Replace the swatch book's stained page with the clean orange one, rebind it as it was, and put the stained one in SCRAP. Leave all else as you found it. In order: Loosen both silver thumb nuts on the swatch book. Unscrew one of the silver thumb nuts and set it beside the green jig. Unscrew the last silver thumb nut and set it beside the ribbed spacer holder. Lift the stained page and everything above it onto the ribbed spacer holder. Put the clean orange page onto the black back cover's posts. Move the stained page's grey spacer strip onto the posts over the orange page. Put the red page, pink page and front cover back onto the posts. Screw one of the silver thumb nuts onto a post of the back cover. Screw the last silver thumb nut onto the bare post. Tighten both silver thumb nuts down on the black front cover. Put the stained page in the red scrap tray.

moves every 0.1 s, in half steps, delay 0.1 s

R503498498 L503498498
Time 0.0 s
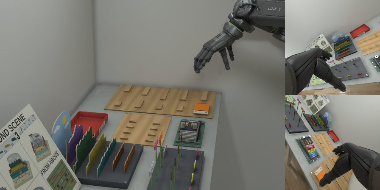C522 R575638691500600500401500484081t513490603i518589604m503590605r489590602l476588586e652622739 L553617601500600500599500516081t513510603i518411604m503410605r489410602l476412586e629570548

R503496498 L503496498
R503488498e500488500 L503488498e497492502
R503474498e500474500 L503476498e497478502
R503460498e500460500 L503462498e497464502
R503448498e500448500 L503448498e499452503
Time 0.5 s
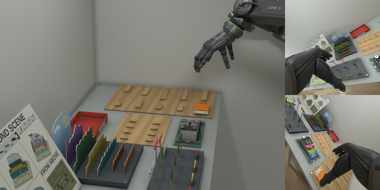C522 R575636691500600500401500484081t513490603i518589604m503590605r489590602l476588586e652621739 L553615601500600500599500516081t513510603i518411604m503410605r489410602l476412586e629569548

R503436498e497438499 L503436498e499446503
R502430499e497434499 L503430498e499442503
R502430499e497434499 L503432498e499442503
R502434499e497436499 L503436498e498444504
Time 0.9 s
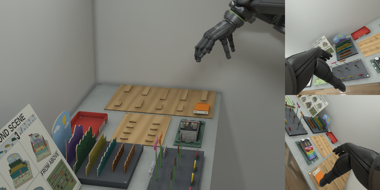C522 R575627691500600500401500484081t513490603i518589604m503590605r489590602l476588586e652612739 L553606601500600500599500516081t513510603i518411604m503410605r489410602l476412586e629561548

R503442498e500440500 L502442499e497446502
R503442498e500442500 L502442499e497444502
R503438498e500438500 L503438498e497442502
R503440498e500438500 L503440498e498442501
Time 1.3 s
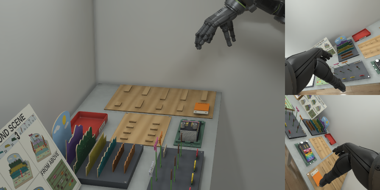C522 R575618691500600500401500484081t513490603i518589604m503590605r489590602l476588586e651603739 L553597601500600500599500516081t513510603i518411604m503410605r489410602l476412586e629551548

R503440498e500438500 L503440498e498442501
R503440498e500440500 L503440498e499442503
R502438499e500440500 L503440498e499444503
R502442499e500442500 L503444498e499446503
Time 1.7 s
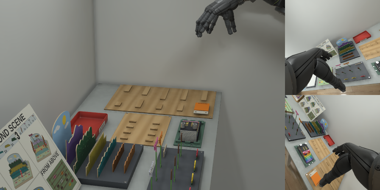C522 R575607691500600500401500484081t513490603i518589604m503590605r489590602l476588586e652591739 L553586601500600500599500516081t513510603i518411604m503410605r489410602l476412586e629540548

R503444498e500444500 L503446498e497448502
R503444498e500444500 L503444498e497446502
R503442498e500442500 L503442498e497444502
R503438498e500438500 L503438498e498442501
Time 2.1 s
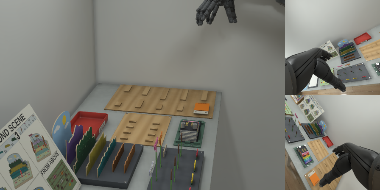C522 R575599691500600500401500484081t513490603i518589604m503590605r489590602l476588586e652585739 L553578601500600500599500516081t513510603i518411604m503410605r489410602l476412586e629533548

R503438498e500438500 L503438498e498442501
R503442498e500440500 L503442498e497442502
R503450498e500446500 L502452496e496444500
R503464498e500460500 L502464496e496458500
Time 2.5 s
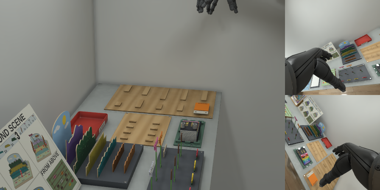C522 R575589691500600500401500484081t513490603i518589604m503590605r489590602l476588586e652573739 L553568601500600500599500516081t513510603i518411604m503410605r489410602l476412586e629521548

Re500476500
L503490498
hold
hold
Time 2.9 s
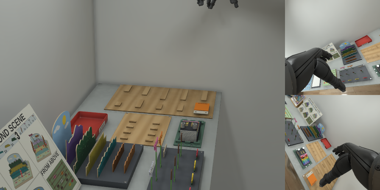C522 R575586691500600500401500484081t513490603i518589604m503590605r489590602l476588586e652571739 L553565601500600500599500516081t513510603i518411604m503410605r489410602l476412586e629518548

hold
R501508502
R492540510501502502500
R484594520499506503500
R480656524e526600493
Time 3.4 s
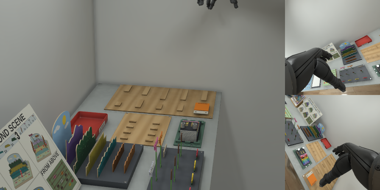C522 R574588692500600500401500484081t513490603i518589604m503590605r489590602l476588586e652572739 L553565601500600500599500516081t513510603i518411604m503410605r489410602l476412586e629518548

R487718517501504502500e539636483
R508766490502498503500e553666464
R537792446504488507500e568680443
R569790391504478510500e582684420
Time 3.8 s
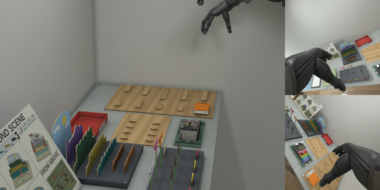C522 R571623695499600500401499487081t513490603i518589604m503590605r489590602l476588586e660597735 L553565601500600500599500516081t513510603i518411604m503410605r489410602l476412586e629518548

R593760340500468514500e589672402
R609712304494462518500
R609654293491462520500
R596600310488466519500
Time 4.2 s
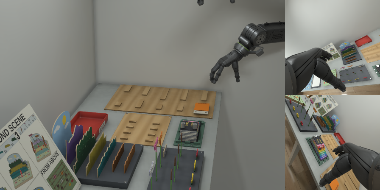C522 R582660676494600500404494474081t513490603i518589604m503590605r489590602l476588586e670617724 L553565601500600500599500516081t513510603i518411604m503410605r489410602l476412586e629518548

R572554351489474516500
R545526406
hold
R510502482
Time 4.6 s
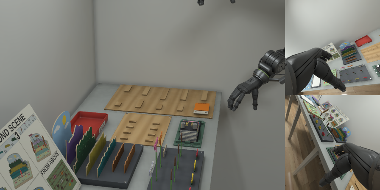C522 R594673650485599494410484460081t513490603i518589604m503590605r489590602l476588586e679629710 L553565601500600500599500516081t513510603i518411604m503410605r489410602l476412586e629518548

R506500494498498501500
R503498498
hold
hold
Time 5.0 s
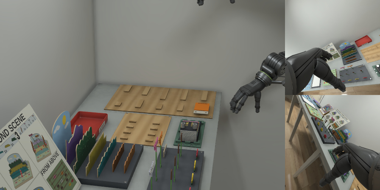C522 R595673648484598493411483459081t513490603i518589604m503590605r489590602l476588586e680630709 L553565601500600500599500516081t513510603i518411604m503410605r489410602l476412586e629518548

L502508492497502499500
L497532483488506500500
L490568469478512499500e476532489
L485608453464520499500e464552480
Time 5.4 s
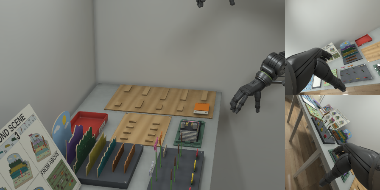C522 R595673648484598492411482458081t513490603i518589604m503590605r489590602l476588586e680630709 L553567599500600497599500514081t513510603i518411604m503410605r489410602l476412586e628519548

L483646440452530499500e451576471
L489680434442540498500e447596467
L500706436435552498500e445616461
L520726445432566497500e447636460
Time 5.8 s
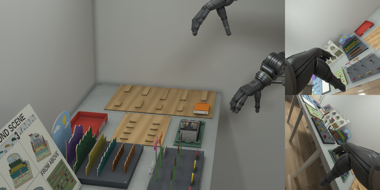C522 R595673648484598492411483458081t513490603i518589604m503590605r489590602l476588586e680630709 L550590590498596472600501498081t513510603i518411604m503410605r489410602l476412586e622528544

L543736464433578499500e455652458
L570738487439588500500e466668457
L598730514448596504500e480676461
L625712542459600507500e497678462
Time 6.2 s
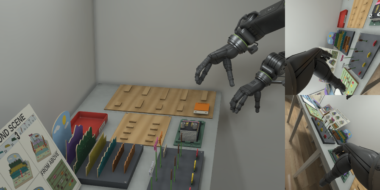C522 R595673648484598492411483458081t513490603i518589604m503590605r489590602l476588586e680630709 L555627583480580443590492458081t513510603i518411604m503410605r489410602l476412586e614551538

L651686564471600511500e513672464
L671652582484596512500e528666469
L680616588495588515500e539652471
L678578589505578516500e548636475
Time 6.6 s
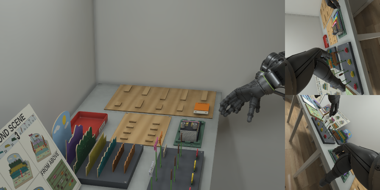C522 R595673648484598492411483458081t513490603i518589604m503590605r489590602l476588586e680630709 L580658595443568454552487416081t513510603i518411604m503410605r489410602l476412586e616584531

L667548582512566516500e550616478
L645522570516552514500e548594482
L617506554516538511500e541572486
L583498538513526509500e530548491
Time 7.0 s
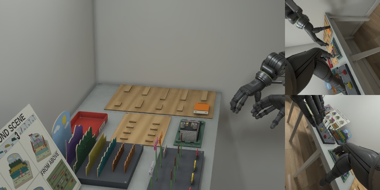C522 R595673648484598492411483458081t513490603i518589604m503590605r489590602l476588586e680630709 L604664607427566479524496403081t513510603i518411604m503410605r489410602l476412586e623601528

L549496521509516506500
hold
hold
hold
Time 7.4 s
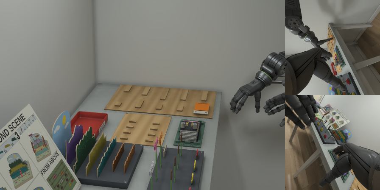C522 R595673648484598492411483458081t513490603i518589604m503590605r489590602l476588586e680630709 L610663610425564487517500401081t513510603i518411604m503410605r489410602l476412586e626604528

hold
hold
hold
hold
L503498498
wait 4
B506498497
B516495491
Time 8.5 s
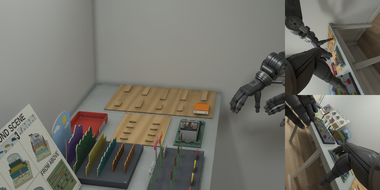C522 R595673648484598492411483458081t513490603i518589604m503590605r489590602l476588586e680630709 L610663610425564487517500401081t513510603i518411604m503410605r489410602l476412586e626604527

B529492483
B540489477
B549486472
B554484469
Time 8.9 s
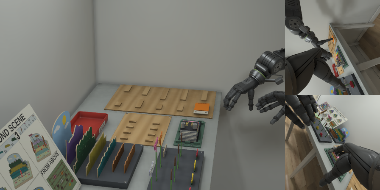C522 R587673653483598493409482462081t513490603i518589604m503590605r489590602l476588586e673630711 L601663615424564490513500401081t513510603i518411604m503410605r489410602l476412586e612604532

B556483468
B556483468
B554484469
B549486472
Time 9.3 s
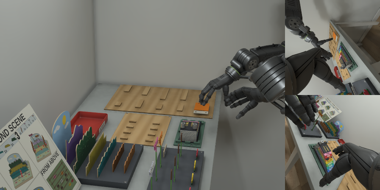C522 R566673667484598495406483470081t513490603i518589604m503590605r489590602l476588586e659630716 L576663627424564497504500400081t513510603i518411604m503410605r489410602l476412586e581604543

B541489476
B530491482
B519495489
hold
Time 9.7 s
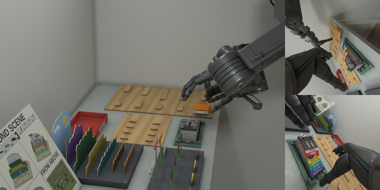C522 R551673679483599496404483478081t513490603i518589604m503590605r489590602l476588586e648630721 L558663639424565502497500400081t513510603i518411604m503410605r489410602l476412586e557604555

hold
hold
hold
R496502500
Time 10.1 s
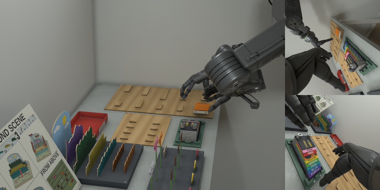C522 R552673679483598496404482478081t513490603i518589604m503590605r489590602l476588586e647630721 L559663638423564503496500400081t513510603i518411604m503410605r489410602l476412586e556604554

hold
hold
hold
hold
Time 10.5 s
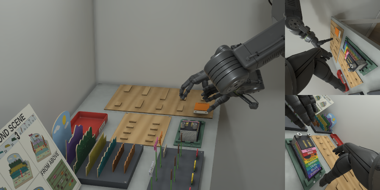C522 R551673679483598496404483478081t513490603i518589604m503590605r489590602l476588586e647630721 L558663639424564503496500400081t513510603i518411604m503410605r489410602l476412586e556604554

hold
hold
hold
hold
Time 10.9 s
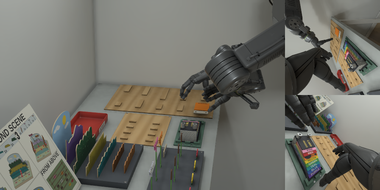C522 R551673679483598496404483478081t513490603i518589604m503590605r489590602l476588586e647630721 L558663639423564503496500400081t513510603i518411604m503410605r489410602l476412586e556604554

Rr500497501
Ri501500500m501500500r500480500l501490505
Ri502500500r501451484l504464503
Rm502500500r502450462l506447484
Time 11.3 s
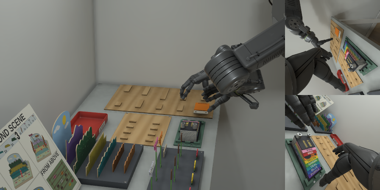C522 R551673679483598496404483478081t513490603i518589604m504590605r489583603l477586587e647630721 L558663639423564503496500400081t513510603i518411604m503410605r489410602l476412586e556604554

Rr502469458l504459461
Rl502483464
Rl500499480
Rr500500495l501500495
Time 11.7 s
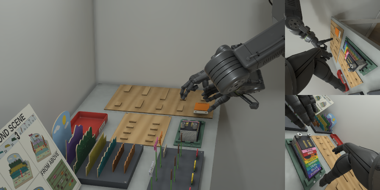C522 R551673679483598496404483478081t513490603i520589604m505590605r492533560l482532554e647630721 L558663639423564503496500400081t513510603i518411604m503410605r489410602l476412586e556604554

Rr500501496l500501498
Rr500500498 Li499500500m500508500r500503501
Rr500501499 Li497500500m500529494r500520500l501510505
Li496500500m501546476r501549484l504536503
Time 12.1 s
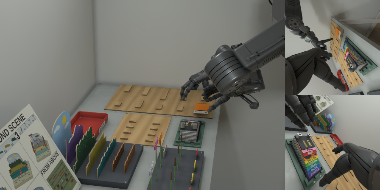C522 R551673679483598496404483478081t513489603i520589604m505590605r492533556l482533551e647630721 L558663639423564503496500400081t513510603i518411604m503412605r489411602l476412586e556604554

Li496500500m502541464r502550462l506553484
Lm502521468r502531458l504541461
Ll501517465
Lm500502494l500500482
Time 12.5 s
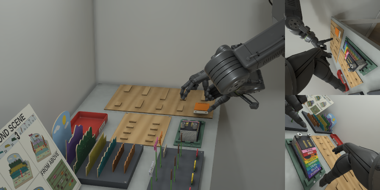C522 R551673679483598496404483478081t513489603i520589604m505590605r492534556l482533550e647630721 L558663639423564503496500400061t513510603i513412604m505462571r491466568l482467571e556604554

Lm500501496r500500495l501499494
R502502499500498500500t500504501i500493501m500496500 L500502500t500497501i500504501r500499496l501500497
R501510494499494503500t500509501i500488501m500490500 L491508501501506502500t500491501i500510501e508506486
R501524490499486506500t500511501i500486501m500488500 L478520502500512504500t500489501i500512500l500500499e514510477
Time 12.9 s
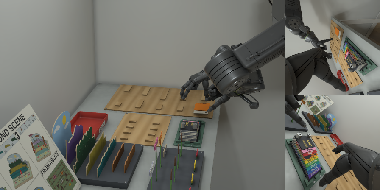C522 R551673679483598496404483477081t513492604i520584605m505587605r492534556l482533550e647630722 L558663639423564503496500400057t513509604i513416605m505464563r492467556l482467551e556604554

R500544481498476508500t500513500i500488500m500488500 L454540505501522506500t500488500i500509499e510504475
R500560477496468509500t500512500i500489500m500488500 L433558506501530509500t500489500i500509500e504496481
R499566475495464510500t500512500i500489500m500488500 L420570508502536511500t500488500i500512500e501494490
R500560481495466510500t500513500i500489500m500488500 L419570506502538511500t500488500i500512500e502500496
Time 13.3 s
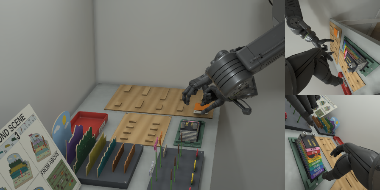C522 R550680676480598492409478466050t513507605i520568606m505571605r492534556l482533550e643629725 L551670640422561512485500401034t513494605i513430606m505464563r492466555l482467550e558605551

R501546487t500511500i500489500m500488500 L436558503501532509500t500490500i500505500
R502534492499486506500t500510500i500494500m500495500 L456542502500524504500t500498500i500502500
R503524493t500503500i500496500m500495500 L478522499t501488497i502517496m500500499r500500499l500500499
R502522496t500503500m500496500 Lt500499500i500503500m500499500r500500501l500500499
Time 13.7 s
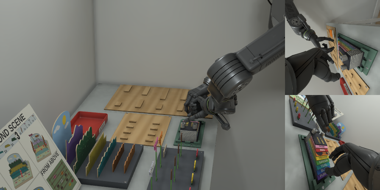C522 R550688674477597488415474455025t513520605i520557606m505559605r492534556l482533550e640628727 L540679642422558526469500405020t513484605i513439605m505464562r492466555l482467550e558606551

R502522496t500506499i500496499m500495499l501500499 Lt500492499i500507499r500499500
R502522499t500501500i500500499m500499500 Lt499502501i499494501r500500501l500500501
R502520499t500501500i500501500
R502520499t500499500
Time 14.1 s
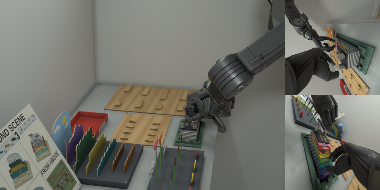C522 R550691674477596488415474454018t513524604i520554605m505555605r492534556l482533550e639628726 L540679642423558527467500406011t513478604i513446605m505463562r492466555l482467550e558606551

R502520499 L502500499
R502516499
R503514498
hold
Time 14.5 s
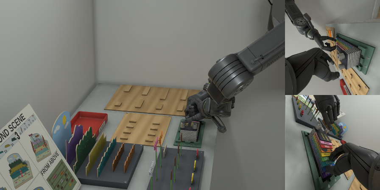C522 R550693674476596487415473454020t513523604i519556605m505556605r492534555l482533550e638629726 L540679642423558527467500405016t513480604i513441605m505463563r492466556l482467551e558606551

R502514499
hold
Ri501500501
hold
hold
Ri501501501
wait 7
Ri501502501
hold
hold
hold
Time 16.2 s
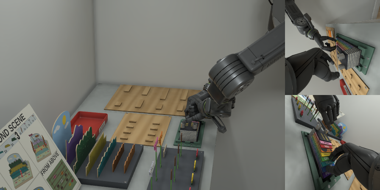C522 R550693674475596486416472454020t513523604i520556605m505556605r492534555l482533550e638629726 L540679642423558527467500405016t513480604i513441605m505463563r492466556l482467551e558606551

hold
hold
hold
hold
Ri500502501
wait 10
Ri501502501
hold
hold
Ri501501501
hold
hold
hold
hold
hold
hold
hold
hold
Ri500501501 L497506499
L496512500
L494520501501500502500
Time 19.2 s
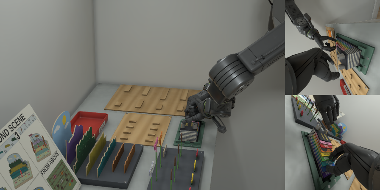C522 R550693674475596486415472455020t513523604i520556606m505556605r492534555l482533550e638629726 L540680642423558527467500405016t513480604i513441605m505463563r492466556l482467551e558606551

L491526501
L491526501
L491522501
L494516501
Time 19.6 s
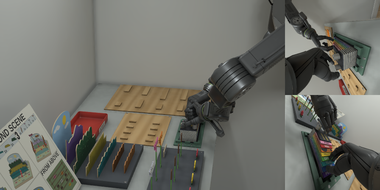C522 R550693674475596486416472454020t513523604i520556606m505556605r492534555l482533550e638629726 L538683642422557527467500405016t513480604i513441605m505463563r492466556l482467551e560609552

hold
hold
Ri500501500
hold
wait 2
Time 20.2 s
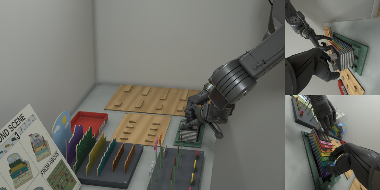C522 R550693674475596486416472454020t513523604i520556605m505556605r492534555l482533550e638629726 L538685643422557527467500405016t513480604i513441605m505463563r492466556l482467551e561610552

hold
Ri501500501
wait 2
L500502500t500495500i500504500
L500502500499502498500
Lt500495500
Lt500496500i500504500
Lt500496500
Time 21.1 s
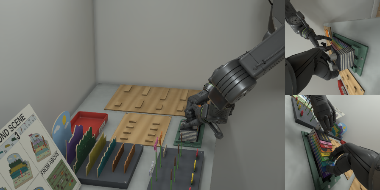C522 R550693674475596486415472455020t513523604i520556605m505556605r492534555l482533550e638629726 L538685643423558527467500406009t513475604i513445605m505463563r492466556l482467551e561610553

Lt500496500i500504500
Lt500499500i500501500
Lt501495498i501505498m500501499r500500499l500500499
Lt501486495i502513495m500500497r500500497l501500498
Lt503477491i504521491
Lt503473487i504525488m500500497r500500497l501500498
Li505525488m500500497l501500498
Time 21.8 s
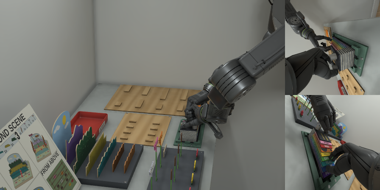C522 R550693674475596486415472455020t513523604i520556605m505556605r492534555l482533550e638629726 L538685643423558527466500406004t513472604i513449604m505463560r492466553l483467548e560610553

Lt504473487r500500498
Ri499500500 Lm500500497r500500498l500500498
Lr500500498l500500498
hold
Lt504469484i506529484m500500498r500500498l500500498
Ri501500501 Lt506463478i508535478m500500498
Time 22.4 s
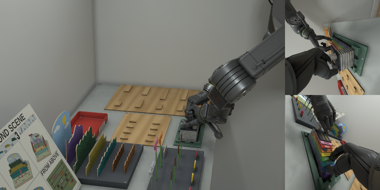C522 R550693673476596486416472454020t513523604i519556605m505556605r492534555l482533550e638629726 L538685643423558527466500406003t513472604i513449604m505463555r492467550l482467545e560610553

L502498499498498501500t506463477i508535477m500500498r500499498l500499499
L503498501500492500500t506461476i508536476m500499498l500499499
L503498501500484500500
Ri500500501 L504500502501478502500
L504500502500476500500e500508519
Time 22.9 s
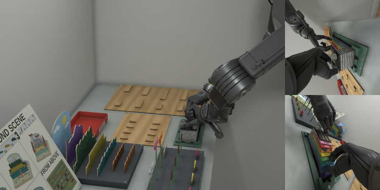C522 R550693673476596486416472454020t513523604i520555605m505556605r492534555l482533550e638629726 L538685643422558524471500404003t512471604i513449604m505462553r492466548l482466543e561611554

L503500501498482501500r499499499l500499499
hold
hold
Ri501500500 Lt506465479i507534479r500499499
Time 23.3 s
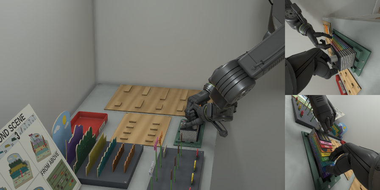C522 R550693673475596486416472454020t513523604i520556606m505556605r492534555l482533550e638629726 L538685643420558517479500402003t512471604i513449604m505462553r491465547l482465543e561611555

Lt505471486i505528486m500500499
Lt504479491i504520492r500499499l500499499
L498500501500494500500t503481493i503518493l500499500
L497500502500484500500r500499500
Ri500499500 L495500503500476500500m500500501
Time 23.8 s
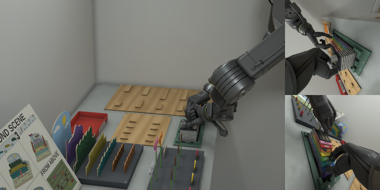C522 R550693674475596486415472455020t513523604i520556605m505556605r492534555l482533550e638629726 L538685643420557515481499402004t513472604i513449605m505462552r491464546l481464542e561612556

L495500503500470500500t502478491i502520491l500501500
L497502502500474500500t503474488i502524489
L498502501500482500500t504470485i501527486
Lt504466482i500530483
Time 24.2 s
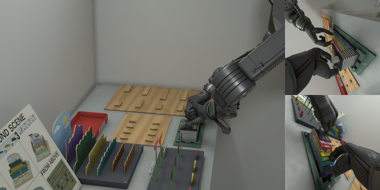C522 R550693674475596486415472455021t513523604i520556605m505556605r492534555l482533550e638629726 L538685643418558504495500400004t513472604i517450605m505462553r491463546l481465542e562615558

Lt506463479i504533480
Ri500498500 Lt508460475i507535477
Lt508460474i507534477
L493500497500498500500
Ri500497501 L494500499501490502500
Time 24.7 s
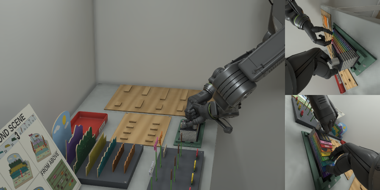C522 R550693674475596486415472455021t513523604i520557605m505556605r492534555l482533550e638629726 L538685643418558502497499400003t512472604i514450604m505462553r491463546l481465542e562615559

L494500501501480502500
L494500501501468502500
L493498504500460500500e513526536
L493498504500456500500
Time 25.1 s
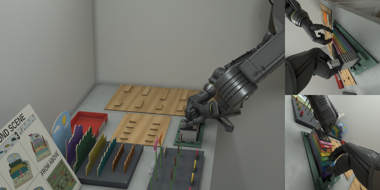C522 R550693674475596486416472455020t513523604i520556606m505556605r492534555l482533550e638629726 L538685643419558492510500401003t512472604i514450604m505462553r491463546l481465542e564618562

Ri500497499 L493498504498454501500e525536541
L494500501498456501500e537546533
L494500501498460501500e544548529
L494500499500470500500
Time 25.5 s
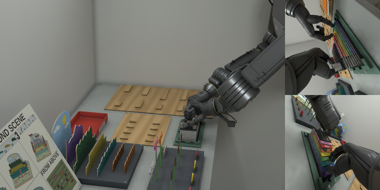C522 R550693674475596486416472455020t513523604i520556605m505556605r492534555l482533550e638629726 L538685644423558473533499406003t513471604i514450604m505462553r491463546l481465542e569624567

hold
hold
hold
Lt507462476
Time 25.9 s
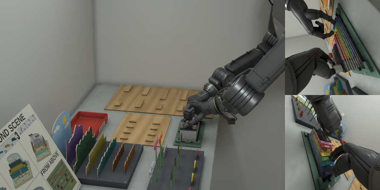C522 R550693674475596486416472455020t513523604i520556605m505556605r492534555l482533550e638629726 L538685644425558467540499408002t513470604i513449605m505462553r491463546l481465542e572627569

hold
Lt503479491i503520491
Ri500496499 Lt499500500i500501500
Lt500501500i499499500
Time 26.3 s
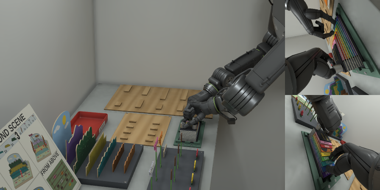C522 R550693674475596486416472455020t513523604i520556605m505556605r492534555l482533550e638629726 L538685644425558467540499408003t514471604i517449605m505462553r491463546l481465542e572627569

Lt499501500i497499500
Lt500501499i499499499
Ri499496500 Lt500501499i499498499
Lt500508500i499493500m500501504r500501503l501502502
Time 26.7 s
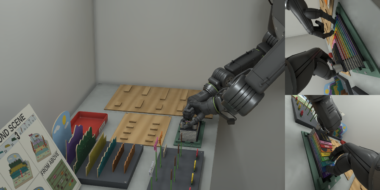C522 R550693673475596486415472455020t513523604i520556605m505556605r492534555l482533550e638629726 L537685643425558467540499408008t513474604i514445605m505462553r491463546l481465542e572627569

Lt499509500i499492500m500502506l501502504
Lt499506501i499495501m500501506r500502505
Ri500497500 Lt500501500i500500501m500500505r500501502l500500505
Li500503500m500500504r500502503
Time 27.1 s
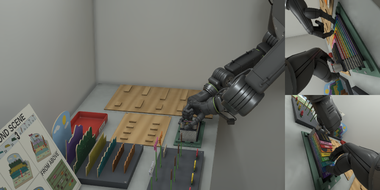C522 R550693673475596486416472454020t513523604i520555605m505556605r492534555l482533550e638629726 L537685643425558467540499408018t513482604i513438605m505464559r492465551l482467546e572627569

Lt500499500m500500502r500502503
Li500501500m500500501
Lm500500501r500500502l501500501
L500494500
L500484500e505502492
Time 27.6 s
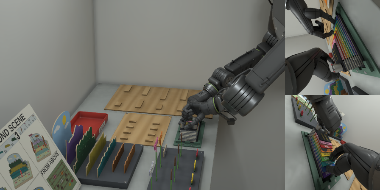C522 R550693673475596486416472454020t513523604i520555605m505556605r492534555l482533550e638629726 L537685643425558467540499408016t513481604i513440606m505464562r492467555l482467550e572627569

L503476498500504500500r500499501e506502482
L508474495500512500500e505502471
Ri500497500 L512478493501522502500e501494460
L516486492501532502500
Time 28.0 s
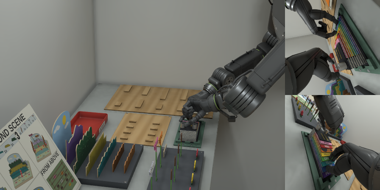C522 R550693673475596486416472455020t513523604i520555605m505556605r492534555l482533550e638629726 L538681643424558471536500407016t513481604i513440606m505464562r492466555l482467550e572627565

L518492491501540502500
L521498489500544500500
L521498489500546500500
L523500488500546500500
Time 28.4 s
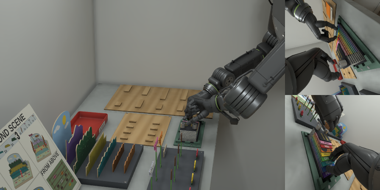C522 R550693673475596486416472455020t513523604i520555605m505556605r492534555l482533550e638629726 L541680643419557486517500401016t513481604i513440606m505464562r492466555l482467550e571624559

L523500488500546500500
L523500488499546498500e482464457
L521500489499546498500e483462461
L521500489499546498500e484464463
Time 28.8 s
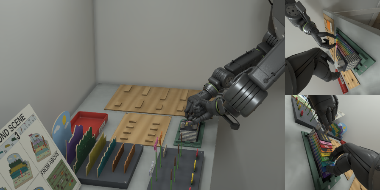C522 R550693673475596486416472455020t513523604i520555605m505556605r492534555l482533550e638629726 L544680642418557506492500400016t513481604i513440606m505464562r492466555l482467550e569620551

Ri500498501 L520500490500542500500e490470469
L515500490500534500500e493476474
L512502493500524500500
Ri500498500
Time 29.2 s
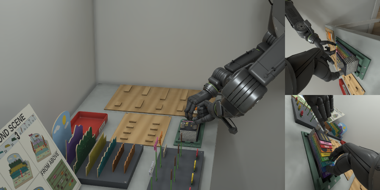C522 R550693673475596486416472455020t513523604i520555606m505556605r492534555l482533550e638629726 L547680641421557524470499404016t513481604i513440606m505464562r492466555l482467550e567615546

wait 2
Ri500499499
hold
Li500502500
L500508500i500501500
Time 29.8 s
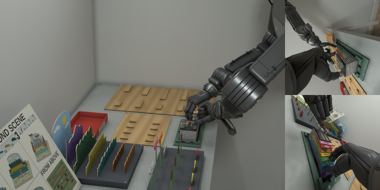C522 R550693673475596486415472455020t513523604i520556605m505556605r492534555l482533550e638629726 L548680641423557527467499406016t513481604i513440606m505464562r492466555l482467550e567614545

L500516500502500499500
L499524498
L499524498
L499518498
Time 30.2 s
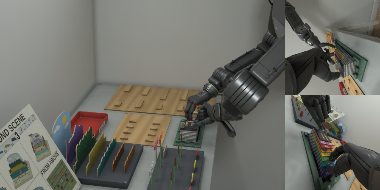C522 R550693673475596486415472454020t513523604i520556605m505556605r492534555l482533550e638629726 L548683641423557527467500406016t513481604i513441606m505464562r492466555l482467550e568615545

hold
L500504500
Ri500498501
hold
hold
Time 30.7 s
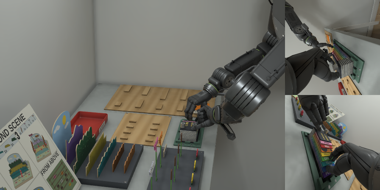C522 R550693673475596486416472455020t513523604i520555606m505556605r492534555l482533550e638629726 L548685640423557527467500406016t513481604i513441606m505464562r492466555l482467550e569617545

Lt500496500i500506500
L500502500499500498500
Lt500496500i500506500
Ri500499500 Lt500496500i501506500
Li500501499
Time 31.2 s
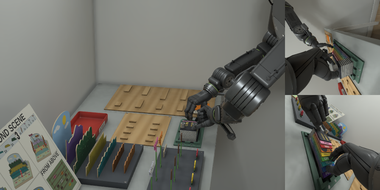C522 R550693673475596486416472455020t513523604i520555606m505556605r492534555l482533550e638629726 L548685641423558527467500406009t513476604i513446606m505464562r492466555l482467550e569616546

Lt500497500
Lt500496500
hold
Ri500499500 Lt500497499i501505499
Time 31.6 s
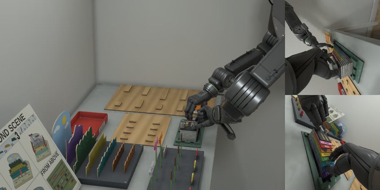C522 R550693673475596486416472454020t513523604i520556605m505556605r492534555l482533550e638629726 L548685640423558527467500406005t513473604i513447605m505464562r492466555l482467550e569616546

Lt501488496i502514496m500500498r500500498l500500499
Lt502478491i504524490m500500497l500500498
Lt503474488i505527487r500500497
Lm500500497l501500498
Lt503473488i505527487r500500498l501500498
R503514501 Lt501481493i503520492m500500497r500500498
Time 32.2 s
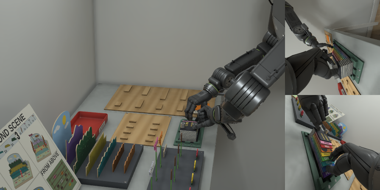C522 R550693673475596486416472454020t513523604i520556605m505556605r492534555l482533550e638629726 L548685641423558527467500406002t514471604i513449605m505463558r492466552l483467547e569616545

Lt500489497i502512496r500500498l500500498
Ri500498500 Lt501484494i501518493m500500497r500500498
Lt502474488i501526487r500500498l500500498
L496500500500498500500t504468483i505531482m500500498r500499498
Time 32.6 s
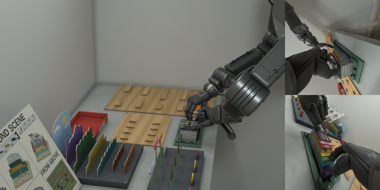C522 R550693673475596486416472454020t513523604i520556605m505556605r492534555l482533550e638629726 L548685641423558527467500406003t514472604i514448605m505463555r492466550l482467545e569616545

L494500501500492500500t504466480i507534479m500499498l500499498
L495500503500484500500t505463477i508537475
L495500503501478502500r499499499
R503514501502500496500 L496500505501476502500t505464478l500499499
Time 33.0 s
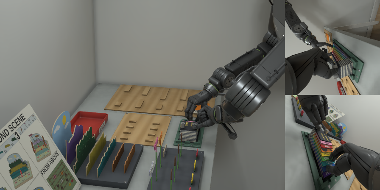C522 R550693673475596487416472454020t513523604i520556605m505556605r492534555l482533550e638629726 L548685640422558524471500404002t514470604i514449605m505462553r492465548l482466543e569617546

hold
hold
Ri501497499
L494500499500498500500
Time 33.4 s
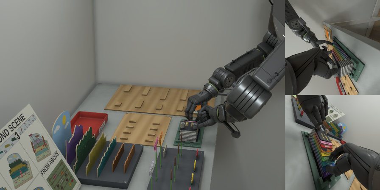C522 R550693674476596486415472455021t513523604i520557605m505556605r492534555l482533550e638629726 L548685641420558517479500402002t513471604i514449605m505462553r491465548l482465543e570619548

hold
Ri500496500
L494500501500494500500e495500508
L494500501500484500500e498506515
L492500503500476500500t506463476i508536476r500499499
Ri500496500 L493500504500470500500
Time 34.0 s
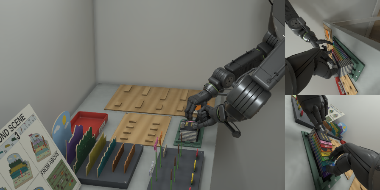C522 R550693674476596486415472455021t513523604i520556605m505556605r492534555l482533550e638629726 L548685641420558515482500402002t513471604i514449605m505462553r491465548l482465543e570620548

Ri500495500 L492498503498472501500
hold
R502514499 Li508534478
Ri499495499 L492500498
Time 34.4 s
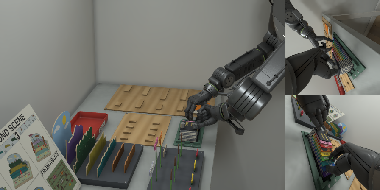C522 R550693674476596486415472455020t513523604i520556606m505556605r492534555l482533550e638629726 L548685641419558504495500400002t513471604i514450604m505462553r491464547l482465542e572622551

hold
hold
L492498498501488502500
L491498501501478502500
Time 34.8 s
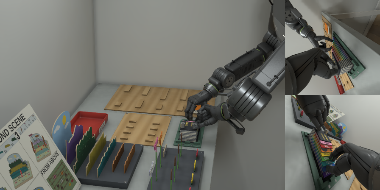C522 R550693673476596486415472455020t513523604i520556605m505556605r492534555l482533550e638629726 L548685641419558503496500400002t512471604i513450604m505462553r491464547l482465542e572623552

L491498501501466502500
Ri500495499 L492498503500458500500
L491500501500454500500
L491500501498454501500
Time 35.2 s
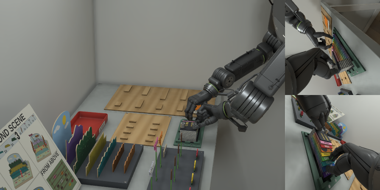C522 R550693674476596486415472455020t513523604i520556605m505556605r492534555l482533550e638629726 L548685641420558487516500401002t512471604i513450604m505462553r491464547l482465542e576628556

L491498501498456501500
L491498501498460501500e537536540
Ri499494499 L492500498500470500500e531528528
hold
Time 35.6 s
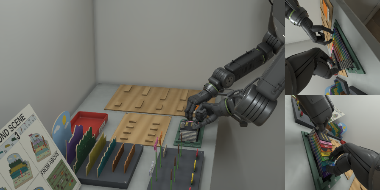C522 R550693674476596486415472455020t513523604i520556605m505556605r492534555l482533550e638629726 L548685642424558470536499407002t514471604i513450604m505462553r491464547l482465542e581633563

hold
hold
hold
Lt503480491i504520491
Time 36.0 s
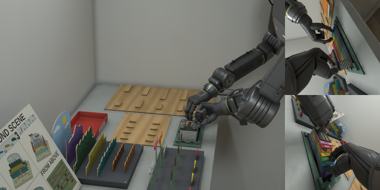C522 R550693674476596486415472455020t513523604i520556605m505556605r492534555l482533550e638629726 L548685642426558468539499408002t514470603i513449604m505462553r491464547l482465542e582634563

Lt500501500i500501500
Li500499500
Lt500501500i500499500
Ri500494499 Lt500501500i500499500
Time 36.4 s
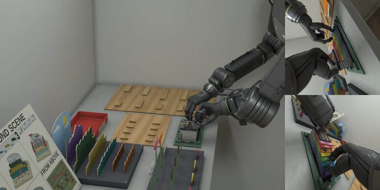C522 R550693673476596486415472455020t513523604i520556605m505556605r492534555l482533550e638629726 L548685641425558468540499408005t514472604i513446605m505462553r491464547l482465542e582634563

Lt500502500i500499500
Lt499509500i500494500m500500502r500501503l500501503
Ri499495500 Li500492500m500501506
Lt499505500i500495500m500502506r500501506l500502505
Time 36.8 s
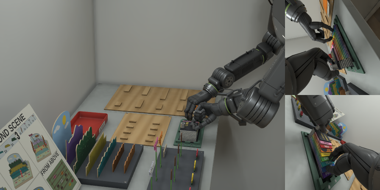C522 R550693673476596486415472455020t513523604i520555605m505556605r492534555l482533550e638629726 L547685641425558467540500408013t514478604i513442605m505463554r491465548l482466544e582634563

Li499500500m500500506r500501504l500501502
Li500502500r500500503l500500501
Ri500496499 Li500502500r500500502l501500501
Lm500500501
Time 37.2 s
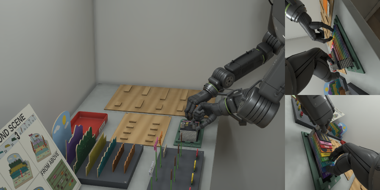C522 R550693673476596486415472455020t513523604i520555605m505556605r492534555l482533550e638629726 L547685641425558467540500408016t513481604i513441605m506463561r491466554l482467548e582634563

Lm500500501
L500496500r500500501l500500501
Ri499497499 L500488500l500500501e508504497
L500478500l500500501e514506492
L499468498r500501501l500500501e523510488
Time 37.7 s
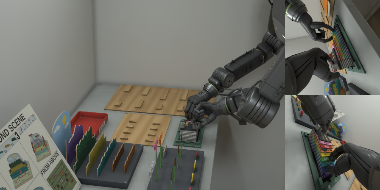C522 R550693673476596486415472455020t513523604i520555605m505556605r492534555l482533550e638629726 L547684641425558467540500408016t513481604i513441605m506463562r491466555l482467549e582634563

L499464498e525510487
Ri500496500 L499466498e521510489
L500474500e517508494
Le510504496
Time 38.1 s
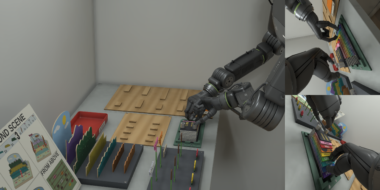C522 R550693673476596486415472455020t513523604i520555605m505556605r492534555l482533550e638629726 L547679641426558467540500408016t513481604i513441605m506463562r491467556l482467549e585635561

Ri500497500
hold
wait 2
Ri499497500 Lt500503501i500496501m499500504
Lt499512502i500486502m499499518
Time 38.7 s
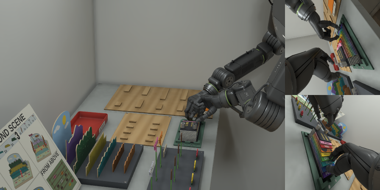C522 R550693673476596486415472455020t513523604i520555605m505556605r492534555l482533550e638629726 L547678641425558467540500408017t513481604i513440605m506463562r491467556l482467549e587636561

Lt500522501i503478501m498476537
Lt500525498i505478498m499454536
Lt500518497i506485497m501455521
Li505493498m502469505
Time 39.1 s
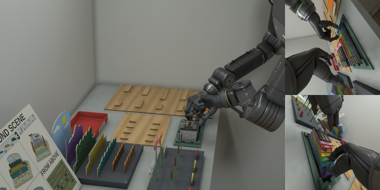C522 R550693673476596486415472455020t513523604i519555605m505556605r492534555l482533550e638629726 L547678641425558467540500408068t513505605i516417606m503432604r491467556l482467549e587636561

Ri500497500 Lm501486500
hold
Lm500498500
Lt500497501i500501500m500502500
L499500498501500497500t500488501i500506500m500508500
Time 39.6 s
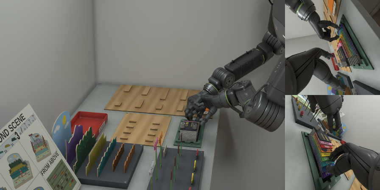C522 R550693673476596486415472455020t513523604i520555605m505556605r492534555l482533550e638629726 L547678641425558467540500408081t512510603i520413605m505411605r491467556l482467549e587636561

L499498498503502489500t500484501i500510500m500513500e505502490
L498498497506504480500t500487500i500509499m500513500e510502482
L498498497508508471500t500488500i500509499m500513500
L496498498511510465500t500487500i500511500m500512500
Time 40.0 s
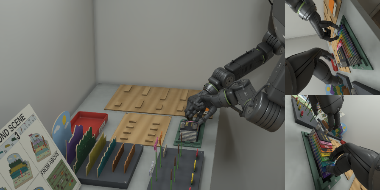C522 R550693673476596486415472455020t513523604i520555605m505556605r492534555l482533550e638629726 L547678641429563469539498408057t512494604i520425605m505425605r491467556l482467549e587636559

L493498497513510461500t500486500i500513500m500512500
L493498497514510458500i500512500m500512500
L495498496513510457500t500497500i500505500m500505500
Ri500498500 L495500496513512457500t500498500i500505500m500504500
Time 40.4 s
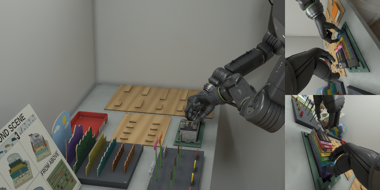C522 R550693673476596486415472455020t513523604i520555605m505556605r492534555l482533550e638629726 L547678641442579477533497406028t512480604i520440605m505440605r491467556l482467549e584633554

L495498496515512455500t501494498i500503499m500503499r500500499
L493500497515512455500t500501500i500501500m501500500
L493498497515512455500t501494499i500503500m500503500
L493500497515512455500t502481494i499510498m500509497r500499498l501500499
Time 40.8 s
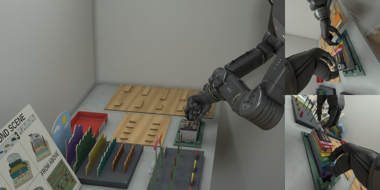C522 R550693673476596486415472455020t513523604i520555605m505556605r492534555l482533550e638629726 L547678641459590485527496404022t513477604i520443605m505442605r491467555l482467549e580629551

L493500497513510457500t500501500i500500501m500500501r500500501l501500501
L493500497513510457500t499507502i500497501m500497501r500500501
L493500497512510459500l500500501
L495500496511508465500
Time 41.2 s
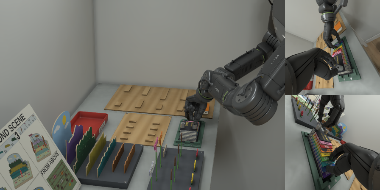C522 R550693673476596486415472455020t513523604i520555605m505556605r492534555l482533550e638629726 L547679641484598494519497402019t513476604i520444606m505444605r492466556l482467550e573623549

L495500496510508470500
L496500498505532478500t500501500
L499500498503566486500
L498500501500596493500
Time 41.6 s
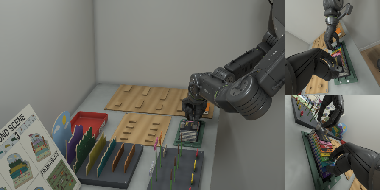C522 R550693673476596486415472455020t513523604i520555605m505556605r492534555l482533550e638629726 L547679640499600499509499400023t512478604i520443606m505443605r492466556l482467550e568618549

Ri501499500 L498500501501614497500
L499498503502620499500
L501496502503624498500
L503496501503624498500e461474600
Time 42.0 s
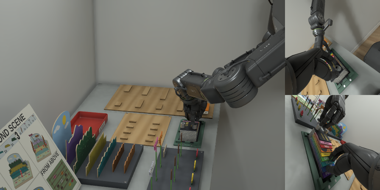C522 R550693673476596486415472455020t513523604i520555605m505556605r492534555l482533550e638629726 L546680640500600499459499409023t512478604i520443606m505443605r492466556l482467550e562614556

L503496501502624496500e457458612
Ri499499500 L503498501502624499500e455440620
L502498499500624500500e462432628
Ri499499501 L499498498500598500500e474442606
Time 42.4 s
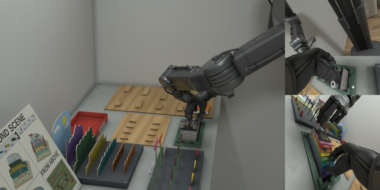C522 R550693673476596486415472455020t513523604i520555605m505556605r492534555l482533550e638629726 L547679641501600501408501461023t512478604i520443606m505443605r492466556l482467550e554606577

L499496498
Ri500499501 L499498498497528499500
hold
hold
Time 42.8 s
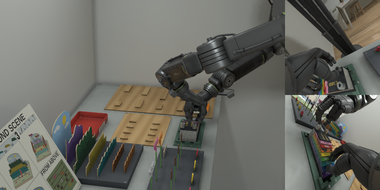C522 R550693674476596486415472455020t513523604i520556606m505556605r492534555l482533550e638629726 L547679641501600500400501494023t512478604i520443606m505443605r492466556l482467550e553601585

hold
Ri500499500 L501506497
L501512497501500502500
L500520500501502502500
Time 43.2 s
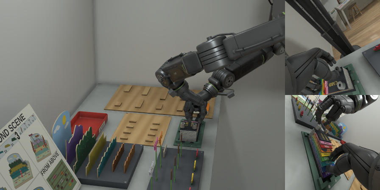C522 R550693673476596486415472455020t513523604i520555606m505556605r492534555l482533550e638629726 L546679641501600500400501496023t512478604i520443606m505443605r492466556l482467550e553601586

L500524500
L500524500499504503500
L502522499
L502516499
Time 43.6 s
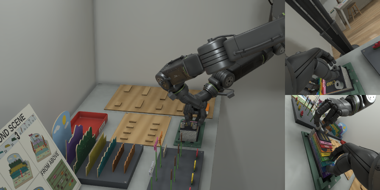C522 R550693673476596486415472455020t513523604i520556605m505556605r492534555l482533550e638629726 L546682641500600500400500497023t512478604i520443606m505443605r492466556l482467550e554603587

hold
hold
L499500498t500497500i500504500m500503500
Lt500495500i500506500m500505500
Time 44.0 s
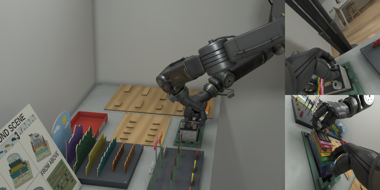C522 R550693673476596486415472455020t513523604i520556605m505556605r492534555l482533550e638629726 L546685641499600500400499498023t512478604i520443606m505443605r492466556l482467550e555604589

Li500506500m500505500
Lt500496500i500505500m500505500
Li500502499m500501500
Lt501495498i500504498m500503498r500500499l500500499
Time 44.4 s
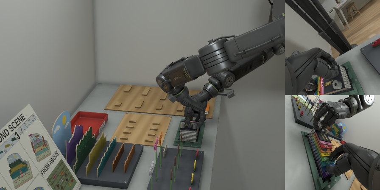C522 R550693674476596486415472455020t513523604i520556605m505556605r492534555l482533550e638629726 L546684641499600500400499498013t512473604i520449606m505447606r492466556l482467550e555604589

Ri499498500 Lt502486495i499508497m500507496r500500498l500500498
Lt502478490i498512495m499512494r500500497
Lt502479491i498512496l501500498
Lm500512495r500500498l501499498
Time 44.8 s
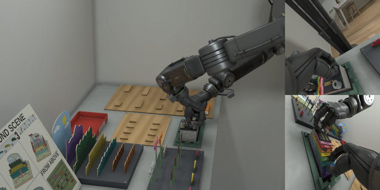C522 R550693673476596486415472455020t513523604i519556605m505556605r492534555l482533550e638629726 L546685641499600500400499498008t513470603i520451605m504448605r492466553l482467548e555604589

Li497511496r500500498
Ri500499500 Lm500512495r500500498l500500498
Lr500500498l500500498
hold
Lt501487495i499507497m500508496r500500498l500500498
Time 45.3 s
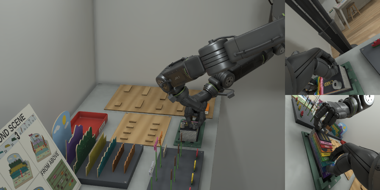C522 R550693673476596486415472455020t513523604i520556605m505556605r492534555l482533550e638629726 L546685641499600500400499498008t513470603i520452605m505448605r492466550l482466545e555604589

L500500500500478500500r500499498
Ri500498500 L502500499500438500500l500499499
L501500497502400499500r500499499l500499499e492502401
Ri500498500 L501500497503376501500
L501498497503366501500t501485495m500509497r500499499l500499499
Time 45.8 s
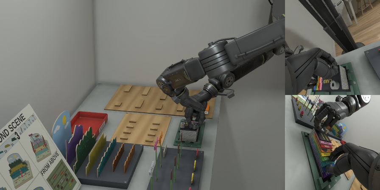C522 R550693673476596486415472455020t513523604i520556605m505556605r492534555l482533550e638629726 L546685641499600499406499465008t513471603i521452605m505448605r492465548l482466543e554605577

L501498497503364501500t502483494i498509497m499510496e502488383
L499498498503370501500t502481492i497510496m499512495
L499500498503382501500t503480491i497511495m499513494r499499499
L499500498503392501500e492464453
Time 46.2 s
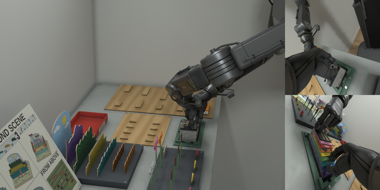C522 R550693673476596486415472455020t513523604i520556605m505556605r492534555l482533550e638629726 L547685640499600498452498412008t512469603i520451605m505447605r492465547l482465543e553602561

L502500499503400498500t502481492i497512495e512500452
L502500499505404497500
Ri500497500 L500500500504404500500
Ri500497500 L497500499504394502500
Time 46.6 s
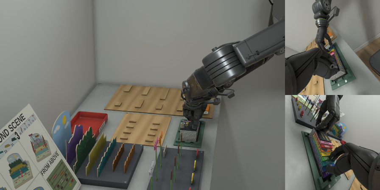C522 R550693674476596486415472455021t513523604i520556605m505556605r492534555l482533550e638629726 L547685641500600498498498400008t513469603i520451605m504447605r491464547l482465542e555602556

L497500499500378504500
L496500498500366504500
L495500496500360504500e603612532
L495500496500364504500
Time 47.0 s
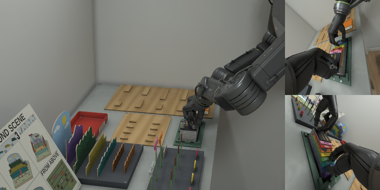C522 R550693673476596486415472455020t513523604i520556605m505556605r492534555l482533550e638629726 L548685641501600499563499422008t512470603i519452605m504448605r491464547l481465542e574625551

L495500496500372504500
L496498498501392502500t501489496i499506498m500507497e600580584
L498498497501426502500t499499500i500501500m500501500e610570575
Ri499496500 L499500494500476500500t499500500i500499500m500498500e593550539
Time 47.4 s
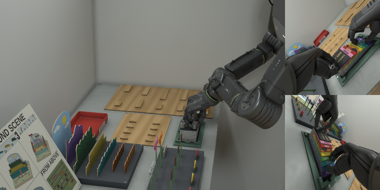C522 R550693674476596486415472455021t513523604i520556605m505556605r492534555l482533550e638629726 L547684642500600500597500477009t513471604i520451605m504449605r491464547l481465542e589637563

L500500493498538501500t499500499i500498500m500497500
L500502493498590501500t499500499i499498500m500497500
L499502494498622501500t499502499i499498499m500497500
L499500494500634500500t499503500i499497499e405426413
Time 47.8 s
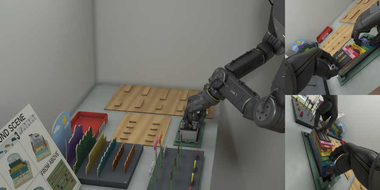C522 R550693674476596486415472455021t513523604i520556606m505556605r492534555l482533550e638629726 L547684641500600499592500461014t512473604i520448605m504445605r491464547l481465542e591637558

Ri500496500 L498500497502638499500
L500498496501640497500t500501500
L498498497501638497500
L495496496501638497500t501501500r500500501l500500501
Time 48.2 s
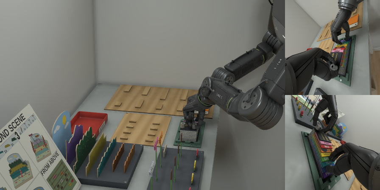C522 R550693673476596486415472455020t513523604i520555606m505556605r492534555l482533550e638629726 L547685641499600498549499413018t512475604i519445604m504444605r491464547l481465542e578627550

L491496494502636499500t501502501i501499501m501500500r500502505l501502504
Ri500498499 L491494496503636498500r500501504l500501503
L493494500503636498500t500502501l501502504
L497494502504638495500r500500502l500501503
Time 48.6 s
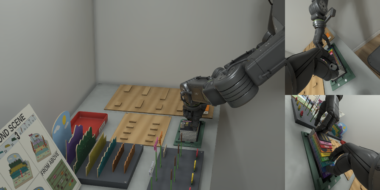C522 R550693673476596486415472455020t513523604i520555605m505556605r492534555l482533550e638629726 L547685640498600497468497405021t512477604i520444605m505443605r491465551l482466546e560612558

Ri500498500 L499494503502638496500l501501502
L502494503502638496500t500494500i500505500m500499500r500501504l500500503e475476629
L502496503501638497500e477462640
L499496503499620498500t500494500i500505500
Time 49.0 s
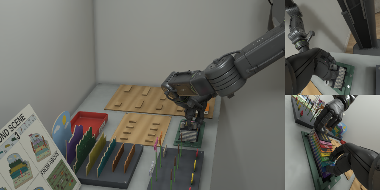C522 R550693673476596486415472455020t513523604i520555605m505556605r492534555l482533550e638629726 L546685640499600500417499444020t512477605i520445605m505443605r491466553l482467549e557611571

L496496500497584499500t500497499i500502499m500502500e490466593
L497496499498548501500t501490497i499504499m500506499r500500499l501500499
Lt501481493i498508497m500510497r500500497l501500498
Lt502477490i498512496m499511496
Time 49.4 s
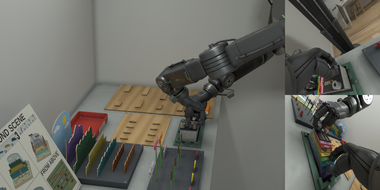C522 R550693673476596486415472455020t513523604i520556605m505556605r492534555l482533550e638629726 L546684641500600500400500496011t513472604i520449605m505446604r491466555l482467550e555606588

Li498512495m499508496r500500498l501500498
Ri499498501 Lt501478490i498513495m500509496r500500498l501500498
L500498500500500500500r500500498
Li498511496r500500498l500500498
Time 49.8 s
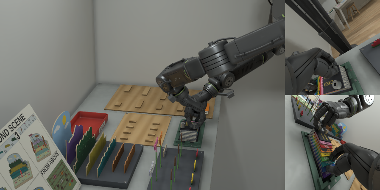C522 R550693673476596486415472455020t513523604i520555605m505556605r492534555l482533550e638629726 L546685641500600500400500498007t514469604i520451605m505448604r491466552l483467547e555605588

Ri500499500 Lr500500498l500500498
L500498500500494500500
L500498500500458500500t500479491m499510496r500499498l500499498e488488465
L502500499500412500500
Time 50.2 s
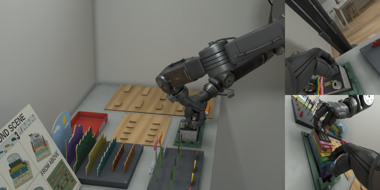C522 R550693673476596486415472455020t513523604i520555605m505556605r492534555l482533550e638629726 L546684641500600500400500497007t514469604i520452605m505448604r492466550l482467545e555605587

L502500499501374502500
L502498499501354502500
L499498498503348501500r500499499l500499499e504490367
L497500499503348501500
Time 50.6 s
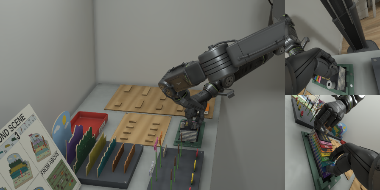C522 R550693673476596486415472455020t513523604i520555605m505556605r492534555l482533550e638629726 L547685640498600499421498438007t514469604i520452605m504447604r492465548l482466544e554604568

L497500499503362501500
L499498498504380500500t499479491i498512495m500512495r500499499e495464447
L500498500506396499500e520512445
L501500502506396499500
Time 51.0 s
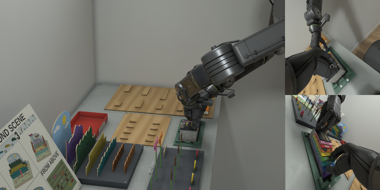C522 R550693674476596486415472455021t513523604i520557606m505556605r492534555l482533550e638629726 L547685640499600497483497401007t514468604i520451605m504447605r492464547l482465543e553600557

Ri500497499 L499500503504382500500
L496500500502364503500i498508497m500513494
L492498498500350504500e626640497
L491498496500342504500t503479490i499504498
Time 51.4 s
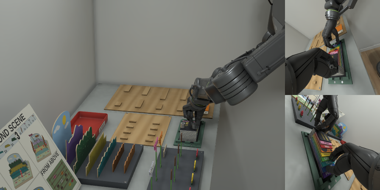C522 R550693673476596486415472455020t513523604i520555605m505556605r492534555l482533550e638629726 L548685641502600499535498406005t511469604i520456603m504447605r492464547l482465543e564614550

L492498495500342504500e602604566
L492496498503358505500e615600589
Ri500496500 L492494503503386505500t501480491i498507497e670608618
L493498497500410504500e703596635
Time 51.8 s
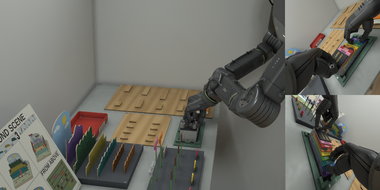C522 R550693674476596486415472455021t513523604i520557605m505556605r492534555l482533550e638629726 L548684642501600500592499462006t514469604i520454604m504447605r492464547l482465543e582632558

L498500489498426501500t500478490e699566645
L501504487496432500500t500478491i499502500e662530642
L501504487496446500500t499489497i499501500m501505498e613506616
Ri500496500 L501504487496462500500t499500500i500501499m499500500e569496580
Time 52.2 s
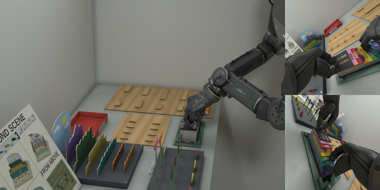C522 R550693674476596486415472455021t513523604i521557605m505556605r492534555l482533550e638629726 L547684642500600501599500511005t515469604i520455604m504448604r492464547l482465543e615645583

Ri499495500 L500502488498508501500t499502500i500501499m500499500e514500500
L500502488498564501500t499502500i500501499e474506424
Ri499495500 L498502489498612501500t498502500i499500499m500498500e442504369
Ri499495499 L499502491500640500500t499503500i499500499m500497500e416492350
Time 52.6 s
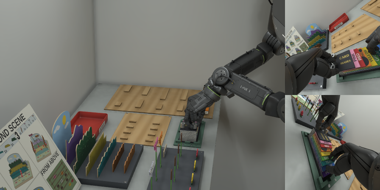C522 R550693674476596486415472455020t513523604i520556606m505556605r492534555l482533550e638629726 L547684641500600500600500505011t515473605i521452604m504447605r492464547l482465543e615645579

Ri499495499 L499500494500652500500t498506499i499495500m500496500r500500501l500500501e393472352
L500500496500656500500t498506499i499494500m501498500r500502505l501502504
L501498497502656499500t499503500i498494500r500501504l500501503
L499498498501656497500i498496501m501497502r500502504l501502503
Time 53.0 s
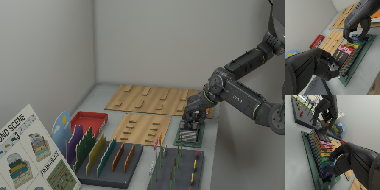C522 R550693673476596486415472455020t513523604i520555605m505556605r492534555l482533550e638629726 L547684640499600499580500440019t513478604i521446605m504446604r492465549l482466544e603642562

L497498495501656497500i499498501r500502503l501501502
Ri500497500 L495496496502654496500i500501500r500501503l501501502e365416495
L494496494502654496500m500501500
L493494497502654496500i501501500l500500501
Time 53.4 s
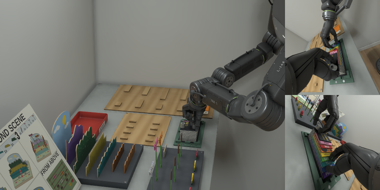C522 R550693673476596486415472455020t513523604i520555605m505556605r492534555l482533550e638629726 L547685640499600498499498400023t513478604i519443605m505443606r492467554l483468548e576628554

L497494502504656495500r500500501l500500501e411442596
L498494504504656495500i500499500l500499502e408428614
Ri500498499 L499494503502656496500t500495500i500504500e412412631
L498494501502654499500r500499501e420398644
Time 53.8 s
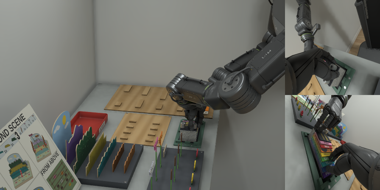C522 R550693673476596486415472455020t513523604i520555606m505556605r492534555l482533550e638629726 L547685640499600499432499426023t513478604i520443605m505443606r492467555l482468549e566621566

L493494497500628500500t500495500i500504500e442406630
L491494496500586500500t499500500i500505500
L491494496500544500500t499497499i500501500m500502499e483458553
Ri500498501 L494496494t500488497i499504499m500507498r500500498l500500498
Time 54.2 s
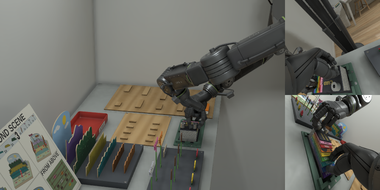C522 R550693673476596486415472455020t513523604i520556605m505556605r492534555l482533550e638629726 L547685641500600500400500493016t513475605i520449605m505444606r492466556l482467550e556606587

L497498495t502480493i498508497m500511496
Lt502484494m500508497r500500497
Lt501488496i499506498m500505498l501500498
Ri499497500 Lt501487495i499507497m500507497r500500498
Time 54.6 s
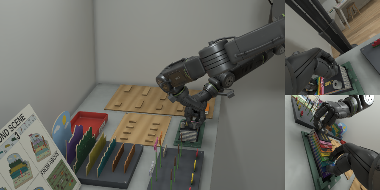C522 R550693674476596486415472455020t513523604i520556605m505556605r492534555l482533550e638629726 L546684641500600500400500498009t513470604i519449605m505448604r492466553l482467548e555605588

Lr500500498l501500498
Lr500500498l500500498
Lr500500498l500500498
L501498497
Lr500500498l500500498
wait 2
Li499506498r499499499l500499499
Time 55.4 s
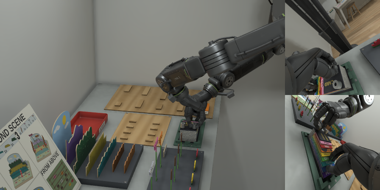C522 R550693673476596486415472455020t513523604i520556606m505556605r492534555l482533550e638629726 L546684641500600500400500497009t513470604i520450604m505448604r492466548l482467544e555605588

Lt502485494i499507498
Ri500497499 Lt502483493i499508497m500509496
L501498497500494500500t502481492i499509497m500510496r500499499l500499499
L501498494500454500500t502480491i498509496m500511495e487490456
L501500494500410500500r500499499
L501500494500372500500t503480491i498509497
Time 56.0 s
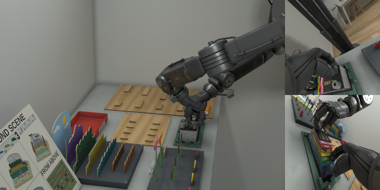C522 R550693674476596486415472455020t513523604i520556605m505556605r492534555l482533550e638629726 L546684641499600500401499487008t512470603i520451604m505447605r492465547l482465543e555605586

L501498494500354500500
L500498496503346501500e504490367
L500500496503348501500
L500500496503362501500
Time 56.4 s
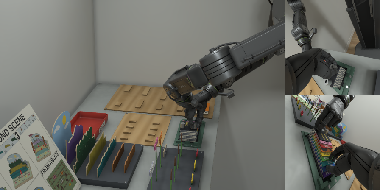C522 R550693673476596486415472455020t513523604i520556605m505556605r492534555l482533550e638629726 L547684640498600498437497422008t512469603i520450605m506446605r492464547l482465542e554604568

Ri500496500 L502498496504382500500t503483493i498510496m499514494r500499500e498470444
L503498498506398499500e524518445
Ri499495500 L504500500506394499500
L502500499504380500500
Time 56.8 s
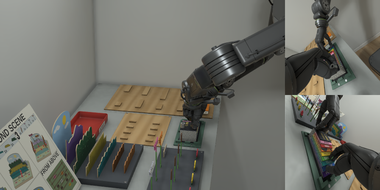C522 R550693674476596486415472455021t513523604i520557605m505556605r492534555l482533550e638629726 L547684640500600498497498400008t513469603i521450605m506446605r492464547l482465542e553600557

L499498498504362502500
L495498496502348503500t505482492e625638500
L495498496501342506500t505480492i498510497m499515494
Ri500497500 L495498496500340504500
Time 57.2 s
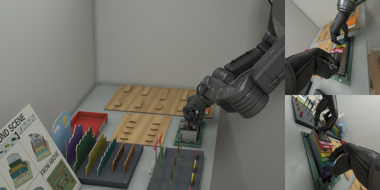C522 R550693673476596486415472455020t513523604i519555606m505556605r492534555l482533550e638629726 L548684641501600499571498429008t514469603i521450605m505447605r492464547l482465542e574624551

L496496500503358505500e625606594
L497494502503386505500e683612624
L498498497502410503500e711596642
L500502493500424500500t501477490i497508497m500510495e701562652
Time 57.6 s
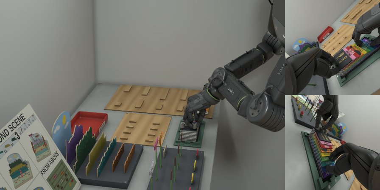C522 R550693673476596486415472455020t513523604i519555605m505556605r492534555l482533550e638629726 L547684642499600502599501489007t514472605i520454604m505450604r492464547l482465542e598642567

L503504489497430499500t501482493i498504498m500507496e658524647
L503504489494446499500t500493498i499502499m500503499e604502614
Ri500497499 L501502490t500501500i501501500m499500500e558496570
L499502491497520499500t500502500i500501499m500499500e503504482
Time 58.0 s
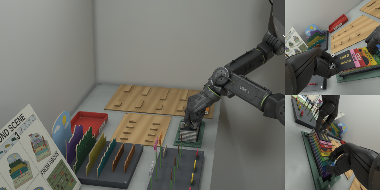C522 R550693674476596486415472455021t513523604i520557606m505556605r492534555l482533550e638629726 L547684641500600501598500518009t515471604i521451605m505449605r492464547l482465542e616645584

L499502491500576500500t499502500i500500499m500499499e466506408
Ri500495499 L499502491500622500500t499502500i499499500m500498500e436500361
L500500493500644500500t499505500i500495500m500495500r500500501l500500501e412484348
L501500494500652500500t499505500i499494500r500501504l500501503
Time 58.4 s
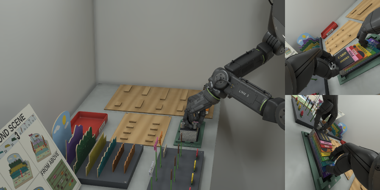C522 R550693673476596486415472455020t513523604i520556605m505556605r492534555l482533550e638629726 L547684640500600499596500471016t514475605i521447605m505446605r492464547l482465543e611645571

Ri499496500 L501500494500654500500t499503500i499495500r500501503l501503503
L500498496502654499500t499501500m501498501r500502505l500501503
L497498495501654497500i499500500r500500503
L496498493502654496500r500500503l500500502e357414467
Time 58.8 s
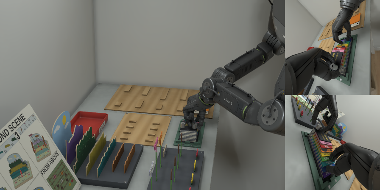C522 R550693673476596486415472455020t513523604i520555605m505556605r492534555l482533550e638629726 L547684640499600498542499409023t513479605i520443605m505443605r492465552l482467546e590636554

L494496494502652496500r500500502e373422509
L492496495502652496500e394436545
L496494500502654496500t499499500r500500501l500500501e405444578
Ri500497500 L499494503502656496500r500500501l500500501e404434600
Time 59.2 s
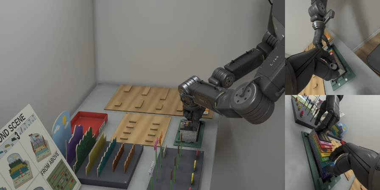C522 R550693673476596486415472455020t513523604i520555605m505556605r492534555l482533550e638629726 L547685640499600498462498407023t513478605i520443605m505442605r492465554l482467548e572625558

L499494503502656496500t500497500i500499500r500501501l501500502e404418619
L498494501502654496500t500495500r500501501e411404636
L496494500501648497500t500495500e429400646
L494494499499614498500t500495500e453418621
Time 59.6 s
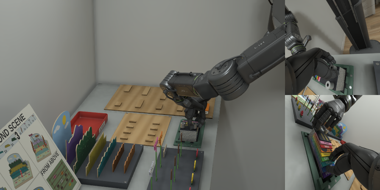C522 R550693673476596486415472455020t513523604i520555605m505556605r492534555l482533550e638629726 L547685640500600500406500466019t513474605i520442605m505443605r492466555l483467550e558612577

Ri500498499 L493494497498572501500t500495498i500502499m500503499
L496496498498534501500t501487496i500507499m500507498r500500498l500500499
L498498497t502480491i499510497m499510496l500500498
Ri500497500 Li499509498m499509496r500500497
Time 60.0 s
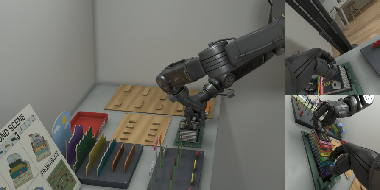C522 R550693673476596486415472455020t513523604i520556605m505556605r492534555l482533550e638629726 L546684640499600500400499497009t514469603i519449604m505446605r492466554l482467549e555606587

Ll500500498
Lt501484493m500511496r500500498l501500498
Ri499497501 Lt500482492i499505498m500513495r500500498
Lt500481492r500500498l500500498
Lr500500498
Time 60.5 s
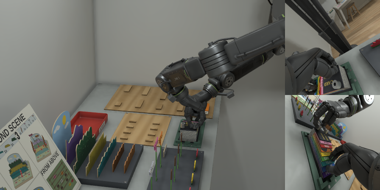C522 R550693673476596486415472455020t513523604i520555605m505556605r492534555l482533550e638629726 L546684640500600500400499498007t514468603i519451603m505446605r492466551l483467546e555605587

L503498501
Lt500480491i500505499m500513495r500499498l500499498
hold
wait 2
L503498501500454500500t499480491r499499499l500499499e487486464
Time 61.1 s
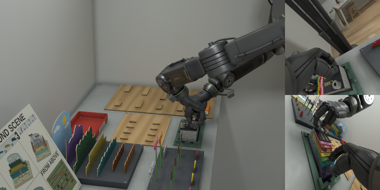C522 R550693673476596486415472455020t513523604i520555606m505556605r492534555l482533550e638629726 L546684640499600500400499498006t515468603i520452604m505447605r492466548l482466543e555605587

Ri500498499 L502500499500408500500
L502500499500368500500
L501498497503352501500
Ri500498500 L501498497503348501500e505490369
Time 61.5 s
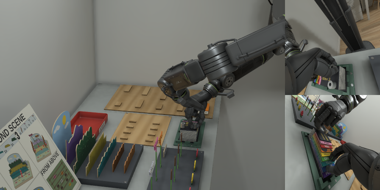C522 R550693673476596486415472455020t513523604i520555605m505556605r492534555l482533550e638629726 L547684640499600499412498453006t515468603i520452604m505446605r491465548l482465543e553604578

L499500498503350501500
L499500498503364501500m499514493r500499499
L500500500504382500500e498470447
L503498501506398499500t498482492i498506498m499515493e524518445
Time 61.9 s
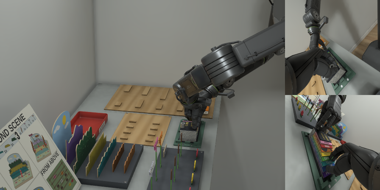C522 R550693674476596486415472455021t513523604i520557605m505556605r492534555l482533550e638629726 L547684640499600497471497404006t515467603i520450604m505445605r491464547l482465542e553601560

Ri500496500 L501500502506396499500
L498500501503382501500
L494500499502362503500
L493498497500348504500e623638501
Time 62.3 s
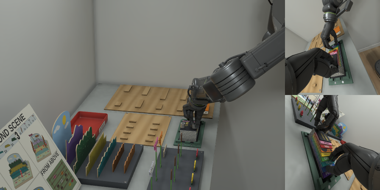C522 R550693673476596486415472455020t513523604i520555605m505556605r492534555l482533550e638629726 L548684641502600499536499407006t513467603i519452604m504446605r491464547l482465542e565614550

L492498495500342504500
L491498494499342506500t499481491i499505498m501516493
L491494501501360506500e638612600
L492496498500384504500e695614631
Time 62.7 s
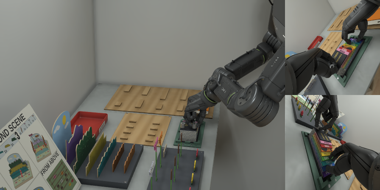C522 R550693674476596486415472455021t513523604i520557606m505556605r492534555l482533550e638629726 L548684642500600500593500463006t514468604i519452604m505447605r491464547l482465542e582633558

L496498493499408503500t497479491m499514494e718594649
Ri499496500 L500504486497420499500t499477489i500502499e699556656
L504506483494430499500t498483494m499508497e653520643
L504506483494448499500t499495499i500501500m500503499e597502607
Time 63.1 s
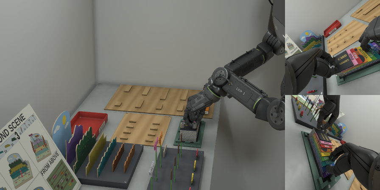C522 R550693674476596486415472455021t513523604i520557606m505556605r492534555l482533550e638629726 L547683642500600501599500510006t516469604i519453603m505448605r491464547l482465542e613645581

Ri499495499 L502504485497478499500t498502500i499501500m501500500e548498550
Ri499494499 L499504487498534501500t497502500i499500500m501500500e496504463
L500504488498588501500t497503499i499501499m500499499e459506396
Ri499494499 L501502490498630501500t497502499i499500499m500497499e429498356
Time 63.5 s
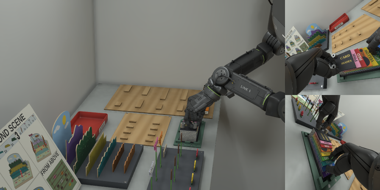C522 R550693674476596486416472455021t513523604i520556606m505556605r492534555l482533550e638629726 L547684641500600500599500513012t516473605i520449604m506447605r491464547l482465542e619645586

L501502494499648498500t498502500i499500499e405482347
L501500497499654498500t499502500m500499500
Ri500496499 L502500499501656497500t500501500i499502498
L502498499502656499500i499504498
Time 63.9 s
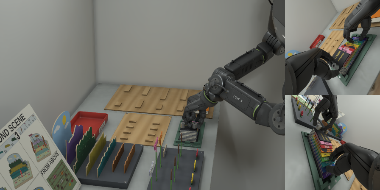C522 R550693673476596486415472455020t513523604i519555605m505556605r492534555l482533550e638629726 L547684640499600499580500440018t514475604i519445604m506445604r491464547l482465542e606643564

Ri500497499 L500498496502656499500
L499498494502654496500i500505499
L496498493502654496500i500505499e374422513
L494496494502654496500e394436550
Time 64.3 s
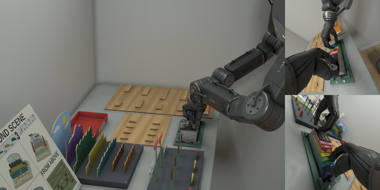C522 R550693673476596486415472455020t513523604i520555605m505556605r492534555l482533550e638629726 L547684640499600498509498400017t514475604i519447603m506445604r491464547l482465542e584632553

L495496496502654496500e406444580
Ri500497500 L499494498502656496500i500506498e403430601
L499494498502656496500t499498501i501496502m499499501r500502509l501502508e403412620
L497494499501656497500t499497500i501493502e411398636
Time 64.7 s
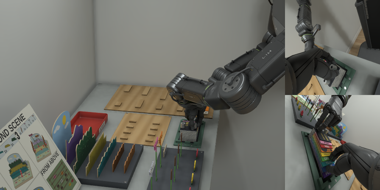C522 R550693673476596486415472455020t513523604i520555605m505556605r492534555l482533550e638629726 L547684640499600499425499434016t514475604i519449603m506444605r491465549l482466544e564619567

Ri499497501 L493494497501644497500t499496500e429398643
L491494496500606500500t500496499i500501500m500502499r500500502e455420613
L491494496500564500500t500488496i499507499m500506498r500500498l500500499e476446571
L493496497498530501500t501480492i499511497m500510496l500500498
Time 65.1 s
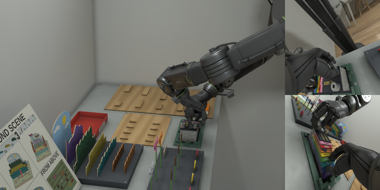C522 R550693673476596486415472455020t513523604i520555606m505556605r492534555l482533550e638629726 L547684641500600500400500492014t514472604i520446605m505446604r491466555l482467550e555606585

Ri500498500 Lt501477490i499511497m500510496r500500497
Li499507498l501500498
Ri500499500 Lm499510496r500500498l501500498
Lt500480491m499511496r500500498
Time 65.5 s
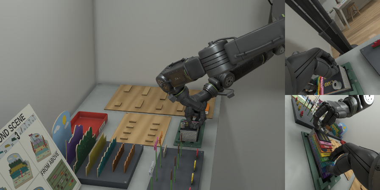C522 R550693673476596486415472455020t513523604i520554606m505556605r492534555l482533550e638629726 L547684640500600500400500498007t516469603i519451604m505447604r492466552l483467548e555605587

Li499506498r500500498l500500498
L499496498500472500500t499479491r500500498l500500498e491488475
Ri500499500 L500498496501426502500
L500498496501384502500r500499498l500499498
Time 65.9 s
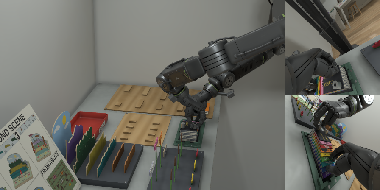C522 R550693673476596486415472455020t513523604i520555606m505556605r492534555l482533550e638629726 L547684640499600499401499486006t516468603i519451604m504448604r492466550l482467545e554604585

Ri500499499 L500498496503358501500e497498363
L500498496502350499500
L498498497503346501500t498481491m501512494r500499499l500499499
L498498497503358501500e494458414
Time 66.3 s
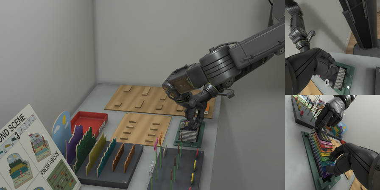C522 R550693673476596486415472455020t513523604i520556605m505556605r492534555l482533550e638629726 L547684640499600499431498427006t516467603i519450604m504447605r492465548l482466544e554604569

Ri500499501 L498498497504376500500i499509497m500515494r500499499e493458440
L501498497506394499500e512496448
Ri499497501 L502498499505398497500
L502500499504386500500
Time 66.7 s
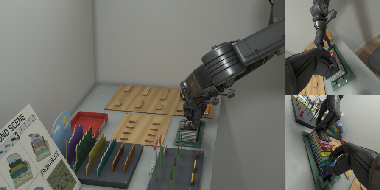C522 R550693674476596486415472455021t513523604i520557605m505556605r492534555l482533550e638629726 L548684640500600499498499400006t515467603i520452604m505446605r492464547l482465543e555602555

L498500497501368502500
Ri500498500 L492498495500354504500t500480491i499505498m499516493
L491498494499344506500e618630523
L491498494499342506500e604610557
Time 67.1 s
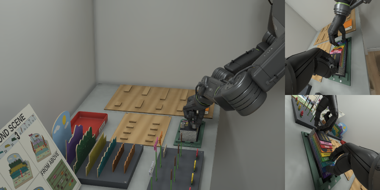C522 R550693673476596486415472455020t513523604i520556606m505556605r492534555l482533550e638629726 L548684641501600500564499424005t514467603i520453604m504446605r492464547l482465543e572623550

L492496498500350504500e613606587
L493494500503376505500e673616618
L496498493499400503500e709606638
Ri500496499 L499502487498420501500e709574650
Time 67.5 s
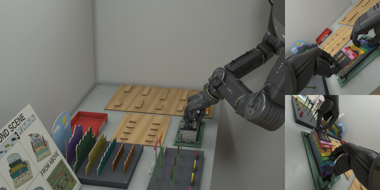C522 R550693674476596486415472455020t513523604i520556606m505556605r492534555l482533550e638629726 L547683642499600502598501479004t516468604i519454603m504449605r492464547l482465543e586636560

L501506483494428499500t496478490e672534650
L504506483494440499500t496490496i500501500m500506497e622508624
L505504485494458499500t497502501i500501500m500499501e576496587
Ri499495500 L504504488497500499500t496504501i500500499m500498501e522500512
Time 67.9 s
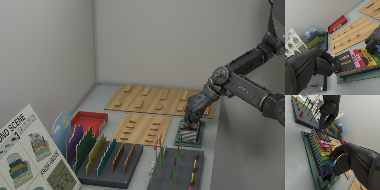C522 R550693674476596486415472455021t513523604i521557605m505556605r492534555l482533550e638629726 L547683642499600501599500517000t522465603i520453604m504450604r492464547l482465543e615645583

L503504489497558499500t495504501i499500499m500497500e479506433
Ri498495500 L503504489497608499500t495504500i499500499e446504376
Ri498495499 L503504489497638499500t494505501i499499500m500497500e420492350
Ri499495499 L502502492500652500500t491510501i499495501m500496501r500500501l500500502
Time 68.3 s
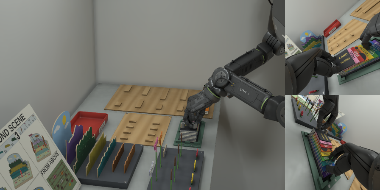C522 R550693674476596486415472455020t513523604i520556606m505556605r492534555l482533550e638629726 L547683641500600500599500489009t522470604i520449604m504447605r492464547l482465543e616645579

L501502494500656500500t490509500i499494501m501497500r500502505l500501503
L501500497501656497500i499495501m501498500l500502505
L501500497501656497500t498502500i500496501r500501502
L500498496501656497500t500499500i500499500r500500502l500500502
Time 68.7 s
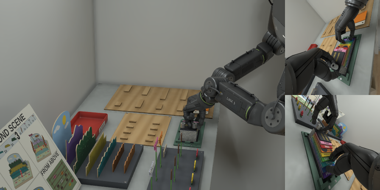C522 R550693673476596486415472455020t513523604i519555605m505556605r492534555l482533550e638629726 L547684640499600498550499414025t512479604i519441605m505444605r492466552l482467548e593637555

L497498495502654496500i500502500l501500501e364418491
L495496496502654496500l501500501
L496496498502654496500m501500500r500500502l500500501
L498494501502656496500l500500501e404440591
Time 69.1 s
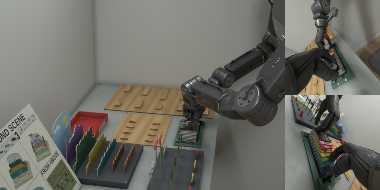C522 R550693673476596486415472455020t513523604i520555605m505556605r492534555l482533550e638629726 L547684640499600498470498404023t512478604i519443605m505442605r492466554l482467549e574626556

Ri500497500 L499494503502656496500m501501500r500500502l500500501e401424609
L499494503502656496500t500496500i501505500m500501500e404408626
L498496501501654497500e418396644
L493496497499630498500t500496500i500506500m500499500e440404634
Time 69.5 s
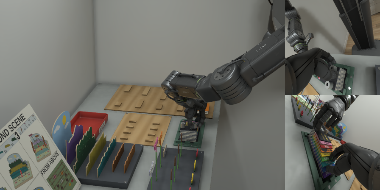C522 R550693673476596486415472455020t513523604i520555605m505556605r492534555l482533550e638629726 L547684640499600500414499450019t512476604i520446606m506443605r492466555l482467550e562618569

L491494496500590500500t500501500i500503500m500501500
L492494495500548500500t500494499i499503499m500504499r500500499e482458554
Ri500497500 Lt501485495i499506497m499509497r500500498l500500498
Lt502477491i498510495m499512495r500500497
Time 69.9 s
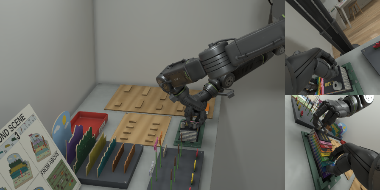C522 R550693673476596486415472455020t513523604i520556605m505556605r492534555l482533550e638629726 L547684640500600500400500497010t513472604i520451604m505447604r492466555l482467549e555605586

Lt502482493i499508497m500509497l501500498
Lr500500498l501499498
Lm500510496r500500498
Ri499498500 L502500499500494500500m499511495r500500498l500500498
L502500499500456500500t502483493i498506498r500500498l500500498e491490463
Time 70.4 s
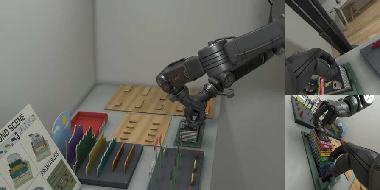C522 R550693673476596486415472455020t513523604i520555605m505556605r492534555l482533550e638629726 L546684640500600500400500497007t513470603i520454604m506447605r492466552l483466547e555605587

L501500497500410500500
L501500497500372500500t501482493m500511496r500500498l500500498
L500500496500354500500t501481492i499508497
L498500497503348501500t501481492m500512495r500499498l500499499e505490369
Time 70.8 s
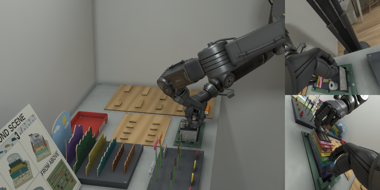C522 R550693673476596486415472455020t513523604i520556605m505556605r492534555l482533550e638629726 L547684640499600499407499463006t514469603i519454604m505447604r492466549l482466545e553604578

L498500497501348502500t501481492i498509497m499514494l500499499
Ri500497500 L498500497503362501500m499515493
L499500498504380500500e502476442
L500500500506394499500i498510496m501517493r499499499e531528440
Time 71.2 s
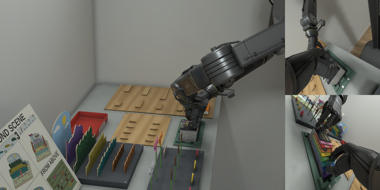C522 R550693674476596486415472455021t513523604i520557606m505556605r492534555l482533550e638629726 L547684640499600497471497404005t514467603i520453605m504445605r492465548l482465543e553599558

L500500500506390499500
Ri500495499 L497500499503376501500
L492500495502360503500t500483492i499506497r500499500
L489500493501348506500i499500500m497517492
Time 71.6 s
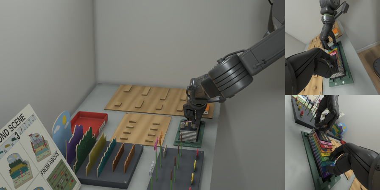C522 R550693673476596486415472455020t513523604i520555605m505556605r492534555l482533550e638629726 L549684641502600499529498404001t514466603i518460602m508445605r491465547l482465543e565615550

L487500491500342507500t499486494i499502499e613620538
L489500490499342506500
L490496495500362504500t496488495e638610600
Ri499494499 L491496489500390504500t496487494i499506497m499518491e690612622
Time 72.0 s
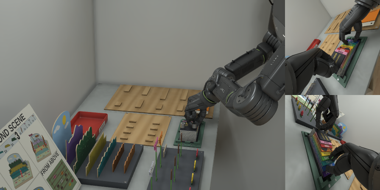C522 R550693674476596486415472455021t513523604i521557606m505556605r492534556l482533550e638629726 L548684642501600500585499447000t516464602i518459603m505446605r492464547l482465543e578629554

L495500484499414503500t499484492i500505498m499513495e711592637
Ri499495499 L501504478496426500500t499484493i500504499m500510496e690556641
L505506478494432499500t498486494i500503499e650522638
L506506480494444499500t496489495i499503499m500507497e605504611
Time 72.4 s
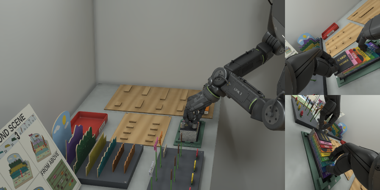C522 R550693674476596486415472455020t513523604i520556605m505556605r492534555l482533550e638629726 L546683642499600502600501502000t519464603i520457604m505450605r492464547l482465543e612645579

L507506481494460499500t494500499i500497500m499501499r500500501l501501503e568496578
L506504482496504500500t493511502i500490501m499496500r500502505l501502504e515502502
Ri499494499 L504504483496562500500t492514502i500489501m500495500r500502507l500501504e478506427
L502504485497610499500t490515502i500490500m500495500e444504370
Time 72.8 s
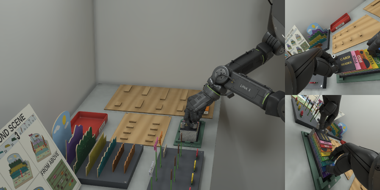C522 R550693674476596486415472455020t513523604i520556605m505556605r492534555l482533550e638629726 L547683642499600501598500520004t521466602i520452605m505448605r492465549l482467545e619644587

L501502490497640499500t492509500i500494500r500500504l500500501e418490351
L501502494497650499500t498503500i500498500m500499500r500500502l500500501
L501502497499654498500t501499500i500501500l500500501
Ri499496500 L500500496499654498500l500500501
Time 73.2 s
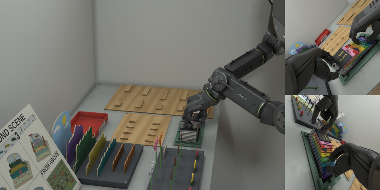C522 R550693673476596486415472455020t513523604i520555605m505556605r492534555l482533550e638629726 L547684640499600499586500448025t511480604i520442605m505443605r492466555l482467548e604642562

Ri499496500 L499500494501654497500l500500501
L496498493501654497500
L493498493501654497500l500500501
Ri500496500 L492498495501652497500e386432533
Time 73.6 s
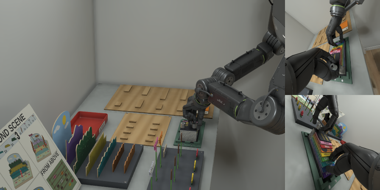C522 R550693673476596486415472455020t513523604i519555605m505556605r492534555l482533550e638629726 L548684640499600498529499404023t512479604i520443605m505443605r492466555l482467549e586633553

L493498497503654498500l501500501
L498496501502654496500m500501500e409442592
L501496502502656496500m500500501e402424611
Ri500497499 L498494501501654497500t500496500i500504500m501500500e405406628
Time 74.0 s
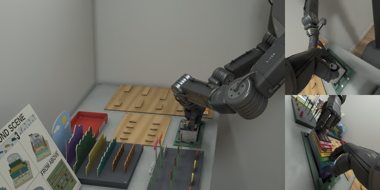C522 R550693673476596486415472455020t513523604i520555606m505556605r492534556l482533550e638629726 L547684640499600499449498414023t512479604i520443605m505442605r492466556l482467550e570624560

L497496499501654497500m500499500e418396644
L493496497499626498500t500496500i500504500e442408630
Ri500497500 L493496497499586498500t500496500i500504500
Ri500498500 L493494497498544501500t500496500i500504500e485462552
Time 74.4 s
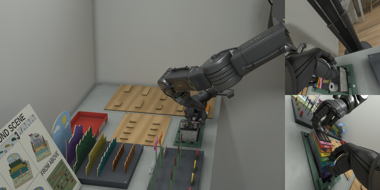C522 R550693673476596486415472455020t513523604i520555605m505556605r492534555l482533550e638629726 L547684640500600500401500485017t513475604i520448605m505442605r492466556l482467550e555607584

Lt500496500
Ri499497500 L498498497t500495498i499502499m500504499r500500499l500500499
Lt501487495i499505498m500508497r500500497l500500498
Lt501489496
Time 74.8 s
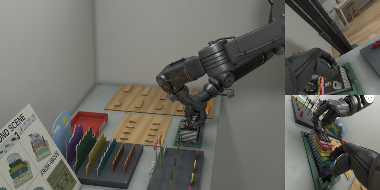C522 R550693673476596486415472455020t513523604i520555605m505556605r492534555l482533550e638629726 L546683640499600500400499498010t513470604i520451605m505444605r492466555l482467550e555605587

Lt501492497l500500498
L502500499500490500500t501490496i499503499m500506498r500500498l501500498
L502500499500450500500r500500498e488490458
L503500498500406500500t500490497r500500498l500500498
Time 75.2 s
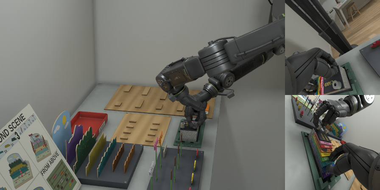C522 R550693673476596486415472455020t513523604i520555605m505556605r492534555l482533550e638629726 L546684640499600500400499495007t513468603i519453604m505445604r492466552l483467547e554605585

Ri500498500 L502500496500370500500t500491497r500500498l500500498
L501500497502354499500r500500498
L499500498503348501500t500490496i499504499m499507498r500500498l500499498e508490370
L499500498503350501500t501489496m499508498r500499498
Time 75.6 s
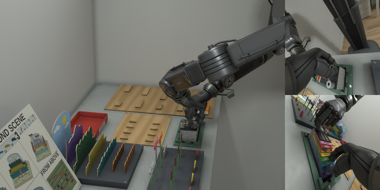C522 R550693673476596486415472455020t513523604i520555605m505556605r492534555l482533550e638629726 L547684640499600498418498443007t513468603i519453604m506444604r492466550l482467545e553604571

L496498498504364502500i499505498m499509497
L499498498504382500500i499506498m500510497l500499499e504478443
L500498500506396499500m500511496r499499499e532530442
L501500502506390499500t500492497
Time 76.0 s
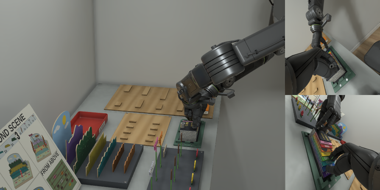C522 R550693674476596486415472455021t513523604i520557606m505556605r492534555l482533550e638629726 L547684640499600497480497402006t514466602i520452605m505443605r492465548l482466543e553599558

Ri499496499 L497500499504374502500t500491497
L493500497500358504500r500499499
Ri499497500 L490498495500346507500t501490496i500502499e623634508
L489500493500342507500m499512496e610618544
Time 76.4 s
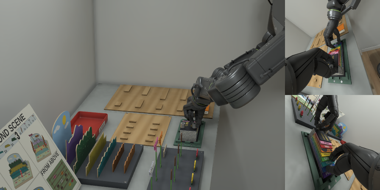C522 R550693673476596486415472455020t513523604i520555605m505556605r492534555l482533550e638629726 L549684641502600499549498413004t513466603i519456603m505443605r491464547l482465543e570621550

Ri500497500 L489498493501342506500t499491497e602604576
L489496497501366506500t498492497e648614601
L490496492500394504500t497491497e689610620
Ri499495499 L494500487498420501500t497488495m500509496e703588632
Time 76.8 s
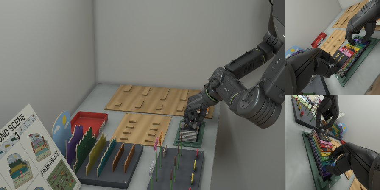C522 R550693674476596486415472455021t513523604i520557605m505556605r492534555l482533550e638629726 L547683642500600502596501473004t515468604i520456603m504447605r491464547l482465543e591638563

L500504481496432500500e678552634
L501506483494438499500t496485494i499501500m501506498e641522627
Ri500495500 L501506483496446500500t497491497i499501500m500504499e603504608
L501506483496460500500t499499500i500501500m500501500e566496579
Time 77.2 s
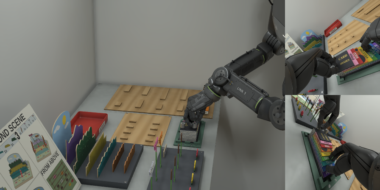C522 R550693674476596486415472455021t513523604i520557605m505556605r492534555l482533550e638629726 L547683642500600501600500510005t517468604i520454604m505447605r491464547l482465543e616645583

Ri499493499 L501504483496492500500t499502500i500501499m499500499e525500522
L499504484497546499500t498503500i500501499m499499499e484506444
L500504486497598499500t497503500i499500499m500498500e451506384
L500504488497634499500t497502500i499501499m500497501e424496352
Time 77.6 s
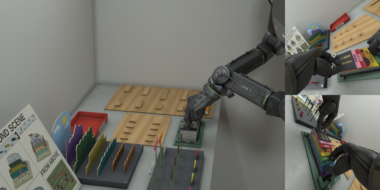C522 R550693674476596486415472455020t513523604i520556606m505556605r492534556l482533550e638629725 L547683641500600500599500516010t519472604i522451605m504447604r491464547l482465543e619645585

Ri499494499 L500502493500650500500t496504500i498498499m500496501r500501502l500501502e400478348
L502502496500654500500t495505499i498497499m500498500r500501503l500501503
L503500498502656499500t497504500i498497500r500500504l501502503
L502500496501654497500i498498500m501500500r500500504l501501504
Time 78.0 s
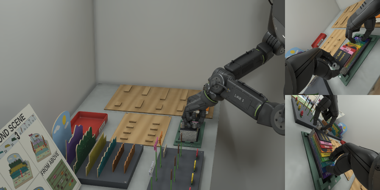C522 R550693673476596486415472455020t513523604i519554605m505556605r492534555l482533550e638629726 L547684640499600499577500436021t514477604i520444605m504444605r492465549l482466545e600641559

Ri500496500 L499498494501654497500i499498500
L496498493501654497500l500500503
Ri500496500 L494498494501654497500i501500500r500500502e379426521
L495496496501654497500i501501500
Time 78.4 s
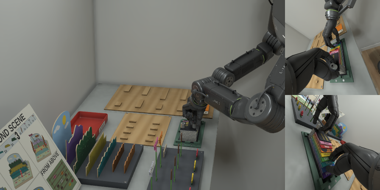C522 R550693673476596486415472455020t513523604i520554605m505556605r492534555l482533550e638629726 L547684640499600498505498400024t513479604i519442605m505443605r492465553l482467549e578628553

Ri500497499 L497496499502654496500m500501500l500500501e406444587
L501494502502656496500i500502500r500501501e400428605
Ri499498499 L501496502502654496500t500495500i500499501m500501500r500501502e402410623
L498494501501654497500r500501501e413398640
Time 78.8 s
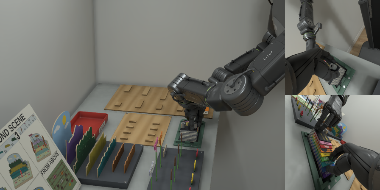C522 R550693673476596486415472455020t513523604i520555605m505556605r492534555l482533550e638629726 L547684640499600500429499430023t513478604i520443605m505443605r492466555l482467550e563618568

L494496499499636498500t499495500i500498500m500499500e433400638
Ri500498500 L492494495497598499500t499496500
Ri500498501 L492496495498556501500t500499499i500503499m500501499e478452563
Lt500494498i500506499m500504499r500500499l500500499
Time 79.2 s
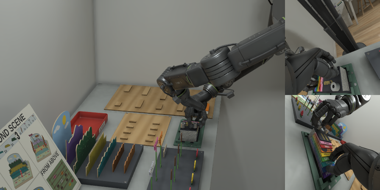C522 R550693673476596486415472455020t513523604i520555605m505556605r492534555l482533550e638629726 L547684640500600501401500487020t513474605i520441605m505442605r492466555l482467550e556608583

Lt501489496i499508499m500507498r500500497l501500498
Lt501486495i499508498m500508497
Lr500500498l501500498
Lr500500498l500500498
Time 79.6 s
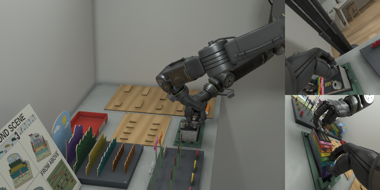C522 R550693673476596486415472455020t513523604i520555605m505556605r492534555l482533550e638629726 L546683640500600500400500498008t513469603i519450604m505445604r492466553l482467548e555605587

Lt500492497i500501500m500506498r500500498
Lt500496499i500500501m500504499
Lt500499500i500499500m500501500r500500501l500500501
L501498502t500501500m500499500
L500500504i500499500m500498500
Ri500498500 L501500506t499503501i501499502m500499501r500500504l500500503
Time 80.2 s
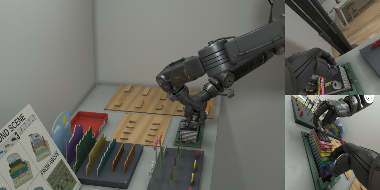C522 R550693673476596486415472455020t513523604i520555606m505556605r492534555l482533550e638629726 L546683640500600500400500498011t514470603i519450604m506444605r492466552l482467547e555605587

Li501495502
Lt499497499i500499500m500502499r500500501l500500501
Lt500492498i499502499m500505498r500500498l501500498
Lt500491498i499504499
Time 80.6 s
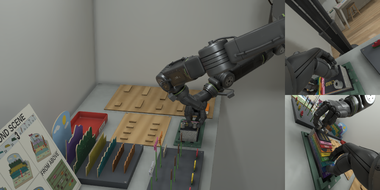C522 R550693673476596486415472455020t513523604i520555606m505556605r492534555l482533550e638629726 L546683641499600500400499498012t513471604i520447605m506445604r492466554l482467549e555605588

Lt500494499r500500497l501500498
Ri499499499 Lt500492498l500500498
Lt501491497i500504499m499504499r500500498l500500498
Lt501490497r500500498l500500498
Lt501489497i499504499m500505499r500500498
Ri500498501 Li499504499r500500498l500499498
Lt500489496r500499498
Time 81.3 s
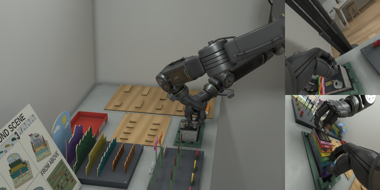C522 R550693673476596486415472455020t513523604i520556605m505556605r492534555l482533550e638629726 L546683641499600500400499498010t513470604i520448605m505446605r492467549l482466544e555605587

hold
L502500499500472500500e492490479
L502500499500434500500
L501500497500398500500r499499499l500499499
L501500497500378500500i499505499
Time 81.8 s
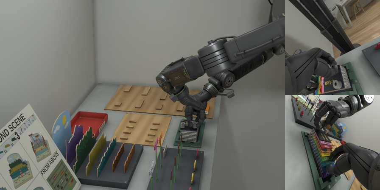C522 R550693673476596486415472455020t513523604i520556605m505556605r492534555l482533550e638629726 L546683641499600500401499486010t513470604i520448605m506446605r492466548l482466544e554604585

L501500497502370499500t501487495i499506498m499506497e502498379
L502500499503368501500t502485494m499507497r500499499
L502498499503374501500
L500498500503386501500
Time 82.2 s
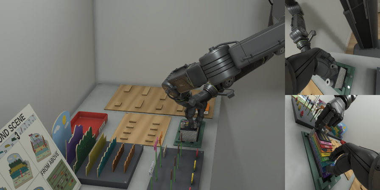C522 R550693673476596486415472455020t513523604i520556605m505556605r492534555l482533550e638629726 L547684640499600498438498422009t513469604i520448605m505447604r491465547l482465543e553603563

L500500500504396500500t501487495i499507498r500499500
L503500501504404500500e508494457
L504498502504406500500
L504498502504404500500
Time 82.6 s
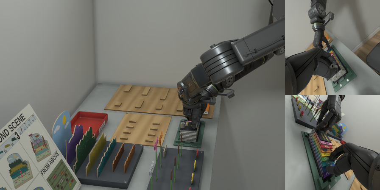C522 R550693673476596486415472455020t513523604i520556605m505556605r492534555l482533550e638629726 L547684640499600498484498401009t513469604i521448605m505447604r492464547l482465543e553599558

Ri500498500 L501500502503392501500
L497500499501380502500
L496500500500370504500
L494498499500374504500
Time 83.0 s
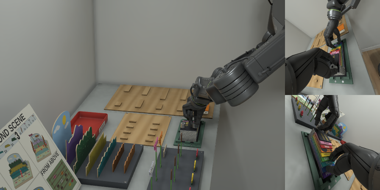C522 R550693673476596486415472455020t513523604i520555605m505556605r492534555l482533550e638629726 L548684641501600499537499407008t512469604i520450605m504447604r492464547l482465543e564614550

L496498498500406504500
hold
hold
hold
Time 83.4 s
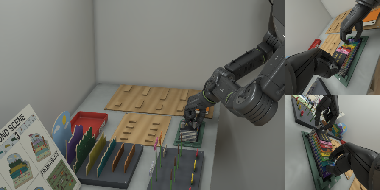C522 R550693674476596486415472455020t513523604i520556605m505556605r492534555l482533550e638629726 L548683641500600500581500442009t513469604i520449605m504447604r492464547l482465543e578628553

Ri500497500
hold
L498500497
L499496498t500488496i498505498m501505498
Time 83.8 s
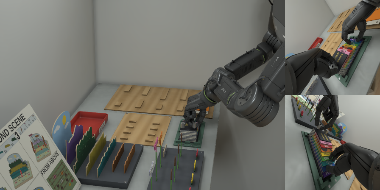C522 R550693674476596486415472455020t513523604i520556605m505556605r492534555l482533550e638629726 L548683641499600500582501443009t513469604i520449605m504447604r492464547l482465543e578628553

L501490497
L501486497t500489496
Ri500497500 L501480497i499505498m500505498e491490496
L501476497t501490496e488490496
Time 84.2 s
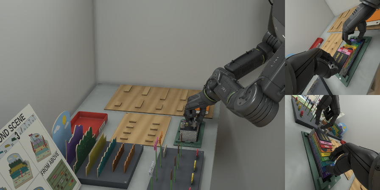C522 R550693673476596486415472455020t513523604i520556605m505556605r492534555l482533550e638629726 L548681641499600500582500443009t513469604i520449605m505446605r492464547l482465543e577628553

L500478500t501494498i499502499m500503499
hold
hold
hold
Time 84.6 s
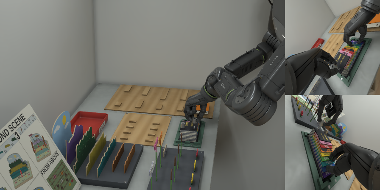C522 R550693673476596486415472455020t513523604i520555605m505556605r492534555l482533550e638629726 L548679641499600500582500443010t513470604i519448605m505446605r492464547l482465543e576627552

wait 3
L499500498
L497500499
hold
Ri500498500
hold
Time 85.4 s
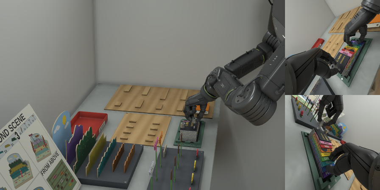C522 R550693673476596486415472455020t513523604i520555605m505556605r492534555l482533550e638629726 L547678641499600500582500443010t513470604i519448605m505446605r492464547l482465543e576627552

hold
L497500502500506500500
L492500505500516500500
L482500509500528500500
L477500512502538499500
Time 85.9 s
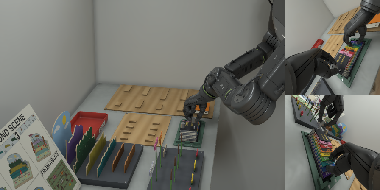C522 R550693673476596486415472455020t513523604i520556605m505556605r492534556l482533550e638629726 L546679641499600499578500438010t513470604i519448605m505446605r492464547l482465543e574625552

L472498515502546499500
L470498516502548499500
L468498517500550500500t500492498i500504499m500505498
L469498519500550500500t500491497
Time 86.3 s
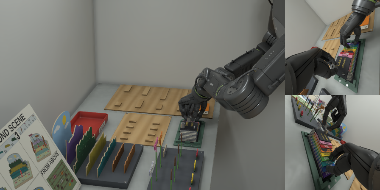C522 R550693673476596486415472455020t513523604i520555605m505556605r492534556l482533550e638629726 L542679644500600500563500422010t513470604i519448605m505446605r492464547l482465543e570621552

L471498518500550500500t501490497i499505499m500506498
L471498518502550499500e447442524
Ri499498499 L470496516502548499500
L467496516502548499500
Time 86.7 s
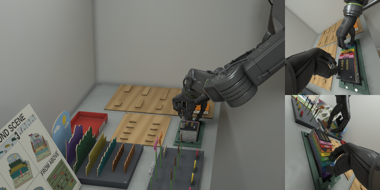C522 R550693673476596486415472455020t513523604i520556605m505556605r492534555l482533550e638629726 L538679647500600500539500408010t513469604i520448605m505446605r492464547l482465543e562614555

L467496516500548500500
Ri500498500 L467498516500548500500
L470498516500548500500
Ri500498501 L473500517500550500500
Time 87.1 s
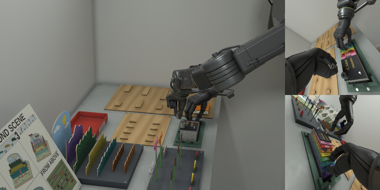C522 R550693673476596486415472455020t513523604i520556604m505556605r492534555l482533550e638629726 L533678649500600500514500401010t513469604i520448605m505446605r492464547l482465543e555605561

L476502515500550500500
L479508515502548499500
L481530514502538499500
L482556513502528499500
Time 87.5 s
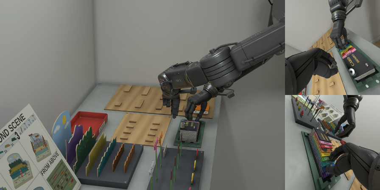C522 R550693673476596486415472455020t513523604i520556605m505556605r492534556l482533550e638629726 L529679652500600500487500401009t513469604i520448605m505446605r492464547l482465543e554605568

L487584510
L494596506
L498586501
L502566499
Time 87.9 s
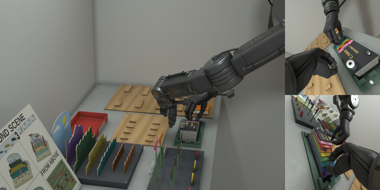C522 R550693673476596486415472455020t513523604i520556605m505556605r492534556l482533550e638629726 L527693654501600500478501402009t513469604i520448605m505446605r492464547l482465543e560614582

L501544497
Ri500497500 L501530497
L501518497t501494498i499503499m500504498
Lt500496499i499502500m500503499
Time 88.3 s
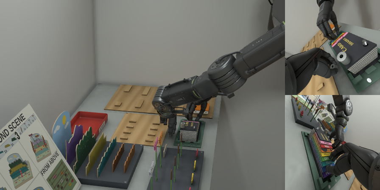C522 R550693673476596486415472455020t513523604i520556605m505556605r492534555l482533550e638629726 L527699654501600500478500402010t513469604i520448605m505446605r492464547l482465543e563617587

Lt500498500i500501500m500501500
Lt499500500i500499500m500499500
Lt500501500m500499500
Lt500502500i500498500m500498500
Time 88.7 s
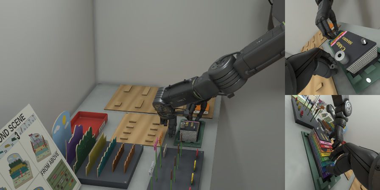C522 R550693673476596486415472455020t513523604i520556605m505556605r492534556l482533550e638629726 L527699654500600500478500402013t512471604i520447605m505445605r492464547l482465543e563617587

Lt500502500i500497500m500498500
Lt500503500i500496500m500497500
Lt500505500i500498500r500501502l500501502
Lt500505500i500499500m501500500r500502503l501502503
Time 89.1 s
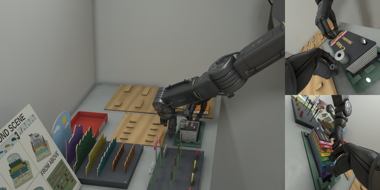C522 R550693673476596486415472455020t513523604i520555605m505556605r492534556l482533550e638629726 L527700654500600500478500402018t512474604i520444605m505442605r492464547l482465543e563617587

Lm500501500r500502505l500501504
Lr500500504
Lr500500502l500500501
Lt500501500r500500502l500500501
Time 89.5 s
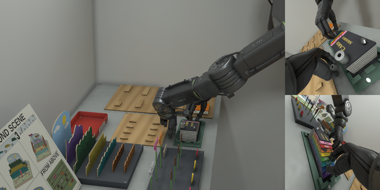C522 R550693673476596486415472455020t513523604i520555605m505556605r492534556l482533550e638629726 L527700654500600500478500402022t512478604i520443605m505443605r492465552l482466547e563617587

Ll500500501
Lr500500502
Ll500500501
Lr500500501
Ll501500501
Lr500501501
L500494500
L500482500l500501501
Ri499498500 L500466500e480480468
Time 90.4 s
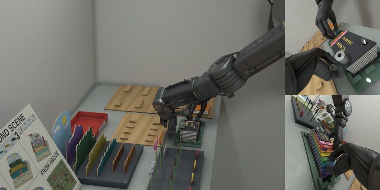C522 R550693673476596486415472455020t513523604i520556605m505556605r492534555l482533550e638629726 L527699654501600500478500402023t512478604i520443605m505443605r492467556l482467549e563617587

L502450499
L501428497
L502406496
L508402490500506500500
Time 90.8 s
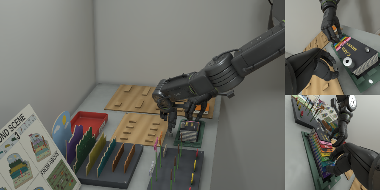C522 R550693673476596486415472455020t513523604i519556605m505556605r492534555l482533550e638629726 L527689654500600500478500402023t512478604i520443605m505443605r492467556l482468550e558612579

L518416479500516500500
Ri500498500 L533446465500526500500
L546476452502536499500e494484449
L548494449502538499500
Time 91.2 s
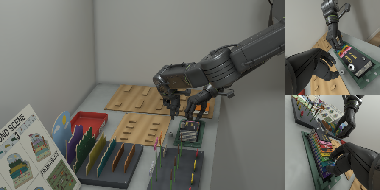C522 R550693673476596486415472455020t513523604i520556605m505556605r492534556l482533550e638629726 L530678649499600500468500405023t512478604i520443605m505443605r492467556l482468550e555606569

L542504455501536497500
L531504466499542498500
L519504481499562498500
L509502492500582500500
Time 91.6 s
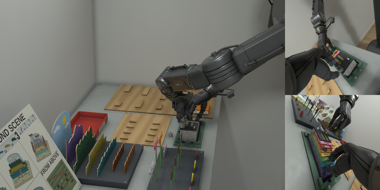C522 R550693673476596486415472455020t513523604i520555605m505556605r492534555l482533550e638629726 L536679643500600500451500413023t512478604i520443605m505443605r492467556l482468550e555606566

Ri501498499 L503500498500596500500
L501500502500600500500e492484609
L501498502499602498500e495472621
Ri500498500 L500498500499586498500
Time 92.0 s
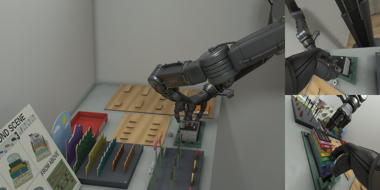C522 R550693674476596486415472455020t513523604i521556604m505556605r492534555l482533550e638629726 L536679643500600500411500454023t512478604i520443605m505443605r492467556l482468550e554605581

L500496500500556500500e500478571
Ri499497501
hold
hold
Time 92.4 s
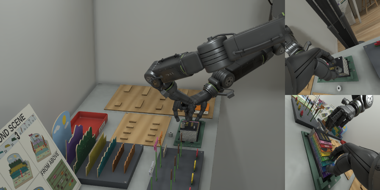C522 R550693674476596486415472455020t513523604i520556605m505556605r492534555l482533550e638629726 L536679643500600501403500476023t512478604i520443605m505443605r492467556l482468550e554602590

hold
L499506498
L501512497
L501520497498500501500
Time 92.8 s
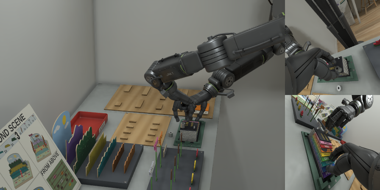C522 R550693673476596486415472455020t513523604i520556605m505556605r492534556l482533550e638629726 L536679643500600500403500477023t512478604i520443605m505443605r492467556l482468550e554602590

L501524497
L501524497
L501522497
hold
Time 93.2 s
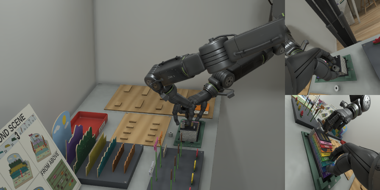C522 R550693673476596486415472455020t513523604i520556605m505556605r492534556l482533550e638629726 L536683643500600500403500477023t512478604i520443605m505443605r492467556l482468550e556604593

hold
L499502498
Lt500497500i500502500m500502500
Lt500495500i500505500m500505500
hold
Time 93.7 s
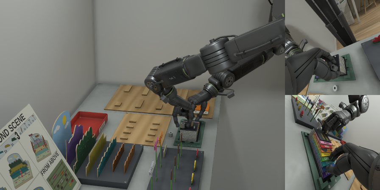C522 R550693673476596486415472455020t513523604i520556605m505556605r492534555l482533550e638629726 L536684643500600500403500477020t512477604i520444605m505444605r492467556l482468550e557605594

Lt500496500i500505500m500505500
Lt500496500i500504500m500499500
Lt501496499i500502499m500502499
Lt502487495i499506497m500507496r500500498l501499498
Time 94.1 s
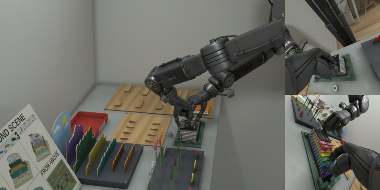C522 R550693673476596486415472455020t513523604i520556606m505556605r492534555l482533550e638629726 L536684643500600500403500477012t512472605i520449606m505446605r492467556l482468550e557605594

Lt502485494i498508497m500509496
Lr500500497l501500498
Li499508497m499509497l500500498
Ri500497499 Lr500500498l500500498
Lt500486495r500500498l500500498
hold
Li498507498r500500498l500500498
Lt501485494m500509496r500500498
Ri499497500 L502500499500476500500t501486495r500500498l500499498
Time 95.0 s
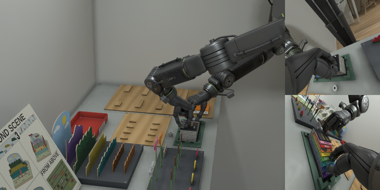C522 R550693673476596486415472455020t513523604i520556605m505556605r492534556l482533550e638629726 L536684643500600500403500477009t513470604i520450605m505448605r492467550l482467545e557605594

L501500497500438500500r500499498
L501500497500398500500t500486495
L501500497500376500500
Ri500496500 L500498496500366500500t501484494i499508497m500510496r500499499l500499499
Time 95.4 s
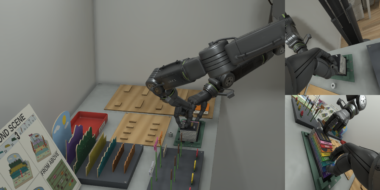C522 R550693673476596486415472455020t513523604i520556605m505556605r492534555l482533550e638629726 L536685643499600499416499446009t513470604i520450605m505448605r492466548l482466543e555606579

L500500496503362501500t501482492i498509496m500511495
L498500497503368501500t502480491i498510496m499513494e496472399
Ri500496500 L498500497504378502500r499499500e490460431
L501500497504390500500i498511496e499476449
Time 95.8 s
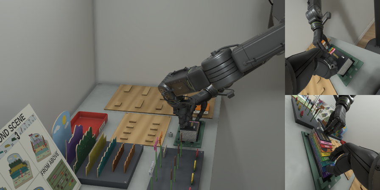C522 R550693674476596486415472455020t513523604i520556605m505556605r492534555l482533550e638629726 L537685642499600497464497407008t513469603i520450605m506447605r492465547l482465542e555605565

L503500501504396500500t501482492
Ri500495500 L503500501504394500500
L500500500504386502500
L497498499502376503500
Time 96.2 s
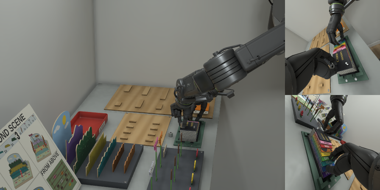C522 R550693673476596486415472455020t513523604i520555606m505556605r492534555l482533550e638629726 L537685643501600498529498404007t510469603i521452604m504447605r491465547l482465542e559609555

L496498498500366504500t505481492m500514494r500499499
L495498496500362504500e583602542
L495498496500370504500
Ri499497499 L497500495500400504500
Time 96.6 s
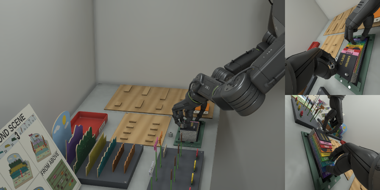C522 R550693674476596486415472455020t513523604i520555606m505556605r492534555l482533550e638629726 L537684643501600499583498445007t511469603i521451605m504448605r491464547l482465542e573626559

L497500495499430503500t503483493i497509497m501511495
L497500495499452503500t502487495i498507497m501508496
Ri499496499 L498498497498462501500
L499496503501466502500t501484494i497509497e546534540
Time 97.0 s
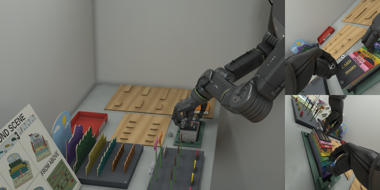C522 R550693674476596486415472455020t513523604i520556606m505556605r492534556l482533550e638629726 L537684643500600500598500483009t513471604i521451605m505449605r491464547l482465542e578631566

Ri500496499 L497490514504468502500t501481492i497510496m500510495e627572579
L499498498500466500500t501478491i497510496e670582599
Ri500496499 L501502490497466499500t502485495i499505498m500507497e649562595
L504508483494472499500t501496499i501496502m499502500e594530567
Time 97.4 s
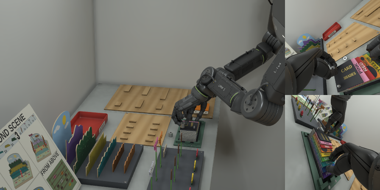C522 R550693673476596486415472455020t513523604i520555605m505556605r492534556l482533550e638629726 L536683645500600502600500501006t512471604i519457602m506448605r491464547l482465542e597642578

L503506486496492500500t500501500i501494502m499500500
L501506487497538499500t499502500i501495501m500499500
L500504488499584498500t499503499i500496500m500499499
Ri499494500 L500502493499618498500t499502500i500498500m500498500e445480390
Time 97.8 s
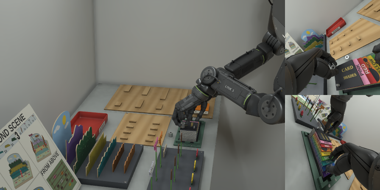C522 R550693674476596486415472455021t513523604i520557605m505556605r492534555l482533550e638629726 L537684643500600499600500505012t514473604i520449605m505447605r491464547l482465542e602643580

L501500497500634500500t500503500i500497500m500497500
L502500499502638499500m500499500
L502500499502640499500
L501498497503640498500
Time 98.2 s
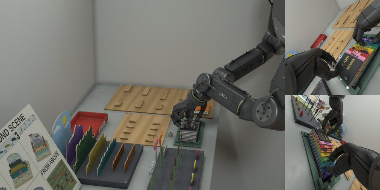C522 R550693673476596486415472455020t513523604i520555605m505556605r492534555l482533550e638629726 L537685643500600498582499443018t513476604i521445605m505445605r491464547l482465542e592639564

L498498497502638496500i500499500m500499500r500500501l500501501
L495496496502638496500t500501500r500502505l500502504
L495496496502636496500
L494494499503638498500
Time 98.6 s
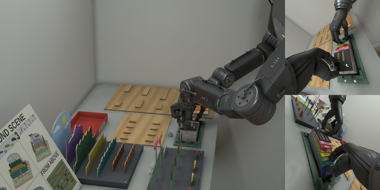C522 R550693673476596486415472455020t513523604i520555605m505556605r492534556l482533550e638629726 L537685642500600497512497401020t513477604i521444605m505444605r491465550l482466545e571624558

L496494500505638497500l501500501
L499494503504640495500e441452610
L502496503504636495500t500498500i499503500m500499500r500500504l501500504e441436624
Ri500497500 L502494503502626496500t500497500i499504500e447428630
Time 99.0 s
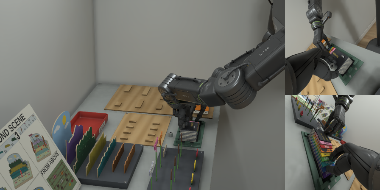C522 R550693673476596486415472455020t513523604i520555605m505556605r492534556l482533550e638629726 L536685642500600498441498419021t513477604i521444605m505443605r491466552l482467547e562617573

L498496501501616497500i500504500e463424637
L496494500500592500500t499497500i500504500e475434619
L494494499500562500500t499501500i500501500
Lt500495499i499502499m500503499r500500499l500500499e496470550
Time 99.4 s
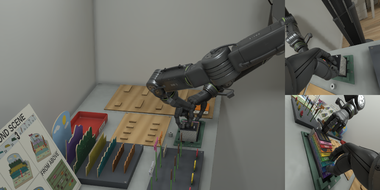C522 R550693673476596486415472455020t513523604i520555606m505556605r492534555l482533550e638629726 L537685643501600500407501462017t513475604i520449605m505442605r491466555l482467550e557609588

Ri499497499 L497498495498514501500t501485496i499506498m500508498r500500497l500500498
Lt502484495i499507498m500509498
L499500498t501493498i499504499m500503499l501500498
Lt501492497i499505498m500503498r500500498l501500498
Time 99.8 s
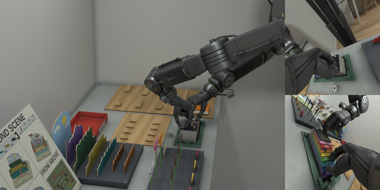C522 R550693673476596486415472455020t513523604i520556605m505556605r492534556l482533550e638629726 L536684643500600499403500476009t513470603i520450605m505447604r491466553l482467548e557605594

Lt501490496i499506498m500505498r500500498
Lt501488495i499507497r500500498l500500498
L502498499500488500500t501487495i499508497m499506498r500500498l500500498
L501500497501448502500t501488496r500500498
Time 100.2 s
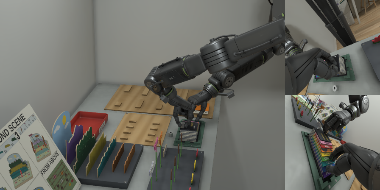C522 R550693673476596486415472455020t513523604i520556605m505556605r492534555l482533550e638629726 L536684643500600499403500476009t513470603i520450605m506447604r492466551l482467546e557605595

L501500497501404502500r500499498l500500498
Ri500496500 L501498497501370502500t501487496i498507498m500506498r500499498l500499498e482496346
L501498497503354501500t502486495i498508497m500507497
L501498497503352501500t503484494i498510497m500508497r500499499e490472372
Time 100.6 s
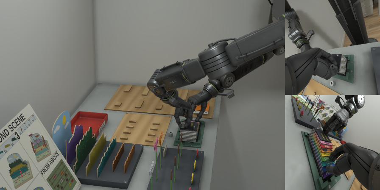C522 R550693673476596486415472455020t513523604i520556605m505556605r492534555l482533550e638629726 L536685643499600498419498442008t512470603i520451604m505447604r492465549l482467544e554605580

L499498498503356501500t503482492i497512495m500511495r500499499l500499499e482444410
Ri500496500 L499498498504380500500
L499498498504408500500i497513495e470420493
L502498499506432499500
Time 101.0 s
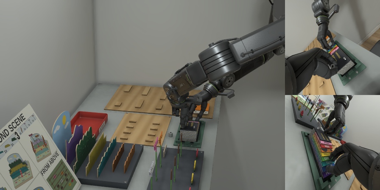C522 R550693673476596486415472455020t513523604i520556605m505556605r492534555l482533550e638629726 L537684642499600497483497402008t513469603i520450605m505447604r492464547l482465543e551598564

L502498499503442498500m500510496
L502498499504446500500
L502500499501434502500t502484493i497511495
L500500500499406503500t503485495i497508497m500509497
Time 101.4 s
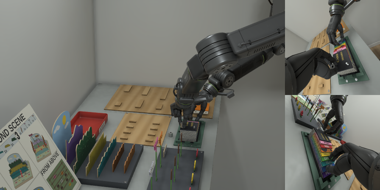C522 R550693674476596486415472455020t513523604i520555606m505556605r492534556l482533550e638629726 L537684643501600499518499402007t512469603i521452605m505447604r492464547l482465542e551596562

L497500499499376503500t504485494m500509496e593638472
L496498498500354504500t505482493i497509497m500510496
L495498496500358504500t505481492i498510496m500511495e578606534
Ri500497500 L497498495500392504500i498511495
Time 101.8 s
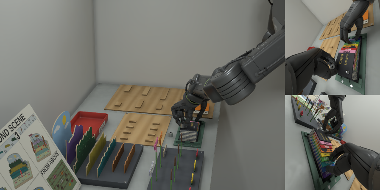C522 R550693673476596486415472455020t513523604i520555606m505556605r492534556l482533550e638629726 L537684643501600499575498434008t512470603i520451605m505447604r492464547l482465542e566620557

L497500495500428504500i498512495
Ri499496499 L497500495499454503500t502483493i497511495m499509496
L499500494498466501500t502482492
L499500494500470500500t502481492i497512495m499509496
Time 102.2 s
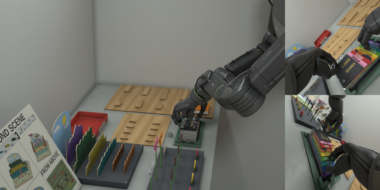C522 R550693674476596486415472455020t513523604i520556606m505556605r492534556l482533550e638629726 L537684643500600500595500468008t513470603i521451605m505448604r492464547l482465542e570625562

L499500494500470500500
L499500494500470500500
L500500496498472501500
L510494520503476498500e455464538
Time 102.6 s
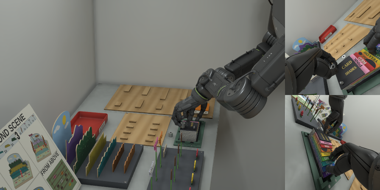C522 R550693674476596486415472455020t513523604i520556605m505556605r492534555l482533550e638629726 L537684643500600500599500484008t514470603i521451605m504449604r492464547l482465542e573627565

L507498512501474497500e385382558
L504502502500446496500e350314611
L493504485494410499500t504482493i498508497m501515494e374296664
L486502478493402500500t500495499i500499501m501509497e428338661
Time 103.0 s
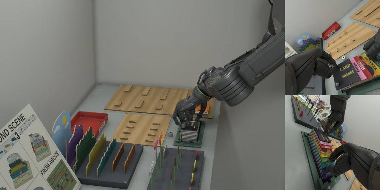C522 R549693673476596486415472455018t513523604i519552604m505555605r492534555l482533550e638629726 L538684646501600503600499500000t513464602i519460602m504443605r492464547l482465542e561616573

Ri501501500 L487496480492424503500t498504501i501496501m499503499e472400617
L489496483495484503500t496505501i501495502m499501500e489458535
Ri500498500 L494498483496554500500t497504500i501494501m499499500e485476472
L495500484497608499500t497503500i501495501m499498500e476466439
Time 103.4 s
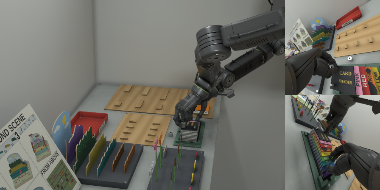C522 R550693674476596486415472455020t513524604i521557605m505556605r492534555l482533550e638629726 L537684645500600500593500538007t514470603i520456603m505444605r492464547l482465542e551595591

Ri499496501 L497500488499638498500t497502500i501495501m499496500e472446433
L500500493499650498500t496500499i500496500m499499500e473434439
L501500494499654498500t495498499i500498500m500501500
L501500494499656498500t495496498m500503500e483442454
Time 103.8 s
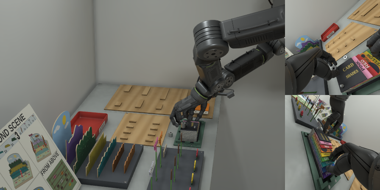C522 R550693673476596486415472455020t513523604i520555605m505556605r492534555l482533550e638629726 L536684643500600500598500479018t515476604i521450604m503441605r492464547l482465542e548589584

L500500493499658498500t496495498
L500500493499658498500
L500500493499658498500t499495498
L500500493499656498500t499495499
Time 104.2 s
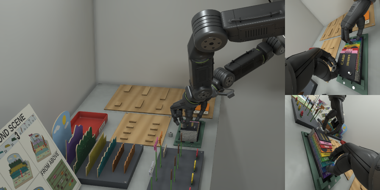C522 R550693673476596486415472455020t513523604i520555606m505556605r492534556l482533550e638629726 L536684644500600500550500413016t510476603i521450604m503444605r492464547l482465542e546581577

Ri500499499 L501498494500656500500t500495499e510544496
L500498496500656500500t501496499e518574510
L497500492500656500500t502498500i500499501m501500500r500501502l500501502e527594532
Ri500499500 L496502490496654500500t503502501i499502501m502505500r500502508l501502508e537596571
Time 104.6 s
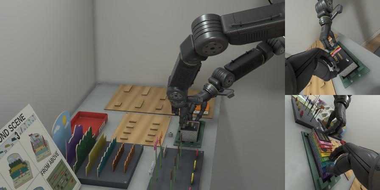C522 R550693673476596486415472455020t513523604i520555605m505556605r492534555l482533550e638629726 L536684644500600501469501405015t509475603i521449604m503444605r492464547l482465542e547586577

Ri500500501 L496502490496654500500t503503502e547590610
L499500491496626498500i499499500m501505500e548568611
L501500490498586497500t501496499i499505498m500501499l500500501e540546586
L501500490498544497500t502485495i498511496m499505497r500500498l500500498e524524549
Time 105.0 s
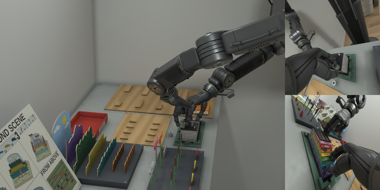C522 R550693674476596486415472455020t513523604i520556605m505556605r492534555l482533550e638629726 L536684644499600500409499458017t512477605i520445606m505449605r492466555l482467550e553600589

Ri499498500 Lt502477491i498516495m499508495
Lt502481492i498515495m500509495r500500497l501500498
Ri499497500 L500500496m500510495l501500498
Lr500500498
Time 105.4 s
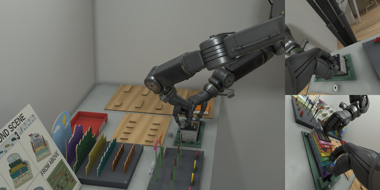C522 R550693674476596486415472455020t513523604i520556605m505556605r492534556l482533550e638629726 L536684643500600500403500476008t512470602i521448605m505449604r492466552l483467548e556603596

Lt504483493r500500498l500500498
Lr500500498l500500498
hold
Lr500500498l500500498e496490505
L499500494500488500500
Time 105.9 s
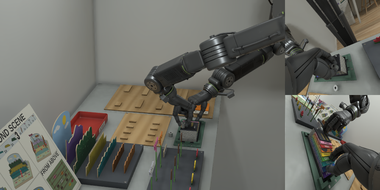C522 R550693673476596486415472455020t513523604i520556605m505556605r492534556l482533550e638629726 L536684643500600499403500476008t512470603i521449605m504450604r492466549l482467545e556603596

L500502493498446501500e478490431
L500502493499402503500
Ri500497500 L500500493501366502500t505482493r500499499l500499499
L500500493501352502500
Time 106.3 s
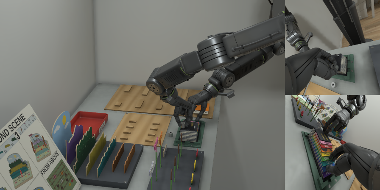C522 R550693674476596486415472455020t513523604i520556605m505556605r492534555l482533550e638629726 L536684643499600498414498448008t511470602i521449605m504450604r492466548l482467544e553601588

L501500494503346501500
Ri500497500 L502498496504356500500t505483493i496514495r499499499l500499500
L503498498506390499500
L503498498506426499500i496516494m500508497r499499500
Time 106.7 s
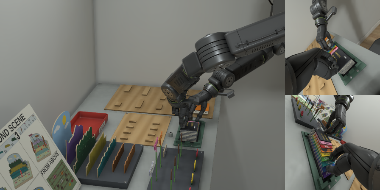C522 R550693673476596486415472455020t513523604i520556605m505556605r492534556l482533550e638629726 L536684643499600498484498401008t514470603i520447606m504452603r491465547l482465543e548591569

L503500498503452498500
L504500500502466499500
L502500499502470499500t502482492m501505497r500499499
L503498501502470499500e495466536
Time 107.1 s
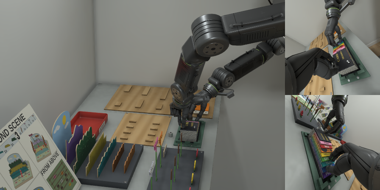C522 R550693673476596486415472455020t513523604i520555605m505556605r492534556l482533550e638629726 L536684643500600500506500400007t514470603i520448606m504453604r491465547l482465543e546584573

L502500499500470500500e498480523
L502500499498470501500e499490510
Ri500499500 L503500498498470501500
L503500498497468499500e500496507
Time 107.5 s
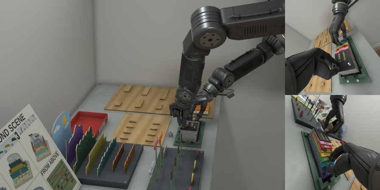C522 R550693673476596486415472455020t513523604i520555605m505556605r492534556l482533550e638629726 L536684643500600500524500403008t513471603i519448606m506452604r491464547l482465543e545579578

L503500501500440500500e500502504
L501500502500404500500e503522498
L503500501500372500500t503480492i498514495e511564476
L503500501498356501500e526610462
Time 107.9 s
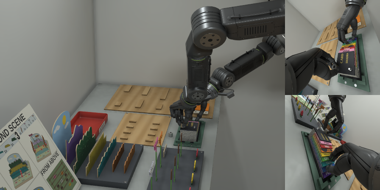C522 R550693673476596486415472455020t513523604i520555605m505556605r492534556l482533550e638629726 L536684643500600501562501421008t511472603i519451605m506453604r491464547l482465543e546582578

L503500498497350499500t506478491i499511496m499504498e542642469
L502502496496348498500
Ri501499501 L505502497498346497500t510477490i498509496m499505497e535580563
L504502500499348498500t508481493i498508497m500504498e512494632
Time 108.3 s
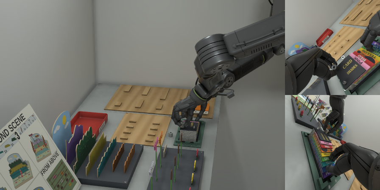C522 R550693673476596486415472455020t513523604i520555605m505556605r492534556l482533550e638629726 L536684643500600500598500481007t509472603i521451605m505452603r491464547l482465543e550597574

L502500499499380503500t503493498i499504498m500502499e499454635
L497498499498424504500t498502500i500502499m500500501
L496498498499498503500t498503500i499502499m500499500e496480519
Ri500498500 L498498497500566500500t500503500i499500500m500498500e485478465
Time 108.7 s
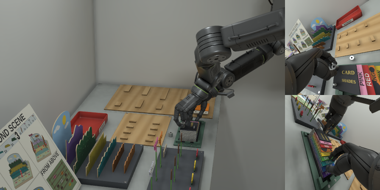C522 R550693674476596486415472455020t513523604i521556606m505556605r492534556l482533550e638629726 L537684643500600499592500540009t508472603i521449605m505451604r491464547l482465543e552596591

L499500494502616499500t501503500i500499500m500497500
L500500496502640499500t501504500i500496500m500496500e472442437
Ri500498499 L501500497502650499500t500504500
L503498498500654500500t501502501i500496500m500497501r500500501l500500501e479432447
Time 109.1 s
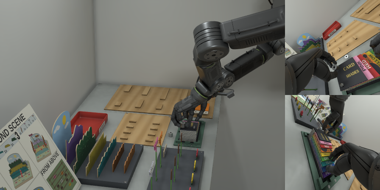C522 R550693674476596486415472455020t513523604i520555606m505556605r492534555l482533550e638629726 L536684643500600499599500485017t509476603i520447605m505448604r491464547l482465543e549591585

L502498496499656498500t502501501m501497501r500503503l500501503
Ri499498500 L502498496499656498500t503500501r500502505
L502498496501656497500m500498501r500501503l501501504
L501498494501656497500r500500502l500500503
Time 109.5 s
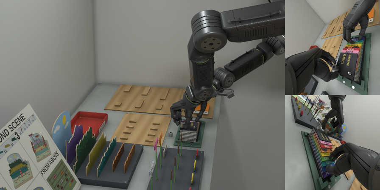C522 R550693674476596486415472455020t513523604i520556605m505556605r492534556l482533550e638629726 L536684643500600499555499417021t511478604i521444605m505445605r491466551l481466546e546582578

L501498494501656497500t501500500r500499503e505520490
L501498494502654499500e511552498
Ri500498501 L500500493500654500500r500500502l501500501e518578514
L496502490497654499500t501499501i499501501m500502500r500501502l501501502e529594543
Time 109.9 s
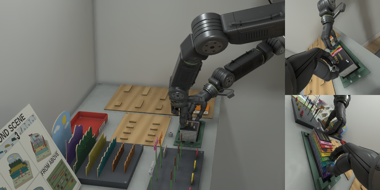C522 R550693673476596486415472455020t513523604i520556605m505556605r492534556l482533550e638629726 L537684644500600501474501403022t512478604i521444605m505444605r491465554l481466548e546584576

L495502489496652500500t501496501i499504501m500505500e536590581
L496502490496650500500i500505500m500505500e548582614
L499500494497618499500t500494500i500506500m500505500e545560606
L501500494498576497500t500497499i500504499m500502499
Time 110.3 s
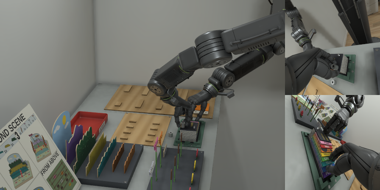C522 R550693674476596486415472455020t513523604i520556606m505556605r492534556l482533550e638629726 L536684643499600500408499461014t513474605i520447606m505448606r491466555l482467550e553600590

Ri500498500 L501500494498536497500t501491497i499507498m500505498r500500499l500500499
Lt502484494i498511496m500508496r500500497l500500498
Ri500497499 Lt502478490i498513495m500511494l501500498
Lm500512494l501500498
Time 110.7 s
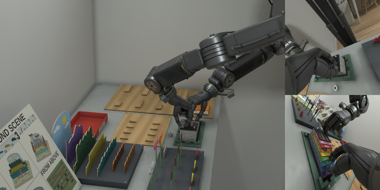C522 R550693674476596486415472455020t513523604i520556606m505556605r492534556l482533550e638629726 L536684643501600500403501476008t513470603i520450605m505448605r492466553l482467548e556602596

Li498511496r500500498l501499498
Ri500497500 Lt503481492i497510496r500500498
L502500496498482501500r500500498l500500498e494502471
L501500494499440503500r500500498l500500498
L500500496499396503500
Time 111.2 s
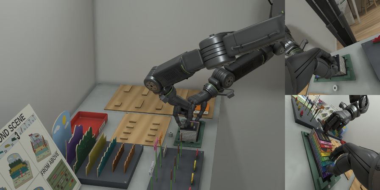C522 R550693674476596486415472455020t513523604i520556605m505556605r492534556l482533550e638629726 L536684643501600499403500475008t513470603i520451605m505448605r492466551l482467546e556602595

Ri499497500 L500500496501364502500m500513494r500499498l500500498
L500500496501350502500e488482352
Ri499496500 L500500496503348501500
L499498498503358501500e476428435
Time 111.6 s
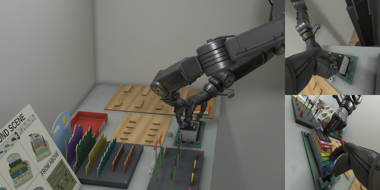C522 R550693673476596486415472455020t513523604i520556605m505556605r492534556l482533550e638629726 L536684642499600497443497418008t513469603i520450605m505447605r492466548l482467544e551600570

L499498498504392500500t502482492i497512495m500514493r500499499l500499499
Ri500496499 L500498500506426499500
L499498498506452499500
L502498499505464497500
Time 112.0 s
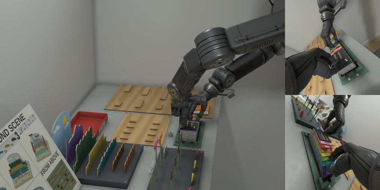C522 R550693673476596486415472455020t513523604i520556605m505556605r492534556l482533550e638629726 L536684643499600498496498400008t514469603i520449605m505448605r492465548l482466543e547587570

L499496498503468498500e486438565
Ri500496500 L499496498502468499500e493458545
L498498497498468501500t500485494i498509497m500510495r500499499l500499500e497476521
L497500495497468502500t500487495i499507498m500509496
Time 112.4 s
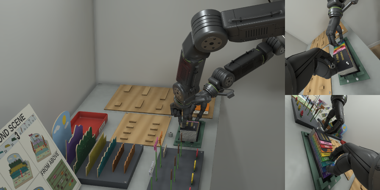C522 R550693673476596486415472455020t513523604i520555605m505556605r492534556l482533550e638629726 L537684643501600501511500401008t514470603i520450605m505448605r492465547l482466543e546580577

L497500495497468502500t500484493i498509497m500510495
L498498497498462501500t500482492i498511496m499512494
L497498499500432500500t500481492e501506502
L497498499503396501500e506538482
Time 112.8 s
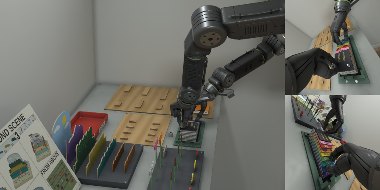C522 R550693674476596486415472455020t513523604i520556606m505556605r492534556l482533550e638629726 L537684643500600499528499404009t514470603i521450605m505448605r492464547l481465543e545579579

L497500499501366502500t501480491e516582462
L498500497498352501500t501478491i498508497m500509496e533626455
L499500494497346499500e549646472
L500500493498346497500
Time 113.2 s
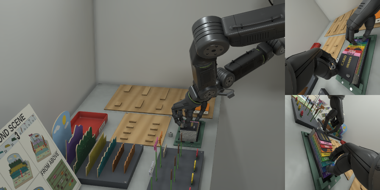C522 R550693673476596486415472455020t513523604i520555605m505556605r492534556l482533550e638629726 L537684644499600501578501438008t513472604i521453604m504451604r492464547l481465543e547588575

L501502494498344497500e525552586
L501502494499352498500t501482493i498505498m500507497e502470643
Ri500496499 L499498494499386503500t500495498i499502499m500503499e492440635
L496498493499436506500t500502501i500501500m500501500
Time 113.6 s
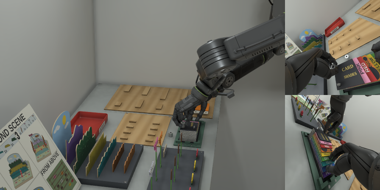C522 R550693674476596486415472455020t513523604i520556606m505556605r492534556l482533550e638629726 L537684643502600500597498524008t513470604i521450605m504449605r492464547l481465543e552597589

L495498492499512503500t500503501i500501500m500500499e493482504
L497498492498578501500t500502500i500499500m500498500e482476457
L499498494500624500500t500502499i500498499m500497500e474458436
L500498496500646500500t499503499i500494499m500496500r500501501l500500501
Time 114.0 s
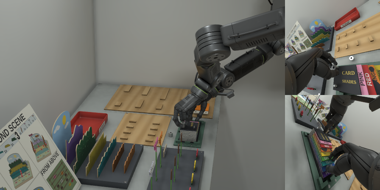C522 R550693674476596486415472455020t513523604i520556605m505556605r492534556l482533550e638629726 L536684643500600499598500520014t514476605i521450605m504449604r492464547l481465543e550593587

L502498499500654500500i499494500m501496500l500500502e476434442
Ri499496500 L503498498499656498500t499501500r500502505l500501503
L505498497501656497500i499498501m501498501r500501504l501502505e485440457
L504498495501656497500l501501503
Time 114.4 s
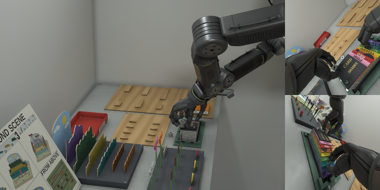C522 R550693673476596486415472455020t513523604i520555605m505556605r492534556l482533550e638629726 L536684643499600499588500452022t513478604i520444605m505444605r492465549l481465545e547586581

L504498495501656497500r500500502
L503498493499656498500t500499500l500500501
Ri500497500 L503498493499656498500r500500502e505528492
L501498494500656500500l500500501e511560503
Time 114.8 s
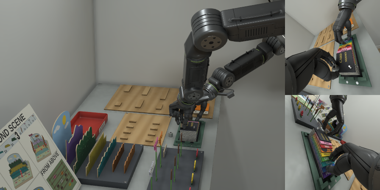C522 R550693673476596486415472455020t513523604i520555605m505556605r492534556l482533550e638629726 L536684643500600500523500403023t513478604i520443605m505443605r492466552l482466548e546581576

L500500493500656500500r500500502l500500501e521584518
L498502489497656499500t500498500i500503500m500503500r500500502l500501502e531596549
L495502489497654499500t500496500i500505500m500505500e539590589
L497502492497646499500i500505500m500505500e548580618
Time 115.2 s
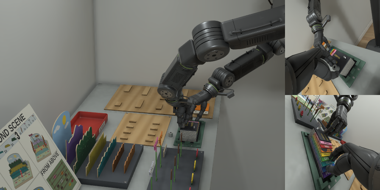C522 R550693673476596486415472455020t513523604i520555605m505556605r492534555l482533550e638629726 L536684644499600501442500418021t513477604i520444605m505444605r492466555l482467549e548591578

L501500494496610498500t500497501i500501500m500505500e546556603
L503500493496568498500t500497500m500500499
Li499503499m500502499
Ri499496499 Lt500495498i499506498m500505498l501500499
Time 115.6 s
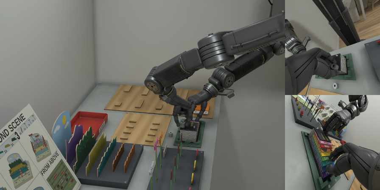C522 R550693674476596486415472455021t513523604i520556606m505556605r492534555l482533550e638629726 L536684643500600500404500471014t513473605i520445606m505448606r492466555l482467550e555601594

L500500496500504500500t501487495i499510497m500509496r500500498l501500498
Ri499496499 Lt502480491i498512496m500514494
Lt503480491i498511496m499515493r500500497l501500498
Ll501500498
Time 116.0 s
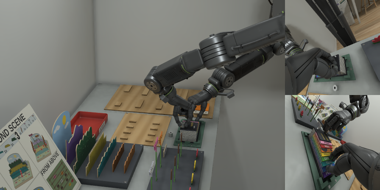C522 R550693673476596486415472455020t513523604i520556605m505556605r492534556l482533550e638629726 L536684643500600499403500476009t513469603i520450605m505447605r492466554l482467549e556602596

L500500496500474500500r500500498
L501500497499430503500t502482492r500500498l500500498e478496408
L500500496499386503500r500500498l500500498
L500498496501360502500
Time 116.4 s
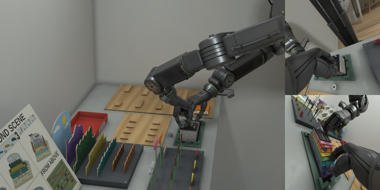C522 R550693673476596486415472455020t513523604i520556605m505556605r492534556l482533550e638629726 L536684643500600498409499459007t514469603i520450605m503448605r492466551l483467546e553602586

Ri500495500 L498498497503348501500t501482492r499500498l500500498
L499498498503344501500
L499498498503364501500
Ri500495499 L499498498504400500500t499483493i497513496r500499498l500499499
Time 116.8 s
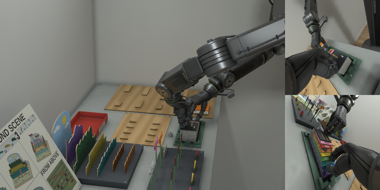C522 R550693673476596486415472455020t513523604i520556606m505556605r492534556l482533550e638629726 L536684642499600497465497406007t515468603i520448605m503448605r491466549l482467544e550595568

L499498498506434499500
L499498498506456499500
L499498498503466498500
L496498498502468499500e489444554
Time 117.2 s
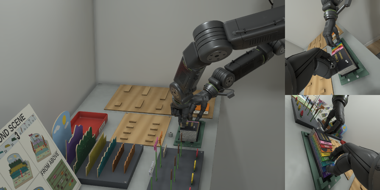C522 R550693673476596486415472455020t513523604i520556605m505556605r492534556l482533550e638629726 L537684643500600499502499400007t515469603i520449605m503450605r492465547l482466543e546584573

L496498498502470499500t497481491r500499499l500499500e494464539
L495498496500468500500e497480518
L494498494498468501500i499510496m502511495
L494500494498468501500e499492503
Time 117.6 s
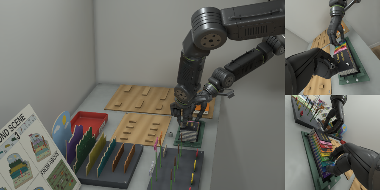C522 R550693673476596486415472455020t513523604i520555605m505556605r492534556l482533550e638629726 L537684643501600500515500401008t514470603i519450605m503450605r492465547l482466543e545580578

L495500496498462501500e499494503
L496500498501432502500e501506497
L498500497501394502500e505532485
L498500497498366501500e514574470
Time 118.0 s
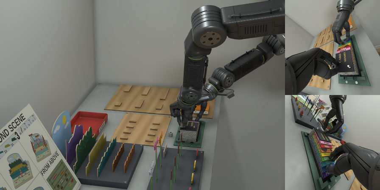C522 R550693673476596486415472455020t513523604i520555605m505556605r492534556l482533550e638629726 L536684643500600500535500406009t513471604i521451605m506449605r492464547l482465543e545579578

L500500496497350499500t501478491i498507497m498509495r500499500e531618459
L499500491496346498500e545640474
L498500489496344498500t505476491i498504498e550630511
L501502490496344498500t506475490e527556580
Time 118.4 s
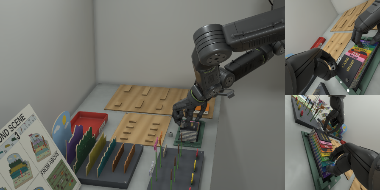C522 R550693673476596486415472455020t513523604i520555605m505556605r492534556l482533550e638629726 L536684644500600501589501455009t508473604i520454604m506451605r492464547l482465543e549594574

Ri499496500 L502502492497350499500t504481493i499504499m499507497e504476639
L500498493497386502500t500494498i500503499m500503499e496444633
L497496492498436504500t498502500i500502499m500501500
Ri499495499 L497498492497510502500t499503500i500501499m500500499e494482506
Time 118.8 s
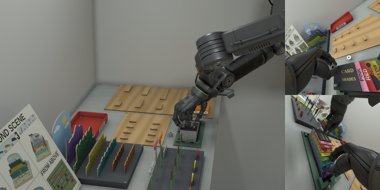C522 R550693674476596486415472455020t513523604i520556606m505556605r492534556l482533550e638629726 L537684644501600501595499531009t510472603i520451604m505449605r492464547l482465543e552597589

L499498491498576501500t499502500i500499500m500499500e486490447
L500500493499622498500t500502500i500498500m500498500e484498399
L501498494499644498500t500503500i500496500m500496500e490506372
L502498496500652500500
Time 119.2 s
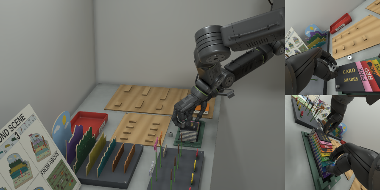C522 R550693673476596486415472455020t513523604i520555605m505556605r492534556l482533550e638629726 L536684643500600499599500511015t509476604i520451604m505448605r492464547l482465543e550595586

L502496496501656502500
Ri500496500 L502496496503656501500t501500500i500498500m500498500r500502502l500500501
L502498496502656499500t502500500i500497501r500501503l501502503
L501498497502656499500t503500500i500497501r500502505l500502504
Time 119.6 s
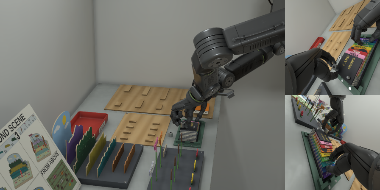C522 R550693673476596486415472455020t513523604i520555605m505556605r492534556l482533550e638629726 L536684643500600499568499427020t509478604i520447604m505444605r492465548l482465544e547589570

Ri500497500 L500496496502656499500t503500501r500501504l500501503
L499494498502654499500l500500502e493466568
L501494497501654497500i500499500r500500502e503506562
L501496494499654498500l501500501e513546551
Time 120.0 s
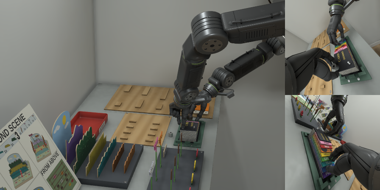C522 R550693673476596486415472455020t513523604i520555606m505556605r492534556l482533550e638629726 L536684644499600501491501400022t512479605i520444605m505444605r492466553l482467548e546582579

Ri500497499 L501500490494656499500t500497500i500501501m500502501r500500503l500500502e524578558
L498502489496654500500t500494500i500504501m500504501l500500502e538594575
L496502490496646500500m500505500e550594599
L499502491496608500500t500495500i500506500m500506500e545570583
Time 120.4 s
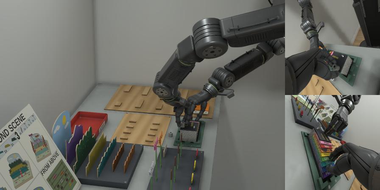C522 R550693673476596486415472455020t513523604i520555605m505556605r492534556l482533550e638629726 L536683644500600501426500433018t512476605i520445606m505445606r492466555l482467549e549591585

L502500492496566498500t500497499i499505499m500502499e533544560
Ri499497500 L502500492497530499500t501490496i498508497m500505497r500500498l500500499
Lt502483493i498511495m500508495l501500498
Lt503479491i498513495m499512494r500500497
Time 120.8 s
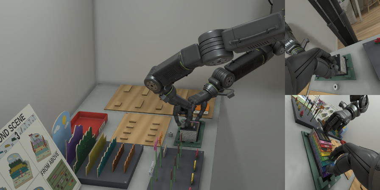C522 R550693674476596486415472455021t513523604i520557605m505556605r492534556l482533550e638629726 L536684643500600500403500475010t512470604i520447606m505448605r492466555l482467549e555600596

Ri499496500 Ll501500498
Ri499496500 Lt504481492i498511496m500513494r500500498l501500498
Lr500500498l500500498
L501500497500476500500r500500498l500500498e492502468
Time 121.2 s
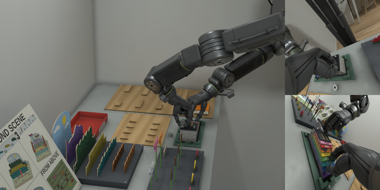C522 R550693673476596486415472455020t513523604i520556605m505556605r492534556l482533550e638629726 L536684643500600500403500476008t511469603i521449605m504447605r492466552l483467547e555600596

L501502494498430501500r500500498l500500498e482504410
L499500494499388503500
L499500494501360502500i497509497r500500498l500499498
L499498494502348503500
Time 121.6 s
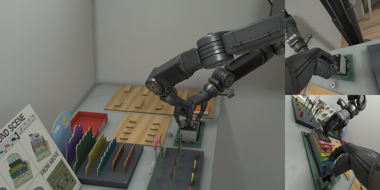C522 R550693674476596486415472455020t513523604i520556606m505556605r492534556l482533550e638629726 L536684643500600498413499452008t511469603i521450605m505447605r492466550l482467545e552600587

L499498498503344501500
L500498500504364500500t504483492i498512495r499499499l500499499
L499498498506398499500
Ri500496499 L499498498506432499500
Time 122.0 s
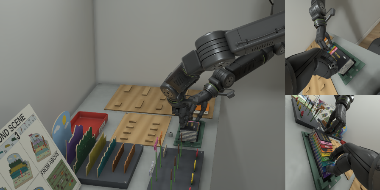C522 R550693673476596486415472455020t513523604i519556606m505556605r492534556l482533550e638629726 L536684642499600498481497402008t514469603i521448605m505448605r492466548l482466543e548589570

L499498498503452498500
L499498498502460499500i496511496r500499499
Ri500496500 L499496498502464499500e492460540
L498498497500464500500e496476524
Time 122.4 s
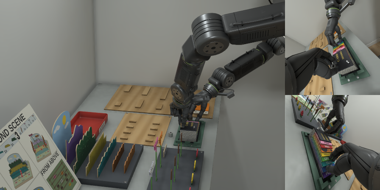C522 R550693673476596486415472455020t513523604i520555605m505556605r492534556l482533550e638629726 L536684643500600499508499400008t514470603i521448605m505449605r491465547l482465543e546580577

Ri500497500 L498498497500464500500t500483493i498510497m500510495r500499499
L498498497498464501500t500480491i498511496
L498498497498448501500r500499500e499494510
L497498499501416502500m499511495e502512499
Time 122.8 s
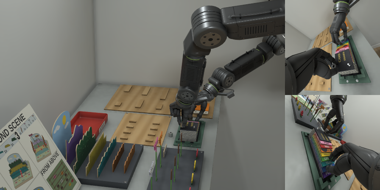C522 R550693673476596486415472455020t513523604i520555605m505556605r492534556l482533550e638629726 L536684643500600500525500403009t514470603i521448605m506449605r492464547l482465543e545579578

L497500499501382502500e508550476
L499500498500358500500e521596461
L500500496497350499500i498507498m499507496e538636459
L500500493496346498500
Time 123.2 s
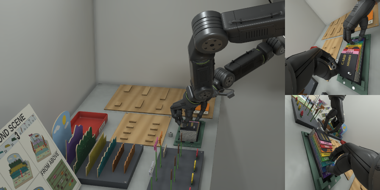C522 R550693673476596486415472455020t513523604i520555605m505556605r492534556l482533550e638629726 L536684643499600501577501436009t511473604i520452604m506452604r492464547l482465543e548590574

L500502493496344498500t506476490i499505498e544610536
L502502496496344498500e517522614
Ri500497500 L501500497498364501500t503486496i499504499m500504499e501462641
Ri500497500 L498498497498404504500t499500500i499501500m500501500e496444618
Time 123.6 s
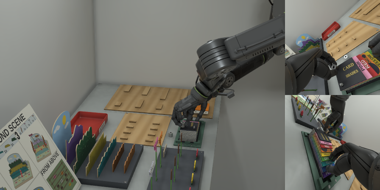C522 R550693673476596486415472455020t513523604i520556605m505556605r492534556l482533550e638629726 L537684643502600500599498513009t511471603i520450605m505450604r492464547l482465543e552599585

L495498496499466506500t499502500i499501500m500501500e496466554
L496498493499538503500t499503500i500500499m500499500e491488478
L497500492500598500500t500502500i500498500m500498500e484494422
L500500493502634499500t500502500i500497500m500497500e486502384
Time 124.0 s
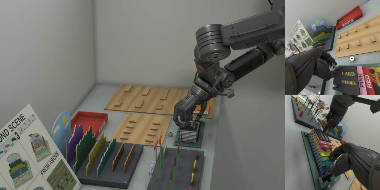C522 R550693674476596486415472455020t513523604i521556606m505556605r492534556l482533550e638629726 L536684643500600499594500535013t509475604i519449605m505450604r492464547l482465543e551595591

L500498496502648499500t500502500i500497500m500497500e494504369
L501496497502652499500
L501496497501654502500t502501500i500498500m500498500r500502502l500500502
L501496497503656501500i500498501m500498501r500501503l500501502e481434469
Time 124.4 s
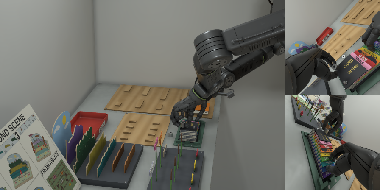C522 R550693673476596486415472455020t513523604i520555605m505556605r492534556l482533550e638629726 L536684642501600498588498453019t509477604i520446605m505446604r492464547l482465543e549593571

L502498499503656501500t502501501m500498501r500502505l500502505
L501498497502656499500i500499500r500500504l500501503
Ri499498499 L500496496502654499500m500499500r500500502
L501494497501654497500t501500500m500499500r500500502l501500501e496482566
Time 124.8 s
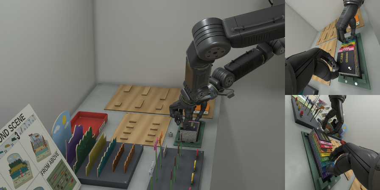C522 R550693673476596486415472455020t513523604i520555605m505556605r492534556l482533550e638629726 L536684643499600499524500403022t512478605i520444605m505444605r492466552l482467547e546582575

L501494497501654497500e506524558
L501498494496656498500i500499500r500500502l500500501e517564553
Ri500498501 L499502491494654499500t500494500i500504500m500505500r500501502l500500502e530586564
L496502490494654501500t500495500e542598587
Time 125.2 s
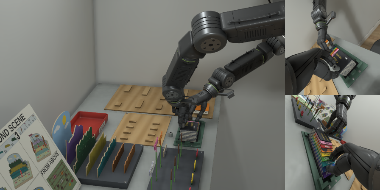C522 R550693673476596486415472455020t513523604i520556604m505556605r492534556l482533550e638629726 L536683644500600502453501412022t512478605i520444605m505443605r492466554l482467548e547585581

L496502490496632500500t500495500m500505500r500500501e549586594
L499502491494592499500t500499500i500501500m500501500e543560577
L501502490496550498500t501492497i500505498m500503498r500500499l500500499
Lt502484494i499509497m500508496r500500497l500500498
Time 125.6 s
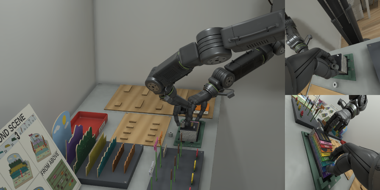C522 R550693674476596486415472455020t513523604i520556606m505556605r492534556l482533550e639629726 L535683643500600501406500467014t512473605i520445606m505448606r492466556l482467550e553598594

Lt503478490i498512496m500512494l501500498
Ri499496500 Lt503480491r500500498l501499498
Lt503481492m499513494r500500498l501499498
Lr500500498l500500498
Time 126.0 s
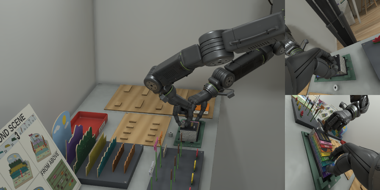C522 R550693674476596486415472455020t513523604i520556606m505556605r492534556l482533550e638629726 L536684643501600500403501476009t512469603i520448605m505447605r492466553l483466547e555600596

Ri499497499 L500500496498494501500r500500498l500500498
L500502496498458501500r500500498l500500498e487502445
Ri500497499 L500502496499414503500e477500387
L499500494499374503500r500500498l500499498
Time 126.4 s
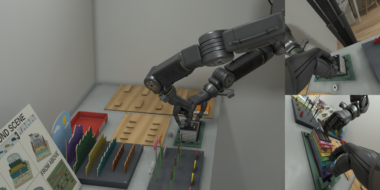C522 R550693673476596486415472455020t513523604i520556605m505556605r492534556l482533550e638629726 L536684643500600499404500472008t512469603i520449605m504448605r492466550l482466545e554600595

L499500494502354503500
Ri500496500 L499498494503346501500
L499500498503348501500t503483493r500499499
Ri500496500 L499498498504376500500
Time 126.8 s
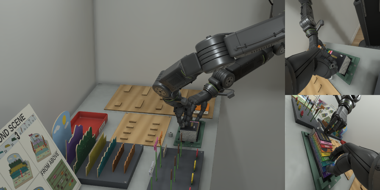C522 R550693673476596486415472455020t513523604i520556605m505556605r492534556l482533550e638629726 L536684642499600498444497417008t513468603i520447605m504447605r492466548l482465543e550597573

L500498500506412499500t500484493i498512496
Ri500495499 L499498498506442499500
L499498498503458498500t498482492m501510495r499499499
L499498498502464499500e490448551
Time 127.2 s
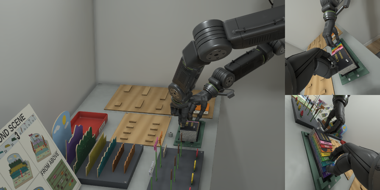C522 R550693673476596486415472455020t513523604i520556605m505556605r492534556l482533550e638629726 L536684642500600499498499400008t515469603i520447605m504450604r492465548l482465543e547586571

L497498499500464500500e494464532
Ri499496500 L498498497500464500500
L498500497498464501500
L498500497498464501500
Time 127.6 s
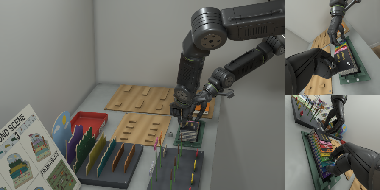C522 R550693673476596486415472455020t513523604i520555605m505556605r492534556l482533550e638629726 L536684643500600500516500401009t514470603i520448605m505449605r491465547l482465543e545580577

L497500499500442500500e500498512
L497500499500408500500e503518493
L497500499500374500500e510558475
L498500497498356501500t501478490i498507497m499508496r500499500e524604459
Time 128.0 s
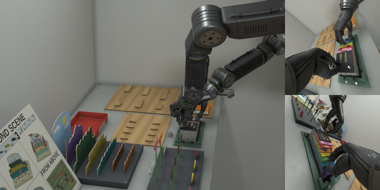C522 R550693673476596486415472455020t513523604i520555605m505556605r492534556l482533550e638629726 L536683643500600501550501414009t512472604i520450604m505451604r491465547l482465543e546581577

L500500496497348499500e540640463
Ri500497499 L497502492496346498500t505476490i499505498m500506497
L500502493496344498500e538594549
L501504494496344498500t507477491i499504499e513504626
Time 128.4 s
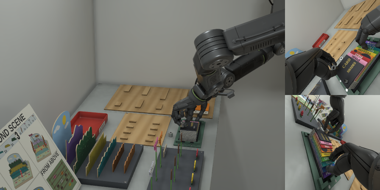C522 R550693673476596486415472455020t513523604i519555605m505556605r492534556l482533550e638629726 L536683643500600501594501466008t508472604i519451604m505451604r491464547l482465543e550597573

Ri500496500 L500500496498370501500t503489497i499502500m499503499e499454638
L497498495498412504500t499501500i499501500m499501500e496444611
L496498493498480504500t499502500i500501499m499500500e496472535
L497500492498552501500t499502500i500499499m500499500e489488467
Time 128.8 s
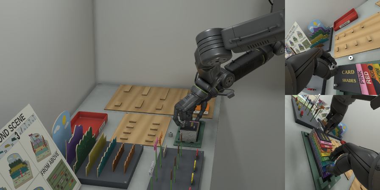C522 R550693674476596486415472455020t513523604i520556605m505556605r492534556l482533550e638629726 L536684643501600500593499537010t509472604i520450605m505450604r491464547l482465543e551596591

L499500491500608500500t500502500i500498500m500498500e484496414
Ri500495499 L500500493502638499500t500502500i500497500m500497500e487504378
L501498494502650499500i500498500e493502372
L502496496500654500500t501502500i500499500m500498500r500500501l500500501
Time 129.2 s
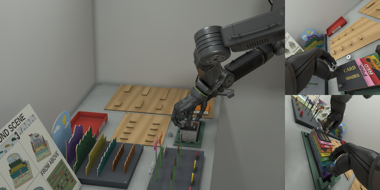C522 R550693673476596486415472455020t513523604i520555605m505556605r492534556l482533550e638629726 L536684642501600499600499498016t508476604i520448604m505448604r491464547l482465543e550594582

L502496496501654502500t503502500i500498501m501497501r500500503l501502502
Ri499497500 L501496497503654501500i500497501r500501503l500501504e481428477
L502496499502654499500t503500501r500503504l500501503
L501496497501656497500m500499500r500502503
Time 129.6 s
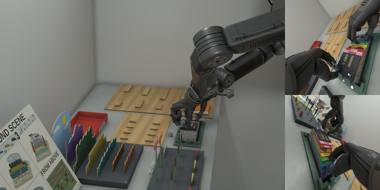C522 R550693673476596486415472455020t513523604i520555605m505556605r492534556l482533550e638629726 L536684642500600499567499426021t510478604i520445605m505445605r491464550l482467545e548590570

L500496496501656497500r500501503l500500501
L500496496501656497500t501500500l500500501e500490561
L500496496501654497500r500500502l500500501e510532553
L501498494497654499500t500498500i500499501r500500502l501500503e519568549
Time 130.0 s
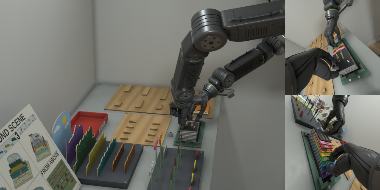C522 R550693673476596486415472455020t513523604i520555605m505556605r492534556l482533550e638629726 L536683643499600501478501402021t512478605i520444605m505444605r492467554l482467548e546582580

L499500491496654500500t500494500i500503501m500504501e530590564
L496502490496652500500i500504500m500504500e546598589
Ri500497500 L497502492494624499500t500495500i500506500m500505500e548582592
L500502493496582498500t500497499i500503499m500501499e538556573
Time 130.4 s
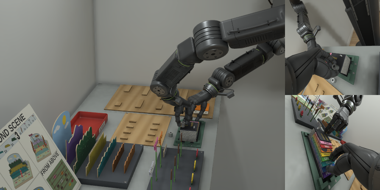C522 R550693673476596486415472455020t513523604i520555605m505556605r492534556l482533550e638629726 L536683643499600501418500442015t512473605i520445606m505447606r492467555l482467550e550593587

L500500493496542498500t501490497i499507498m500505498r500499499l500500499
Lt502483493i498511496m499509496r500500497l500500498
L499500494498506501500t503478490i498513495m499512494
Lt503480491m500513494l501500498
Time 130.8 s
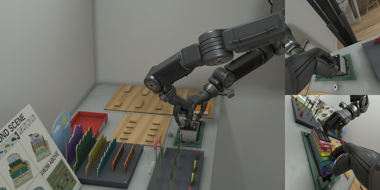C522 R550693674476596486415472455020t513523604i520556606m505556605r492534556l482533550e638629726 L536683643501600499403500476009t512469603i520448605m504447605r492466554l482467549e555600597

Lt503480491i498512496m500514494r500500498l501500498
Ri499496500 Lr500500498
L500500496500490500500t503482492m500513495r500500498l500500498
Ri499496499 L501502494500450500500t503484493i498510497r500500498l500500498e485506431
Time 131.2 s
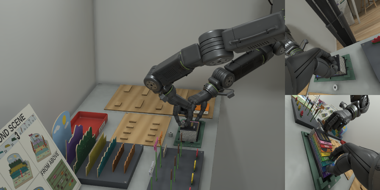C522 R550693674476596486415472455020t513523604i520556606m505556605r492534556l482533550e638629726 L536683643500600499403500476008t512468603i520449605m503447605r492467551l483467547e555599596

L500502496501406502500t503485494i499509497m501511495r500500498
L500500496501370502500t503486494i499508497r500499498l500500498
Ri499495499 L499500494502354503500i499507498m501510496e481480349
L500498496501348502500t503487495r500499499l500499499
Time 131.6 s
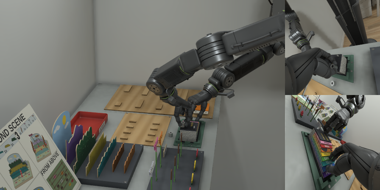C522 R550693673476596486415472455020t513523604i520556605m505556605r492534556l482533550e638629726 L536684642500600498418499443008t511468603i521449605m504446605r492467549l482467545e551599583

L500498500503354501500t503489496r500499499l500499499
L500498500504382500500i497510497m500511496
L500498500506412499500t501490496m500512495l500499499
Ri500495500 L499498498506434499500t500489496m500510496r499499499
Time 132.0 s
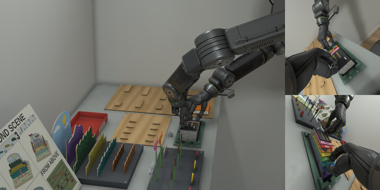C522 R550693673476596486415472455020t513523604i519556605m505556605r492534556l482533550e638629726 L536684642499600497480497402008t514468603i521447606m505447605r492465548l482466543e548591569

L499498498504444500500m500509496e485432559
L498498497503448501500e491452546
L497500495500448500500t499486495i498507497m500507497e496474524
L495500496498424501500e498488520
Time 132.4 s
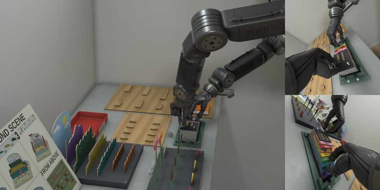C522 R550693673476596486415472455020t513523604i520555605m505556605r492534556l482533550e638629726 L536683643500600501516501401009t514471604i520450605m505449605r491464547l482465543e545579577

L495500496498398501500t499487496i498505498m500506498e501510506
Ri500497499 L496500493496402500500t500494498i499502499m500502499e503522493
L499502491496432500500t501499499i500500501m500499500e504526483
L499502491496498500500t501500499i501499500m500497500e503516470
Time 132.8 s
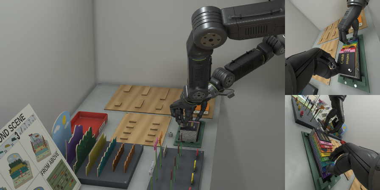C522 R550693673476596486415472455020t513523604i520555605m505556605r492534556l482533550e638629726 L536683643500600500559500419010t513472605i520448605m505450604r491464547l481465543e546581577

L500502496499564498500t500501500i500499500m500496501
L498500497500612500500t500502500i500499499m500496500
L500500496502638499500t500504500i500497500m500496500
L501498497502648499500i500497500m500498500e502510518
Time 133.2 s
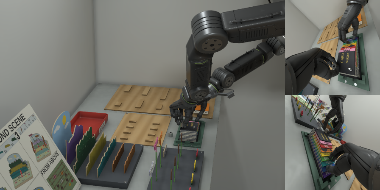C522 R550693673476596486415472455020t513523604i520555605m505556605r492534556l482533550e638629726 L536684643500600499532500405016t514474604i521446605m505446605r491464547l481465543e546581575

L502498496499652498500r500500501l500500501e508538524
Ri499497500 L502498496499652498500t499501500m500499500r500500503l500501503e516566530
L499500491497650499500t499499501i499503500m500501501r501502508l501502507e526586545
L496502490496648500500t499496501i499506500m500504501e537596574
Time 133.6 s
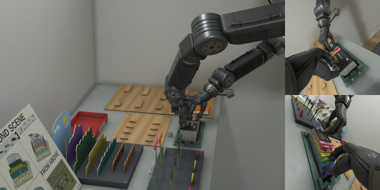C522 R550693673476596486415472455020t513523604i520555605m505556605r492534556l482533550e638629726 L536683644500600501452501412021t513477604i521443606m505444605r491465549l481466545e547589579

Ri500497501 L496502490496644500500i499506500m500505500r500501505e548590602
L500502493496614498500t500495500i500502500m500506500e546568601
L500502493496574498500t500496498i499504498m500502498r499500500
Lt501491496i499507497m500504497r500500498l500500498
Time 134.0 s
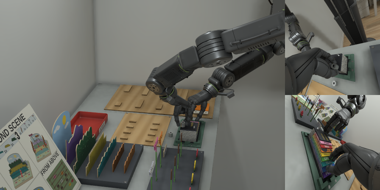C522 R550693674476596486415472455020t513523604i520555606m505556605r492534556l482533550e639629726 L535683643499600501408500461014t513473605i520445606m505447606r492466555l482467550e553599590

L500500493t501487495i499509497m500507496
Ri499496499 Lr500500497
Lm500509497l501500498
Ri499497499 Lt503489496r500500498
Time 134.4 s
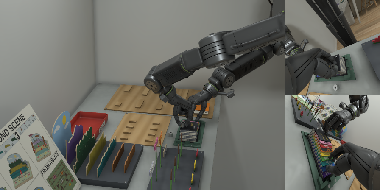C522 R550693674476596486415472455020t513523604i520555606m505556605r492534556l482533550e638629726 L536683643500600500403500476009t512469603i520448605m505447605r492466553l482467548e555601595

Ri499497499 Lr500500498l501499498
L500500496500484500500r500500498l500500498e497504476
L499500494498448501500
L499500494499410503500r500500498l500500498
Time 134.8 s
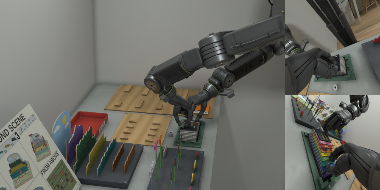C522 R550693674476596486415472455020t513523604i520556605m505556605r492534556l482533550e638629726 L536683643500600499404500473009t512469603i520448605m505447605r492467550l482466545e555601595

L499498494501382502500
L500498493501368502500
L500498493503364501500m499510496r500499499l500499499
L500498496503368501500
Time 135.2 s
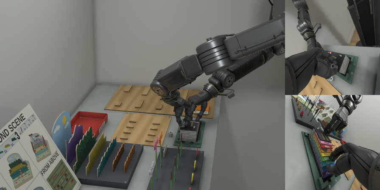C522 R550693673476596486415472455020t513523604i520556605m505556605r492534556l482533550e638629726 L536684642499600498435498424009t512468603i521447605m506446605r492467549l482466544e551600577

L501498497504380500500t503491497i498510497r500499499
L504498500506394499500
Ri500496499 L504496500507410496500e468384574
L501496497505430497500t500489496i497510497m500505498r500499499e478410570
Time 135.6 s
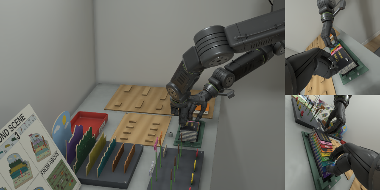C522 R550693673476596486415472455020t513523604i519555605m505556605r492534556l482533550e638629726 L536684643499600499499499400008t514470604i521448605m504450604r492465548l482465543e547585572

L499498494502450499500
Ri500497501 L497498492498462501500t502486495i498507498l500499500e497474521
L499498494497466502500e499488513
Ri499497500 L497500495498468501500
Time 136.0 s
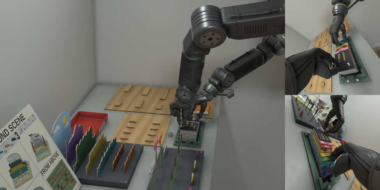C522 R550693674476596486415472455020t513523604i520556606m505556605r492534556l482533550e638629726 L536683642500600500523500403009t514470604i521448606m504450605r492465547l482465543e545579578

L498500497498470501500
L498500497500472500500e500498500
L498500497500472500500t501489496i497510497r499499500
L498500497500470500500
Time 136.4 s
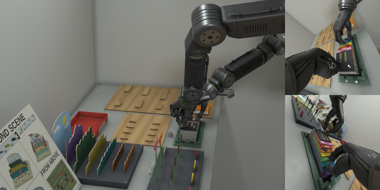C522 R550693673476596486415472455020t513523604i520556605m505556605r492534556l482533550e638629726 L536683642500600499538500407008t514470604i521447606m505450605r492464547l482465543e545578579

Ri500496500 L499498498500450500500e502516492
L497498499501420502500e507546470
L498500497500416500500t499488495i498510496m501503498e510558463
L499500494499438498500t500486495i499508497m501501499
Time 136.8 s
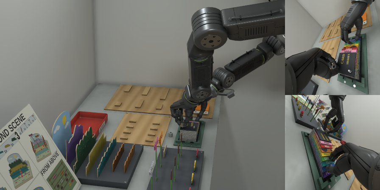C522 R550693673476596486415472455020t513523604i520556605m505556605r492534556l482533550e638629726 L536683643499600500566501425009t514472604i520449605m505452604r491464547l481464543e546583576

hold
hold
hold
hold
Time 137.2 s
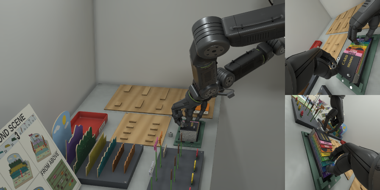C522 R550693674476596486415472455020t513523604i520556606m505556605r492534556l482533550e638629726 L536683643500600499575499434009t514471604i521448605m505450604r491464547l481464543e547586575

L500496496t499488496e501504490
L498492497t499489496i498508497m500501500e501504487
Li498507497e501504487
L498492497
Lt499490497
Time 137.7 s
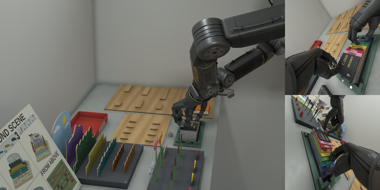C522 R550693674476596486415472455020t513523604i520556606m505556605r492534556l482533550e638629726 L536683642500600499575499434010t513471604i520448605m506450605r491464547l481464543e547587573

Lt499491497
hold
hold
Ri499496499 L500496500501458502500t500486495i498510497m500504499e514548482
L500498500501418502500t500484494i498511496m500504498e533598477
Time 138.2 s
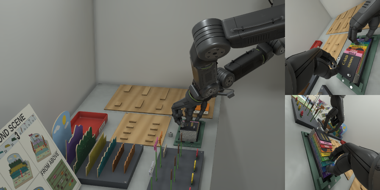C522 R550693673476596486415472455020t513523604i520556605m505556605r492534556l482533550e638629726 L536683642500600499576499435010t513471604i520447605m506450605r491464547l481464543e547588573

L499498498501382502500t501482493i498511496m500505498
L500500496500368500500i498510497e539596537
L502502499499364498500t505482493e512522599
Ri500497500 L502502499498368501500t506481493m499502499e495456642
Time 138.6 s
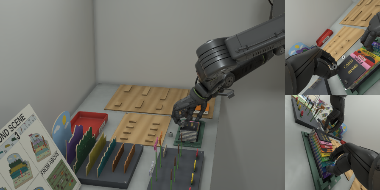C522 R550693673476596486415472455020t513523604i519555605m505556605r492534556l482533550e638629726 L536683643500600500599500488008t510471604i520450605m506452604r491464547l481464543e553603576

L497500499499402503500t506482493i498510496e489438625
L496498498
L496498498
Lt508483493
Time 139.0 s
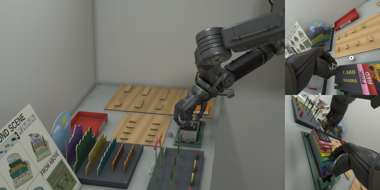C522 R550693674476596486415472455020t513523604i520556605m505556605r492534556l482533550e638629725 L537683643500600500593500535007t509470604i520450605m505452604r491464547l481464543e551596590

hold
Lt509482493
Lt504490497i499505498m500501500
Lt499500500i500500501m500499500
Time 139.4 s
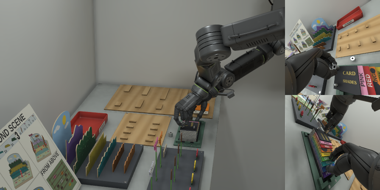C522 R550693673476596486415472455020t513523604i520556605m505556605r492534556l482533550e638629726 L537683643500600500592500539008t510471604i520450605m505452604r491464547l481464543e551595591

Lt499500500i500499500
Lt500501500i500498500m500498500
Ri500496500 Lt501501499i500497499m500497500
Lt501501499i500497500m500497500
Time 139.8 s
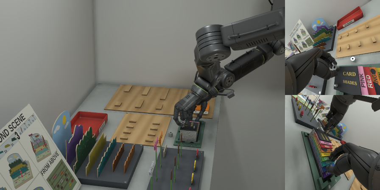C522 R550693673476596486415472455020t513523604i520555605m505556605r492534556l482533550e638629726 L536683643500600500592500539012t508474604i520448605m505451604r491464547l481464543e551595591

Lt502506500i500494500m500493501r500502502l500502502
Lt503506501m500493501r501502503l500501503
Lt503505501r500501506l501502504
Lt502501500r500501505l501500503
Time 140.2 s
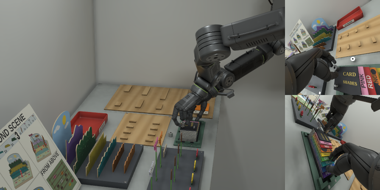C522 R550693673476596486415472455020t513523604i520555605m505556605r492534556l482533550e638629726 L536683643500600500592500539024t511480604i520442605m505443605r492466550l481466545e551595591

Lt501500500l500500502
Ri499497499 L502502499r500500502l500500501
L502504499499524498500r500500502l500500501e499508479
L502504499499566498500e492502449
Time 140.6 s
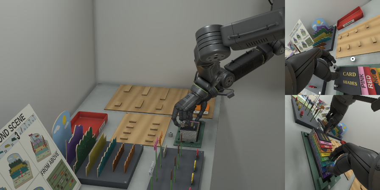C522 R550693673476596486415472455020t513523604i520555605m505556605r492534556l482533550e638629726 L536683643500600500592500538026t512480604i520442605m505442605r491466554l482466548e551595591

Ri499497500 L501502497499608498500l500500501e488504409
L502500496502636499500e492508378
L501500494502646499500e495500376
Ri500497500 L501498497503650501500
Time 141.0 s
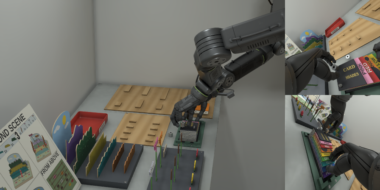C522 R550693673476596486415472455020t513523604i520556605m505556605r492534556l482533550e638629726 L536684643501600499600499495026t512480604i520442605m505442605r491466555l481466549e550596581

L501498497503652501500e485444441
L501498497503652501500
L501498497502652499500
L498498497502652499500
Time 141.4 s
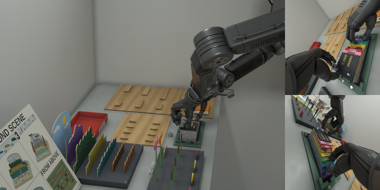C522 R550693673476596486415472455020t513523604i520555605m505556605r492534556l482533550e638629726 L536684643500600499557499418026t512480604i520442605m505442605r491466555l481466549e547587570

L498496497502650499500e489448573
L499494498501650497500e498484572
Ri500498500 L499494498499650498500e508524561
L500498496497652499500e518562555
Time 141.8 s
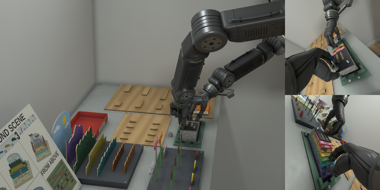C522 R550693673476596486415472455020t513523604i520555605m505556605r492534556l482533550e638629726 L536684643499600501489501401026t512480604i520442605m505442605r491466555l481466549e546581578

L497502492496652500500e530586564
L496502490496650500500e543596584
L496502490496626500500t500495500i499504500m500504500l501501501e548584588
Ri499498501 L499500491494586499500t500490500i499510500e539558570
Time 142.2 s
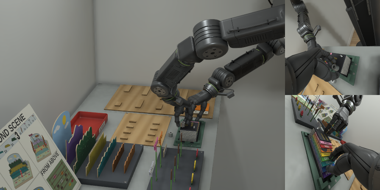C522 R550693673476596486415472455020t513523604i520555605m505556605r492534556l482533550e639629726 L536683643499600501419500441026t512480604i520442605m505442605r491466555l481466549e549592587

Lt500495500m500504500
L502500496497518499500t500496500i500499500m501500500
Li500501500m500501500
Ri500497499 Lt501493498i499504499m500504499r500500499l500500499
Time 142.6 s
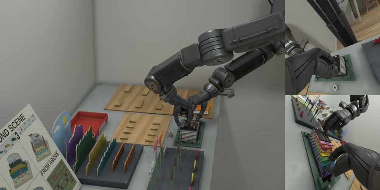C522 R550693674476596486415472455020t513523604i520556606m505556605r492534556l482533550e639629726 L536683643500600499403500475014t512473604i520448605m505445605r491467556l482467550e554599596

Lt502486495i499508498m500508497r500500497l500500498
Lt502483493i499509497m500510496l501500498
L500500500500492500500l501500498
L502500499500456500500t501484494i498509497m499511496r500500498l501500498e486504440
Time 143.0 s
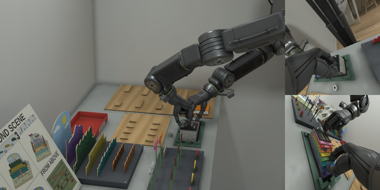C522 R550693673476596486415472455020t513523604i520556605m505556605r492534556l482533550e638629726 L536684642500600499403500476008t513469603i520450605m505445605r492467553l482467548e554599596

L501500497501412502500r500500498
L501498497501376502500r500500498l500500498e476492352
L499496498501356502500i499508497r500500498l500500498
L499496498503350501500
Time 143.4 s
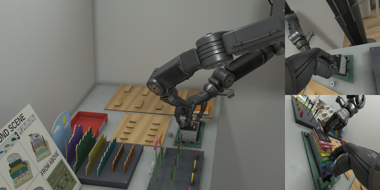C522 R550693674476596486415472455020t513523604i520556605m505556605r492534556l482533550e638629726 L536684642499600498417499444008t513469603i519451605m504446605r492467551l483467546e551599583

L498496501503354501500r500500498l500499498e477424429
L498496501506380501500
L497496499504412500500
L497496499504438500500r500499499l500499499
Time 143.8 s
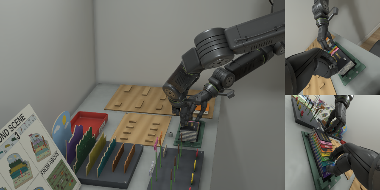C522 R550693673476596486415472455020t513523604i520556605m505556605r492534556l482533550e638629726 L537683642500600498486498401008t514469604i521450605m504447605r492467549l482466544e547587571

Ri500497500 L497496499503450501500
L494496499501454502500e492454543
L493498497501456502500
L493498497498450501500t500483493r500499499e499484513
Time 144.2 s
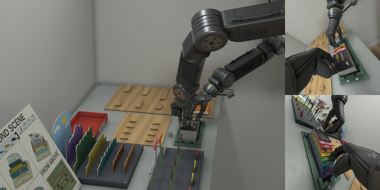C522 R550693673476596486415472455020t513523604i520556605m505556605r492534556l482533550e638629726 L537683643500600500511500401008t514469604i520451605m504447605r492466548l482465543e545580576

L494498499498424501500e500496507
L494498499498392501500e504524491
L494498499498368501500e512566474
L497500495496356500500t499482492m501506497r499499500e527612460
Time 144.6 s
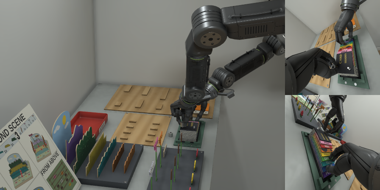C522 R550693673476596486415472455020t513523604i520556605m505556605r492534556l482533550e638629726 L537683643500600501546501411008t514471604i520452605m504449605r492465547l482465543e545580578

L499502494496350500500e545644467
L499502491494348499500
L500504493496348498500t500480492i499505498e533578564
L500504493497356499500e506492623
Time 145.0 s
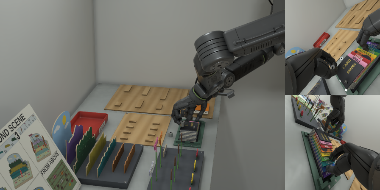C522 R550693673476596486415472455020t513523604i520556605m505556605r492534556l482533550e638629726 L537683644500600501595500469008t513471604i520453604m506448605r491464547l482465543e550598573

L499502494497394502500e493454620
Ri500496499 L496498493498438504500
hold
hold
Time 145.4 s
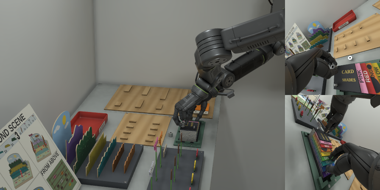C522 R550693674476596486415472455021t513523604i521557606m505556605r492534556l482533550e638629726 L537683644501600500595500532008t513470604i521451605m506448605r491464547l482465543e551597589

Ri499495499
Lt500482493i498508497
Ri499495500 L499498494t499485494i498506498m499506498
L500498496t499486495i498505498m499505498
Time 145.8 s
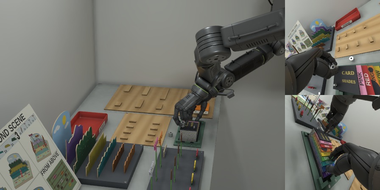C522 R550693674476596486415472455020t513523604i520556605m505556605r492534556l482533550e638629725 L537683643500600500593500536009t513471604i521451605m506448605r491464547l482465543e551596590

L500496496t499487495m500504498
Ri499495499 L500494496t499488496i498504499
L500492496m500503499e498490504
Lt499489497i499504499
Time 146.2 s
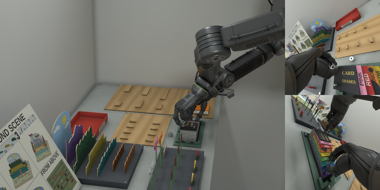C522 R550693673476596486415472455020t513523604i520555605m505556605r492534556l482533550e638629726 L537683643500600500593500536009t513471604i520451605m506447605r491464547l482465543e551595590

Ri499496500 Lt499489496
Lm500506498
hold
Lt501491497m500507497
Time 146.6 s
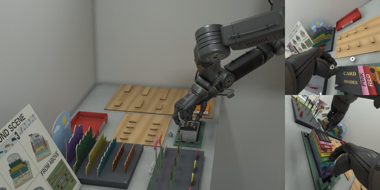C522 R550693673476596486415472455020t513523604i520555605m505556605r492534556l482533550e638629726 L536682643500600500593500536009t512470604i520451605m505446606r491464547l482465543e551594591

hold
L500492500
Ri499497499 L501486497e495484503
L501478497e492476503
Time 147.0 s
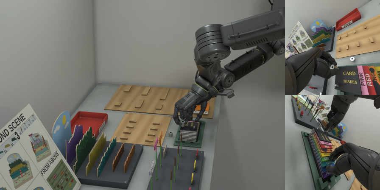C522 R550693673476596486415472455020t513523604i520555605m505556605r492534556l482533550e638629726 L537682643500600500593500536009t512470604i520451605m506446605r491464547l482465543e551594591

L502478499e493474507
Ri500497500 L500482500
hold
hold
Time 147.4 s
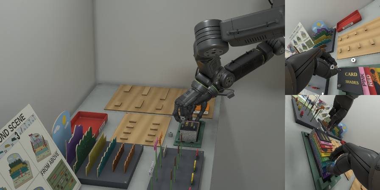C522 R550693673476596486415472455020t513523604i519556605m505556605r492534556l482533550e638629726 L537678643500600500593500536009t512470604i520451605m506446605r491464547l482465543e550590591

hold
hold
L499500498500506500500
L496500498500516500500e497500488
L496500498500528500500e496504474
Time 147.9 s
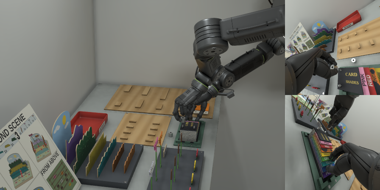C522 R550693673476596486415472455020t513523604i520556605m505556605r492534556l482533550e638629726 L536678643500600500594500534009t512470604i520451605m506446605r491464547l482465543e550590591

L493500497500538500500e496510463
L493498497500546500500e495510454
L491498496500548500500t502491497
L491498496500550500500e495500454
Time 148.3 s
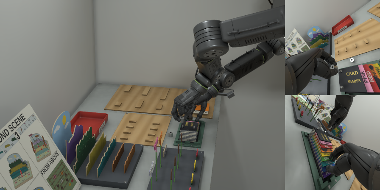C522 R550693673476596486415472455020t513523604i520556605m505556605r492534556l482533550e638629726 L536678643500600499598500518009t512470604i520451605m506446605r491464547l482465543e549591587

L490498499500550500500e496502453
L490500499500550500500e499506449
L490500499500550500500
Ri500497500 L491500496502550499500
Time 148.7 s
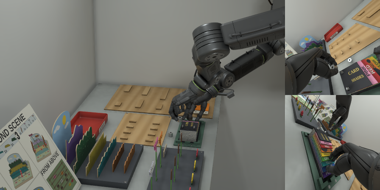C522 R550693673476596486415472455020t513523604i520556605m505556605r492534556l482533550e638629726 L534678643500600499600500491009t513470604i520451605m506447605r491464547l482465543e548591579

L491498496502550499500
L491498496502548499500
L489498497500548500500
L492500498500548500500e493470485
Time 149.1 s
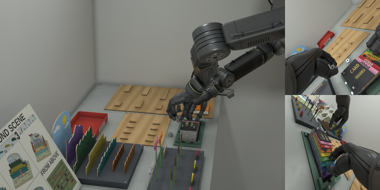C522 R550693673476596486415472455020t513523604i520555605m505556605r492534556l482533550e638629726 L532678643500600499593500464009t513470604i520451605m506447605r491464547l482465543e547589574

L492498498500550500500
L492498498500550500500
L489498497500550500500
L491498496502550499500
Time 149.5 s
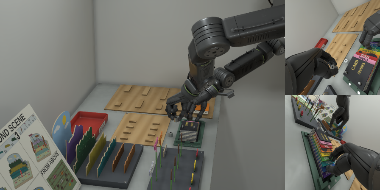C522 R550693673476596486415472455020t513523604i520555605m505556605r492534556l482533550e638629726 L531678643500600499581500441009t513470604i520451605m506447605r491464547l482465543e546585572

L491498496502550499500
L492500498502548499500
L492500498500548500500
L490500499500550500500
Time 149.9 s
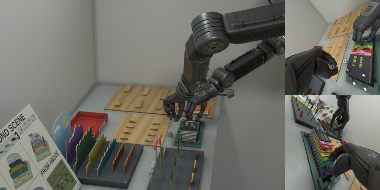C522 R550693673476596486415472455020t513523604i520555605m505556605r492534556l482533550e638629726 L529678642500600500559500419009t513470604i520451605m506447605r491464547l482465543e546580571

L492500498500550500500
L492500498500550500500
L492502498500548500500
L493502500499548498500
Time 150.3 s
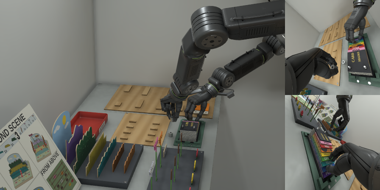C522 R550693673476596486415472455020t513523604i520555605m505556605r492534556l482533550e638629726 L528678642500600500538500408009t513470604i520451605m506447605r491464547l482465543e545578573

L492502498499550498500
L494502499500550500500t499491497i499503499m499505498
L494502499500550500500e501508521
L494504499500548500500
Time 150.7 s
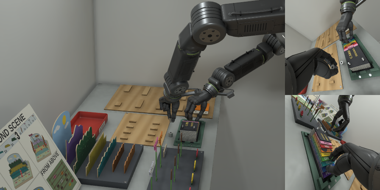C522 R550693673476596486415472455020t513523604i520556605m505556605r492534556l482533550e638629726 L526678642500600500508500400009t513470604i520450605m505447605r491464547l482465543e545576578

L493510497500548500500
L491530496500538500500e508552509
L489552497500528500500e514578508
L491580496e525602506
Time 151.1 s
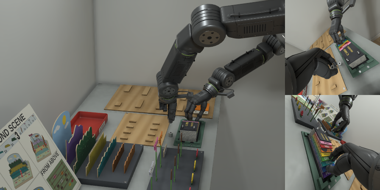C522 R550693673476596486415472455020t513523604i520556605m505556605r492534556l482533550e639629726 L525681642500600500484500401009t512470604i519450605m505446605r491464547l482465543e546583580

Ri499497500 L493594497e534614512
L498586497500502500500e535600514
L501566497e532578513
L501544497e524552511
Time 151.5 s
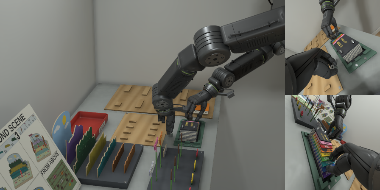C522 R550693673476596486415472455020t513523604i520555605m505556605r492534556l482533550e639629726 L524694642500600500479500402009t512470604i519450605m505446605r491464547l482465543e551599582

L502530499e519536507
hold
Ri500497500 Lt500493498i500503499m500504498
Lt500498500i500501500m500502500
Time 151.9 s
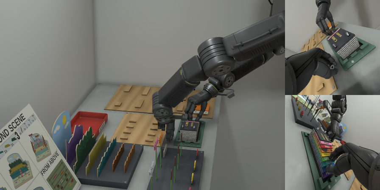C522 R550693673476596486415472455020t513523604i520556606m505556605r492534556l482533550e638629726 L524699642500600500479500402009t512470604i519450605m505446605r491464547l482465543e553603583

Lt500501500i500499500m500499500
Lt500501500i500498500m500498500
Lt500501500i500498500m500498500
Lt500502500i500497500m500497500
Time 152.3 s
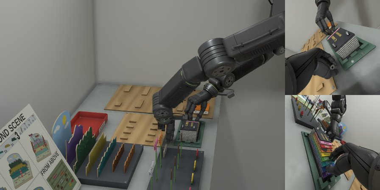C522 R550693673476596486415472455020t513523604i520555606m505556605r492534556l482533550e638629726 L524699642500600500479500402013t512472604i520449605m505445605r491464547l482465543e553603583

Lt500503500i500497500m500497500
Lt500504500i500496500m500498500r500501502l500501502
Lt500504500m500501500r500501503l500501505
Li500498500m500501500l500500503
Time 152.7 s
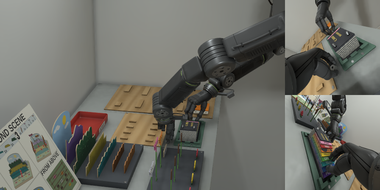C522 R550693673476596486415472455020t513523604i520555606m505556605r492534556l482533550e638629726 L524699642500600500479500402020t512476604i520445605m505442605r491465548l482466544e553603583

Lr500501505l500500502
Ri500498499 Lt500501500i500499500l500500501
Lm501500500r500500504e503508493
Lr500500502l501500501
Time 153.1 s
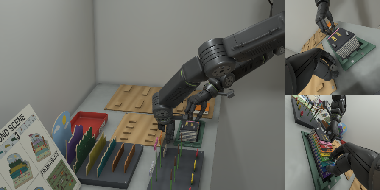C522 R550693673476596486415472455020t513523604i520556605m505556605r492534556l482533550e638629726 L524699642500600500479500402022t512478604i520443605m505443605r491466554l481466547e553603583

Ll501500501
Ll500500501
Ll500500501
Ri500497501 Ll500500501
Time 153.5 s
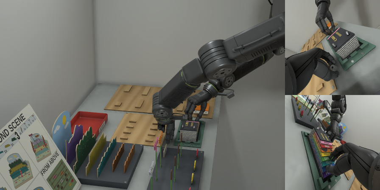C522 R550693673476596486415472455020t513523604i520556605m505556605r492534556l482533550e638629726 L524699642500600500479500402022t512478604i520443605m506443605r491466555l481466548e554604582

hold
L501494497
L501482497
L499464498t501507500i500494500m500494500e484474475
L499444498t501512500i500488500m500488500e479460463
L500422500t500516500i500484500m500484500e476448451
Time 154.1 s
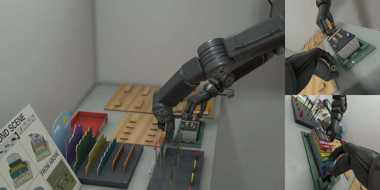C522 R550693674476596486415472455020t513523604i520556606m505556605r492534556l482533550e639629726 L524697642500600500479500402025t512479604i520442605m506442605r491466555l482466549e553602581

L503398501t500517500i500483500m500483500e472432444
Ri499497499 L507400503500494500500t500514500i500487500m500487500e476430447
L512422504500482500500e481440458
L516454507500468500500e487450472
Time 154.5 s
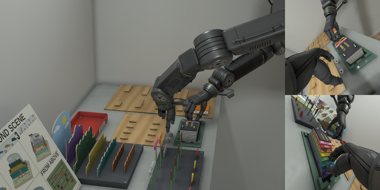C522 R550693673476596486415472455020t513523604i520555606m505556605r492534556l482533550e638629726 L524683642499600500480499402065t513499604i520421606m506422605r491466555l482466549e548593573

L519478507502458499500
L520492509502452499500
Ri500498500 L521498511502452499500
L520500509502452499500
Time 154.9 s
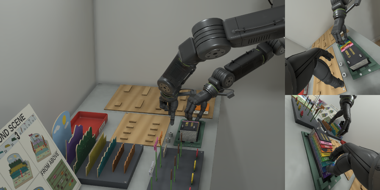C522 R550693673476596486415472455020t513523604i520555605m505556605r492534556l482533550e638629726 L527678644499600500503500400071t513503604i520419606m506419605r491466555l482466549e546581572

L517500508503452501500e494446558
L517502504501452502500e498468534
L515504502498452501500e500488519
L519506500497450499500e501500509
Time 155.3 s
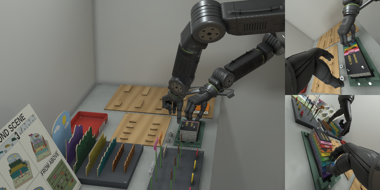C522 R550693674476596486415472455020t513523604i520556605m505556605r492534556l482533550e638629726 L530678646499600502528502404071t513503604i520419606m506419605r491466555l482466549e545575579

L520506502497450499500e501510509
Ri500497500 L522506505499450498500e501516506
L523506507500450500500e503528501
Ri500497501 L523504507500450500500e504534491
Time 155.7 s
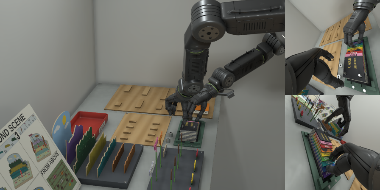C522 R550693673476596486415472455020t513523604i520556605m505556605r492534556l482533550e638629726 L533678646499600500550501414071t513503604i520419606m506419605r491466555l482466549e545575580

L523504507500448500500e505544490
L522504505500448500500e508552486
L520506506500450500500e510558486
L521506508501450502500e514564489
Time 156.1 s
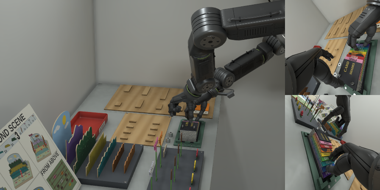C522 R550693674476596486415472455020t513523604i520555606m505556605r492534556l482533550e638629726 L536679647499600500572501431071t513503604i520419606m506419605r491466555l482466549e546581579

L521506508501450502500e518570491
Ri499497499 L521504508501450502500e521572496
L521504508500450500500e525574499
L520504506500452500500e527570505
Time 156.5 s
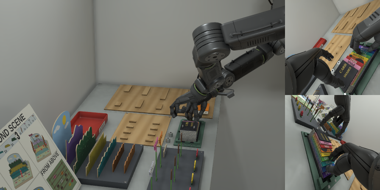C522 R550693673476596486415472455020t513523604i520556606m505556605r492534556l482533550e638629726 L540680649499600500590501456071t513503604i520419606m506419605r491466555l482466549e549595577

L518504506500458500500
L514504503501468502500
hold
hold
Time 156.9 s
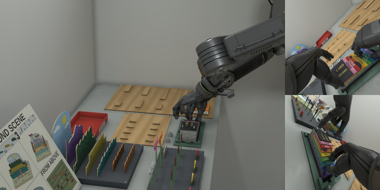C522 R550693673476596486415472455020t513523604i520556605m505556605r492534556l482533550e638629726 L542681650499600500597501475071t513503604i520419606m506419605r491466555l482466549e552601578

Ri500497500 L503500501500496500500
hold
hold
L503512501
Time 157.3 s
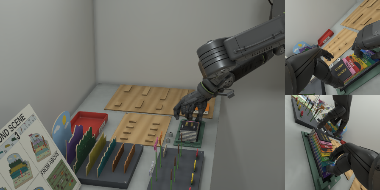C522 R550693673476596486415472455020t513523604i520556605m505556605r492534556l482533550e638629726 L543681650498600500598502479071t513503604i520419606m506419605r491466555l482466549e552602579

L503526501
Ri500497499 L504544500
L504552500
L504550500
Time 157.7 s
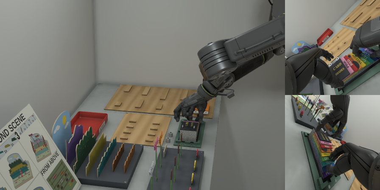C522 R550693673476596486415472455020t513523604i520556605m505556605r492534556l482533550e638629726 L543684650499600500598501480071t513503604i520419606m506419605r491466555l482466549e553604580

L503542501
L502526499
L502514499
Ri500496500
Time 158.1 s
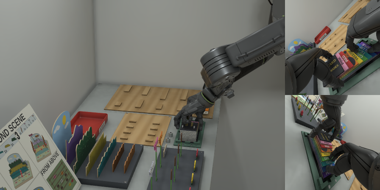C522 R550693673476596486415472455020t513523604i520556605m505556605r492534556l482533550e638629726 L543691650499600500598501480071t513503604i520419606m506419605r491466555l482466549e556609581

hold
hold
Ri499496500 Lt500494500i500504500m500505500l501501501
hold
Lt500494500i500504500m500505500
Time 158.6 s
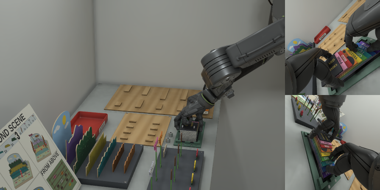C522 R550693674476596486415472455020t513523604i520556605m505556605r492534556l482533550e638629726 L543692650499600500598501480069t513501604i520420606m506420605r491466555l482467549e556609581

Ri499496500 Lt500494500i500504500m500505500
Lt500494500i500504500m500505500
Lt500499500i500504500m499500500
Lt500497500i501500500m500501500
Lt500493500i500501500m500503499r500500498l500500499
Ll500500498
Li499503500r500500497
Lm500504500l501500498
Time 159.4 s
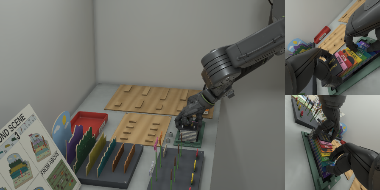C522 R550693673476596486415472455020t513523604i520556606m505556605r492534556l482533550e638629726 L543692650499600500598501480057t513494604i520425605m506425605r491467553l482467548e556609581

Lr500500498l501500498
Li500502500r500499498
hold
Ri500496500
L500494500r500499499l500499499
L500488500
Ri500497499 L499482498
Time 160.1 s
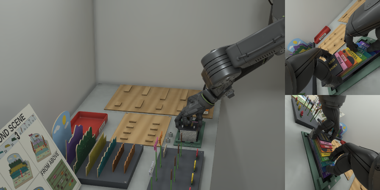C522 R550693673476596486415472455020t513523604i520555606m505556605r492534556l482533550e638629726 L543692650499600500598501480057t513494604i520425605m506425605r492466551l482467546e556609581

L501480497
L502478499
L502478499
L502476499
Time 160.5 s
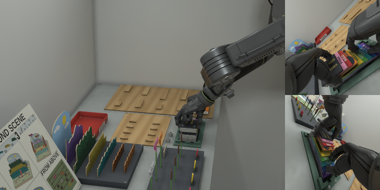C522 R550693673476596486415472455020t513523604i520556605m505556605r492534556l482533550e638629726 L543689650499600500598501480057t513494604i520425605m506425605r492465550l482466545e556608580

L499476498
L499476498
L500476500
L502478499
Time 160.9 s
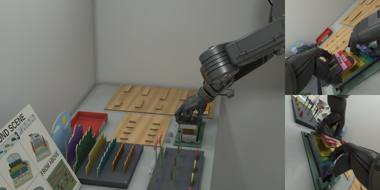C522 R550693673476596486415472455020t513523604i520556605m505556605r492534556l482533550e638629726 L543685650499600500598501480057t513494604i520425605m506425605r492465550l482466545e554606579

L502482499
L502488499
hold
hold
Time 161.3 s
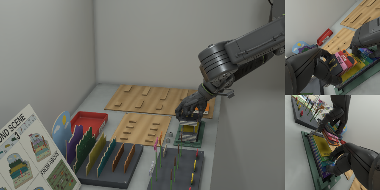C522 R550693673476596486415472455020t513523604i520556605m505556605r492534556l482533550e638629726 L543682650499600500598501480057t513494604i520425605m506425605r492465550l482466545e554605578

hold
R504502500i499497500 L493498500
R506488501 L485498502
R505470508 L465498505
R507454515503502498500t500497500i499499500m500503500 L450498510
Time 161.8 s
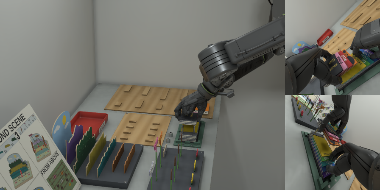C522 R550693674477596486415473455020t513523604i520556606m505556605r492534556l482533550e639629726 L542682650499600500598501480057t513494604i520425605m506425605r492465550l482466545e554605578

R511454529501512494500t500491500i500509500m500508500 L435498513e495486515
R515468543502526492500t500486500i501516500m500513500 L422498516e495486522
R519482561503536486500t500483500i501519500m500516500 L415498515e496486524
R522490573505544485500t500482500i500519500m500517500 L412498517503500501500e497490525
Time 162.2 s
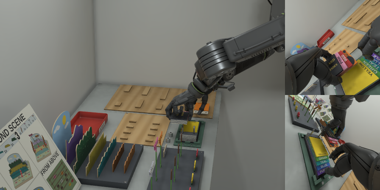C522 R551687678478597488412475459035t513515604i519562606m505564605r492534556l482533550e642626728 L533682653499600500598501480057t513494604i520425605m506425605r492465550l482466545e553603580

R525492581504546483500 L412500517e500494531
R525494586504546483500 L414504516e507506531
R526496587504546483500 L421514514502500503500e517524532
R527496589504546483500 L435530513e527540535
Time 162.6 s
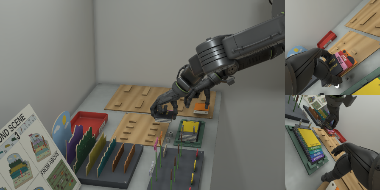C522 R555685692486599495403485483071t513498604i520581606m505581606r492534556l482533550e652626724 L517683656499600501598501479057t513494604i520425605m506425605r492465550l482466545e554603586

R526496587504546483500 L452546506e536550534
R525496586504546483500 L472558504e542556537
R522502576503542486500 L486558500e543554535
R519512564503536489500 L496554498e542548530
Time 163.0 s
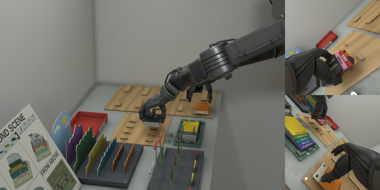C522 R559685706494600498400494507071t513497604i519581606m505581605r492534556l482533550e657625722 L509689658498600501598502479057t513494604i520425605m506425605r492465550l482466545e559610591

R513522544502524492500 L501542497e534538524
R509528525 L502532496e528528518
R505522508 L503522498e521520515
L503516498e517516513
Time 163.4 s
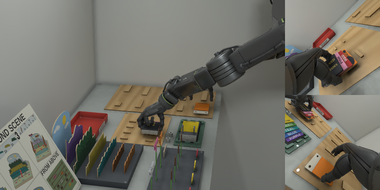C522 R561688713498600499402499520071t513497604i519581606m505581605r492534556l482533550e657627720 L509696658498600501598502479057t513494604i520425605m506425605r492465550l482466545e564616594

hold
Lt500496500m500503500
R502500499 Lt500499500i500501500m500501500
Lt500501500i500499500m500499500
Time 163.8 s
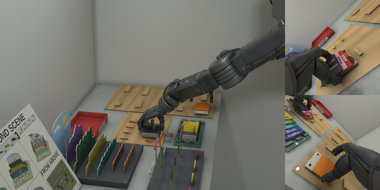C522 R562689713499600500402499520071t513497604i519581606m505581605r492534556l482533550e657627719 L509698658498600501598502480057t513495604i520425605m506425605r492465550l482466545e565617595

Lt500501500i500498500
Lt500502500i500498500m500498500
Lt500502500i500497500m500497500
Lt500507500i500494500m500494500r500500501l500500501
Lt500506500i500496500m500496500r500500502
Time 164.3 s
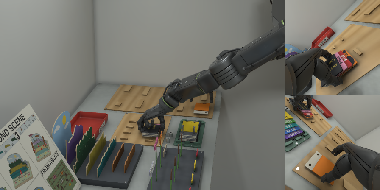C522 R562690713499600500402499520071t513497604i519581606m505581605r492534556l482533550e657627720 L509698658498600501598502480062t513497604i520422605m506423605r492465550l482466545e565617595

Ll500500502
Lr500500502
hold
Lr500500502l500500501
Ll500500501
Ll500500501
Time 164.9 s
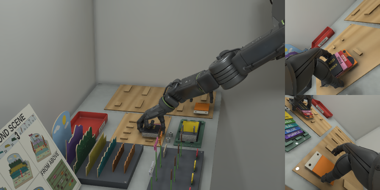C522 R562690713499600500402499520071t513497604i519581606m505581605r492534556l482533550e657627720 L509698658498600501598502480072t513503604i520419605m506419605r492465554l482466548e565617595

Lr500500501
hold
Lr500501501
hold
hold
hold
Ll500501501
R502498496 L503498498
hold
Ll501500501
L502498496
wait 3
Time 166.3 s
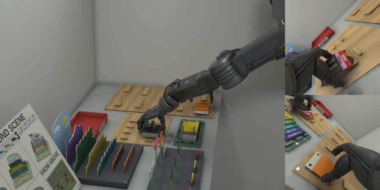C522 R562690713499600500402499520071t513497604i519581606m505581605r492534556l482533550e657627719 L509698658498600501598502480072t513503604i520419605m506419605r492466555l482467550e565617595

R504508495 L502496496
R506518491 L500494493499498498500
R507532489 L499490491e500504493
R507540489503500501500 L499490491e500506493
R505538492 L500492493e503510493
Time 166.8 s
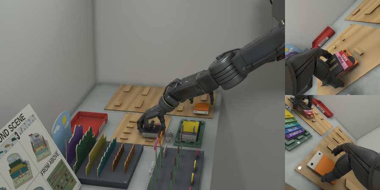C522 R562692712499600500402499520071t513497604i519581606m505581605r492534556l482533550e657628718 L509697657498600501598502480072t513503604i520419605m506419605r492466555l482467550e565617594

R503532493
R502520496
hold
hold
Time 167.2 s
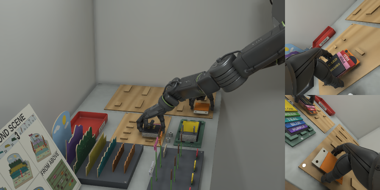C522 R562698711498600501402498520071t513497604i519581606m505581605r492534556l482533550e657630715 L509697657499600501598501480072t513503604i520419605m506419605r492466555l482467550e565618593

hold
Rt500503500i500498500m500498500 Lt500496500i500503500m500503500
Rt500506500i500496500m500495500 Lt500494500i500505500m500505500
Lt500494500i500505500m500505500
Rt500505500i500496500m500495500 Lt500494500i500505500m500505500
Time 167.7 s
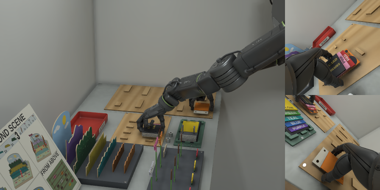C522 R563698711498600501402498520066t513500604i519579606m505579605r492534556l482533550e657630715 L509697657499600501598501480065t513499604i520421605m506422605r492466555l482467550e565618593

Rt500505500i500496500m500495500 Lt500494500i500505500m500505500
Rt500505500i500496500m500495500 Lt500494500i500505500m500505500
Rt499500500i501496500m500500499 Lt500496500i500501500m500501500
Rt500503500i501500500m500499499 Lt500493500i500502500m500502500r500500498l500500498
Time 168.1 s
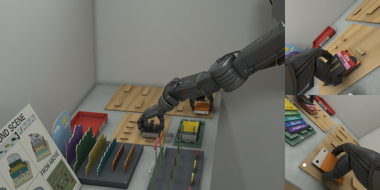C522 R562698711498600501402498520057t513504604i519574606m505574606r492534556l482533550e657630715 L509697657499600501598501480057t513495604i520426605m506426605r492466555l482467550e565618593

Rt500507500i500499500m500498500r500500498l500500499
Ri499500500m500497500l500500498 Li500503500r500500497l500500498
Ri499498500m500496500r500500497 Lm500503499l500500498
Rl500500498
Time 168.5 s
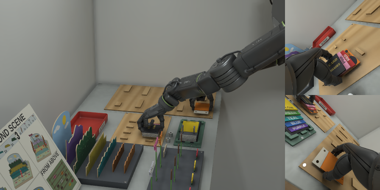C522 R563698711498600501402498520057t513505604i520575605m505575605r492534554l482533548e657630715 L509697657499600501598501480057t513495604i520426605m506425605r492466553l482467548e565618593

Ri500497500r500500498l500500498 Lr500499498l500500498
Rr500501498
hold
R502496499 L502494499
R502490499 L502488499
R502480499 L501480497
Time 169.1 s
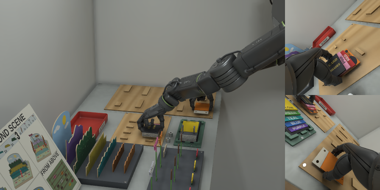C522 R562698711498600501402498520057t513505604i520574605m505574605r492535551l482533546e657630715 L509696657499600501598501480057t513495604i520426605m506426605r492465551l482467546e565618593

R501472497 L501472497
R501468497 L501468497
R501470497 L503470498
R503476498 L503476498
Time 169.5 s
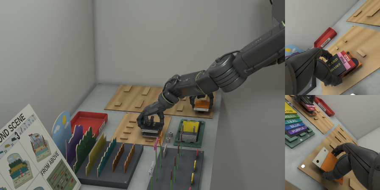C522 R562694711498600501402498520057t513505604i520574605m505574605r492535551l482533546e658629716 L508692657499600501598502480057t513495604i520426605m506426605r492465551l482467546e564617590

hold
hold
hold
hold
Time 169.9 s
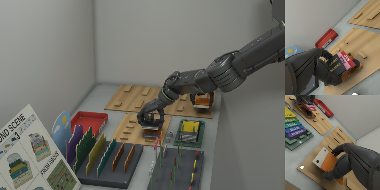C522 R563692711498600501402498520057t513505604i520574605m505574605r492535551l482533546e658628717 L509690657499600501598501480057t513495604i520426605m506426605r492465551l482467546e563616589

R501490497 L502490499
R501480497 L502482499
R500462496 L502464499t501493500m499503500l500499500
R498446489 L501448497
R495438473t501506500r500500499l500501499 L501428497e474472474
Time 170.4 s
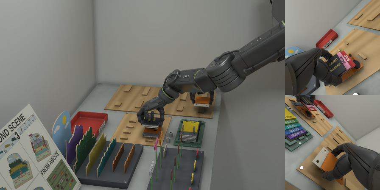C522 R562689711498600501402498520057t513505604i520574605m505574605r492535551l482533546e659627718 L509687657499600501598502480057t513495604i520426605m505426605r492465551l482466546e562615587

R489440453e489506497 L503416498e470466471
R482456429 L504408495
R475472412 L506406491499500498500
R470486399 L511408479
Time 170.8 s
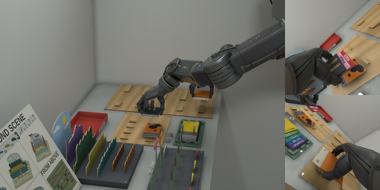C522 R561681706498600501402498520057t513505604i520574605m505574605r492535550l482534545e657628717 L509676657498600501598502480057t513495604i520426605m505426605r492465551l482466546e558611583

R468492393 L518412468
R469496390 L526424451
R469496387 L532436438e488476425
R469496387 L536452426e496482415
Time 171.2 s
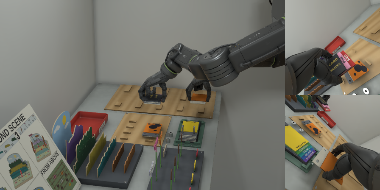C522 R556679690499600501402498520057t513505604i520574605m505574605r492535550l482534545e652636707 L510663653499600500598501480057t513495604i520426605m505426605r492465551l482466546e555607575

R468496388 L541466418e497474412
R468496388e448530431 L543478414e496462411
R469498390500498500500e439524448 L545488413e495450413
R468498393501498502500e439520451 L545492413e503454414
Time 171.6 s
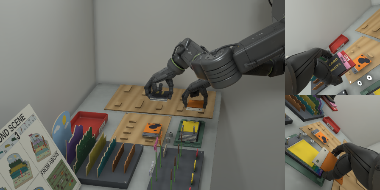C522 R550679673499600501402499520057t513505604i520574605m505574605r492535550l482534545e644642695 L516656641498600500598502480057t513495604i520426605m505426605r492465551l482466546e554603561

R471498400e445516447 L545492413e514466416
R477502415 L545492413e524478414
R483506431 L546492412e531484414
R490512454 L546492412e537486416
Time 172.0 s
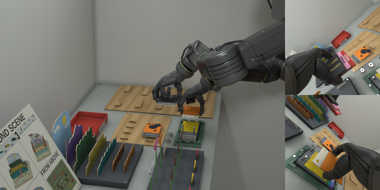C522 R545679657498600502402498520057t513505604i520574605m505574605r492535550l482534545e636645686 L522655627499600500598502480057t513495604i520426605m505426605r492465551l482466546e555597548

R496516474 L546492415t500494500i499503500m501503500e541484418
R499514491 L541494422e540484425
L536494433
L528496450
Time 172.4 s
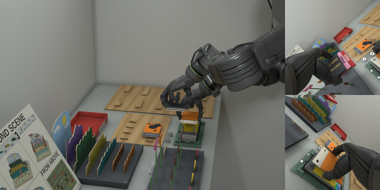C522 R543681651498600502402498520057t513505604i520574605m505574605r492535550l482534545e633645682 L529654613499600500598501480057t513495604i519426605m506426605r492465551l482466546e561595535

L521496466
L512496481
hold
hold
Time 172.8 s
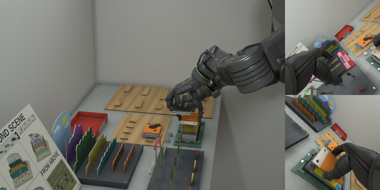C522 R543682650498600502402498520057t513505604i520574605m505574605r492535550l482534545e633645682 L532653606499600500598501481057t513495604i519426605m506426605r492465551l482466546e565593528

hold
Rt499506500
hold
L504500502
R502498503 L503500505
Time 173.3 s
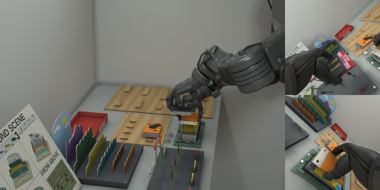C522 R543682651498600502402498520057t513505604i520574605m505574605r492535550l482534545e633645682 L532653606499600500598501480057t513495604i519426605m506426605r492465551l482466546e566593527

hold
hold
Lt499494500
hold
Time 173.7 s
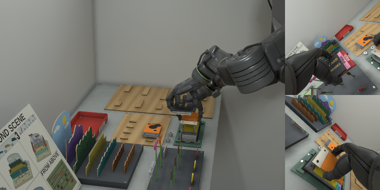C522 R543682651498600502402498520057t513505604i520574605m505574605r492535550l482534545e633645683 L533653607499600500598501480057t513495604i519426605m506426605r492465551l482466546e565593528

hold
R503504501502500499500
R503508501
R503512501
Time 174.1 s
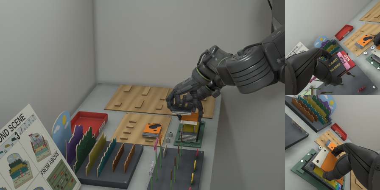C522 R543682651498600502402498520057t513505604i520574605m505574605r492535550l482534545e633645683 L533653607499600500598501480057t512495604i519426605m506425605r492465551l482466546e565593528

R500514500
R501514502
R501512502
hold
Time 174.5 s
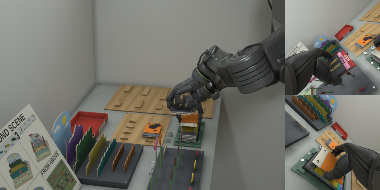C522 R543685651499600502402498520057t513505604i520574605m505574605r492535550l482534545e633645682 L533653607499600500598501480057t512495604i519426605m506425605r492465551l482466546e565593528

hold
hold
R503500501
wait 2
R503504501
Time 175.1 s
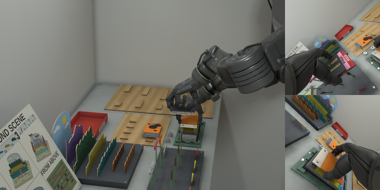C522 R543685651499600502402498520057t513505604i520574605m505574605r492535550l482534545e633645682 L533653607499600500598501480057t512495604i519426605m506425605r492465551l482466546e565593528

R503510501
R503518501t501506500 Lt501494500i500503500m499503500
R501524502
R501526502e493500507
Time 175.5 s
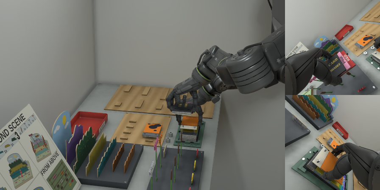C522 R543687651499600502402498520057t513505604i520574605m505574605r492535550l482534545e634645682 L533653607499600500598501480057t512495604i519426605m505425605r492465551l482466546e565593528

R501526502e490500514
R503522501e486500518
R503516501e486500518
R503510501e488500515
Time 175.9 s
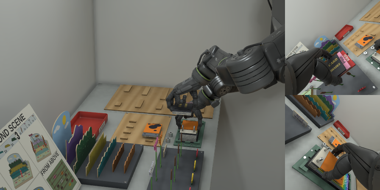C522 R543692651499600503402498520057t513505604i520574605m505574605r492535550l482534545e632645685 L532653607499600500598501480057t513495604i519426605m505425605r492465551l482466546e565593528

Rt500504500i500498500m500497500
Rt500501500i500499500m500499500
Rt500499500i500501500m500501500
Rt500499500i500502500m500502500
Rt500498500i500502500m500502500
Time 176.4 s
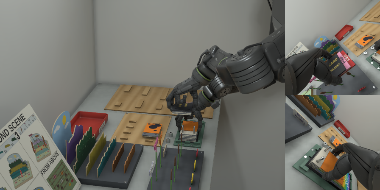C522 R543692651499600502402498520059t513504604i520575605m505575605r492535550l482534545e631645686 L533653607499600500598501480057t513495604i519426605m505425605r492465551l482466546e565593528

R501500502t500498500i500503500m500503500
Rt500494500i500506500m500506500r500500501l500500501
Ri500504500m500504500r500500502
Rr500500503l500500502
Rm500501500
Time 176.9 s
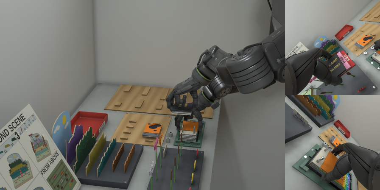C522 R543692651499600502402498520070t513498604i520581605m506580605r492535551l482534546e631645686 L533653607499600500598501480057t513495604i519426605m505425605r492465551l482466546e565593528

hold
Rr500500502l500500501
Rl500500501
Rl500500501
Rr500499501
hold
Rl501499502
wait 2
R503486501
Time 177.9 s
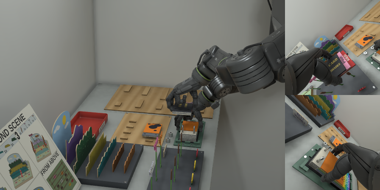C522 R543692651499600502402498520071t513497604i520581605m506581605r492534555l482533550e631645686 L533653607499600500598501480057t513495604i519426605m505425605r492465551l482466546e565593528

R503470501
R500448500 Lt499494500m501503500
R494432501
R468434499
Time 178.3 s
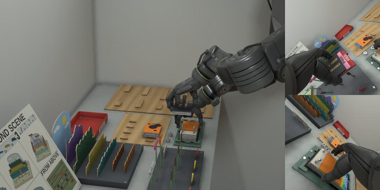C522 R543687651499600502402498520071t513497604i520581605m506581605r492534555l482533550e631645686 L533653607499600500598501480057t512495604i519426605m506425605r492465551l482466546e565593528

R438448499
R402468498498502501500
R376484498
R361494497e375482474
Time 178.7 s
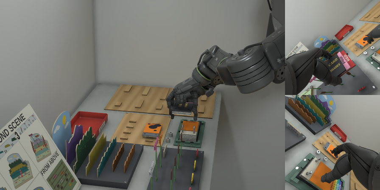C522 R536680651499600502402498520071t513497604i520581605m506581605r492534555l482533550e624646684 L533653607499600500598501480057t512495604i519426605m506425605r492465551l482466546e565593528

R360502495497500499500
R382526496e392472485 L503498501
R411552497497500502500e410472500 Lt501494500
R448562500e439478515
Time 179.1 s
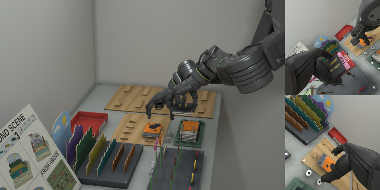C522 R514681650499600501402499520071t513497604i520581605m506581605r492534555l482533550e605642680 L532653607499600500598501480057t512495604i519426605m506425605r492465551l482466546e565593528

R475554501e458482524
R493536504e477490519
hold
hold
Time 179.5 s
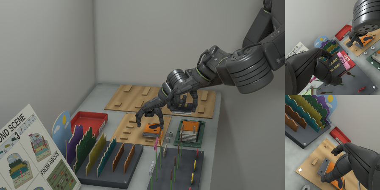C522 R507690650498600501402498521071t513497604i520581605m506581605r492534555l482533550e597639683 L532653607499600500598501480057t512495604i519426605m506425605r492465551l482466546e565593528

hold
hold
R503508501
R503518501499500498500
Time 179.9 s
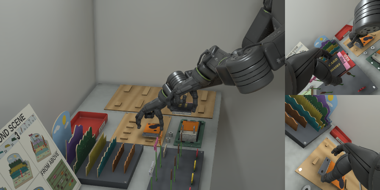C522 R507690650498600500402498520071t513497604i520581605m506581605r492534555l482533550e597639683 L532653606499600500598501480057t512495604i519426605m506425605r492465551l482466546e565593528

R504528500 Lt502494500m499503500
R504534500
R506532501
R503528501
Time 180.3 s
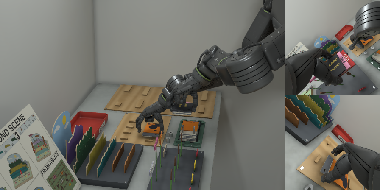C522 R507695650499600500402499520071t513497604i520581605m506581605r492534555l482533550e596639682 L532653607499600500598501480057t514495604i519426605m505426605r492465551l482466546e565593528

R503518501
Lt499494500
hold
hold
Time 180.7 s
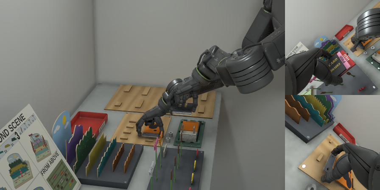C522 R507698650499600500402499520071t513497604i520581605m506581605r492534555l482533550e596639681 L532653607499600500598501480057t513495604i519426605m505426605r492465551l482466546e565593528

Rt499504500i500497500m500497500
Rt499506500i500495500m500495500
Rt500506500i500495500m500495500
Rt500506500i500495500m500495500
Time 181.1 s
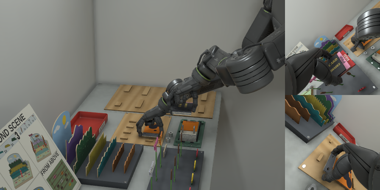C522 R507698650499600500402499520063t512502604i520577605m506578605r492534555l482533550e596639681 L532653606499600500598501480057t513495604i519426605m505426605r492465551l482466546e565593528

Rt500506500i500495500m500495500
Rt500502500i500495500m500495500
Rt500504500i500499500m500499500
Rr500500499l500500499
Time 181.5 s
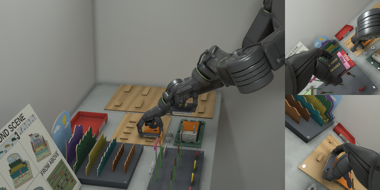C522 R507698650499600500402499520057t512504604i520573605m506574605r492534555l482533550e596639681 L532653606499600500598501480057t513495604i519426605m505426605r492465551l482466546e565593528

Rr500500498l500500498
hold
Rr500501498
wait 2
R503492501
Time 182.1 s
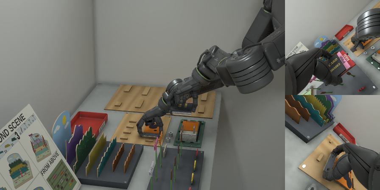C522 R507698650499600500402499521058t512505604i520575605m506575605r492534553l482533548e596639681 L532653606499600500598501480057t513495604i519426605m505426605r492465551l482466546e565593528

R503484501
R503474501
R501468502
R501470502
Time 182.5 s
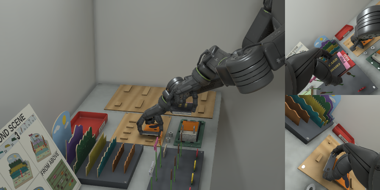C522 R507695650499600500402499520058t512505604i520575605m506575605r492534553l482533548e597639682 L532653607499600500598501480057t513495604i519426605m505426605r492465551l482466546e565593528

R501474502 Lt499494500m501503500
R503482501
hold
hold
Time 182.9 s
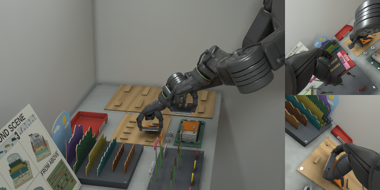C522 R507692650499600500402499521057t512505604i520575605m506575605r492534553l482533548e597639682 L532653607499600500598501480057t512495604i519426605m506425605r492465551l482466546e565593528

hold
R501498502
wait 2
R501504502
R503510501
R503516501
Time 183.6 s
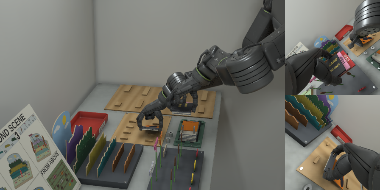C522 R507692650499600500402499521057t512505604i520575605m506575605r492534553l482533548e597639682 L532653607499600500598501480057t512495604i519426605m506425605r492465551l482466546e565593528

R503520501
R503522501t501503500i500498500l500500499 Lt501494500m499503499
R503520501
R503518501
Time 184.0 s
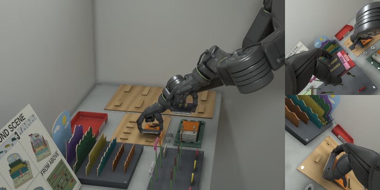C522 R507695650499600500402499520057t513505604i520575605m506575605r492534552l482533548e597639681 L532653606499600500598501480057t512495604i519426605m506425605r492465551l482466546e565593528

R503514501
hold
R501504502
Rt500501500i500499500m500499500
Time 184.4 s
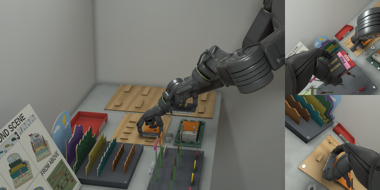C522 R507698650499600500402499520057t513505604i520574605m506575605r492534552l482533547e597639681 L532653606499600500598501480057t512495604i519426605m505426605r492465551l482466546e565593528

Rt500499500i500501500m500501500
Rt500499500i500502500m500502500
Rt500498500i500503500m500503500
Rt500497500i500503500m500503500
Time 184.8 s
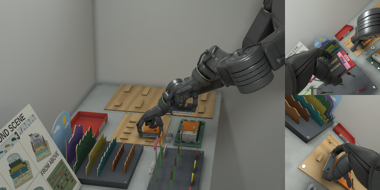C522 R507698650499600500402499520060t513504604i520575605m506576605r492534552l482533547e596639681 L532653606499600500598501480057t512495604i519426605m505426605r492465551l482466546e565593528

Rt500494500i500505500m500505500r500500501l500500501
Rr500500502
Rm500502500l500500501
Rl500500501
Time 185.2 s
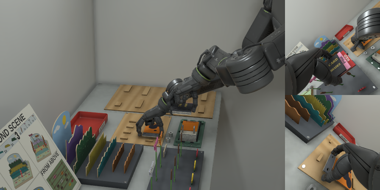C522 R507698650499600500402499520071t513498604i520581605m506581605r492534554l482533548e596639681 L532653607499600500598501480057t512495604i519426605m505426605r492465551l482466546e565593528

Rr500500501l500500501
hold
Rr500499501
Rl501500501
hold
R503498501
R503496501
R503494501
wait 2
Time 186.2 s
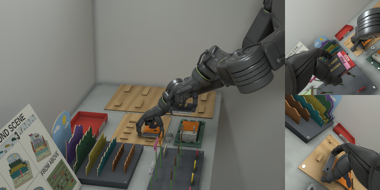C522 R507697650499600500402499520071t513497604i520581605m506581605r492534556l483533550e597639681 L532653606499600500598501480057t512495604i519426605m505426605r492465551l482466546e565593528

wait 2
R501498502
R500498504501498502500t500505500i500497500m500498500
Rt500507500i500494500m500495500
Rt500507500
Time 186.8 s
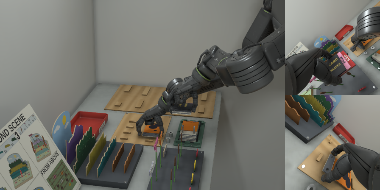C522 R507697650499600500402499520067t513500604i520579605m506580605r492534556l483533550e597639681 L532653606499600500598501480057t512495604i519426605m505426605r492465551l482466546e565593528

Rt500507500i500495500m500495500
Rt500507500i500494500m500495500
Rt500501500i500499500m500495500
Rt500504500i500498500m500499499
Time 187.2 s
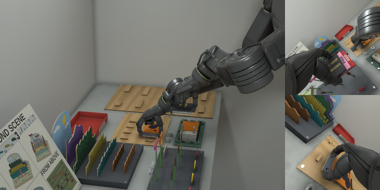C522 R507697650498600500402498520057t513505604i520574605m506575606r492534556l483533550e597639682 L532653607499600500598501480057t512495604i519426605m505426605r492465551l482466546e565593528

Rr500500498l500500499
Rt500506501l500500498
Rm500499500
Rt500504500r500501499
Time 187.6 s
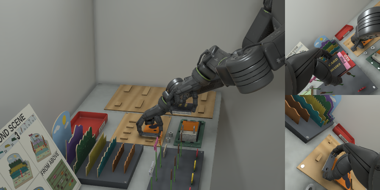C522 R507697650498600500402498520057t513505605i520575605m506575605r492533554l482533548e597639681 L532653607499600500598501480057t512495604i519426605m505426605r492465551l482466546e565593528

hold
hold
R503492501
R503486501
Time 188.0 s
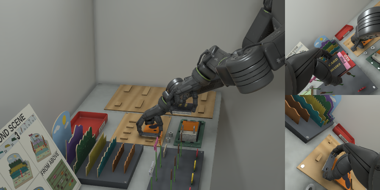C522 R507697650498600500402498520057t513505604i520575605m506575605r492534553l482533548e597639682 L532653606499600500598501480057t512495604i519426605m505426605r492465551l482466546e565593528

R503482501
R503482501
hold
R501492502
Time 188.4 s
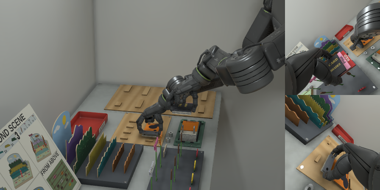C522 R507694650498600500402498520057t513505604i520575605m506575605r492534553l482533548e597640682 L532653607499600500598501480057t512495604i519426605m505426605r492465551l482466546e565593528

R501496502
hold
hold
R503492501
R503482501
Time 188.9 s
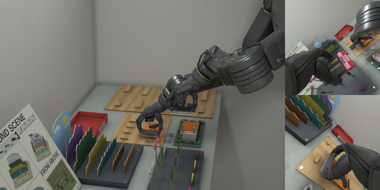C522 R507694650498600500402498520057t513505604i520575605m506575605r492534553l482533548e597639682 L532653607499600500598501480057t512495604i519426605m505426605r492465551l482466546e565593528

R503466501e491496520
R503450501e484492531
R507438500e486492535
R516430499
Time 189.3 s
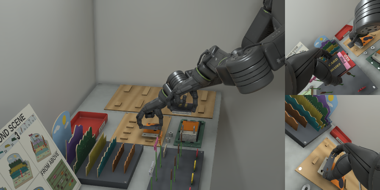C522 R507689650498600501402498520057t513505604i520575605m506575605r492534553l482533548e596639684 L532653606499600500598501480057t512495604i519426605m505426605r492465551l482466546e565593528

R536438494
R559452489
R580470485
R594486481
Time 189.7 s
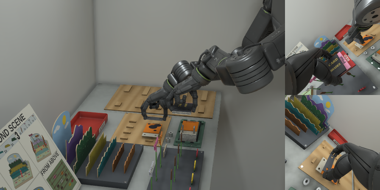C522 R513680649498600500402498520057t513505604i520575605m506575605r492534553l482533548e598640688 L532653607499600500598501480057t512495604i519426605m505426605r492465551l482466546e565593528

R600494480
R603500480
R600500480
R594500481
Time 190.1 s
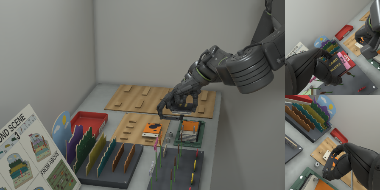C522 R528679646498600500402498520057t513505604i520575605m506575605r492534553l482533548e609643690 L533653606499600500598501480057t512495604i519426605m505426605r492465551l482466546e565593528

R579504483502502499500
R563510487
R540516492
R523518495
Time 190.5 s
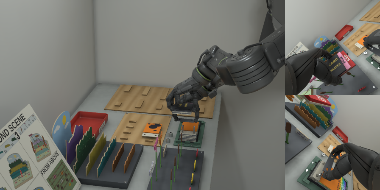C522 R540680643498600501402498520057t513505604i520575605m506575605r492534553l482533548e618645690 L533653607499600500598501480057t512495604i519426605m505426605r492465551l482466546e565593528

R511514498499500498500
hold
hold
hold
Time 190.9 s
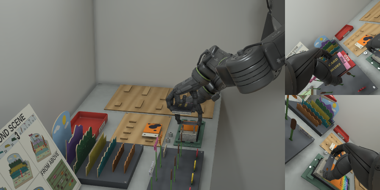C522 R542682642499600501402499520057t513505604i520575605m506575605r492534553l482533548e621645690 L532653607499600500598501480057t512495604i519426605m505426605r492465551l482466546e565593528

R504502502
R506506501
R506510501501500502500
R503512501
R503512501
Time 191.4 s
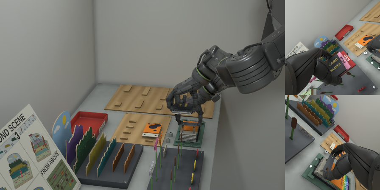C522 R542683642499600501402498520057t513505604i520575605m506575605r492534553l482533548e621645690 L532653607499600500598501480057t512495604i519426605m505426605r492465551l482466546e565593528

R503512501
R503508501
hold
hold
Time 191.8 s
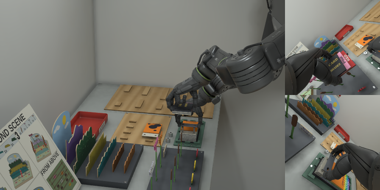C522 R542684642498600501402498520057t513505604i520575605m506576605r492534553l482533548e621645690 L533653606499600500598501480057t512495604i519426605m505426605r492465551l482466546e565593528

hold
R501500502
R501498502
R501496502
R498496501
hold
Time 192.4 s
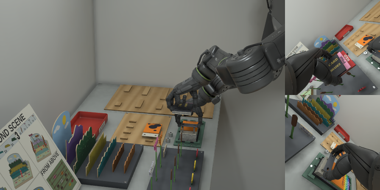C522 R542684642498600501402498520057t513505604i520575605m506575605r492534553l482533548e621645690 L532653607499600500598501480057t512495604i519426605m505426605r492465551l482466546e565593528

hold
hold
R503498501
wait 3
R501502502
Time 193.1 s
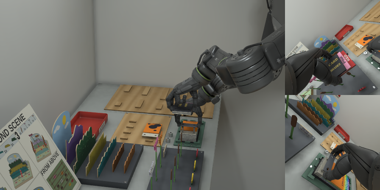C522 R542684642498600501402498520057t513505604i520575605m506576605r492534553l482533548e621645690 L532653607499600500598501480057t512495604i519426605m505426605r492465551l482466546e565593528

R501504502
R501506502
R501506502
hold
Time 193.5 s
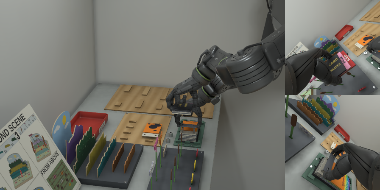C522 R542685642498600501402498520057t513505604i520575605m506576605r492534553l482533548e621645690 L532653607499600500598501480057t512495604i519426605m505426605r492465551l482466546e565593528

hold
hold
R503500501
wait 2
R501504502
R501510502
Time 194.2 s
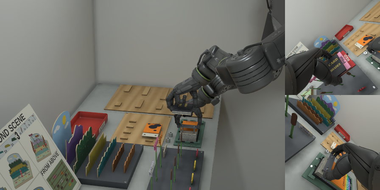C522 R542685642498600501402498520057t513505604i520575605m506576605r492534553l482533548e621645690 L532653607499600500598501480057t512495604i519426605m505426605r492465551l482466546e565593528

R501516502
R503520501t501504500i499497500r500500499l500500499
R503522501
R503522501
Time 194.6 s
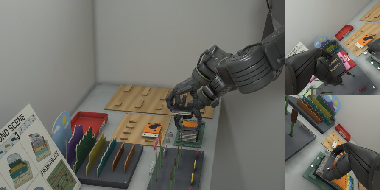C522 R542688642498600501402498520057t513505604i520575605m506575605r492534553l482533548e621645689 L532653607499600500598501480057t512495604i519426605m505426605r492465551l482466546e565593528

R503518501
R503514501
hold
Rt500503500i500498500
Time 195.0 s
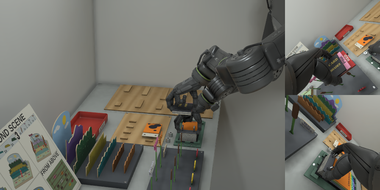C522 R542691642498600501402498520057t513505604i520575605m506575605r492534552l482533547e622645689 L532653607499600500598501480057t512495604i519426605m505426605r492465551l482466546e565593528

Rt500501500i500499500m500499500
Rt500499500i500501500m500501500
Rt500499500i500501500m500502500
Rt500498500i500502500m500503500
Rt500497500i500503500m500503500
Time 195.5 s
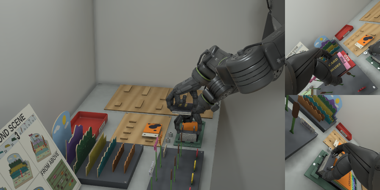C522 R542691642498600501402498520060t513504604i520576605m506577605r492534552l482533547e622645689 L532653607499600500598501480057t512495604i519426605m505426605r492465551l482466546e565593528

Rt500493500i500506500m500505500r500500501
Ri500504500r500500502l500500501
Rm500502500
Rt500499500r500500502l500500501
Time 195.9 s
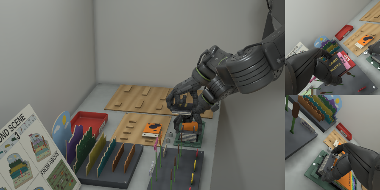C522 R542691642498600501402498520072t513497604i520581605m506582605r492534554l482533548e622645689 L532653607499600500598501480057t512495604i519426605m505426605r492465551l482466546e565593528

Rl500500501
Rl500500501
Rl500500501
hold
Rl500500501
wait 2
R501486502
R501472502
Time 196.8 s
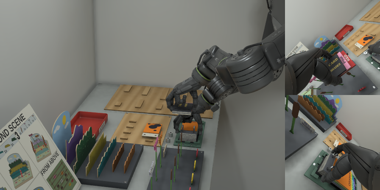C522 R542691642498600501402498520072t513497604i520581605m506582605r492534555l482533550e622645689 L532653607499600500598501480057t512495604i519426605m505426605r492465551l482466546e565593528

R503448505
R505434511500498500500t500505500i500496500m500497500
R509438522499488503500t500510500i500490500m500491500e515496524
R513456536498476508500t500514500i500486500m500487500e532494544
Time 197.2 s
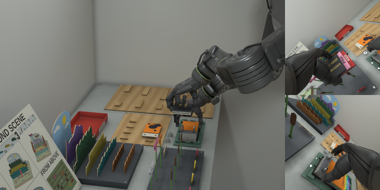C522 R542684643498600501402498520067t513500604i520579605m506580605r492534555l482533550e622645690 L532653606499600500598501480057t512495604i519426605m505426605r492465551l482466546e565593528

R518476552499466513500t500513500i500487500m500488500e542486575
R522490566498458515500t500512500i500487500m500488500
R524496572496456517500t500511500i500488500m500488500 L504498510
R526500576496454517500t500509500i500496500m500490500 L506500517
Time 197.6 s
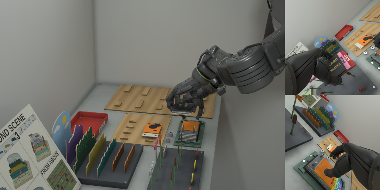C522 R544680651492600499400492502034t513516604i520561605m506564605r492534555l482533550e627643699 L533653606499600500598501480057t512495604i519426605m505426605r492465551l482466546e565593528

R526500576496454517500t500502500i500496500m500495500 L510504534
R526500576496452517500t500502500m500497500 L512508549
R524498577496452517500i500499500 L516510568e465520562
R523502575496454517500t500502500i500499500r499500499l500500499 L520512577e453504576
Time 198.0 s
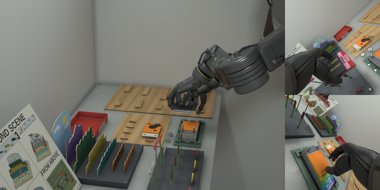C522 R548680662483598495404483477023t513521604i520556605m506556605r492534555l482533550e632634720 L534654612499600500598501480057t512495604i519426605m505426605r492465551l482466546e563595531

R520512566497460514500t499500500i500501500r499500500l501500500 L523512585e446494588
R514526553497466511500t500502500i500499500m500499500r500500499l500500499 L523512585e444482596
R507542533497478507500t500501500m499500500r500500501l500500501 L523516585e448478601
R501550516t500503500m500499500r501500500l500500499 L520520582e455478601
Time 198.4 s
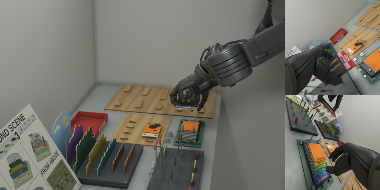C522 R550682672478597489413475457020t513523604i520556605m506555605r492534555l482533549e633622735 L537656625499600500598501481057t512495604i519426605m505426605r492465551l482466546e556596544

R498546504t500501500m500501500r500500501l500500501 L521528574e468490596
R499538498t500499500 L519534568501500502500e482508584
R501528497t500499500 L518542559503500501500e496524569
R502524496 L517548550e504534556
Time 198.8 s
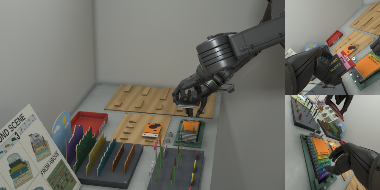C522 R550690674478597487415474455020t513523604i520555605m505556605r492534556l482533550e632623734 L540662638499600500598501481057t512495604i519426605m505426605r492465551l482466546e550595562

R502524496 L515554543503500501500e508538547
R501524497 L513558536503500501500e512540542
R501522497 L511558533e514540538
R502520499 L512558530503500501500e516540537
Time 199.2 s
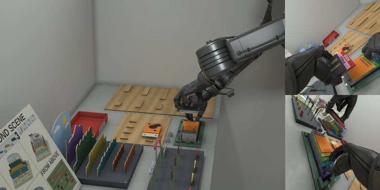C522 R550693674477597487415474455020t513523604i520555605m505556605r492534556l482533550e632624732 L542670644499600501598501481057t512495604i519426605m505426605r492465551l482466546e551599568

L510556527503500501500e517536532
R503518501502500499500i500501501 L507552519e516532525
L503542512e513526518
L500532504e509518511
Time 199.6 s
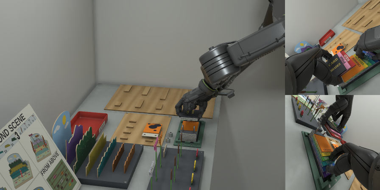C522 R550693674476596486415472455020t513523604i520555605m505556605r492534556l482533550e632625732 L544679649499600502598502481057t512495604i519426605m505426605r492465551l482466546e554606574

R502516499 L501520502
hold
hold
L499500498
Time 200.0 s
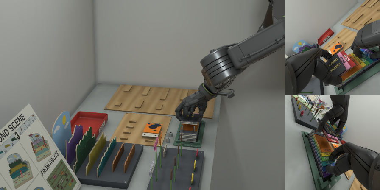C522 R550693673476596486415472455020t513523604i520555605m505556605r492534556l482533550e632625732 L544682649499600502598502481057t512495604i519426605m505426605r492465551l482466546e555608575

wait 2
Ri501501502
hold
L498500497
L497500495
hold
Ri501502501
hold
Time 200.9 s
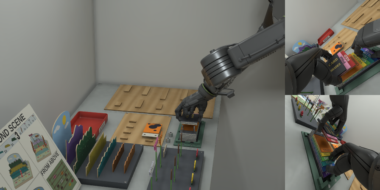C522 R550693674476596486415472455020t513523604i520555606m505556605r492534556l482533550e632625732 L543682649499600502598502481057t512495604i519426605m505426605r492465551l482466546e555608575

hold
Ri500503501 L499502498504502500500
L498506497506502499500
L498510497
L498512497
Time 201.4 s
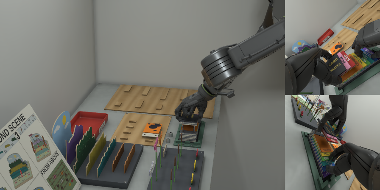C522 R550693674476596486415472455020t513523604i520555606m505556605r492534556l482533550e632625732 L543683649499600504598502480057t512495604i519426605m505426605r492465551l482466546e555608574

Ri501503500 L498512497
L499512498
hold
hold
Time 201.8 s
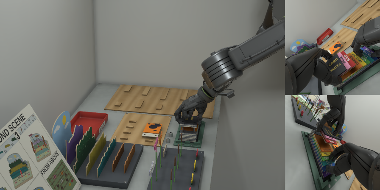C522 R550693674476596486415472455020t513523604i520556605m505556605r492534556l482533550e632625732 L543684649499600505598502480057t512495604i519426605m505426605r492465551l482466546e556609574

hold
Ri500501501
L499500498
hold
L499502498
L499506498
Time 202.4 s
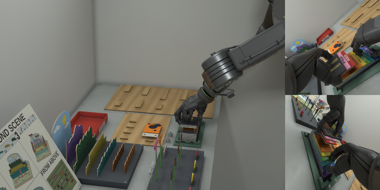C522 R550693674476596486415472455020t513523604i520556604m505556605r492534556l482533550e632625732 L543685649499600505598502480057t512495604i519426605m505426605r492465551l482466546e556609574

Ri501501502 L499508498
L501512497
L501514497
L501516497
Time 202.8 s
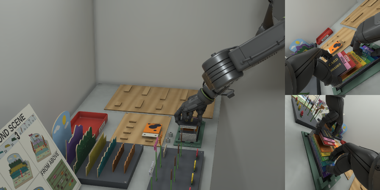C522 R550693674476596486415472455020t513523604i520555605m505556605r492534556l482533550e632625732 L543686649499600505598502480057t512495604i519426605m505426605r492465551l482466546e556610574

Ri500502501 L499516498
L499516498
Ri500503501 L500516500
L500516500
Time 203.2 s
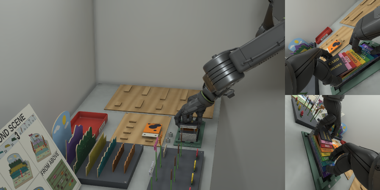C522 R550693674476596486415472455020t513523604i520555605m505556605r492534556l482533550e632625732 L543688649499600505598502480056t512494604i519426605m505426605r492465551l482466546e557611574

L499514498t500493500i499505501m501502501
Ri501503501 L499508498e499500503
Le499498503
hold
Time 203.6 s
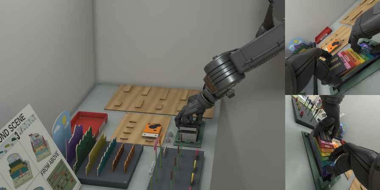C522 R550693674476596486415472455020t513523604i520556605m505556605r492534556l482533550e632625732 L543690649499600505598502480055t512494604i519426606m506427605r492465550l482466546e558612575

L499506498502500499500
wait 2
L500504496t500495500i500503500
L500502496t500498500i500501500m500501500
Lt500501500i500499500m500499500
Lt500501500i500499500m500498500
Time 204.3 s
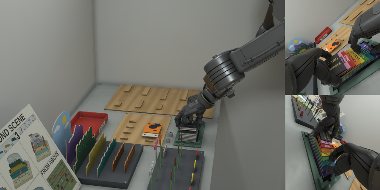C522 R550693674476596486415472455020t513523604i520556605m505556605r492534556l482533550e632625732 L543690649499600505598502480056t512494604i519425606m506427606r492465550l482466546e558611575

Lt500502500i500498500m500498500
Lt500503500i500498500m500497500
Li500498500
Li499500500
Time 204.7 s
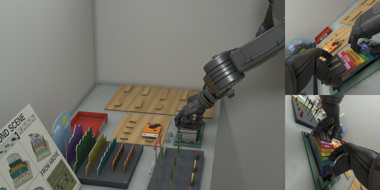C522 R550693674476596486415472455020t513523604i520556605m505556605r492534556l482533550e632625732 L543690649499600505598502480062t512498604i519423606m506423606r492465550l482466546e558611575

Li500502500
Lt500503500i500500501m500498500
Lt500505500i501496500m500496500r500500502l500501502
Lr500500503
Lt501502500r500500504l500501503
L498502497r500500504l501501502
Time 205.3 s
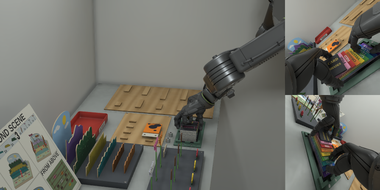C522 R550693674476596486415472455020t513523604i520556605m505556605r492534556l482533550e632625732 L543690649499600505598502480071t512503604i519420606m506419606r492466552l482467548e558611575

Lr500500504l501500501
L498500497i500499500r500500504l500500501
L498496497m499500500l500500501
L498492497
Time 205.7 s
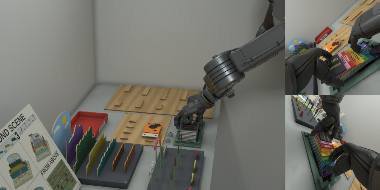C522 R550693674476596486415472455020t513523604i520556605m505556605r492534556l482533550e632625732 L543690649499600505598502480071t513503604i520419606m506419606r492466557l482467550e558611575

L499486498
L499482498r500500499
L499480498r500500498
L499482498
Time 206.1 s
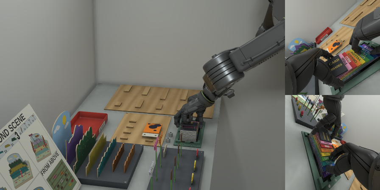C522 R550693674476596486415472455020t513523604i520555605m505556605r492534556l482533550e632625732 L543687649499600505598502480071t513503604i520419606m505419606r492466557l482467550e557610574

hold
hold
hold
L499500498
hold
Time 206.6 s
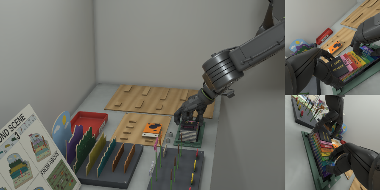C522 R550693674476596486415472455020t513523604i520555605m505556605r492534556l482533550e632625732 L543686649499600505598502480071t513503604i520419606m505419606r492466556l482467550e557610574

hold
L499500498496500500500
Ri501503502 L499500498489500502500
L498500497480500503500e495492529
L498500497476500503500
L495500496476498503500
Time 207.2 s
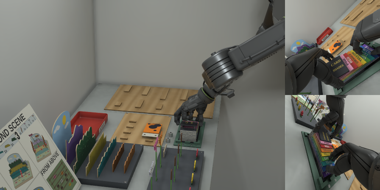C522 R550693674476596486415472455020t513523604i520555606m505556605r492534556l482533550e632624732 L543686649498600499598502480071t513503604i520419606m505419606r492466556l482467550e556609575

Ri501504501 L496500498480498503500
Ri501505501 L496500498488500503500
hold
hold
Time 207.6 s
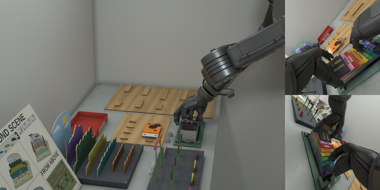C522 R550693674476596486415472455020t513523604i520555606m505556605r492534556l482533550e632625732 L542686648496599489598501480071t513503604i520419606m505419606r492466556l482467550e556609580

Ri501504501
Lt500495501i500501500m500502500
Lt500493501i500504500m500504500
Ri501504501 Lt500494500m500504500
Li500503500m500505500
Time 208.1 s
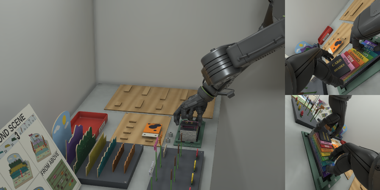C522 R550693674476596486415472455020t513523604i520555606m505556605r492534556l482533550e632625732 L542686648496599489598502480064t513498605i519421606m505422606r492466556l482467550e556609581

Lt500497500i500503500m500505500
Ri501504501 Lt500496500i500503500m500505500
Lt499500500i500503500m501500500
Li500503500
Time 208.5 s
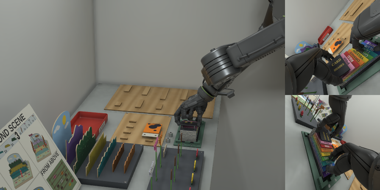C522 R550693674476596486415472455020t513523604i520556605m505556605r492534556l482533550e632625732 L542686648496599489598502480058t513496605i519425606m505426606r492466556l482467550e556609581

Li500504500
Lt501495500i501500500m500502499r500500499
Lt501493500m499503499r500500497l500500498
Lt501493500
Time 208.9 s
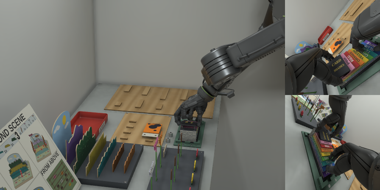C522 R550693674476596486415472455020t513523604i520556605m505556605r492534556l482533550e632625732 L542686648496599489598502480058t512496604i520426606m506426605r492466556l482467550e556609581

Li499502500m500503500r500500497l501500498
Ri500504501 Li499503500m500504500l501499498
Lr500500498
Lr500499498
hold
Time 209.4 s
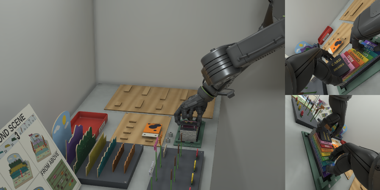C522 R550693674476596486415472455020t513523604i520556605m505556605r492534556l482533550e632625732 L542686648496599489598502480057t513495604i520425605m505426605r492466551l483467547e556609581

Ll500500499
L501500497503500498500
Ri501503501 L500498496508500497500
L500494496515500498500
Ri501503502 L499492494520500497500
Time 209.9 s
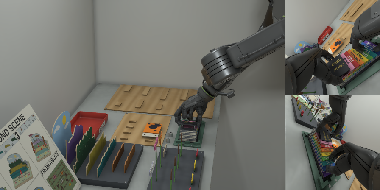C522 R550693674476596486415472455020t513523604i520556605m505556605r492534556l482533550e632625732 L542686648497600491598501480057t513495604i520425605m505426605r492465550l482466546e556609580

L500492496523500495500
L500492493523500495500e497496462
L500490496523500495500e498496463
L499492494521500496500e499496468
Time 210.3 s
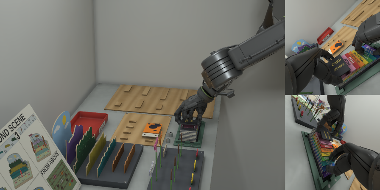C522 R550693674476596486415472455020t513523604i520555606m505556605r492534556l482533550e632625732 L543684648499600504598502480057t513495604i520425605m505426605r492465550l482467546e556608573

L500492496517500497500
Ri501504501 L500496496512500497500
hold
hold
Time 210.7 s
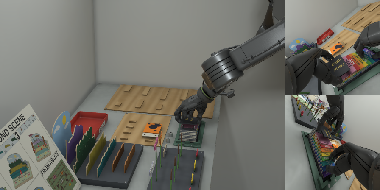C522 R550693674476596486415472455020t513523604i520556605m505556605r492534556l482533550e632625732 L543683647501599511598502480057t513495604i520425605m505426605r492465550l482467546e556608569

hold
Lt499495500m501503500
hold
hold
L501500497503500501500
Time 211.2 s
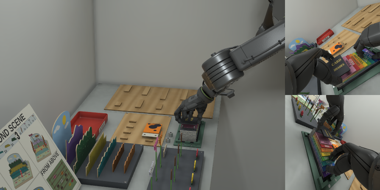C522 R550693674476596486415472455020t513523604i520556605m505556605r492534556l482533550e632625732 L543683648501599512598501480057t512495604i520425605m506426605r492465550l482467546e556608569

L500502496504500500500
L500502496511502498500
L500504496512504497500
L500504496512504497500
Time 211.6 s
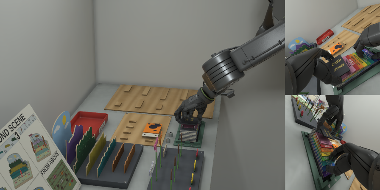C522 R550693674476596486415472455020t513523604i520556605m505556605r492534556l482533550e632625732 L543683648501599514598502480057t512495604i520425605m506426605r492465550l482467546e556608568

L500506496
L500508496
L498508497503500501500
L499506498
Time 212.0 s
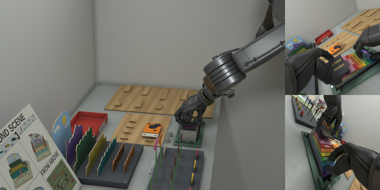C522 R550693674476596486415472455020t513523604i520556605m505556605r492534556l482533550e632625732 L543684647503598519598501478057t512495604i520425605m506426605r492465550l482467546e557609566

Lt501495500
hold
hold
L499504498
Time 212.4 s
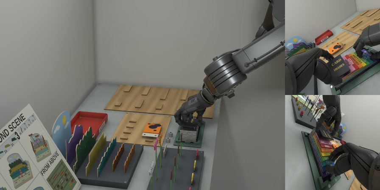C522 R550693674476596486415472455020t513523604i520556605m505556605r492534556l482533550e632625732 L543685647502598520598502478057t513495604i520425605m506426605r492465550l482467546e557609565

L499508498
L499510498
L499512498
L499514498
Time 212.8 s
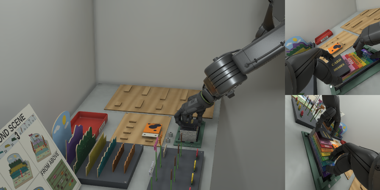C522 R550693674476596486415472455020t513523604i520556605m505556605r492534556l482533550e632625732 L543686647502598520598502478057t513495604i520425605m506426605r492465550l482467546e557610566

L499514498
L499512498
L501510497
L501508497
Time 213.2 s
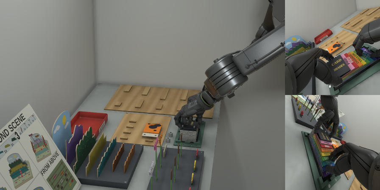C522 R550693674476596486415472455020t513523604i520556605m505556605r492534556l482533550e632625732 L543687647502598520598502479057t513495604i520425605m506426605r492465550l482467546e558611566

hold
hold
hold
hold
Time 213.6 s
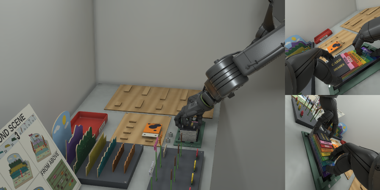C522 R550693674476596486415472455020t513523604i520556605m505556605r492534556l482533550e632625732 L543688647502598520598502478057t513495604i520425605m506426605r492465550l482467546e558612566

Lt500497500i500501500m500502500
Lt500501500i500501500m500501500
Ri501503501 Li500499500m500499500
L499502498t500502500i500498500m500498500
Lt500502500i500497500m500497500
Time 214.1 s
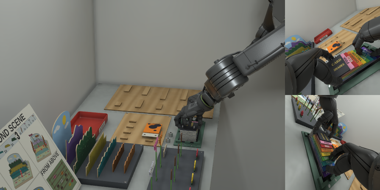C522 R550693674476596486415472455020t513523604i520556605m505556605r492534556l482533550e632625732 L543688647502598520598502478060t513497604i520424605m506424605r492465550l482467546e558612566

Lt500503500i500497500m500497500
Lt500506500i500495500m500495500r500500502l500500501
Li500497500m499496500l500501503
Lm499498500
Lr499500502l500500503
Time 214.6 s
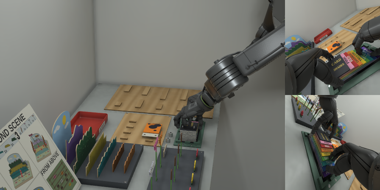C522 R550693674476596486415472455020t513523604i520556605m505556605r492534556l482533550e632625732 L543689647502598520598502478070t513502604i520419605m506419605r492465552l482467547e558612566

hold
Lr500500502l500500501
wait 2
L499494498r500501501
L499482498e490486499
L496464498500502500500t500493500i500505500m500506500e484474493
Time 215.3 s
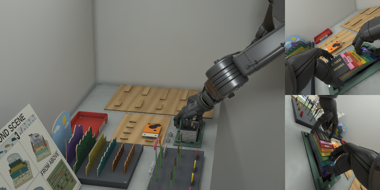C522 R550693674476596486415472455020t513523604i520556605m505556605r492534556l482533550e632625732 L543688647502598520598502478071t513503604i520419605m505419605r492466555l482467550e558611566

L492448495t500488500i500511500m500511500e479464489
L485448495498512501500t500487500i500511500m500512500
Ri501503502 L482462494497524502500t500488500i500511500m500512500
L480480494495538503500t500489500i500511500m500512500
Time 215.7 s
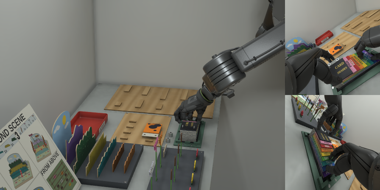C522 R550693674476596486415472455020t513523604i520556605m505556605r492534556l482533550e632625732 L542681647503598519597502476048t513491604i520430605m505430605r492466555l482467550e555605564

L477490493493544504500t500496500i500505500m500505500
L471496492494548506500t500496499i500502499m500502499r500500499l500500499
Ri501504501 L471498492492548505500t499500500i500503500m500502500r499500500l501500500e479452497
Ri501505501 L469500491493548507500t500497500i500505500m500504500r500500501e479452501
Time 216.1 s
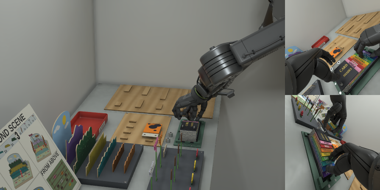C522 R550693674476596486415472455020t513523604i520555606m505556605r492534556l482533550e632625732 L539679646504599516590503457033t513484604i520437605m505438605r492466555l482467550e553601562

L469498491492548505500t500497500r500500501l500500501
L469500491493548504500t500500501i500501500m500501500
L469500491493548504500t500495499i500502499m500502499r500500499l500500499
L469500491493548504500t500499500i500501500m500501500r500500499l501500500
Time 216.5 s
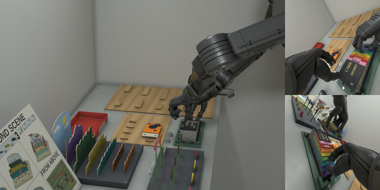C522 R550693674476596486415472455020t513523604i520555606m505556605r492534556l482533550e632625732 L534679645504599510575504434027t513481604i520442605m505442605r492466556l482467550e550593563

L470500490493548504500t500497499i500501500m500501500
L471500492493548507500t500496500i500502500m500502500r500500498l500499499
L474502493493548507500t500499500i500501500m500501500r500500501l499500500
Ri500504501 L477504493493548507500t500501500i500499500m500499500r500500501l500500501
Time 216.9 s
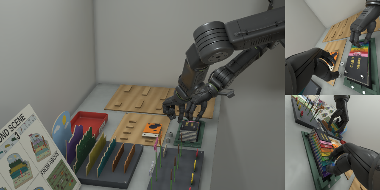C522 R550693674476596486415472455020t513523604i520555606m505556605r492534556l482533550e632625732 L529679644503600505555503417022t513478604i520443605m505443605r492466555l482467550e547586567

L480506494493548504500
L480512494493548504500
L480522494497548502500
L482532494498548501500
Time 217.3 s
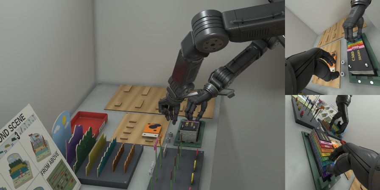C522 R550693674476596486415472455020t513523604i519555605m505556605r492534556l482533550e632625732 L526680643501600501532501405024t513479604i520442605m505442605r492466556l482467550e546580574

Ri501504501 L488542496500548500500e508536540
L493548497500550500500e514550534
L498554497500550500500e518566529
Ri501504501 L500550496500546500500e521564527
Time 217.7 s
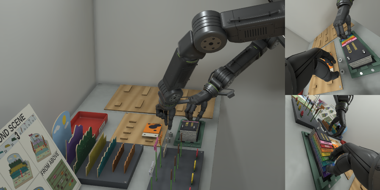C522 R550693674476596486415472455020t513523604i520556605m505556605r492534556l482533550e632625732 L524686643500600501505501400024t513479604i520442605m505442605r492466556l482467550e547584581

L501542497500538500500e521560522
L501530497498526501500e517544515
Le510526508
hold
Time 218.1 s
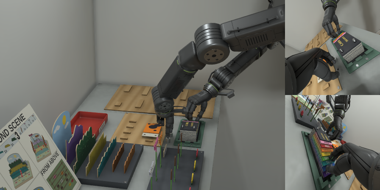C522 R550693674476596486415472455020t513523604i520556605m505556605r492534556l482533550e632625732 L524694643501600500482500402024t513479604i520442605m505442605r492466556l482467550e550595585

Ri501503502
hold
hold
L501510497
L500520496
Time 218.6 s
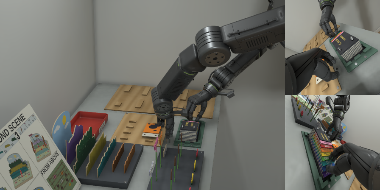C522 R550693674476596486415472455020t513523604i520555605m505556605r492534556l482533550e632625732 L524694643500600500480500402024t513479604i520442605m505442605r492466556l482467550e550595585

L500528496
L499530494
hold
L500512496
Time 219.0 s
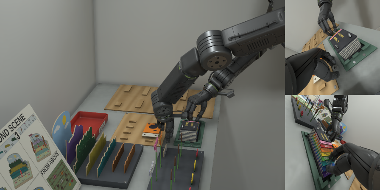C522 R550693674476596486415472455020t513523604i520555605m505556605r492534556l482533550e632625732 L524698642500600500481500402024t513479604i520442605m505442605r492466556l482467550e552600587

hold
hold
Ri501504501
Lt500496500i500504500m500504500
Ri501504502 Lt500491500
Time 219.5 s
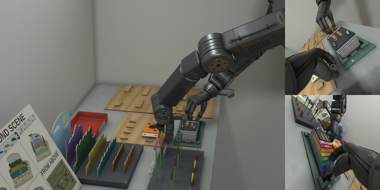C522 R550693674476596486415472455020t513523604i520556605m505556605r492534556l482533550e632625732 L524699642500600500481500402022t513478604i520443605m505443605r492466556l482467550e553601587

Lt500497500i500504500m500504500
Lt500497500i500504500m500504500
Lt500497500i500504500m500504500
Ri501505501 Lt500497500i500504500m500504500
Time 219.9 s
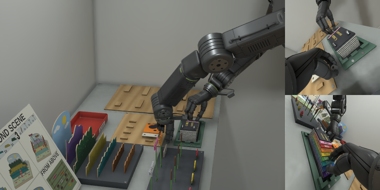C522 R550693674476596486415472455020t513523604i520555606m505556605r492534556l482533550e632625732 L524699642500600500481500402014t513474604i520448605m505447605r492466556l482467550e553601587

Lt500498499i500500499m500501499l500500499
Lt501493498i499502499m500503498r500500498l500500498
Lt501489496i499503498m500504497
Lt501490497r500500497l501500498
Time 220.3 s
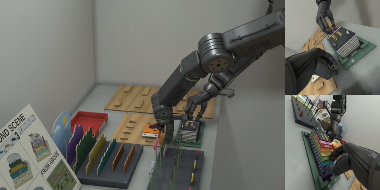C522 R550693674476596486415472455020t513523604i520556606m505556605r492534556l482533550e632625732 L524699642500600500481500402011t513472604i519449605m506448605r492466554l482467549e553601587

Li500504499m499506498l501500498
Ri500505501 Lt500493498m499505499r500500498
Lt500495499i500503500r500500498l500500498
Lm500504499r500500498
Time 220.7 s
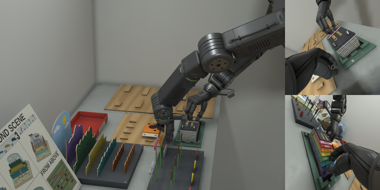C522 R550693674476596486415472455020t513523604i520556605m505556605r492534556l482533550e632625732 L524699642500600500481500402010t513472604i520450605m505448605r492466552l483467547e553601587

Lr500500498l500500498
Ri501504501 Lt500492498i499503499m500504498r500500498
hold
L499490498m500505498r500499498l500499499e495496489
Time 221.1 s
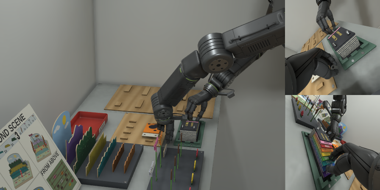C522 R550693674476596486415472455020t513523604i520556605m505556605r492534556l482533550e632625732 L524699642500600500481500402010t513472604i520450605m505449605r492467549l482467545e553601587

L499478498502498499500t500491497l500499499
L499468498500488500500l500499499
L499462498500476500500i499504499r500499499l500499499e478460462
L500462500500464500500m500506498e480454461
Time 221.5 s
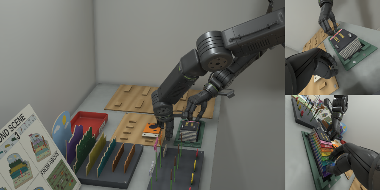C522 R550693674476596486415472455020t513523604i520556605m505556605r492534556l482533550e632625732 L523695642500600499485499401010t513472604i520450605m505448605r492466548l482466543e550597583

Ri501504502 L499462498502458499500t500490497e481452462
L499462498502454499500r499499499
L501462497502452499500i500505498m500507497
Ri501504502 L501462497500452500500
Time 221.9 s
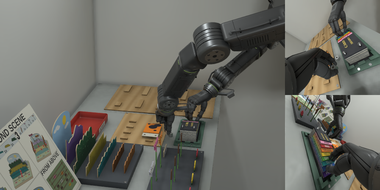C522 R550693674476596486415472455020t513523604i520556605m505556605r492534556l482533550e632625732 L523689642500600500509500400010t512472604i520450605m505448605r491464547l482465543e547589578

L501464497500452500500
L501464497500452500500
L501466497500452500500
L503470498500452500500
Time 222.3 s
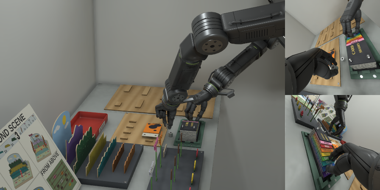C522 R550693674476596486415472455020t513523604i520555606m505556605r492534556l482533550e632625732 L523684642500600500532500405010t512472604i520451605m505449605r491464547l482465543e546583577

L506474499500452500500
L511478498500452500500e499492487
L515482498500452500500e501506476
Ri501505501 L520488497500452500500e504522469
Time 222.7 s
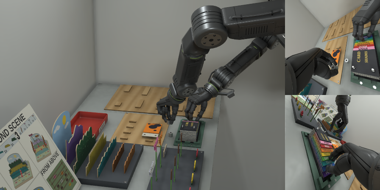C522 R550693674476596486415472455020t513523604i520555606m505556605r492534556l482533550e632625732 L524680642500600500556500417010t512472604i520451605m505449605r491464547l482465543e545579576

L522492498500452500500e507534470
L523494500500452500500t502489496i499503499e509544473
L526498500500452500500e513554475
Ri501504501 L529500501500452500500e517562478
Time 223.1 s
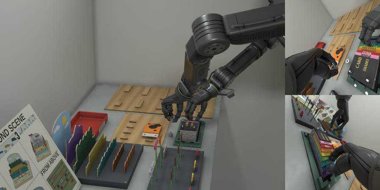C522 R550693674476596486415472455020t513523604i520556605m505556605r492534556l482533550e632625732 L528678642500600500578500437010t513471604i520450605m505449605r491464547l482465543e546585570

L528500499500452500500e520564483
L528500499502452499500e521566489
L526500500500452500500e525566494
L523502500500452500500e526566500
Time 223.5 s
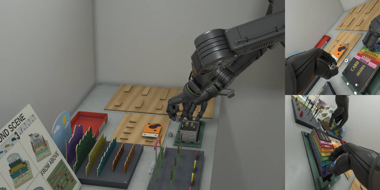C522 R550693674476596486415472455020t513523604i520556605m505556605r492534556l482533550e632624732 L532678642500600500590500456010t513471604i520450605m505449605r491464547l482465543e549592568

L521504499500454500500
L518510498500466500500
L513514499500480500500
L509514499t500490497i499505499
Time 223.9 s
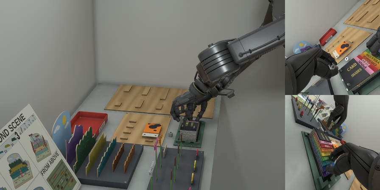C522 R550693674476596486415472455020t513523604i520556605m505556605r492534556l482533550e632624732 L536679643500600500598500478010t513471604i520450605m505449605r491464547l482465543e552602568

hold
hold
hold
hold
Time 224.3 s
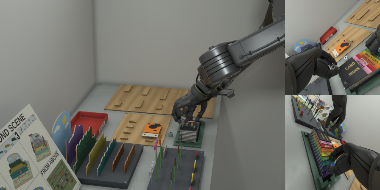C522 R550693674476596486415472455020t513523604i520556605m505556605r492534556l482533550e632625732 L537680643500600500598500480010t513472604i520451605m505449605r491464547l482465543e553604569

hold
L501504502
L502506503
Ri501503501 L502512503
L501512502
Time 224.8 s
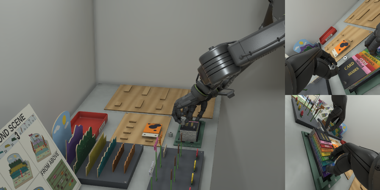C522 R550693674476596486415472455020t513523604i520556605m505556605r492534556l482533550e632625732 L537681643500600500598500480010t513472604i520451605m505449605r491464547l482465543e553604570

L500514500
L499512498
hold
L501506497
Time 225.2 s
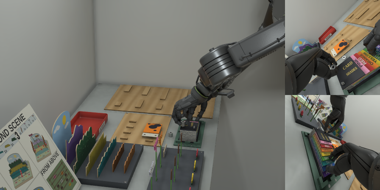C522 R550693674476596486415472455020t513523604i520556605m505556605r492534556l482533550e632625732 L537683644500600500598500480010t513472604i520451605m505449605r491464547l482465543e554605571

hold
Ri501503502
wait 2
L501500497500542500500t502483494i498508497m500510496
L499502498500584500500t502478491i497511496m499513494e479452463
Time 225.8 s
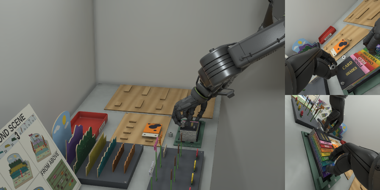C522 R550693674476596486415472455020t513523604i520555606m505556605r492534556l482533550e632624732 L537683643500600500598500480009t513472604i520451605m505449605r491464547l482465543e554606571

L498500497500620500500t502478491
L500500496500634500500e466412476
L500500496500640500500t502477490i499510496
Ri501504501 L500502496502642499500
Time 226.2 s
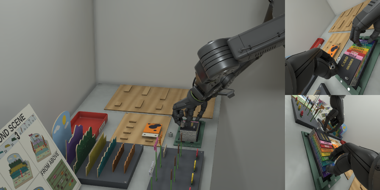C522 R550693674476596486415472455020t513523604i520555606m505556605r492534556l482533550e632625732 L537683644500600500569500428008t513471604i519452605m504450605r491464547l482465543e549593566

L498500497502642499500
L496498500503640501500e481426602
L496496500502640499500e494464596
L496498500500642500500e506510577
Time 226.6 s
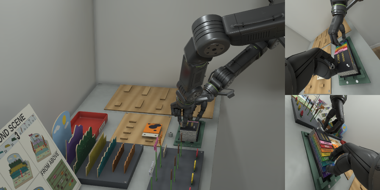C522 R550693674476596486415472455020t513523604i520555605m505556605r492534556l482533550e632625732 L537684643499600502500502400008t513472604i520453605m504451604r491464547l482465543e546581578

Ri501505501 L497498499496644500500e515548561
L497500499494642501500t498477490i498507497m501508496e525574560
L497500499495642503500e536588572
L496500498497634502500t497483494i499505498m500505498e547590586
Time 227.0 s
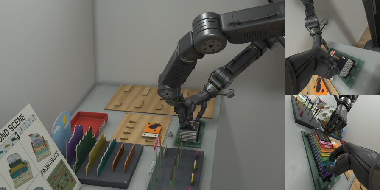C522 R550693673476596486415472455020t513523604i520555605m505556605r492534556l482533550e632625732 L537683643500600502429501429008t516473604i520452605m505452604r491464547l482465543e549590587

L497500499497598502500t499494499i500503499m499503499
L499500498497558499500t500501500i500501499m499501499
L499502498497528499500t500502500i500500499m499500499e519524526
L499502498499506498500t499503500m499499499
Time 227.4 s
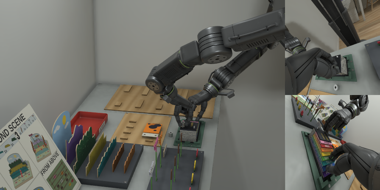C522 R550693674476596486415472455020t513523604i520556605m505556605r492534556l482533550e632625732 L536683643500600501404500472010t517473605i520450605m505451605r491464547l482465543e553597595

L501502497500460500500t499503500i500499500m500498500e491514440
L498502497498410501500t499505499i500494500m500495500r500501501l500500501
L499500498499372503500t498504500i499492501m501494501r500502503l500501503e475494351
Ri501503502 L499496498501354502500t497503500i499494501m501495501r500501505l500501502
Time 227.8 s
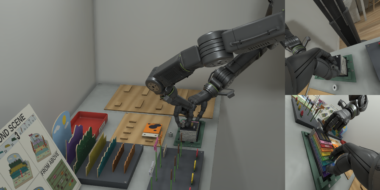C522 R550693674476596486415472455020t513523604i520556605m505556605r492534556l482533550e632625732 L537684643500600499408500460017t516477604i520448605m504448604r491465547l482465543e553600590

L500494500503348501500m501497501l501501504
L504494502504350500500t498500500r500500502e474424432
L504494502506378499500m500499500r500500502l500500502
L504496500506412499500l500500501
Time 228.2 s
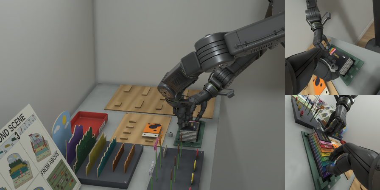C522 R550693674476596486415472455020t513523604i520555605m505556605r492534556l482533550e632625732 L536684643499600497464497407025t513480604i520442605m505443605r491466552l482467547e549594571

L502498496504438500500r500500502l500500501
Ri501505501 L501498497504452500500
L498498497502456499500r500500502l500500501e494460539
L497498495500458500500e497478525
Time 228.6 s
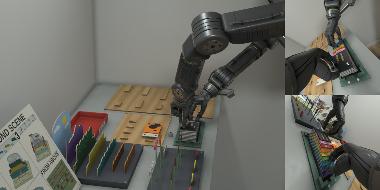C522 R550693674476596486415472455020t513523604i520556606m505556605r492534556l482533550e632625732 L537684644500600500506500400025t513480604i520442606m505442605r491466554l482467549e546582576

L497500495498458501500
L500502496500434500500e500498512
L499502498500402500500e503522493
L502502499500372500500e510562475
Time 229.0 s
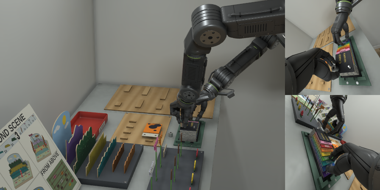C522 R550693674476596486415472455020t513523604i520556605m505556605r492534556l482533550e632625732 L536683644500600501537501407025t513480604i520442606m505442605r491466555l481467549e545579579

Ri501504501 L504504495497356499500e524608459
L504502491496350498500e542642465
L503502489498346497500t500499500i500502500m500501500l501501501e549638495
Ri501503502 L504504491498346497500t500495500i500506500m500505500e537590552
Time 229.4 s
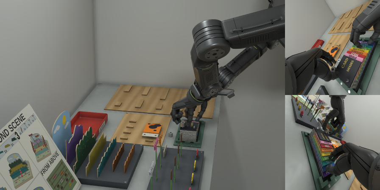C522 R550693674476596486415472455020t513523604i520556605m505556605r492534556l482533550e632625732 L537683645499600501586501449025t513480604i519442606m505442605r491466555l481467549e548591575

L504504495499346498500e513502626
L502500499498376501500t500496500i500506500m500505500e500456637
L498496501499416503500t500496500i500501500m500501500e497448605
Lt500496500i500501499
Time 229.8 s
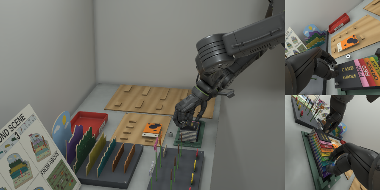C522 R550693674476596486415472455020t513523604i520555606m505556605r492534556l482533550e632624732 L537684644501600500595499532016t513475604i520447606m505446606r491466555l482467550e552596591

L498496497501482502500t500498500i500503499m500502499
L498498497t500495498i499507498m500506497r500500499l500500499
Lt501487495i498511497m500509496r500500497l500500498
Ri501504501 Lt502480492i498513496m500511496l501500498
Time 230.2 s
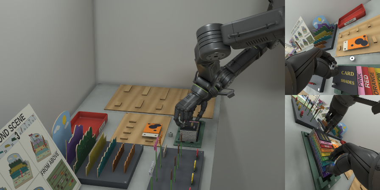C522 R550693674476596486415472455020t513523604i520555606m505556605r492534556l482533550e632624732 L537684643500600500590500544012t513472604i520448606m505447605r491466555l482467550e552595593

Lt502485494i498510497m500507497l501500498
L500498500500514500500i498509497r500500498l501500498
L500500500500554500500r500500498
L499500498501600502500t502486495r500500498l500500498
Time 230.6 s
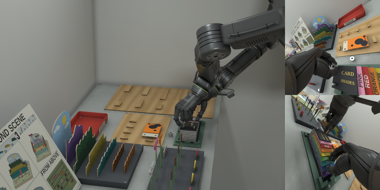C522 R550693674476596486415472455020t513523604i520556606m505556605r492534556l482533550e632624732 L537684643500600500593500537009t513471603i520449606m505449605r492466552l483467547e551594593

Ri501504500 L499498498500632500500r500500498l500500498e472444447
L501498497500648500500t502484494i499510496m499508497r500500498e472434444
L501498497500652500500t503481492i498510496r500499498l500499498
L501498497500654500500t503478490i498511495m500509496r500499498e483442450
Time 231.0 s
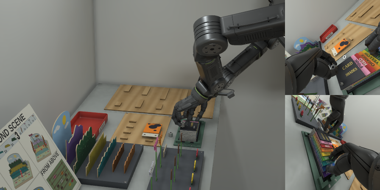C522 R550693674476596486415472455020t513523604i520557605m505556605r492534556l482533550e632625732 L537684643500600500597500475009t513472604i520451605m505450604r492466550l482467545e548588587

Ri501502501 L501498497500654500500t503477490i498510496
Ri500501501 L499498498499654498500r500499499l500499499
L499498498499654498500r500499499
Ri501502502 L499498498499654498500
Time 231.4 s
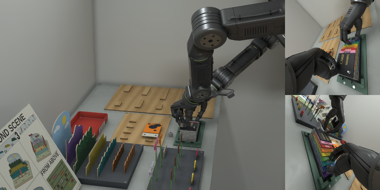C522 R550693673476596486415473455020t512523604i520556604m505556605r492534556l482533550e632624732 L537684643500600500546500411009t513472604i520452605m505450604r492465548l482466543e546580579

Rt500499500i501501501 L499498498500654500500e510548478
Ri501502502 L499498498500654500500e517576494
L499498498500654500500e525596522
L498500497498652501500t502476490i498508497m499506497r500499499l500499500e532592563
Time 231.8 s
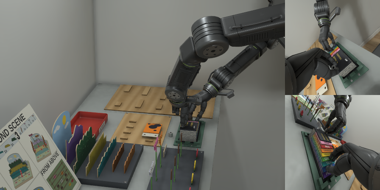C522 R550693673476596486415472455020t512523604i520555605m505556605r492534556l482533550e632625732 L537684644500600501455501411009t514473604i520452605m506451604r492465547l482466543e547589576

L496500498498652501500e540582605
L497498499499638498500t500483494i499506498m500504498e548568626
Rt500501500i501503501 L500500500499598498500t500497499i500503499m501502499r500501500l500501500
L500500500499556498500t499503500i500502499m501500499
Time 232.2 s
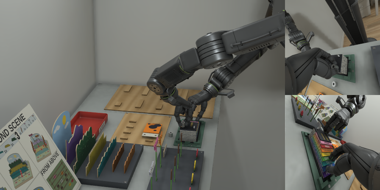C522 R550693674476596486415472455021t512522604i520556606m505556605r492534556l482533550e632625732 L536684643499600501408499460009t515471604i520449606m505450604r492464547l482465543e552599587

L500500500499526498500t499503500i499501499m500499500
Ri500501501 L499500498499498498500t499503500i499500499m500498500
L498500497500450500500t499503500i500499500m500498500
L501502497500402500500t499505500i500495500m500494500r500500501l501500501e475494381
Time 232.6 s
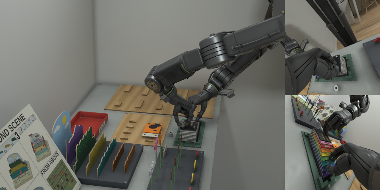C522 R550693674476596486415472455020t513523604i520556606m505556605r492534556l482533550e632625732 L536684644500600500405500470015t515476604i520448605m506448604r492465547l481466543e555602594

Ri500501501 L500500496500368500500t499504500i500493500r500501505l501501504
L501498497502352499500t499502500m500496501r500501504
L502496499503346501500i500498500
L503496501504356500500t499500500r500500502l500500501
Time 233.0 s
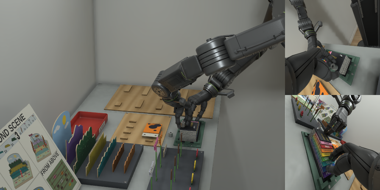C522 R550693673476596486415472455020t513523604i520555606m505556605r492534556l482533550e632625732 L536684643499600498440498420024t514479604i520442605m506443605r492466551l482467546e551600577

L506494501506388499500l500500501
Ri501502500 L506494501506426499500r500500502l500500501
L504496500504454500500l500500501
L503498501503466498500r500500502l500500501
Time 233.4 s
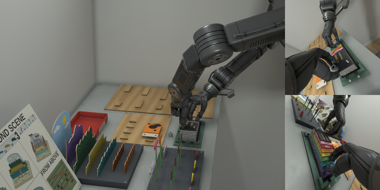C522 R550693674476596486415472455020t513523604i520556605m505556605r492534556l482533550e632625732 L537684644500600499495499400024t513479604i520442605m506443605r492466553l482467548e548589569

L501500497502470499500m500499500l500500501
L499498498502472499500r500500502l500500501e493460542
Ri500500501 L498500497500472500500l500500501e496476528
L498500497498472501500l501500501e499490513
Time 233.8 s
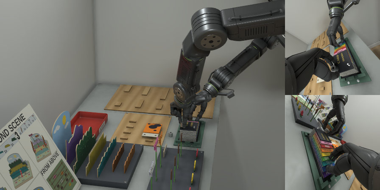C522 R550693674476596486415472455020t513523604i520556605m505556605r492534556l482533550e632625732 L537684644500600501512501401025t513479604i520442605m506442605r492466555l482467549e546580577

L500500496498470501500
L500500496498470501500e499496503
L502500499500448500500
L500500500502412499500e502516503
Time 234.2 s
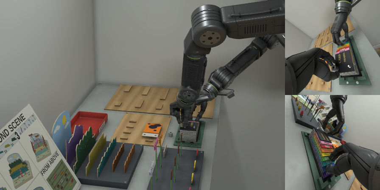C522 R550693673476596486415472455020t513523604i520556605m505556605r492534556l482533550e632625732 L536683643500600500528500404025t513479604i520442605m506442605r492466556l483467550e545579579

L503500501502378499500e508552483
L503502498499358498500e522602463
Ri501500501 L504502495497350499500e540642458
L504504491496346498500t500501500i500499500e553648486
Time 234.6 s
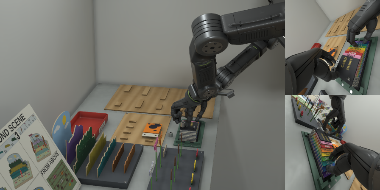C522 R550693674476596486415472455020t513523604i520556605m505556605r492534556l482533550e632625732 L536683645499600502585501447025t513479604i520442605m506442605r492466556l483467550e548590575

L504504491498346497500t500495500i500505500m500505500e543606539
Ri500500501 L505504492498346497500t500491500i500509500e516512615
L502500496500372500500t500494500i500504500m500505500e499456638
L497496499498412504500i500505500
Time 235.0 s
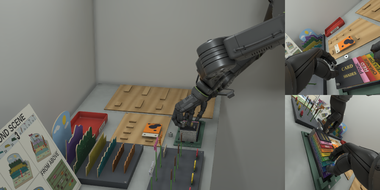C522 R550693673476596486415472455020t513523604i520556605m505556605r492534556l482533550e632625732 L537684644502600500597498524014t513473604i521447605m506445606r492466556l483467550e552599586

L494494499499452506500t500499501i499501500m500501500e500468564
Lt500495499i499504499m499504498r500500499
Ri500499501 Lt501487495i498507497m499508496r500500497l500500498
L499500498t501485494i499509497m499508497
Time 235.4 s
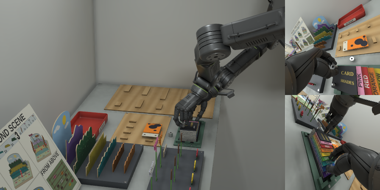C522 R550693674476596486415472455020t513523604i520556606m505556605r492534556l482533550e632625732 L537684644500600500590500543011t513472604i520449605m505447605r492466555l483467550e552595594

Ll500500498
Lt502485494i499509497m500507497r500500498l500500498
Ri500501500 L499498498500510500500m500507497r500500498
L499498498500550500500r500500498l500500498
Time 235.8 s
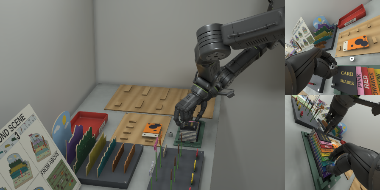C522 R550693674476596486415472455020t513523604i520556606m505556605r492534556l482533550e632625732 L537684644500600500590500543009t513471604i521450605m505448605r492466552l482467546e552595594

L499498498500594500500
Ri500499500 L498498497500630500500r499500498l500499498
L500498496500646500500t501482493m500508497r499500498e473438441
L500498496500654500500t501479492i498508497m500508497r500500498l500499498
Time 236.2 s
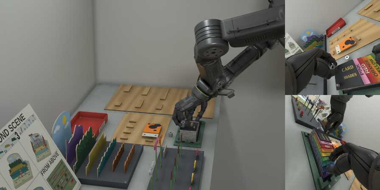C522 R550693673476596486415472455020t513523604i520556605m505556605r492534556l482533550e632625732 L537684644499600500599501487008t514471604i520452604m504450604r491466549l482466544e548589587

L501498497499654498500t501477490i497509497m500509497r500499498e482438448
L499498498499656498500m500508496l500499499e487454456
L499498498500656500500i498508497r500499499
L498498497500656500500t501476489r500499499
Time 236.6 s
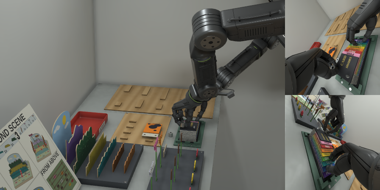C522 R550693673476596486415472455020t513523604i520556605m505556605r492534556l482533550e632625732 L537684644500600500557500418008t514472604i519453605m504451604r492465547l482465543e546581579

L498498497500656500500t500476490m501507497
L496498498500654500500e509542480
Ri501500501 L497498499500654500500e515572498
L496498500498654501500e525592522
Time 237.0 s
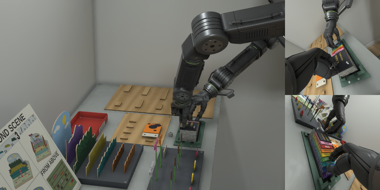C522 R550693673476596486415472455019t513523604i519555605m505556605r492534556l482533550e632625732 L537684644500600501477501403008t514473604i520453605m505451604r492465547l482465543e546585575

L494500499498654501500t499477490i499506497m500505497r500499500e533594560
L494500499498654501500t497479491m500504498e542586601
Ri501502501 L497500499498642501500t497486495i499505498m500503499e548572621
L500500500499604498500t499497499i499503499m500503499r500501500
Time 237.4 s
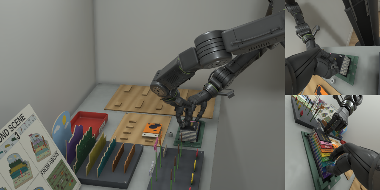C522 R550693673476596486415472455020t513523604i520555605m505556605r492534556l482533550e632625732 L536684643499600501418500443009t515471604i521450605m505449605r492464547l482465543e550596582

Ri501501501 L501500502499560498500t500503501i499502500m500502500
L501500502499528498500t500503500i499501499m500501499e518518536
L502500499499502498500t499503500i499500499m500499499
L501502497498456501500t499503500i499499499m500498499e494518438
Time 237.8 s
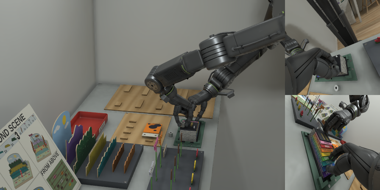C522 R550693674476596486415472455020t513523604i520556605m505556605r492534556l482533550e632625732 L536684644500600500403500476012t516474604i521449605m505450605r492465547l482465543e555602595

L500502496498408501500t499506500i499495500m500493500r500500501l500500501
L498500497501370502500t498505500i500493501r500500503l500502502
L500496496503354501500t498503500m500496501r500501503l501502505
L501496497503348501500t498500500r500501505l500501503
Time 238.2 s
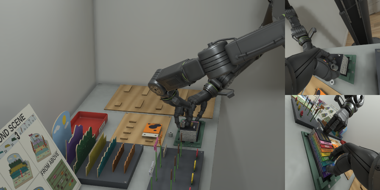C522 R550693674476596486415472455020t513523604i520556605m505556605r492534556l482533550e632625732 L536684643499600498424498435024t514480604i520443605m505443604r492465549l482466544e554605582

L504496500504356500500m500499501r500501504e482444407
Ri500501501 L506496501506386499500r500500504l500500501
L507496503508424497500l501501503e472426496
L506496501505454497500
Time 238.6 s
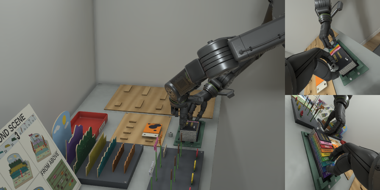C522 R550693674476596486415472455020t513523604i520555606m505556605r492534556l482533550e632625732 L536684643499600498487498401025t513479604i520442605m505442605r492466554l482467547e551598565

L509498504504468495500e471420556
L508498502502474496500e473410581
L501498497502472499500e479418584
L494498494499472503500e489446554
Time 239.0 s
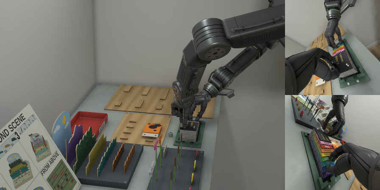C522 R550693673476596486415472455020t513523604i520555606m505556605r492534556l482533550e632625732 L538684644502600501507501400025t513479604i520442605m505442605r492466555l482467550e546583575

L490500492498470504500e496470528
Ri500501500 L493502493497470502500e499488510
L496502493497470499500e500494507
L500502496499468498500e500494507
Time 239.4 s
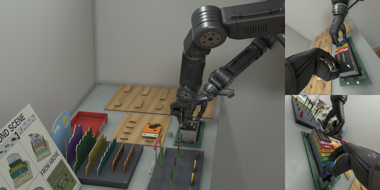C522 R550693673476596486415472455020t513523604i520556605m505556605r492534556l482533550e632625732 L537684644500600500523501403025t513479604i520442605m505442605r492466555l482467550e545579579

L500500500500438500500e501502509
L501500502500402500500e503524498
L503500501500370500500e511566476
Ri501500501 L504502495499354498500e525610461
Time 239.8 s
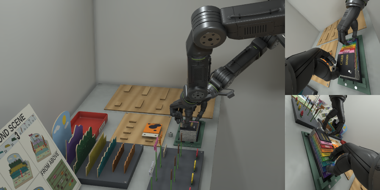C522 R550693673476596486415472455020t513523604i520556605m505556605r492534556l482533550e632625732 L536684644500600501554501416025t513479604i520442605m505442605r492466555l482467550e546580579

L505502492499348498500e544646465
L504502491498346497500t500498500i500503500m500503500e553644498
L505504492498346497500t500495500i500506500m500505500e535580563
L504504495498350497500m500506500e511492630
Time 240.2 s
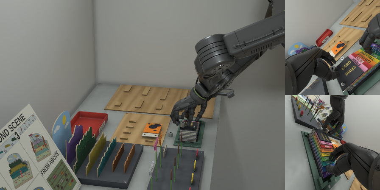C522 R550693673476596486415472455020t513523604i520556605m505556605r492534556l482533550e632625732 L537684644501600501600499492020t513477604i520445606m505445606r492466555l482467550e552602577

L502500499498384501500t500496500i500506500m500506500e498450633
L497494499498424504500t500496500i500501500m500501500
L497494499t499496500m500501499e501474551
Ri500500501 Lt500498499i499504499m500505498
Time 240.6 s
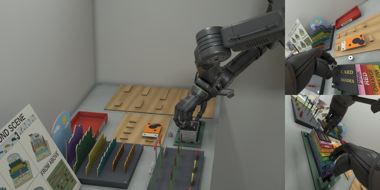C522 R550693674476596486415472455020t513523604i521556605m505556605r492534556l482533550e632625732 L537684644501600500592499540014t513473604i520448606m506445607r492466555l482467550e552596591

Lt501492497i499508498m499509497r500500499l500500499
Ri500500501 Lt502484493i498512496m499512495r500500497l500500498
Lt502478490i498514495m499513494
Lt502479491l501500498
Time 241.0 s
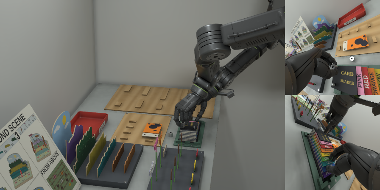C522 R550693674476596486415472455020t513523604i520555605m505556605r492534556l482533550e632625732 L537684644500600500590500544008t513470603i521451605m505449605r492466553l482467548e552595594

Lt502479491m500513494r500500498l501499498
L501498497501504502500i497511496r500500498
Ri500500501 L499498498501542502500r500500498l500500498
L499500498500586500500
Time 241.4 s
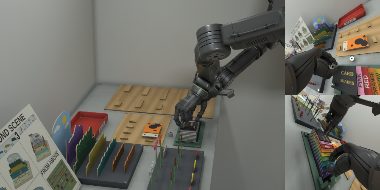C522 R550693674476596486415472455020t513523604i520555605m505556605r492534556l482533550e632625732 L537684644500600500590500543008t513470603i521451605m506448606r492466551l483467546e552595594

L499498498500626500500r500500498l500500498
L501498497500644500500t502480491i497509496m498512494r499500498e471438443
L501498497500652500500t502481493i497508497m498511495
L501500497500654500500t502482493i498507497r500499499l500499499e480438449
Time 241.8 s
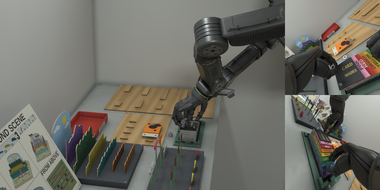C522 R550693673476596486415472455020t513523604i520556606m505556605r492534556l482533550e632625732 L537684644499600500598501481008t513471604i520452605m505449605r492466549l482467544e549589587

L500498496499654498500t503479491i498508496r500499499
L500498496499654498500t502480492i498508497m501509496r500499499
L499498498499654498500t502478491r500499499l500499499
Ri501501500 L499498498500656500500t501477490
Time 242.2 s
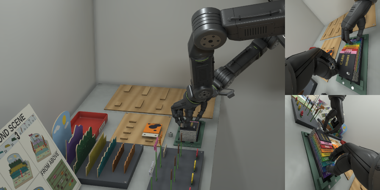C522 R550693673476596486415472455020t513523604i520555606m505556605r492534556l482533550e632625732 L537684644500600500543500410008t514472604i519452605m505450605r492465547l482466543e546580578

L499498498500656500500t501478490r500499499e507542477
L497498499500656500500t499479491e515568490
L496500498500654500500t498479492i500506498m500507497e525590513
L492500495498652501500t497479492i500505498m500505497e532594551
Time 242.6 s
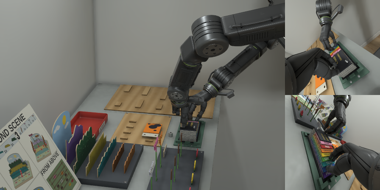C522 R550693673476596486415472455019t513523604i520555605m505556605r492534556l482533550e632625732 L537684644500600501461501408008t516474604i519454605m505452605r492464547l482465542e547589576

Ri501502501 L493500497498652501500t496480492m500504498e540588591
L494500499498646501500t496485495i499504498m500504498e549576623
L498500501499612498500t498495499i499503499m500503499
L500500500499568498500t500502500i499502499m500502499e532534574
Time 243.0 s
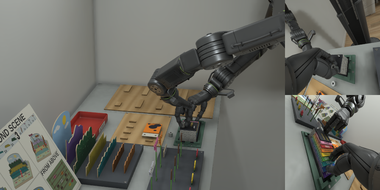C522 R550693674476596486415472455020t513523604i520556605m505556605r492534556l482533550e632625732 L536684643499600501407499463009t516472604i520450605m506449605r492464547l482465542e554601590

L500500500499532498500t500503500i499501499m500501499
L500500500499510498500t499503500i499500499m500500499
Ri500500501 L501502497500464500500t499503500i500499500m500499500e494516452
L501502497500416500500t499505500i500496500m499495500r500500501l500500501
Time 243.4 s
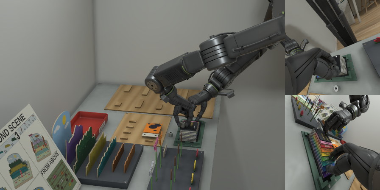C522 R550693674476596486415472455020t513523604i520556605m505556605r492534556l482533550e632625732 L537684644500600500404500473014t516476604i520449605m506449605r492464547l482465542e556603594

L498500497501376502500t498505500i500492500m499493500r500501503l501502502
L498498497501356502500t497503500i500494500r500503504l500501503
L501496497503348501500t497500500m500497500r500501505l500502503
L503496501503350501500r500501503l500501504
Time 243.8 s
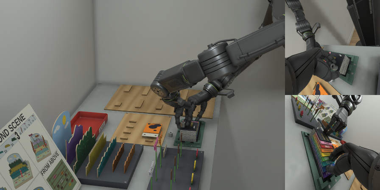C522 R550693673476596486415472455020t513523604i520555605m505556605r492534556l482533550e632625732 L536685643498600498444497418025t514480604i520442605m505442605r492466551l482467545e553603572

L506494501506380499500r500500502
L507494503508416497500r500500502l500500503e474432485
L507496503508448497500
L509498504505466497500r500500502e471422549
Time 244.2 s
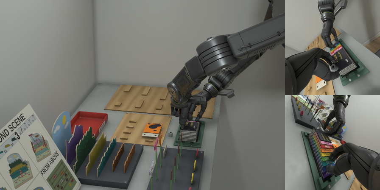C522 R550693674476596486415472455020t513523604i520556605m505556605r492534556l482533550e632625732 L537684644499600499496499400024t513479604i520442605m505442605r492466554l482467549e549593566

L511498503504474495500e473414578
L502498499502472499500e478410589
Ri500501502 L494498494500470500500e487440562
L487500491498468504500e495466534
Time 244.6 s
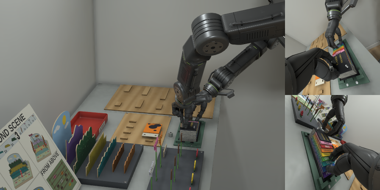C522 R550693674476596486415472455020t513523604i520556605m505556605r492534556l482533550e632625732 L538684644501600502509502400024t513479604i520442605m505442605r492466555l482467550e546583574

L492502491497470502500e499486513
Ri501502501 L496500493497472499500e499492510
L500502496497470499500e500496507
Ri501503501 L500500500500442500500e500500504
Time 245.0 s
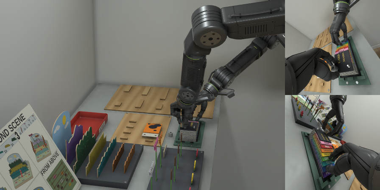C522 R550693674476596486415472455020t513523604i520555606m505556605r492534556l482533550e632624732 L537684643500600500527500404024t513479604i520442605m505442605r492466555l482467550e545579579

L501500502500404500500e503522498
L500500500500372500500e511560479
Ri501504500 L502502496499354498500e524606464
L503502493499348498500e544646461
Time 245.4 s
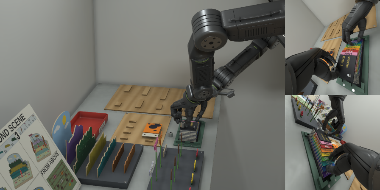C522 R550693674476596486415472455020t513523604i520556606m505556605r492534556l482533550e632624732 L536684645499600502568502427024t513479604i520442605m505442605r492466555l482467550e546582579

Ri501503500 L504504491498346497500t500499500i500501500m500501500
Ri500501500 L504504491498346497500t500496500i500504500m500504500e538588557
L503504493498348497500t500496500m500504500e511496627
L501500497498380501500t500496500i500504500m500504500e498452633
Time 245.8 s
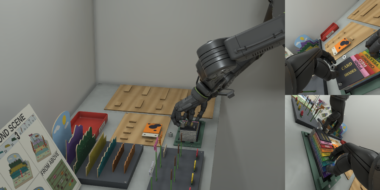C522 R550693674476596486415472455020t513523604i520556605m505556605r492534556l482533550e632625732 L537684644501600500600499500020t513477604i520445605m505444605r492466555l482467550e552601576

Ri501501501 L497496499499422506500t500497500m500499500e497450601
Ri501500501 L497494499499460506500t500497500i500499500m500499500
Rt500499500 Lt500497500i500499500m500500499
Lt500499500i500502500m500502500
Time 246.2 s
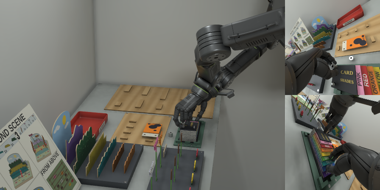C522 R550693674476596486415472455020t513524604i520557605m505556605r492534556l482533550e632625732 L537684644500600500591500542016t513473604i520446605m505444605r492466555l482467550e552596593

Lt500492497i499507498m500505498r500500499l501500499
L497500499t501484494i498511497m500509497r500500498l501500498
Lr500500497
L499500498500516500500t502486495l501500498
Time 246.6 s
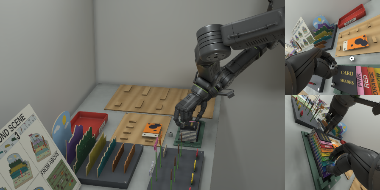C522 R550693674476596486415472455021t513523604i520556605m505556605r492534556l482533550e632625732 L537684644500600500590500544010t512470604i520449605m505447604r492466553l482467548e552595594

Ri500500501 L499500498502560499500r500500498l500500498
L499500498502604499500r500500498
L499500498500634500500i499507498r500500498l500500498e472444447
Ri500499501 L501498497500648500500t502483493i499508497m500507497r500500498e472434444
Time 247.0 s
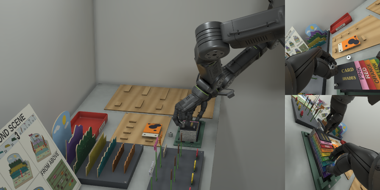C522 R550693674476596486415472455021t513523604i520556605m505556605r492534556l482533550e632625732 L537684644500600500599500513010t513471604i519449605m505448604r492466551l482467546e550593591

L501498497500652500500t503480491i499508497m499507497r500500498l500499498e477436448
L499498498500654500500t503477490i499509497m499508497
L499498498500656500500r499499498e487454454
L499498498500656500500l500499499
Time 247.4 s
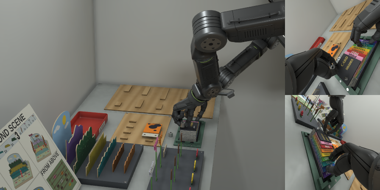C522 R550693673476596486415472455020t512523604i520555605m505556605r492534556l482533550e632625732 L537684644500600500577500437008t514471604i520452604m504449604r492466549l482466544e546583583

L498498497500656500500t500478490i499505498
L497500495500654500500
L492500495500654500500t496480491i499502499m501508496r500499499l500499499e511552479
Ri501500501 L492498495500654500500t497482492i499506498m501509496e517576501
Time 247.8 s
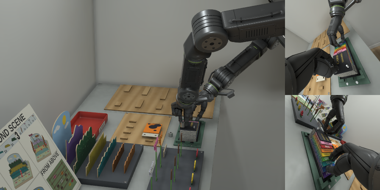C522 R550693673476596486415472455021t512523604i520556606m505556605r492534556l482533550e632625732 L538684644500600501494501400000t520461601i519454603m505452603r491465547l482465543e546584576

L490500495498654501500r500499500e529592527
L487502491497654502500i499510497r500499500e535592568
Ri501500500 L487502491497652502500t495492496i498510496m499503499e544584604
L489502490498634501500t494498500i498510497m499501501e546564620
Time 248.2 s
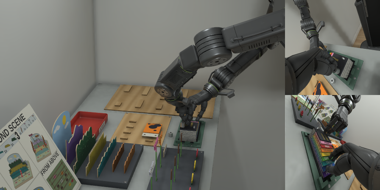C522 R550693674476596486415472455021t512523604i520556606m505556605r492534556l482533550e632625732 L538684645500600501428500431000t521455598i521450606m505457601r491464547l482465542e549594579

L492502491499592498500t493504503i498509498m500499502e534534596
Ri500498500 Lt493508504i498509498m500497502e519506564
Ri500497500 Lt493510505i498509498e506488539
Ri500496500 L490504495t494511505i499508498m500497501r500500501l500501501
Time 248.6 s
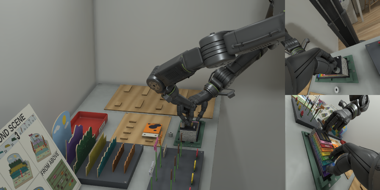C522 R550693674476596486415472455022t513523604i520558606m505556605r492534556l482533550e632625732 L538683644500600500404500473000t519453598i520448607m505456603r492464547l482465542e554601594

L488504496500504500500t494517506i500502499m501494502r500501503
L487504499500504500500t494524506i500497499m501489502r500502507l501503504
Ri500497499 L487504499500506500500t494527506i499495498m500489501r500501505l501502506
L489506497498480501500t493531507i499496499m500493500e499510475
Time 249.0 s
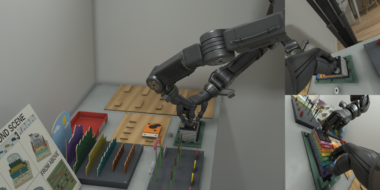C522 R550693674476596486415472455021t513523604i520557606m505556605r492534556l482533550e632625732 L538683644501600500403501476000t519454597i521446606m505447605r492466552l482467545e555599596

Ri500496499 L490506495499434503500t491536508r500500502e482510410
L487506494499388503500t490540507
Ri499494499 L484506493501360502500t489544506r500500502l500500501
L482504494503348501500t488547505r500500501
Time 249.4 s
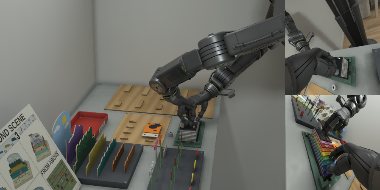C522 R550693674476596486415472455021t512524604i520558605m505556605r492534556l482533550e632625732 L538684643499600498422498437008t520463598i520442605m505442605r492466555l482467549e551599581

Rt501499501 L486504500504346500500t485544504
Ri500495500 L498498504506362499500t497503501e473420458
Ri500496500 L507494503506396499500t504483501
L507494500504426500500t505479501
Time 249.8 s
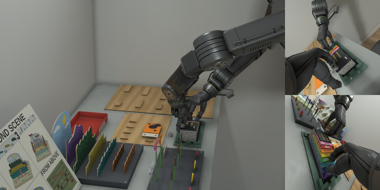C522 R549693673476596486415472455019t513523605i520554604m505556605r492534556l482533550e632625732 L536684643500600499487499401039t509493605i520442605m505442605r492466555l482468550e548589570

Ri500498501 L504498500503448498500t504486500
L500498500502456499500e490448549
L498500497502458499500e495468536
Ri500498500 L498500497498458501500e497478525
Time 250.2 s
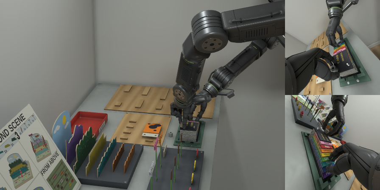C522 R550693673476596486415472455020t513523605i520555605m505556605r492534556l482533550e632625732 L537684644501600501514501401025t513480605i520442605m505442605r492466555l482468550e546580577

L500502496498450501500
L499500498498422501500e500502512
L500500500500388500500e505530492
Ri500499500 L502502499500364500500e514576470
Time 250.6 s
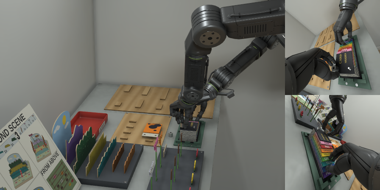C522 R550693673476596486415472455020t513523605i520555605m505556605r492534556l482533550e632625732 L536684644500600502550502413025t513479605i520442605m505442605r492466555l482468550e546580579

L504502495497352499500e530620458
L505502492496348498500e546648469
Rt499500499 L504502491498346497500t500496500i500503500m500503500e554638507
L505504492498346497500t500494500i500505500m500505500e530560578
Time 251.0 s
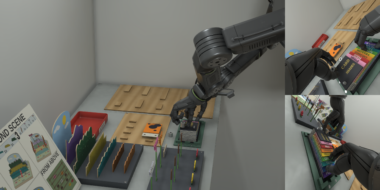C522 R550693673476596486415472455020t513523605i520555605m505556605r492534556l482533550e632625732 L537684644500600501597500475023t513479605i520443605m505443605r492466555l482468550e551599575

L504504495499356498500i500505500e507480632
Ri499499501 L500500500499392503500t500494500i500505500m500505500e496448630
L497496502499432506500t500498499i500501499m500501499
Lt500492497i499504498m500504498r500500499l500500499
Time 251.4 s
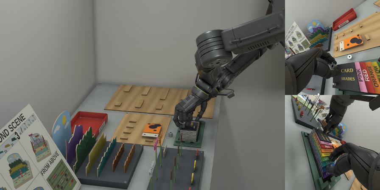C522 R550693673476596486415472455020t512523604i520555605m505556605r492534556l482533550e632625732 L537685644501600500592500539013t513472605i520447606m505446606r492466555l482468550e552596592

Lt501485494i499508497m499508496r500500497l501499498
Lt503478490i498511496m499511495
Li498511496r500500498l501500498
Lm500510495r500500498l500500498
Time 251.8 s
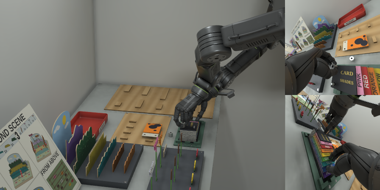C522 R550693673476596486415472455020t512523604i519555606m505556605r492534556l482533550e632625732 L537684644500600500590500544009t513469603i520449605m505448604r492466552l483467548e552596594

Li498511496r500500498
Ri500499500 L498498497502528499500t502480491r500500498l500500498e492498476
Rt500500501 L498498497501574497500r500500498e488506432
L498498497501616497500e485506396
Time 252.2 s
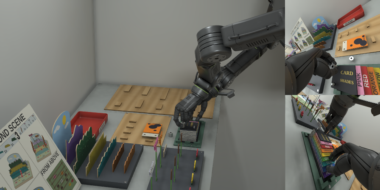C522 R550693673476596486415472455020t512523604i520556606m505556605r492534556l482533550e632625732 L537684644500600500592500538009t513470603i519449605m505448604r492466550l482467545e552596593

Ri500499500 L500498496500640500500m500510496r500499498l500499498e491512369
L498498497501650502500e492496378
L499498498501654502500
L497498499501656502500e482440441
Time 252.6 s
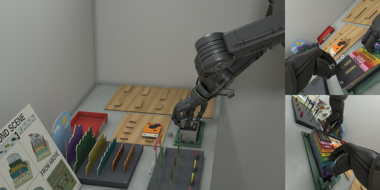C522 R550693673476596486415472455020t512523605i520556605m505556605r492534556l482533550e632625732 L537684643501600499591499458009t513471604i519449604m505449604r492465548l482466543e550596573

Rt501500499 L497498499503656501500r500499499l500499499
L497498499503656501500
L497496499502656499500
L498496501502656499500t502477490i499509497m500508496e489452573
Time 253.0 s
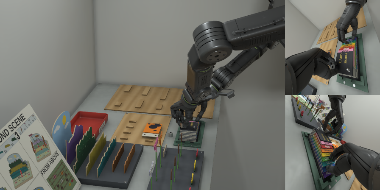C522 R550693673476596486415472455020t513523604i519555605m505556605r492534556l482533550e632625732 L537685643500600500529500404009t513471604i519450604m505449604r492464547l482465543e546585572

L497496502500654500500e499490569
Rt500500501i501500501 L499496503500654500500t501477490i499508497m500506497e509532560
L498496501497656499500e521566560
L498498501496656500500e535586575
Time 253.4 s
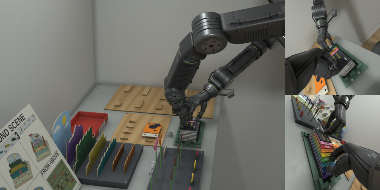C522 R550693673476596486415472455019t513523605i520554605m505556605r492534556l482533550e632625732 L536684644500600502448502414009t515472604i519450604m506451604r492464547l482465543e547586582

L497498499497654502500t498477490m499504498e548594595
Ri501502501 L499498498496624500500t499489496i499504498m500502499
Ri501502501 L499498498497580499500t500501500i500501500m500501500e540554572
Ri501502501 L502500499497542499500t500503501i500501500m501500500
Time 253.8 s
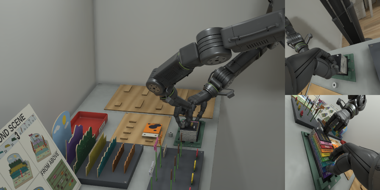C522 R550693673476596486415472455020t513523605i520555605m505556605r492534556l482533550e632625732 L536684644500600501406500465010t516471604i520448605m505449604r492464547l482465543e552597592

Lt499503500i500500499m500499499
L501502494497480499500t499503500i499500499m500498499e497512469
L500502496497430499500t499503500i499498500m500497500e484512406
Rt499499499 L500500496500386500500t498505500i500495500m500495501r500501503l500501501
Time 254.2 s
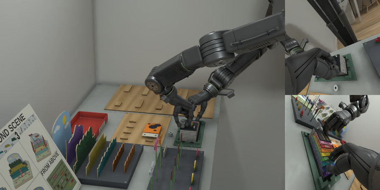C522 R550693674476596486415472455020t513524605i521556605m505556605r492534556l482533550e632625732 L536685644500600499406500465016t515476604i519447604m506448603r492464547l482465543e554601593

Ri499500501 L498498497501360502500i501496500m500495501l500502504
L499494498503350501500t498502500i501497500m500496501r500502504l500501503
L503494501504346500500i500499501r500501505l501501505
L506494501504368500500e471418454
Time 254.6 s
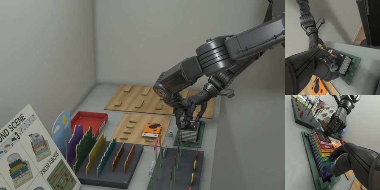C522 R550693673476596486415472455020t512523604i520555605m505556605r492534556l482533550e632625732 L536685643499600498447497415024t513479604i520443605m506443604r492466551l482467546e551600575

Rt500500501 L506496501506404499500l500500503
L504496500506438499500r500500502
L503498498503458498500l500500501
L501500497502466499500
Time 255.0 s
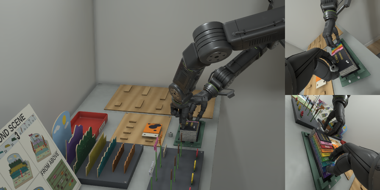C522 R550693673476596486415472455021t512522605i520555606m505556605r492534556l482533550e632625732 L537684644500600500501500400024t513479604i520443605m506442605r492466555l482467550e547586572

Ri501501500 L500498500502468499500e491454550
L499500498500468500500e496472531
L498500497498468501500
Ri500501501 L499502494498470501500
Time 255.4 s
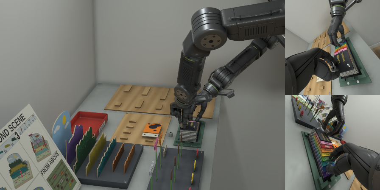C522 R550693674476596486415472455020t513523605i520556605m505556605r492534556l482533550e632625732 L537684644500600501516501401024t513479604i520443605m506442605r492466556l482467550e546580578

L500500496500464500500e499494510
L500500500500436500500e501504502
Rt500500499 L501500502500400500500e504528488
L502502499500370500500e512570471
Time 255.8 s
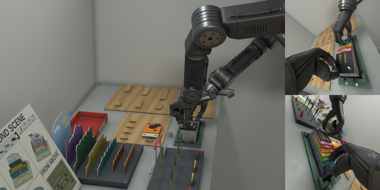C522 R550693673476596486415472455020t512523605i520556605m505556605r492534556l482533550e632624732 L536684644500600502547502411024t513479604i520443605m506442605r492466556l482467550e546580579

L504502495499354498500e528616459
Ri500500501 L504502491498348497500e544642468
Rt500500501 L503502489498346497500t500498500i500502500m500501501e550634504
L504504491498346497500t500496500i500505500m500504501e534576566
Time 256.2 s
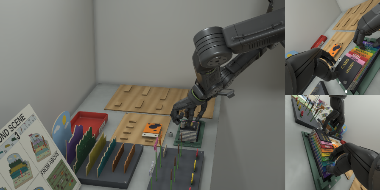C522 R550693673476596486415472455020t512523604i520555605m505556605r492534556l482533550e632625732 L537684644500600501596500471024t513479604i520443605m506442605r492466556l482467550e550598574

L502504496499350498500t500496500i500505500m500505500e511492630
L500500500498384501500t500496500i500505500m500506500e498454633
Ri501501501 L497496502498424504500t499496500i500501500m500503500
Lm499501499e501474551
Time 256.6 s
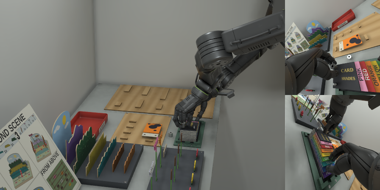C522 R550693674476596486415472455020t512523605i520556605m505556605r492534556l482533550e632625732 L537685644501600500593499538015t513474604i520447606m506446606r492466556l482467550e552597591

Lt500496500
L499498498501494502500t501496499i500505499m500505498r500500499
Lt501489496i499509497m500509497r500500498l500500498
Lt502482492i498512496m500512496r500500497
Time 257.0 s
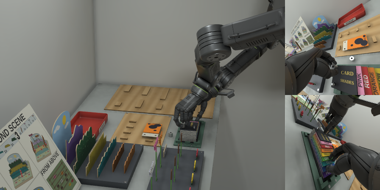C522 R550693673476596486415472455020t512523605i520555606m505556605r492534556l482533550e632625732 L537684644500600500590500544011t513472604i520448606m505448605r492466555l482467550e552595594

Lt502481492i498511496l501500498
Ri500501500 L499500498500522500500t502480491i498511496m499511495r500500498l501499498e496502482
L499500498500564500500t502478490i498512495m499512494r500500498e489504445
L499500498502608499500i498512496r500500498l500500498e483500409
L501500497502636499500r500500498l500500498e487504381
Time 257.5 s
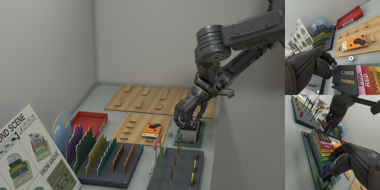C522 R550693674476596486415472455020t512524605i520556605m505556605r492534556l482533550e632625732 L537684644500600499596500528008t513471604i520451605m505449605r492466551l483466546e551596588

L501500497502648499500r500500498e492504370
Rt501499500i500500501 L499500498501652502500
Ri500500501 L499498498501654502500t503478490i497510496r499499498l500499498
L499498498501656502500
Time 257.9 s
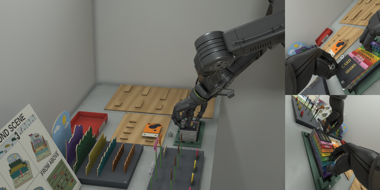C522 R550693673476596486415472455020t512524605i520556605m505556605r492534556l482533550e632625732 L537684643501600500592499461008t512471604i521452605m505449605r492466550l482466545e550596574

L499498498500654500500
L496498498502654499500
L497498499502654499500i498509496r500499499e488446571
L496496500502654499500e498480572
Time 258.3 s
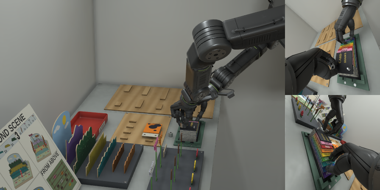C522 R550693673476596486415472455020t513523605i519555605m505556605r492534556l482533550e632625732 L537684643499600500533500406009t512472604i520452605m505450605r491466548l482465543e546586572

L497496499500654500500e507522564
L497498499496654500500t502476490i498508497m499509496r500499499e518560559
L497498499496654500500e532584570
Ri501502502 L496498498495652503500e543594591
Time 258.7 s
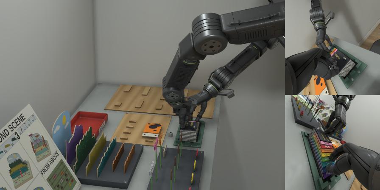C522 R550693673476596486415472455020t513523605i519555605m505556605r492534556l482533550e632625732 L537684644500600502451502413009t515473604i520452605m505452604r492465547l482465543e547586581

L496500498496630500500t499486495i499505498m500504498e554584601
L499500498496588500500t498500500i500502500m501500500
Ri501503501 L499500498497548499500t498503500i500501499m501499499
Ri501503501 L499500498497522499500t498503500i500501499m500499499
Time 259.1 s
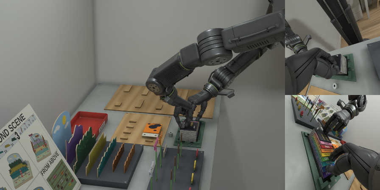C522 R550693674476596486415472455020t513523605i520555606m505556605r492534556l482533550e632625732 L536684644500600501405500468009t517472604i520449606m504452605r492464547l482465543e554599595

L500502496499488498500t498503500i500499499m500498500e500514481
L500502496500440500500t499503500i500499500m500497500e485514412
L498500497500394500500t499505500i500494500m500493501r500501503l500501502
Ri500502500 L496498498501364502500t498503500l500501505
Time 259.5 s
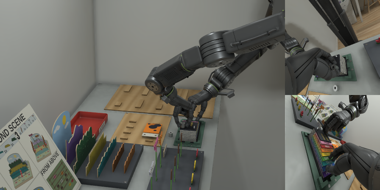C522 R550693674476596486415472455021t513523605i520556606m505556605r492534556l482533550e632625732 L537685643500600499408500462016t515477604i520448605m505448604r492464547l482465543e553602588

L497494499501350502500m500495501r500501506l500501504
Ri500502500 L502494499503346501500r500501504
Ri501501500 L506494501504360500500r500500503l500500501
L506494501506396499500r500500502l500500501
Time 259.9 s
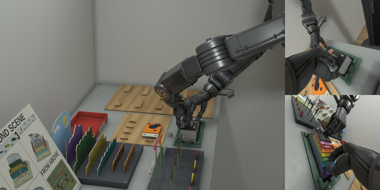C522 R550693673476596486415472455020t513523605i520556605m505556605r492534556l482533550e632625732 L536685643498600497453497412024t513479604i520442605m505442605r492466552l482467547e550598572

Rt499500500 L506496501508430497500l500500501
L504498500505454497500r500500502l500500501
Ri500500501 L503500498503464498500l500500501
Rt499499500 L502498499502468499500e490450551
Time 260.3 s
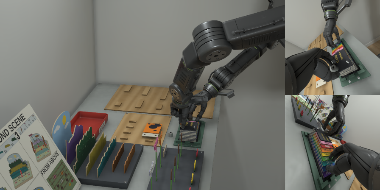C522 R550693674476596486415472455020t513524605i520556605m505556605r492534556l482533550e632625732 L537684644500600500502500400025t513479604i520442605m505442605r492466555l482467549e546584574

Rt499499500 L498498497500468500500l501500501e494466532
L497500495498468501500
L499502494498468501500
L500502496498464501500e500492514
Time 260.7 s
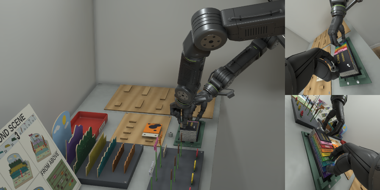C522 R550693674476596486415472455020t512523604i520556605m505556605r492534556l482533550e632625732 L537684644500600501519501402025t513479604i520442605m505442605r492466555l482467550e545580578

L500500500500434500500e501500509
Ri500500501 L501500502500398500500e504524495
L503500501500368500500e512564474
L504502495497354499500e526610462
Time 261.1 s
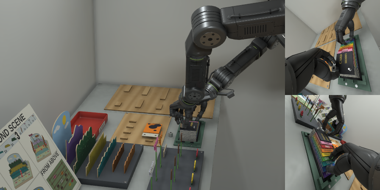C522 R550693674476596486415472455020t512523604i520556605m505556605r492534556l482533550e632625732 L536684645500600502555502416025t513479604i520442605m505442605r492466555l482467550e546582578

L505502492496350498500e544644465
L503502489498348497500t500499500i500501500m501502500e553642495
L504504491498346497500t500493500i500507500m501505500e535580560
L503504493499350498500t500490500i500509500m500505500e511494627
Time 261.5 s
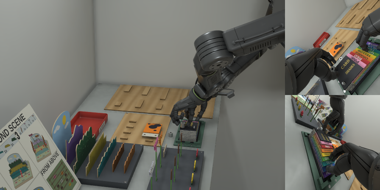C522 R550693673476596486415472455020t512523604i520556605m505556605r492534556l482533550e632625732 L537684644500600500598500481023t513479604i520443605m505443605r492466555l482467550e552602576

Ri501500501 L502500499498382501500t500496500i500504500m500505500e498452633
L497496502499424506500t500497500i499500500m500501500
Lt500498499i499503499m500503499e501474551
Ri500499501 Lt501488496i498508498m499508497r500500498l500500499
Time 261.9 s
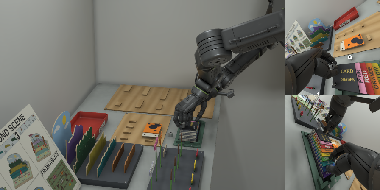C522 R550693674476596486415472455021t512523604i521556606m505556605r492534556l482533550e632625732 L537685644501600500591500540013t513472604i520447605m506446606r492466555l482467550e552596593

L498498497t501484494i499510497m499510496l500500498
L499498498500498500500r500500497
Ri500501500 L499498498t501483494i498509497m500509496l501500498
Lt501482493i498509497m500509496r500500498l501500498
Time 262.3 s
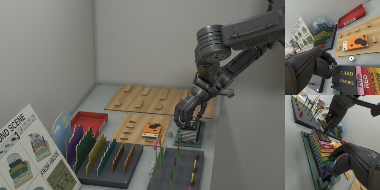C522 R550693674476596486415472455020t512523604i520555606m505556605r492534556l482533550e632625732 L537685644500600500590500544009t513470604i521450605m505448605r492466553l482467548e552596594

L501498497500518500500t503473486i497514494m500514493r500500498e497502483
Ri500499500 L500500496502558499500t504466480i497518492m499518490r500500498l500500498e492512441
L500500496502598499500r500500498e488514406
L498498497502624499500t503470484i495514494m498517491r500500498l500500498e491516383
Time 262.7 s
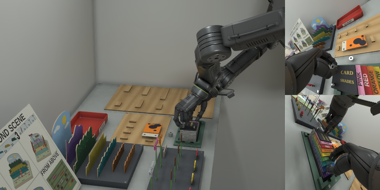C522 R550693674476596486415472455021t512523604i520556605m505556605r492534556l482533550e632625732 L537685644500600500593500536007t513470604i522453605m507448605r492466551l483467546e552596592

L498498497501636502500i494506497r500500498
L496498498501640502500t506472485i495505498m496518492r500499498l500499499
L496498493501640502500t506474487i498504498m495516493l500499499e479440440
Rt501500500 L496498493501640502500t506477490i499503499m495514494e479430466
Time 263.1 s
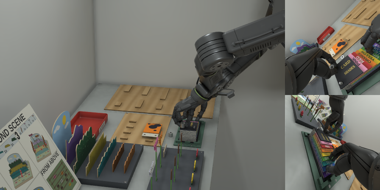C522 R550693674476596486415472455021t512523604i520557605m505556605r492534556l482533550e632625732 L537685644500600500595500468006t511470604i519456604m510447605r492466548l482466544e550596576

Ri500498500 L496498493500640500500t503480492m496512495r499499499l500499499e480430491
Ri500497500 L496498493500640500500t499482493i499503499e483436515
L494498494500640500500t496485494m499509496
L494498494500640500500t493487495m499507497
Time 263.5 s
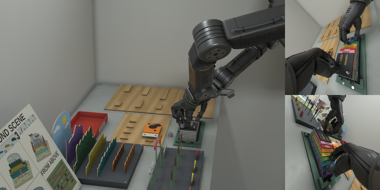C522 R550693673476596486415472455021t513523604i520556605m505556605r492534556l482533550e632625732 L537685644500600500547500412002t520467603i519454604m506450605r491464547l482465543e547586572

L493498493499620498500t494488495i499506498m499508497
L493498493499582498500m499507497
Lt493492497
Lt493493497i499505498m500506497
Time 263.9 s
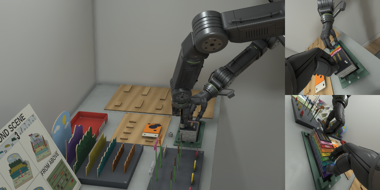C522 R550693674476596486415472455021t513523604i520557605m505556605r492534556l482533550e632625732 L537685644500600501482501402000t522463602i519455604m505452605r491464547l482465543e546583579

Ri499496500 Lt493494498i499505498m500506498
Lt492496499i499504499m500505498
Lt493497499m500505498
Lt493501500i500501499m500502498r500500501l500500501
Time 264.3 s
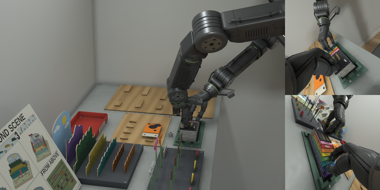C522 R550693673476596486415472455021t513523604i520556606m505556605r492534556l482533550e632625732 L537684643500600500475501403000t522463602i519454605m505451605r491464547l482465543e546583579

Ri500496500 Lt492509501i501493500m500496499r501502503l501502504
Lt491515502i501488500m500492500r501502506
Ri500495500 Lt491516502i500488501m500492501r500501506l501502505
Lt491512501i500493501
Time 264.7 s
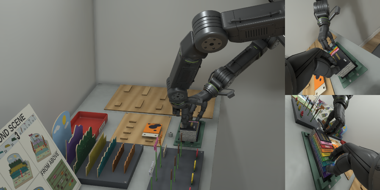C522 R550693673476596486415472455020t513523604i520556606m505556605r492534556l482533550e632625732 L537684643500600500476500403011t519471603i520448605m505446605r492466551l482467546e546583579

Lt497505500r500500503l500500503
Ri500498499 Lt500501500
Lt501499500r500500501
hold
hold
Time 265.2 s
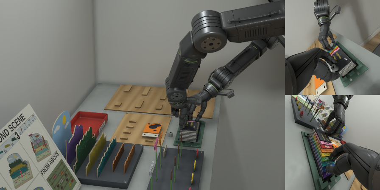C522 R550693673476596486415472455020t513523604i520555605m505556605r492534556l482533550e632625732 L536684643500600500476500403027t512480604i520441606m505441606r492466556l482467550e546583580

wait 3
L499498498e500502493
Ri499497500 L499490498e499494494
L498480501t501499500i500501500m500501500e497488492
L485470514500498500500e497486502
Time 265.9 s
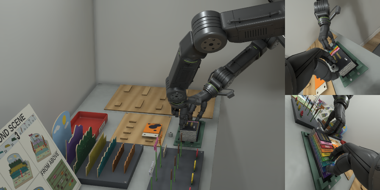C522 R550693673476596486415472455020t513523604i520556605m505556605r492534556l482533550e632625732 L536684643500600500476500403027t512480604i520441606m505441606r492466556l482467550e546582579

L471470532500496500500t500499500e500494514
Ri500497501 L452490551500494500500t500499500e507526531
L442518565500494500500e519564549
L452552551500494500500e530594545
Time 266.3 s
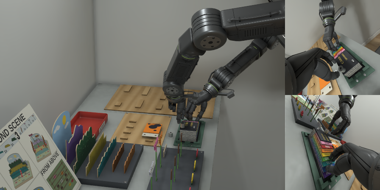C522 R550693673476596486415472455020t513523604i519556605m505556605r492534556l482533550e632625732 L533680647500600500477500403025t513479604i520442606m505442606r492466556l482467550e546582581

Ri500497500 L470576531500494500500e538608535
Ri500498500 L487576510e537594522
L496562500499496503500e532572513
L499538498e520542506
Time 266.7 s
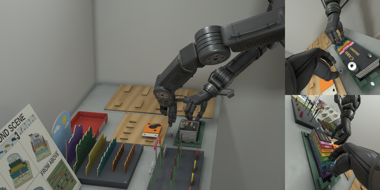C522 R550693673476596486415472455020t513523604i520555606m505556605r492534556l482533550e632625732 L527689654501600500480500402024t513479604i520442606m505442606r492466556l482467550e551597587

L501520497e511520503
hold
Ri500498499
hold
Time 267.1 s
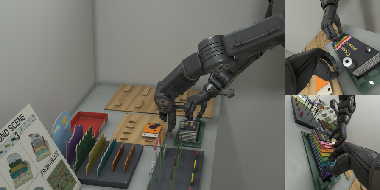C522 R550693673476596486415472455020t513523604i520555606m505556605r492534556l482533550e632625732 L526694654500600500481500402024t513479604i520442606m505442606r492466556l482467550e554602588

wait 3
Rt499500500 L502500499
hold
hold
L502510499
L502520499
L502528499
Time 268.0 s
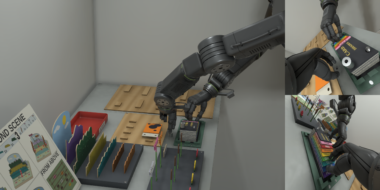C522 R550693673476596486415472455020t512523604i520556605m505556605r492534556l482533550e632625732 L526695654500600500481500402024t513479604i520442606m505442606r492466556l482467550e554603588

Ri499497501 L501530497
L502524496
hold
hold
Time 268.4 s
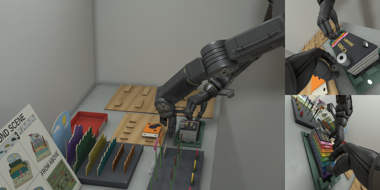C522 R550693673476596486415472455020t512523604i520556606m505556605r492534556l482533550e632625732 L527699654500600500481500402024t513479604i520442606m505442606r492466556l482467550e557607590

hold
Ri500498500 Lt500498500i500505500m500503500
Lt500495500i500507500m500506500
Li500507500
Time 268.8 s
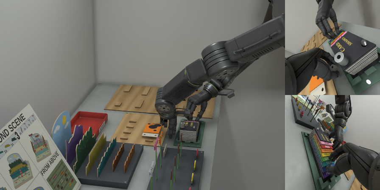C522 R550693673476596486415472455020t512523604i520555606m505556605r492534556l482533550e632625732 L527699654500600500481500402021t513478604i520445606m505444606r492466556l482467550e557607590

Lt500496500i500505499m500506499
Ri500498499 Lt500496500
Lt500499500m500501500
Lt500495498i499503499m500502499r500500499
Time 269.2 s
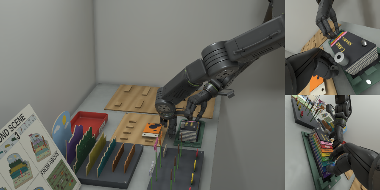C522 R550693673476596486415472455020t512523604i520556605m505556605r492534556l482533550e632625732 L527699654500600500481500402012t513474605i520451605m505449605r492466556l482467550e557607590

Lt501491497i499505499m500504498r500500498l500500498
Lt501488496i499506498m500506497r500500497
Lt500491498i499504499m500505498l501500498
Rt501500500 Lt500493498r500500498l501500498
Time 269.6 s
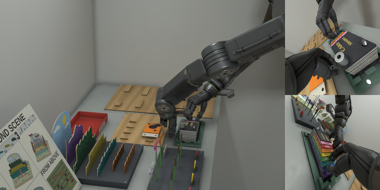C522 R550693673476596486415472455020t512523604i520556605m505556605r492534556l482533550e632625732 L527699654500600500481500402010t513473604i520452605m505449605r492466553l482467548e557607590

Ri500497500 Lr500500498
Li500503499m500504499r500500498l500500498
Lr500500498l500500498
Ri500497501
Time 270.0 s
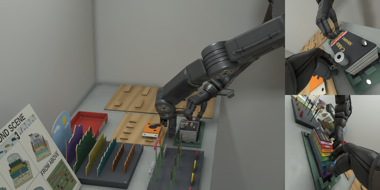C522 R550693673476596486415472455020t513523604i520556605m505556605r492534556l482533550e632625732 L527699654500600500481500402010t513473604i520452605m506449605r492467551l483467546e557607590

L499494498r500499498l500499498e497502492
L499482498e491492482
Ri500497500 L499472498500494500500e482480471
L499464498502482499500e474464462
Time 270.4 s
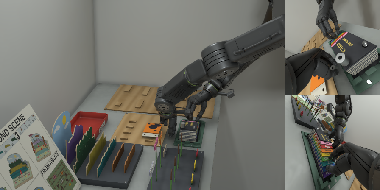C522 R550693673476596486415472455020t513523604i520556606m505556605r492534556l482533550e632625732 L527698654500600500481500402010t513473604i520452605m506449606r492466549l482466544e557607590

L501462497502470499500m499505498r499499499l500499499e468454464
Rt499500500 L501460497502460499500e468444464
L502460499500456500500t500492498i499504499e468436480
L503462501502452499500t500491497m500505497r500499499
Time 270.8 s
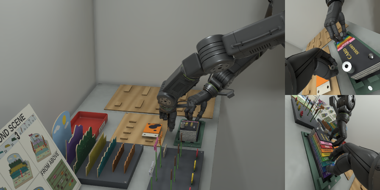C522 R550693673476596486415472455020t513523604i520555606m505556605r492534556l482533550e632625732 L527692654500600500500500400010t513473604i520452605m505449605r491465548l482465543e551598583

L503462501502452499500t500490497i499505498m500506497
L503462501502452496500
Ri499498499 L500462500502454499500e486420537
L498466497500458500500i499504499e490440522
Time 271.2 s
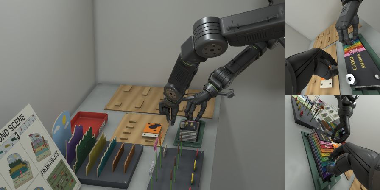C522 R550693673476596486415472455020t512523604i520555606m505556605r492534556l482533550e632625732 L527686654500600501522501403009t513473604i520453605m505449605r492464547l482465543e548588585

L499472494497460499500e494458509
L503476489496460500500e494470499
L508476490497456499500e495476489
Rt501499500i500497500 L514478489499454498500t500491497m500505498e496484482
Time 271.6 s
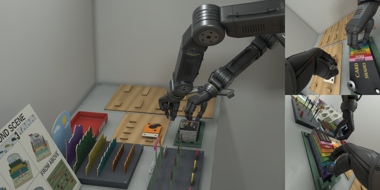C522 R550693673476596486415472455020t512523604i520556605m505556605r492534556l482533550e632625732 L527681654500600501546501411009t513473604i520453605m505449605r492464547l482465543e546579587

L521482485499452498500t500490497e496500474
Ri500496500 L529488482499452498500e498516459
L536492478500452500500e500532455
L542496473500452500500e504546450
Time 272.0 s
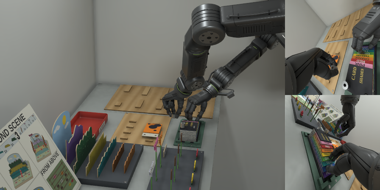C522 R550693673476596486415472455021t513523604i520556605m505556605r492534556l482533550e632625732 L531679651500600500567500426009t513473604i520453605m505449605r492464547l482465543e546580582

L544498472500452500500e509556450
Ri500497500 L546498471500452500500e512560452
Ri500497501 L546500471500452500500e517564459
L544500472500452500500e520566464
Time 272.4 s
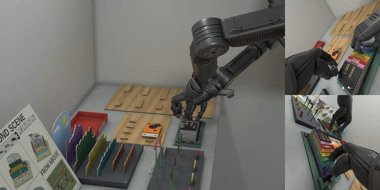C522 R550693673476596486415472455021t513523604i520556605m505556605r492534556l482533550e632625732 L538678647500600500584500446009t513473604i520453605m505449605r492464547l482465543e547589574

L544500472500452500500e525570468
L541500475500452500500e528570473
L539502476500454500500e527562483
L529508479500462500500e524550492
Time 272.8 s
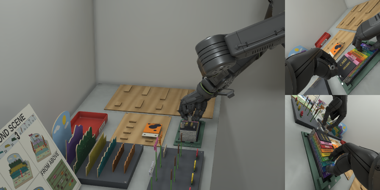C522 R550693673476596486415472455021t513523604i520555606m505556605r492534556l482533550e632625732 L544678643501600500595500470009t513473604i520453605m505449605r492464547l482465543e551600570

L524514485
Ri499498500 L514514492500488500500t500491497
Lt500494499i499503499m500504499
hold
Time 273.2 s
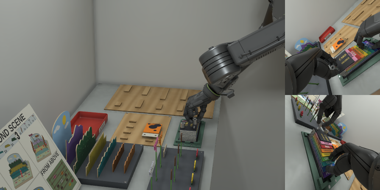C522 R550693673476596486415472455021t513523604i520555606m505556605r492534556l482533550e632625732 L547680641500600501598500480010t513473604i520453605m505449605r492464547l482465543e553604569

Lt500493498
Ri500498499 Li500503499
hold
hold
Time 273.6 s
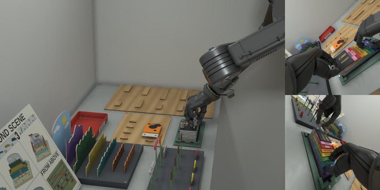C522 R550693673476596486415472455021t513523604i520556605m505556605r492534556l482533550e632625732 L547680641500600501598500480010t513473604i520453605m506449606r492464547l482465543e554604569

Ri500498500
hold
L499502498
Rt499500500i500497500
hold
L500500500
hold
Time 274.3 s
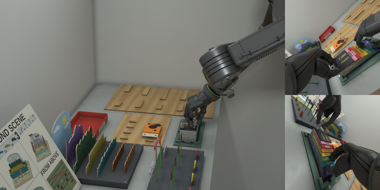C522 R550693673476596486415472455021t512523604i520556605m505556605r492534556l482533550e632625732 L547681641500600501598500480010t513473604i520453605m506449606r492464547l482465543e554604569

Ri500497500
hold
L498502504
L496506505
L498510504
L499512503
L500514500
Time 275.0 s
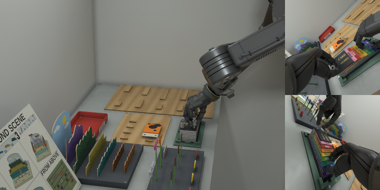C522 R550693673476596486415472455021t512523604i520556605m505556605r492534556l482533550e632625732 L547681642500600500598500480010t513473604i520453605m506449606r492464547l482465543e554605570

Ri500497501 L500512500
hold
hold
Ri500497500 Lt502493498m499505498
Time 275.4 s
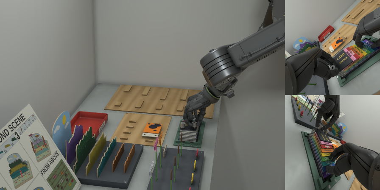C522 R550693673476596486415472455021t512523604i520555606m505556605r492534556l482533550e632625732 L547683642500600500598500480010t513473604i520453605m506449606r492464547l482465543e554606571

hold
Ri500498500
hold
L501502497t500494499m500504498
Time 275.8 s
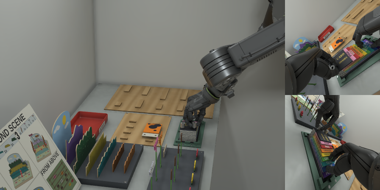C522 R550693673476596486415472455020t512523604i520555606m505556605r492534556l482533550e632625732 L547683642500600501598500480009t514473604i520453605m505449606r492464547l482465543e554606571

L501504497
hold
Ri500498499
L500502500
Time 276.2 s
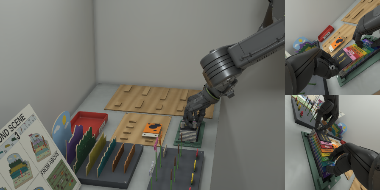C522 R550693673476596486415472455021t512523604i520556605m505556605r492534556l482533550e632625732 L547684642500600501598500480009t514473605i520453605m505449605r492464547l482465543e555606570

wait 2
Rt501500500 L502502499500540500500t499493497
L502502499500580500500t500487495i499505497m500507497e489470455
L503500498500614500500t501480492i498509496m500510495
L503500498500628500500t501479491m500511494e473430460
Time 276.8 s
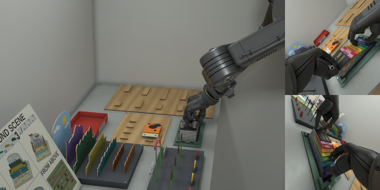C522 R550693673476596486415472455021t513523604i520556605m505556605r492534556l482533550e632625732 L547684642501600500591499458007t514472604i520455604m505450605r492464547l482465543e554604568

L502498496501632502500m500512494
Rt500501500 L501498497503634501500t500479492m500512495e463404521
L501498497502634499500
L501498497502634499500t500479491
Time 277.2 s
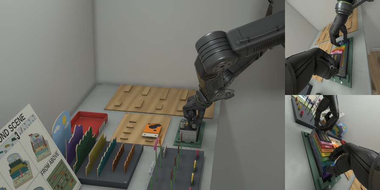C522 R550693673476596486415472455020t513523604i520555605m505556605r492534556l482533550e632625732 L548684642500600500542501409006t514472604i520457604m505450605r492464547l482465543e549593564

Ri500497501 L500498496499634498500
Rt500499500 L499498498500634500500t499480492i499504498m500510495e491458588
Ri500498501 L499498498500634500500t499482493i499503499m500509496e501492573
L499498498500634500500t498482493e508528551
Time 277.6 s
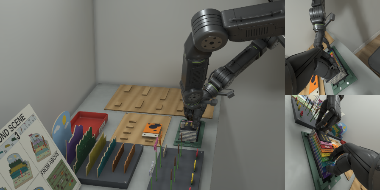C522 R550693673476596486415472455020t513523604i520554605m505556605r492534556l482533550e632625732 L548684641500600502463502407007t515473604i520456604m506451605r492464547l482465543e546581578

L499500498498634501500t497482494i499503499m499507497e515554543
Ri500499500 L498500497497634502500t497483494i499503499e520574544
L496500498497634502500t496484494i499502499m499506497e529582550
Ri500500501 L496500498497626502500t497489496i500501499m500504498e534580559
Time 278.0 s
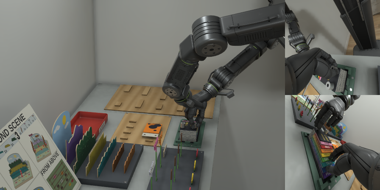C522 R550693673476596486415472455020t513523604i520554605m505556605r492534556l482533550e632625732 L548684641500600502415501448007t515473604i519456604m505451605r492464547l482465543e547587583

Ri500500501 L496500500497594502500t499496499m500502499
L498498504497556502500t500501500i500501500m501500500e521536537
Ri500501500 L498498504497526502500t500502500i500499500m500499500
L496498505498504501500e508518502
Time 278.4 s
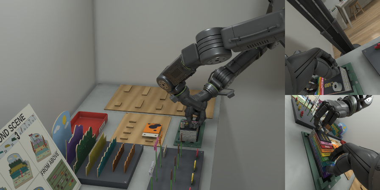C522 R550693673476596486415472455021t513523604i520556606m505556605r492534556l482533550e632624732 L547684641500600500400500495010t516474604i520454605m505450605r492464547l482465543e552596590

L498498504500460500500t499501500i499499500m500499500e500520455
Ri500499500 L498500501500412500500t499505500i500496500m500496500
L497498499501374502500t498507500i500490500m500493500r500501504l500501503
L499498498501354502500t498504500i500489500m500495500r500501503
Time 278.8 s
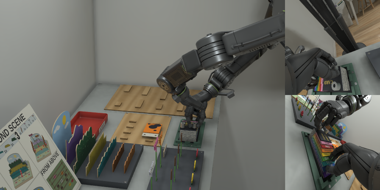C522 R550693673476596486415472455021t513523604i520556605m505556605r492534556l482533550e632625732 L547684641499600499404499472017t515477604i520450605m505446605r492464547l482465543e552599586

L499498498503348501500i499493500r500501505l500502505
L502498499503350501500t499499500i500498500r500501504
L503496501504382500500r500501504l500500502
L504496500506416499500r500500502l501500501e480432494
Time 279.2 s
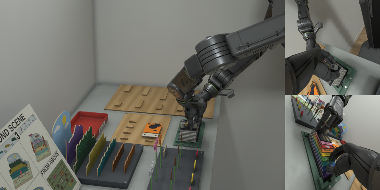C522 R550693673476596486415472455021t513523604i520556605m505556605r492534556l482533550e632625732 L546684641498600498460497408025t513480604i520441605m505443605r492466554l482467548e549593566

Ri500498501 L504496500505446497500r500500502l501500501
L503498501503460498500r500500501
L503498501502466499500l500500501
L502498499502466499500e487442562
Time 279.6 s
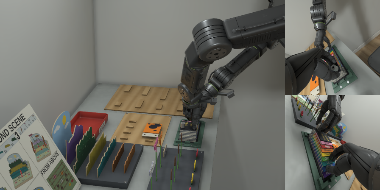C522 R550693673476596486415472455020t513523604i520556606m505556605r492534556l482533550e632625732 L547683641500600500484500401025t513479604i520442605m505443605r492466555l482467549e547586569

L499498498500466500500e493460538
L498500497498466501500
L498502497498460501500e499492510
L499502498500430500500e500504504
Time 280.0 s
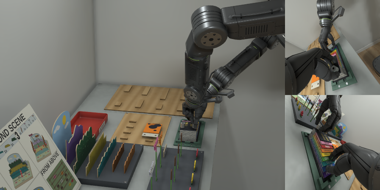C522 R550693673476596486415472455020t513523604i520556606m505556605r492534556l482533550e632625732 L547683641500600500505500400025t513479604i520442605m505443605r492466555l482467550e545578576

L500500500500394500500e504530481
L501502497500366500500e516576457
L503502493497354499500e533624439
Ri500498499 L505502492497350499500e558666442
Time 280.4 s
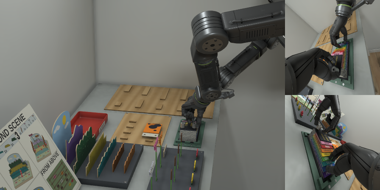C522 R550693673476596486415472455020t513523604i520556606m505556605r492534556l482533550e632625732 L547683643499600502554502416025t513480604i520442605m505443605r492466555l482467550e546582574

L504502491496348498500t500498500i500501500m501503500e570666475
L506504491498356497500t500495500i500507500m501505500e537588548
L506504494499366498500i500509500m500505500e492476635
L501500497499388503500t500496500i500504500e474416665
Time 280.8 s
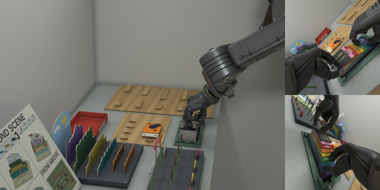C522 R550693673476596486415472455020t513523604i520556605m505556605r492534556l482533550e632625732 L548684641502600500599498488018t513476604i521447605m506445606r492466555l482467550e553603575

L494496499499422506500t500496500i499499500m500501499e479418633
L493496497499454506500t500496500m500502499
Ri500497500 Lt500499500i499501500m500503499
Lt500493498i499506499m500506498r500500499l500500499
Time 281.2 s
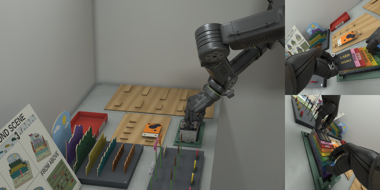C522 R550693674476596486415472455021t513523604i520557605m505556605r492534556l482533550e632625732 L547684641500600499597501523014t513472604i520446605m505446605r492466555l482467550e551594591

Ri500496500 Lt501484494i499511497m499510496r500500497l500500498
Lt502480492i499512496m499510496l501500498
Ri500496501 Ll501499498
L500498500500504500500t502480492m500509497r500500498l501499498
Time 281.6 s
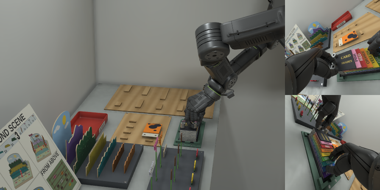C522 R550693673476596486415472455020t513523604i520556605m505556605r492534556l482533550e632625732 L547684641500600499597501524009t513471604i520449605m505449604r492466553l482467548e551594591

L502500499502542499500r500500498l500500498e494502464
Ri499497500 L501500497501586497500m500509496r500500498l500500498e490508419
L501500497501626497500e492514378
L501500497500644500500t503480491m500510495r500500498l500500498e496508366
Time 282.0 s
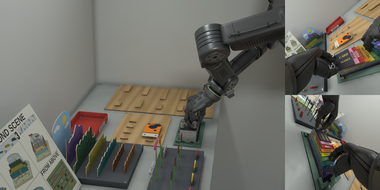C522 R550693673476596486415472455020t513523604i520556606m505556605r492534556l482533550e632625732 L547684641500600499600500499008t513470604i521450605m505449605r492466551l482466545e550594587

L499500498501652502500t503478490i497511496m500511495r500500498
L499498498501654502500l500499498e485444434
L499498498502654499500r500499499
L499498498502654499500r500499499
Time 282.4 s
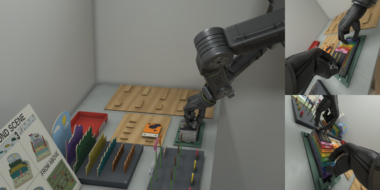C522 R550693673476596486415472455020t513523604i519555606m505556605r492534556l482533550e632625732 L547684641499600499568500426008t513471604i520450605m504449605r492466549l482466543e548592570

L499498498501654497500
L499498498499654498500
L498498501499654498500t503476489i498509496r499499499e496482561
Ri501499499 L499498503499654498500e505520553
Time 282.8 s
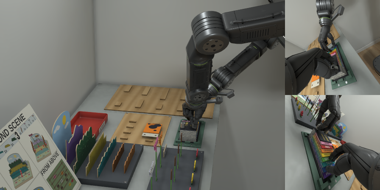C522 R550693673476596486415472455020t513523604i519554605m505556605r492534556l482533550e632625732 L547684641499600501480501402008t514471604i520451605m504450605r492465548l482465543e546581575

L498498501497654499500t502477490m500509496e513556546
L497498499496652500500e521574553
L497500499497652502500e530584566
L497500499496646500500t498480492i499508497m500505497r500499500e539582582
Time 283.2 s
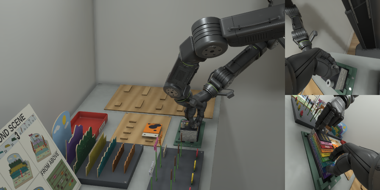C522 R550693673476596486415472455020t513523604i520555604m505556605r492534556l482533550e632625732 L547684641500600501420500441008t516471604i519450605m504451604r491465547l482465543e547587580

L497500499497610499500t499493498i500504499m500502499e535564568
Ri500498501 L500500500497568499500t500501500i500501500m500501500r500501500
Ri500497501 L500500500497532499500t500503501i499500500m500499500r500501500e515524524
L500500500498510501500t500503500i499499499
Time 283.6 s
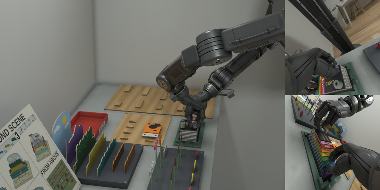C522 R550693674476596486415472455020t513523604i520556605m505556605r492534556l482533550e632625732 L547684642500600500400500495010t517472604i520448605m504451605r491465547l482465543e552598590

Ri500498501 L499500498498464501500t499503500m500497500
L499500498500416500500t499505500i500496500m500494500r500500501l500500501
L501500497501374502500t498505500i500494500m501493500r500501503l500500502
Ri499498500 L501500497503354501500t497503500l500501502
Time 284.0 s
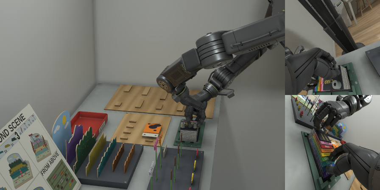C522 R550693674476596486415472455020t513523604i520555606m505556605r492534556l482533550e632625732 L547684642499600499403499474019t516477605i519445605m504446605r491465548l482465543e552599587

L501498497503348501500i500498501r500501505l501502504e486464384
L502496499504350500500i500501501r500500504l500500503
Ri500499500 L503496498503378498500r500500503l500500503
L504496500505412497500r500500502l500500502
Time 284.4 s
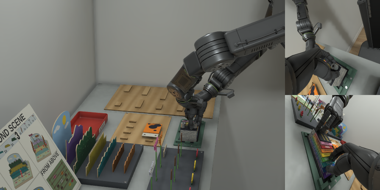C522 R550693673476596486415472455020t513523604i519555605m505556605r492534556l482533550e632625732 L547684641499600498458498409024t513479605i520442606m505442605r491466553l482466548e548592568

L502496499503442498500t499500500r500500502
Ri500499500 L503498501502460499500m500500501
L502498499502466499500l500500501
Ri500499501 L502500499502468499500
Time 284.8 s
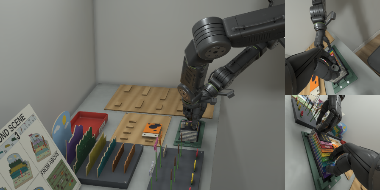C522 R550693673476596486415472455020t513523604i520555605m505556605r492534556l482533550e632625732 L547684641500600499484499401024t513479604i519443606m505442605r491466555l482467549e546585570

L500498500503466501500e494464539
L499498498500466500500e497476521
L498500497498466501500
L499502498498442501500e500500500
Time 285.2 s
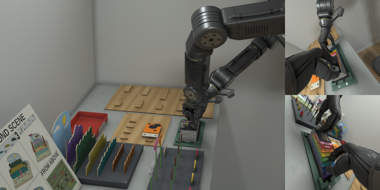C522 R550693673476596486415472455020t513523604i520555606m505556605r492534556l482533550e632625732 L547683642500600500504500400024t513479604i519443606m505442606r491466555l482467550e545579576

L500502500500406500500e503522486
L502502499500374500500l501500500e512562462
Ri501500500 L503502493497356499500e529612441
L505502492497350499500e552656439
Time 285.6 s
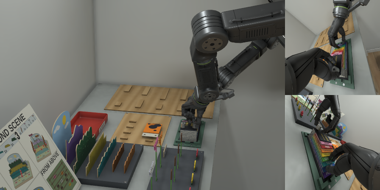C522 R550693673476596486415472455020t513523604i520555606m505556605r492534556l482533550e632625732 L547683643499600502558502418025t512480605i519443606m505442606r491466555l482467550e547586572

L504502491496346498500i500502500m500502500e564662470
L504504491498352497500i500506500m500506500e549616526
L504504495499364498500i500506500e503506614
L502502499500380500500i500506500m500506500e479430662
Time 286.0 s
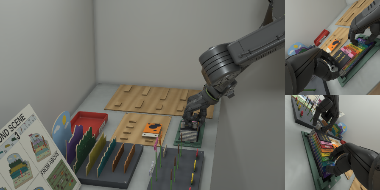C522 R550693673476596486415472455020t513523604i520556605m505556605r492534556l482533550e632625732 L548684642502600500599498484020t512479605i520447606m505446606r492466555l482467550e553604573

L496498500499412506500t501496499i500502499m500503499e477414649
L493496497499444506500t501487497i499506497m500507496r500500498l500500499
Ri499500501 Lt502480493i499509496m499511494l500500498
Lt502479492i498510496m499512494r500500497
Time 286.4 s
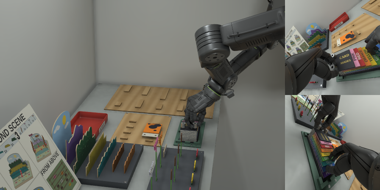C522 R550693674476596486415472455021t513523604i521556605m505556605r492534556l482533550e632625732 L547684642500600499598500522010t513472603i520451604m505448605r492466554l482467549e551594591

Ll501500498
Li498511496m500511495r500500498l501500498
Lr500500498
Lt500482493m500510496r500500498l500500498
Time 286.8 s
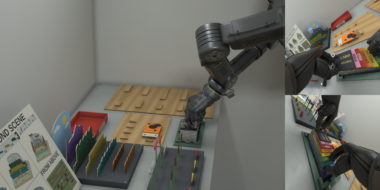C522 R550693673476596486415472455021t513523604i520556606m505556605r492534556l482533550e632625732 L547684642500600499597500524008t514471603i520451605m505449604r492466551l483467546e551594591

Ri500499500 Lr500500498
L500498500502510499500
L499498498502550499500r500499498l500499498e492500458
L499498498502594499500e490508412
Ri500498500 L501498497502630499500e493514372
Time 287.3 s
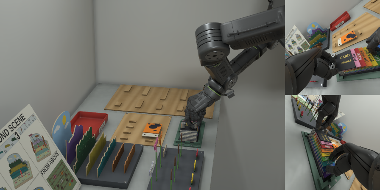C522 R550693674476596486415472455021t513523604i520556605m505556605r492534556l482533550e632625732 L547684642500600499598500518008t514471603i520451605m505449605r492466549l482466544e551594590

L499498498503648501500e494502367
L498498497503654501500t499482492r500499499l500499499
L496496498504656502500e483438442
Ri500498501 L496496498503656501500
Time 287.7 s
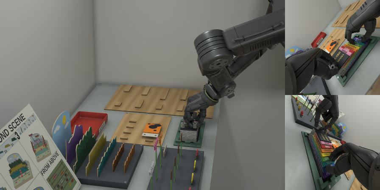C522 R550693673476596486415472455021t513523604i520556605m505556605r492534556l482533550e632625732 L548684641500600498580499439008t514471603i520452604m505449605r492465548l482465543e548592570

L496496498502656499500
L496496498501656497500
L496496498501656497500
L497496499502656499500e498492553
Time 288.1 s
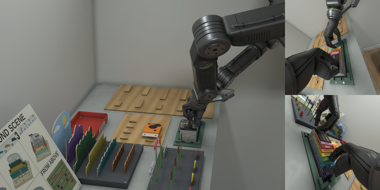C522 R550693673476596486415472455020t513523604i520555606m505556605r492534556l482533550e632625732 L547684641499600499508500400008t514472603i520453604m505450605r492465548l482465543e546581574

L496496500502656499500t499479491i498507497m500508496r499499499e506526548
L497496499499656498500e515560543
Ri501499500 L496498498496654500500t497479491m500505497e522578554
L494498499494654501500e534586569
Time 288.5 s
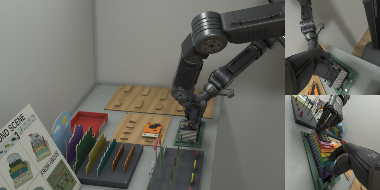C522 R550693673476596486415472455020t513523604i519554605m505556605r492534556l482533550e632625732 L547684642500600502431502427008t516474604i519453604m505452604r491464547l482465542e547588581

Ri501500500 L496498500497642502500t497485495i499505498m500503499e536580581
Ri501500500 L497498499496604500500t499496499i500502499m500502499e533560564
Ri501500500 L500498500497562499500t500502501i500501500m500501500
Lt499503500i500501499m500500499
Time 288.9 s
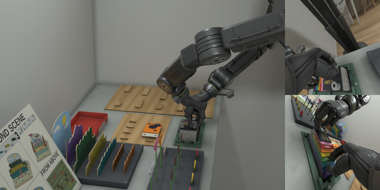C522 R550693673476596486415472455021t513523604i520556605m505556605r492534556l482533550e632625732 L547684641500600501401500490010t517473604i520451605m505451604r491464547l482465542e552598590

L499500498498504501500i499500500m500499500
L498500497498456501500t499502500i499499500m500497500
Ri500498501 L500500496498408501500t499504500i500495500m500493500r500500501l500500501
L499500494498370501500t498504501i500493500m500494501r500501503l500501503
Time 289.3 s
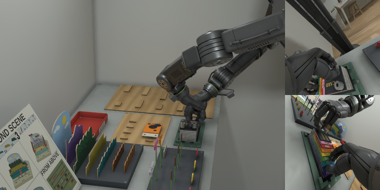C522 R550693674476596486415472455021t513523604i520557605m505556605r492534556l482533550e632625732 L547684642500600500400500492014t516476604i519449605m505450604r491464547l482465542e552599590

L499498494500354500500t497502500i501493500m500495501r501503504l501502505
L500498496503348501500i501497501r500501505l500501503
Ri500498500 L502498496503354501500l501502503
L503496498504384500500t499500500m500499500r500500503l501501502
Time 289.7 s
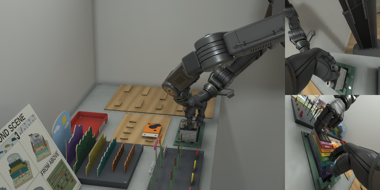C522 R550693673476596486415472455020t513523604i520555606m505556605r492534556l482533550e632624732 L547684641499600498438498421025t513479604i520442605m505443605r492466552l482466547e549593569

L503496498503420498500r500501502l501501502
L502496499503448498500r500500502
L502498499502462499500l500500501
L502500499502466499500r500500501
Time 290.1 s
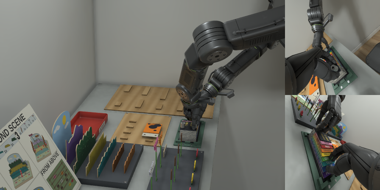C522 R550693674476596486415472455021t513523604i520556605m505556605r492534556l482533550e632625732 L547684641500600499480499402025t513480604i520443606m505442605r491466555l482468549e546585570

L502500499502468499500
L500498500503466501500e495470529
L499498498501466502500e497484518
L500500496498460501500e499492506
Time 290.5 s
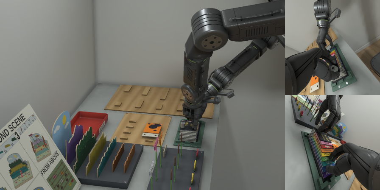C522 R550693674476596486415472455021t513523604i520556605m505556605r492534556l482533550e632625732 L547683642500600501498501400025t513480604i520443606m505442605r492466555l482468550e545579576

L500502496498430501500e500504504
L501502497500396500500e505530485
L502502499500366500500e516576462
L504502495497354499500e534624441
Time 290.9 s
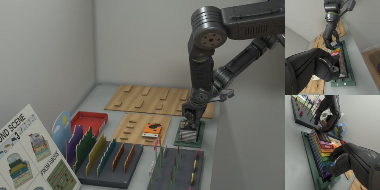C522 R550693674476596486415472455021t513523604i520556605m505556605r492534556l482533550e632625732 L547683642500600502537502407025t513480604i520443606m505442605r492466555l482468550e546582574

L505502492496348498500e558664442
Ri499498500 L503502489496348498500t500498500i500504499m500502500e570666475
L506502491498356497500t500493500i500507499m500505500e535586549
L506504494499366498500t500491500i500506500e492474635
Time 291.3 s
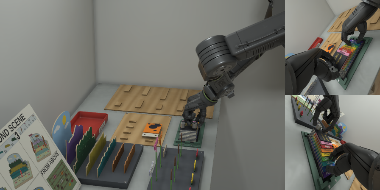C522 R550693673476596486415472455021t513523604i520556605m505556605r492534556l482533550e632625732 L547683642500600500588500453024t513479604i520444606m505443605r492466555l482468550e552601568

L500500500499390503500t500497500i500504500m500505500e474414665
Ri501498500 L494498499499422506500t500497500i499499500m500501499e481418635
L493496497499454506500i499503499m500504498
Lt501491497i499506498m499506497r500500498l500499499
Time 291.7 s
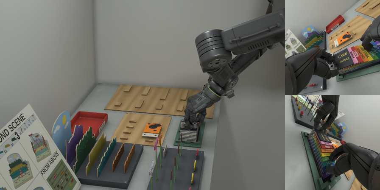C522 R550693673476596486415472455021t513523604i520556605m505556605r492534556l482533550e632625732 L548684642501600499599499514014t513473604i521448606m506444606r492466555l482468550e551596588

Lt502484493i498511496m499510496l501500498
Lt502482492i498511496r500500497l501500498
Lt502481492i498512496m500509497l501500498
Lt502480491m500509496r500500498l500500498
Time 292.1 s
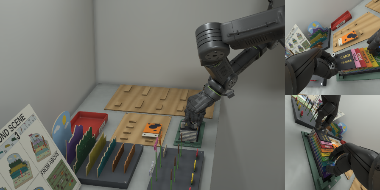C522 R550693673476596486415472455021t513523604i520556605m505556605r492534556l482533550e632625732 L548684641500600499597500524009t513470603i520449605m505448604r492466553l483467548e551594592

L500498500500504500500t501483493i498510496m500507497r500500498l500500498
Ri499497500 L501500497502542499500t501487495i498508497m500505498r500500498l500500498e494502464
L501500497502586499500r500500498e490508419
L501500497502626499500r500500498l500499498e491514376
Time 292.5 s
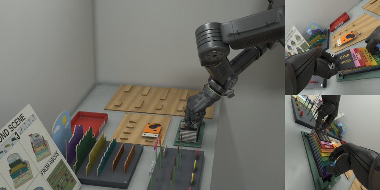C522 R550693673476596486415472455021t513523604i520556605m505556605r492534556l482533550e632625732 L548684642500600499599500514009t513470603i521450605m505448604r492467550l482467545e551594591

L501498497500644500500t501484494m500507497r500499498e495508364
L499498498501652502500t501482493i497509497m500508497
L499498498501654502500t502480491i497511496m500509496r500499499l500499499e485444434
L499498498503656501500r500499499
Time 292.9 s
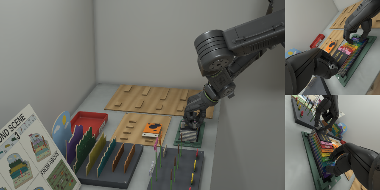C522 R550693673476596486415472455020t513523604i519555605m505556605r492534556l482533550e632625732 L547684641500600499582499443009t513471604i520451605m505448604r492466548l482466543e549594573

L499498498502656499500t502479491i498510496
Ri501497500 L497498499499656498500r500499499l500499500
L497498499499656498500
Ri501497501 L498496501500656500500e496484554
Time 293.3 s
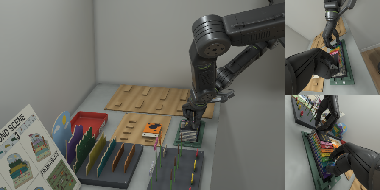C522 R550693673476596486415472455020t513523604i519555605m505556605r492534556l482533550e632625732 L547684641499600500512500401008t513471604i520452604m505449604r492465547l482465543e546584571

L498496501499656498500t501478490m500506497r499499500e505520549
L498498501499654498500e513556544
Ri501499500 L497498499496654500500t498477490i499508497m500504499e521576553
Ri501500500 L498498501496654500500e532584567
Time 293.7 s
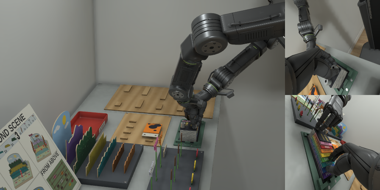C522 R549693673476596486415472455019t513523604i520554606m505556605r492534556l482533550e632625732 L547684641500600501434501425008t516472604i520452604m505451603r491464547l481465543e546584578

L498498501497648502500t497482493i499506498m500503499e538582580
L500500500497612499500t499493498i499503499m500502499
Ri500500501 L500500500497568499500t500501500i499500499m500500499e524542546
L500500500497534499500t500502500i499500499m500500499
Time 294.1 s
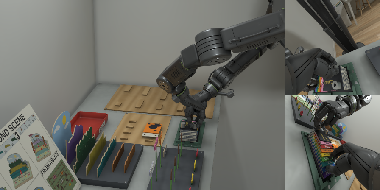C522 R550693674476596486415472455020t513523604i520556606m505556605r492534556l482533550e632625732 L547684641500600500400500492010t517472604i521450605m506449604r491464547l481465543e552598590

Ri500499500 L500500500500510500500t499502500i499499499m500499499
Ri500499500 L499500498500466500500t499502500i500499500m500498500
L499500498500416500500t499505500i500495500m500495500r500500501l500500501
L500500496500376500500t498505500i500494500m500494501r500502503l500501503
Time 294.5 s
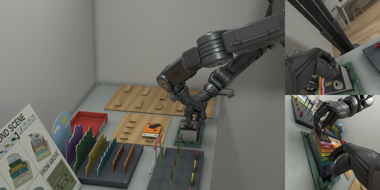C522 R550693674476596486415472455021t513523604i520556606m505556605r492534556l482533550e632625732 L547684642500600500401500489015t516475604i520448605m506448603r491464547l481465543e553599590

Ri500499499 L500498496500356500500t497503500m500496501r501503504l501502504
L501498497503348501500m500498501r500500504
L502496499503350501500i500499501m500499501r500500503l500500502
Ri500498500 L504496500504378500500r500500504l500500501
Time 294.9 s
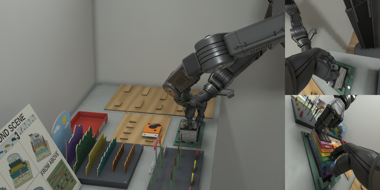C522 R550693673476596486415472455021t513523604i520556605m505556605r492534556l482533550e632625732 L547684641499600498435498424024t513479604i520442605m506443605r492466552l482466547e550597573

L504496500505414497500l500500501
L503496498503444498500l500500501
Ri499497500 L503498498502460499500l500500501
L502498499502466499500
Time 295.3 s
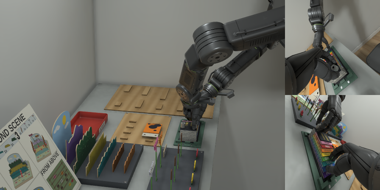C522 R550693673476596486415472455021t513523604i520556605m505556605r492534556l482533550e632625732 L547684641500600499479499402025t513479604i520442606m506442605r492466555l481466548e547588568

L502500499502468499500
Rt499500501i500496501 L500498500503468501500l501500501e493462545
L499500498501466502500e496476524
Ri500497501 L499500498498466501500e499490513
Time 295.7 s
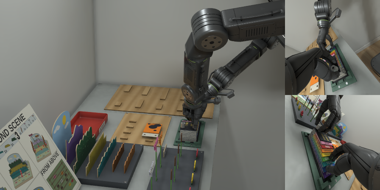C522 R550693673476596486415472455020t513523605i520555605m505556605r492534556l482533550e632625732 L547684642501600501496501400025t513479604i520442606m506442605r492466555l482466549e546580575

L499500498498444501500l500501501e500498507
L501500497500410500500e502516496
Rt501500499i500498500 L502502499500376500500e511558472
L502502496497358499500e525606446
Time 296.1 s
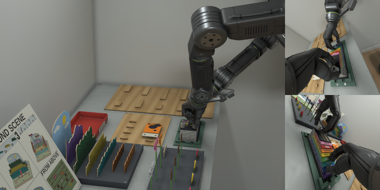C522 R550693673476596486415472455020t512523605i520555606m505556605r492534556l482533550e632625732 L547683642499600502539502408025t513479604i520442606m506442605r492466555l482467550e546581575

L503502493497350499500e549652439
L504502491496348498500t499501500i500501500e569670459
L504502491498352497500t499495500i500506500m500505500e559632511
L506504494498362497500t500491500e508518603
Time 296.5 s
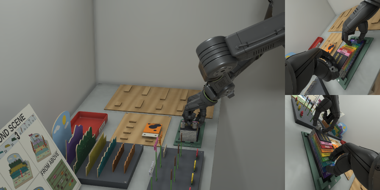C522 R550693673476596486415472455020t513523604i520555606m505556605r492534556l482533550e632625732 L547684642500600500589500455024t513479604i520443606m506442605r492466555l482467550e551598569

L502502496500376500500t500496500i500506499m500505500e479432662
L497498499499408506500t500497501i500505500m500501500e473410649
Ri501499500 L493496497499442506500t500501500i499502500e489438603
L495496496500470504500t501494498i499504499m499506498r500500499l500500499
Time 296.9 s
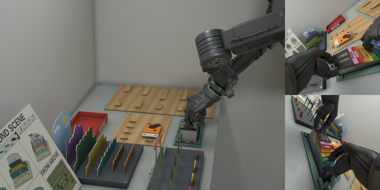C522 R550693674476596485415472455020t513523604i520556606m505556605r492534556l482533550e632625732 L548684642501600499598500519014t513473605i520449606m506444606r492466555l482467550e551595589

Lt501486495i498507497m499509496r500500497l501500498
Lt502479491i498511495m499512494
Lt502480491i498512495l501500498
Lt502479491m500511495r500500498l501500498
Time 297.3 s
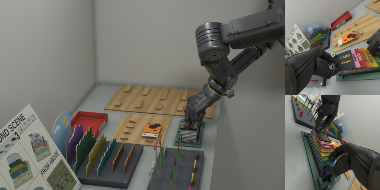C522 R550693674476596486415472455020t513523604i520556605m505556605r492534556l482533550e632625732 L548684642500600500597500524008t513470603i520450605m505448604r492466553l483467548e551594592

Ri499498500 L499498498500500500500m500511496r500500498
Lr500500498l500500498
Lr500500498l500500498
Ri500497500 L499498498500524500500e496502479
L499500498500570500500r500500498l500500498e491508437
L501500497502612499500e490514390
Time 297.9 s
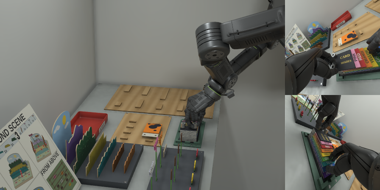C522 R550693673476596486415472455020t513523604i520556605m505556605r492534556l482533550e632625732 L548684642500600499598500522008t514470603i520451605m505448605r492466550l483467545e551594591

L500500496502640499500e496516361
L498498497503650501500
L498498497503654501500t501479491r500499499l500499499
L497498499503656501500e480430461
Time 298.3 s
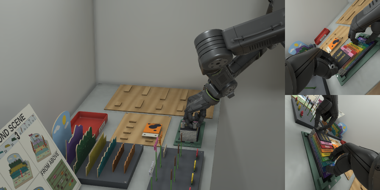C522 R550693673476596486415472455020t513523604i520555605m505556605r492534556l482533550e632625732 L548684641501600499591499459008t514470603i520451605m505448605r492466549l482467544e549595574

L497498499503656501500
L497498499502656499500
L496498498500656500500t500478490i498508497m499509496r499499499l500499500
L497496499500656500500e493474554
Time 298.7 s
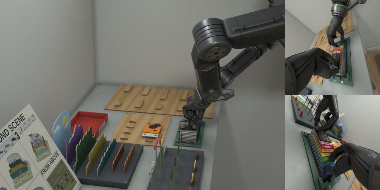C522 R550693673476596486415472455020t513523604i520555605m505556605r492534556l482533550e632625732 L548684641500600500531500405008t515471604i520452604m505449605r492466548l482466543e546585570

L497496502500656500500e501508551
L498498501499656498500e510544546
L497498499497656499500t497477490m501505497r500499500e519568549
Ri500499500 L497498499496656500500e528582563
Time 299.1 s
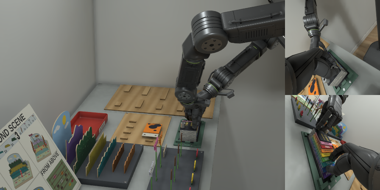C522 R550693673476596486415472455020t513523604i520554605m505556605r492534556l482533550e632625732 L547684641500600501450501413007t517472604i519453604m504452604r491465547l482465543e546583578

L496498500497654502500t494477489m500504498e536586577
L497500499497630499500t497488496i499504499m500503499e538572575
Ri501500501 L498500501497586499500t500501501i500501500m499501500r500501500
L500500500497546499500t500502500i500501499m500501499e519530531
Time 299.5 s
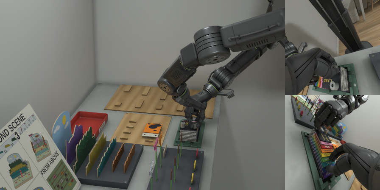C522 R550693673476596486415472455020t513523604i519555605m505556605r492534556l482533550e632625732 L547684641500600501403500477008t517471604i519451605m505450604r491464547l482465543e551596587

L499500498498522501500t500502500i500500499m500500499
L498500497498486501500t499502500i499499500m500498500
L498500497498436501500t499502500i499498500m500497500
L500502496498390501500t497505500i500494500m500494501r500500502l500500501
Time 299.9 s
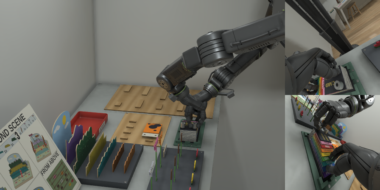C522 R550693674476596486415472455020t513523604i520556605m505556605r492534556l482533550e632625732 L547684642500600500400500496013t518475604i520449605m505450604r491465547l482465543e553599591

L500500496501362502500t496504500i500493500r500501503l500502505
L500498496503350501500t496503500i501495500m500496501r500502504l500501503
L500496496503346501500t497501500r500501505e484452399
L502496496504366500500m500498500l501500501
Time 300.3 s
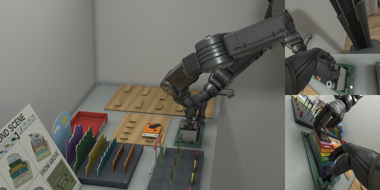C522 R550693674476596486415472455020t513523604i520555605m505556605r492534556l482533550e632625732 L547684641498600498422498437023t515479604i519442605m505444605r492466550l481467546e550598574

L503496498504400500500r500499503
L503496498504434500500r500500502l500500501
Ri500499500 L502498499503456498500l500500501
L502500499502464499500r500500501l500500501
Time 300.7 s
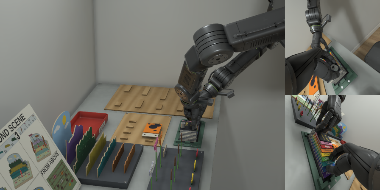C522 R550693674476596486415472455020t513523604i520556605m505556605r492534556l482533550e632625732 L547684641499600499477499403025t513479604i520442605m505442605r492466555l482467548e547586569

L502500499502466499500l500500501
L502498499502468499500l500500501e491456550
Ri500499501 L499498498500468500500l500500501e495474527
L499500498500468500500
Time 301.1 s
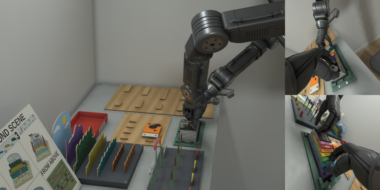C522 R550693673476596486415472455020t513523604i520556605m505556605r492534556l482533550e632625732 L547684641500600500493500400025t513479604i520442605m505442605r492466556l482467549e546580575

L499500498498454501500e499498503
L501500497500420500500l501500501e501510494
L501500497500384500500e508546471
L502502496500360500500e522594448
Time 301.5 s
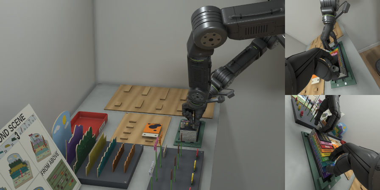C522 R550693673476596486415472455020t513523604i520555606m505556605r492534556l482533550e632625732 L547684642500600501525501403025t513479604i520442605m505442605r492466556l482467550e546581575

L503502493497350499500e543642437
L504504491496348498500e563666454
L503504489496350498500t500496500i500503500m500504500e563646496
Ri500499500 L506504494498362497500t500495500i500509500e522552576
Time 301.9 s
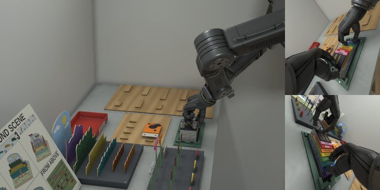C522 R550693673476596486415472455020t513523604i520556606m505556605r492534556l482533550e632625732 L547684642500600501581501441025t513479604i520442605m505442605r492466556l482467550e550596568

L502502496499372498500i500507500m500504500e485454649
L497498499499400503500t499496500m500499500e472412659
L494496499499430506500t499496500i499499500e484426621
Lt500498500i499501500m500501500
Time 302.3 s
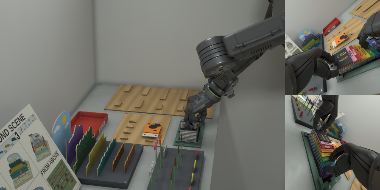C522 R550693673476596486415472455020t513523604i520555605m505556605r492534556l482533550e632625732 L548684642502600500599498512016t513474604i521447605m505444605r492466556l482467550e551596588

L497496495499482503500t501495498i499504499m500504499r500500499l500500499
Lt502487495i499509497m500508497r500500497l500500498
Ri500498500 Lt502485494i499510497m500508497
Ri500498500 Lt501489496i499508497m500504498l500500498
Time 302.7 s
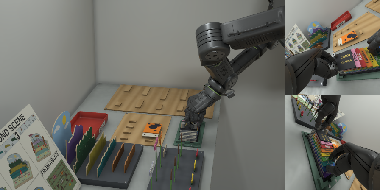C522 R550693673476596486415472455020t513523604i520556605m505556605r492534556l482533550e632625732 L548684641500600499597500524010t513470604i520448605m505447604r492466554l482467549e551594591

Lt501487495i498509497m500505498r500500498l501500498
L499500498500510500500i498508497r500500498
L499500498500550500500t502485494i498509497m500506498r500500498l500500498e493504455
L499500498502596499500t502486495r500500498l500500498e490512409
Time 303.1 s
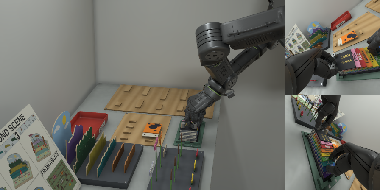C522 R550693673476596486415472455020t513523604i520556605m505556605r492534556l482533550e632625732 L548684641500600499598500522010t513470603i520449605m505448604r492466552l483467546e551594591

L501500497502630499500e494518369
Ri500497500 L501500497502648499500t502483493i498510497m499506498r500500498l500499498e495504368
L499500498501654502500t502480492i498511496m499507497
L499498498501654502500t503478491i498512496m500508497r500499498e484440444
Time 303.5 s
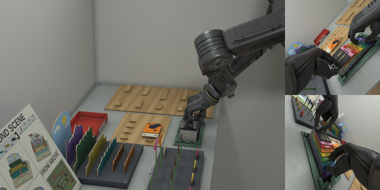C522 R550693673476596486415472455020t513523604i520555605m505556605r492534556l482533550e632625732 L547684641501600499585499448009t513471604i520450605m505449604r492467549l482466544e549594572

L499498498503654501500l500499499
L499498498502654499500t503478490m500507497
L499500498501656497500t503477490r500499499
L499498498499656498500
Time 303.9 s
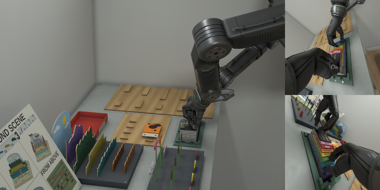C522 R550693673476596486415472455020t513523604i520555605m505556605r492534556l482533550e632625732 L547684641499600500519500402009t513471604i520451605m505449604r492465548l482465543e546583571

L498498501499656498500e498488560
L499498503499656498500e507526552
Ri501499501 L501498502499654498500e514562545
L500500500497654499500i498510496m500504498r499499500e526580552
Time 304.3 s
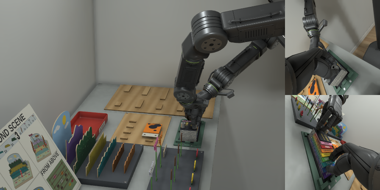C522 R550693673476596486415472455019t513523604i520554605m505556605r492534556l482533550e632625732 L547684641500600501439501421009t514472604i520451605m505451603r492465547l482465543e546585579

L499500498496652500500e534588569
L497500499496642500500t500483493i498507497m500503499r500499500e540582579
Ri500501500 L499500498496604500500t500495499i499503500m500501500r501500500
L500500500497562499500t500502501i500501500m500501500e524538542
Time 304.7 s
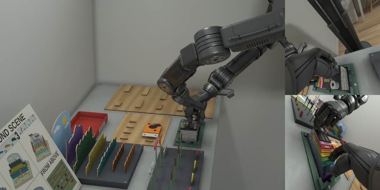C522 R550693674476596486415472455020t513523604i520555606m505556605r492534556l482533550e632625732 L547684641500600500401500486010t515471604i520449606m505450604r492464547l482465543e552597589

Lt500503500i500500499m500500499r500501500
L499500498500502500500t499502500i500499499m500499499
L499502498500456500500t499502500m500497500
Ri500498501 L501502497500408500500t499505500i500495500m500493501r500500501l500500501
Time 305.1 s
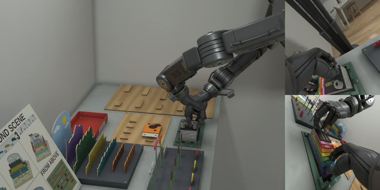C522 R550693674476596486415472455020t513523604i520556605m505556605r492534556l482533550e632625732 L547684642500600500400500495014t515474604i520447605m505449603r492465547l482465543e553599591

L501500497500370500500t499505500i500494500m500493501r500502503l500502502
L500498496501354502500i500496500m500496501r500501505l500502505
L501496497503348501500t499501500r500501503l500501503
L502496499503354501500r500500502
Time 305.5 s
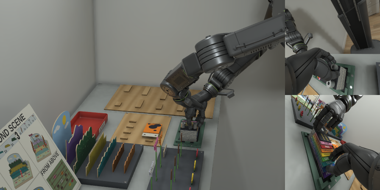C522 R550693673476596486415472455020t513523604i520555606m505556605r492534556l482533550e632625732 L547685641499600498423498436025t514479604i520442605m505442605r492466551l482467546e551598576

L504496500503384498500t499500500r500500502l500500501
L504496500505420497500
L502498499503448498500r500500503l501501503
L502498499503462501500
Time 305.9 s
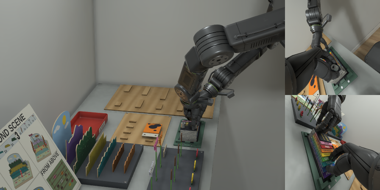C522 R550693673476596486415472455020t513523604i520555606m505556605r492534556l482533550e632625732 L547684641500600499474499403025t513479604i520442605m505442605r492466553l482467548e548590568

L502498499502466499500
L502498499502468499500
L500498500502468499500e493464535
L499500498500468500500e497480521
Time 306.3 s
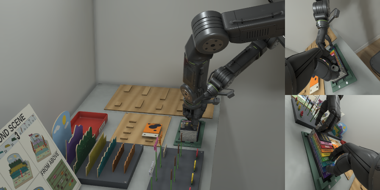C522 R550693673476596486415472455020t513523604i520556606m505556605r492534556l482533550e632625732 L547684642501600500495500400025t513479604i520442605m505442605r492467555l482468550e545580575

L498502497498464501500
Ri500499499 L499500498498438501500e500502504
L499500498500402500500e504526488
L502500499500370500500e514570458
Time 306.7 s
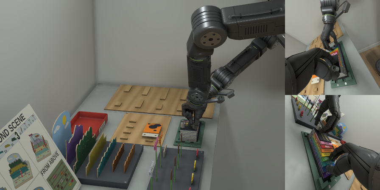C522 R550693673476596486415472455020t513523604i520556605m505556605r492534556l482533550e632625732 L547684642500600501517501402025t513479604i520442605m505442605r492467555l482468550e545579577

L503504493497354499500e533620439
Ri500498500 L506504491497348499500e554658440
L505502490496348498500i500501500m500501500e566660473
Ri500497500 L504502491498356497500i500505500m500504500e549610529
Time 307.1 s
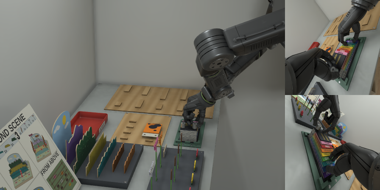C522 R550693673476596486415472455020t513523604i520556604m505556605r492534556l482533550e632625732 L547684643500600501586500450025t512479604i520442605m505442605r492467555l482468550e551600568

Ri500498501 L504504495498368497500e501500615
L501502497500384500500i500505500m500504501e477428659
Ri500497500 L494498499499414506500i500505500m500499500e475414645
Ri500498501 L493496497499446506500t501495499i499502499m500503498
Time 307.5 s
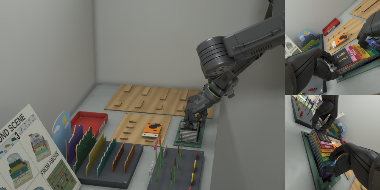C522 R550693673476596486415472455020t513523604i520555605m505556605r492534556l482533550e632625732 L548685642502600500599498512021t512479604i521448606m505444606r492467555l482468550e551597586

Lt501487497i499504498m500507497r500499498l500499499
Lt502479493i498508496m500510496r500500497l500500498
L499498498500496500500t502480492i498510496m499510496l501500498
Lt502482493i498511496m499511496r500500498l501500498e501494509
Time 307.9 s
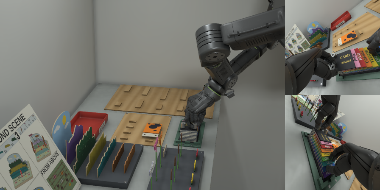C522 R550693673476596486415472455020t513523604i520555606m505556605r492534556l482533550e632625732 L548684642500600500597500523009t513471603i520449604m505448604r492466553l482467548e551594591

Lr500500498l501500498
Lr500500498l500500498
Lr500500498l500500498
L501500497500528500500t502482492r499500498l500500498e496504474
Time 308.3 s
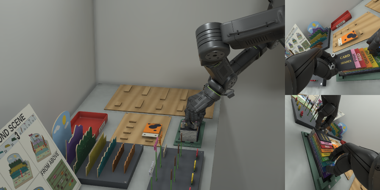C522 R550693673476596486415472455020t513523604i520556606m505556605r492534556l482533550e632624732 L547684642500600499597500524009t513471603i520451604m505449604r492466551l483467546e551594592

L501500497500574500500e491510430
L501500497502616499500r500499498l500499499e490514386
Ri499498499 L500500496502640499500e496516361
L498498497502650499500
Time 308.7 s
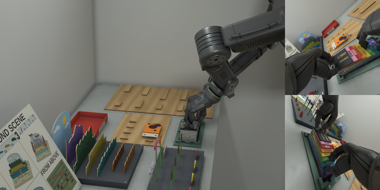C522 R550693673476596486415472455020t513523604i520556606m505556605r492534556l482533550e632625732 L548684642501600499599499486008t514470603i520451604m504449604r492466549l482467544e550595584

L498498497501654502500t500482493r500499499l500499499e486454421
L499498498501656502500
Ri501497500 L499498498503656501500
L498498497502654499500
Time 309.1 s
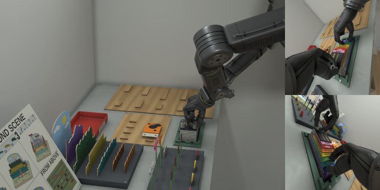C522 R550693673476596486415472455020t513523604i519556605m505556605r492534556l482533550e632625732 L547684641499600499557500418008t515471603i519452604m504450604r492465548l482465543e548590570

L496498498501654497500t499480491i499507497m500508496r499499499
L497498499499654498500e494472558
L498498501499656498500e502506560
Ri500497501 L498498501497656499500e511540552
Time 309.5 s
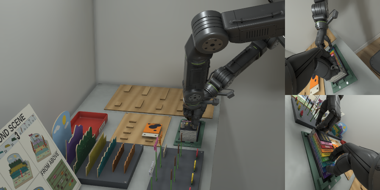C522 R550693673476596486415472455020t513523604i520555605m505556605r492534556l482533550e632625732 L547684641500600501467501406008t515473603i520452604m504451604r491464547l482465543e546582576

L497498499497656499500t498479492i499506498m500506497e520568551
Ri500499501 L497498499497654502500e527584561
L496500500497652502500m500505497e537586578
L498500501497624499500t498490497i499503499m500503499e538572573
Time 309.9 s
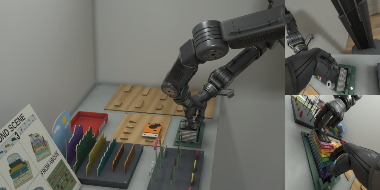C522 R550693673476596486415472455019t513523604i519554605m505556605r492534556l482533550e632625732 L547684641499600501408500462008t515471603i520451604m504450604r491464547l482465543e549593585

L498500501497582499500t500501500i499501499m500501499
Ri501500500 L500500500497542499500t500503500i499501499m500500499e518530529
Lt499503500i500500499m500499499
L499500498498480501500t499503500i500499500m500498500
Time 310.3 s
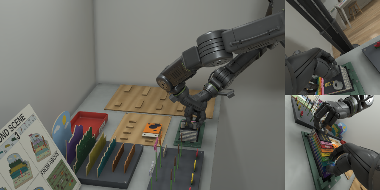C522 R550693674476596486415472455020t513523604i520556605m505556605r492534556l482533550e632625732 L547684641500600500400500496012t516474604i520449604m504450604r491464547l482465543e553599591

L501500497500430500500t499504500i500498500m500497500
L501500497500386500500i500497500
Ri500498500 L500500496501360502500m500498500
L501498497503350501500t499501500i500498500m500497501r500500501l500500501e486470379
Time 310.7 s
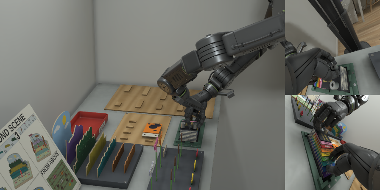C522 R550693674476596486415472455020t513523604i520556605m505556605r492534556l482533550e632625732 L547685641499600499408499461019t515478604i520447604m504447604r491464547l482465543e552599584

Ri500498501 L502498496503346501500i500498501r500501503l501502502
Ri500498501 L503496498504368500500t498501501i500497501m501497501r500503504l500501504
L503496498505402497500r500501505l500501503
L503496498505436497500
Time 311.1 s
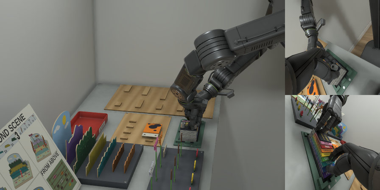C522 R550693673476596486415472455020t513523604i520555606m505556605r492534556l482533550e632624732 L547685641499600498461498408023t514479604i520444605m505443605r491466551l482467546e549593568

L502498499503456498500r500500503l500500501
L502498499502464499500l501500501
L502498499500468500500r500500502l501500501
L500498500500468500500l500500501e491456546
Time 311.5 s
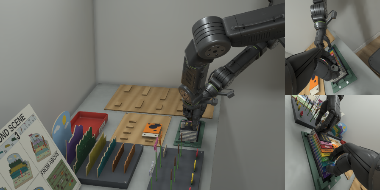C522 R550693673476596486415472455020t513523604i520555606m505556605r492534556l482533550e632624732 L547684641500600500489500401024t513479604i520443605m505443605r491466554l482467548e546583573

L499500498500468500500l500500501e495474527
L498500497498466501500l500500501
L499500498498450501500e499496503
L499500498501416502500l501500501e502514492
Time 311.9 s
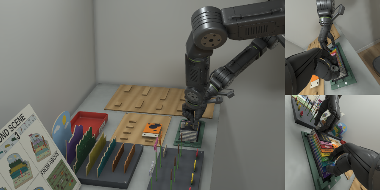C522 R550693673476596486415472455020t513523604i520555606m505556605r492534556l482533550e632625732 L547684642500600500508500400024t513479604i520443605m505443605r491466555l482467549e545579577

L502502499501382502500e509552466
L504502495500360500500e524598445
L505502492497352499500e546646438
L504502491496348498500e563664458
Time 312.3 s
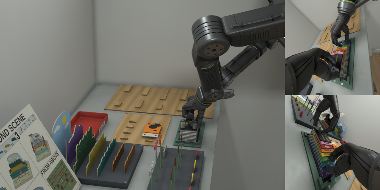C522 R550693673476596486415472455020t513523604i520555606m505556605r492534556l482533550e632625732 L547684643499600502561502421024t513479605i520443605m505443605r491466555l482467550e546585573

Ri499499499 L503504489496352498500t500495500i499505500m500504500e564642500
L506504494498364497500e518546578
L502504496500376500500t500495500i500505500m500504501e484450647
L498498501500402504500t500495500i500503500m500499500e471410657
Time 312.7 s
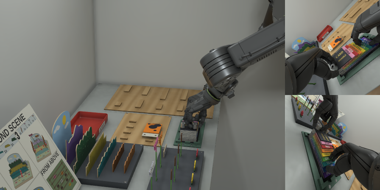C522 R550693673476596486415472455020t513523604i519556604m505556605r492534556l482533550e632625732 L548685641502600500600498494017t513475605i520446606m506444606r491466555l482467550e553603577

Ri500497500 L494496499499432506500t500496500i500501500e483426617
Lt500498499i499503499m499504499
L498496497501482502500t501491497i499506498m499508498r500500498l500500499
L498498497t501485494i498509497m499510497l500500498
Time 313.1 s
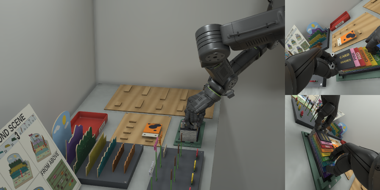C522 R550693673476596486415472455020t513523604i520556605m505556605r492534556l482533550e632625732 L548684642500600499597500523011t513471604i520448605m505447605r491466555l482467549e551594591

Ri500496500 Lt501488495i499508497m500506497r500500497
L499498498500500500500t501486494i498509497m500506497l501500498
Ri500496501 L499498498t501484494i498509497m500507497r500500498l501500498
Ri500496501 L499498498500510500500t502476489i497513495m500511495r500500498
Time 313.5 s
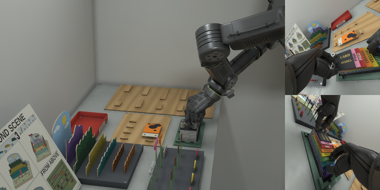C522 R550693673476596486415472455020t513523604i520556605m505556605r492534556l482533550e632625732 L548684642500600499597500524009t514470603i520449605m505448604r492466552l482467547e551594591

L499500498500544500500t505464476i496521490m499518490r500500498l500500498e495506458
L499500498500582500500t506460471i496523488m499520488r500500498e493516417
Ri500497500 L499498498502612499500t505463475i496520490m498519489r500500498l500500498
L499498498502628499500t507462474m497522488r500499498l500499498
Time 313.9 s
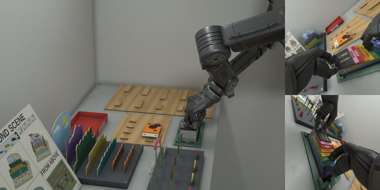C522 R550693673476596486415472455020t513523604i520556606m505556605r492534556l482533550e632625732 L548684641500600499600500491007t511469603i521452604m506447605r492466550l482467545e550595583

L498498497500632500500t509462473
L498498497500634500500t509464475i497518491m499521488r500499499e481436458
L498498497500634500500t508466478i497517492m500519490r500499499l500499499
L496498498502634499500t507467480i498517493m501517491
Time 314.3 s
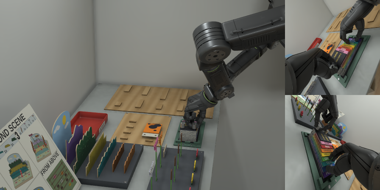C522 R550693673476596486415472455020t513523604i520556606m505556605r492534556l482533550e632625732 L548684641499600499575500434007t513469603i518451604m503449604r492465548l482466543e548590575

L497498499499634498500t505467480i497515493
L497498499499634498500t504469482i496509495m501516491r500499499
Ri500498499 L494498499499634498500t502471484m502514493
L497498499499634498500t498472485i498509496e501506516
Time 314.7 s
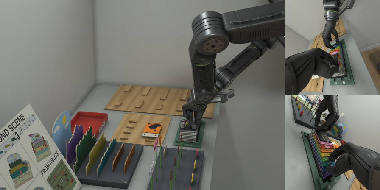C522 R550693673476596486415472455020t513523604i520555606m505556605r492534556l482533550e632625732 L548684641500600500513500401004t518468603i519454603m508449604r492464547l482465543e546582573

L496498498500634500500m496513493e506532517
L492498495498624501500t497480489i498512495m498513494e511550514
L490498492498590501500t496484491m499510495e511544510
Ri500496500 Lt496487493i497514495m499508497
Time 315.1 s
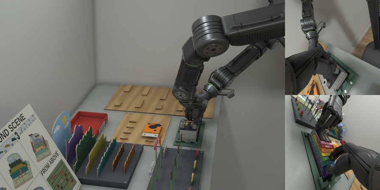C522 R550693674476596486415472455021t513523604i520557605m505556605r492534556l482533550e632625732 L548684642500600501441500420000t521455599i519451605m506456602r492464547l482465542e547587576

Lt495492496i498513495m499506498
Ri499495499 Lt494497499i499511496m499503499
Ri499494499 L492500491t494501501i500509497m500501500
Lt493505502i500507498m500499500
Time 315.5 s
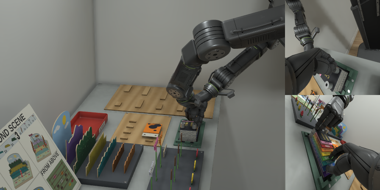C522 R550693674476596486415472455021t513523604i520558605m505556605r492534556l482533550e632625732 L548684642500600500434500425000t521455599i519450605m505456603r492464547l482465542e547589577

Lt493507502i500506498m500499500r500500501l500500501
Ri499494500 Lt492515504i500500499m500494501r499500503l500500502
Ri500494500 Lt492522505i500493500m500490501r500502507l501502506
Lt492523505i500491500m500490501r500501504l500501504
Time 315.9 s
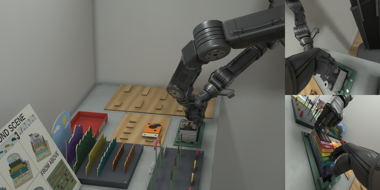C522 R550693673476596486415472455020t513523604i520556606m505556605r492534556l482533550e632625732 L548684641500600500434500425001t520462600i519448605m505448605r491465550l482466545e547589576

Ri500494499 Lt490523504
Lt492516501r500500502l500500501
Lt498504500
Lt501498500l500500501
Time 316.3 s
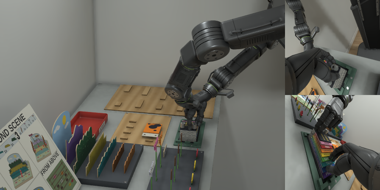C522 R549693673476596486415472455019t513523604i520554605m505556605r492534556l482533550e632625732 L547684641500600500434500425031t511485604i520441605m505441605r492465554l482467548e547589576

Lr500500501l500500501
hold
Lr500501501
Ri499496500 Ll501500501
L502492499
L502480499e497492488
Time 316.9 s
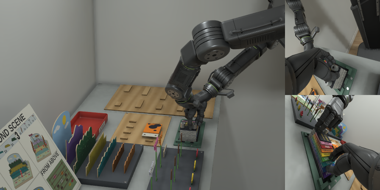C522 R550693673476596486415472455020t513523604i520555605m505556605r492534556l482533550e632625732 L547684641500600500434500425028t512481604i520441605m505441605r492466555l482467550e547589576

L500468500e497488480
Ri500496499 L499462498l500501500e497488476
L499468498e497490480
Le499494487
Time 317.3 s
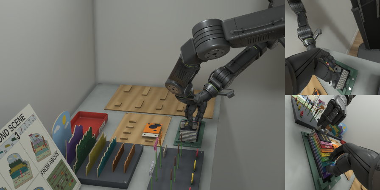C522 R550693673476596486415472455020t513523604i520555605m505556605r492534556l482533550e632625732 L547680641499600500434500425028t512481604i520441605m505441605r492466555l482467550e547587574

L500490500
Ri500497500
hold
hold
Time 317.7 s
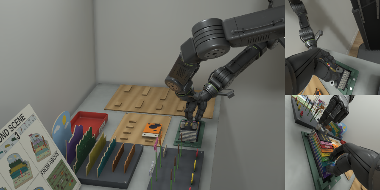C522 R550693673476596486415472455020t513523604i520555605m505556605r492534556l482533550e632625732 L547678641500600500434500425028t512481604i520441605m505441605r492466555l482468550e547586572

hold
Lt501503501i500495501m500504498
Lt500513502i498484502m499515487
Lt500522500i496476500m499521472
Lt500524498i494477497m500517467
Lt500517497m501505475
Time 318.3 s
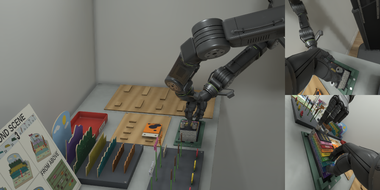C522 R550693673476596486415472455020t513523604i520555605m505556605r492534556l482533550e632625732 L547678641500600500434500425040t512493606i518425607m504457590r492466555l482468550e547586572

Li497494498m501501488
Lm500501495
Ri499497500 Lm500500496
hold
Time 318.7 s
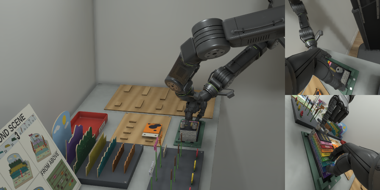C522 R550693673476596486415472455020t513523604i520555605m505556605r492534556l482533550e632625732 L547678641500600500434500425060t512510603i513411604m505464565r492466555l482468550e547586572

hold
Le497488511
Le494472528
Ri500497500 Le491462539
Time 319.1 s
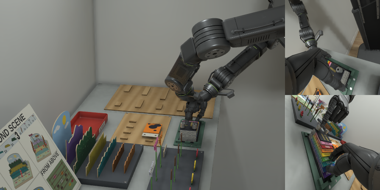C522 R550693673476596486415472455020t513523604i519556605m505556605r492534556l482533550e632624732 L547678641500600500434500425061t512510603i513411604m505463562r492466555l482468550e546585574

Le492456547
Lt500498501e495456548
L501500497499496503500t501489501i500506501
L501500497501492509500t501484501i500511501
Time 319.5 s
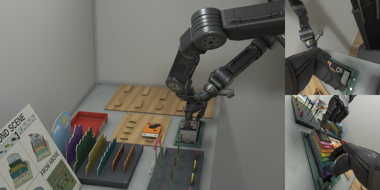C522 R550693673476596486415472455020t513523604i520556605m505556605r492534556l482533550e632625732 L547678641500600500434500425059t512509604i513411604m505463562r492467555l482468550e545578580

L503500498501486513500t500487500i500513501
L503500498503482520500t500489500i500513500e497484488
L504502500503476524500t500488500i500513500
L506502501505470530500t500487500i500512500
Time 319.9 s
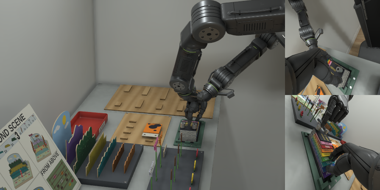C522 R550693673476596486415472455020t513523604i520556605m505556605r492534556l482533550e632625732 L547678641494600500439496421036t513493604i513426605m505463562r492466555l482468550e545575580

L508500505507468531500t500499500i500501500
Re499506494 L508502502506468529500t500487498i501514498m500500499r500500499l500499499e499484503
Ri500497500 L506502499506470529500t500501500i500503500m500501500r500499500l500500501
L504506495503468531500t500497500i500504500l500500501e500524474
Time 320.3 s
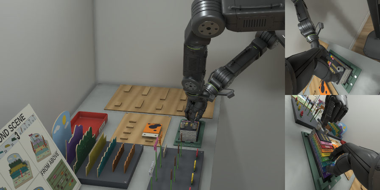C522 R550693673476596486415472455020t513523604i520556605m505556605r492534556l482533550e632625732 L547678642478598502454491412021t513483604i513437605m505463562r492467555l482467549e545572580

L504506495501468532500t501486496i501514496m500500499r500500499l501500500e502544458
L506506499502466534500t500499500i499500500m500499500r500501500
L506504499503464536500t501490498i501509498m500500499r500500499l500500499e511578450
L506504499504464537500t499507502i499493502m500500501r500500501l500500501e518590453
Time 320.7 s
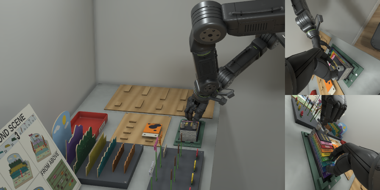C522 R550693673476596486415472455020t513523604i520556605m505556605r492534556l482533550e632625732 L548679642462593498472487405005t513473603i513448603m505463561r492466555l483467550e545577575

L504504500506464536500l500500501e525598456
L504504500506464536500e533604465
L506506501506464536500e539606476
L506506501506462536500i500499500e544606484
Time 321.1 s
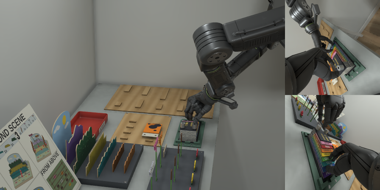C522 R550693673476596486415472455020t513523604i520555605m505556605r492534556l482533550e632625732 L548679642444582491496486401014t512479605i513442605m505463562r492466556l482467550e550595568

L506506501506462536500i500499500e551604494
L504506502506462536500e555602501
L504504502506464536500e559596508
L504504502505468535500e560588510
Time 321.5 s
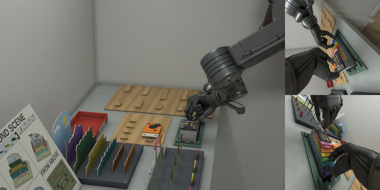C522 R550693673476596486415472455020t513523604i520556605m505556605r492534556l482533550e632625732 L548680642433571480519491402015t512480605i513441605m505463562r492466556l482467550e557611567

L505504504505472530500e567584505
L504504507504478526500e581588494
L502504503504480521500e594590484
L501504497
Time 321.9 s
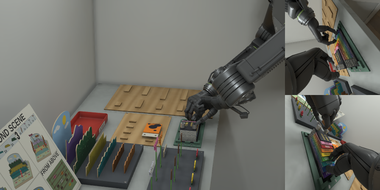C522 R550693673476596486415472455020t513523604i520556605m505556605r492534556l482533550e632625732 L549680642426561471534497406015t512480605i513441605m505463562r492466556l482467550e569624566

L499502494501492509500e547540489
hold
Ri500497500 L499502498
hold
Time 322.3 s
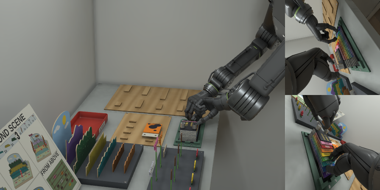C522 R550693673476596486415472455020t513523604i520556605m505556605r492534556l482533550e632625732 L549680642425557468539500408015t512480605i513441605m505463562r492466556l482467550e575629565

hold
L499506498
L497510499e512508497
L496518498e520514497
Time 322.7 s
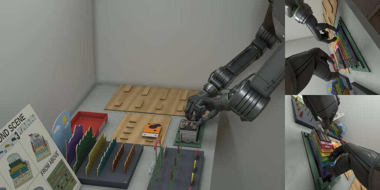C522 R550693673476596486415472455020t513523604i520556605m505556605r492534556l482533550e632625732 L549681642424557468539500408015t512480605i513441605m505463562r492466556l482467550e575630565

L496522498e523516495
L495522496e523516495
L496520498e521514496
hold
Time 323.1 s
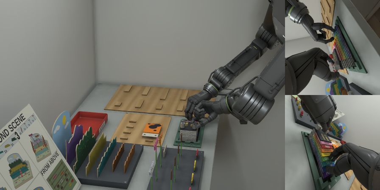C522 R550693673476596486415472455020t513523604i520556605m505556605r492534556l482533550e632625732 L548684642424557468539500408015t512480605i513441605m505463562r492466556l482467550e579632564

hold
hold
hold
L499500498t500496500i500502500e508504497
L498500497t500494500i500505500e511506495
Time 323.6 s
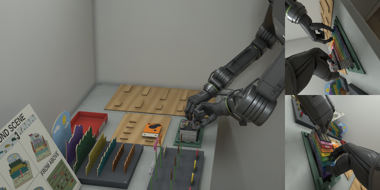C522 R550693673476596486415472455020t513523604i520556605m505556605r492534556l482533550e632625732 L548685642424557468539500408015t512480605i513441605m505463562r492466556l482467550e580633564

hold
Ri499496499 Lt500495500i500505500
Lt500495500i500505500
Lt500495500i500503500
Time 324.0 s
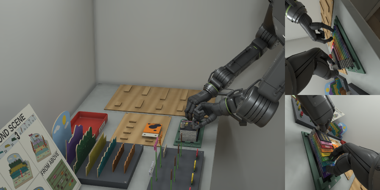C522 R550693673476596486415472455020t513523604i520556605m505556605r492534556l482533550e632625732 L548685641424557468539500408007t512474605i513446605m505463562r492466556l482467550e581633563

Ri500496500 Lt500498499
Lt501494498i501507498m500500499r500500499l500500499
Lt502486495i503515495m500500497r500500497l500500498
Lt503477490i505524489
Lt503472487i505528486m500500497r500500497l501500498
Lt504472487m500500497l501500498
Lr500500498
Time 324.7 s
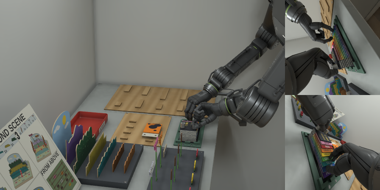C522 R550693673476596486415472455020t513523604i520555605m505556605r492534556l482533550e632625732 L547685641424557468539500408003t512471604i513448605m505463559r492466552l483467548e581633563

Lm500500497r500500498l500500498
L503500501502500499500i505528486r500500498l500500498
hold
Lm500500498r500500498l500500498
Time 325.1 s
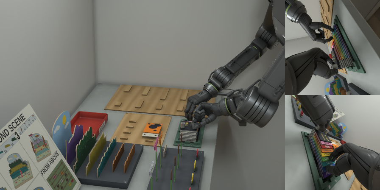C522 R550693673476596486415472455020t513523604i520555605m505556605r492534556l482533550e632625732 L547685641425557468539500408002t513471604i513448605m505463555r492466550l482467545e581633563

L503500501500500500500t504469483i506532482m500500498r500499498l500499498
L506500501t506463477i508536476
L507500503i508537475m500499498e514508500
Ri500497500 L509500504500508500500t506463477r499499499l500499499e517508489
L508500502500516500500e515504479
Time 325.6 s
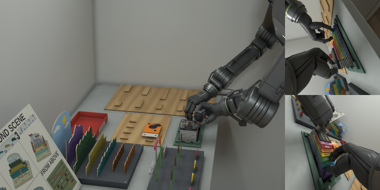C522 R550693673476596486415472455020t513523604i520555605m505556605r492534556l482533550e632625732 L547685641424557468539500408002t512470604i513448605m505462553r492465548l482466543e583634563

Ri500498500 L507500500500522500500
L507500500500524500500
Ri500499500 L506500501500518500500
hold
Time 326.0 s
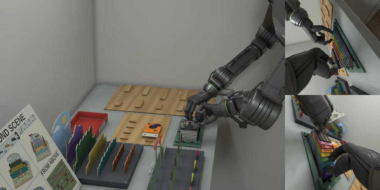C522 R550693673476596486415472455020t513523604i520554605m505556605r492534556l482533550e632625732 L548685641421557476529500404002t512470604i513448605m505462552r491465547l482465543e583633559

hold
Ri500499501
hold
Ri500500501
L506500501500506500500
L504500500500516500500
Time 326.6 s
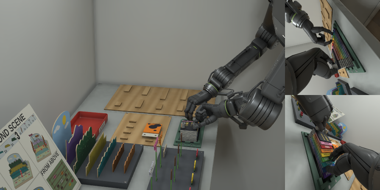C522 R550693673476596486415472455020t513523604i520555605m505556605r492534556l482533550e632625732 L548685641421557479526500404002t512470604i513448605m505462552r491465547l482465543e582633558

L503500498499524498500
L502500496499530498500
L503500498499528498500
Ri500500501
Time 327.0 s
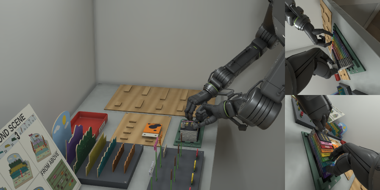C522 R550693673476596486415472455020t513523604i520555605m505556605r492534556l482533550e632625732 L548685641419557488515500401002t512469604i513448605m505462552r491465547l482465543e580630554

hold
hold
Ri500501500
hold
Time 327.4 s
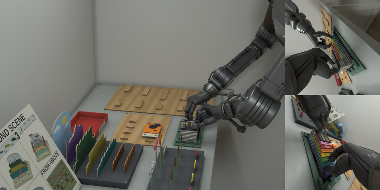C522 R550693673476596486415472455020t513523604i520556605m505556605r492534556l482533550e632625732 L548685641418557493509500400002t512470604i513448605m505462552r491465547l482465543e579629552

L503500501500502500500
L504500500500510500500
L503500498500520500500
L505500497500528500500
L504500495500530500500
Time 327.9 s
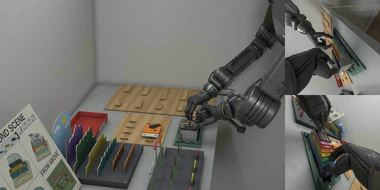C522 R550693673476596486415472455020t513523604i520556605m505556605r492534556l482533550e632625732 L547685641418557497503500400002t512470604i513448605m505462552r491465547l482465543e578627550

L505500497500522500500
hold
hold
Lt507464477i509538474r500499500
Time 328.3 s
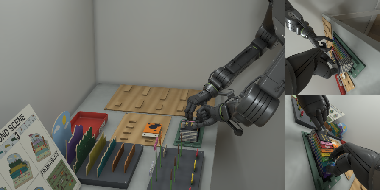C522 R550693673476596486415472455020t513523604i520556605m505556605r492534556l482533550e632625732 L547685641418557506493500400002t512469604i513448605m505462552r491465547l482465543e577625548

hold
Ri500500501
L504500500502508499500
L505500497500516500500e486484490
L505500497500524500500
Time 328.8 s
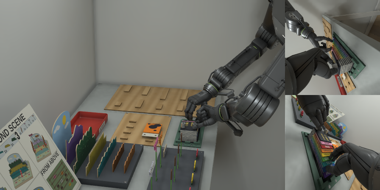C522 R550693673476596486415472455020t513523604i520555605m505556605r492534556l482533550e632625732 L547685641418557508490500400002t512469604i513448605m505462552r491464547l482465543e577625548

L504500495499530498500
L504500495499528498500
L505500497
Ri501501501
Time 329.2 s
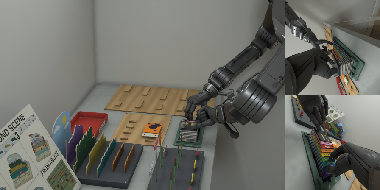C522 R550693673476596486415472455020t513523604i520555605m505556605r492534556l482533550e632625732 L547685641420557520476500403002t513469603i513447605m505462552r491464547l482465543e574621545

Lt506465478
hold
hold
L506500499500508500500
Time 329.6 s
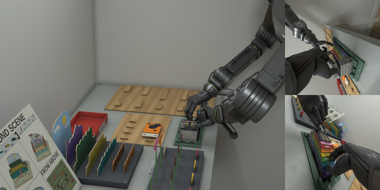C522 R550693673476596486415472455020t513523604i520555605m505556605r492534556l482533550e632625732 L547685641421557521474500403002t513469603i513448605m505462552r491464547l482465543e573621545

L505500497500516500500
Ri500501501 L505500497500522500500
L504500495500524500500
L505500497500518500500
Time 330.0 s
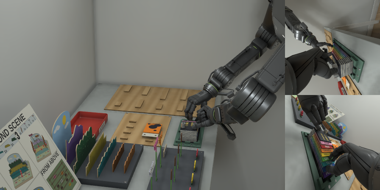C522 R550693673476596486415472455020t513523604i520555605m505556605r492534556l482533550e632625732 L547685641422557527467500406002t513469603i513448605m505462552r491464547l482465543e573620544

L505500497
hold
hold
hold
Lt505472486i507532483
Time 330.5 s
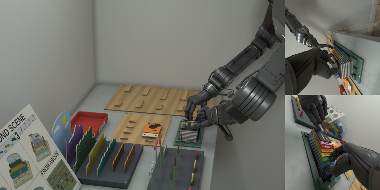C522 R550693673476596486415472455020t513523604i520555606m505556605r492534556l482533550e632625732 L547685641424557532462500408002t513469603i513448605m505462552r491464547l482465543e573619543

Lt501490496i502512496
Lt500501500i500499500
L505500497i500499500
Ri500501500 Lt500501500i500499500
Li500499500
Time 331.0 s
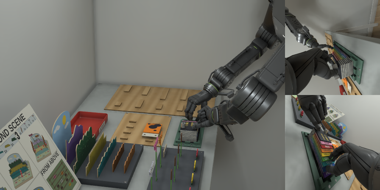C522 R550693673476596486415472455020t513523604i520556606m505556605r492534556l482533550e632625732 L548685640424557532461500408006t512472604i513445606m505462552r491464547l482465543e573619543

Lt500506500i500495500m500500502r500501501l500500501
Lt501509500i500494500m500501505r500501504l501502502
Ri500500501 Lt501507500i500497500r500501503l500501504
Lt500503500i500501500m500500505r500501506l500501503
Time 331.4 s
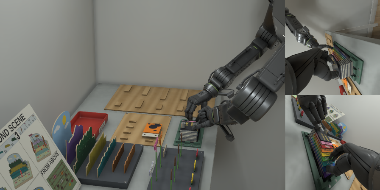C522 R550693673476596486415472455020t513523604i520556605m505556605r492534556l482533550e632625732 L548685640424557532461500408015t513479604i513440606m505463556r492465550l482467544e573619542

Lm500500505r500501504
Lr500501504l500500503
Lm500500503r500500502
hold
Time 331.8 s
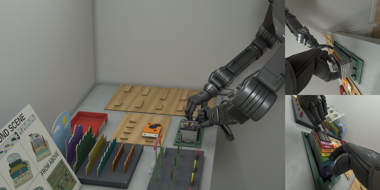C522 R550693673476596486415472455020t513523604i520556605m505556605r492534556l482533550e632625732 L548685640424557532461500408016t512480604i513441606m506463561r492467555l482467548e573619542

Ri500499500
L501500502501486497500l501500501
L503500505501472497500
Ri500499501 L504500507501458497500e509524525
L504498507500452500500
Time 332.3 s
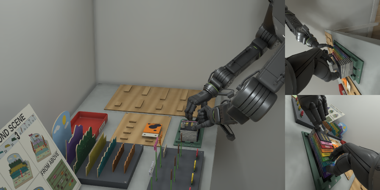C522 R550693673476596486415472455020t513523604i520556605m505556605r492534556l482533550e632625732 L548685640423558528466500406016t512480604i513441606m506463562r492466555l482467550e573620543

L504500507500450500500
L501500506498450501500
L500502504498448501500
L499500506500448500500
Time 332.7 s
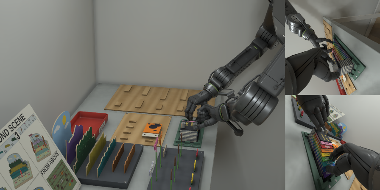C522 R550693673476596486415472455020t513523604i520556606m505556605r492534556l482533550e632625732 L549685641418558504495500400016t512480604i513441606m506463562r492466556l482467550e577627550

L500500504500448500500e527538551
Ri501499500 L500500507500448500500
L500500507500450500500e539540558
L499500506500452500500e551542555
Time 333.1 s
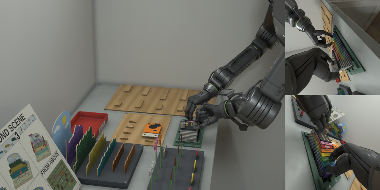C522 R550693673476596486415472455020t513523604i520556606m505556605r492534556l482533550e632625732 L549685641420558484520500402016t512480604i513441606m506463562r492466556l482467550e581631556

L499500503500464500500
hold
hold
hold
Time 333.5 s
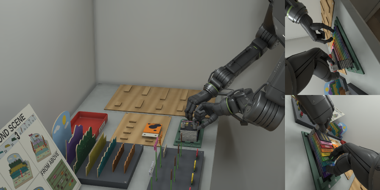C522 R550693674476596486415472455020t513523604i521556605m505556605r492534556l482533550e632625732 L549685641426558467541500409016t512480604i513441606m506463562r492466556l482467550e587636563

Ri499498500
hold
L497500499
L496500500498498501500e511508503
Lt500496501i500506500e515508505
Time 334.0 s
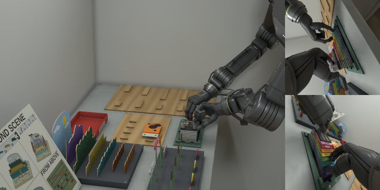C522 R550693673476596486415472455020t513523604i520556605m505556605r492534556l482533550e632625732 L549685641426558466541500409016t512480604i513441606m506463562r492466556l482467550e587637563

hold
L497500499t500495500i500506500
Lt500494500i500505500
Lt500494500i500501500
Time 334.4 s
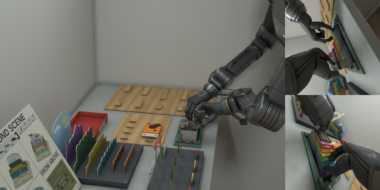C522 R550693673476596486415472455020t513523604i520556605m505556605r492534556l482533550e632625732 L548685641426557465542500409007t513475605i513447606m506463562r492466556l482467550e589637563

Lt500495500
Ri500497501 Lt500497499i501506499
Lt501493498i502512497m500500499r500500499l500500499
Lt501489496i503516495m500500497r500500497l500500498
Lt501488496i503516495
Ri500499500 Li502515495m500500497l501500498
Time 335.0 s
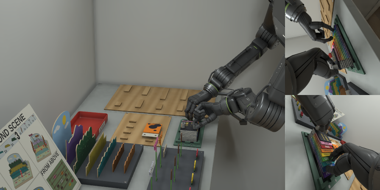C522 R550693673476596486415472455020t513523604i520555606m505556605r492534556l482533550e632625732 L548685642426557465542500409004t513472605i513448606m506463560r492466554l482467548e589637563

Lm500500497r500500498l501500498
Lr500500498
Lm500500497r500500498l500500498
hold
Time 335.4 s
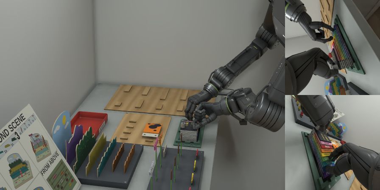C522 R550693673476596486415472455020t513523604i520556606m505556605r492534556l482533550e632625732 L548685642426557465542500409004t513472605i513448606m506463557r492466551l483467546e589637563

Lm500500498r500500498l500500498
Ri500498499 Lt501485494i503518493m500500498r500500498
Lt503476490i505526488r500499498l500499499
Lt503472487i506530485l500499499
Li506530484m500500499
Lr500499499l500499499
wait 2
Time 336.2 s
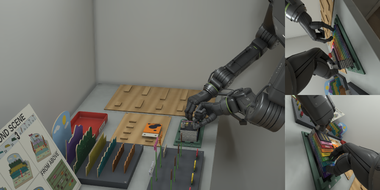C522 R550693673476596486415472455020t513523604i520556605m505556605r492534556l482533550e632625732 L548685641426557465542500409003t513472604i513449606m506463553r492465548l482465543e589637563

Lt505464478i508537475r499499499
L502500499t506462476i509539473e513508499
L503500498500508500500t506462476i509539472e518506487
L502500496500518500500e512502474
Ri500497501 L502500496500526500500
L502500496499530498500
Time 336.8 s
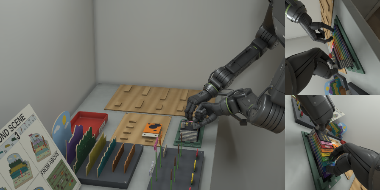C522 R550693673476596486415472455020t513523604i520556605m505556605r492534556l482533550e632625732 L548685641425557468539500408002t513470604i513448606m506463553r491464547l482465543e591638562

hold
L502500499500514500500t505464478i510541472
hold
hold
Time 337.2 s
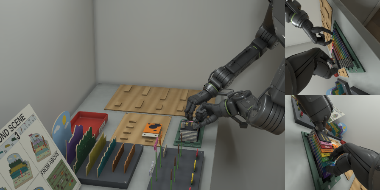C522 R550693673476596486415472455020t513523604i520555606m505556605r492534556l482533550e632625732 L548685641421557478527499404002t513470604i513448606m506463553r491464547l482465543e589636557

Ri500499500
hold
L500500500502506499500
L502500499501516497500
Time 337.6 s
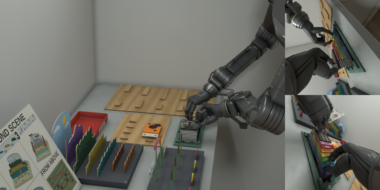C522 R550693673476596486415472455020t513523604i520555605m505556605r492534556l482533550e632625732 L548685641421557478526500403002t513470604i513448606m506463553r491464547l482465543e589636556

L501500497499528498500
L502500496500534500500
L502500496500532500500
Ri500499500
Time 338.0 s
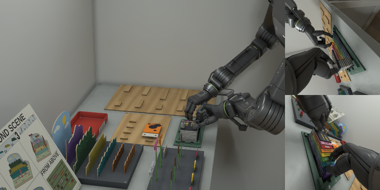C522 R550693673476596486415472455020t513523604i520555605m505556605r492534556l482533550e632625732 L548685641419557489513500401002t513470604i513448606m506463553r491464547l482465543e587634553

hold
hold
hold
hold
L502500499500512500500
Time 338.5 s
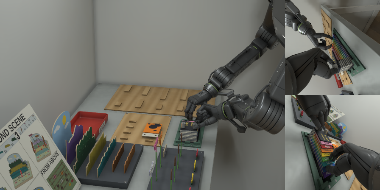C522 R550693673476596486415472455020t513523604i520555605m505556605r492534556l482533550e632625732 L548685641418557495506500400002t513470604i513448606m506463553r491464547l482465543e586632550

L501500497500524500500
L502500496500536500500
L501500494500538500500
L502500496500530500500
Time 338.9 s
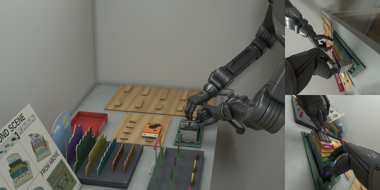C522 R550693673476596486415472455020t513523604i520555605m505556605r492534556l482533550e632625732 L548685641418557505494500400002t513470604i513448606m506463553r491464547l482465543e583629546

hold
Lt505465478i510542471
Ri500500501
hold
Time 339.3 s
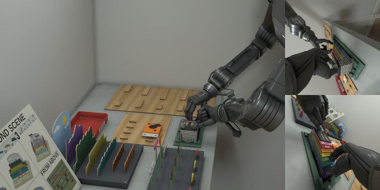C522 R550693673476596486415472455020t513523604i520555605m505556605r492534556l482533550e632625732 L548685641419557513483500401002t513470604i513448606m506463553r491464547l482465543e582627544

hold
L502500499499514498500
L501500497499526498500e476474484
L500500496499536498500
L500500496500538500500
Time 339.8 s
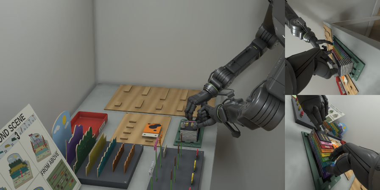C522 R550693673476596486415472455020t513523604i520555605m505556605r492534556l482533550e632625732 L548685641420557518478499402002t513470604i513448606m506463553r491464547l482465543e580626543

Ri501500500 L501500494500528500500
hold
L502500499
Ri500500501
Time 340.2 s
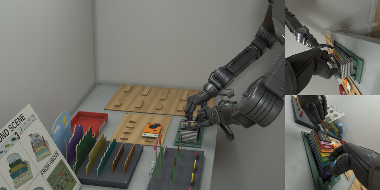C522 R550693673476596486415472455020t513523604i520555605m505556605r492534556l482533550e632625732 L548685640424557531462499408002t513470604i513448606m506463553r491464547l482465543e577622541

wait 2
Lt502480492i505525490
Lt500501500i500501500
Li500499500
Lt500500499i500498499
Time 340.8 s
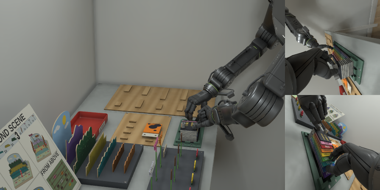C522 R550693673476596486415472455020t513523604i520556605m505556605r492534556l482533550e632625732 L548685641424557531461499408005t513472604i513447606m506463553r491464547l482465543e577622541

Lt500500499i500498499
Lt501501500i500498500
Lt500508500i500494500m500500503r500500502l500501503
Li500496500m500501506r500501503
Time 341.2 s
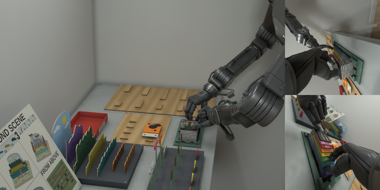C522 R550693673476596486415472455020t513523604i520556605m505556605r492534556l482533550e632625732 L548685640424558531461499408008t513474604i513444606m506463553r491464547l482465543e577622541

Lt500505501i500498500m500501506r500502506l501502505
Lm499500505l500500503
Li500501500m499500503r500500503l500500502
Lr500500502l500500501
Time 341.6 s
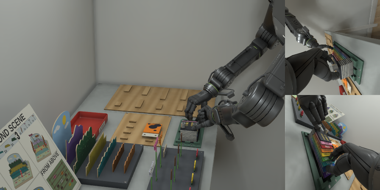C522 R550693673476596486415472455020t513523604i520556605m505556605r492534556l482533550e632625732 L548685640424557531461499408016t513480605i513441606m505464561r491466553l481466548e577622541

Lm500500502
Lr500500502l500500501
L500500500502492499500
L502500503502478499500l501500501
L503500505502466499500
L503500508500458500500e523530526
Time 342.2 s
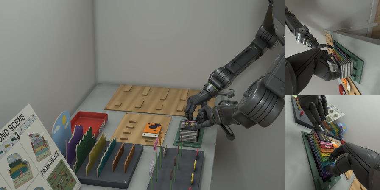C522 R550693673476596486415472455020t513523604i520556605m505556605r492534556l482533550e632625732 L548685641423558527467500406015t513480605i513441606m505464562r491466555l482467549e579624542

L501500506500456500500l500501501e525534529
Ri500499500 L501500506500454500500
L502500503500454500500
L502500503500452500500
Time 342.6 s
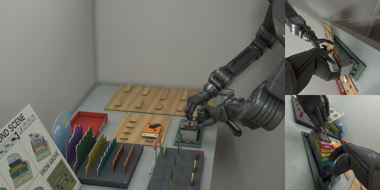C522 R550693673476596486415472455020t513523604i520556605m505556605r492534556l482533550e632625732 L548685641419558508490500400015t513480605i513441606m505464562r491466556l482467550e583629547

L500502504500452500500
L499500506500454500500e529534550
L500500507500454500500
L499500506498454501500
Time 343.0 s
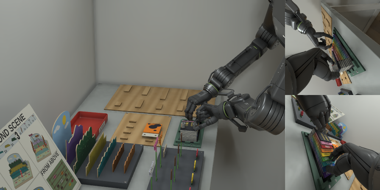C522 R550693673476596486415472455020t513523604i520556605m505556605r492534556l482533550e632625732 L549685641419558490513500401015t513480605i513441606m505464562r491466556l482468550e587634552

L499500506498454501500
L499500506498454501500
L499500506500454500500e545528564
L498500504500454500500e556528567
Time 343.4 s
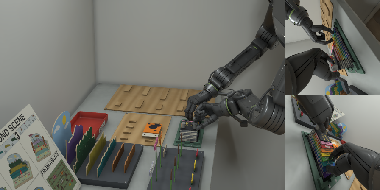C522 R550693673476596486415472455020t513523604i520556605m505556605r492534556l482533550e632625732 L549685642424558470537500407015t513480605i513441606m505464562r491466556l482468550e592639561

L498500504500460500500
hold
Ri500498500
hold
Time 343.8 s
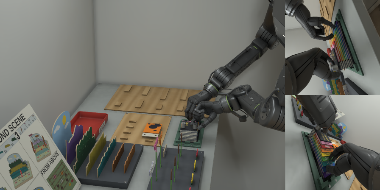C522 R550693674476596486415472455021t513523604i520556605m505556605r492534556l482533550e632625732 L549685642433558454556500417015t513480605i513441606m505464562r491466556l482468550e599642570

hold
Ri500497501
L499500498
Le510504501
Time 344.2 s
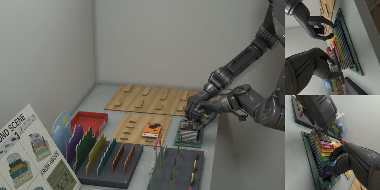C522 R550693673476596486415472455020t513523604i520556606m505556605r492534556l482533550e632625732 L549685642433558453558500418015t513480605i513441606m505464562r491466556l482468550e600642571

L496500498
Lt500494500i500506500e515506502
Ri500498500
Ri500499500 Lt499494500i500506500
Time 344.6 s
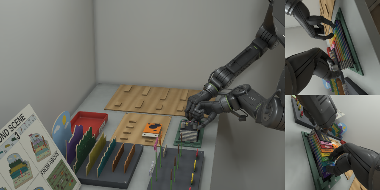C522 R550693673476596486415472455020t513523604i520556606m505556605r492534556l482533550e632625732 L548685642433558453558500418011t513477605i513444606m505464562r491466556l482468550e601643571

Lt500495500i501507500
Lt500495500i500502500
L498502497t500498499i500504499
Ri499498499 Lt500494498i501509497m500500499r500500499l500500499
Lt501489496i502513495m500500497r500500497l501500498
Lt501488496i502515495
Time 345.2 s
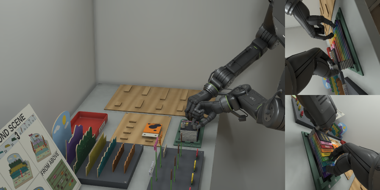C522 R550693673476596486415472455020t513523604i520556605m505556605r492534556l482533550e632625732 L548685642433558453558500418005t513473605i513448606m505464562r491466555l482468550e602643571

Ri500497500 Lm500500497l501499498
L499500498m500500497r500500498l501500498
Lr500500498l501500498
Lm500500497r500500498l500500498
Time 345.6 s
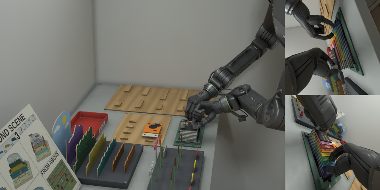C522 R550693673476596486415472455020t513523604i520556605m505556605r492534556l482533550e632625732 L548685642433558453558500418004t513472604i513448606m505463558r492466552l483467547e602643571

hold
Lm500500497r500500498l500500498
hold
Lt501486495i503517494m500500498r500499498l500499498
Ri500496500 Lt502477490i505525488m500499499l500499499
Lt503473487i506529485m500499499
Lt503473487i506530485r500499499l500499499
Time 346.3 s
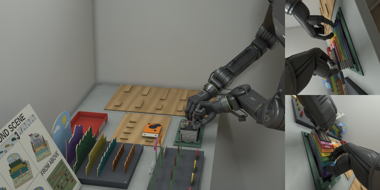C522 R550693673476596486415472455020t513523604i520556605m505556605r492534556l482533550e632625732 L548685642433558453558500418004t513472604i513448606m505463554r492465549l482466544e602643571

Lt503473487
Lm500500499r500499499
Ri500496500
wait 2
Lt505465479i509537475
Ri499497500 Lt505463477i509539473e514504500
L501500497500510500500t505463477e519504488
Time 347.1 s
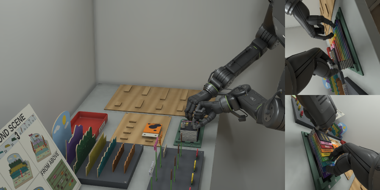C522 R550693673476596486415472455020t513523604i520555605m505556605r492534556l482533550e632625732 L548685642433558453558500418003t513471604i513449606m505462553r492464547l482465543e602643571

L502500496500522500500t505463477e514500470
L502500496500532500500
L501500494500536500500
L501500497500526500500i510541472
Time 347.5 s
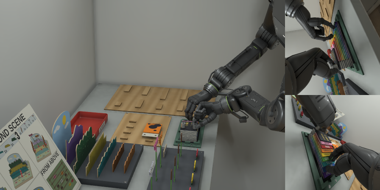C522 R550693673476596486415472455020t513523604i520556606m505556605r492534556l482533550e632625732 L548685641428557460548500412002t513470604i513448606m505462552r492464547l482465543e603643565

L501500497500516500500
Ri500497500
hold
hold
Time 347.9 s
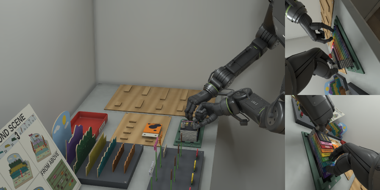C522 R550693673476596486415472455020t513523604i520555606m505556605r492534556l482533550e632625732 L548685641425557467540500408002t513470604i513448606m505462552r492464547l482465543e602642562

Ri500497500
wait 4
Lt504465478
L500500500500506500500
L502500499500518500500
Ri500498499 L501500497500528500500
L501500494500536500500
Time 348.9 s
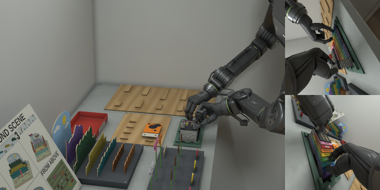C522 R550693673476596486415472455020t513523604i520555606m505556605r492534556l482533550e632625732 L548685641424557469538500407002t513470604i513448606m505462552r492464547l482465543e602642561

L502500496500532500500
hold
Ri500497500
L500500500
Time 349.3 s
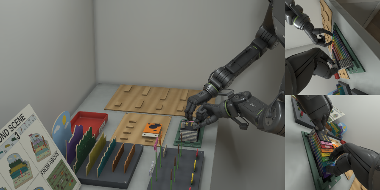C522 R550693673476596486415472455020t513523604i520555605m505556605r492534556l482533550e632625732 L548685641420557483521500402002t513469603i513447606m505462552r492464547l482465543e599639554

hold
hold
L502500499500512500500t504465479i510542471
L501500497500524500500
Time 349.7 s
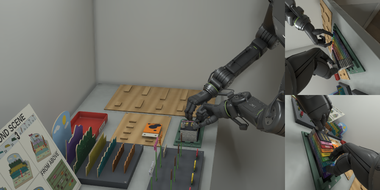C522 R550693673476596486415472455020t513523604i520555605m505556605r492534556l482533550e632625732 L548685641420557483520500402002t513469603i513447606m505462552r492464547l482465543e599639554

L501500497500534500500
Ri500497501 L501500494500536500500
L501500497500528500500
hold
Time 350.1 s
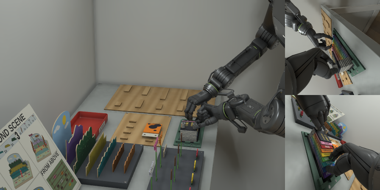C522 R550693673476596486415472455020t513523604i520555605m505556605r492534556l482533550e632625732 L549685641418557498502500400002t514469603i513448606m505462552r492464547l482465543e595636548

Lt502468482i509539474r500499499
Lt501474487i507534480
Lt501475488i507533481
Ri500498500 Lt499482493i505526488m500499499l500499499
Lt500480491i505527487
L496500498500502500500t501473487i506531483
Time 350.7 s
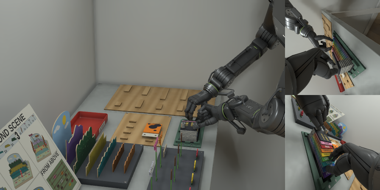C522 R550693673476596486415472455020t513523604i520556606m505556605r492534556l482533550e632625732 L549685641418557501499500400004t513471604i513449605m505462552r492463547l481464542e594635548

L495500496500512500500t502469484i507534479m500501501l500500501
L492500495500522500500t503466481i508537476
L492502495500530500500t504463478i509539472
L494502494501532497500
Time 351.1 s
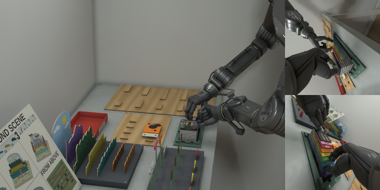C522 R550693673476596486415472455020t513523604i520556606m505556605r492534556l482533550e632625732 L548685641418557506493500400002t514471604i513449605m505462552r492463547l481464543e593634546

hold
L496500498499514498500t502465479
Ri500497499 L496502500500506500500
Li510541471
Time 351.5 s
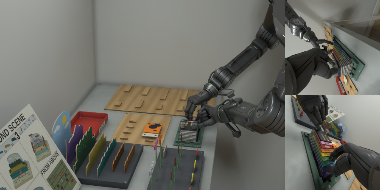C522 R550693673476596486415472455020t513523604i520556606m505556605r492534556l482533550e632625732 L548685640420557515481500402001t514469603i513448605m505463553r492463547l481464543e589631543

hold
hold
L497500499500510500500
Ri500496500 L499500498500520500500
L498500497500530500500
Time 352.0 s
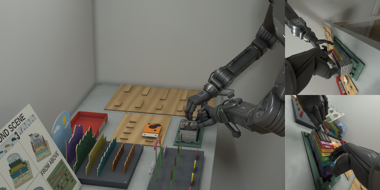C522 R550693673476596486415472455020t513523604i520556605m505556605r492534556l482533550e632625732 L548685640420557516480500402001t514469603i513448605m505462553r492463547l481464543e589631543

L498502497500534500500
L495500496500528500500
Lt504467478i508536475
hold
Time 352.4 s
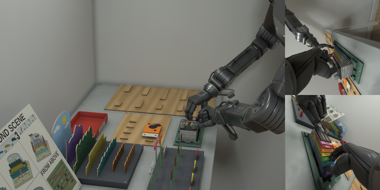C522 R550693673476596486415472455020t513523604i520556605m505556605r492534556l482533550e632625732 L549685640423557529465500406000t514467603i514451604m505463553r492463547l481464543e585627540

hold
Ri500496500
hold
Lt503471482i507533479m500500501r500501501l501501500
Lt500486493i503518491m500501504l500500501
Lt498506501i500498500m500501508r500503505l501503504
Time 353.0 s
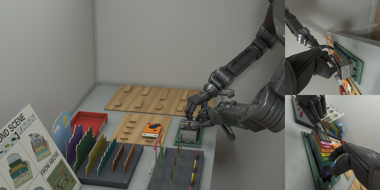C522 R550693673476596486415472455020t513523604i520556606m505556605r492534556l482533550e632625732 L549685640424557532462500408000t515466602i514451605m505463553r492464547l482465543e583626540

L492502503t498513502i499490501m500500505r500502508l500502504
Ri500495499 Lt497515502i498488501m500500503
Lt497513501i498490500m500500502l500500502
Lt499504500i499497500
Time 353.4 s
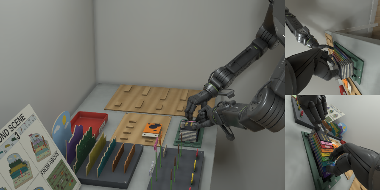C522 R550693673476596486415472455020t513523604i520556605m505556605r492534556l482533550e632625732 L548685640424557531462500408011t513477604i513443605m505463559r492466554l482467547e583626540

Lt500499500i500501500m500500502
Lm500500502l501500501
Ll501500501
Ri500496500 Ll500500501
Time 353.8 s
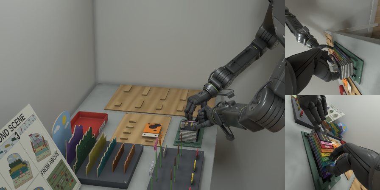C522 R550693673476596486415472455020t513523604i520555605m505556605r492534556l482533550e632625732 L548685640424557531462500408015t513480604i513441605m506464562r492466555l482467549e583626540

Ll500500501
L498500504500492500500l500500501
Ri500497500 L495502508500478500500e512518516
L495502510500464500500
L497502511500456500500
L499500510500452500500
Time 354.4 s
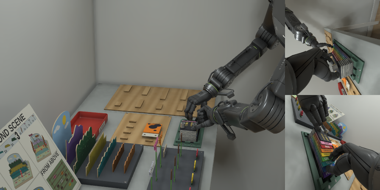C522 R550693673476596486415472455020t513523604i520555605m505556605r492534556l482533550e632625732 L547685641421557522473500404015t513480604i513441605m506464562r492466555l482467550e586629543

L500498507500450500500
L501500506500450500500
L501500506500450500500
L501500506500450500500
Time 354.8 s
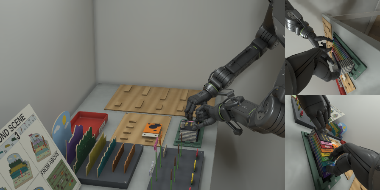C522 R550693673476596486415472455020t513523604i520555606m505556605r492534556l482533550e632625732 L547685642418558504496500400015t513480604i513441605m506464562r492466555l482467550e592634547

Ri499497499 L499500506500450500500
L499500506500452500500e535528560
L499500506500452500500
L500500504498460501500
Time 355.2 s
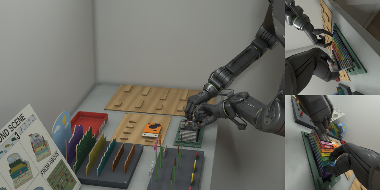C522 R550693673476596486415472455020t513523604i520556605m505556605r492534556l482533550e632625732 L547685642421558479525500403015t513480604i513441605m506464562r492466555l482467550e600641558

Ri500496500 L499500503498472501500
hold
hold
hold
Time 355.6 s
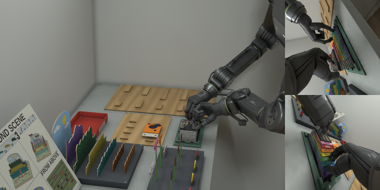C522 R550693673476596486415472455020t513523604i520556605m505556605r492534556l482533550e632625732 L547685642425557467540500408015t513480604i513441605m506464562r492466555l482467550e602642563

hold
L502498496
L504498495502500499500t500498500i500502500
Lt500496500i500504500
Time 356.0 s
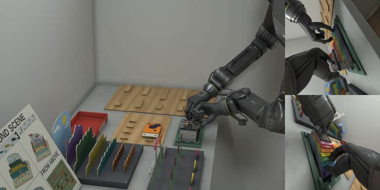C522 R550693673476596486415472455020t513523604i520556605m505556605r492534556l482533550e632625732 L547685642425557467540500408015t513480604i513441605m506464562r492466555l482467550e602642563

Lt500496500i500504500
Lt500496500i500505500
Ri500495500 Lt500497500i500505500
Lt500497500i500505500
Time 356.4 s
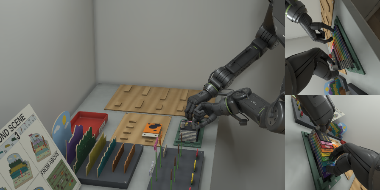C522 R550693673476596486415472455020t513523604i520556605m505556605r492534556l482533550e632625732 L548685642425558467540500408008t513475604i513446605m506464562r492466555l482467550e603642563

Lt500496500i500500499
L499500498t499500500i500502500
Lt500496499i501506499m500500499
Lt501492497i502511497m500500497r500500498l500500498
Lt501489496i502514495l501500498
Lm500500497r500500497
Ri499496499 Lt501489497m500500497l501500498
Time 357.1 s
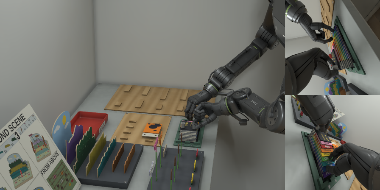C522 R550693673476596486415472455020t513523604i520556606m505556605r492534556l482533550e632625732 L548685642425558467540500408004t513473604i513449605m506463560r492466554l482467548e603642563

Lr500500498
Lm500500497r500500498l500500498
hold
Lm500500497r500500498l500500498
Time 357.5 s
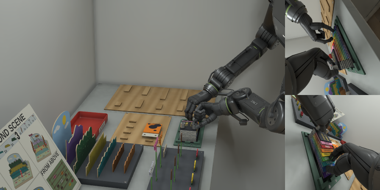C522 R550693673476596486415472455020t513523604i520556605m505556605r492534556l482533550e632625732 L548685642425558467540500408004t513473604i513449605m506463556r492466551l483467546e603642563

Ri499495500 Lt502482493i504519492r500500498l500499498
Lt503474488i506527486m500499498
Lt503473488i503528486r500499498
Li500528485m500499499l500499499
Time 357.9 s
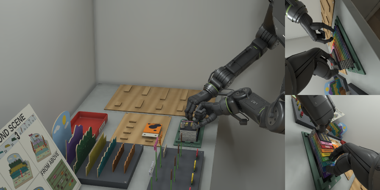C522 R550693673476596486415472455020t513523604i519556606m505556605r492534556l482533550e632625732 L548685642425558467540500408003t514471603i516450605m506463554r492466549l482466544e603642563

hold
Ri500495499 Lt503475488r499499499
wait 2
L492500495t505466481i507535477r500499499
L489500493499502503500t505465479i508537475
L489498493499508503500t505464478i508537474
L490500492499516503500
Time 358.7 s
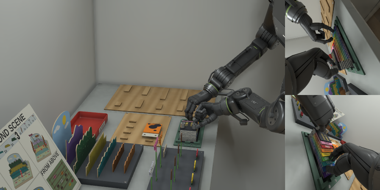C522 R550693673476596486415472455020t513523604i520556606m505556605r492534556l482533550e632625732 L548685642425558467540500408002t514471603i514450605m506462553r491464547l482465543e603642563

Ri499494499 L490500492500522500500
L489500490500522500500
L489500493500518500500
Ri500493498
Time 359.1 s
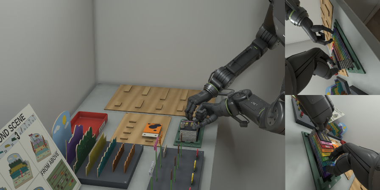C522 R550693673476596486415472455021t513523604i520556606m505556605r492534556l482533550e632625732 L548685641422557475531500405002t515470603i513449605m506462553r492464547l482465543e601641559

Lt503467480i509539473
hold
hold
Ri499493499 L491500496501510502500
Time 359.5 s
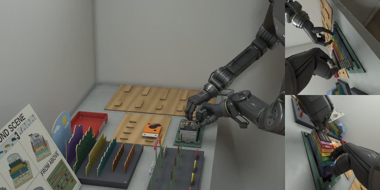C522 R550693673476596486415472455020t513523604i520556605m505556605r492534556l482533550e632625732 L548685641421557478526500404001t516469603i513448605m506462553r492464547l482465543e600640557

L491500494501518502500
L491500494501528502500
L489500490500528500500
Ri499492499 L487500491500522500500
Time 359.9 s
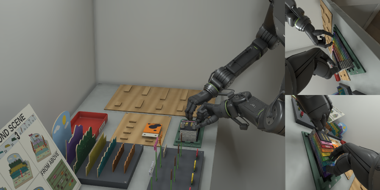C522 R550693673476596486415472455021t513523604i520557605m505556605r492534556l482533550e632625732 L549685641419557488515500401000t516468602i514451604m506462553r492464547l482465543e598639553

hold
Ri500492499 Lt501470482
hold
hold
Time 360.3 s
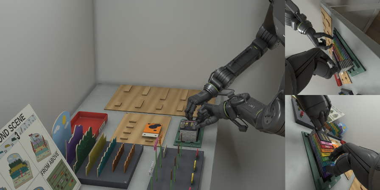C522 R550693673476596486415472455020t513523604i520556606m505556605r492534556l482533550e632625732 L549685641419558492509500400000t516467602i514452604m506462553r492464547l482465543e597637551

Lt500470482i508535476
Ri499491498 Lt499484493i503520491
Lt501500500i500501500
Lt500501500i499499500
Lt499501500i498498500
Lt499501499i500499499
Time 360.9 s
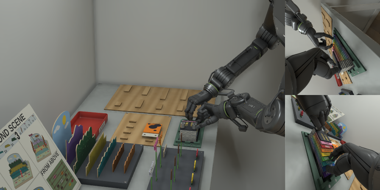C522 R550693673476596486415472455020t513523604i520556605m505556605r492534556l482533550e632625732 L549684641418557492509500400002t518470603i514448605m506462553r492464547l482465543e596637551

Lt499502499i500499499
Ri499492498 Lt497509501i500494500m500501503r500500502l500500502
Lt495512502i499492500m500500505r500501503l500501503
Lt495510502i499493501m500500505r500502506l501502503
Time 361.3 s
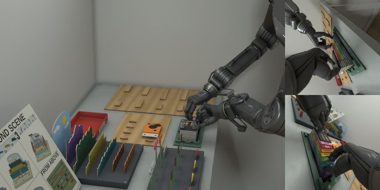C522 R550693673476596486415472455020t513523604i520555605m505556605r492534556l482533550e632625732 L548685641418557492510500400007t517473602i513445604m506462554r492464547l482465543e596637551

Lt497504501i499498501m500500505l500501504
Ri499494499 Lt500500501i500502501m499501504r500500503
Lt500499500m499501503r500500502l500500502
Lt500499500r500500502l500500501
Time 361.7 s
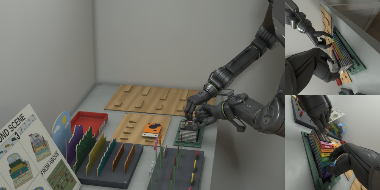C522 R550693673476596486415472455020t513523604i520554605m505556605r492534556l482533550e632625732 L547685641418557492510500400017t513481604i513440606m505463561r492466553l482467548e596637551

Ri499494499 Lm500500501l500500501
L500494500r500500501
Ri499495499 L500486500l501500501e490494495
L496476500500496500500
L489474505500490500500
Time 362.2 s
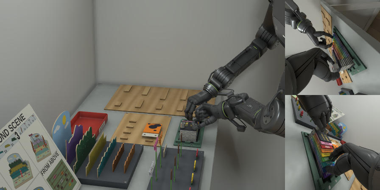C522 R550693673476596486415472455020t513523604i520555605m505556605r492534556l482533550e632625732 L547684641418557492510500400016t513481604i513441606m505464562r492466555l482467550e596637550

L483478506500480500500
Ri500495500 L478484509500468500500
L474492511500460500500
L470496512500456500500
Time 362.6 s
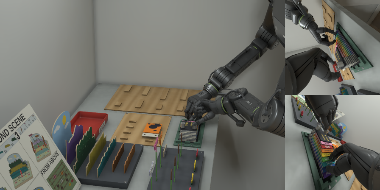C522 R550693673476596486415472455020t513523604i519555605m505556605r492534556l482533550e632625732 L545680641419557485518500402016t513481604i513441606m505464562r492466555l482467550e595638553

L467500511500456500500
L466500510500454500500
Ri499495499 L469500510500460500500
L475500509500466500500
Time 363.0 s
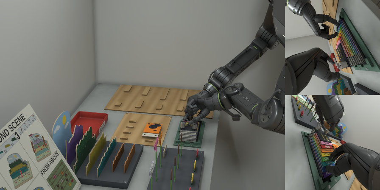C522 R550693673476596486415472455020t513523604i520555606m505556605r492534556l482533550e632625732 L540680642425557467541500409016t513481604i513441606m505464562r492466555l482467550e598641564

L483500506500476500500
Ri500496499
hold
hold
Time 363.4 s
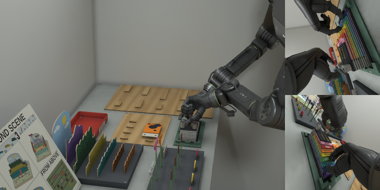C522 R550693673476596486415472455020t513523604i520555605m505556605r492534556l482533550e632625732 L537680643432557455555500417016t513481604i513441606m505464562r492466555l482467550e599642572

hold
L500504500500504500500t500499500
L500510500500510500500
L501518497500516500500
Ri499496500 L501524497500518500500
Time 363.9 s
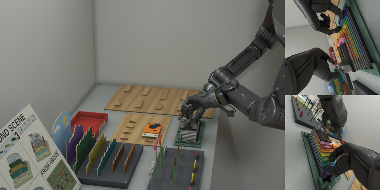C522 R550693673476596486415472455020t513523604i520555605m505556605r492534556l482533550e632625732 L537681644430557457553500415015t513480604i513441606m505464562r492466555l482467550e598642571

L501524497500518500500e487496475
L501520497500516500500
L501514497
Ri500496500
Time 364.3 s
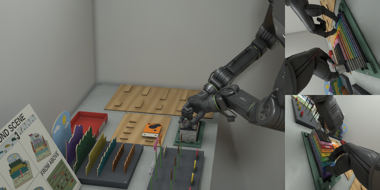C522 R550693673476596486415472455020t513523604i520555605m505556605r492534556l482533550e632625732 L537684644426557463545500411015t513480604i513441606m505464562r492466555l482467550e597641568

hold
hold
hold
L497500499502502499500t500496500i500506500
hold
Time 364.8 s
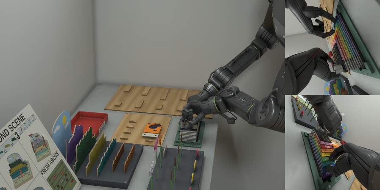C522 R550693673476596486415472455020t513523604i520555606m505556605r492534556l482533550e632625732 L538685644426557464544500410015t513480604i513441606m505464562r492466555l482467550e597641567

Lt500496500i500507499
Lt500496500i500507499
Li500501500
Lt500496500
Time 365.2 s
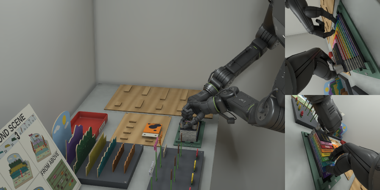C522 R550693673476596486415472455020t513523604i520555606m505556605r492534556l482533550e632625732 L537685644426558465543500410007t513475604i513447606m505464562r492466555l482467550e596641567

Lt500498500i501504499
Ri500497499 Lt500494498i501510497m500500499r500500499l500500499
Lt501487495i503517494m500500497r500500497l500500498
Lt503477490i505525488
Lt503474488i505528485m500500497l500500498
Lt503474488m500500497r500500498l501500498
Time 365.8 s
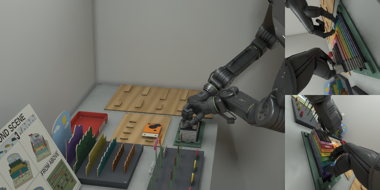C522 R550693673476596486415472455020t513523604i520556605m505556605r492534556l482533550e632625732 L537685644426558465543500410004t513473604i513449605m505463559r492466553l482467548e596641567

Lr500500498
Ri499497500 Lm500500497r500500498l500500498
Lr500500498
hold
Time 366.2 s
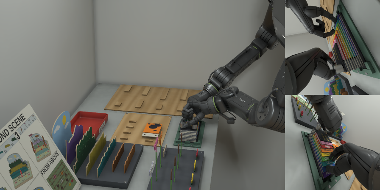C522 R550693673476596486415472455020t513523604i520556605m505556605r492534556l482533550e632625732 L537685644426557465543501410003t513472604i514449605m505463556r492466551l483467546e596641567

Lt504470485i506532482m500500498r500499498l500499498
Ri500496500 L502500499t505465479i508537475
Ri500496501 L503500501500502500500t505464478i508538474m500499498
L503500498500514500500t505464478r500499499l500499499
L503500498500528500500i509538474
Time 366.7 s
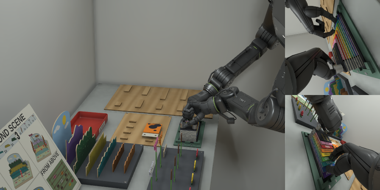C522 R550693673476596486415472455020t513523604i520555605m505556605r492534556l482533550e632625732 L537685644426557465542500409003t513471603i513449605m505463553r492465548l482466543e596641566

L502500496500540500500
Ri500498500 L504500495500544500500
Ri500499500 L502500496500534500500
hold
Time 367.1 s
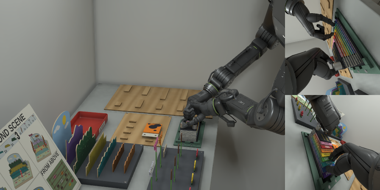C522 R550693673476596486415472455020t513523604i520555606m505556605r492534556l482533550e632625732 L537685643421557478527500404003t513471603i513449605m505462553r492465548l482465543e594639560

hold
Ri500499500
hold
hold
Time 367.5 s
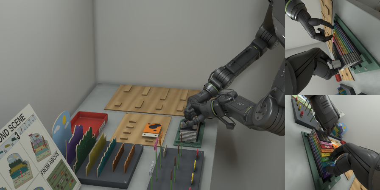C522 R550693673476596486415472455020t513523604i520555606m505556605r492534556l482533550e632625732 L537685643419557485518500402003t513471603i513449605m505462553r492465548l482465543e592638557

L502500499500516500500
L501500497500532500500
L501500494500544500500
Ri500499499 L500500493500546500500
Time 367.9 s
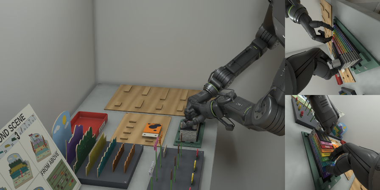C522 R550693673476596486415472455020t513523604i520555606m505556605r492534556l482533550e632625732 L537685643418557495506500400003t513471603i513449605m505462553r492465548l482465543e589635553

L501500494499534498500
L501500497499520498500
hold
Ri499498500
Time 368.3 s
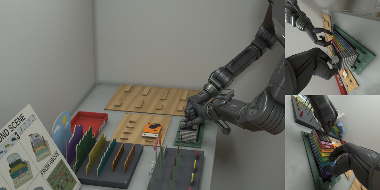C522 R550693673476596486415472455020t513523604i520556604m505556605r492534556l482533550e632625732 L537685643418557508491500400003t513471603i513449605m505462553r492465548l482465543e586632549

hold
hold
Ri500497500 L501500497500516500500
Ri500497501 L500500496500530500500
Rt499500501 L499500494500542500500
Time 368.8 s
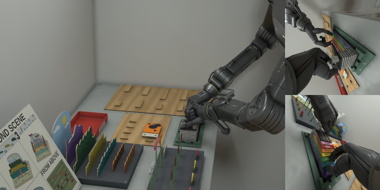C522 R550693673476596486415472455020t513523604i519556604m505556605r492534556l482533550e632625732 L537685643419557509489500401003t513471603i513449605m505462553r492465548l482465543e585632549

Ri500497501 L499500494500542500500
Ri500498501 L500500496502532499500
hold
Rt500500499i500499501
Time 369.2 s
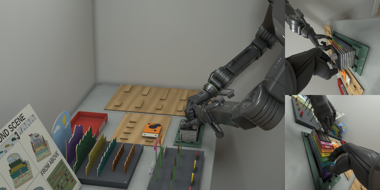C522 R550693673476596486415472455020t512523605i520555605m505556605r492534556l482533550e632625732 L537685643423557527467500406003t513471603i513449605m505462553r492465548l482465543e579626545

hold
hold
Ri501500500
hold
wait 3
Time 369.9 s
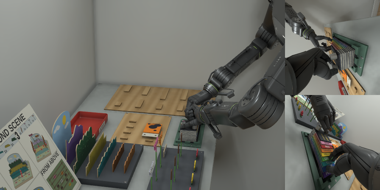C522 R550693673476596486415472455020t512523604i520556605m505556605r492534556l482533550e632625732 L537685643423557529465501406003t513471603i513449605m505462553r492465548l482465543e579625545

hold
hold
Ri499500500
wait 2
Lt504472486i507532482
Lt501490497i502512496
Lt500501500i500499500
Li500498500
Lt500501499i500498500
Ri501499501 Li500498500
Lt501505500i500495500m500500501r500500501l500500501
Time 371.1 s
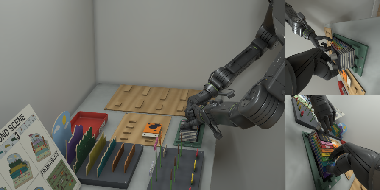C522 R550693673476596486415472455020t512523604i519556605m505556605r492534556l482533550e632625732 L537685643423557529465501406007t513474604i513446605m505462553r492465548l482465543e579625545

Lt500507501i500495500m500500502r500500503l500500502
Lt500505501i500497500m500502506r500501503l500501502
Ri500499500 L499500498m500502506r500501506l501502504
Lm500500506l500501503
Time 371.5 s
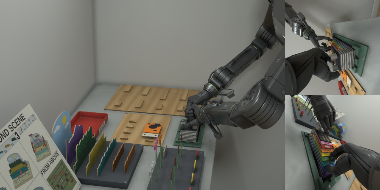C522 R550693673476596486415472455020t512523604i520556606m505556605r492534556l482533550e632625732 L538685643423557529465501406015t513480604i513441605m505463556r492465550l482465545e579625545

Ll500500503
Lm500500502l500500501
Lm500500502r500500501l501501502
L500500500500498500500m500500501
Ri500498500 L499500503500486500500l500500501
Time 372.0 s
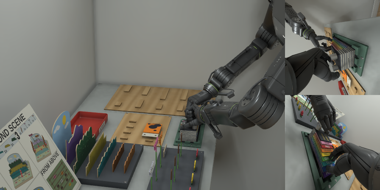C522 R550693673476596486415472455020t512523604i520556605m505556605r492534556l482533550e632625732 L537685643423557529465501406015t513481604i513441605m505464562r492466555l482467549e579625544

L500500504500470500500e524522516
L499500506500458500500
Ri500498501 L501500506500454500500
L501500506500452500500
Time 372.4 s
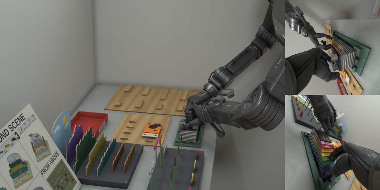C522 R550693673476596486415472455020t512523604i520556605m505556605r492534556l482533550e632625732 L537685643421557520476501403015t513481604i513441605m505464562r492466555l482467550e581628546

L501500506500450500500
L500500504498450501500
L499500506500450500500
Ri499499500 L499500506500450500500
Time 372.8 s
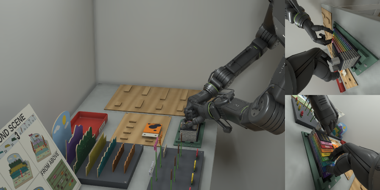C522 R550693673476596486415472455020t512523604i520556606m505556605r492534556l482533550e632625732 L537685643418558496506501400015t513481604i513441605m505464562r492466555l482467550e590636554

L499500506500450500500
L499500506500450500500
L499500506498454501500
Ri500498500 L498500504500466500500
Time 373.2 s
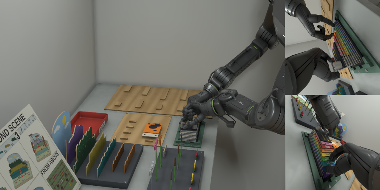C522 R550693673476596486415472455020t512523604i519556606m505556605r492534556l482533550e632625732 L537685643422558477529501404015t513481604i513441605m505464562r492466555l482467550e595639561

hold
L500500500500492500500
hold
hold
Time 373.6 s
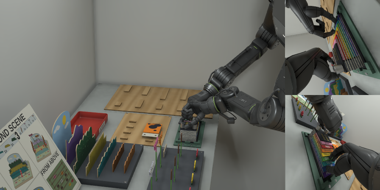C522 R550693673476596486415472455020t512523604i520556606m505556605r492534556l482533550e632625732 L537685644426558465543500410015t513481604i513441605m505464562r492466555l482467550e598641567

hold
Ri500498499
L497500499
hold
Ri500497500
Ri500496500
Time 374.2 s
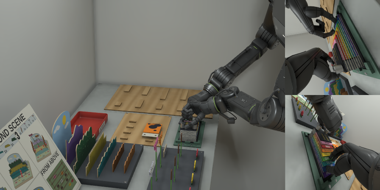C522 R550693673476596486415472455020t512523604i520556605m505556605r492534556l482533550e632625732 L537685644426558465543500410015t513481604i513441605m505464562r492466555l482467550e598641567

hold
hold
Ri500496500
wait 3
Ri499496500 L500500500500502500500t500498500i500502500
Lt500495500i500505500
Ri499496500 Li500505500
Lt500496500i500505500
Ri500496500 Lt500496500i500506500
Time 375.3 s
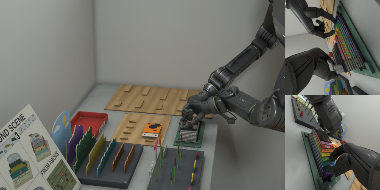C522 R550693673476596486415472455020t512523604i520556605m505556605r492534556l482533550e632625732 L537685644426557466542500409010t513477604i513445606m505464562r492466555l482467550e598641567

Li500506500
Lt499500500i500502499
Ri500496500 Lt500495499i501506498m500500499
Lt501490497i502510496m500500497r500500497l500500498
Ri499496500 Lt501488496i502512496l501500498
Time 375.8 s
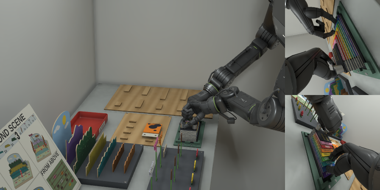C522 R550693673476596486415472455020t512523604i520556605m505556605r492534556l482533550e632625732 L537685644426557466542500409006t513475605i513449606m505464562r492466555l482467550e598641567

Lm500500497
Lt501488497i502512496m500500497r499500498l501499498
Lt501489497r499500498l500500498
Lm500500497r500500498l500500498
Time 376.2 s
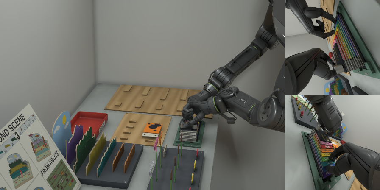C522 R550693673476596486415472455020t512523604i520555606m505556605r492534556l482533550e632625732 L537685644426557466542500409005t513474604i513449605m505463558r492466552l483466547e598641567

hold
Lm500500497r500500498l500500498
hold
Lt502487496i502514495m500499498r500499498l500499498
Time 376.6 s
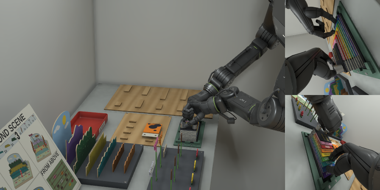C522 R550693673476596486415472455020t512523604i520555606m505556605r492534556l482533550e632625732 L537685644426557466542500409005t513474604i514449605m505463555r492466550l482467545e598641567

Ri500497499 Lt503479492i504522491l500499499
Lt503473488i505528486
Lt504472487r500499499
Li506528485l500499499
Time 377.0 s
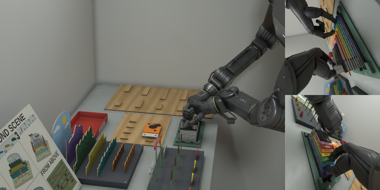C522 R550693673476596486415472455020t512523604i520556605m505556605r492534556l482533550e632625732 L537685644426557466542500409004t513473604i513450605m506462553r492465548l482466543e598641567

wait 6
Ri500497500
hold
hold
Lt505464479i508536477
L499500498500502500500t506462477i509537474
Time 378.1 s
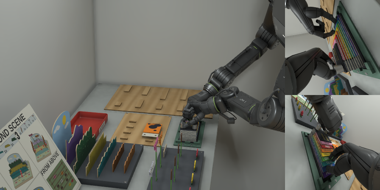C522 R550693673476596486415472455020t512523604i520556605m505556605r492534556l482533550e632625732 L537685644426557466542500409004t513473604i513450605m506462553r492464547l482465543e598641567

L501500497500514500500i509538474
L501500497500526500500i509538473e478488462
L501500494500540500500
Ri499496500 L501500494500544500500
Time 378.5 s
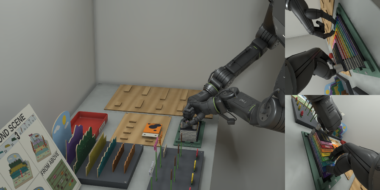C522 R550693673476596486415472455020t512523604i520556605m505556605r492534556l482533550e632625732 L537685644423557472535500406003t514472604i513450605m506462553r492464547l482465543e595640563

L500500496500534500500
hold
Ri499497500
hold
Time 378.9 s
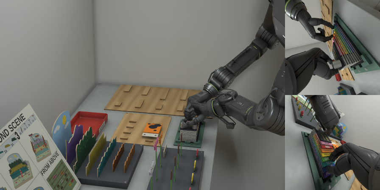C522 R550693673476596486415472455020t512523604i520555605m505556605r492534556l482533550e632625732 L537685643419557485519500402003t514471604i513449605m506462553r492464547l482465543e593638557

Ri500497500
hold
L500502500
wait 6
L499500498500516500500
L500500496500532500500
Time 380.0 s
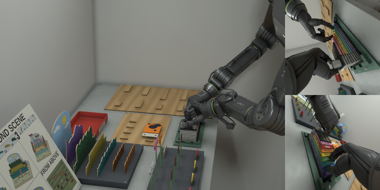C522 R550693673476596486415472455020t512523604i520555605m505556605r492534556l482533550e632625732 L538685643419557486517500401003t514472604i513450605m506462553r492464547l482465543e592638557

L499500494500546500500
Ri500497500 L500500493499548498500t504463478i509539473
L500500496499536498500
hold
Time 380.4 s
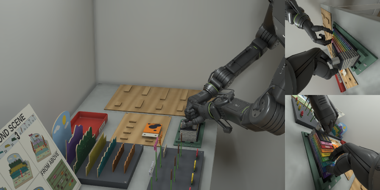C522 R550693673476596486415472455020t512523604i520555605m505556605r492534556l482533550e632625732 L538685643418557504495500400003t514471604i513449605m506462553r492464547l482465543e588634551

hold
hold
hold
Ri501498500 L499500498500516500500
L498500497500530500500
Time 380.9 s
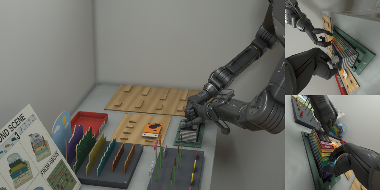C522 R550693673476596486415472455020t512523604i520555605m505556605r492534556l482533550e632625732 L538685643419557508489500401003t513471604i513449605m506462553r492464547l482465543e585631549

L497500495500542500500
L497500495500544500500
L498500497500532500500
Ri500499500
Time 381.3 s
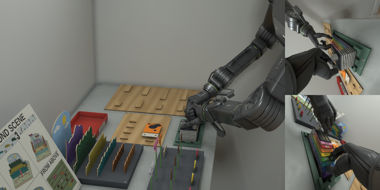C522 R550693673476596486415472455020t512523604i521555605m505556605r492534556l482533550e632625732 L537685643421557523472499404003t514471604i513449605m506462553r492464547l482465543e581627546

hold
hold
Ri499499501
hold
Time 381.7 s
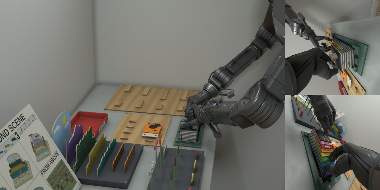C522 R550693673476596486415472455020t512523604i520555605m505556605r492534556l482533550e632625732 L537685643423557529464500407003t514471604i513449605m506462553r492464547l482465543e578625545

Lt501480492i504523490
Lt500501500i500501500
Li500499500
Lt500501500i499498500
Lt500501499i500498499
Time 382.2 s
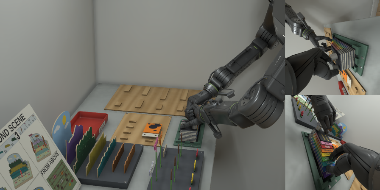C522 R550693673476596486415472455020t512523604i520556606m505556605r492534556l482533550e632625732 L537685643423557529464500407006t514474604i513448606m506462553r492464547l482465543e578625545

Lt500501499i500498499
Lt500506500i500494500m500500502r500500501l500501503
Lt499506501m500501506r500502505
L499502498t499504501m500502506l501502505
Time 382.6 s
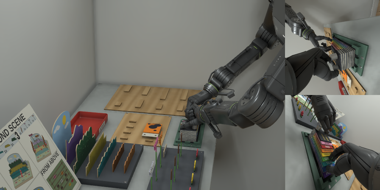C522 R550693673476596486415472455020t512523604i520556606m505556605r492534556l482533550e632625732 L537685643423557529464500407010t514476603i513445605m506462554r492464548l482465543e578625545

Lm500501506r500501502l500501503
Ri501498499 Lr500500502l500500502
Li500501500l500500501
Lm500499501l500500501
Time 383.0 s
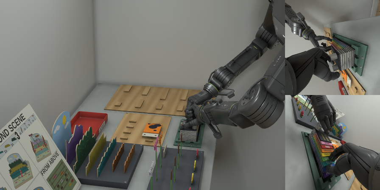C522 R550693673476596486415472455020t512523604i520556605m505556605r492534556l482533550e632625732 L537685643423557529464500407016t513481604i513441606m506464561r492466552l482467548e578625545

Ri500498500 Lr500500502l500500501
L501500502500492500500l500500501
L501500502500478500500r500500502l501501502
L501500506500464500500
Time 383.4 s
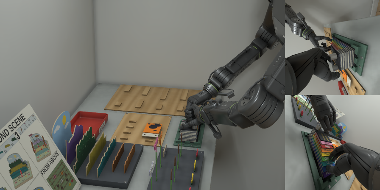C522 R550693673476596486415472455020t512523604i520556605m505556605r492534556l482533550e632625732 L537685643423557528466499406016t513481604i513442606m506463562r492466555l482467549e580626545

L501498506500456500500e542540526
L501498506500452500500
Ri499497501 L500500504500452500500
L500500504501452502500
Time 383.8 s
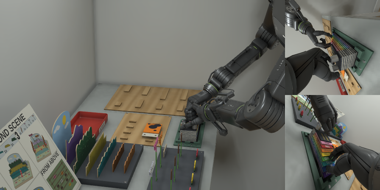C522 R550693673476596486415472455020t512523604i520556605m505556605r492534556l482533550e632625732 L537685643419558509488499401016t513481604i513442606m506463562r492466556l482468550e586632550

L500500504501450502500
Ri500498500 L499500506501450502500
L499500506500450500500e537532559
L499500506500450500500
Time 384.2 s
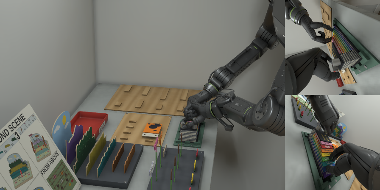C522 R550693673476596486415472455020t512523604i520556606m505556605r492534556l482533550e632625732 L537685643419557488515500401016t513481604i513442606m506463562r492466556l482468550e594638557

L499500506500450500500
L499500506500458500500
hold
hold
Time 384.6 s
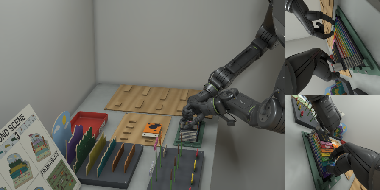C522 R550693673476596486415472455020t512523604i520556605m505556605r492534556l482533550e632625732 L537685644424558470537500407016t513481604i513442606m506463562r492466556l482468550e597641565

hold
hold
hold
Ri500497500 L499500498500498500500
Lt500497500i500503500
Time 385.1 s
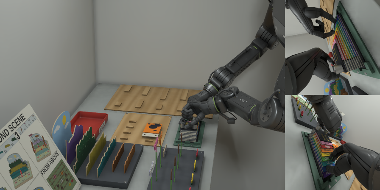C522 R550693673476596486415472455020t512523604i520556605m505556605r492534556l482533550e632625732 L537685644426557466542500409016t513481604i513442606m506463562r492466556l482468550e598642567

Lt500495500i500505500
L499500498t500495500i500506500
Lt500495500i500506500
Lt500496500i500506500
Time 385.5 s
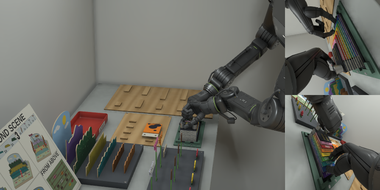C522 R550693673476596486415472455020t512523604i520556605m505556605r492534556l482533550e632625732 L538685644426557465543500410008t513476604i513447606m506463562r492466556l482468550e598642568

Lt500496500i500501499
Lt500497499i501506498
Lt500493498i501510497m500500499r500500498l500499498
Lt500489496i502514495m500500497l500500498
Ri499497499 Lt501489496r500500497l501500498
Lm500500497l501500498
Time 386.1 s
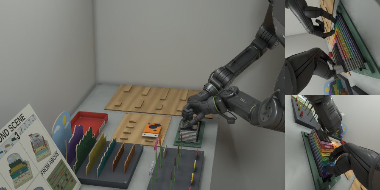C522 R550693673476596486415472455020t512523604i520556605m505556605r492534556l482533550e632625732 L537685644426557465543500410005t513473604i513449605m506463560r492466554l482467549e598642568

Li502513496m500500497r500500498l501500498
Ri499496500 Lr500500498l500500498
Lm500500497r500500498l500500498
hold
Ri500496500 Lt500490497m500500498r499500498l500500498
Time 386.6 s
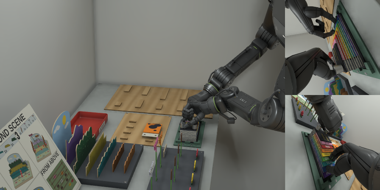C522 R550693673476596486415472455020t512523604i519556605m505556605r492534556l482533550e632625732 L537685644426557465543500410005t513473604i513448606m506463556r492466551l483467546e598642568

Lm500500498r499500498
Lt501483494i504521491r500499498l500499499
Lt502474489i506529486r500499499
Lt502474488i506529485r500499499l500499499
Lt503473488i506529485m500499499r500499499
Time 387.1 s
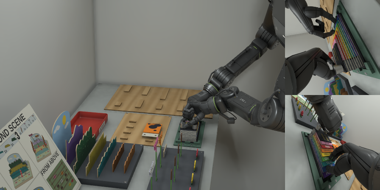C522 R550693673476596486415472455020t512523604i520556605m505556605r492534556l482533550e632625732 L537685644426557465543500410004t513472604i513449606m506463554r492466548l482466544e598642568

Ll500499499
Lt502474488r500499499
hold
hold
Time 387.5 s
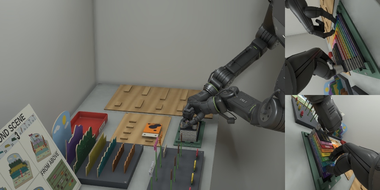C522 R550693673476596486415472455020t512523604i520556605m505556605r492534556l482533550e632625732 L537685644426557465543500410004t513472604i513449605m506462553r492464547l482465543e598642568

L502500499t504465480i508537476
L502500499500502500500t505463478i509538474
Ri500496500 L503500498500514500500i509539473
L502500496500528500500r499499500
L503500493500540500500
L503500493500544500500
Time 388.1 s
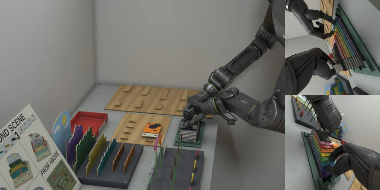C522 R550693673476596486415472455020t512523604i520555605m505556605r492534556l482533550e632625732 L538685643422557473533500405003t513471604i513449606m506462553r491464547l482465543e597641563

Ri499497500 L502500496500534500500
L502500496
hold
hold
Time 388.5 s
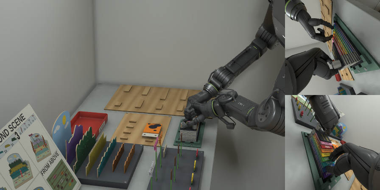C522 R550693673476596486415472455020t512523604i520555605m505556605r492534556l482533550e632625732 L538685643419557485518500402003t513471604i513449606m506462553r491464547l482465543e594639557

hold
Ri500498500 L501500497500516500500
L500500496500530500500e469476465
L501500494500544500500
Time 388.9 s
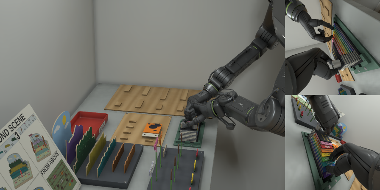C522 R550693673476596486415472455020t512523604i520555605m505556605r492534556l482533550e632625732 L538685643419557488515500401003t513471604i513449606m506462553r491464547l482465543e594638557

L500500493500546500500
L501500494500536500500
hold
hold
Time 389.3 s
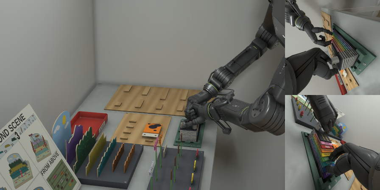C522 R550693673476596486415472455020t512523604i520555605m505556605r492534556l482533550e632625732 L538685643418557507491500400003t513471604i513449606m506462553r491464547l482465543e587633549

hold
hold
L501500497499516498500
Ri500498500 L500500496499530498500
L499500494500542500500
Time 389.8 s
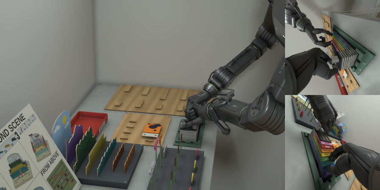C522 R550693673476596486415472455020t512523604i520555605m505556605r492534556l482533550e632625732 L538685643418557511487500401003t513471604i513449606m506462553r491464547l482465543e585631548

L499500494500542500500
L500500496500532500500
hold
hold
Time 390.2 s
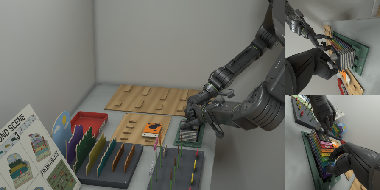C522 R550693673476596486415472455020t512523604i520555605m505556605r492534556l482533550e632625732 L537685643422557527467500406003t513471604i513449606m506462553r491464547l482465543e580626545

Ri500499500
hold
hold
Ri500499501 Lt501480492i504523490
Lt500499500i500501500
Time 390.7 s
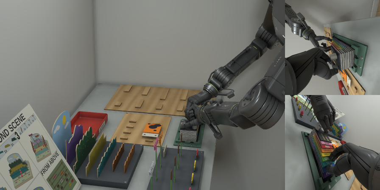C522 R550693673476596486415472455020t512523604i520555605m505556605r492534556l482533550e632625732 L538685643423557529465500406003t513471604i513449606m506462553r491464547l482465543e579626545

Lt500501500i499499500
Lt500501500i499498500
L499500498t501501499i500498499
Lt501501499i500498499
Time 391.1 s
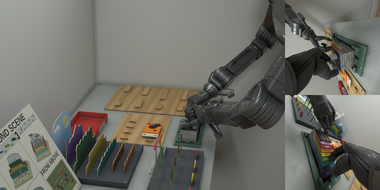C522 R550693673476596486415472455020t512523604i520556606m505556605r492534556l482533550e632625732 L538685643423557529465500406008t513474604i513447606m506462553r491464547l482465543e579626545

Lt500506500i500494500m500502503r500502502l500500502
Li500495500m500501503r500501503l500501503
Lt499504501i500497500m500502506r500502506l501502505
Lm499501506l501501504
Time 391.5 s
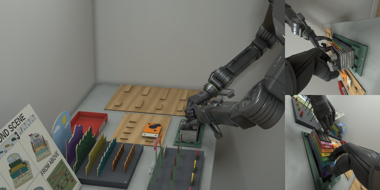C522 R550693673476596486415472455020t512523604i520556606m505556605r492534556l482533550e632625732 L538685643423557529465500406014t513479604i513442605m506463555r491465549l482466544e579626545

Lm499500505r500500503l500500502
Lr500500502l500500501
Ll500500501
Lm500499501
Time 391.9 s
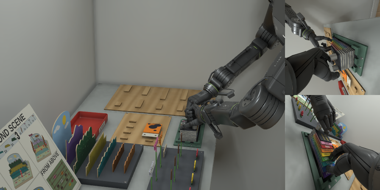C522 R550693673476596486415472455020t512523604i520556606m505556605r492534556l482533550e632625732 L538685643423557529465500406016t513480605i513441605m505464561r491466554l482467549e579626545

L498500501500492500500r500500501l500500501
Ri500499500 L499500503500478500500m500500501
L500500504500464500500
L501500506500456500500
L501500506500452500500
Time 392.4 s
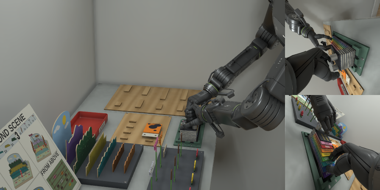C522 R550693673476596486415472455020t512523604i520556605m505556605r492534556l482533550e632625732 L537685643420557519476500403016t513480605i513441605m505464562r491466555l482467550e584630547

L501500506500452500500
L501500506500450500500e545540545
Ri500498500 L499500506500450500500
L499500506501450502500
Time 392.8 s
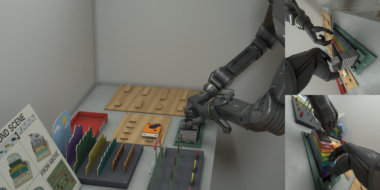C522 R550693673476596486415472455020t512523604i520556605m505556605r492534556l482533550e632625732 L538685643418557498502500400016t513480605i513441605m505464562r491466555l482467550e591636553

L499500506501450502500
L499500506500450500500
L499500506500450500500
L500500504500458500500
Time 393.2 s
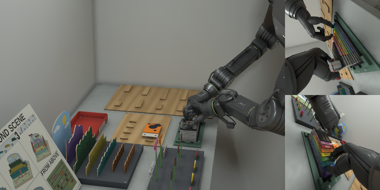C522 R550693673476596486415472455020t512523604i520556605m505556605r492534556l482533550e632625732 L537685643421557479526500403016t513480605i513441605m505464562r491466555l482467550e596640560

hold
hold
hold
hold
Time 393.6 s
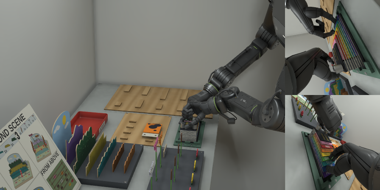C522 R550693673476596486415472455020t512523604i520556605m505556605r492534556l482533550e632625732 L538685644426557465543500410016t513480605i513441605m505464562r491466555l482467550e600642568

hold
Ri499497500
L500502500499500498500t500497500i500502500
Lt500495500i500505500
Ri500497500 Lt500495500
L497500499t500495500i500505500
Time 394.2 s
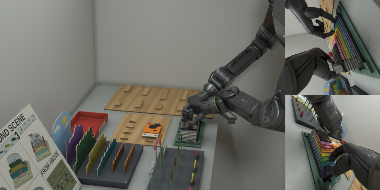C522 R550693673476596486415472455020t512523604i520556605m505556605r492534556l482533550e632625732 L538685644426557465543500410011t513477605i513444605m505464562r491466555l482467550e600642568

Lt500495500i500505500
Lt500495500i500505500
Lt500498499i500502499
Lt501494498i501506498m500500499r500500499l501500500
Lt501489496i502510496m500500497r500500497l501500498
Ri500496500 Lt501488496i502512496
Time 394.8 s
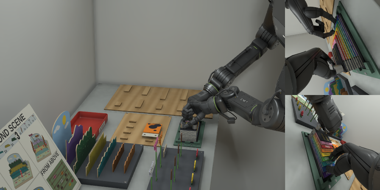C522 R550693673476596486415472455020t512523604i520556605m505556605r492534556l482533550e632625732 L538685644426557465543500410005t513473604i513448605m505464562r491466555l482467550e600642568

Lm500500497l501500498
Lm500500497r500500498l501500498
Lr500500498
Lm500500497r500500498l500500498
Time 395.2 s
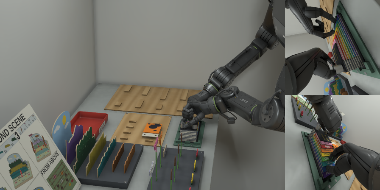C522 R550693673476596486415472455020t512523604i520556605m505556605r492534556l482533550e632625732 L538685644426557465543500410004t513473604i513448605m505463557r491466551l483467546e600642568

hold
Ri499497500 Lm500500498r500500498l500500498
Lm500500498r500499498
Lt502481493i503518493m500499498l500499499
Lt503473488i505526488r500499499
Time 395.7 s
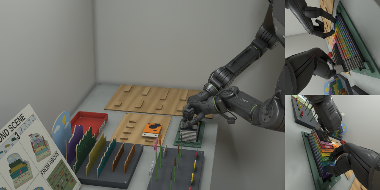C522 R550693673476596486415472455020t512523604i520556605m505556605r492534556l482533550e632625732 L538685644426557465543500410004t513472604i513448605m505463554r492466549l482467544e600642568

Lt503472487i505527487r500499499l500499499
hold
Lr500499499l500499499
hold
hold
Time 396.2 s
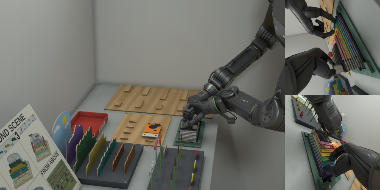C522 R550693673476596486415472455020t512523604i520556605m505556605r492534556l482533550e632625732 L538685644426557465543500410004t513472604i513449605m505462553r492464547l482465543e600642568

Lt505464479i508534478
L500500500500502500500t506462477i509536476
L501500497500514500500t506461476i509537475
L502500496500528500500
L501500494500540500500
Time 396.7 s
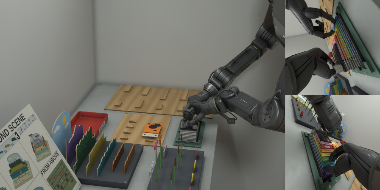C522 R550693673476596486415472455020t512523604i520556605m505556605r492534556l482533550e632625732 L538685644424557469538500407003t513471604i513449605m505462553r492464547l482465543e599642565

L501500494500544500500
Ri500497499 L501500494500534500500
L501500497
Ri501497500
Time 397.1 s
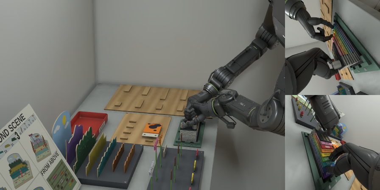C522 R550693673476596486415472455020t512523604i520555605m505556605r492534556l482533550e632625732 L538685643420557483520500402003t513471604i513449605m505462553r492464547l482465543e596640559

hold
hold
hold
L499500498500516500500e481486481
L501500497500532500500
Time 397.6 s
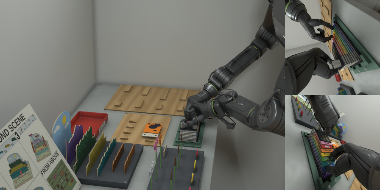C522 R550693673476596486415472455020t512523604i521555605m505556605r492534556l482533550e632625732 L538685643419557486517499401003t513471604i513449605m505462553r492464547l482465543e595639557

Ri499498500 L500500496500544500500
L501500494502546499500
L500500496502536499500
hold
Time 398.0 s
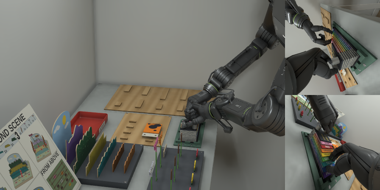C522 R550693673476596486415472455020t512523604i520555605m505556605r492534556l482533550e632625732 L538685643418557505494500400003t513471604i513449605m505462553r492464547l482465543e589634550

hold
hold
hold
hold
L500500500499516498500
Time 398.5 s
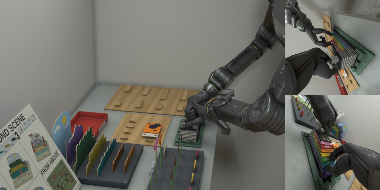C522 R550693673476596486415472455020t512523604i520555605m505556605r492534556l482533550e632625732 L538685643418557508490500401003t513471604i513449605m505462553r492464547l482465543e588633549

L499500498500530500500
L500500496500542500500
L500500496500542500500
L500500496499532498500
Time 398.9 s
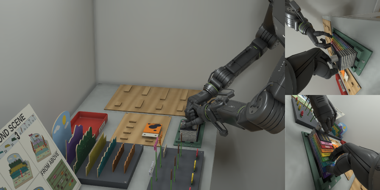C522 R550693673476596486415472455020t512523604i520555605m505556605r492534556l482533550e632625732 L538685643420557518478500402003t513471604i513449605m505462553r492464547l482465543e584630547

L499500498
Ri501499501
hold
hold
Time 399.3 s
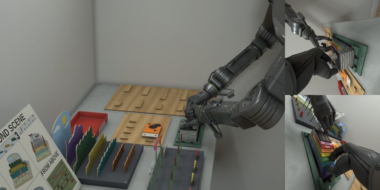C522 R550693673476596486415472455020t512523604i520555605m505556605r492534556l482533550e632625732 L538685643423558528465500406003t513471604i513449605m505462553r492464547l482465543e579626545

hold
Ri500499500 Lt503468483i507533481
Lt501487495i503514495
Lt500501500i500499500
Ri500500501 Lt500501500
Lt500501500i499498500
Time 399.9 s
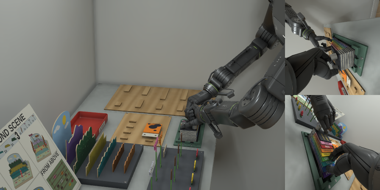C522 R550693673476596486415472455020t512523604i520555606m505556605r492534556l482533550e632625732 L538685643424558528465500406007t513474604i513447605m505462553r492464547l482465543e579625545

Lt500501500i499498500
Ri500499500 Lt500505500i500495500m500500501r500500501l500500501
Ri500499500 Lt500507500i500495500m500500502l501502502
Li500497500m500501506r500502505l501503503
Lt500502500m500501506r500501503l500501503
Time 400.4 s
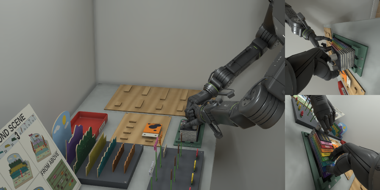C522 R550693673476596486415472455020t512523604i520556606m505556605r492534556l482533550e632625732 L538685643424558528465500406015t513479604i513442605m505463555r492465548l482466544e579625545

Lm500501504l500500503
Lm500501503r500500502l500500502
Ri500499499 Lm500500502
Ll500500501
Lm500499501r500500502l500500501
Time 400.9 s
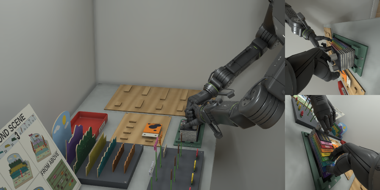C522 R550693673476596486415472455020t512523604i520556605m505556605r492534556l482533550e632625732 L538685643424558528465500406015t513480604i513441605m505464561r492466553l482467548e579625545

Ri499498500 L501500502501488502500m500499501l500500501
Ri499497500 L500500504501474502500r500500502l500500501
L501500506500462500500l501500501
L500500504500458500500
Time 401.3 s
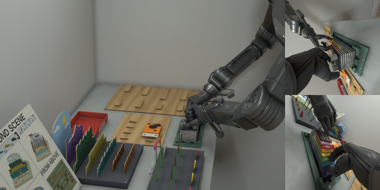C522 R550693673476596486415472455020t512523604i520556604m505556605r492534556l482533550e632625732 L538685643421557523472500404015t513480604i513441605m505463562r492466555l482467549e581627545

L500500504500456500500
L500500504500456500500e544538536
Ri500497501 L501500506500454500500
L501500506498454501500
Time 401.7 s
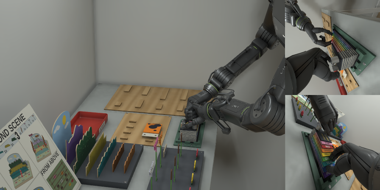C522 R550693673476596486415472455020t512523604i519556604m505556605r492534556l482533550e632625732 L538685643418558504495500400015t513480604i513441605m505463562r492466555l482467550e588633550

L500500504498454501500
L500500504499454503500
L499500506501456502500
L499500506500456500500
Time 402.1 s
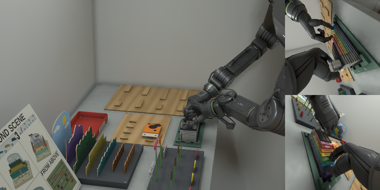C522 R550693673476596486415472455020t512523604i520556605m505556605r492534556l482533550e632625732 L538685643420557483520500402015t513480604i513441605m505463562r492466555l482467550e595639557

L498498504500468500500
Ri500497500
L500500500
Ri500497500
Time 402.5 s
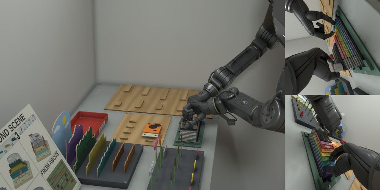C522 R550693673476596486415472455020t512523604i520556605m505556605r492534556l482533550e632625732 L538685644424557470536500407015t513480604i513441605m505463562r492466555l482467550e600642565

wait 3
L497500499t500498500i500503500
Lt500496500i500505500
Lt499496500i500505500
Lt499496500i500505500
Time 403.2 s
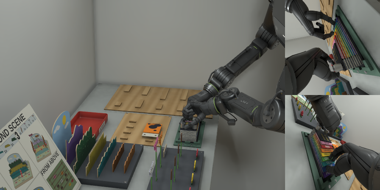C522 R550693673476596486415472455020t512523604i520556605m505556605r492534556l482533550e632625732 L538685644424557470536500407011t513478604i513445605m505463562r492466555l482467550e600642565

Lt500496500i501505500
Lt500496500i500504500
Lt500496500i500500499
Lt500497499i500505498
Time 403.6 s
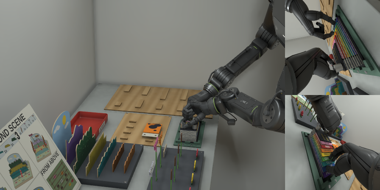C522 R550693673476596486415472455020t512523604i520556606m505556605r492534556l482533550e632625732 L538685644424557470536500407006t513474604i513447605m505463562r492466555l482467550e600642565

Lt501493498i502510497m500500498r500500498l500500499
Lt501489496i502514496m500500497l500500498
Lr500500497
Lm500500497l501500498
Lr500500498l501500498
Lm500500497r500500498
Lr500500498l500500498
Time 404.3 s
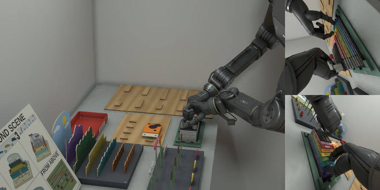C522 R550693673476596486415472455020t512523604i520556606m505556605r492534556l482533550e632625732 L538685644424557470536500407005t513473604i513449605m505463558r492466552l483467546e600642565

hold
Lm500500498r500500498l500500498
Lt502482493i504519492m500500498l500499499
Lt503474488i505527486m500500498r499499498
Lt503474488i503528485m500499498l500499499
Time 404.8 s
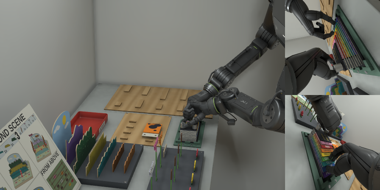C522 R550693673476596486415472455020t512523604i520556606m505556605r492534556l482533550e632625732 L537685644424557470536500407004t513472604i519450605m506463554r492466549l482466544e600642565

Lt503474488
Ri500497499 Lt504474488r500499499l500499499
hold
hold
Ri499496500
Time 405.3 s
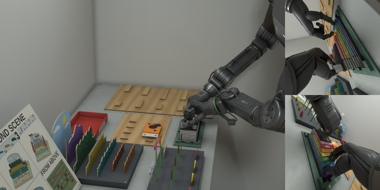C522 R550693673476596486415472455020t512523604i520556605m505556605r492534556l482533550e632625732 L538685644424557470536500407004t513472604i514449605m506462553r492465547l482465543e600642565

Lt504470484i506531482
L496500498t506465479i508536476r500499499
Lt506464478i508537475
L495500496501508502500
L495500496501514502500i508538474
Ri500495500 L494500494500522500500
L494500494500522500500
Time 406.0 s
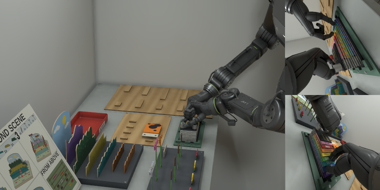C522 R550693673476596486415472455020t512523604i520556605m505556605r492534556l482533550e632625732 L538685644422557474532500405002t513470603i514449605m506462553r492464547l482465543e599641563

L495500496500518500500
hold
L494500499
Lt504466480
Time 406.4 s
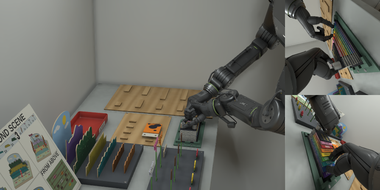C522 R550693673476596486415472455020t512523604i520556606m505556605r492534556l482533550e632625732 L538685643420557480524500403002t514470603i513449605m506462553r492464547l482465543e597640560

hold
L494500499
Ri499496499 L494500499500506500500
L495500496500516500500e479488478
L495500496500524500500
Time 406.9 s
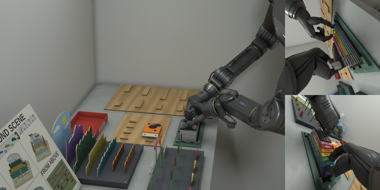C522 R550693673476596486415472455020t512523604i520556605m505556605r492534556l482533550e632625732 L538685643420557482522500403002t514470603i513449605m506462553r492464547l482465543e597640559

Ri500495499 L495500496500530500500
L491500494500526500500
hold
hold
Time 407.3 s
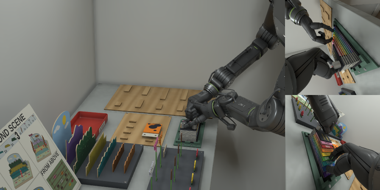C522 R550693673476596486415472455021t512523604i520557605m505556605r492534556l482533550e632625732 L539685644419558492510500400000t516468602i514452604m506462553r492464547l482465543e594638555

Ri500494499
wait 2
Lt502472483i507532479r500500501
Ri499493499 Lt500486494i503517492m500500502r500500503l501502502
Lt497505501i499497500m500501505r500502506l501501504
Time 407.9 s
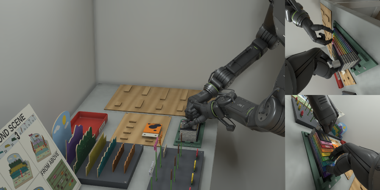C522 R550693673476596486415472455020t512523604i520556605m505556605r492534556l482533550e632625732 L539685643418558495506500400000t516467602i514452604m506462553r492464547l482465543e593637554

Lt497513502i499489501m500501505r500502507l500501506
Lt497514502i499488501l500501505
Lt497512501i500490501m500500502r500501503
L497500499t499504500i500497500m500500502
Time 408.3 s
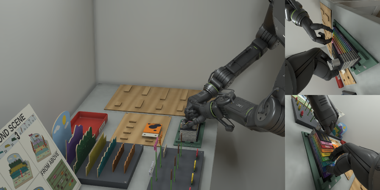C522 R550693673476596486415472455020t512523604i520555605m505556605r492534556l482533550e632625732 L537685643418557495506500400015t513479604i513442605m506463558r492466555l482467549e592637554

Lt500499500i500501500m500500504
hold
hold
hold
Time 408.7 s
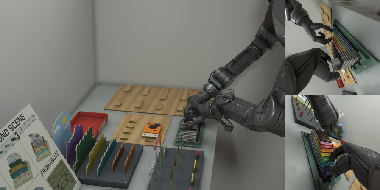C522 R550693673476596486415472455020t512523604i520555605m505556605r492534556l482533550e632625732 L537685643418557495506500400016t513480604i513441605m506463562r492467555l482467550e592637554

hold
Ri500495500 L500500500500494500500
L499500503500480500500
Ri500496500 L500500504500468500500
L499500506500460500500
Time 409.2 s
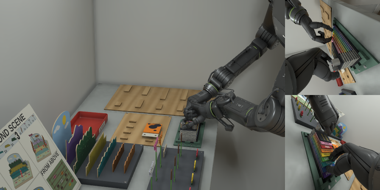C522 R550693673476596486415472455020t512523604i520555606m505556605r492534556l482533550e632625732 L537685643419558491511500401015t513480604i513441605m506463562r492467555l482467550e593637554

L499500503500464500500
L499500503500474500500
L500500500
hold
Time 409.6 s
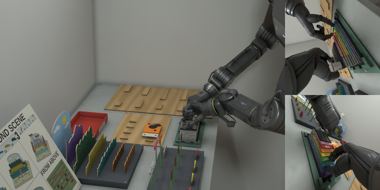C522 R550693673476596486415472455020t512523604i520555606m505556605r492534556l482533550e632625732 L537685643422558476530500404015t513480604i513441605m506463562r492467555l482467550e598641562

Ri499496499
hold
hold
L497498499501502502500
Lt500498500i500502500
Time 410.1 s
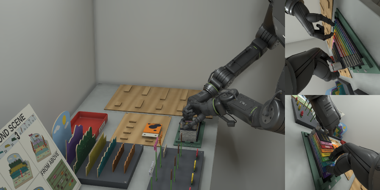C522 R550693673476596486415472455020t512523604i520555605m505556605r492534556l482533550e632625732 L537685643422557475530500405015t513480604i513441605m506463562r492467555l482467550e598641562

Ri500496499 Lt500496500i500505500
Lt500496500
Lt500496500i500505500
Lt500496500i500505500
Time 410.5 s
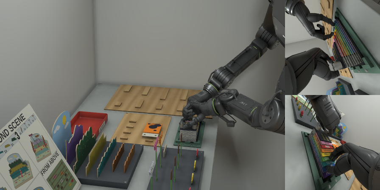C522 R550693673476596486415472455020t512523604i520556605m505556605r492534556l482533550e632625732 L537685643421557476529500404009t513476604i513446605m506463562r492467555l482467550e598641562

Lt500496500i501505500
Lt500496500i500500499
Ri500496500 Lt500498499i501505498
Lt500494498i501509497m500501498r500499499l500500499
Lt501489496i502514496m500500497r500500497l500500498
Ri499496500 Ll501500498
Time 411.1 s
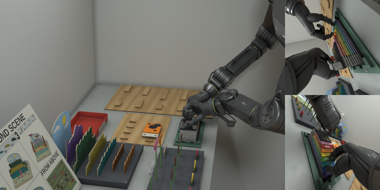C522 R550693673476596486415472455020t512523604i520556605m505556605r492534556l482533550e632625732 L537685643421557476529500404005t513473604i513448605m506463561r492466555l482467549e598641562

Lm500500497r500500498l501499498
Li502512496r500500498l501499498
Lm500500497r500500498l500500498
Lr500500498l500500498
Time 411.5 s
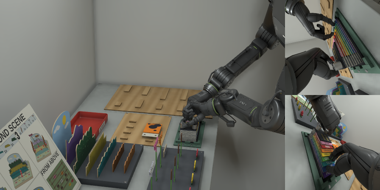C522 R550693673476596486415472455020t512523604i520556605m505556605r492534556l482533550e632625732 L537685643421557476529500404005t513473604i513448605m506463557r492466551l483467546e598641562

hold
Lm500500498r500500498l500500498
Lt502482493i503519492m500500498r500499498l500499499
Lt503474488i505527486m500500498l500499499
Ri500496500 Li506528486m500499498
Lt504474488r499499499l500499499
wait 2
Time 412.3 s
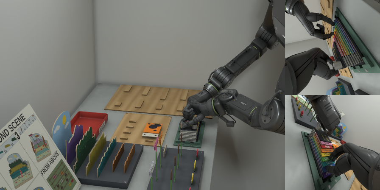C522 R550693673476596486415472455020t512523604i520555605m505556605r492534556l482533550e632625732 L537685643421557476529500404003t513471604i513449605m506462553r491465548l482465543e598641562

Lt504471485i507532482r500499499
Ri499497500 L506500501500502500500t505465479i509537476
L506500501500508500500t505464478i509537475
L507500500500516500500
Ri500498500 L506500499500522500500i509538474
L506500499500524500500
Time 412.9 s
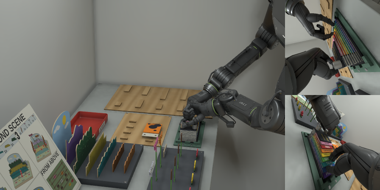C522 R550693673476596486415472455020t512523604i519555605m505556605r492534556l482533550e632625732 L537685643420557479525500403003t513470603i513449605m506462553r491464547l482465543e597640560

hold
L506500501502512499500
Ri500499500 Lt504466480
hold
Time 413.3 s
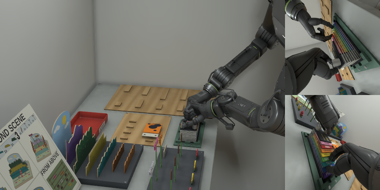C522 R550693673476596486415472455019t512523604i520555605m505556605r492534556l482533550e632625732 L537685643419557486517500401002t514470603i513448605m506462553r491464547l482465543e596639557

hold
hold
L507500503499508498500
L506500501499516498500
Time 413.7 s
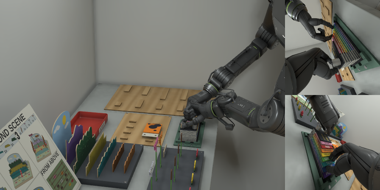C522 R550693673476596486415472455020t512523604i520555605m505556605r492534556l482533550e632625732 L537685643419557487516501401002t514470603i513448605m506462553r491464547l482465543e595639556

L506500501500522500500
Ri500499500 L507500500500522500500
Ri500500501 L507500500
hold
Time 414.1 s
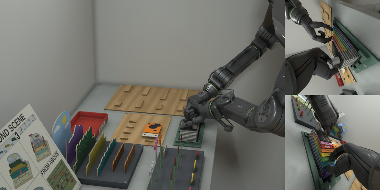C522 R550693673476596486415472455020t512523604i520555605m505556605r492534556l482533550e632625732 L537685643418557495506500400002t514470603i513448605m506462553r491464547l482465543e593637553

hold
hold
hold
L500500500500510500500
L497500499500516500500
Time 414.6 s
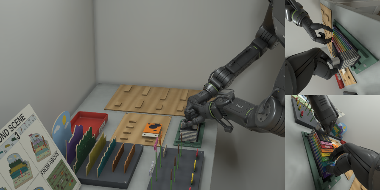C522 R550693673476596486415472455020t512523604i520555605m505556605r492534556l482533550e632625732 L537685643418557497504500400003t513470603i513448605m506462553r491464547l482465543e593637553

L497500499500522500500
L497500499500520500500
hold
Ri501499500 L500500500502508499500
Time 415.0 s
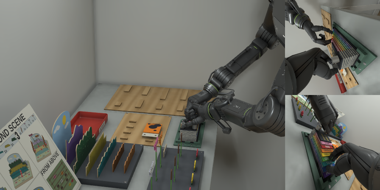C522 R550693673476596486415472455020t512523604i520556606m505556605r492534556l482533550e632625732 L537685643418557505494500400003t514470603i513448605m506462553r491464547l482465543e589634550

hold
hold
hold
Lt503466480i509539473
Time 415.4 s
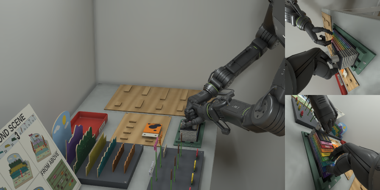C522 R550693673476596486415472455020t512523604i520556605m505556605r492534556l482533550e632625732 L537685643418557507492501400003t514470603i513448605m506462553r491464547l482465543e589634549

L498500501500506500500
L500500500500512500500
L500500500500518500500
L502500499500522500500
L501500497500518500500
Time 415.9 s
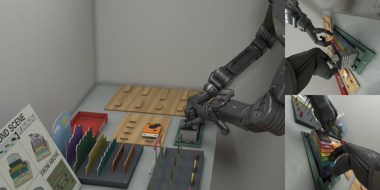C522 R550693673476596486415472455020t512523604i520556605m505556605r492534556l482533550e632625732 L537685643418557510488501401003t514470603i513448605m506462553r491464547l482465543e588633548

Ri500499501
hold
Ri499500501
hold
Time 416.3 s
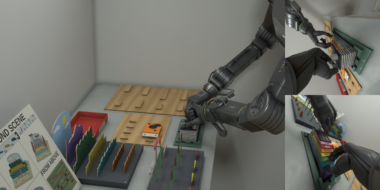C522 R550693673476596486415472455020t512523604i520555606m505556605r492534556l482533550e632625732 L537685643419557516480500402003t514470603i513448605m506462553r491464547l482465543e586631547

L501502502500502500500
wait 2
L500500500500510500500
L500500500500516500500
Ri501500500 L499500498499522498500t502467480i509540472
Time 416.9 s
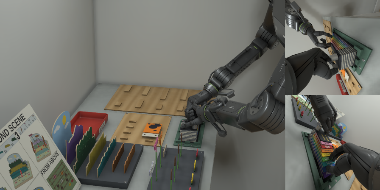C522 R550693673476596486415472455020t512523604i519555606m505556605r492534556l482533550e632625732 L537685643420557518478500402003t514470603i513448605m506462553r491464547l482465543e585631547

L499502498499520498500
L499500498500516500500
hold
hold
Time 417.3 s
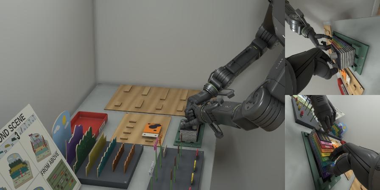C522 R550693673476596486415472455020t512523604i520555605m505556605r492534556l482533550e632625732 L537685643422557526469500405002t515469603i513448605m506462553r491464547l482465543e581627545

Lt501468481i509541471
hold
hold
hold
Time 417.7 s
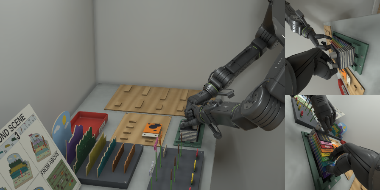C522 R550693673476596486415472455020t512523604i520555605m505556605r492534556l482533550e632625732 L536685643422557527467500405001t512469603i513448605m506462553r491464547l482465543e581627545

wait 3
L504500500
hold
L506500499
Ri499501501 L508500497499506498500
L510500496499510498500
L510500496500512500500
Ri500501501 L508500497500510500500
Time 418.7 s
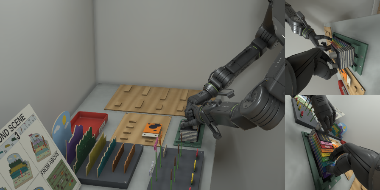C522 R550693673476596486415472455020t512523604i519555605m505556605r492534556l482533550e632625732 L537685643423557530464501407002t512469603i513448605m506462553r491464547l482465543e580626544

hold
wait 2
Lt503473487i507534480
Lt501489496i502515495
Lt500500499i500499500
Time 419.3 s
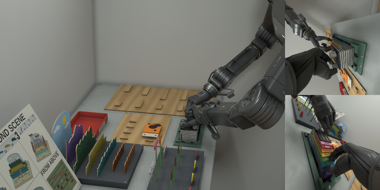C522 R550693673476596486415472455020t512523604i520555605m505556605r492534556l482533550e632625732 L537685643424557532462501408002t512469603i513449605m506462553r491464547l482465543e579625544

Ri500502501 Lt500500499i500498500
Lt500500499i500498499
Lt500500499i500498500
Ri501501501 Lt501504500i500496500m500500501r500500501l500500501
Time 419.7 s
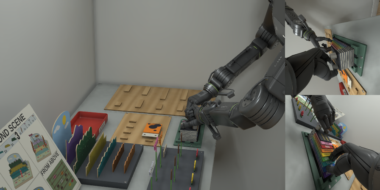C522 R550693673476596486415472455020t512523604i520556605m505556605r492534556l482533550e632625732 L538685643424557532461501408007t511473603i513446605m506462553r491464547l482465543e579625544

Lt501507501i500495500m500501504
Lt501507501i500497500m500500505r500502505l500502504
Lt501504501m499500505r500501503l500501503
L499500498t500501501m499500504l501502503
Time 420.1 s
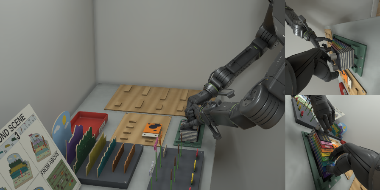C522 R550693673476596486415472455020t512523604i520556605m505556605r492534556l482533550e632625732 L538685643424557532461500408015t512479604i513441605m506463557r492465549l482466545e579625544

Lm500500502r500501503l501501503
Ri500500501 Lm500500502
hold
Lr500500502l500500501
L500490500m500500501
L500480500
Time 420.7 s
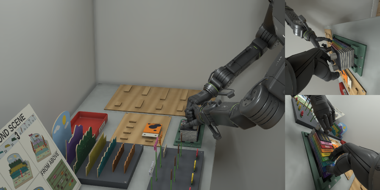C522 R550693673476596486415472455020t512523604i520556606m505556605r492534556l482533550e632625732 L538685643424557532461500408016t512480605i513441605m505463561r492467554l482468549e579625544

L504474500500494500500m500501501
L509476499500486500500
L514482500500474500500
L515490502500464500500e539532509
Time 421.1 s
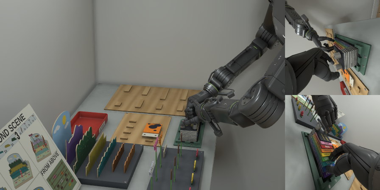C522 R550693673476596486415472455020t512523604i520556606m505556605r492534556l482533550e632625732 L539681642423557529465500406016t512480605i513441605m505464562r492466555l482468550e580625543

L518496503500456500500
L521498503500454500500
L523500502500452500500
L522500501500452500500
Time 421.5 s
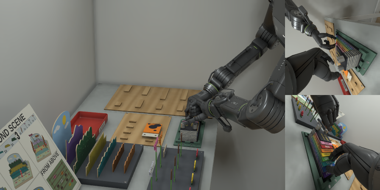C522 R550693673476596486415472455020t512523604i520556606m505556605r492534556l482533550e632625732 L541680642419557511487500401016t512480605i513441605m505464562r492466555l482468550e588632546

Ri501500500 L520500502500452500500
L520498502500452500500
L520500502500454500500
L522500501500454500500
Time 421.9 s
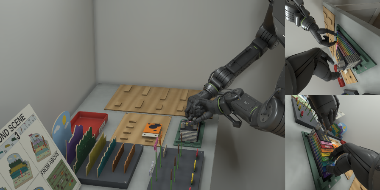C522 R550693674476596486415472455020t512523604i520556605m505556605r492534556l482533550e632625732 L544680642418557492510500400016t512480605i513441605m505464562r492466555l482468550e595637551

Ri499500500 L519500500500460500500
L514500500500468500500
L507500500500480500500
Ri500499500
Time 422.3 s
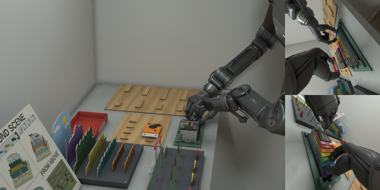C522 R550693673476596486415472455021t512523604i520557605m505556605r492534556l482533550e632625732 L548680642423557473533500406016t512480605i513441605m505464562r492466555l482468550e603642559

Ri500498500 L500502500
hold
hold
Ri500498500
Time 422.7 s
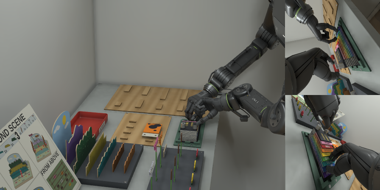C522 R550693673476596486415472455020t512523604i520556605m505556605r492534556l482533550e632625732 L548680642424557471536500407016t512480605i513441605m505464562r492466555l482468550e604642560

Ri500497500 L499504498
Ri500497501 L499512498
L496522498
L496528498500498500500e496500505
L496526498
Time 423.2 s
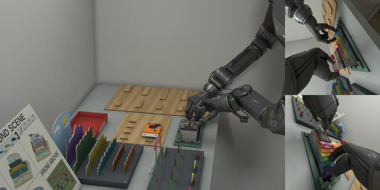C522 R550693673476596486415472455020t512523604i520556605m505556605r492534556l482533550e632625732 L548682641424557471536500407016t512480605i513441605m505464562r492466555l482468550e604642561

hold
L499508498500500500500
hold
hold
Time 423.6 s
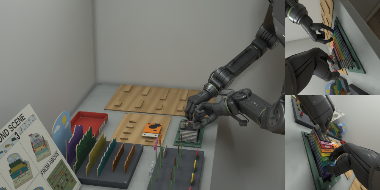C522 R550693673476596486415472455020t512523604i520556606m505556605r492534556l482533550e632625732 L548685641424557470537500407016t512480605i513441605m505464562r492466555l482468550e603642561

Lt500497500i500502500
L497502499t500495500i500504500
Lt500495500i500504500
Lt500495500i500505500
Lt500495500i500505500
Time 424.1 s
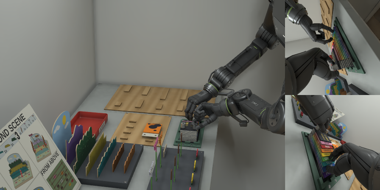C522 R550693673476596486415472455020t512523604i520556606m505556605r492534556l482533550e632625732 L548685641424557470536500407010t513476605i513444605m505464562r492466555l482468550e603642561

Lt500496500i500505500
Lt500499500i500501500
Lt501495498i501506498m500500499r500500499
Lt501486495i502513495m500500498r500500498l500499498
Lt502477490i504522490m500500497r500500497l501500498
Ri500498499 Lt503472487i505526487m500500497l501500498
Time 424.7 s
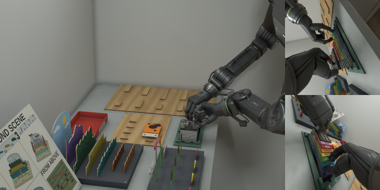C522 R550693673476596486415472455020t512523604i520555606m505556605r492534556l482533550e632625732 L548685641424557470536500407003t513472604i513448605m505464560r492466553l482467548e603642561

Li505526487m500500497r500500498l501500498
Lm500500497r500500498
Li505527487r500500498l500500498
Ri500497500 Lm500500497r500500498l500500498
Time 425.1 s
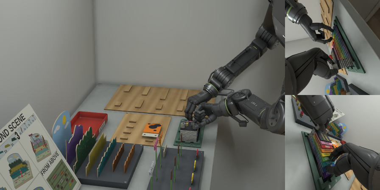C522 R550693673476596486415472455020t512523604i520556604m505556605r492534556l482533550e632625732 L547685641424557470537500407002t513471604i513449605m505463557r492467551l483467546e603642561

hold
Lm500500498r500499498l500499498
hold
Lm500499498
Lt504471485i506530484r500499499l500499499
L503500501t505464478i508536476
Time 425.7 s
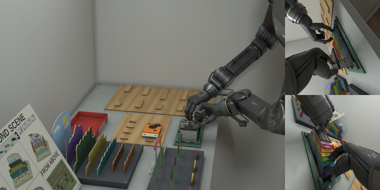C522 R550693673476596486415472455020t512523604i520555604m505556605r492534556l482533550e632625732 L547685641424557470537500407003t513471604i513449605m505463553r492466548l482466543e603642561

Ri500496501 L504500502499502498500t505463477
L506500501499508498500i509536475r499499499
Ri500497501 L506500501500516500500
L504500500500522500500
Ri500499500 L504500500500524500500
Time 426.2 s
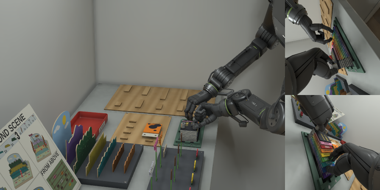C522 R550693673476596486415472455019t512523604i520554606m505556605r492534556l482533550e632625732 L547685641422557473533500405002t513470603i513449605m505462553r491464547l482465543e602641559

L506500501500520500500
hold
hold
Ri500500501 Lt505465479i509538474
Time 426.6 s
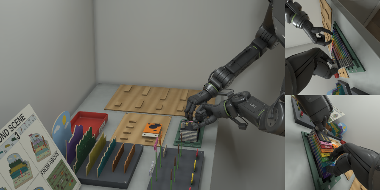C522 R550693673476596486415472455019t512523604i520554605m505556605r492534556l482533550e632625732 L547685641420557480524500403002t513469603i513448605m505462553r491464547l482465543e601640556

hold
hold
L506500501500510500500
L506500501500516500500
Ri500501500 L506500501499522498500
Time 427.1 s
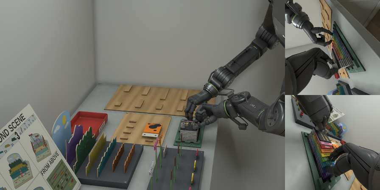C522 R550693673476596486415472455020t512523604i520555606m505556605r492534556l482533550e632625732 L547685641420557481523500403002t514469603i513448605m505462553r491464547l482465543e600640555

L507500500499522498500
hold
L508500502502510499500
hold
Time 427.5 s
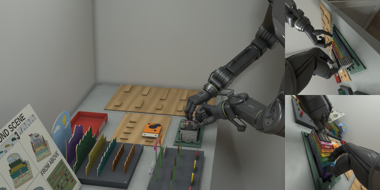C522 R550693673476596486415472455020t512523604i520555605m505556605r492534556l482533550e632625732 L547685641418557489513499401000t513468603i513449605m505462553r491464547l482465543e598638552

hold
hold
Ri500502501
hold
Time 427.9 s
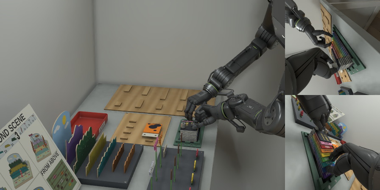C522 R550693673476596486415472455020t512523604i519555605m505556605r492534556l482533550e632625732 L546685640418557490512500401000t512467603i513450604m505462553r491464547l482465543e598638551

hold
Lt505468480
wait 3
Ri501503501
Ri501503502 Lt504476488i506528485
Lt501493497i501509497
Lt500501500i500499500
Li500499500
Lt501500499i500499499
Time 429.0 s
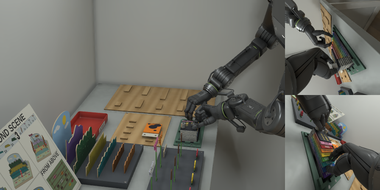C522 R550693673476596486415472455020t512523604i520555606m505556605r492534556l482533550e632625732 L547685641418557491512500401002t511470603i513448605m505462553r491464547l482465543e598638551

Lt501500499i500500499
Lt501505500i500495500m500500502r500500501l500500501
Lt501507500i500493500m500500505r500500503l500501503
Lt502507501i500495501r500501503
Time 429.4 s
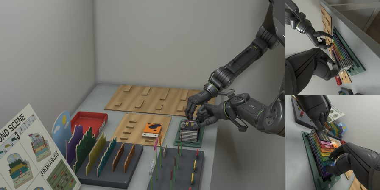C522 R550693674476596486415472455021t512523604i520557606m505556605r492534556l482533550e632625732 L548685641418557491511500401008t511474603i513445605m505462553r491464547l482465543e598638551

Lt501504501i500499501m500500505r500501505l501501504
Li500502501m500500504l500500503
Li500502500m500501504
Ri501501500 Lr500500502l500500501
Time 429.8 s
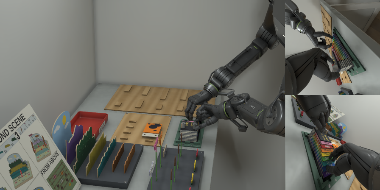C522 R550693674476596486415472455021t512523604i520557606m505556605r492534556l482533550e632625732 L548685641418557491511500401016t513480604i513440606m506463559r491466553l482466547e598638551

Ll500500501
L497500499500498500500
L497500499500488500500m500500501r500500501
Ri500500501 L496500500500478500500l501500501
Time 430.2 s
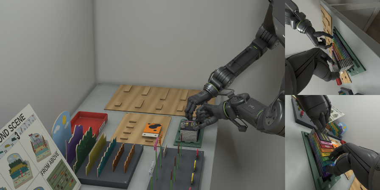C522 R550693674476596486415472455021t512523604i520557605m505556605r492534556l482533550e632625732 L548685641419557491511500401015t513480604i513441606m506464562r491466554l481466549e598638551

L497502502500470500500r500501501
L497502502500468500500
L498500501500476500500l500501500
Ri500499500 L498500501
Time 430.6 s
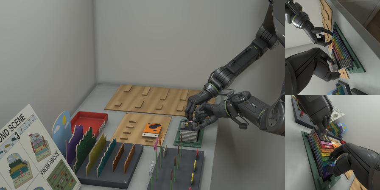C522 R550693674476596486415472455020t512523604i520556606m505556605r492534556l482533550e632625732 L548685641421557479526500403015t513480604i513441606m506464562r491466556l482466550e601641556

Ll500501500
hold
hold
Ri500499500
Lt500497500i500504500
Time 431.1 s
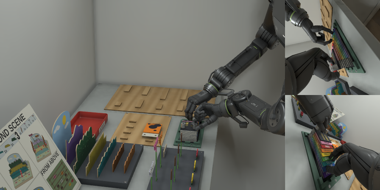C522 R550693673476596486415472455020t512523604i520556605m505556605r492534556l482533550e632625732 L548685641422557475530500405015t513480604i513441606m506464562r491467556l482468550e603642558

L499498498t500495500i500506500
Ri500498500 Lt500495500i500506500
Lt500495500i500506500
Lt500496500i500502500
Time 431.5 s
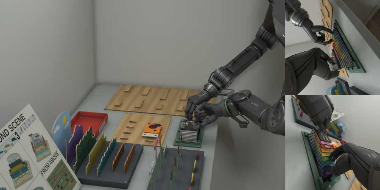C522 R550693673476596486415472455020t512523604i520556605m505556605r492534556l482533550e632625732 L548685641422557475530500405008t513476605i513446606m506464562r491467556l482468550e603642558

Lt500496500
Li500501499
Lt500496499i501509498m500500499
Ri500497500 Lt501492497i502513496m500500498r500500498l501499498
Lt501489496i503516495m500500497
Lm500500497r500500497
Lm500500497l500500498
Ri500497501 Lm500500497r500500498
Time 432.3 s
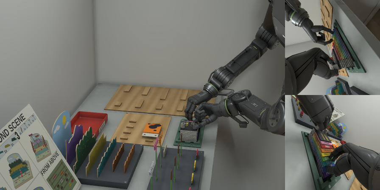C522 R550693673476596486415472455020t512523604i520556605m505556605r492534556l482533550e632625732 L548685641422557475530500405004t513472604i514448606m506463559r491467553l482467548e603641558

Lr500500498l500500498
Lm500500497r500500498
hold
Lm500500498r500500498l500499498
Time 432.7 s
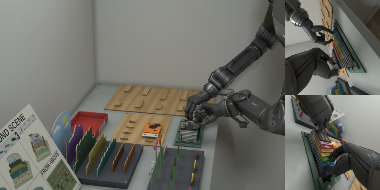C522 R550693673476596486415472455020t512523604i520556606m505556605r492534556l482533550e632625732 L548685641422557475530500405004t513472604i514448606m506463556r492467551l482467545e603641558

Lt502482493i503521491m500499498r500499498
Ri500498500 Lt503474488i505529485
Lt503473488i505530485r500499499l500499499
Lr500499499
Lm500500499
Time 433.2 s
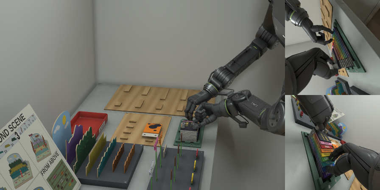C522 R550693673476596486415472455020t512523604i520555606m505556605r492534556l482533550e632625732 L548685641422557475530500405003t513471604i513449606m506462553r492465548l481465543e603641558

Lr500499499
Ri500499499
hold
Lt504470484i507533481r500499499
L503500501t506464478i509538474
Ri499497500 L506500501t506464477i510539473
L506500501500508500500
L507500500500516500500t505465478
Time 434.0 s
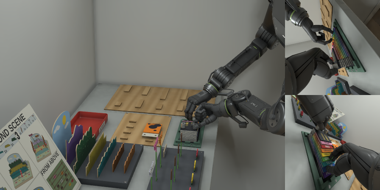C522 R550693673476596486415472455020t512523604i520555605m505556605r492534556l482533550e632625732 L547685641422557475530500405002t513470603i513449606m506462553r492464547l481465543e603641558

L507500500500522500500
L507500500502524499500
L506500501502518499500i510540472
Ri501498501
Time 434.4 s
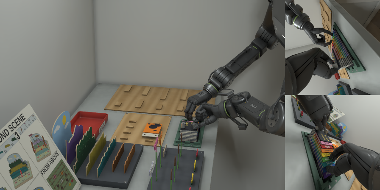C522 R550693673476596486415472455020t512523604i519555604m505556605r492534556l482533550e632625732 L547685641419557484519500402001t514469603i513448606m506462553r492464547l481465543e600640554

L507500503
hold
hold
Ri500499501 Lt504467479i510541471
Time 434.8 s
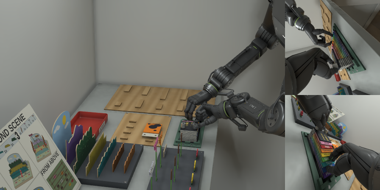C522 R550693673476596486415472455019t512523604i520554605m505556605r492534556l482533550e632625732 L547685640419557486518500402001t514469603i513448606m506462553r492464547l481465543e600639553

hold
Ri500500501
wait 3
Ri500501500
L508500505499504498500
L509500504499510498500e486494490
Ri501501501 L508500502500516500500
L508500502500520500500t504467481i510542471
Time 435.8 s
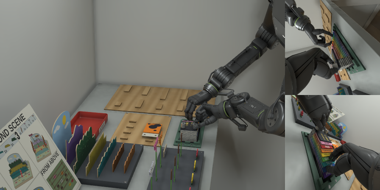C522 R550693673476596486415472455020t512523604i520555605m505556605r492534556l482533550e632625732 L548685641419557487516500401001t514469603i513447606m506462553r492464547l481465543e599639552

L508500502502518499500
hold
L508500502502508499500
hold
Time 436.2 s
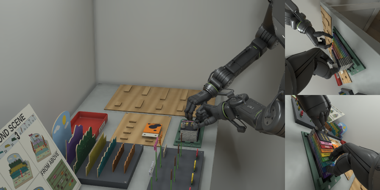C522 R550693673476596486415472455020t512523604i520555605m505556605r492534556l482533550e632625732 L547685641418557493508500400001t514469603i513447606m506462553r492464547l481465543e597637550

hold
hold
Ri500502501
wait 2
Lt503468480i510542470
hold
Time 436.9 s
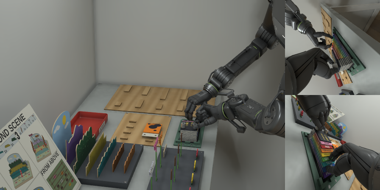C522 R550693673476596486415472455020t512523604i520555605m505556605r492534556l482533550e632625732 L547685640418557494507500400001t514469603i513447606m506462553r492464547l481465543e597637550

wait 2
L508500502499508498500
Ri501502501 L508500502499514498500
L508500502500518500500
L508500502502520499500t502469481
hold
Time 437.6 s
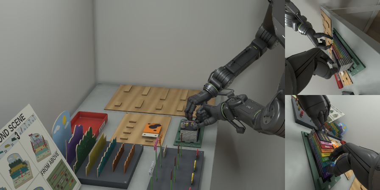C522 R550693673476596486415472455020t512523604i520555605m505556605r492534556l482533550e632625732 L547685640418557497503500400001t514468603i513447606m506462553r492464547l481465543e595636548

hold
L514498500
Lt506469482
Ri500503501
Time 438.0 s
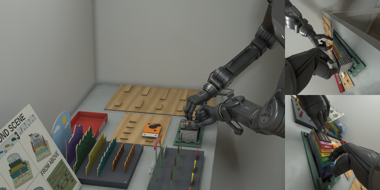C522 R550693674476596486415472455020t512523604i520555605m505556605r492534556l482533550e632625732 L547685641418557502497500400000t511468603i513449605m506462553r492464547l481465543e594635547

hold
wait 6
L516498499499508498500
L519498500499514498500
L518498498500522500500
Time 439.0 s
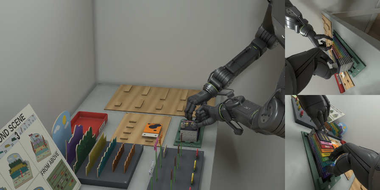C522 R550693674476596486415472455020t512523604i520556605m505556605r492534556l482533550e632625732 L547685641418557503496500400000t512468603i513449605m506462553r492464547l481465543e594635547

L518500498500524500500
L518500498500520500500
Ri501502502
hold
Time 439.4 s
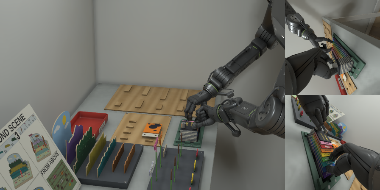C522 R550693673476596486415472455020t512523604i520555605m505556605r492534556l482533550e632625732 L547685641418557512485500401000t512468603i513449605m506462553r492464547l481465543e591633544

hold
Lt506466479i509539474
Ri501504501
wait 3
Ri500503501
hold
Lt506468481i509539475
Lt503483493i504521492
Lt500501500i500501500
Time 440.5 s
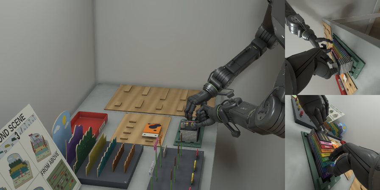C522 R550693674476596486415472455020t512523604i520556606m505556605r492534556l482533550e632625732 L547685641419557512485500401000t512468603i513448605m506462553r492464547l481465543e591632544

Ri501503500 Li500499500
Lt501500499i500499499
Lt501499499i500499499
Lt501500499i500497499
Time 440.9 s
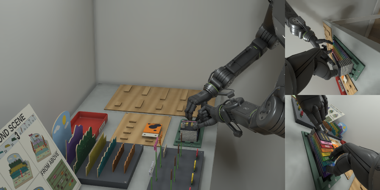C522 R550693674476596486415472455021t512523604i520558605m505556605r492534556l482533550e632625732 L549685641419557513484500401006t512473603i513446605m506462552r492464547l481465543e591632543

Ri501500500 L499500498t501507500i500494500m500500502r500500501l500500502
Ri501499501 Lt501509501i500496500m500502506r500502505l501502504
Lt500507501m500502506r500501504l500501503
Rt500500501i501499501 Lt500503501m500501506r500502504l500501504
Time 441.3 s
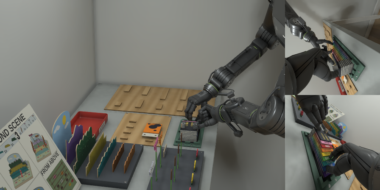C522 R550693674476596486415472455021t512523604i520558605m505556605r492534556l482533550e632625732 L549685641419557513484500401013t513478603i513441605m506463555r492465549l482465545e591632543

Lm499499504r500502503l500501503
Ri500498500
Ri500498501 Lr500500502
Lm500500501l501500501
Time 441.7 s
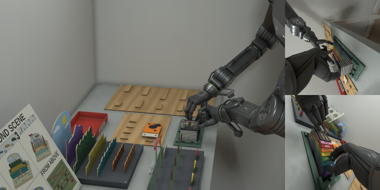C522 R550693674476596486415472455021t512523605i520557606m505556605r492534556l482533550e632625732 L549685641419557513484500401016t512481604i513441605m505464561r492467554l482467549e591632543

L499492498
Ri500498500 L499480498r500500501
L499470498
L498462501
L498468501r500499501
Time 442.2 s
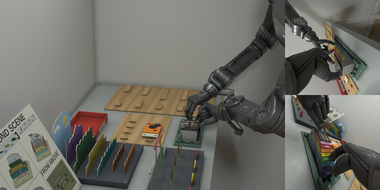C522 R550693674476596486415472455020t512523605i520556606m505556605r492534556l482533550e632625732 L549682640419557513484500401016t512481604i513441605m505464562r492467555l482467550e590632543

hold
hold
hold
Ri501498499 L499498498
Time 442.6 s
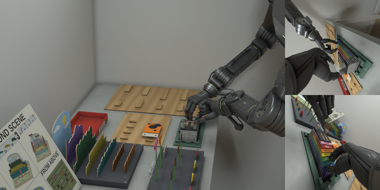C522 R550693674476596486415472455020t512523605i520556605m505556605r492534556l482533550e632625732 L549678641419557513484500401016t512481604i513441605m505464562r492466556l482467550e589630542

hold
hold
Ri500497500
Rt500499499
hold
hold
hold
Ri499497500
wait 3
Rt500500501i500497501
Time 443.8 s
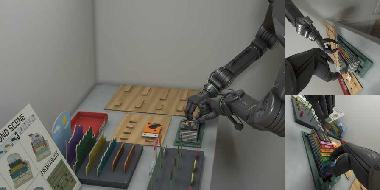C522 R550693673476596486415472455021t512523604i520556605m505556605r492534556l482533550e632625732 L549678641419557513484500401016t512481604i513441605m505464562r492466556l482467550e589630541

hold
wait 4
R503506501i501498500 L504490495
R503494501 L511474491
R502474499 L521446480
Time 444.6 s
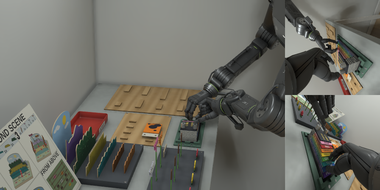C522 R550693674476596486415472455021t512523605i520556606m505556605r492534556l482533550e632625732 L549678640419557513484500401016t512481604i513441605m505464562r492466556l482467550e589630541

R501452497i500498499 L534420472e491466456
R498436497 L548396460
R494432494t500499499i499503499m500501500 L558384454
R482444490501508497500t500493500i499509500m500507500 L562384452
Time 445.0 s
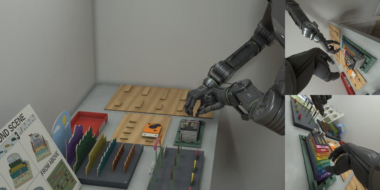C522 R549685673477597487415474455020t512523605i520554605m505556605r492534556l482533550e631621736 L556663635419557513484500401016t512481604i513441605m505464562r492466556l482467550e588624533

R465456486501518494500t500488500i500514500m500512500 L560394456
R444474478503530489500t500484500i500517500m500516500 L548416463
R428486472503538486500t500482500i500517500m500517500 L535440473
R416494468502542485500t500486500i500513500m500513500 L520466483
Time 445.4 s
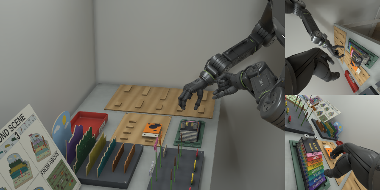C522 R542680671480598491409479466055t512506605i520574605m506573605r492534556l482533550e627625732 L564648629419557513484500401016t512481604i513441605m505464562r492466556l482467550e589619526

R412498465502544485500 L511484491
R409498465502544485500e426556405
R409498465502544485500e420546402
R409496465504544483500
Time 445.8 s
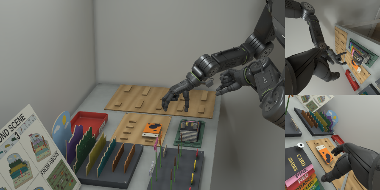C522 R530680667487599495402486485070t512498605i520581605m506581605r492534556l482533550e619633721 L565646628419557513484500401016t512481604i513441605m505464562r492466556l482467550e590619525

R412498465504544483500
R422500469505544485500
R434508473503542486500
R448528478503532489500
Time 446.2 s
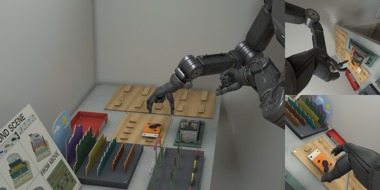C522 R515680661496600499401496512070t512498605i520581605m506581605r492534556l482533550e603638702 L565646628419557513484500401016t512481604i513441605m505464562r492466556l482467550e590619525

R459548483501518494500
R475554490
R488548496
R496532498
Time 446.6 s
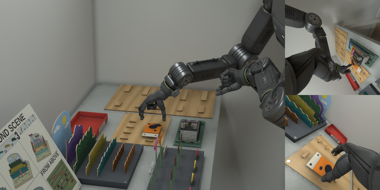C522 R509687659499600500402499520070t512498605i520581605m506581605r492534556l482533550e598638695 L565646628419557513484500401016t512481604i513441605m505464562r492466556l482467550e590619525

hold
hold
R503500501
hold
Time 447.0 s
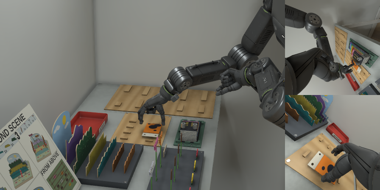C522 R509690659499600500402499520070t512498605i520581605m506581605r492534556l482533550e598638693 L565646628419557513484500401016t512481604i513441605m505464562r492466556l482467550e590619525

hold
hold
L504498502
L505498504
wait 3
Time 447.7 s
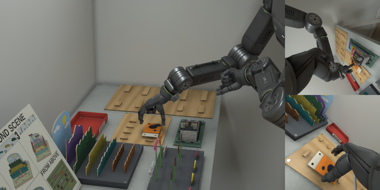C522 R509690659499600500402499520070t512498605i520581605m506581605r492534556l482533550e598638693 L565646628419557513484500401016t512481604i513441605m505464562r492466556l482467550e590619526

hold
R502508499
R502520499
R499532498500502500500
R499540498
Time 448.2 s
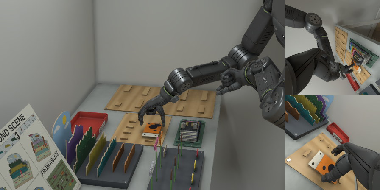C522 R509692659499600500402499520070t512498605i520581605m506581605r492534556l482533550e598639692 L565646628419557513484500401016t512481604i513441605m505464562r492466556l482467550e590619526

R500538500
R503532501
R503520501
hold
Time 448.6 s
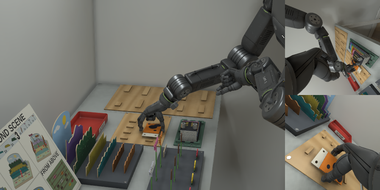C522 R509697659499600500402499521070t512498605i520581605m506581605r492534556l482533550e597639691 L565646628419557513484500401016t512481604i513441605m505464562r492466556l482467550e590619526

hold
hold
Rt500502500i500497500m500497500
Rt500504500i500495500m500495500
Ri500495500m500495500
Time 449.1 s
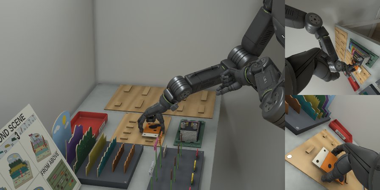C522 R509698659499600500402499521066t512500605i520578605m506578605r492534556l482533550e597639690 L565646628419557513484500401016t512481604i513441605m505464562r492466556l482467550e590619526

Rt500504500i500495500m500495500
Rt500504500i500495500m500495500
Rt500504500i500495500m500495500
Rt500499500i500499500m499500500
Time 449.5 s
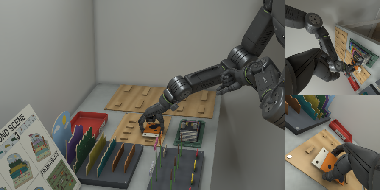C522 R509698659499600500402499521058t512503605i520573605m506573605r492534556l482533550e597639690 L565646628419557513484500401016t512481604i513441605m505464562r492466556l482467550e590619526

Rt500505500i500499500m500499500r500500499l501500499
Rr500500497l501500498
Rt500506500i500498500m500497500
Ri500497500l500500498
Rm500496499r500500498l500500498
Rt501505500l500500498
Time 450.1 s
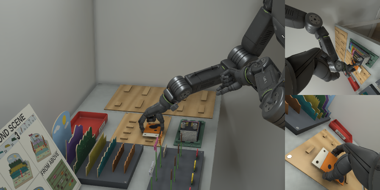C522 R509698659499600500402499521057t512503604i520573605m505573605r492534552l482533548e597639690 L565646628419557513484500401016t512481604i513441605m505464562r492466556l482467550e590619526

Rr500501498
hold
R503494501
R503488501
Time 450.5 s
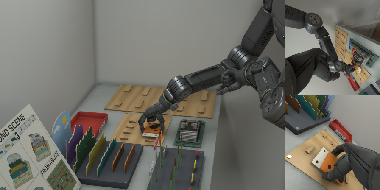C522 R509698659499600500402499521057t513503604i520573605m505572605r492535551l482533546e597639690 L565646628419557513484500401016t512481604i513441605m505464562r492466556l482467550e590619526

R503478501
R501466502
R501458502e497496514
R500452500e495496515
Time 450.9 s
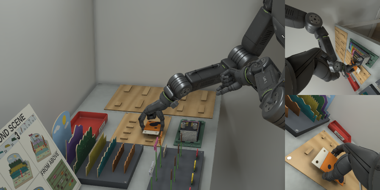C522 R509695659499600500402499521057t513503604i520573605m505572605r492535551l482533546e598639691 L565646628419557513484500401016t512481604i513441605m505464562r492466556l482467550e590619526

R502456499e497496514
R503462501
R503472501
hold
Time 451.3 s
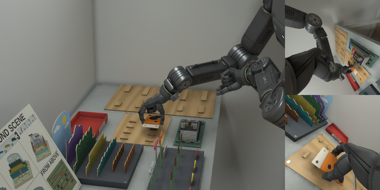C522 R509688659499600500402499521057t513503604i520573605m505572605r492535551l482533546e597638694 L565646628419557513484500401016t512481604i513441605m505464562r492466556l482467550e590619526

hold
Rt499506500m500498500l500501499
hold
hold
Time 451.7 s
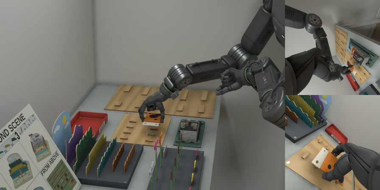C522 R509687659499600500402499521057t513503604i520573605m505573605r492535551l482534546e597638694 L565646628419557513484500401016t512481604i513441605m505464562r492466556l482467550e590619526

L503502501
Re498508501 L503508501e493504500
R503496501e498518504 L503518501e493514500
Re496528505 L503528501e494526499
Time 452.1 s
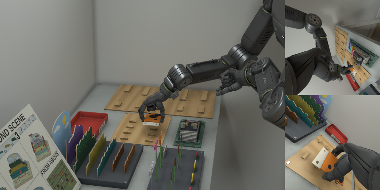C522 R509687659499600500402499521057t512503604i520573605m505573605r492535550l482534545e597638694 L565647628419557513484500401016t512481604i513441605m505464562r492466556l482467550e590619526

Re494536506 L503536501e497538499
R500498500e493542507 L503544501e499544498
Re493546507 L503548501e499548498
Re492544505 L503548501e499548498
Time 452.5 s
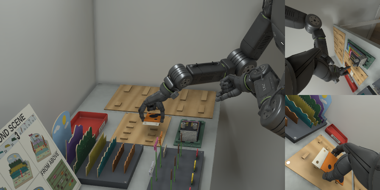C522 R509687659499600500402499521057t512503604i520573605m505573605r492535550l482534545e597643695 L565653628419557513484500401016t512481604i513441605m505464562r492466556l482467550e589624526

Rt501506501m500497500e492542505 L503544501e499544498
R503500501e493536504 L503536501e499538498
Re495526503 L503528501e499528498
Le499518498
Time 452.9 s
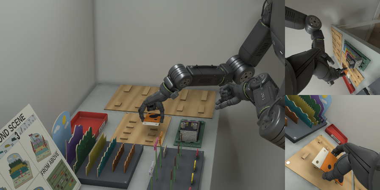C522 R509687659499600500402499521057t513503605i520573605m505573605r492535550l482534545e596650696 L565660628419557513484500401016t512481604i513441605m505464562r492466556l482467550e589632526

hold
hold
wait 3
R503498505501502502500 B500500502
R504498507 B500499504
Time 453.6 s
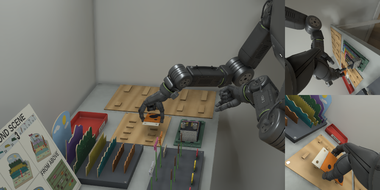C522 R509687659499600500402499521057t513503605i520573605m505573605r492535550l482534545e595652696 L565661628419557513484500401016t512481604i513441605m505464562r492466556l482467550e589634526

R505500511500504500500 B500499506
R507500515500504500500 L503500501 B501499507
R509500518500504500500 B501499509
R510500520500506500500 B501499510
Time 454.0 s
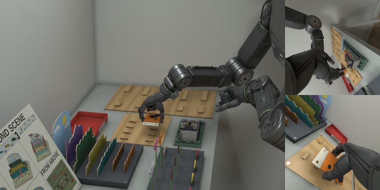C522 R509687658499600500402498521057t513503605i520573605m505573605r492535550l482534545e595652696 L565661627419557512485500401016t512481604i513441605m505464562r492466556l482467550e591634525

R510500524500506500500 B500498512
R513498528500506500500 B501498513
R512498530500508500500 B501498515
R514498534500508500500 B501498516
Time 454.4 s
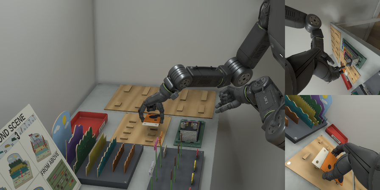C522 R509687658498600500402498520057t513503605i520573605m505573605r492535550l482534545e594653697 L565661625419557509488500401016t512481604i513441605m505464562r492466556l482467550e594634524

R514500534500510500500 B501498518
R516500537500510500500 B501497519
R515498540500510500500 B501497520
R518498543500510500500 B501497521
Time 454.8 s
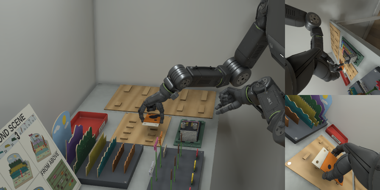C522 R509687658499600500402499520057t513503605i520573605m505573605r492535550l482534545e593653698 L564661622418557505493500400016t512481604i513441605m505464562r492466556l482467550e598634523

R520498547500510500500 B502497522
R518500548500512500500 B502497523
R518500548500512500500 B502497524
R519500549500514500500e519496531 B501497524
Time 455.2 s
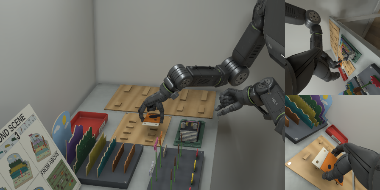C522 R508687658498600500402499520057t513503605i520573605m505573605r492535550l482534545e591653700 L564661619418557500499500400016t512481604i513441605m505464562r492466556l482467550e604634522

R522498550500514500500 B501497525
R521498553500514500500 B502496525
R521498553500512500500 B502496526
R520500554502512499500 B502496526
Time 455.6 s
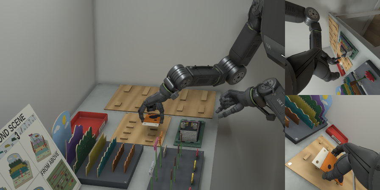C522 R509687657498600500402499520057t513503605i520573605m505573605r492535550l482534545e588653704 L565661614418557494507500400016t512481604i513441605m505464562r492466556l482467550e613634521

R520500554502514499500e535504518 B502497526
R521498553501514502500e544512503 B502497526
R523498552500514500500e554518492 B501497526
R523498552501514502500e556518491 B501496526
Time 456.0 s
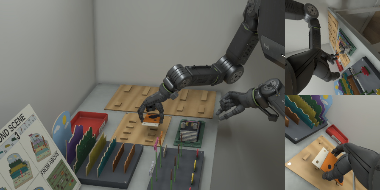C522 R508687657499600500402499520057t513503605i520573605m505573605r492535550l482534545e587653704 L564661611419557488514500401016t512481604i513441605m505464562r492466556l482467550e618634520

R523500552500514500500e551514492 B502496525
R520500554502514499500e546510497 B502497525
R518502552502512499500e543508501 B502497524
R518500548502512499500e538506504 B501497524
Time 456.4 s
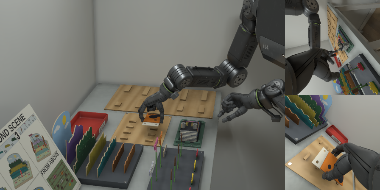C522 R508687657498600499402499520057t513503605i520573605m505573605r492535550l482534545e590655701 L565661607420557483521500402016t512481604i513441605m505464562r492466556l482467550e626634520

R520498547501512502500e538504507 B501497523
R520498547501512502500e534502509 B501497522
R519498545501512502500e531500511 B502497521
R515500543500512500500e527498514 B502497520
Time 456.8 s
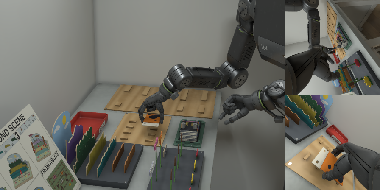C522 R509687657498600500402498520057t513503605i520573605m505573605r492535550l482534545e591656700 L566661603421557477528500404016t512481604i513441605m505464562r492466556l482467550e632634521

R514500541500510500500e525496513 B501497519
R513498536500510500500 B501498518
R515498535500508500500 B501498516
R515498531500508500500 B501498515
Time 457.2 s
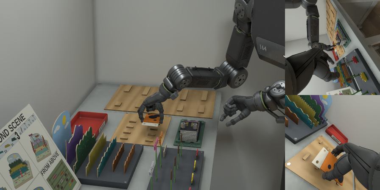C522 R508687658498600500402498520057t513503605i520573605m505573605r492535550l482534545e590656701 L567661599423557472533500406016t512481604i513441605m505464562r492466556l482467550e639634522

R513500528502508499500 B501498513
R510500527 B501498512
R509500522500506500500 B501499510
R507498519 B500499509
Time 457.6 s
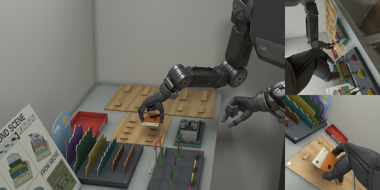C522 R508687658499600500402499521057t513503605i520573605m505573605r492535550l482534545e590655701 L568661598424557470537500407016t512481604i513441605m505464562r492466556l482467550e641634522

R508498516500504500500 B500499507
R507498512 B500499505
R506500510 B500500503
R503500505500502500500
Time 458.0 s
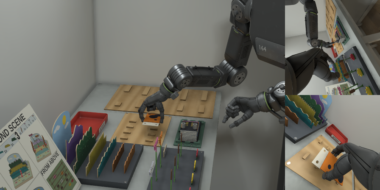C522 R509687658499600500402499521057t513503605i520573605m505573605r492535550l482534545e590655702 L569661597424557468539500408016t512481604i513441605m505464562r492466556l482467550e644634523

R502498503
hold
hold
hold
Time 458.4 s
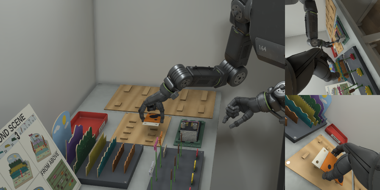C522 R509687659499600500402499521057t513503605i520573605m505573605r492535550l482534545e590655702 L569661596424557468539500408016t512481604i513441605m505464562r492466556l482467550e644634523

hold
R494498501
R483496503
R465492508
R446490512
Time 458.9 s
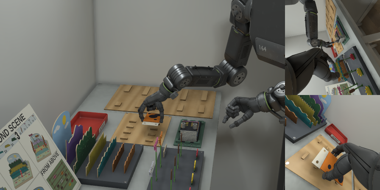C522 R507687659499600500402499521057t513503605i520573605m505573605r492535550l482534545e588655702 L569661596424557468539500408016t512481604i513441605m505464562r492466556l482467550e644634523

R423488517
R404486520
R389486522
R382488522
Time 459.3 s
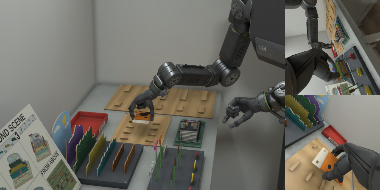C522 R495685662499600500402499521057t513503605i520573605m505573605r492535550l482534545e578654700 L569661596424557468539500408016t512481604i513441605m505464562r492466556l482467550e644634523

R378492524
R377496525
R377500525501498502500
R378504524
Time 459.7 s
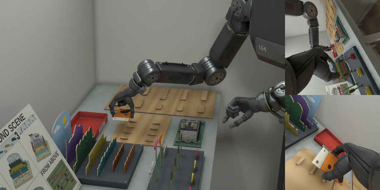C522 R476685665500600500402500521057t513503605i520573605m506573605r492535550l482534545e563650697 L569661596424557468539500408016t512481604i513441605m505464562r492466556l482467550e644634523

R381510525
R384512523501498502500
R398512521
R414512516503498501500
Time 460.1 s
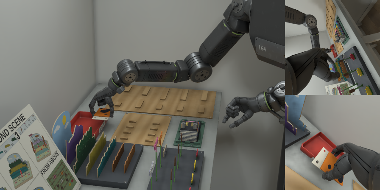C522 R459686669500600501402500520057t513503605i520573605m506573605r492535550l482534545e552646692 L568661596424557468539500408016t512481604i513441605m505464562r492466556l482467550e644634523

R437508513
R459504509
R479502504
hold
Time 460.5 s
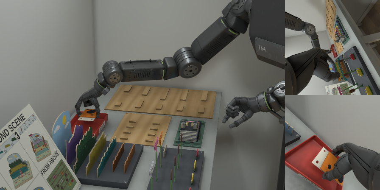C522 R446688672500600502402500519057t513503605i520573605m506573605r492535550l482534545e542639687 L568661596424557468539500408016t512481604i513441605m505464562r492466556l482467550e644634523

hold
hold
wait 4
R503498498
hold
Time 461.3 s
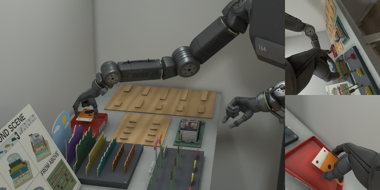C522 R446688671500600502402499519057t513503605i520573605m506573605r492535550l482534545e542639686 L568661596424557468539500408016t512481604i513441605m505464562r492466556l482467550e644634523

hold
R502502496
R501508494
R502520492
R501530490502500499500
R502538492
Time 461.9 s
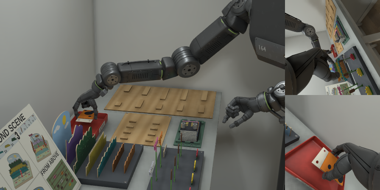C522 R445690671500600502402499519057t513503605i520573605m506573605r492535550l482534545e541639685 L568661596424557468539500408016t512481604i513441605m505464562r492466556l482467550e644634523

R501538494
R503534498
R504528500
R504522500
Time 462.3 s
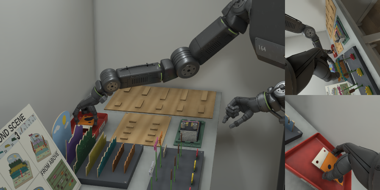C522 R445696670500600503402500519057t513503605i520573605m506573605r492535550l482534545e540639682 L568661596424557468539500408016t512481604i513441605m505464562r492466556l482467550e644634523

R503516501
hold
Rt501504500i500498500m499498500
Rt500502500i500499500m500499500
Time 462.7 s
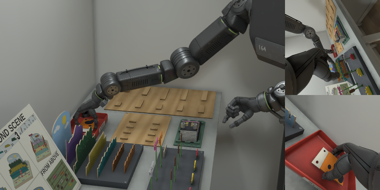C522 R445699670500600503402500519057t513503605i520573605m505573605r492535550l482534545e540638681 L569661596424557468539500408016t512481604i513441605m505464562r492466556l482467550e644634523

Rt500499500i500501500m500501500
Rt500499500i500502500m500502500
Rt500498500i500503500m500503500
Rt500498500i500503500m500504500
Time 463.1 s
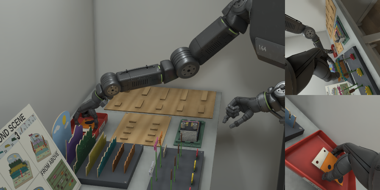C522 R445699670500600503402499519059t513502605i520573605m505573605r492535550l482534545e540638681 L569661596424557468539500408016t512481604i513441605m505464562r492466556l482467550e644634523

R503502501t500496500i500504500m500505500
Rt500496500i500504500
Rt500496500i500504500m500504501
hold
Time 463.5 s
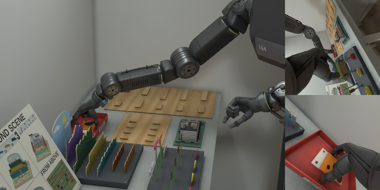C522 R445699670500600503402499519068t512497605i520578605m505577605r492535550l482534545e540638681 L569661596424557468539500408016t512481604i513441605m505464562r492466556l482467550e644634523

Rt501499500i500501500
Ri500499500
Rt500501500m501503500
hold
Rt500501500i500499500
Rt500501500
hold
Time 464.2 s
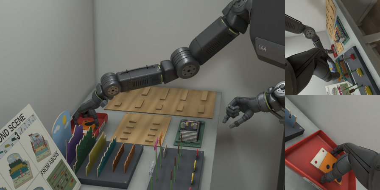C522 R445699670500600503402499519069t513497605i520578605m506579605r492535550l482534545e540639681 L569661596424557468539500408016t512481604i513441605m505464562r492466556l482467550e644634523

Rt500502501m500501501
hold
hold
hold
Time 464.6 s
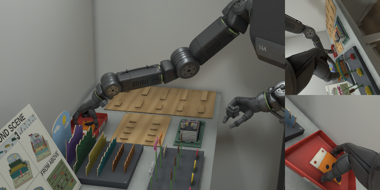C522 R445699670500600503402499519068t513498605i520578605m506579605r492535550l482534545e540638681 L569661596424557468539500408016t512481604i513441605m505464562r492466556l482467550e644634523

R501492502t500499499i500502500r500499505l500499505
R503478501t500502501i500499501m500498500r500499504l500499504
R501456502r500500501l500500501
R503434501r500500498l500500498
R508422502
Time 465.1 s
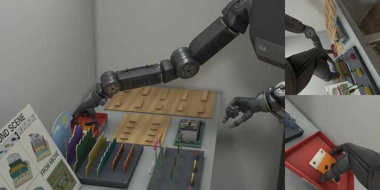C522 R445695670500600503402500519066t513499606i520577606m506577605r492534553l482533548e541639683 L568661596424557468539500408016t512481604i513441605m505464562r492466556l482467550e644634523

R515420502t500494498i500508499m500508499r500500502l500500501
R529422505t500493498m500508500r500500502
R546426506e528512549
R572426509r500500502l500500501
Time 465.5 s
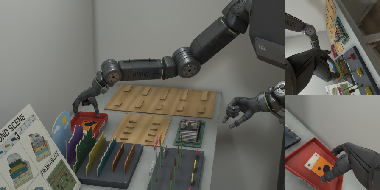C522 R448683670500600503402499519077t513495604i520584605m506584605r492534554l482533549e544640688 L569661596424557468539500408016t512481604i513441605m505464562r492466556l482467550e644634523

R594428514t500499500r500500501l501499501
R610426518e562514584
R615424518500500500500e541458637
R614430516e516402669
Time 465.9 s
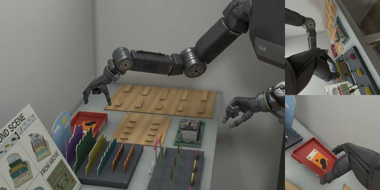C522 R461672672499600502402499519080t513493604i520585605m506585605r492534555l482533550e553642702 L568661596424557468539500408016t512481604i513441605m505464562r492466556l482467550e644634523

R606440514e499368668
R587460511e495380624
R564472507e496410576
R537484503e497448540
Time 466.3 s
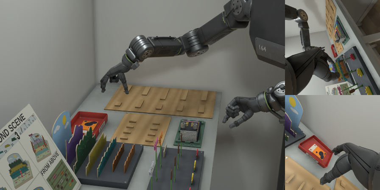C522 R475663674498600503402497519080t513493604i520585605m506585605r492534555l482533550e553628721 L569661597424557468539500408016t512481604i513441605m505464562r492466556l482467550e644634523

R519490500
hold
hold
hold
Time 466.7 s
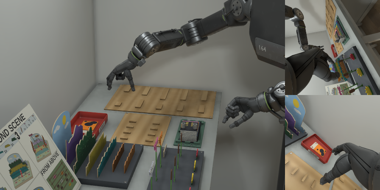C522 R480661674500600503402499519080t513493604i520585605m506585605r492534555l482533550e553621727 L568661596424557468539500408016t512481604i513441605m505464562r492466556l482467550e644634523

Lt500503500i500496500
Lt500509500i500491500
Lt500514500i500486500
Lt500517500i500484500
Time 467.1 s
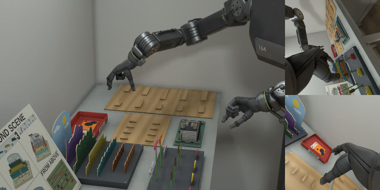C522 R480661674500600503402499519080t513493604i520585605m506585605r492534555l482533550e553621727 L568661597424557468539500408029t512489605i513432605m505464562r492466556l482467550e644634523

Lt500518500i500483500
Lt500514499i500487499
Li500493499
hold
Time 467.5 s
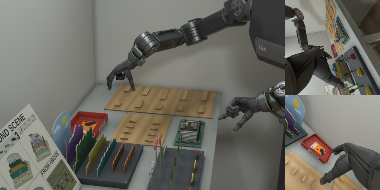C522 R480661674500600503402499519080t513493604i520585605m506585605r492534555l482533550e553621727 L568661597424557468539500408055t512507604i513415605m505464562r492466556l482467550e644634523

hold
Lt500501500
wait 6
L503500498
hold
hold
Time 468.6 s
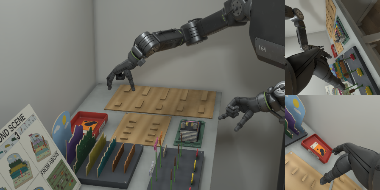C522 R480661674500600503402499519080t513493604i520585605m506585605r492534555l482533550e553621727 L568661596424557468539500408058t512509604i513413604m505464562r492466556l482467550e644634523

L503498498
hold
hold
hold
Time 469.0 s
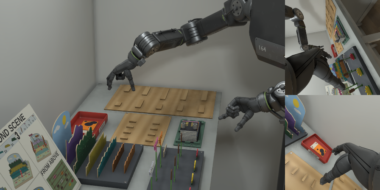C522 R480661674500600503402499519080t513493604i520585605m506585605r492534555l482533550e553621727 L569661596424557468539500408058t512509604i513413604m505464562r492466556l482467550e644634522

hold
hold
hold
hold
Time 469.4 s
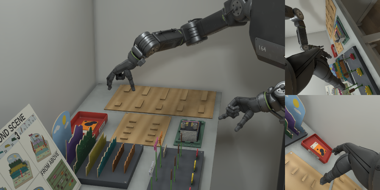C522 R480661674500600503402499519080t513493604i520585605m506585605r492534555l482533550e553621727 L569661596424557468539500408058t512509604i513413604m505464562r492466556l482467550e644634522

done
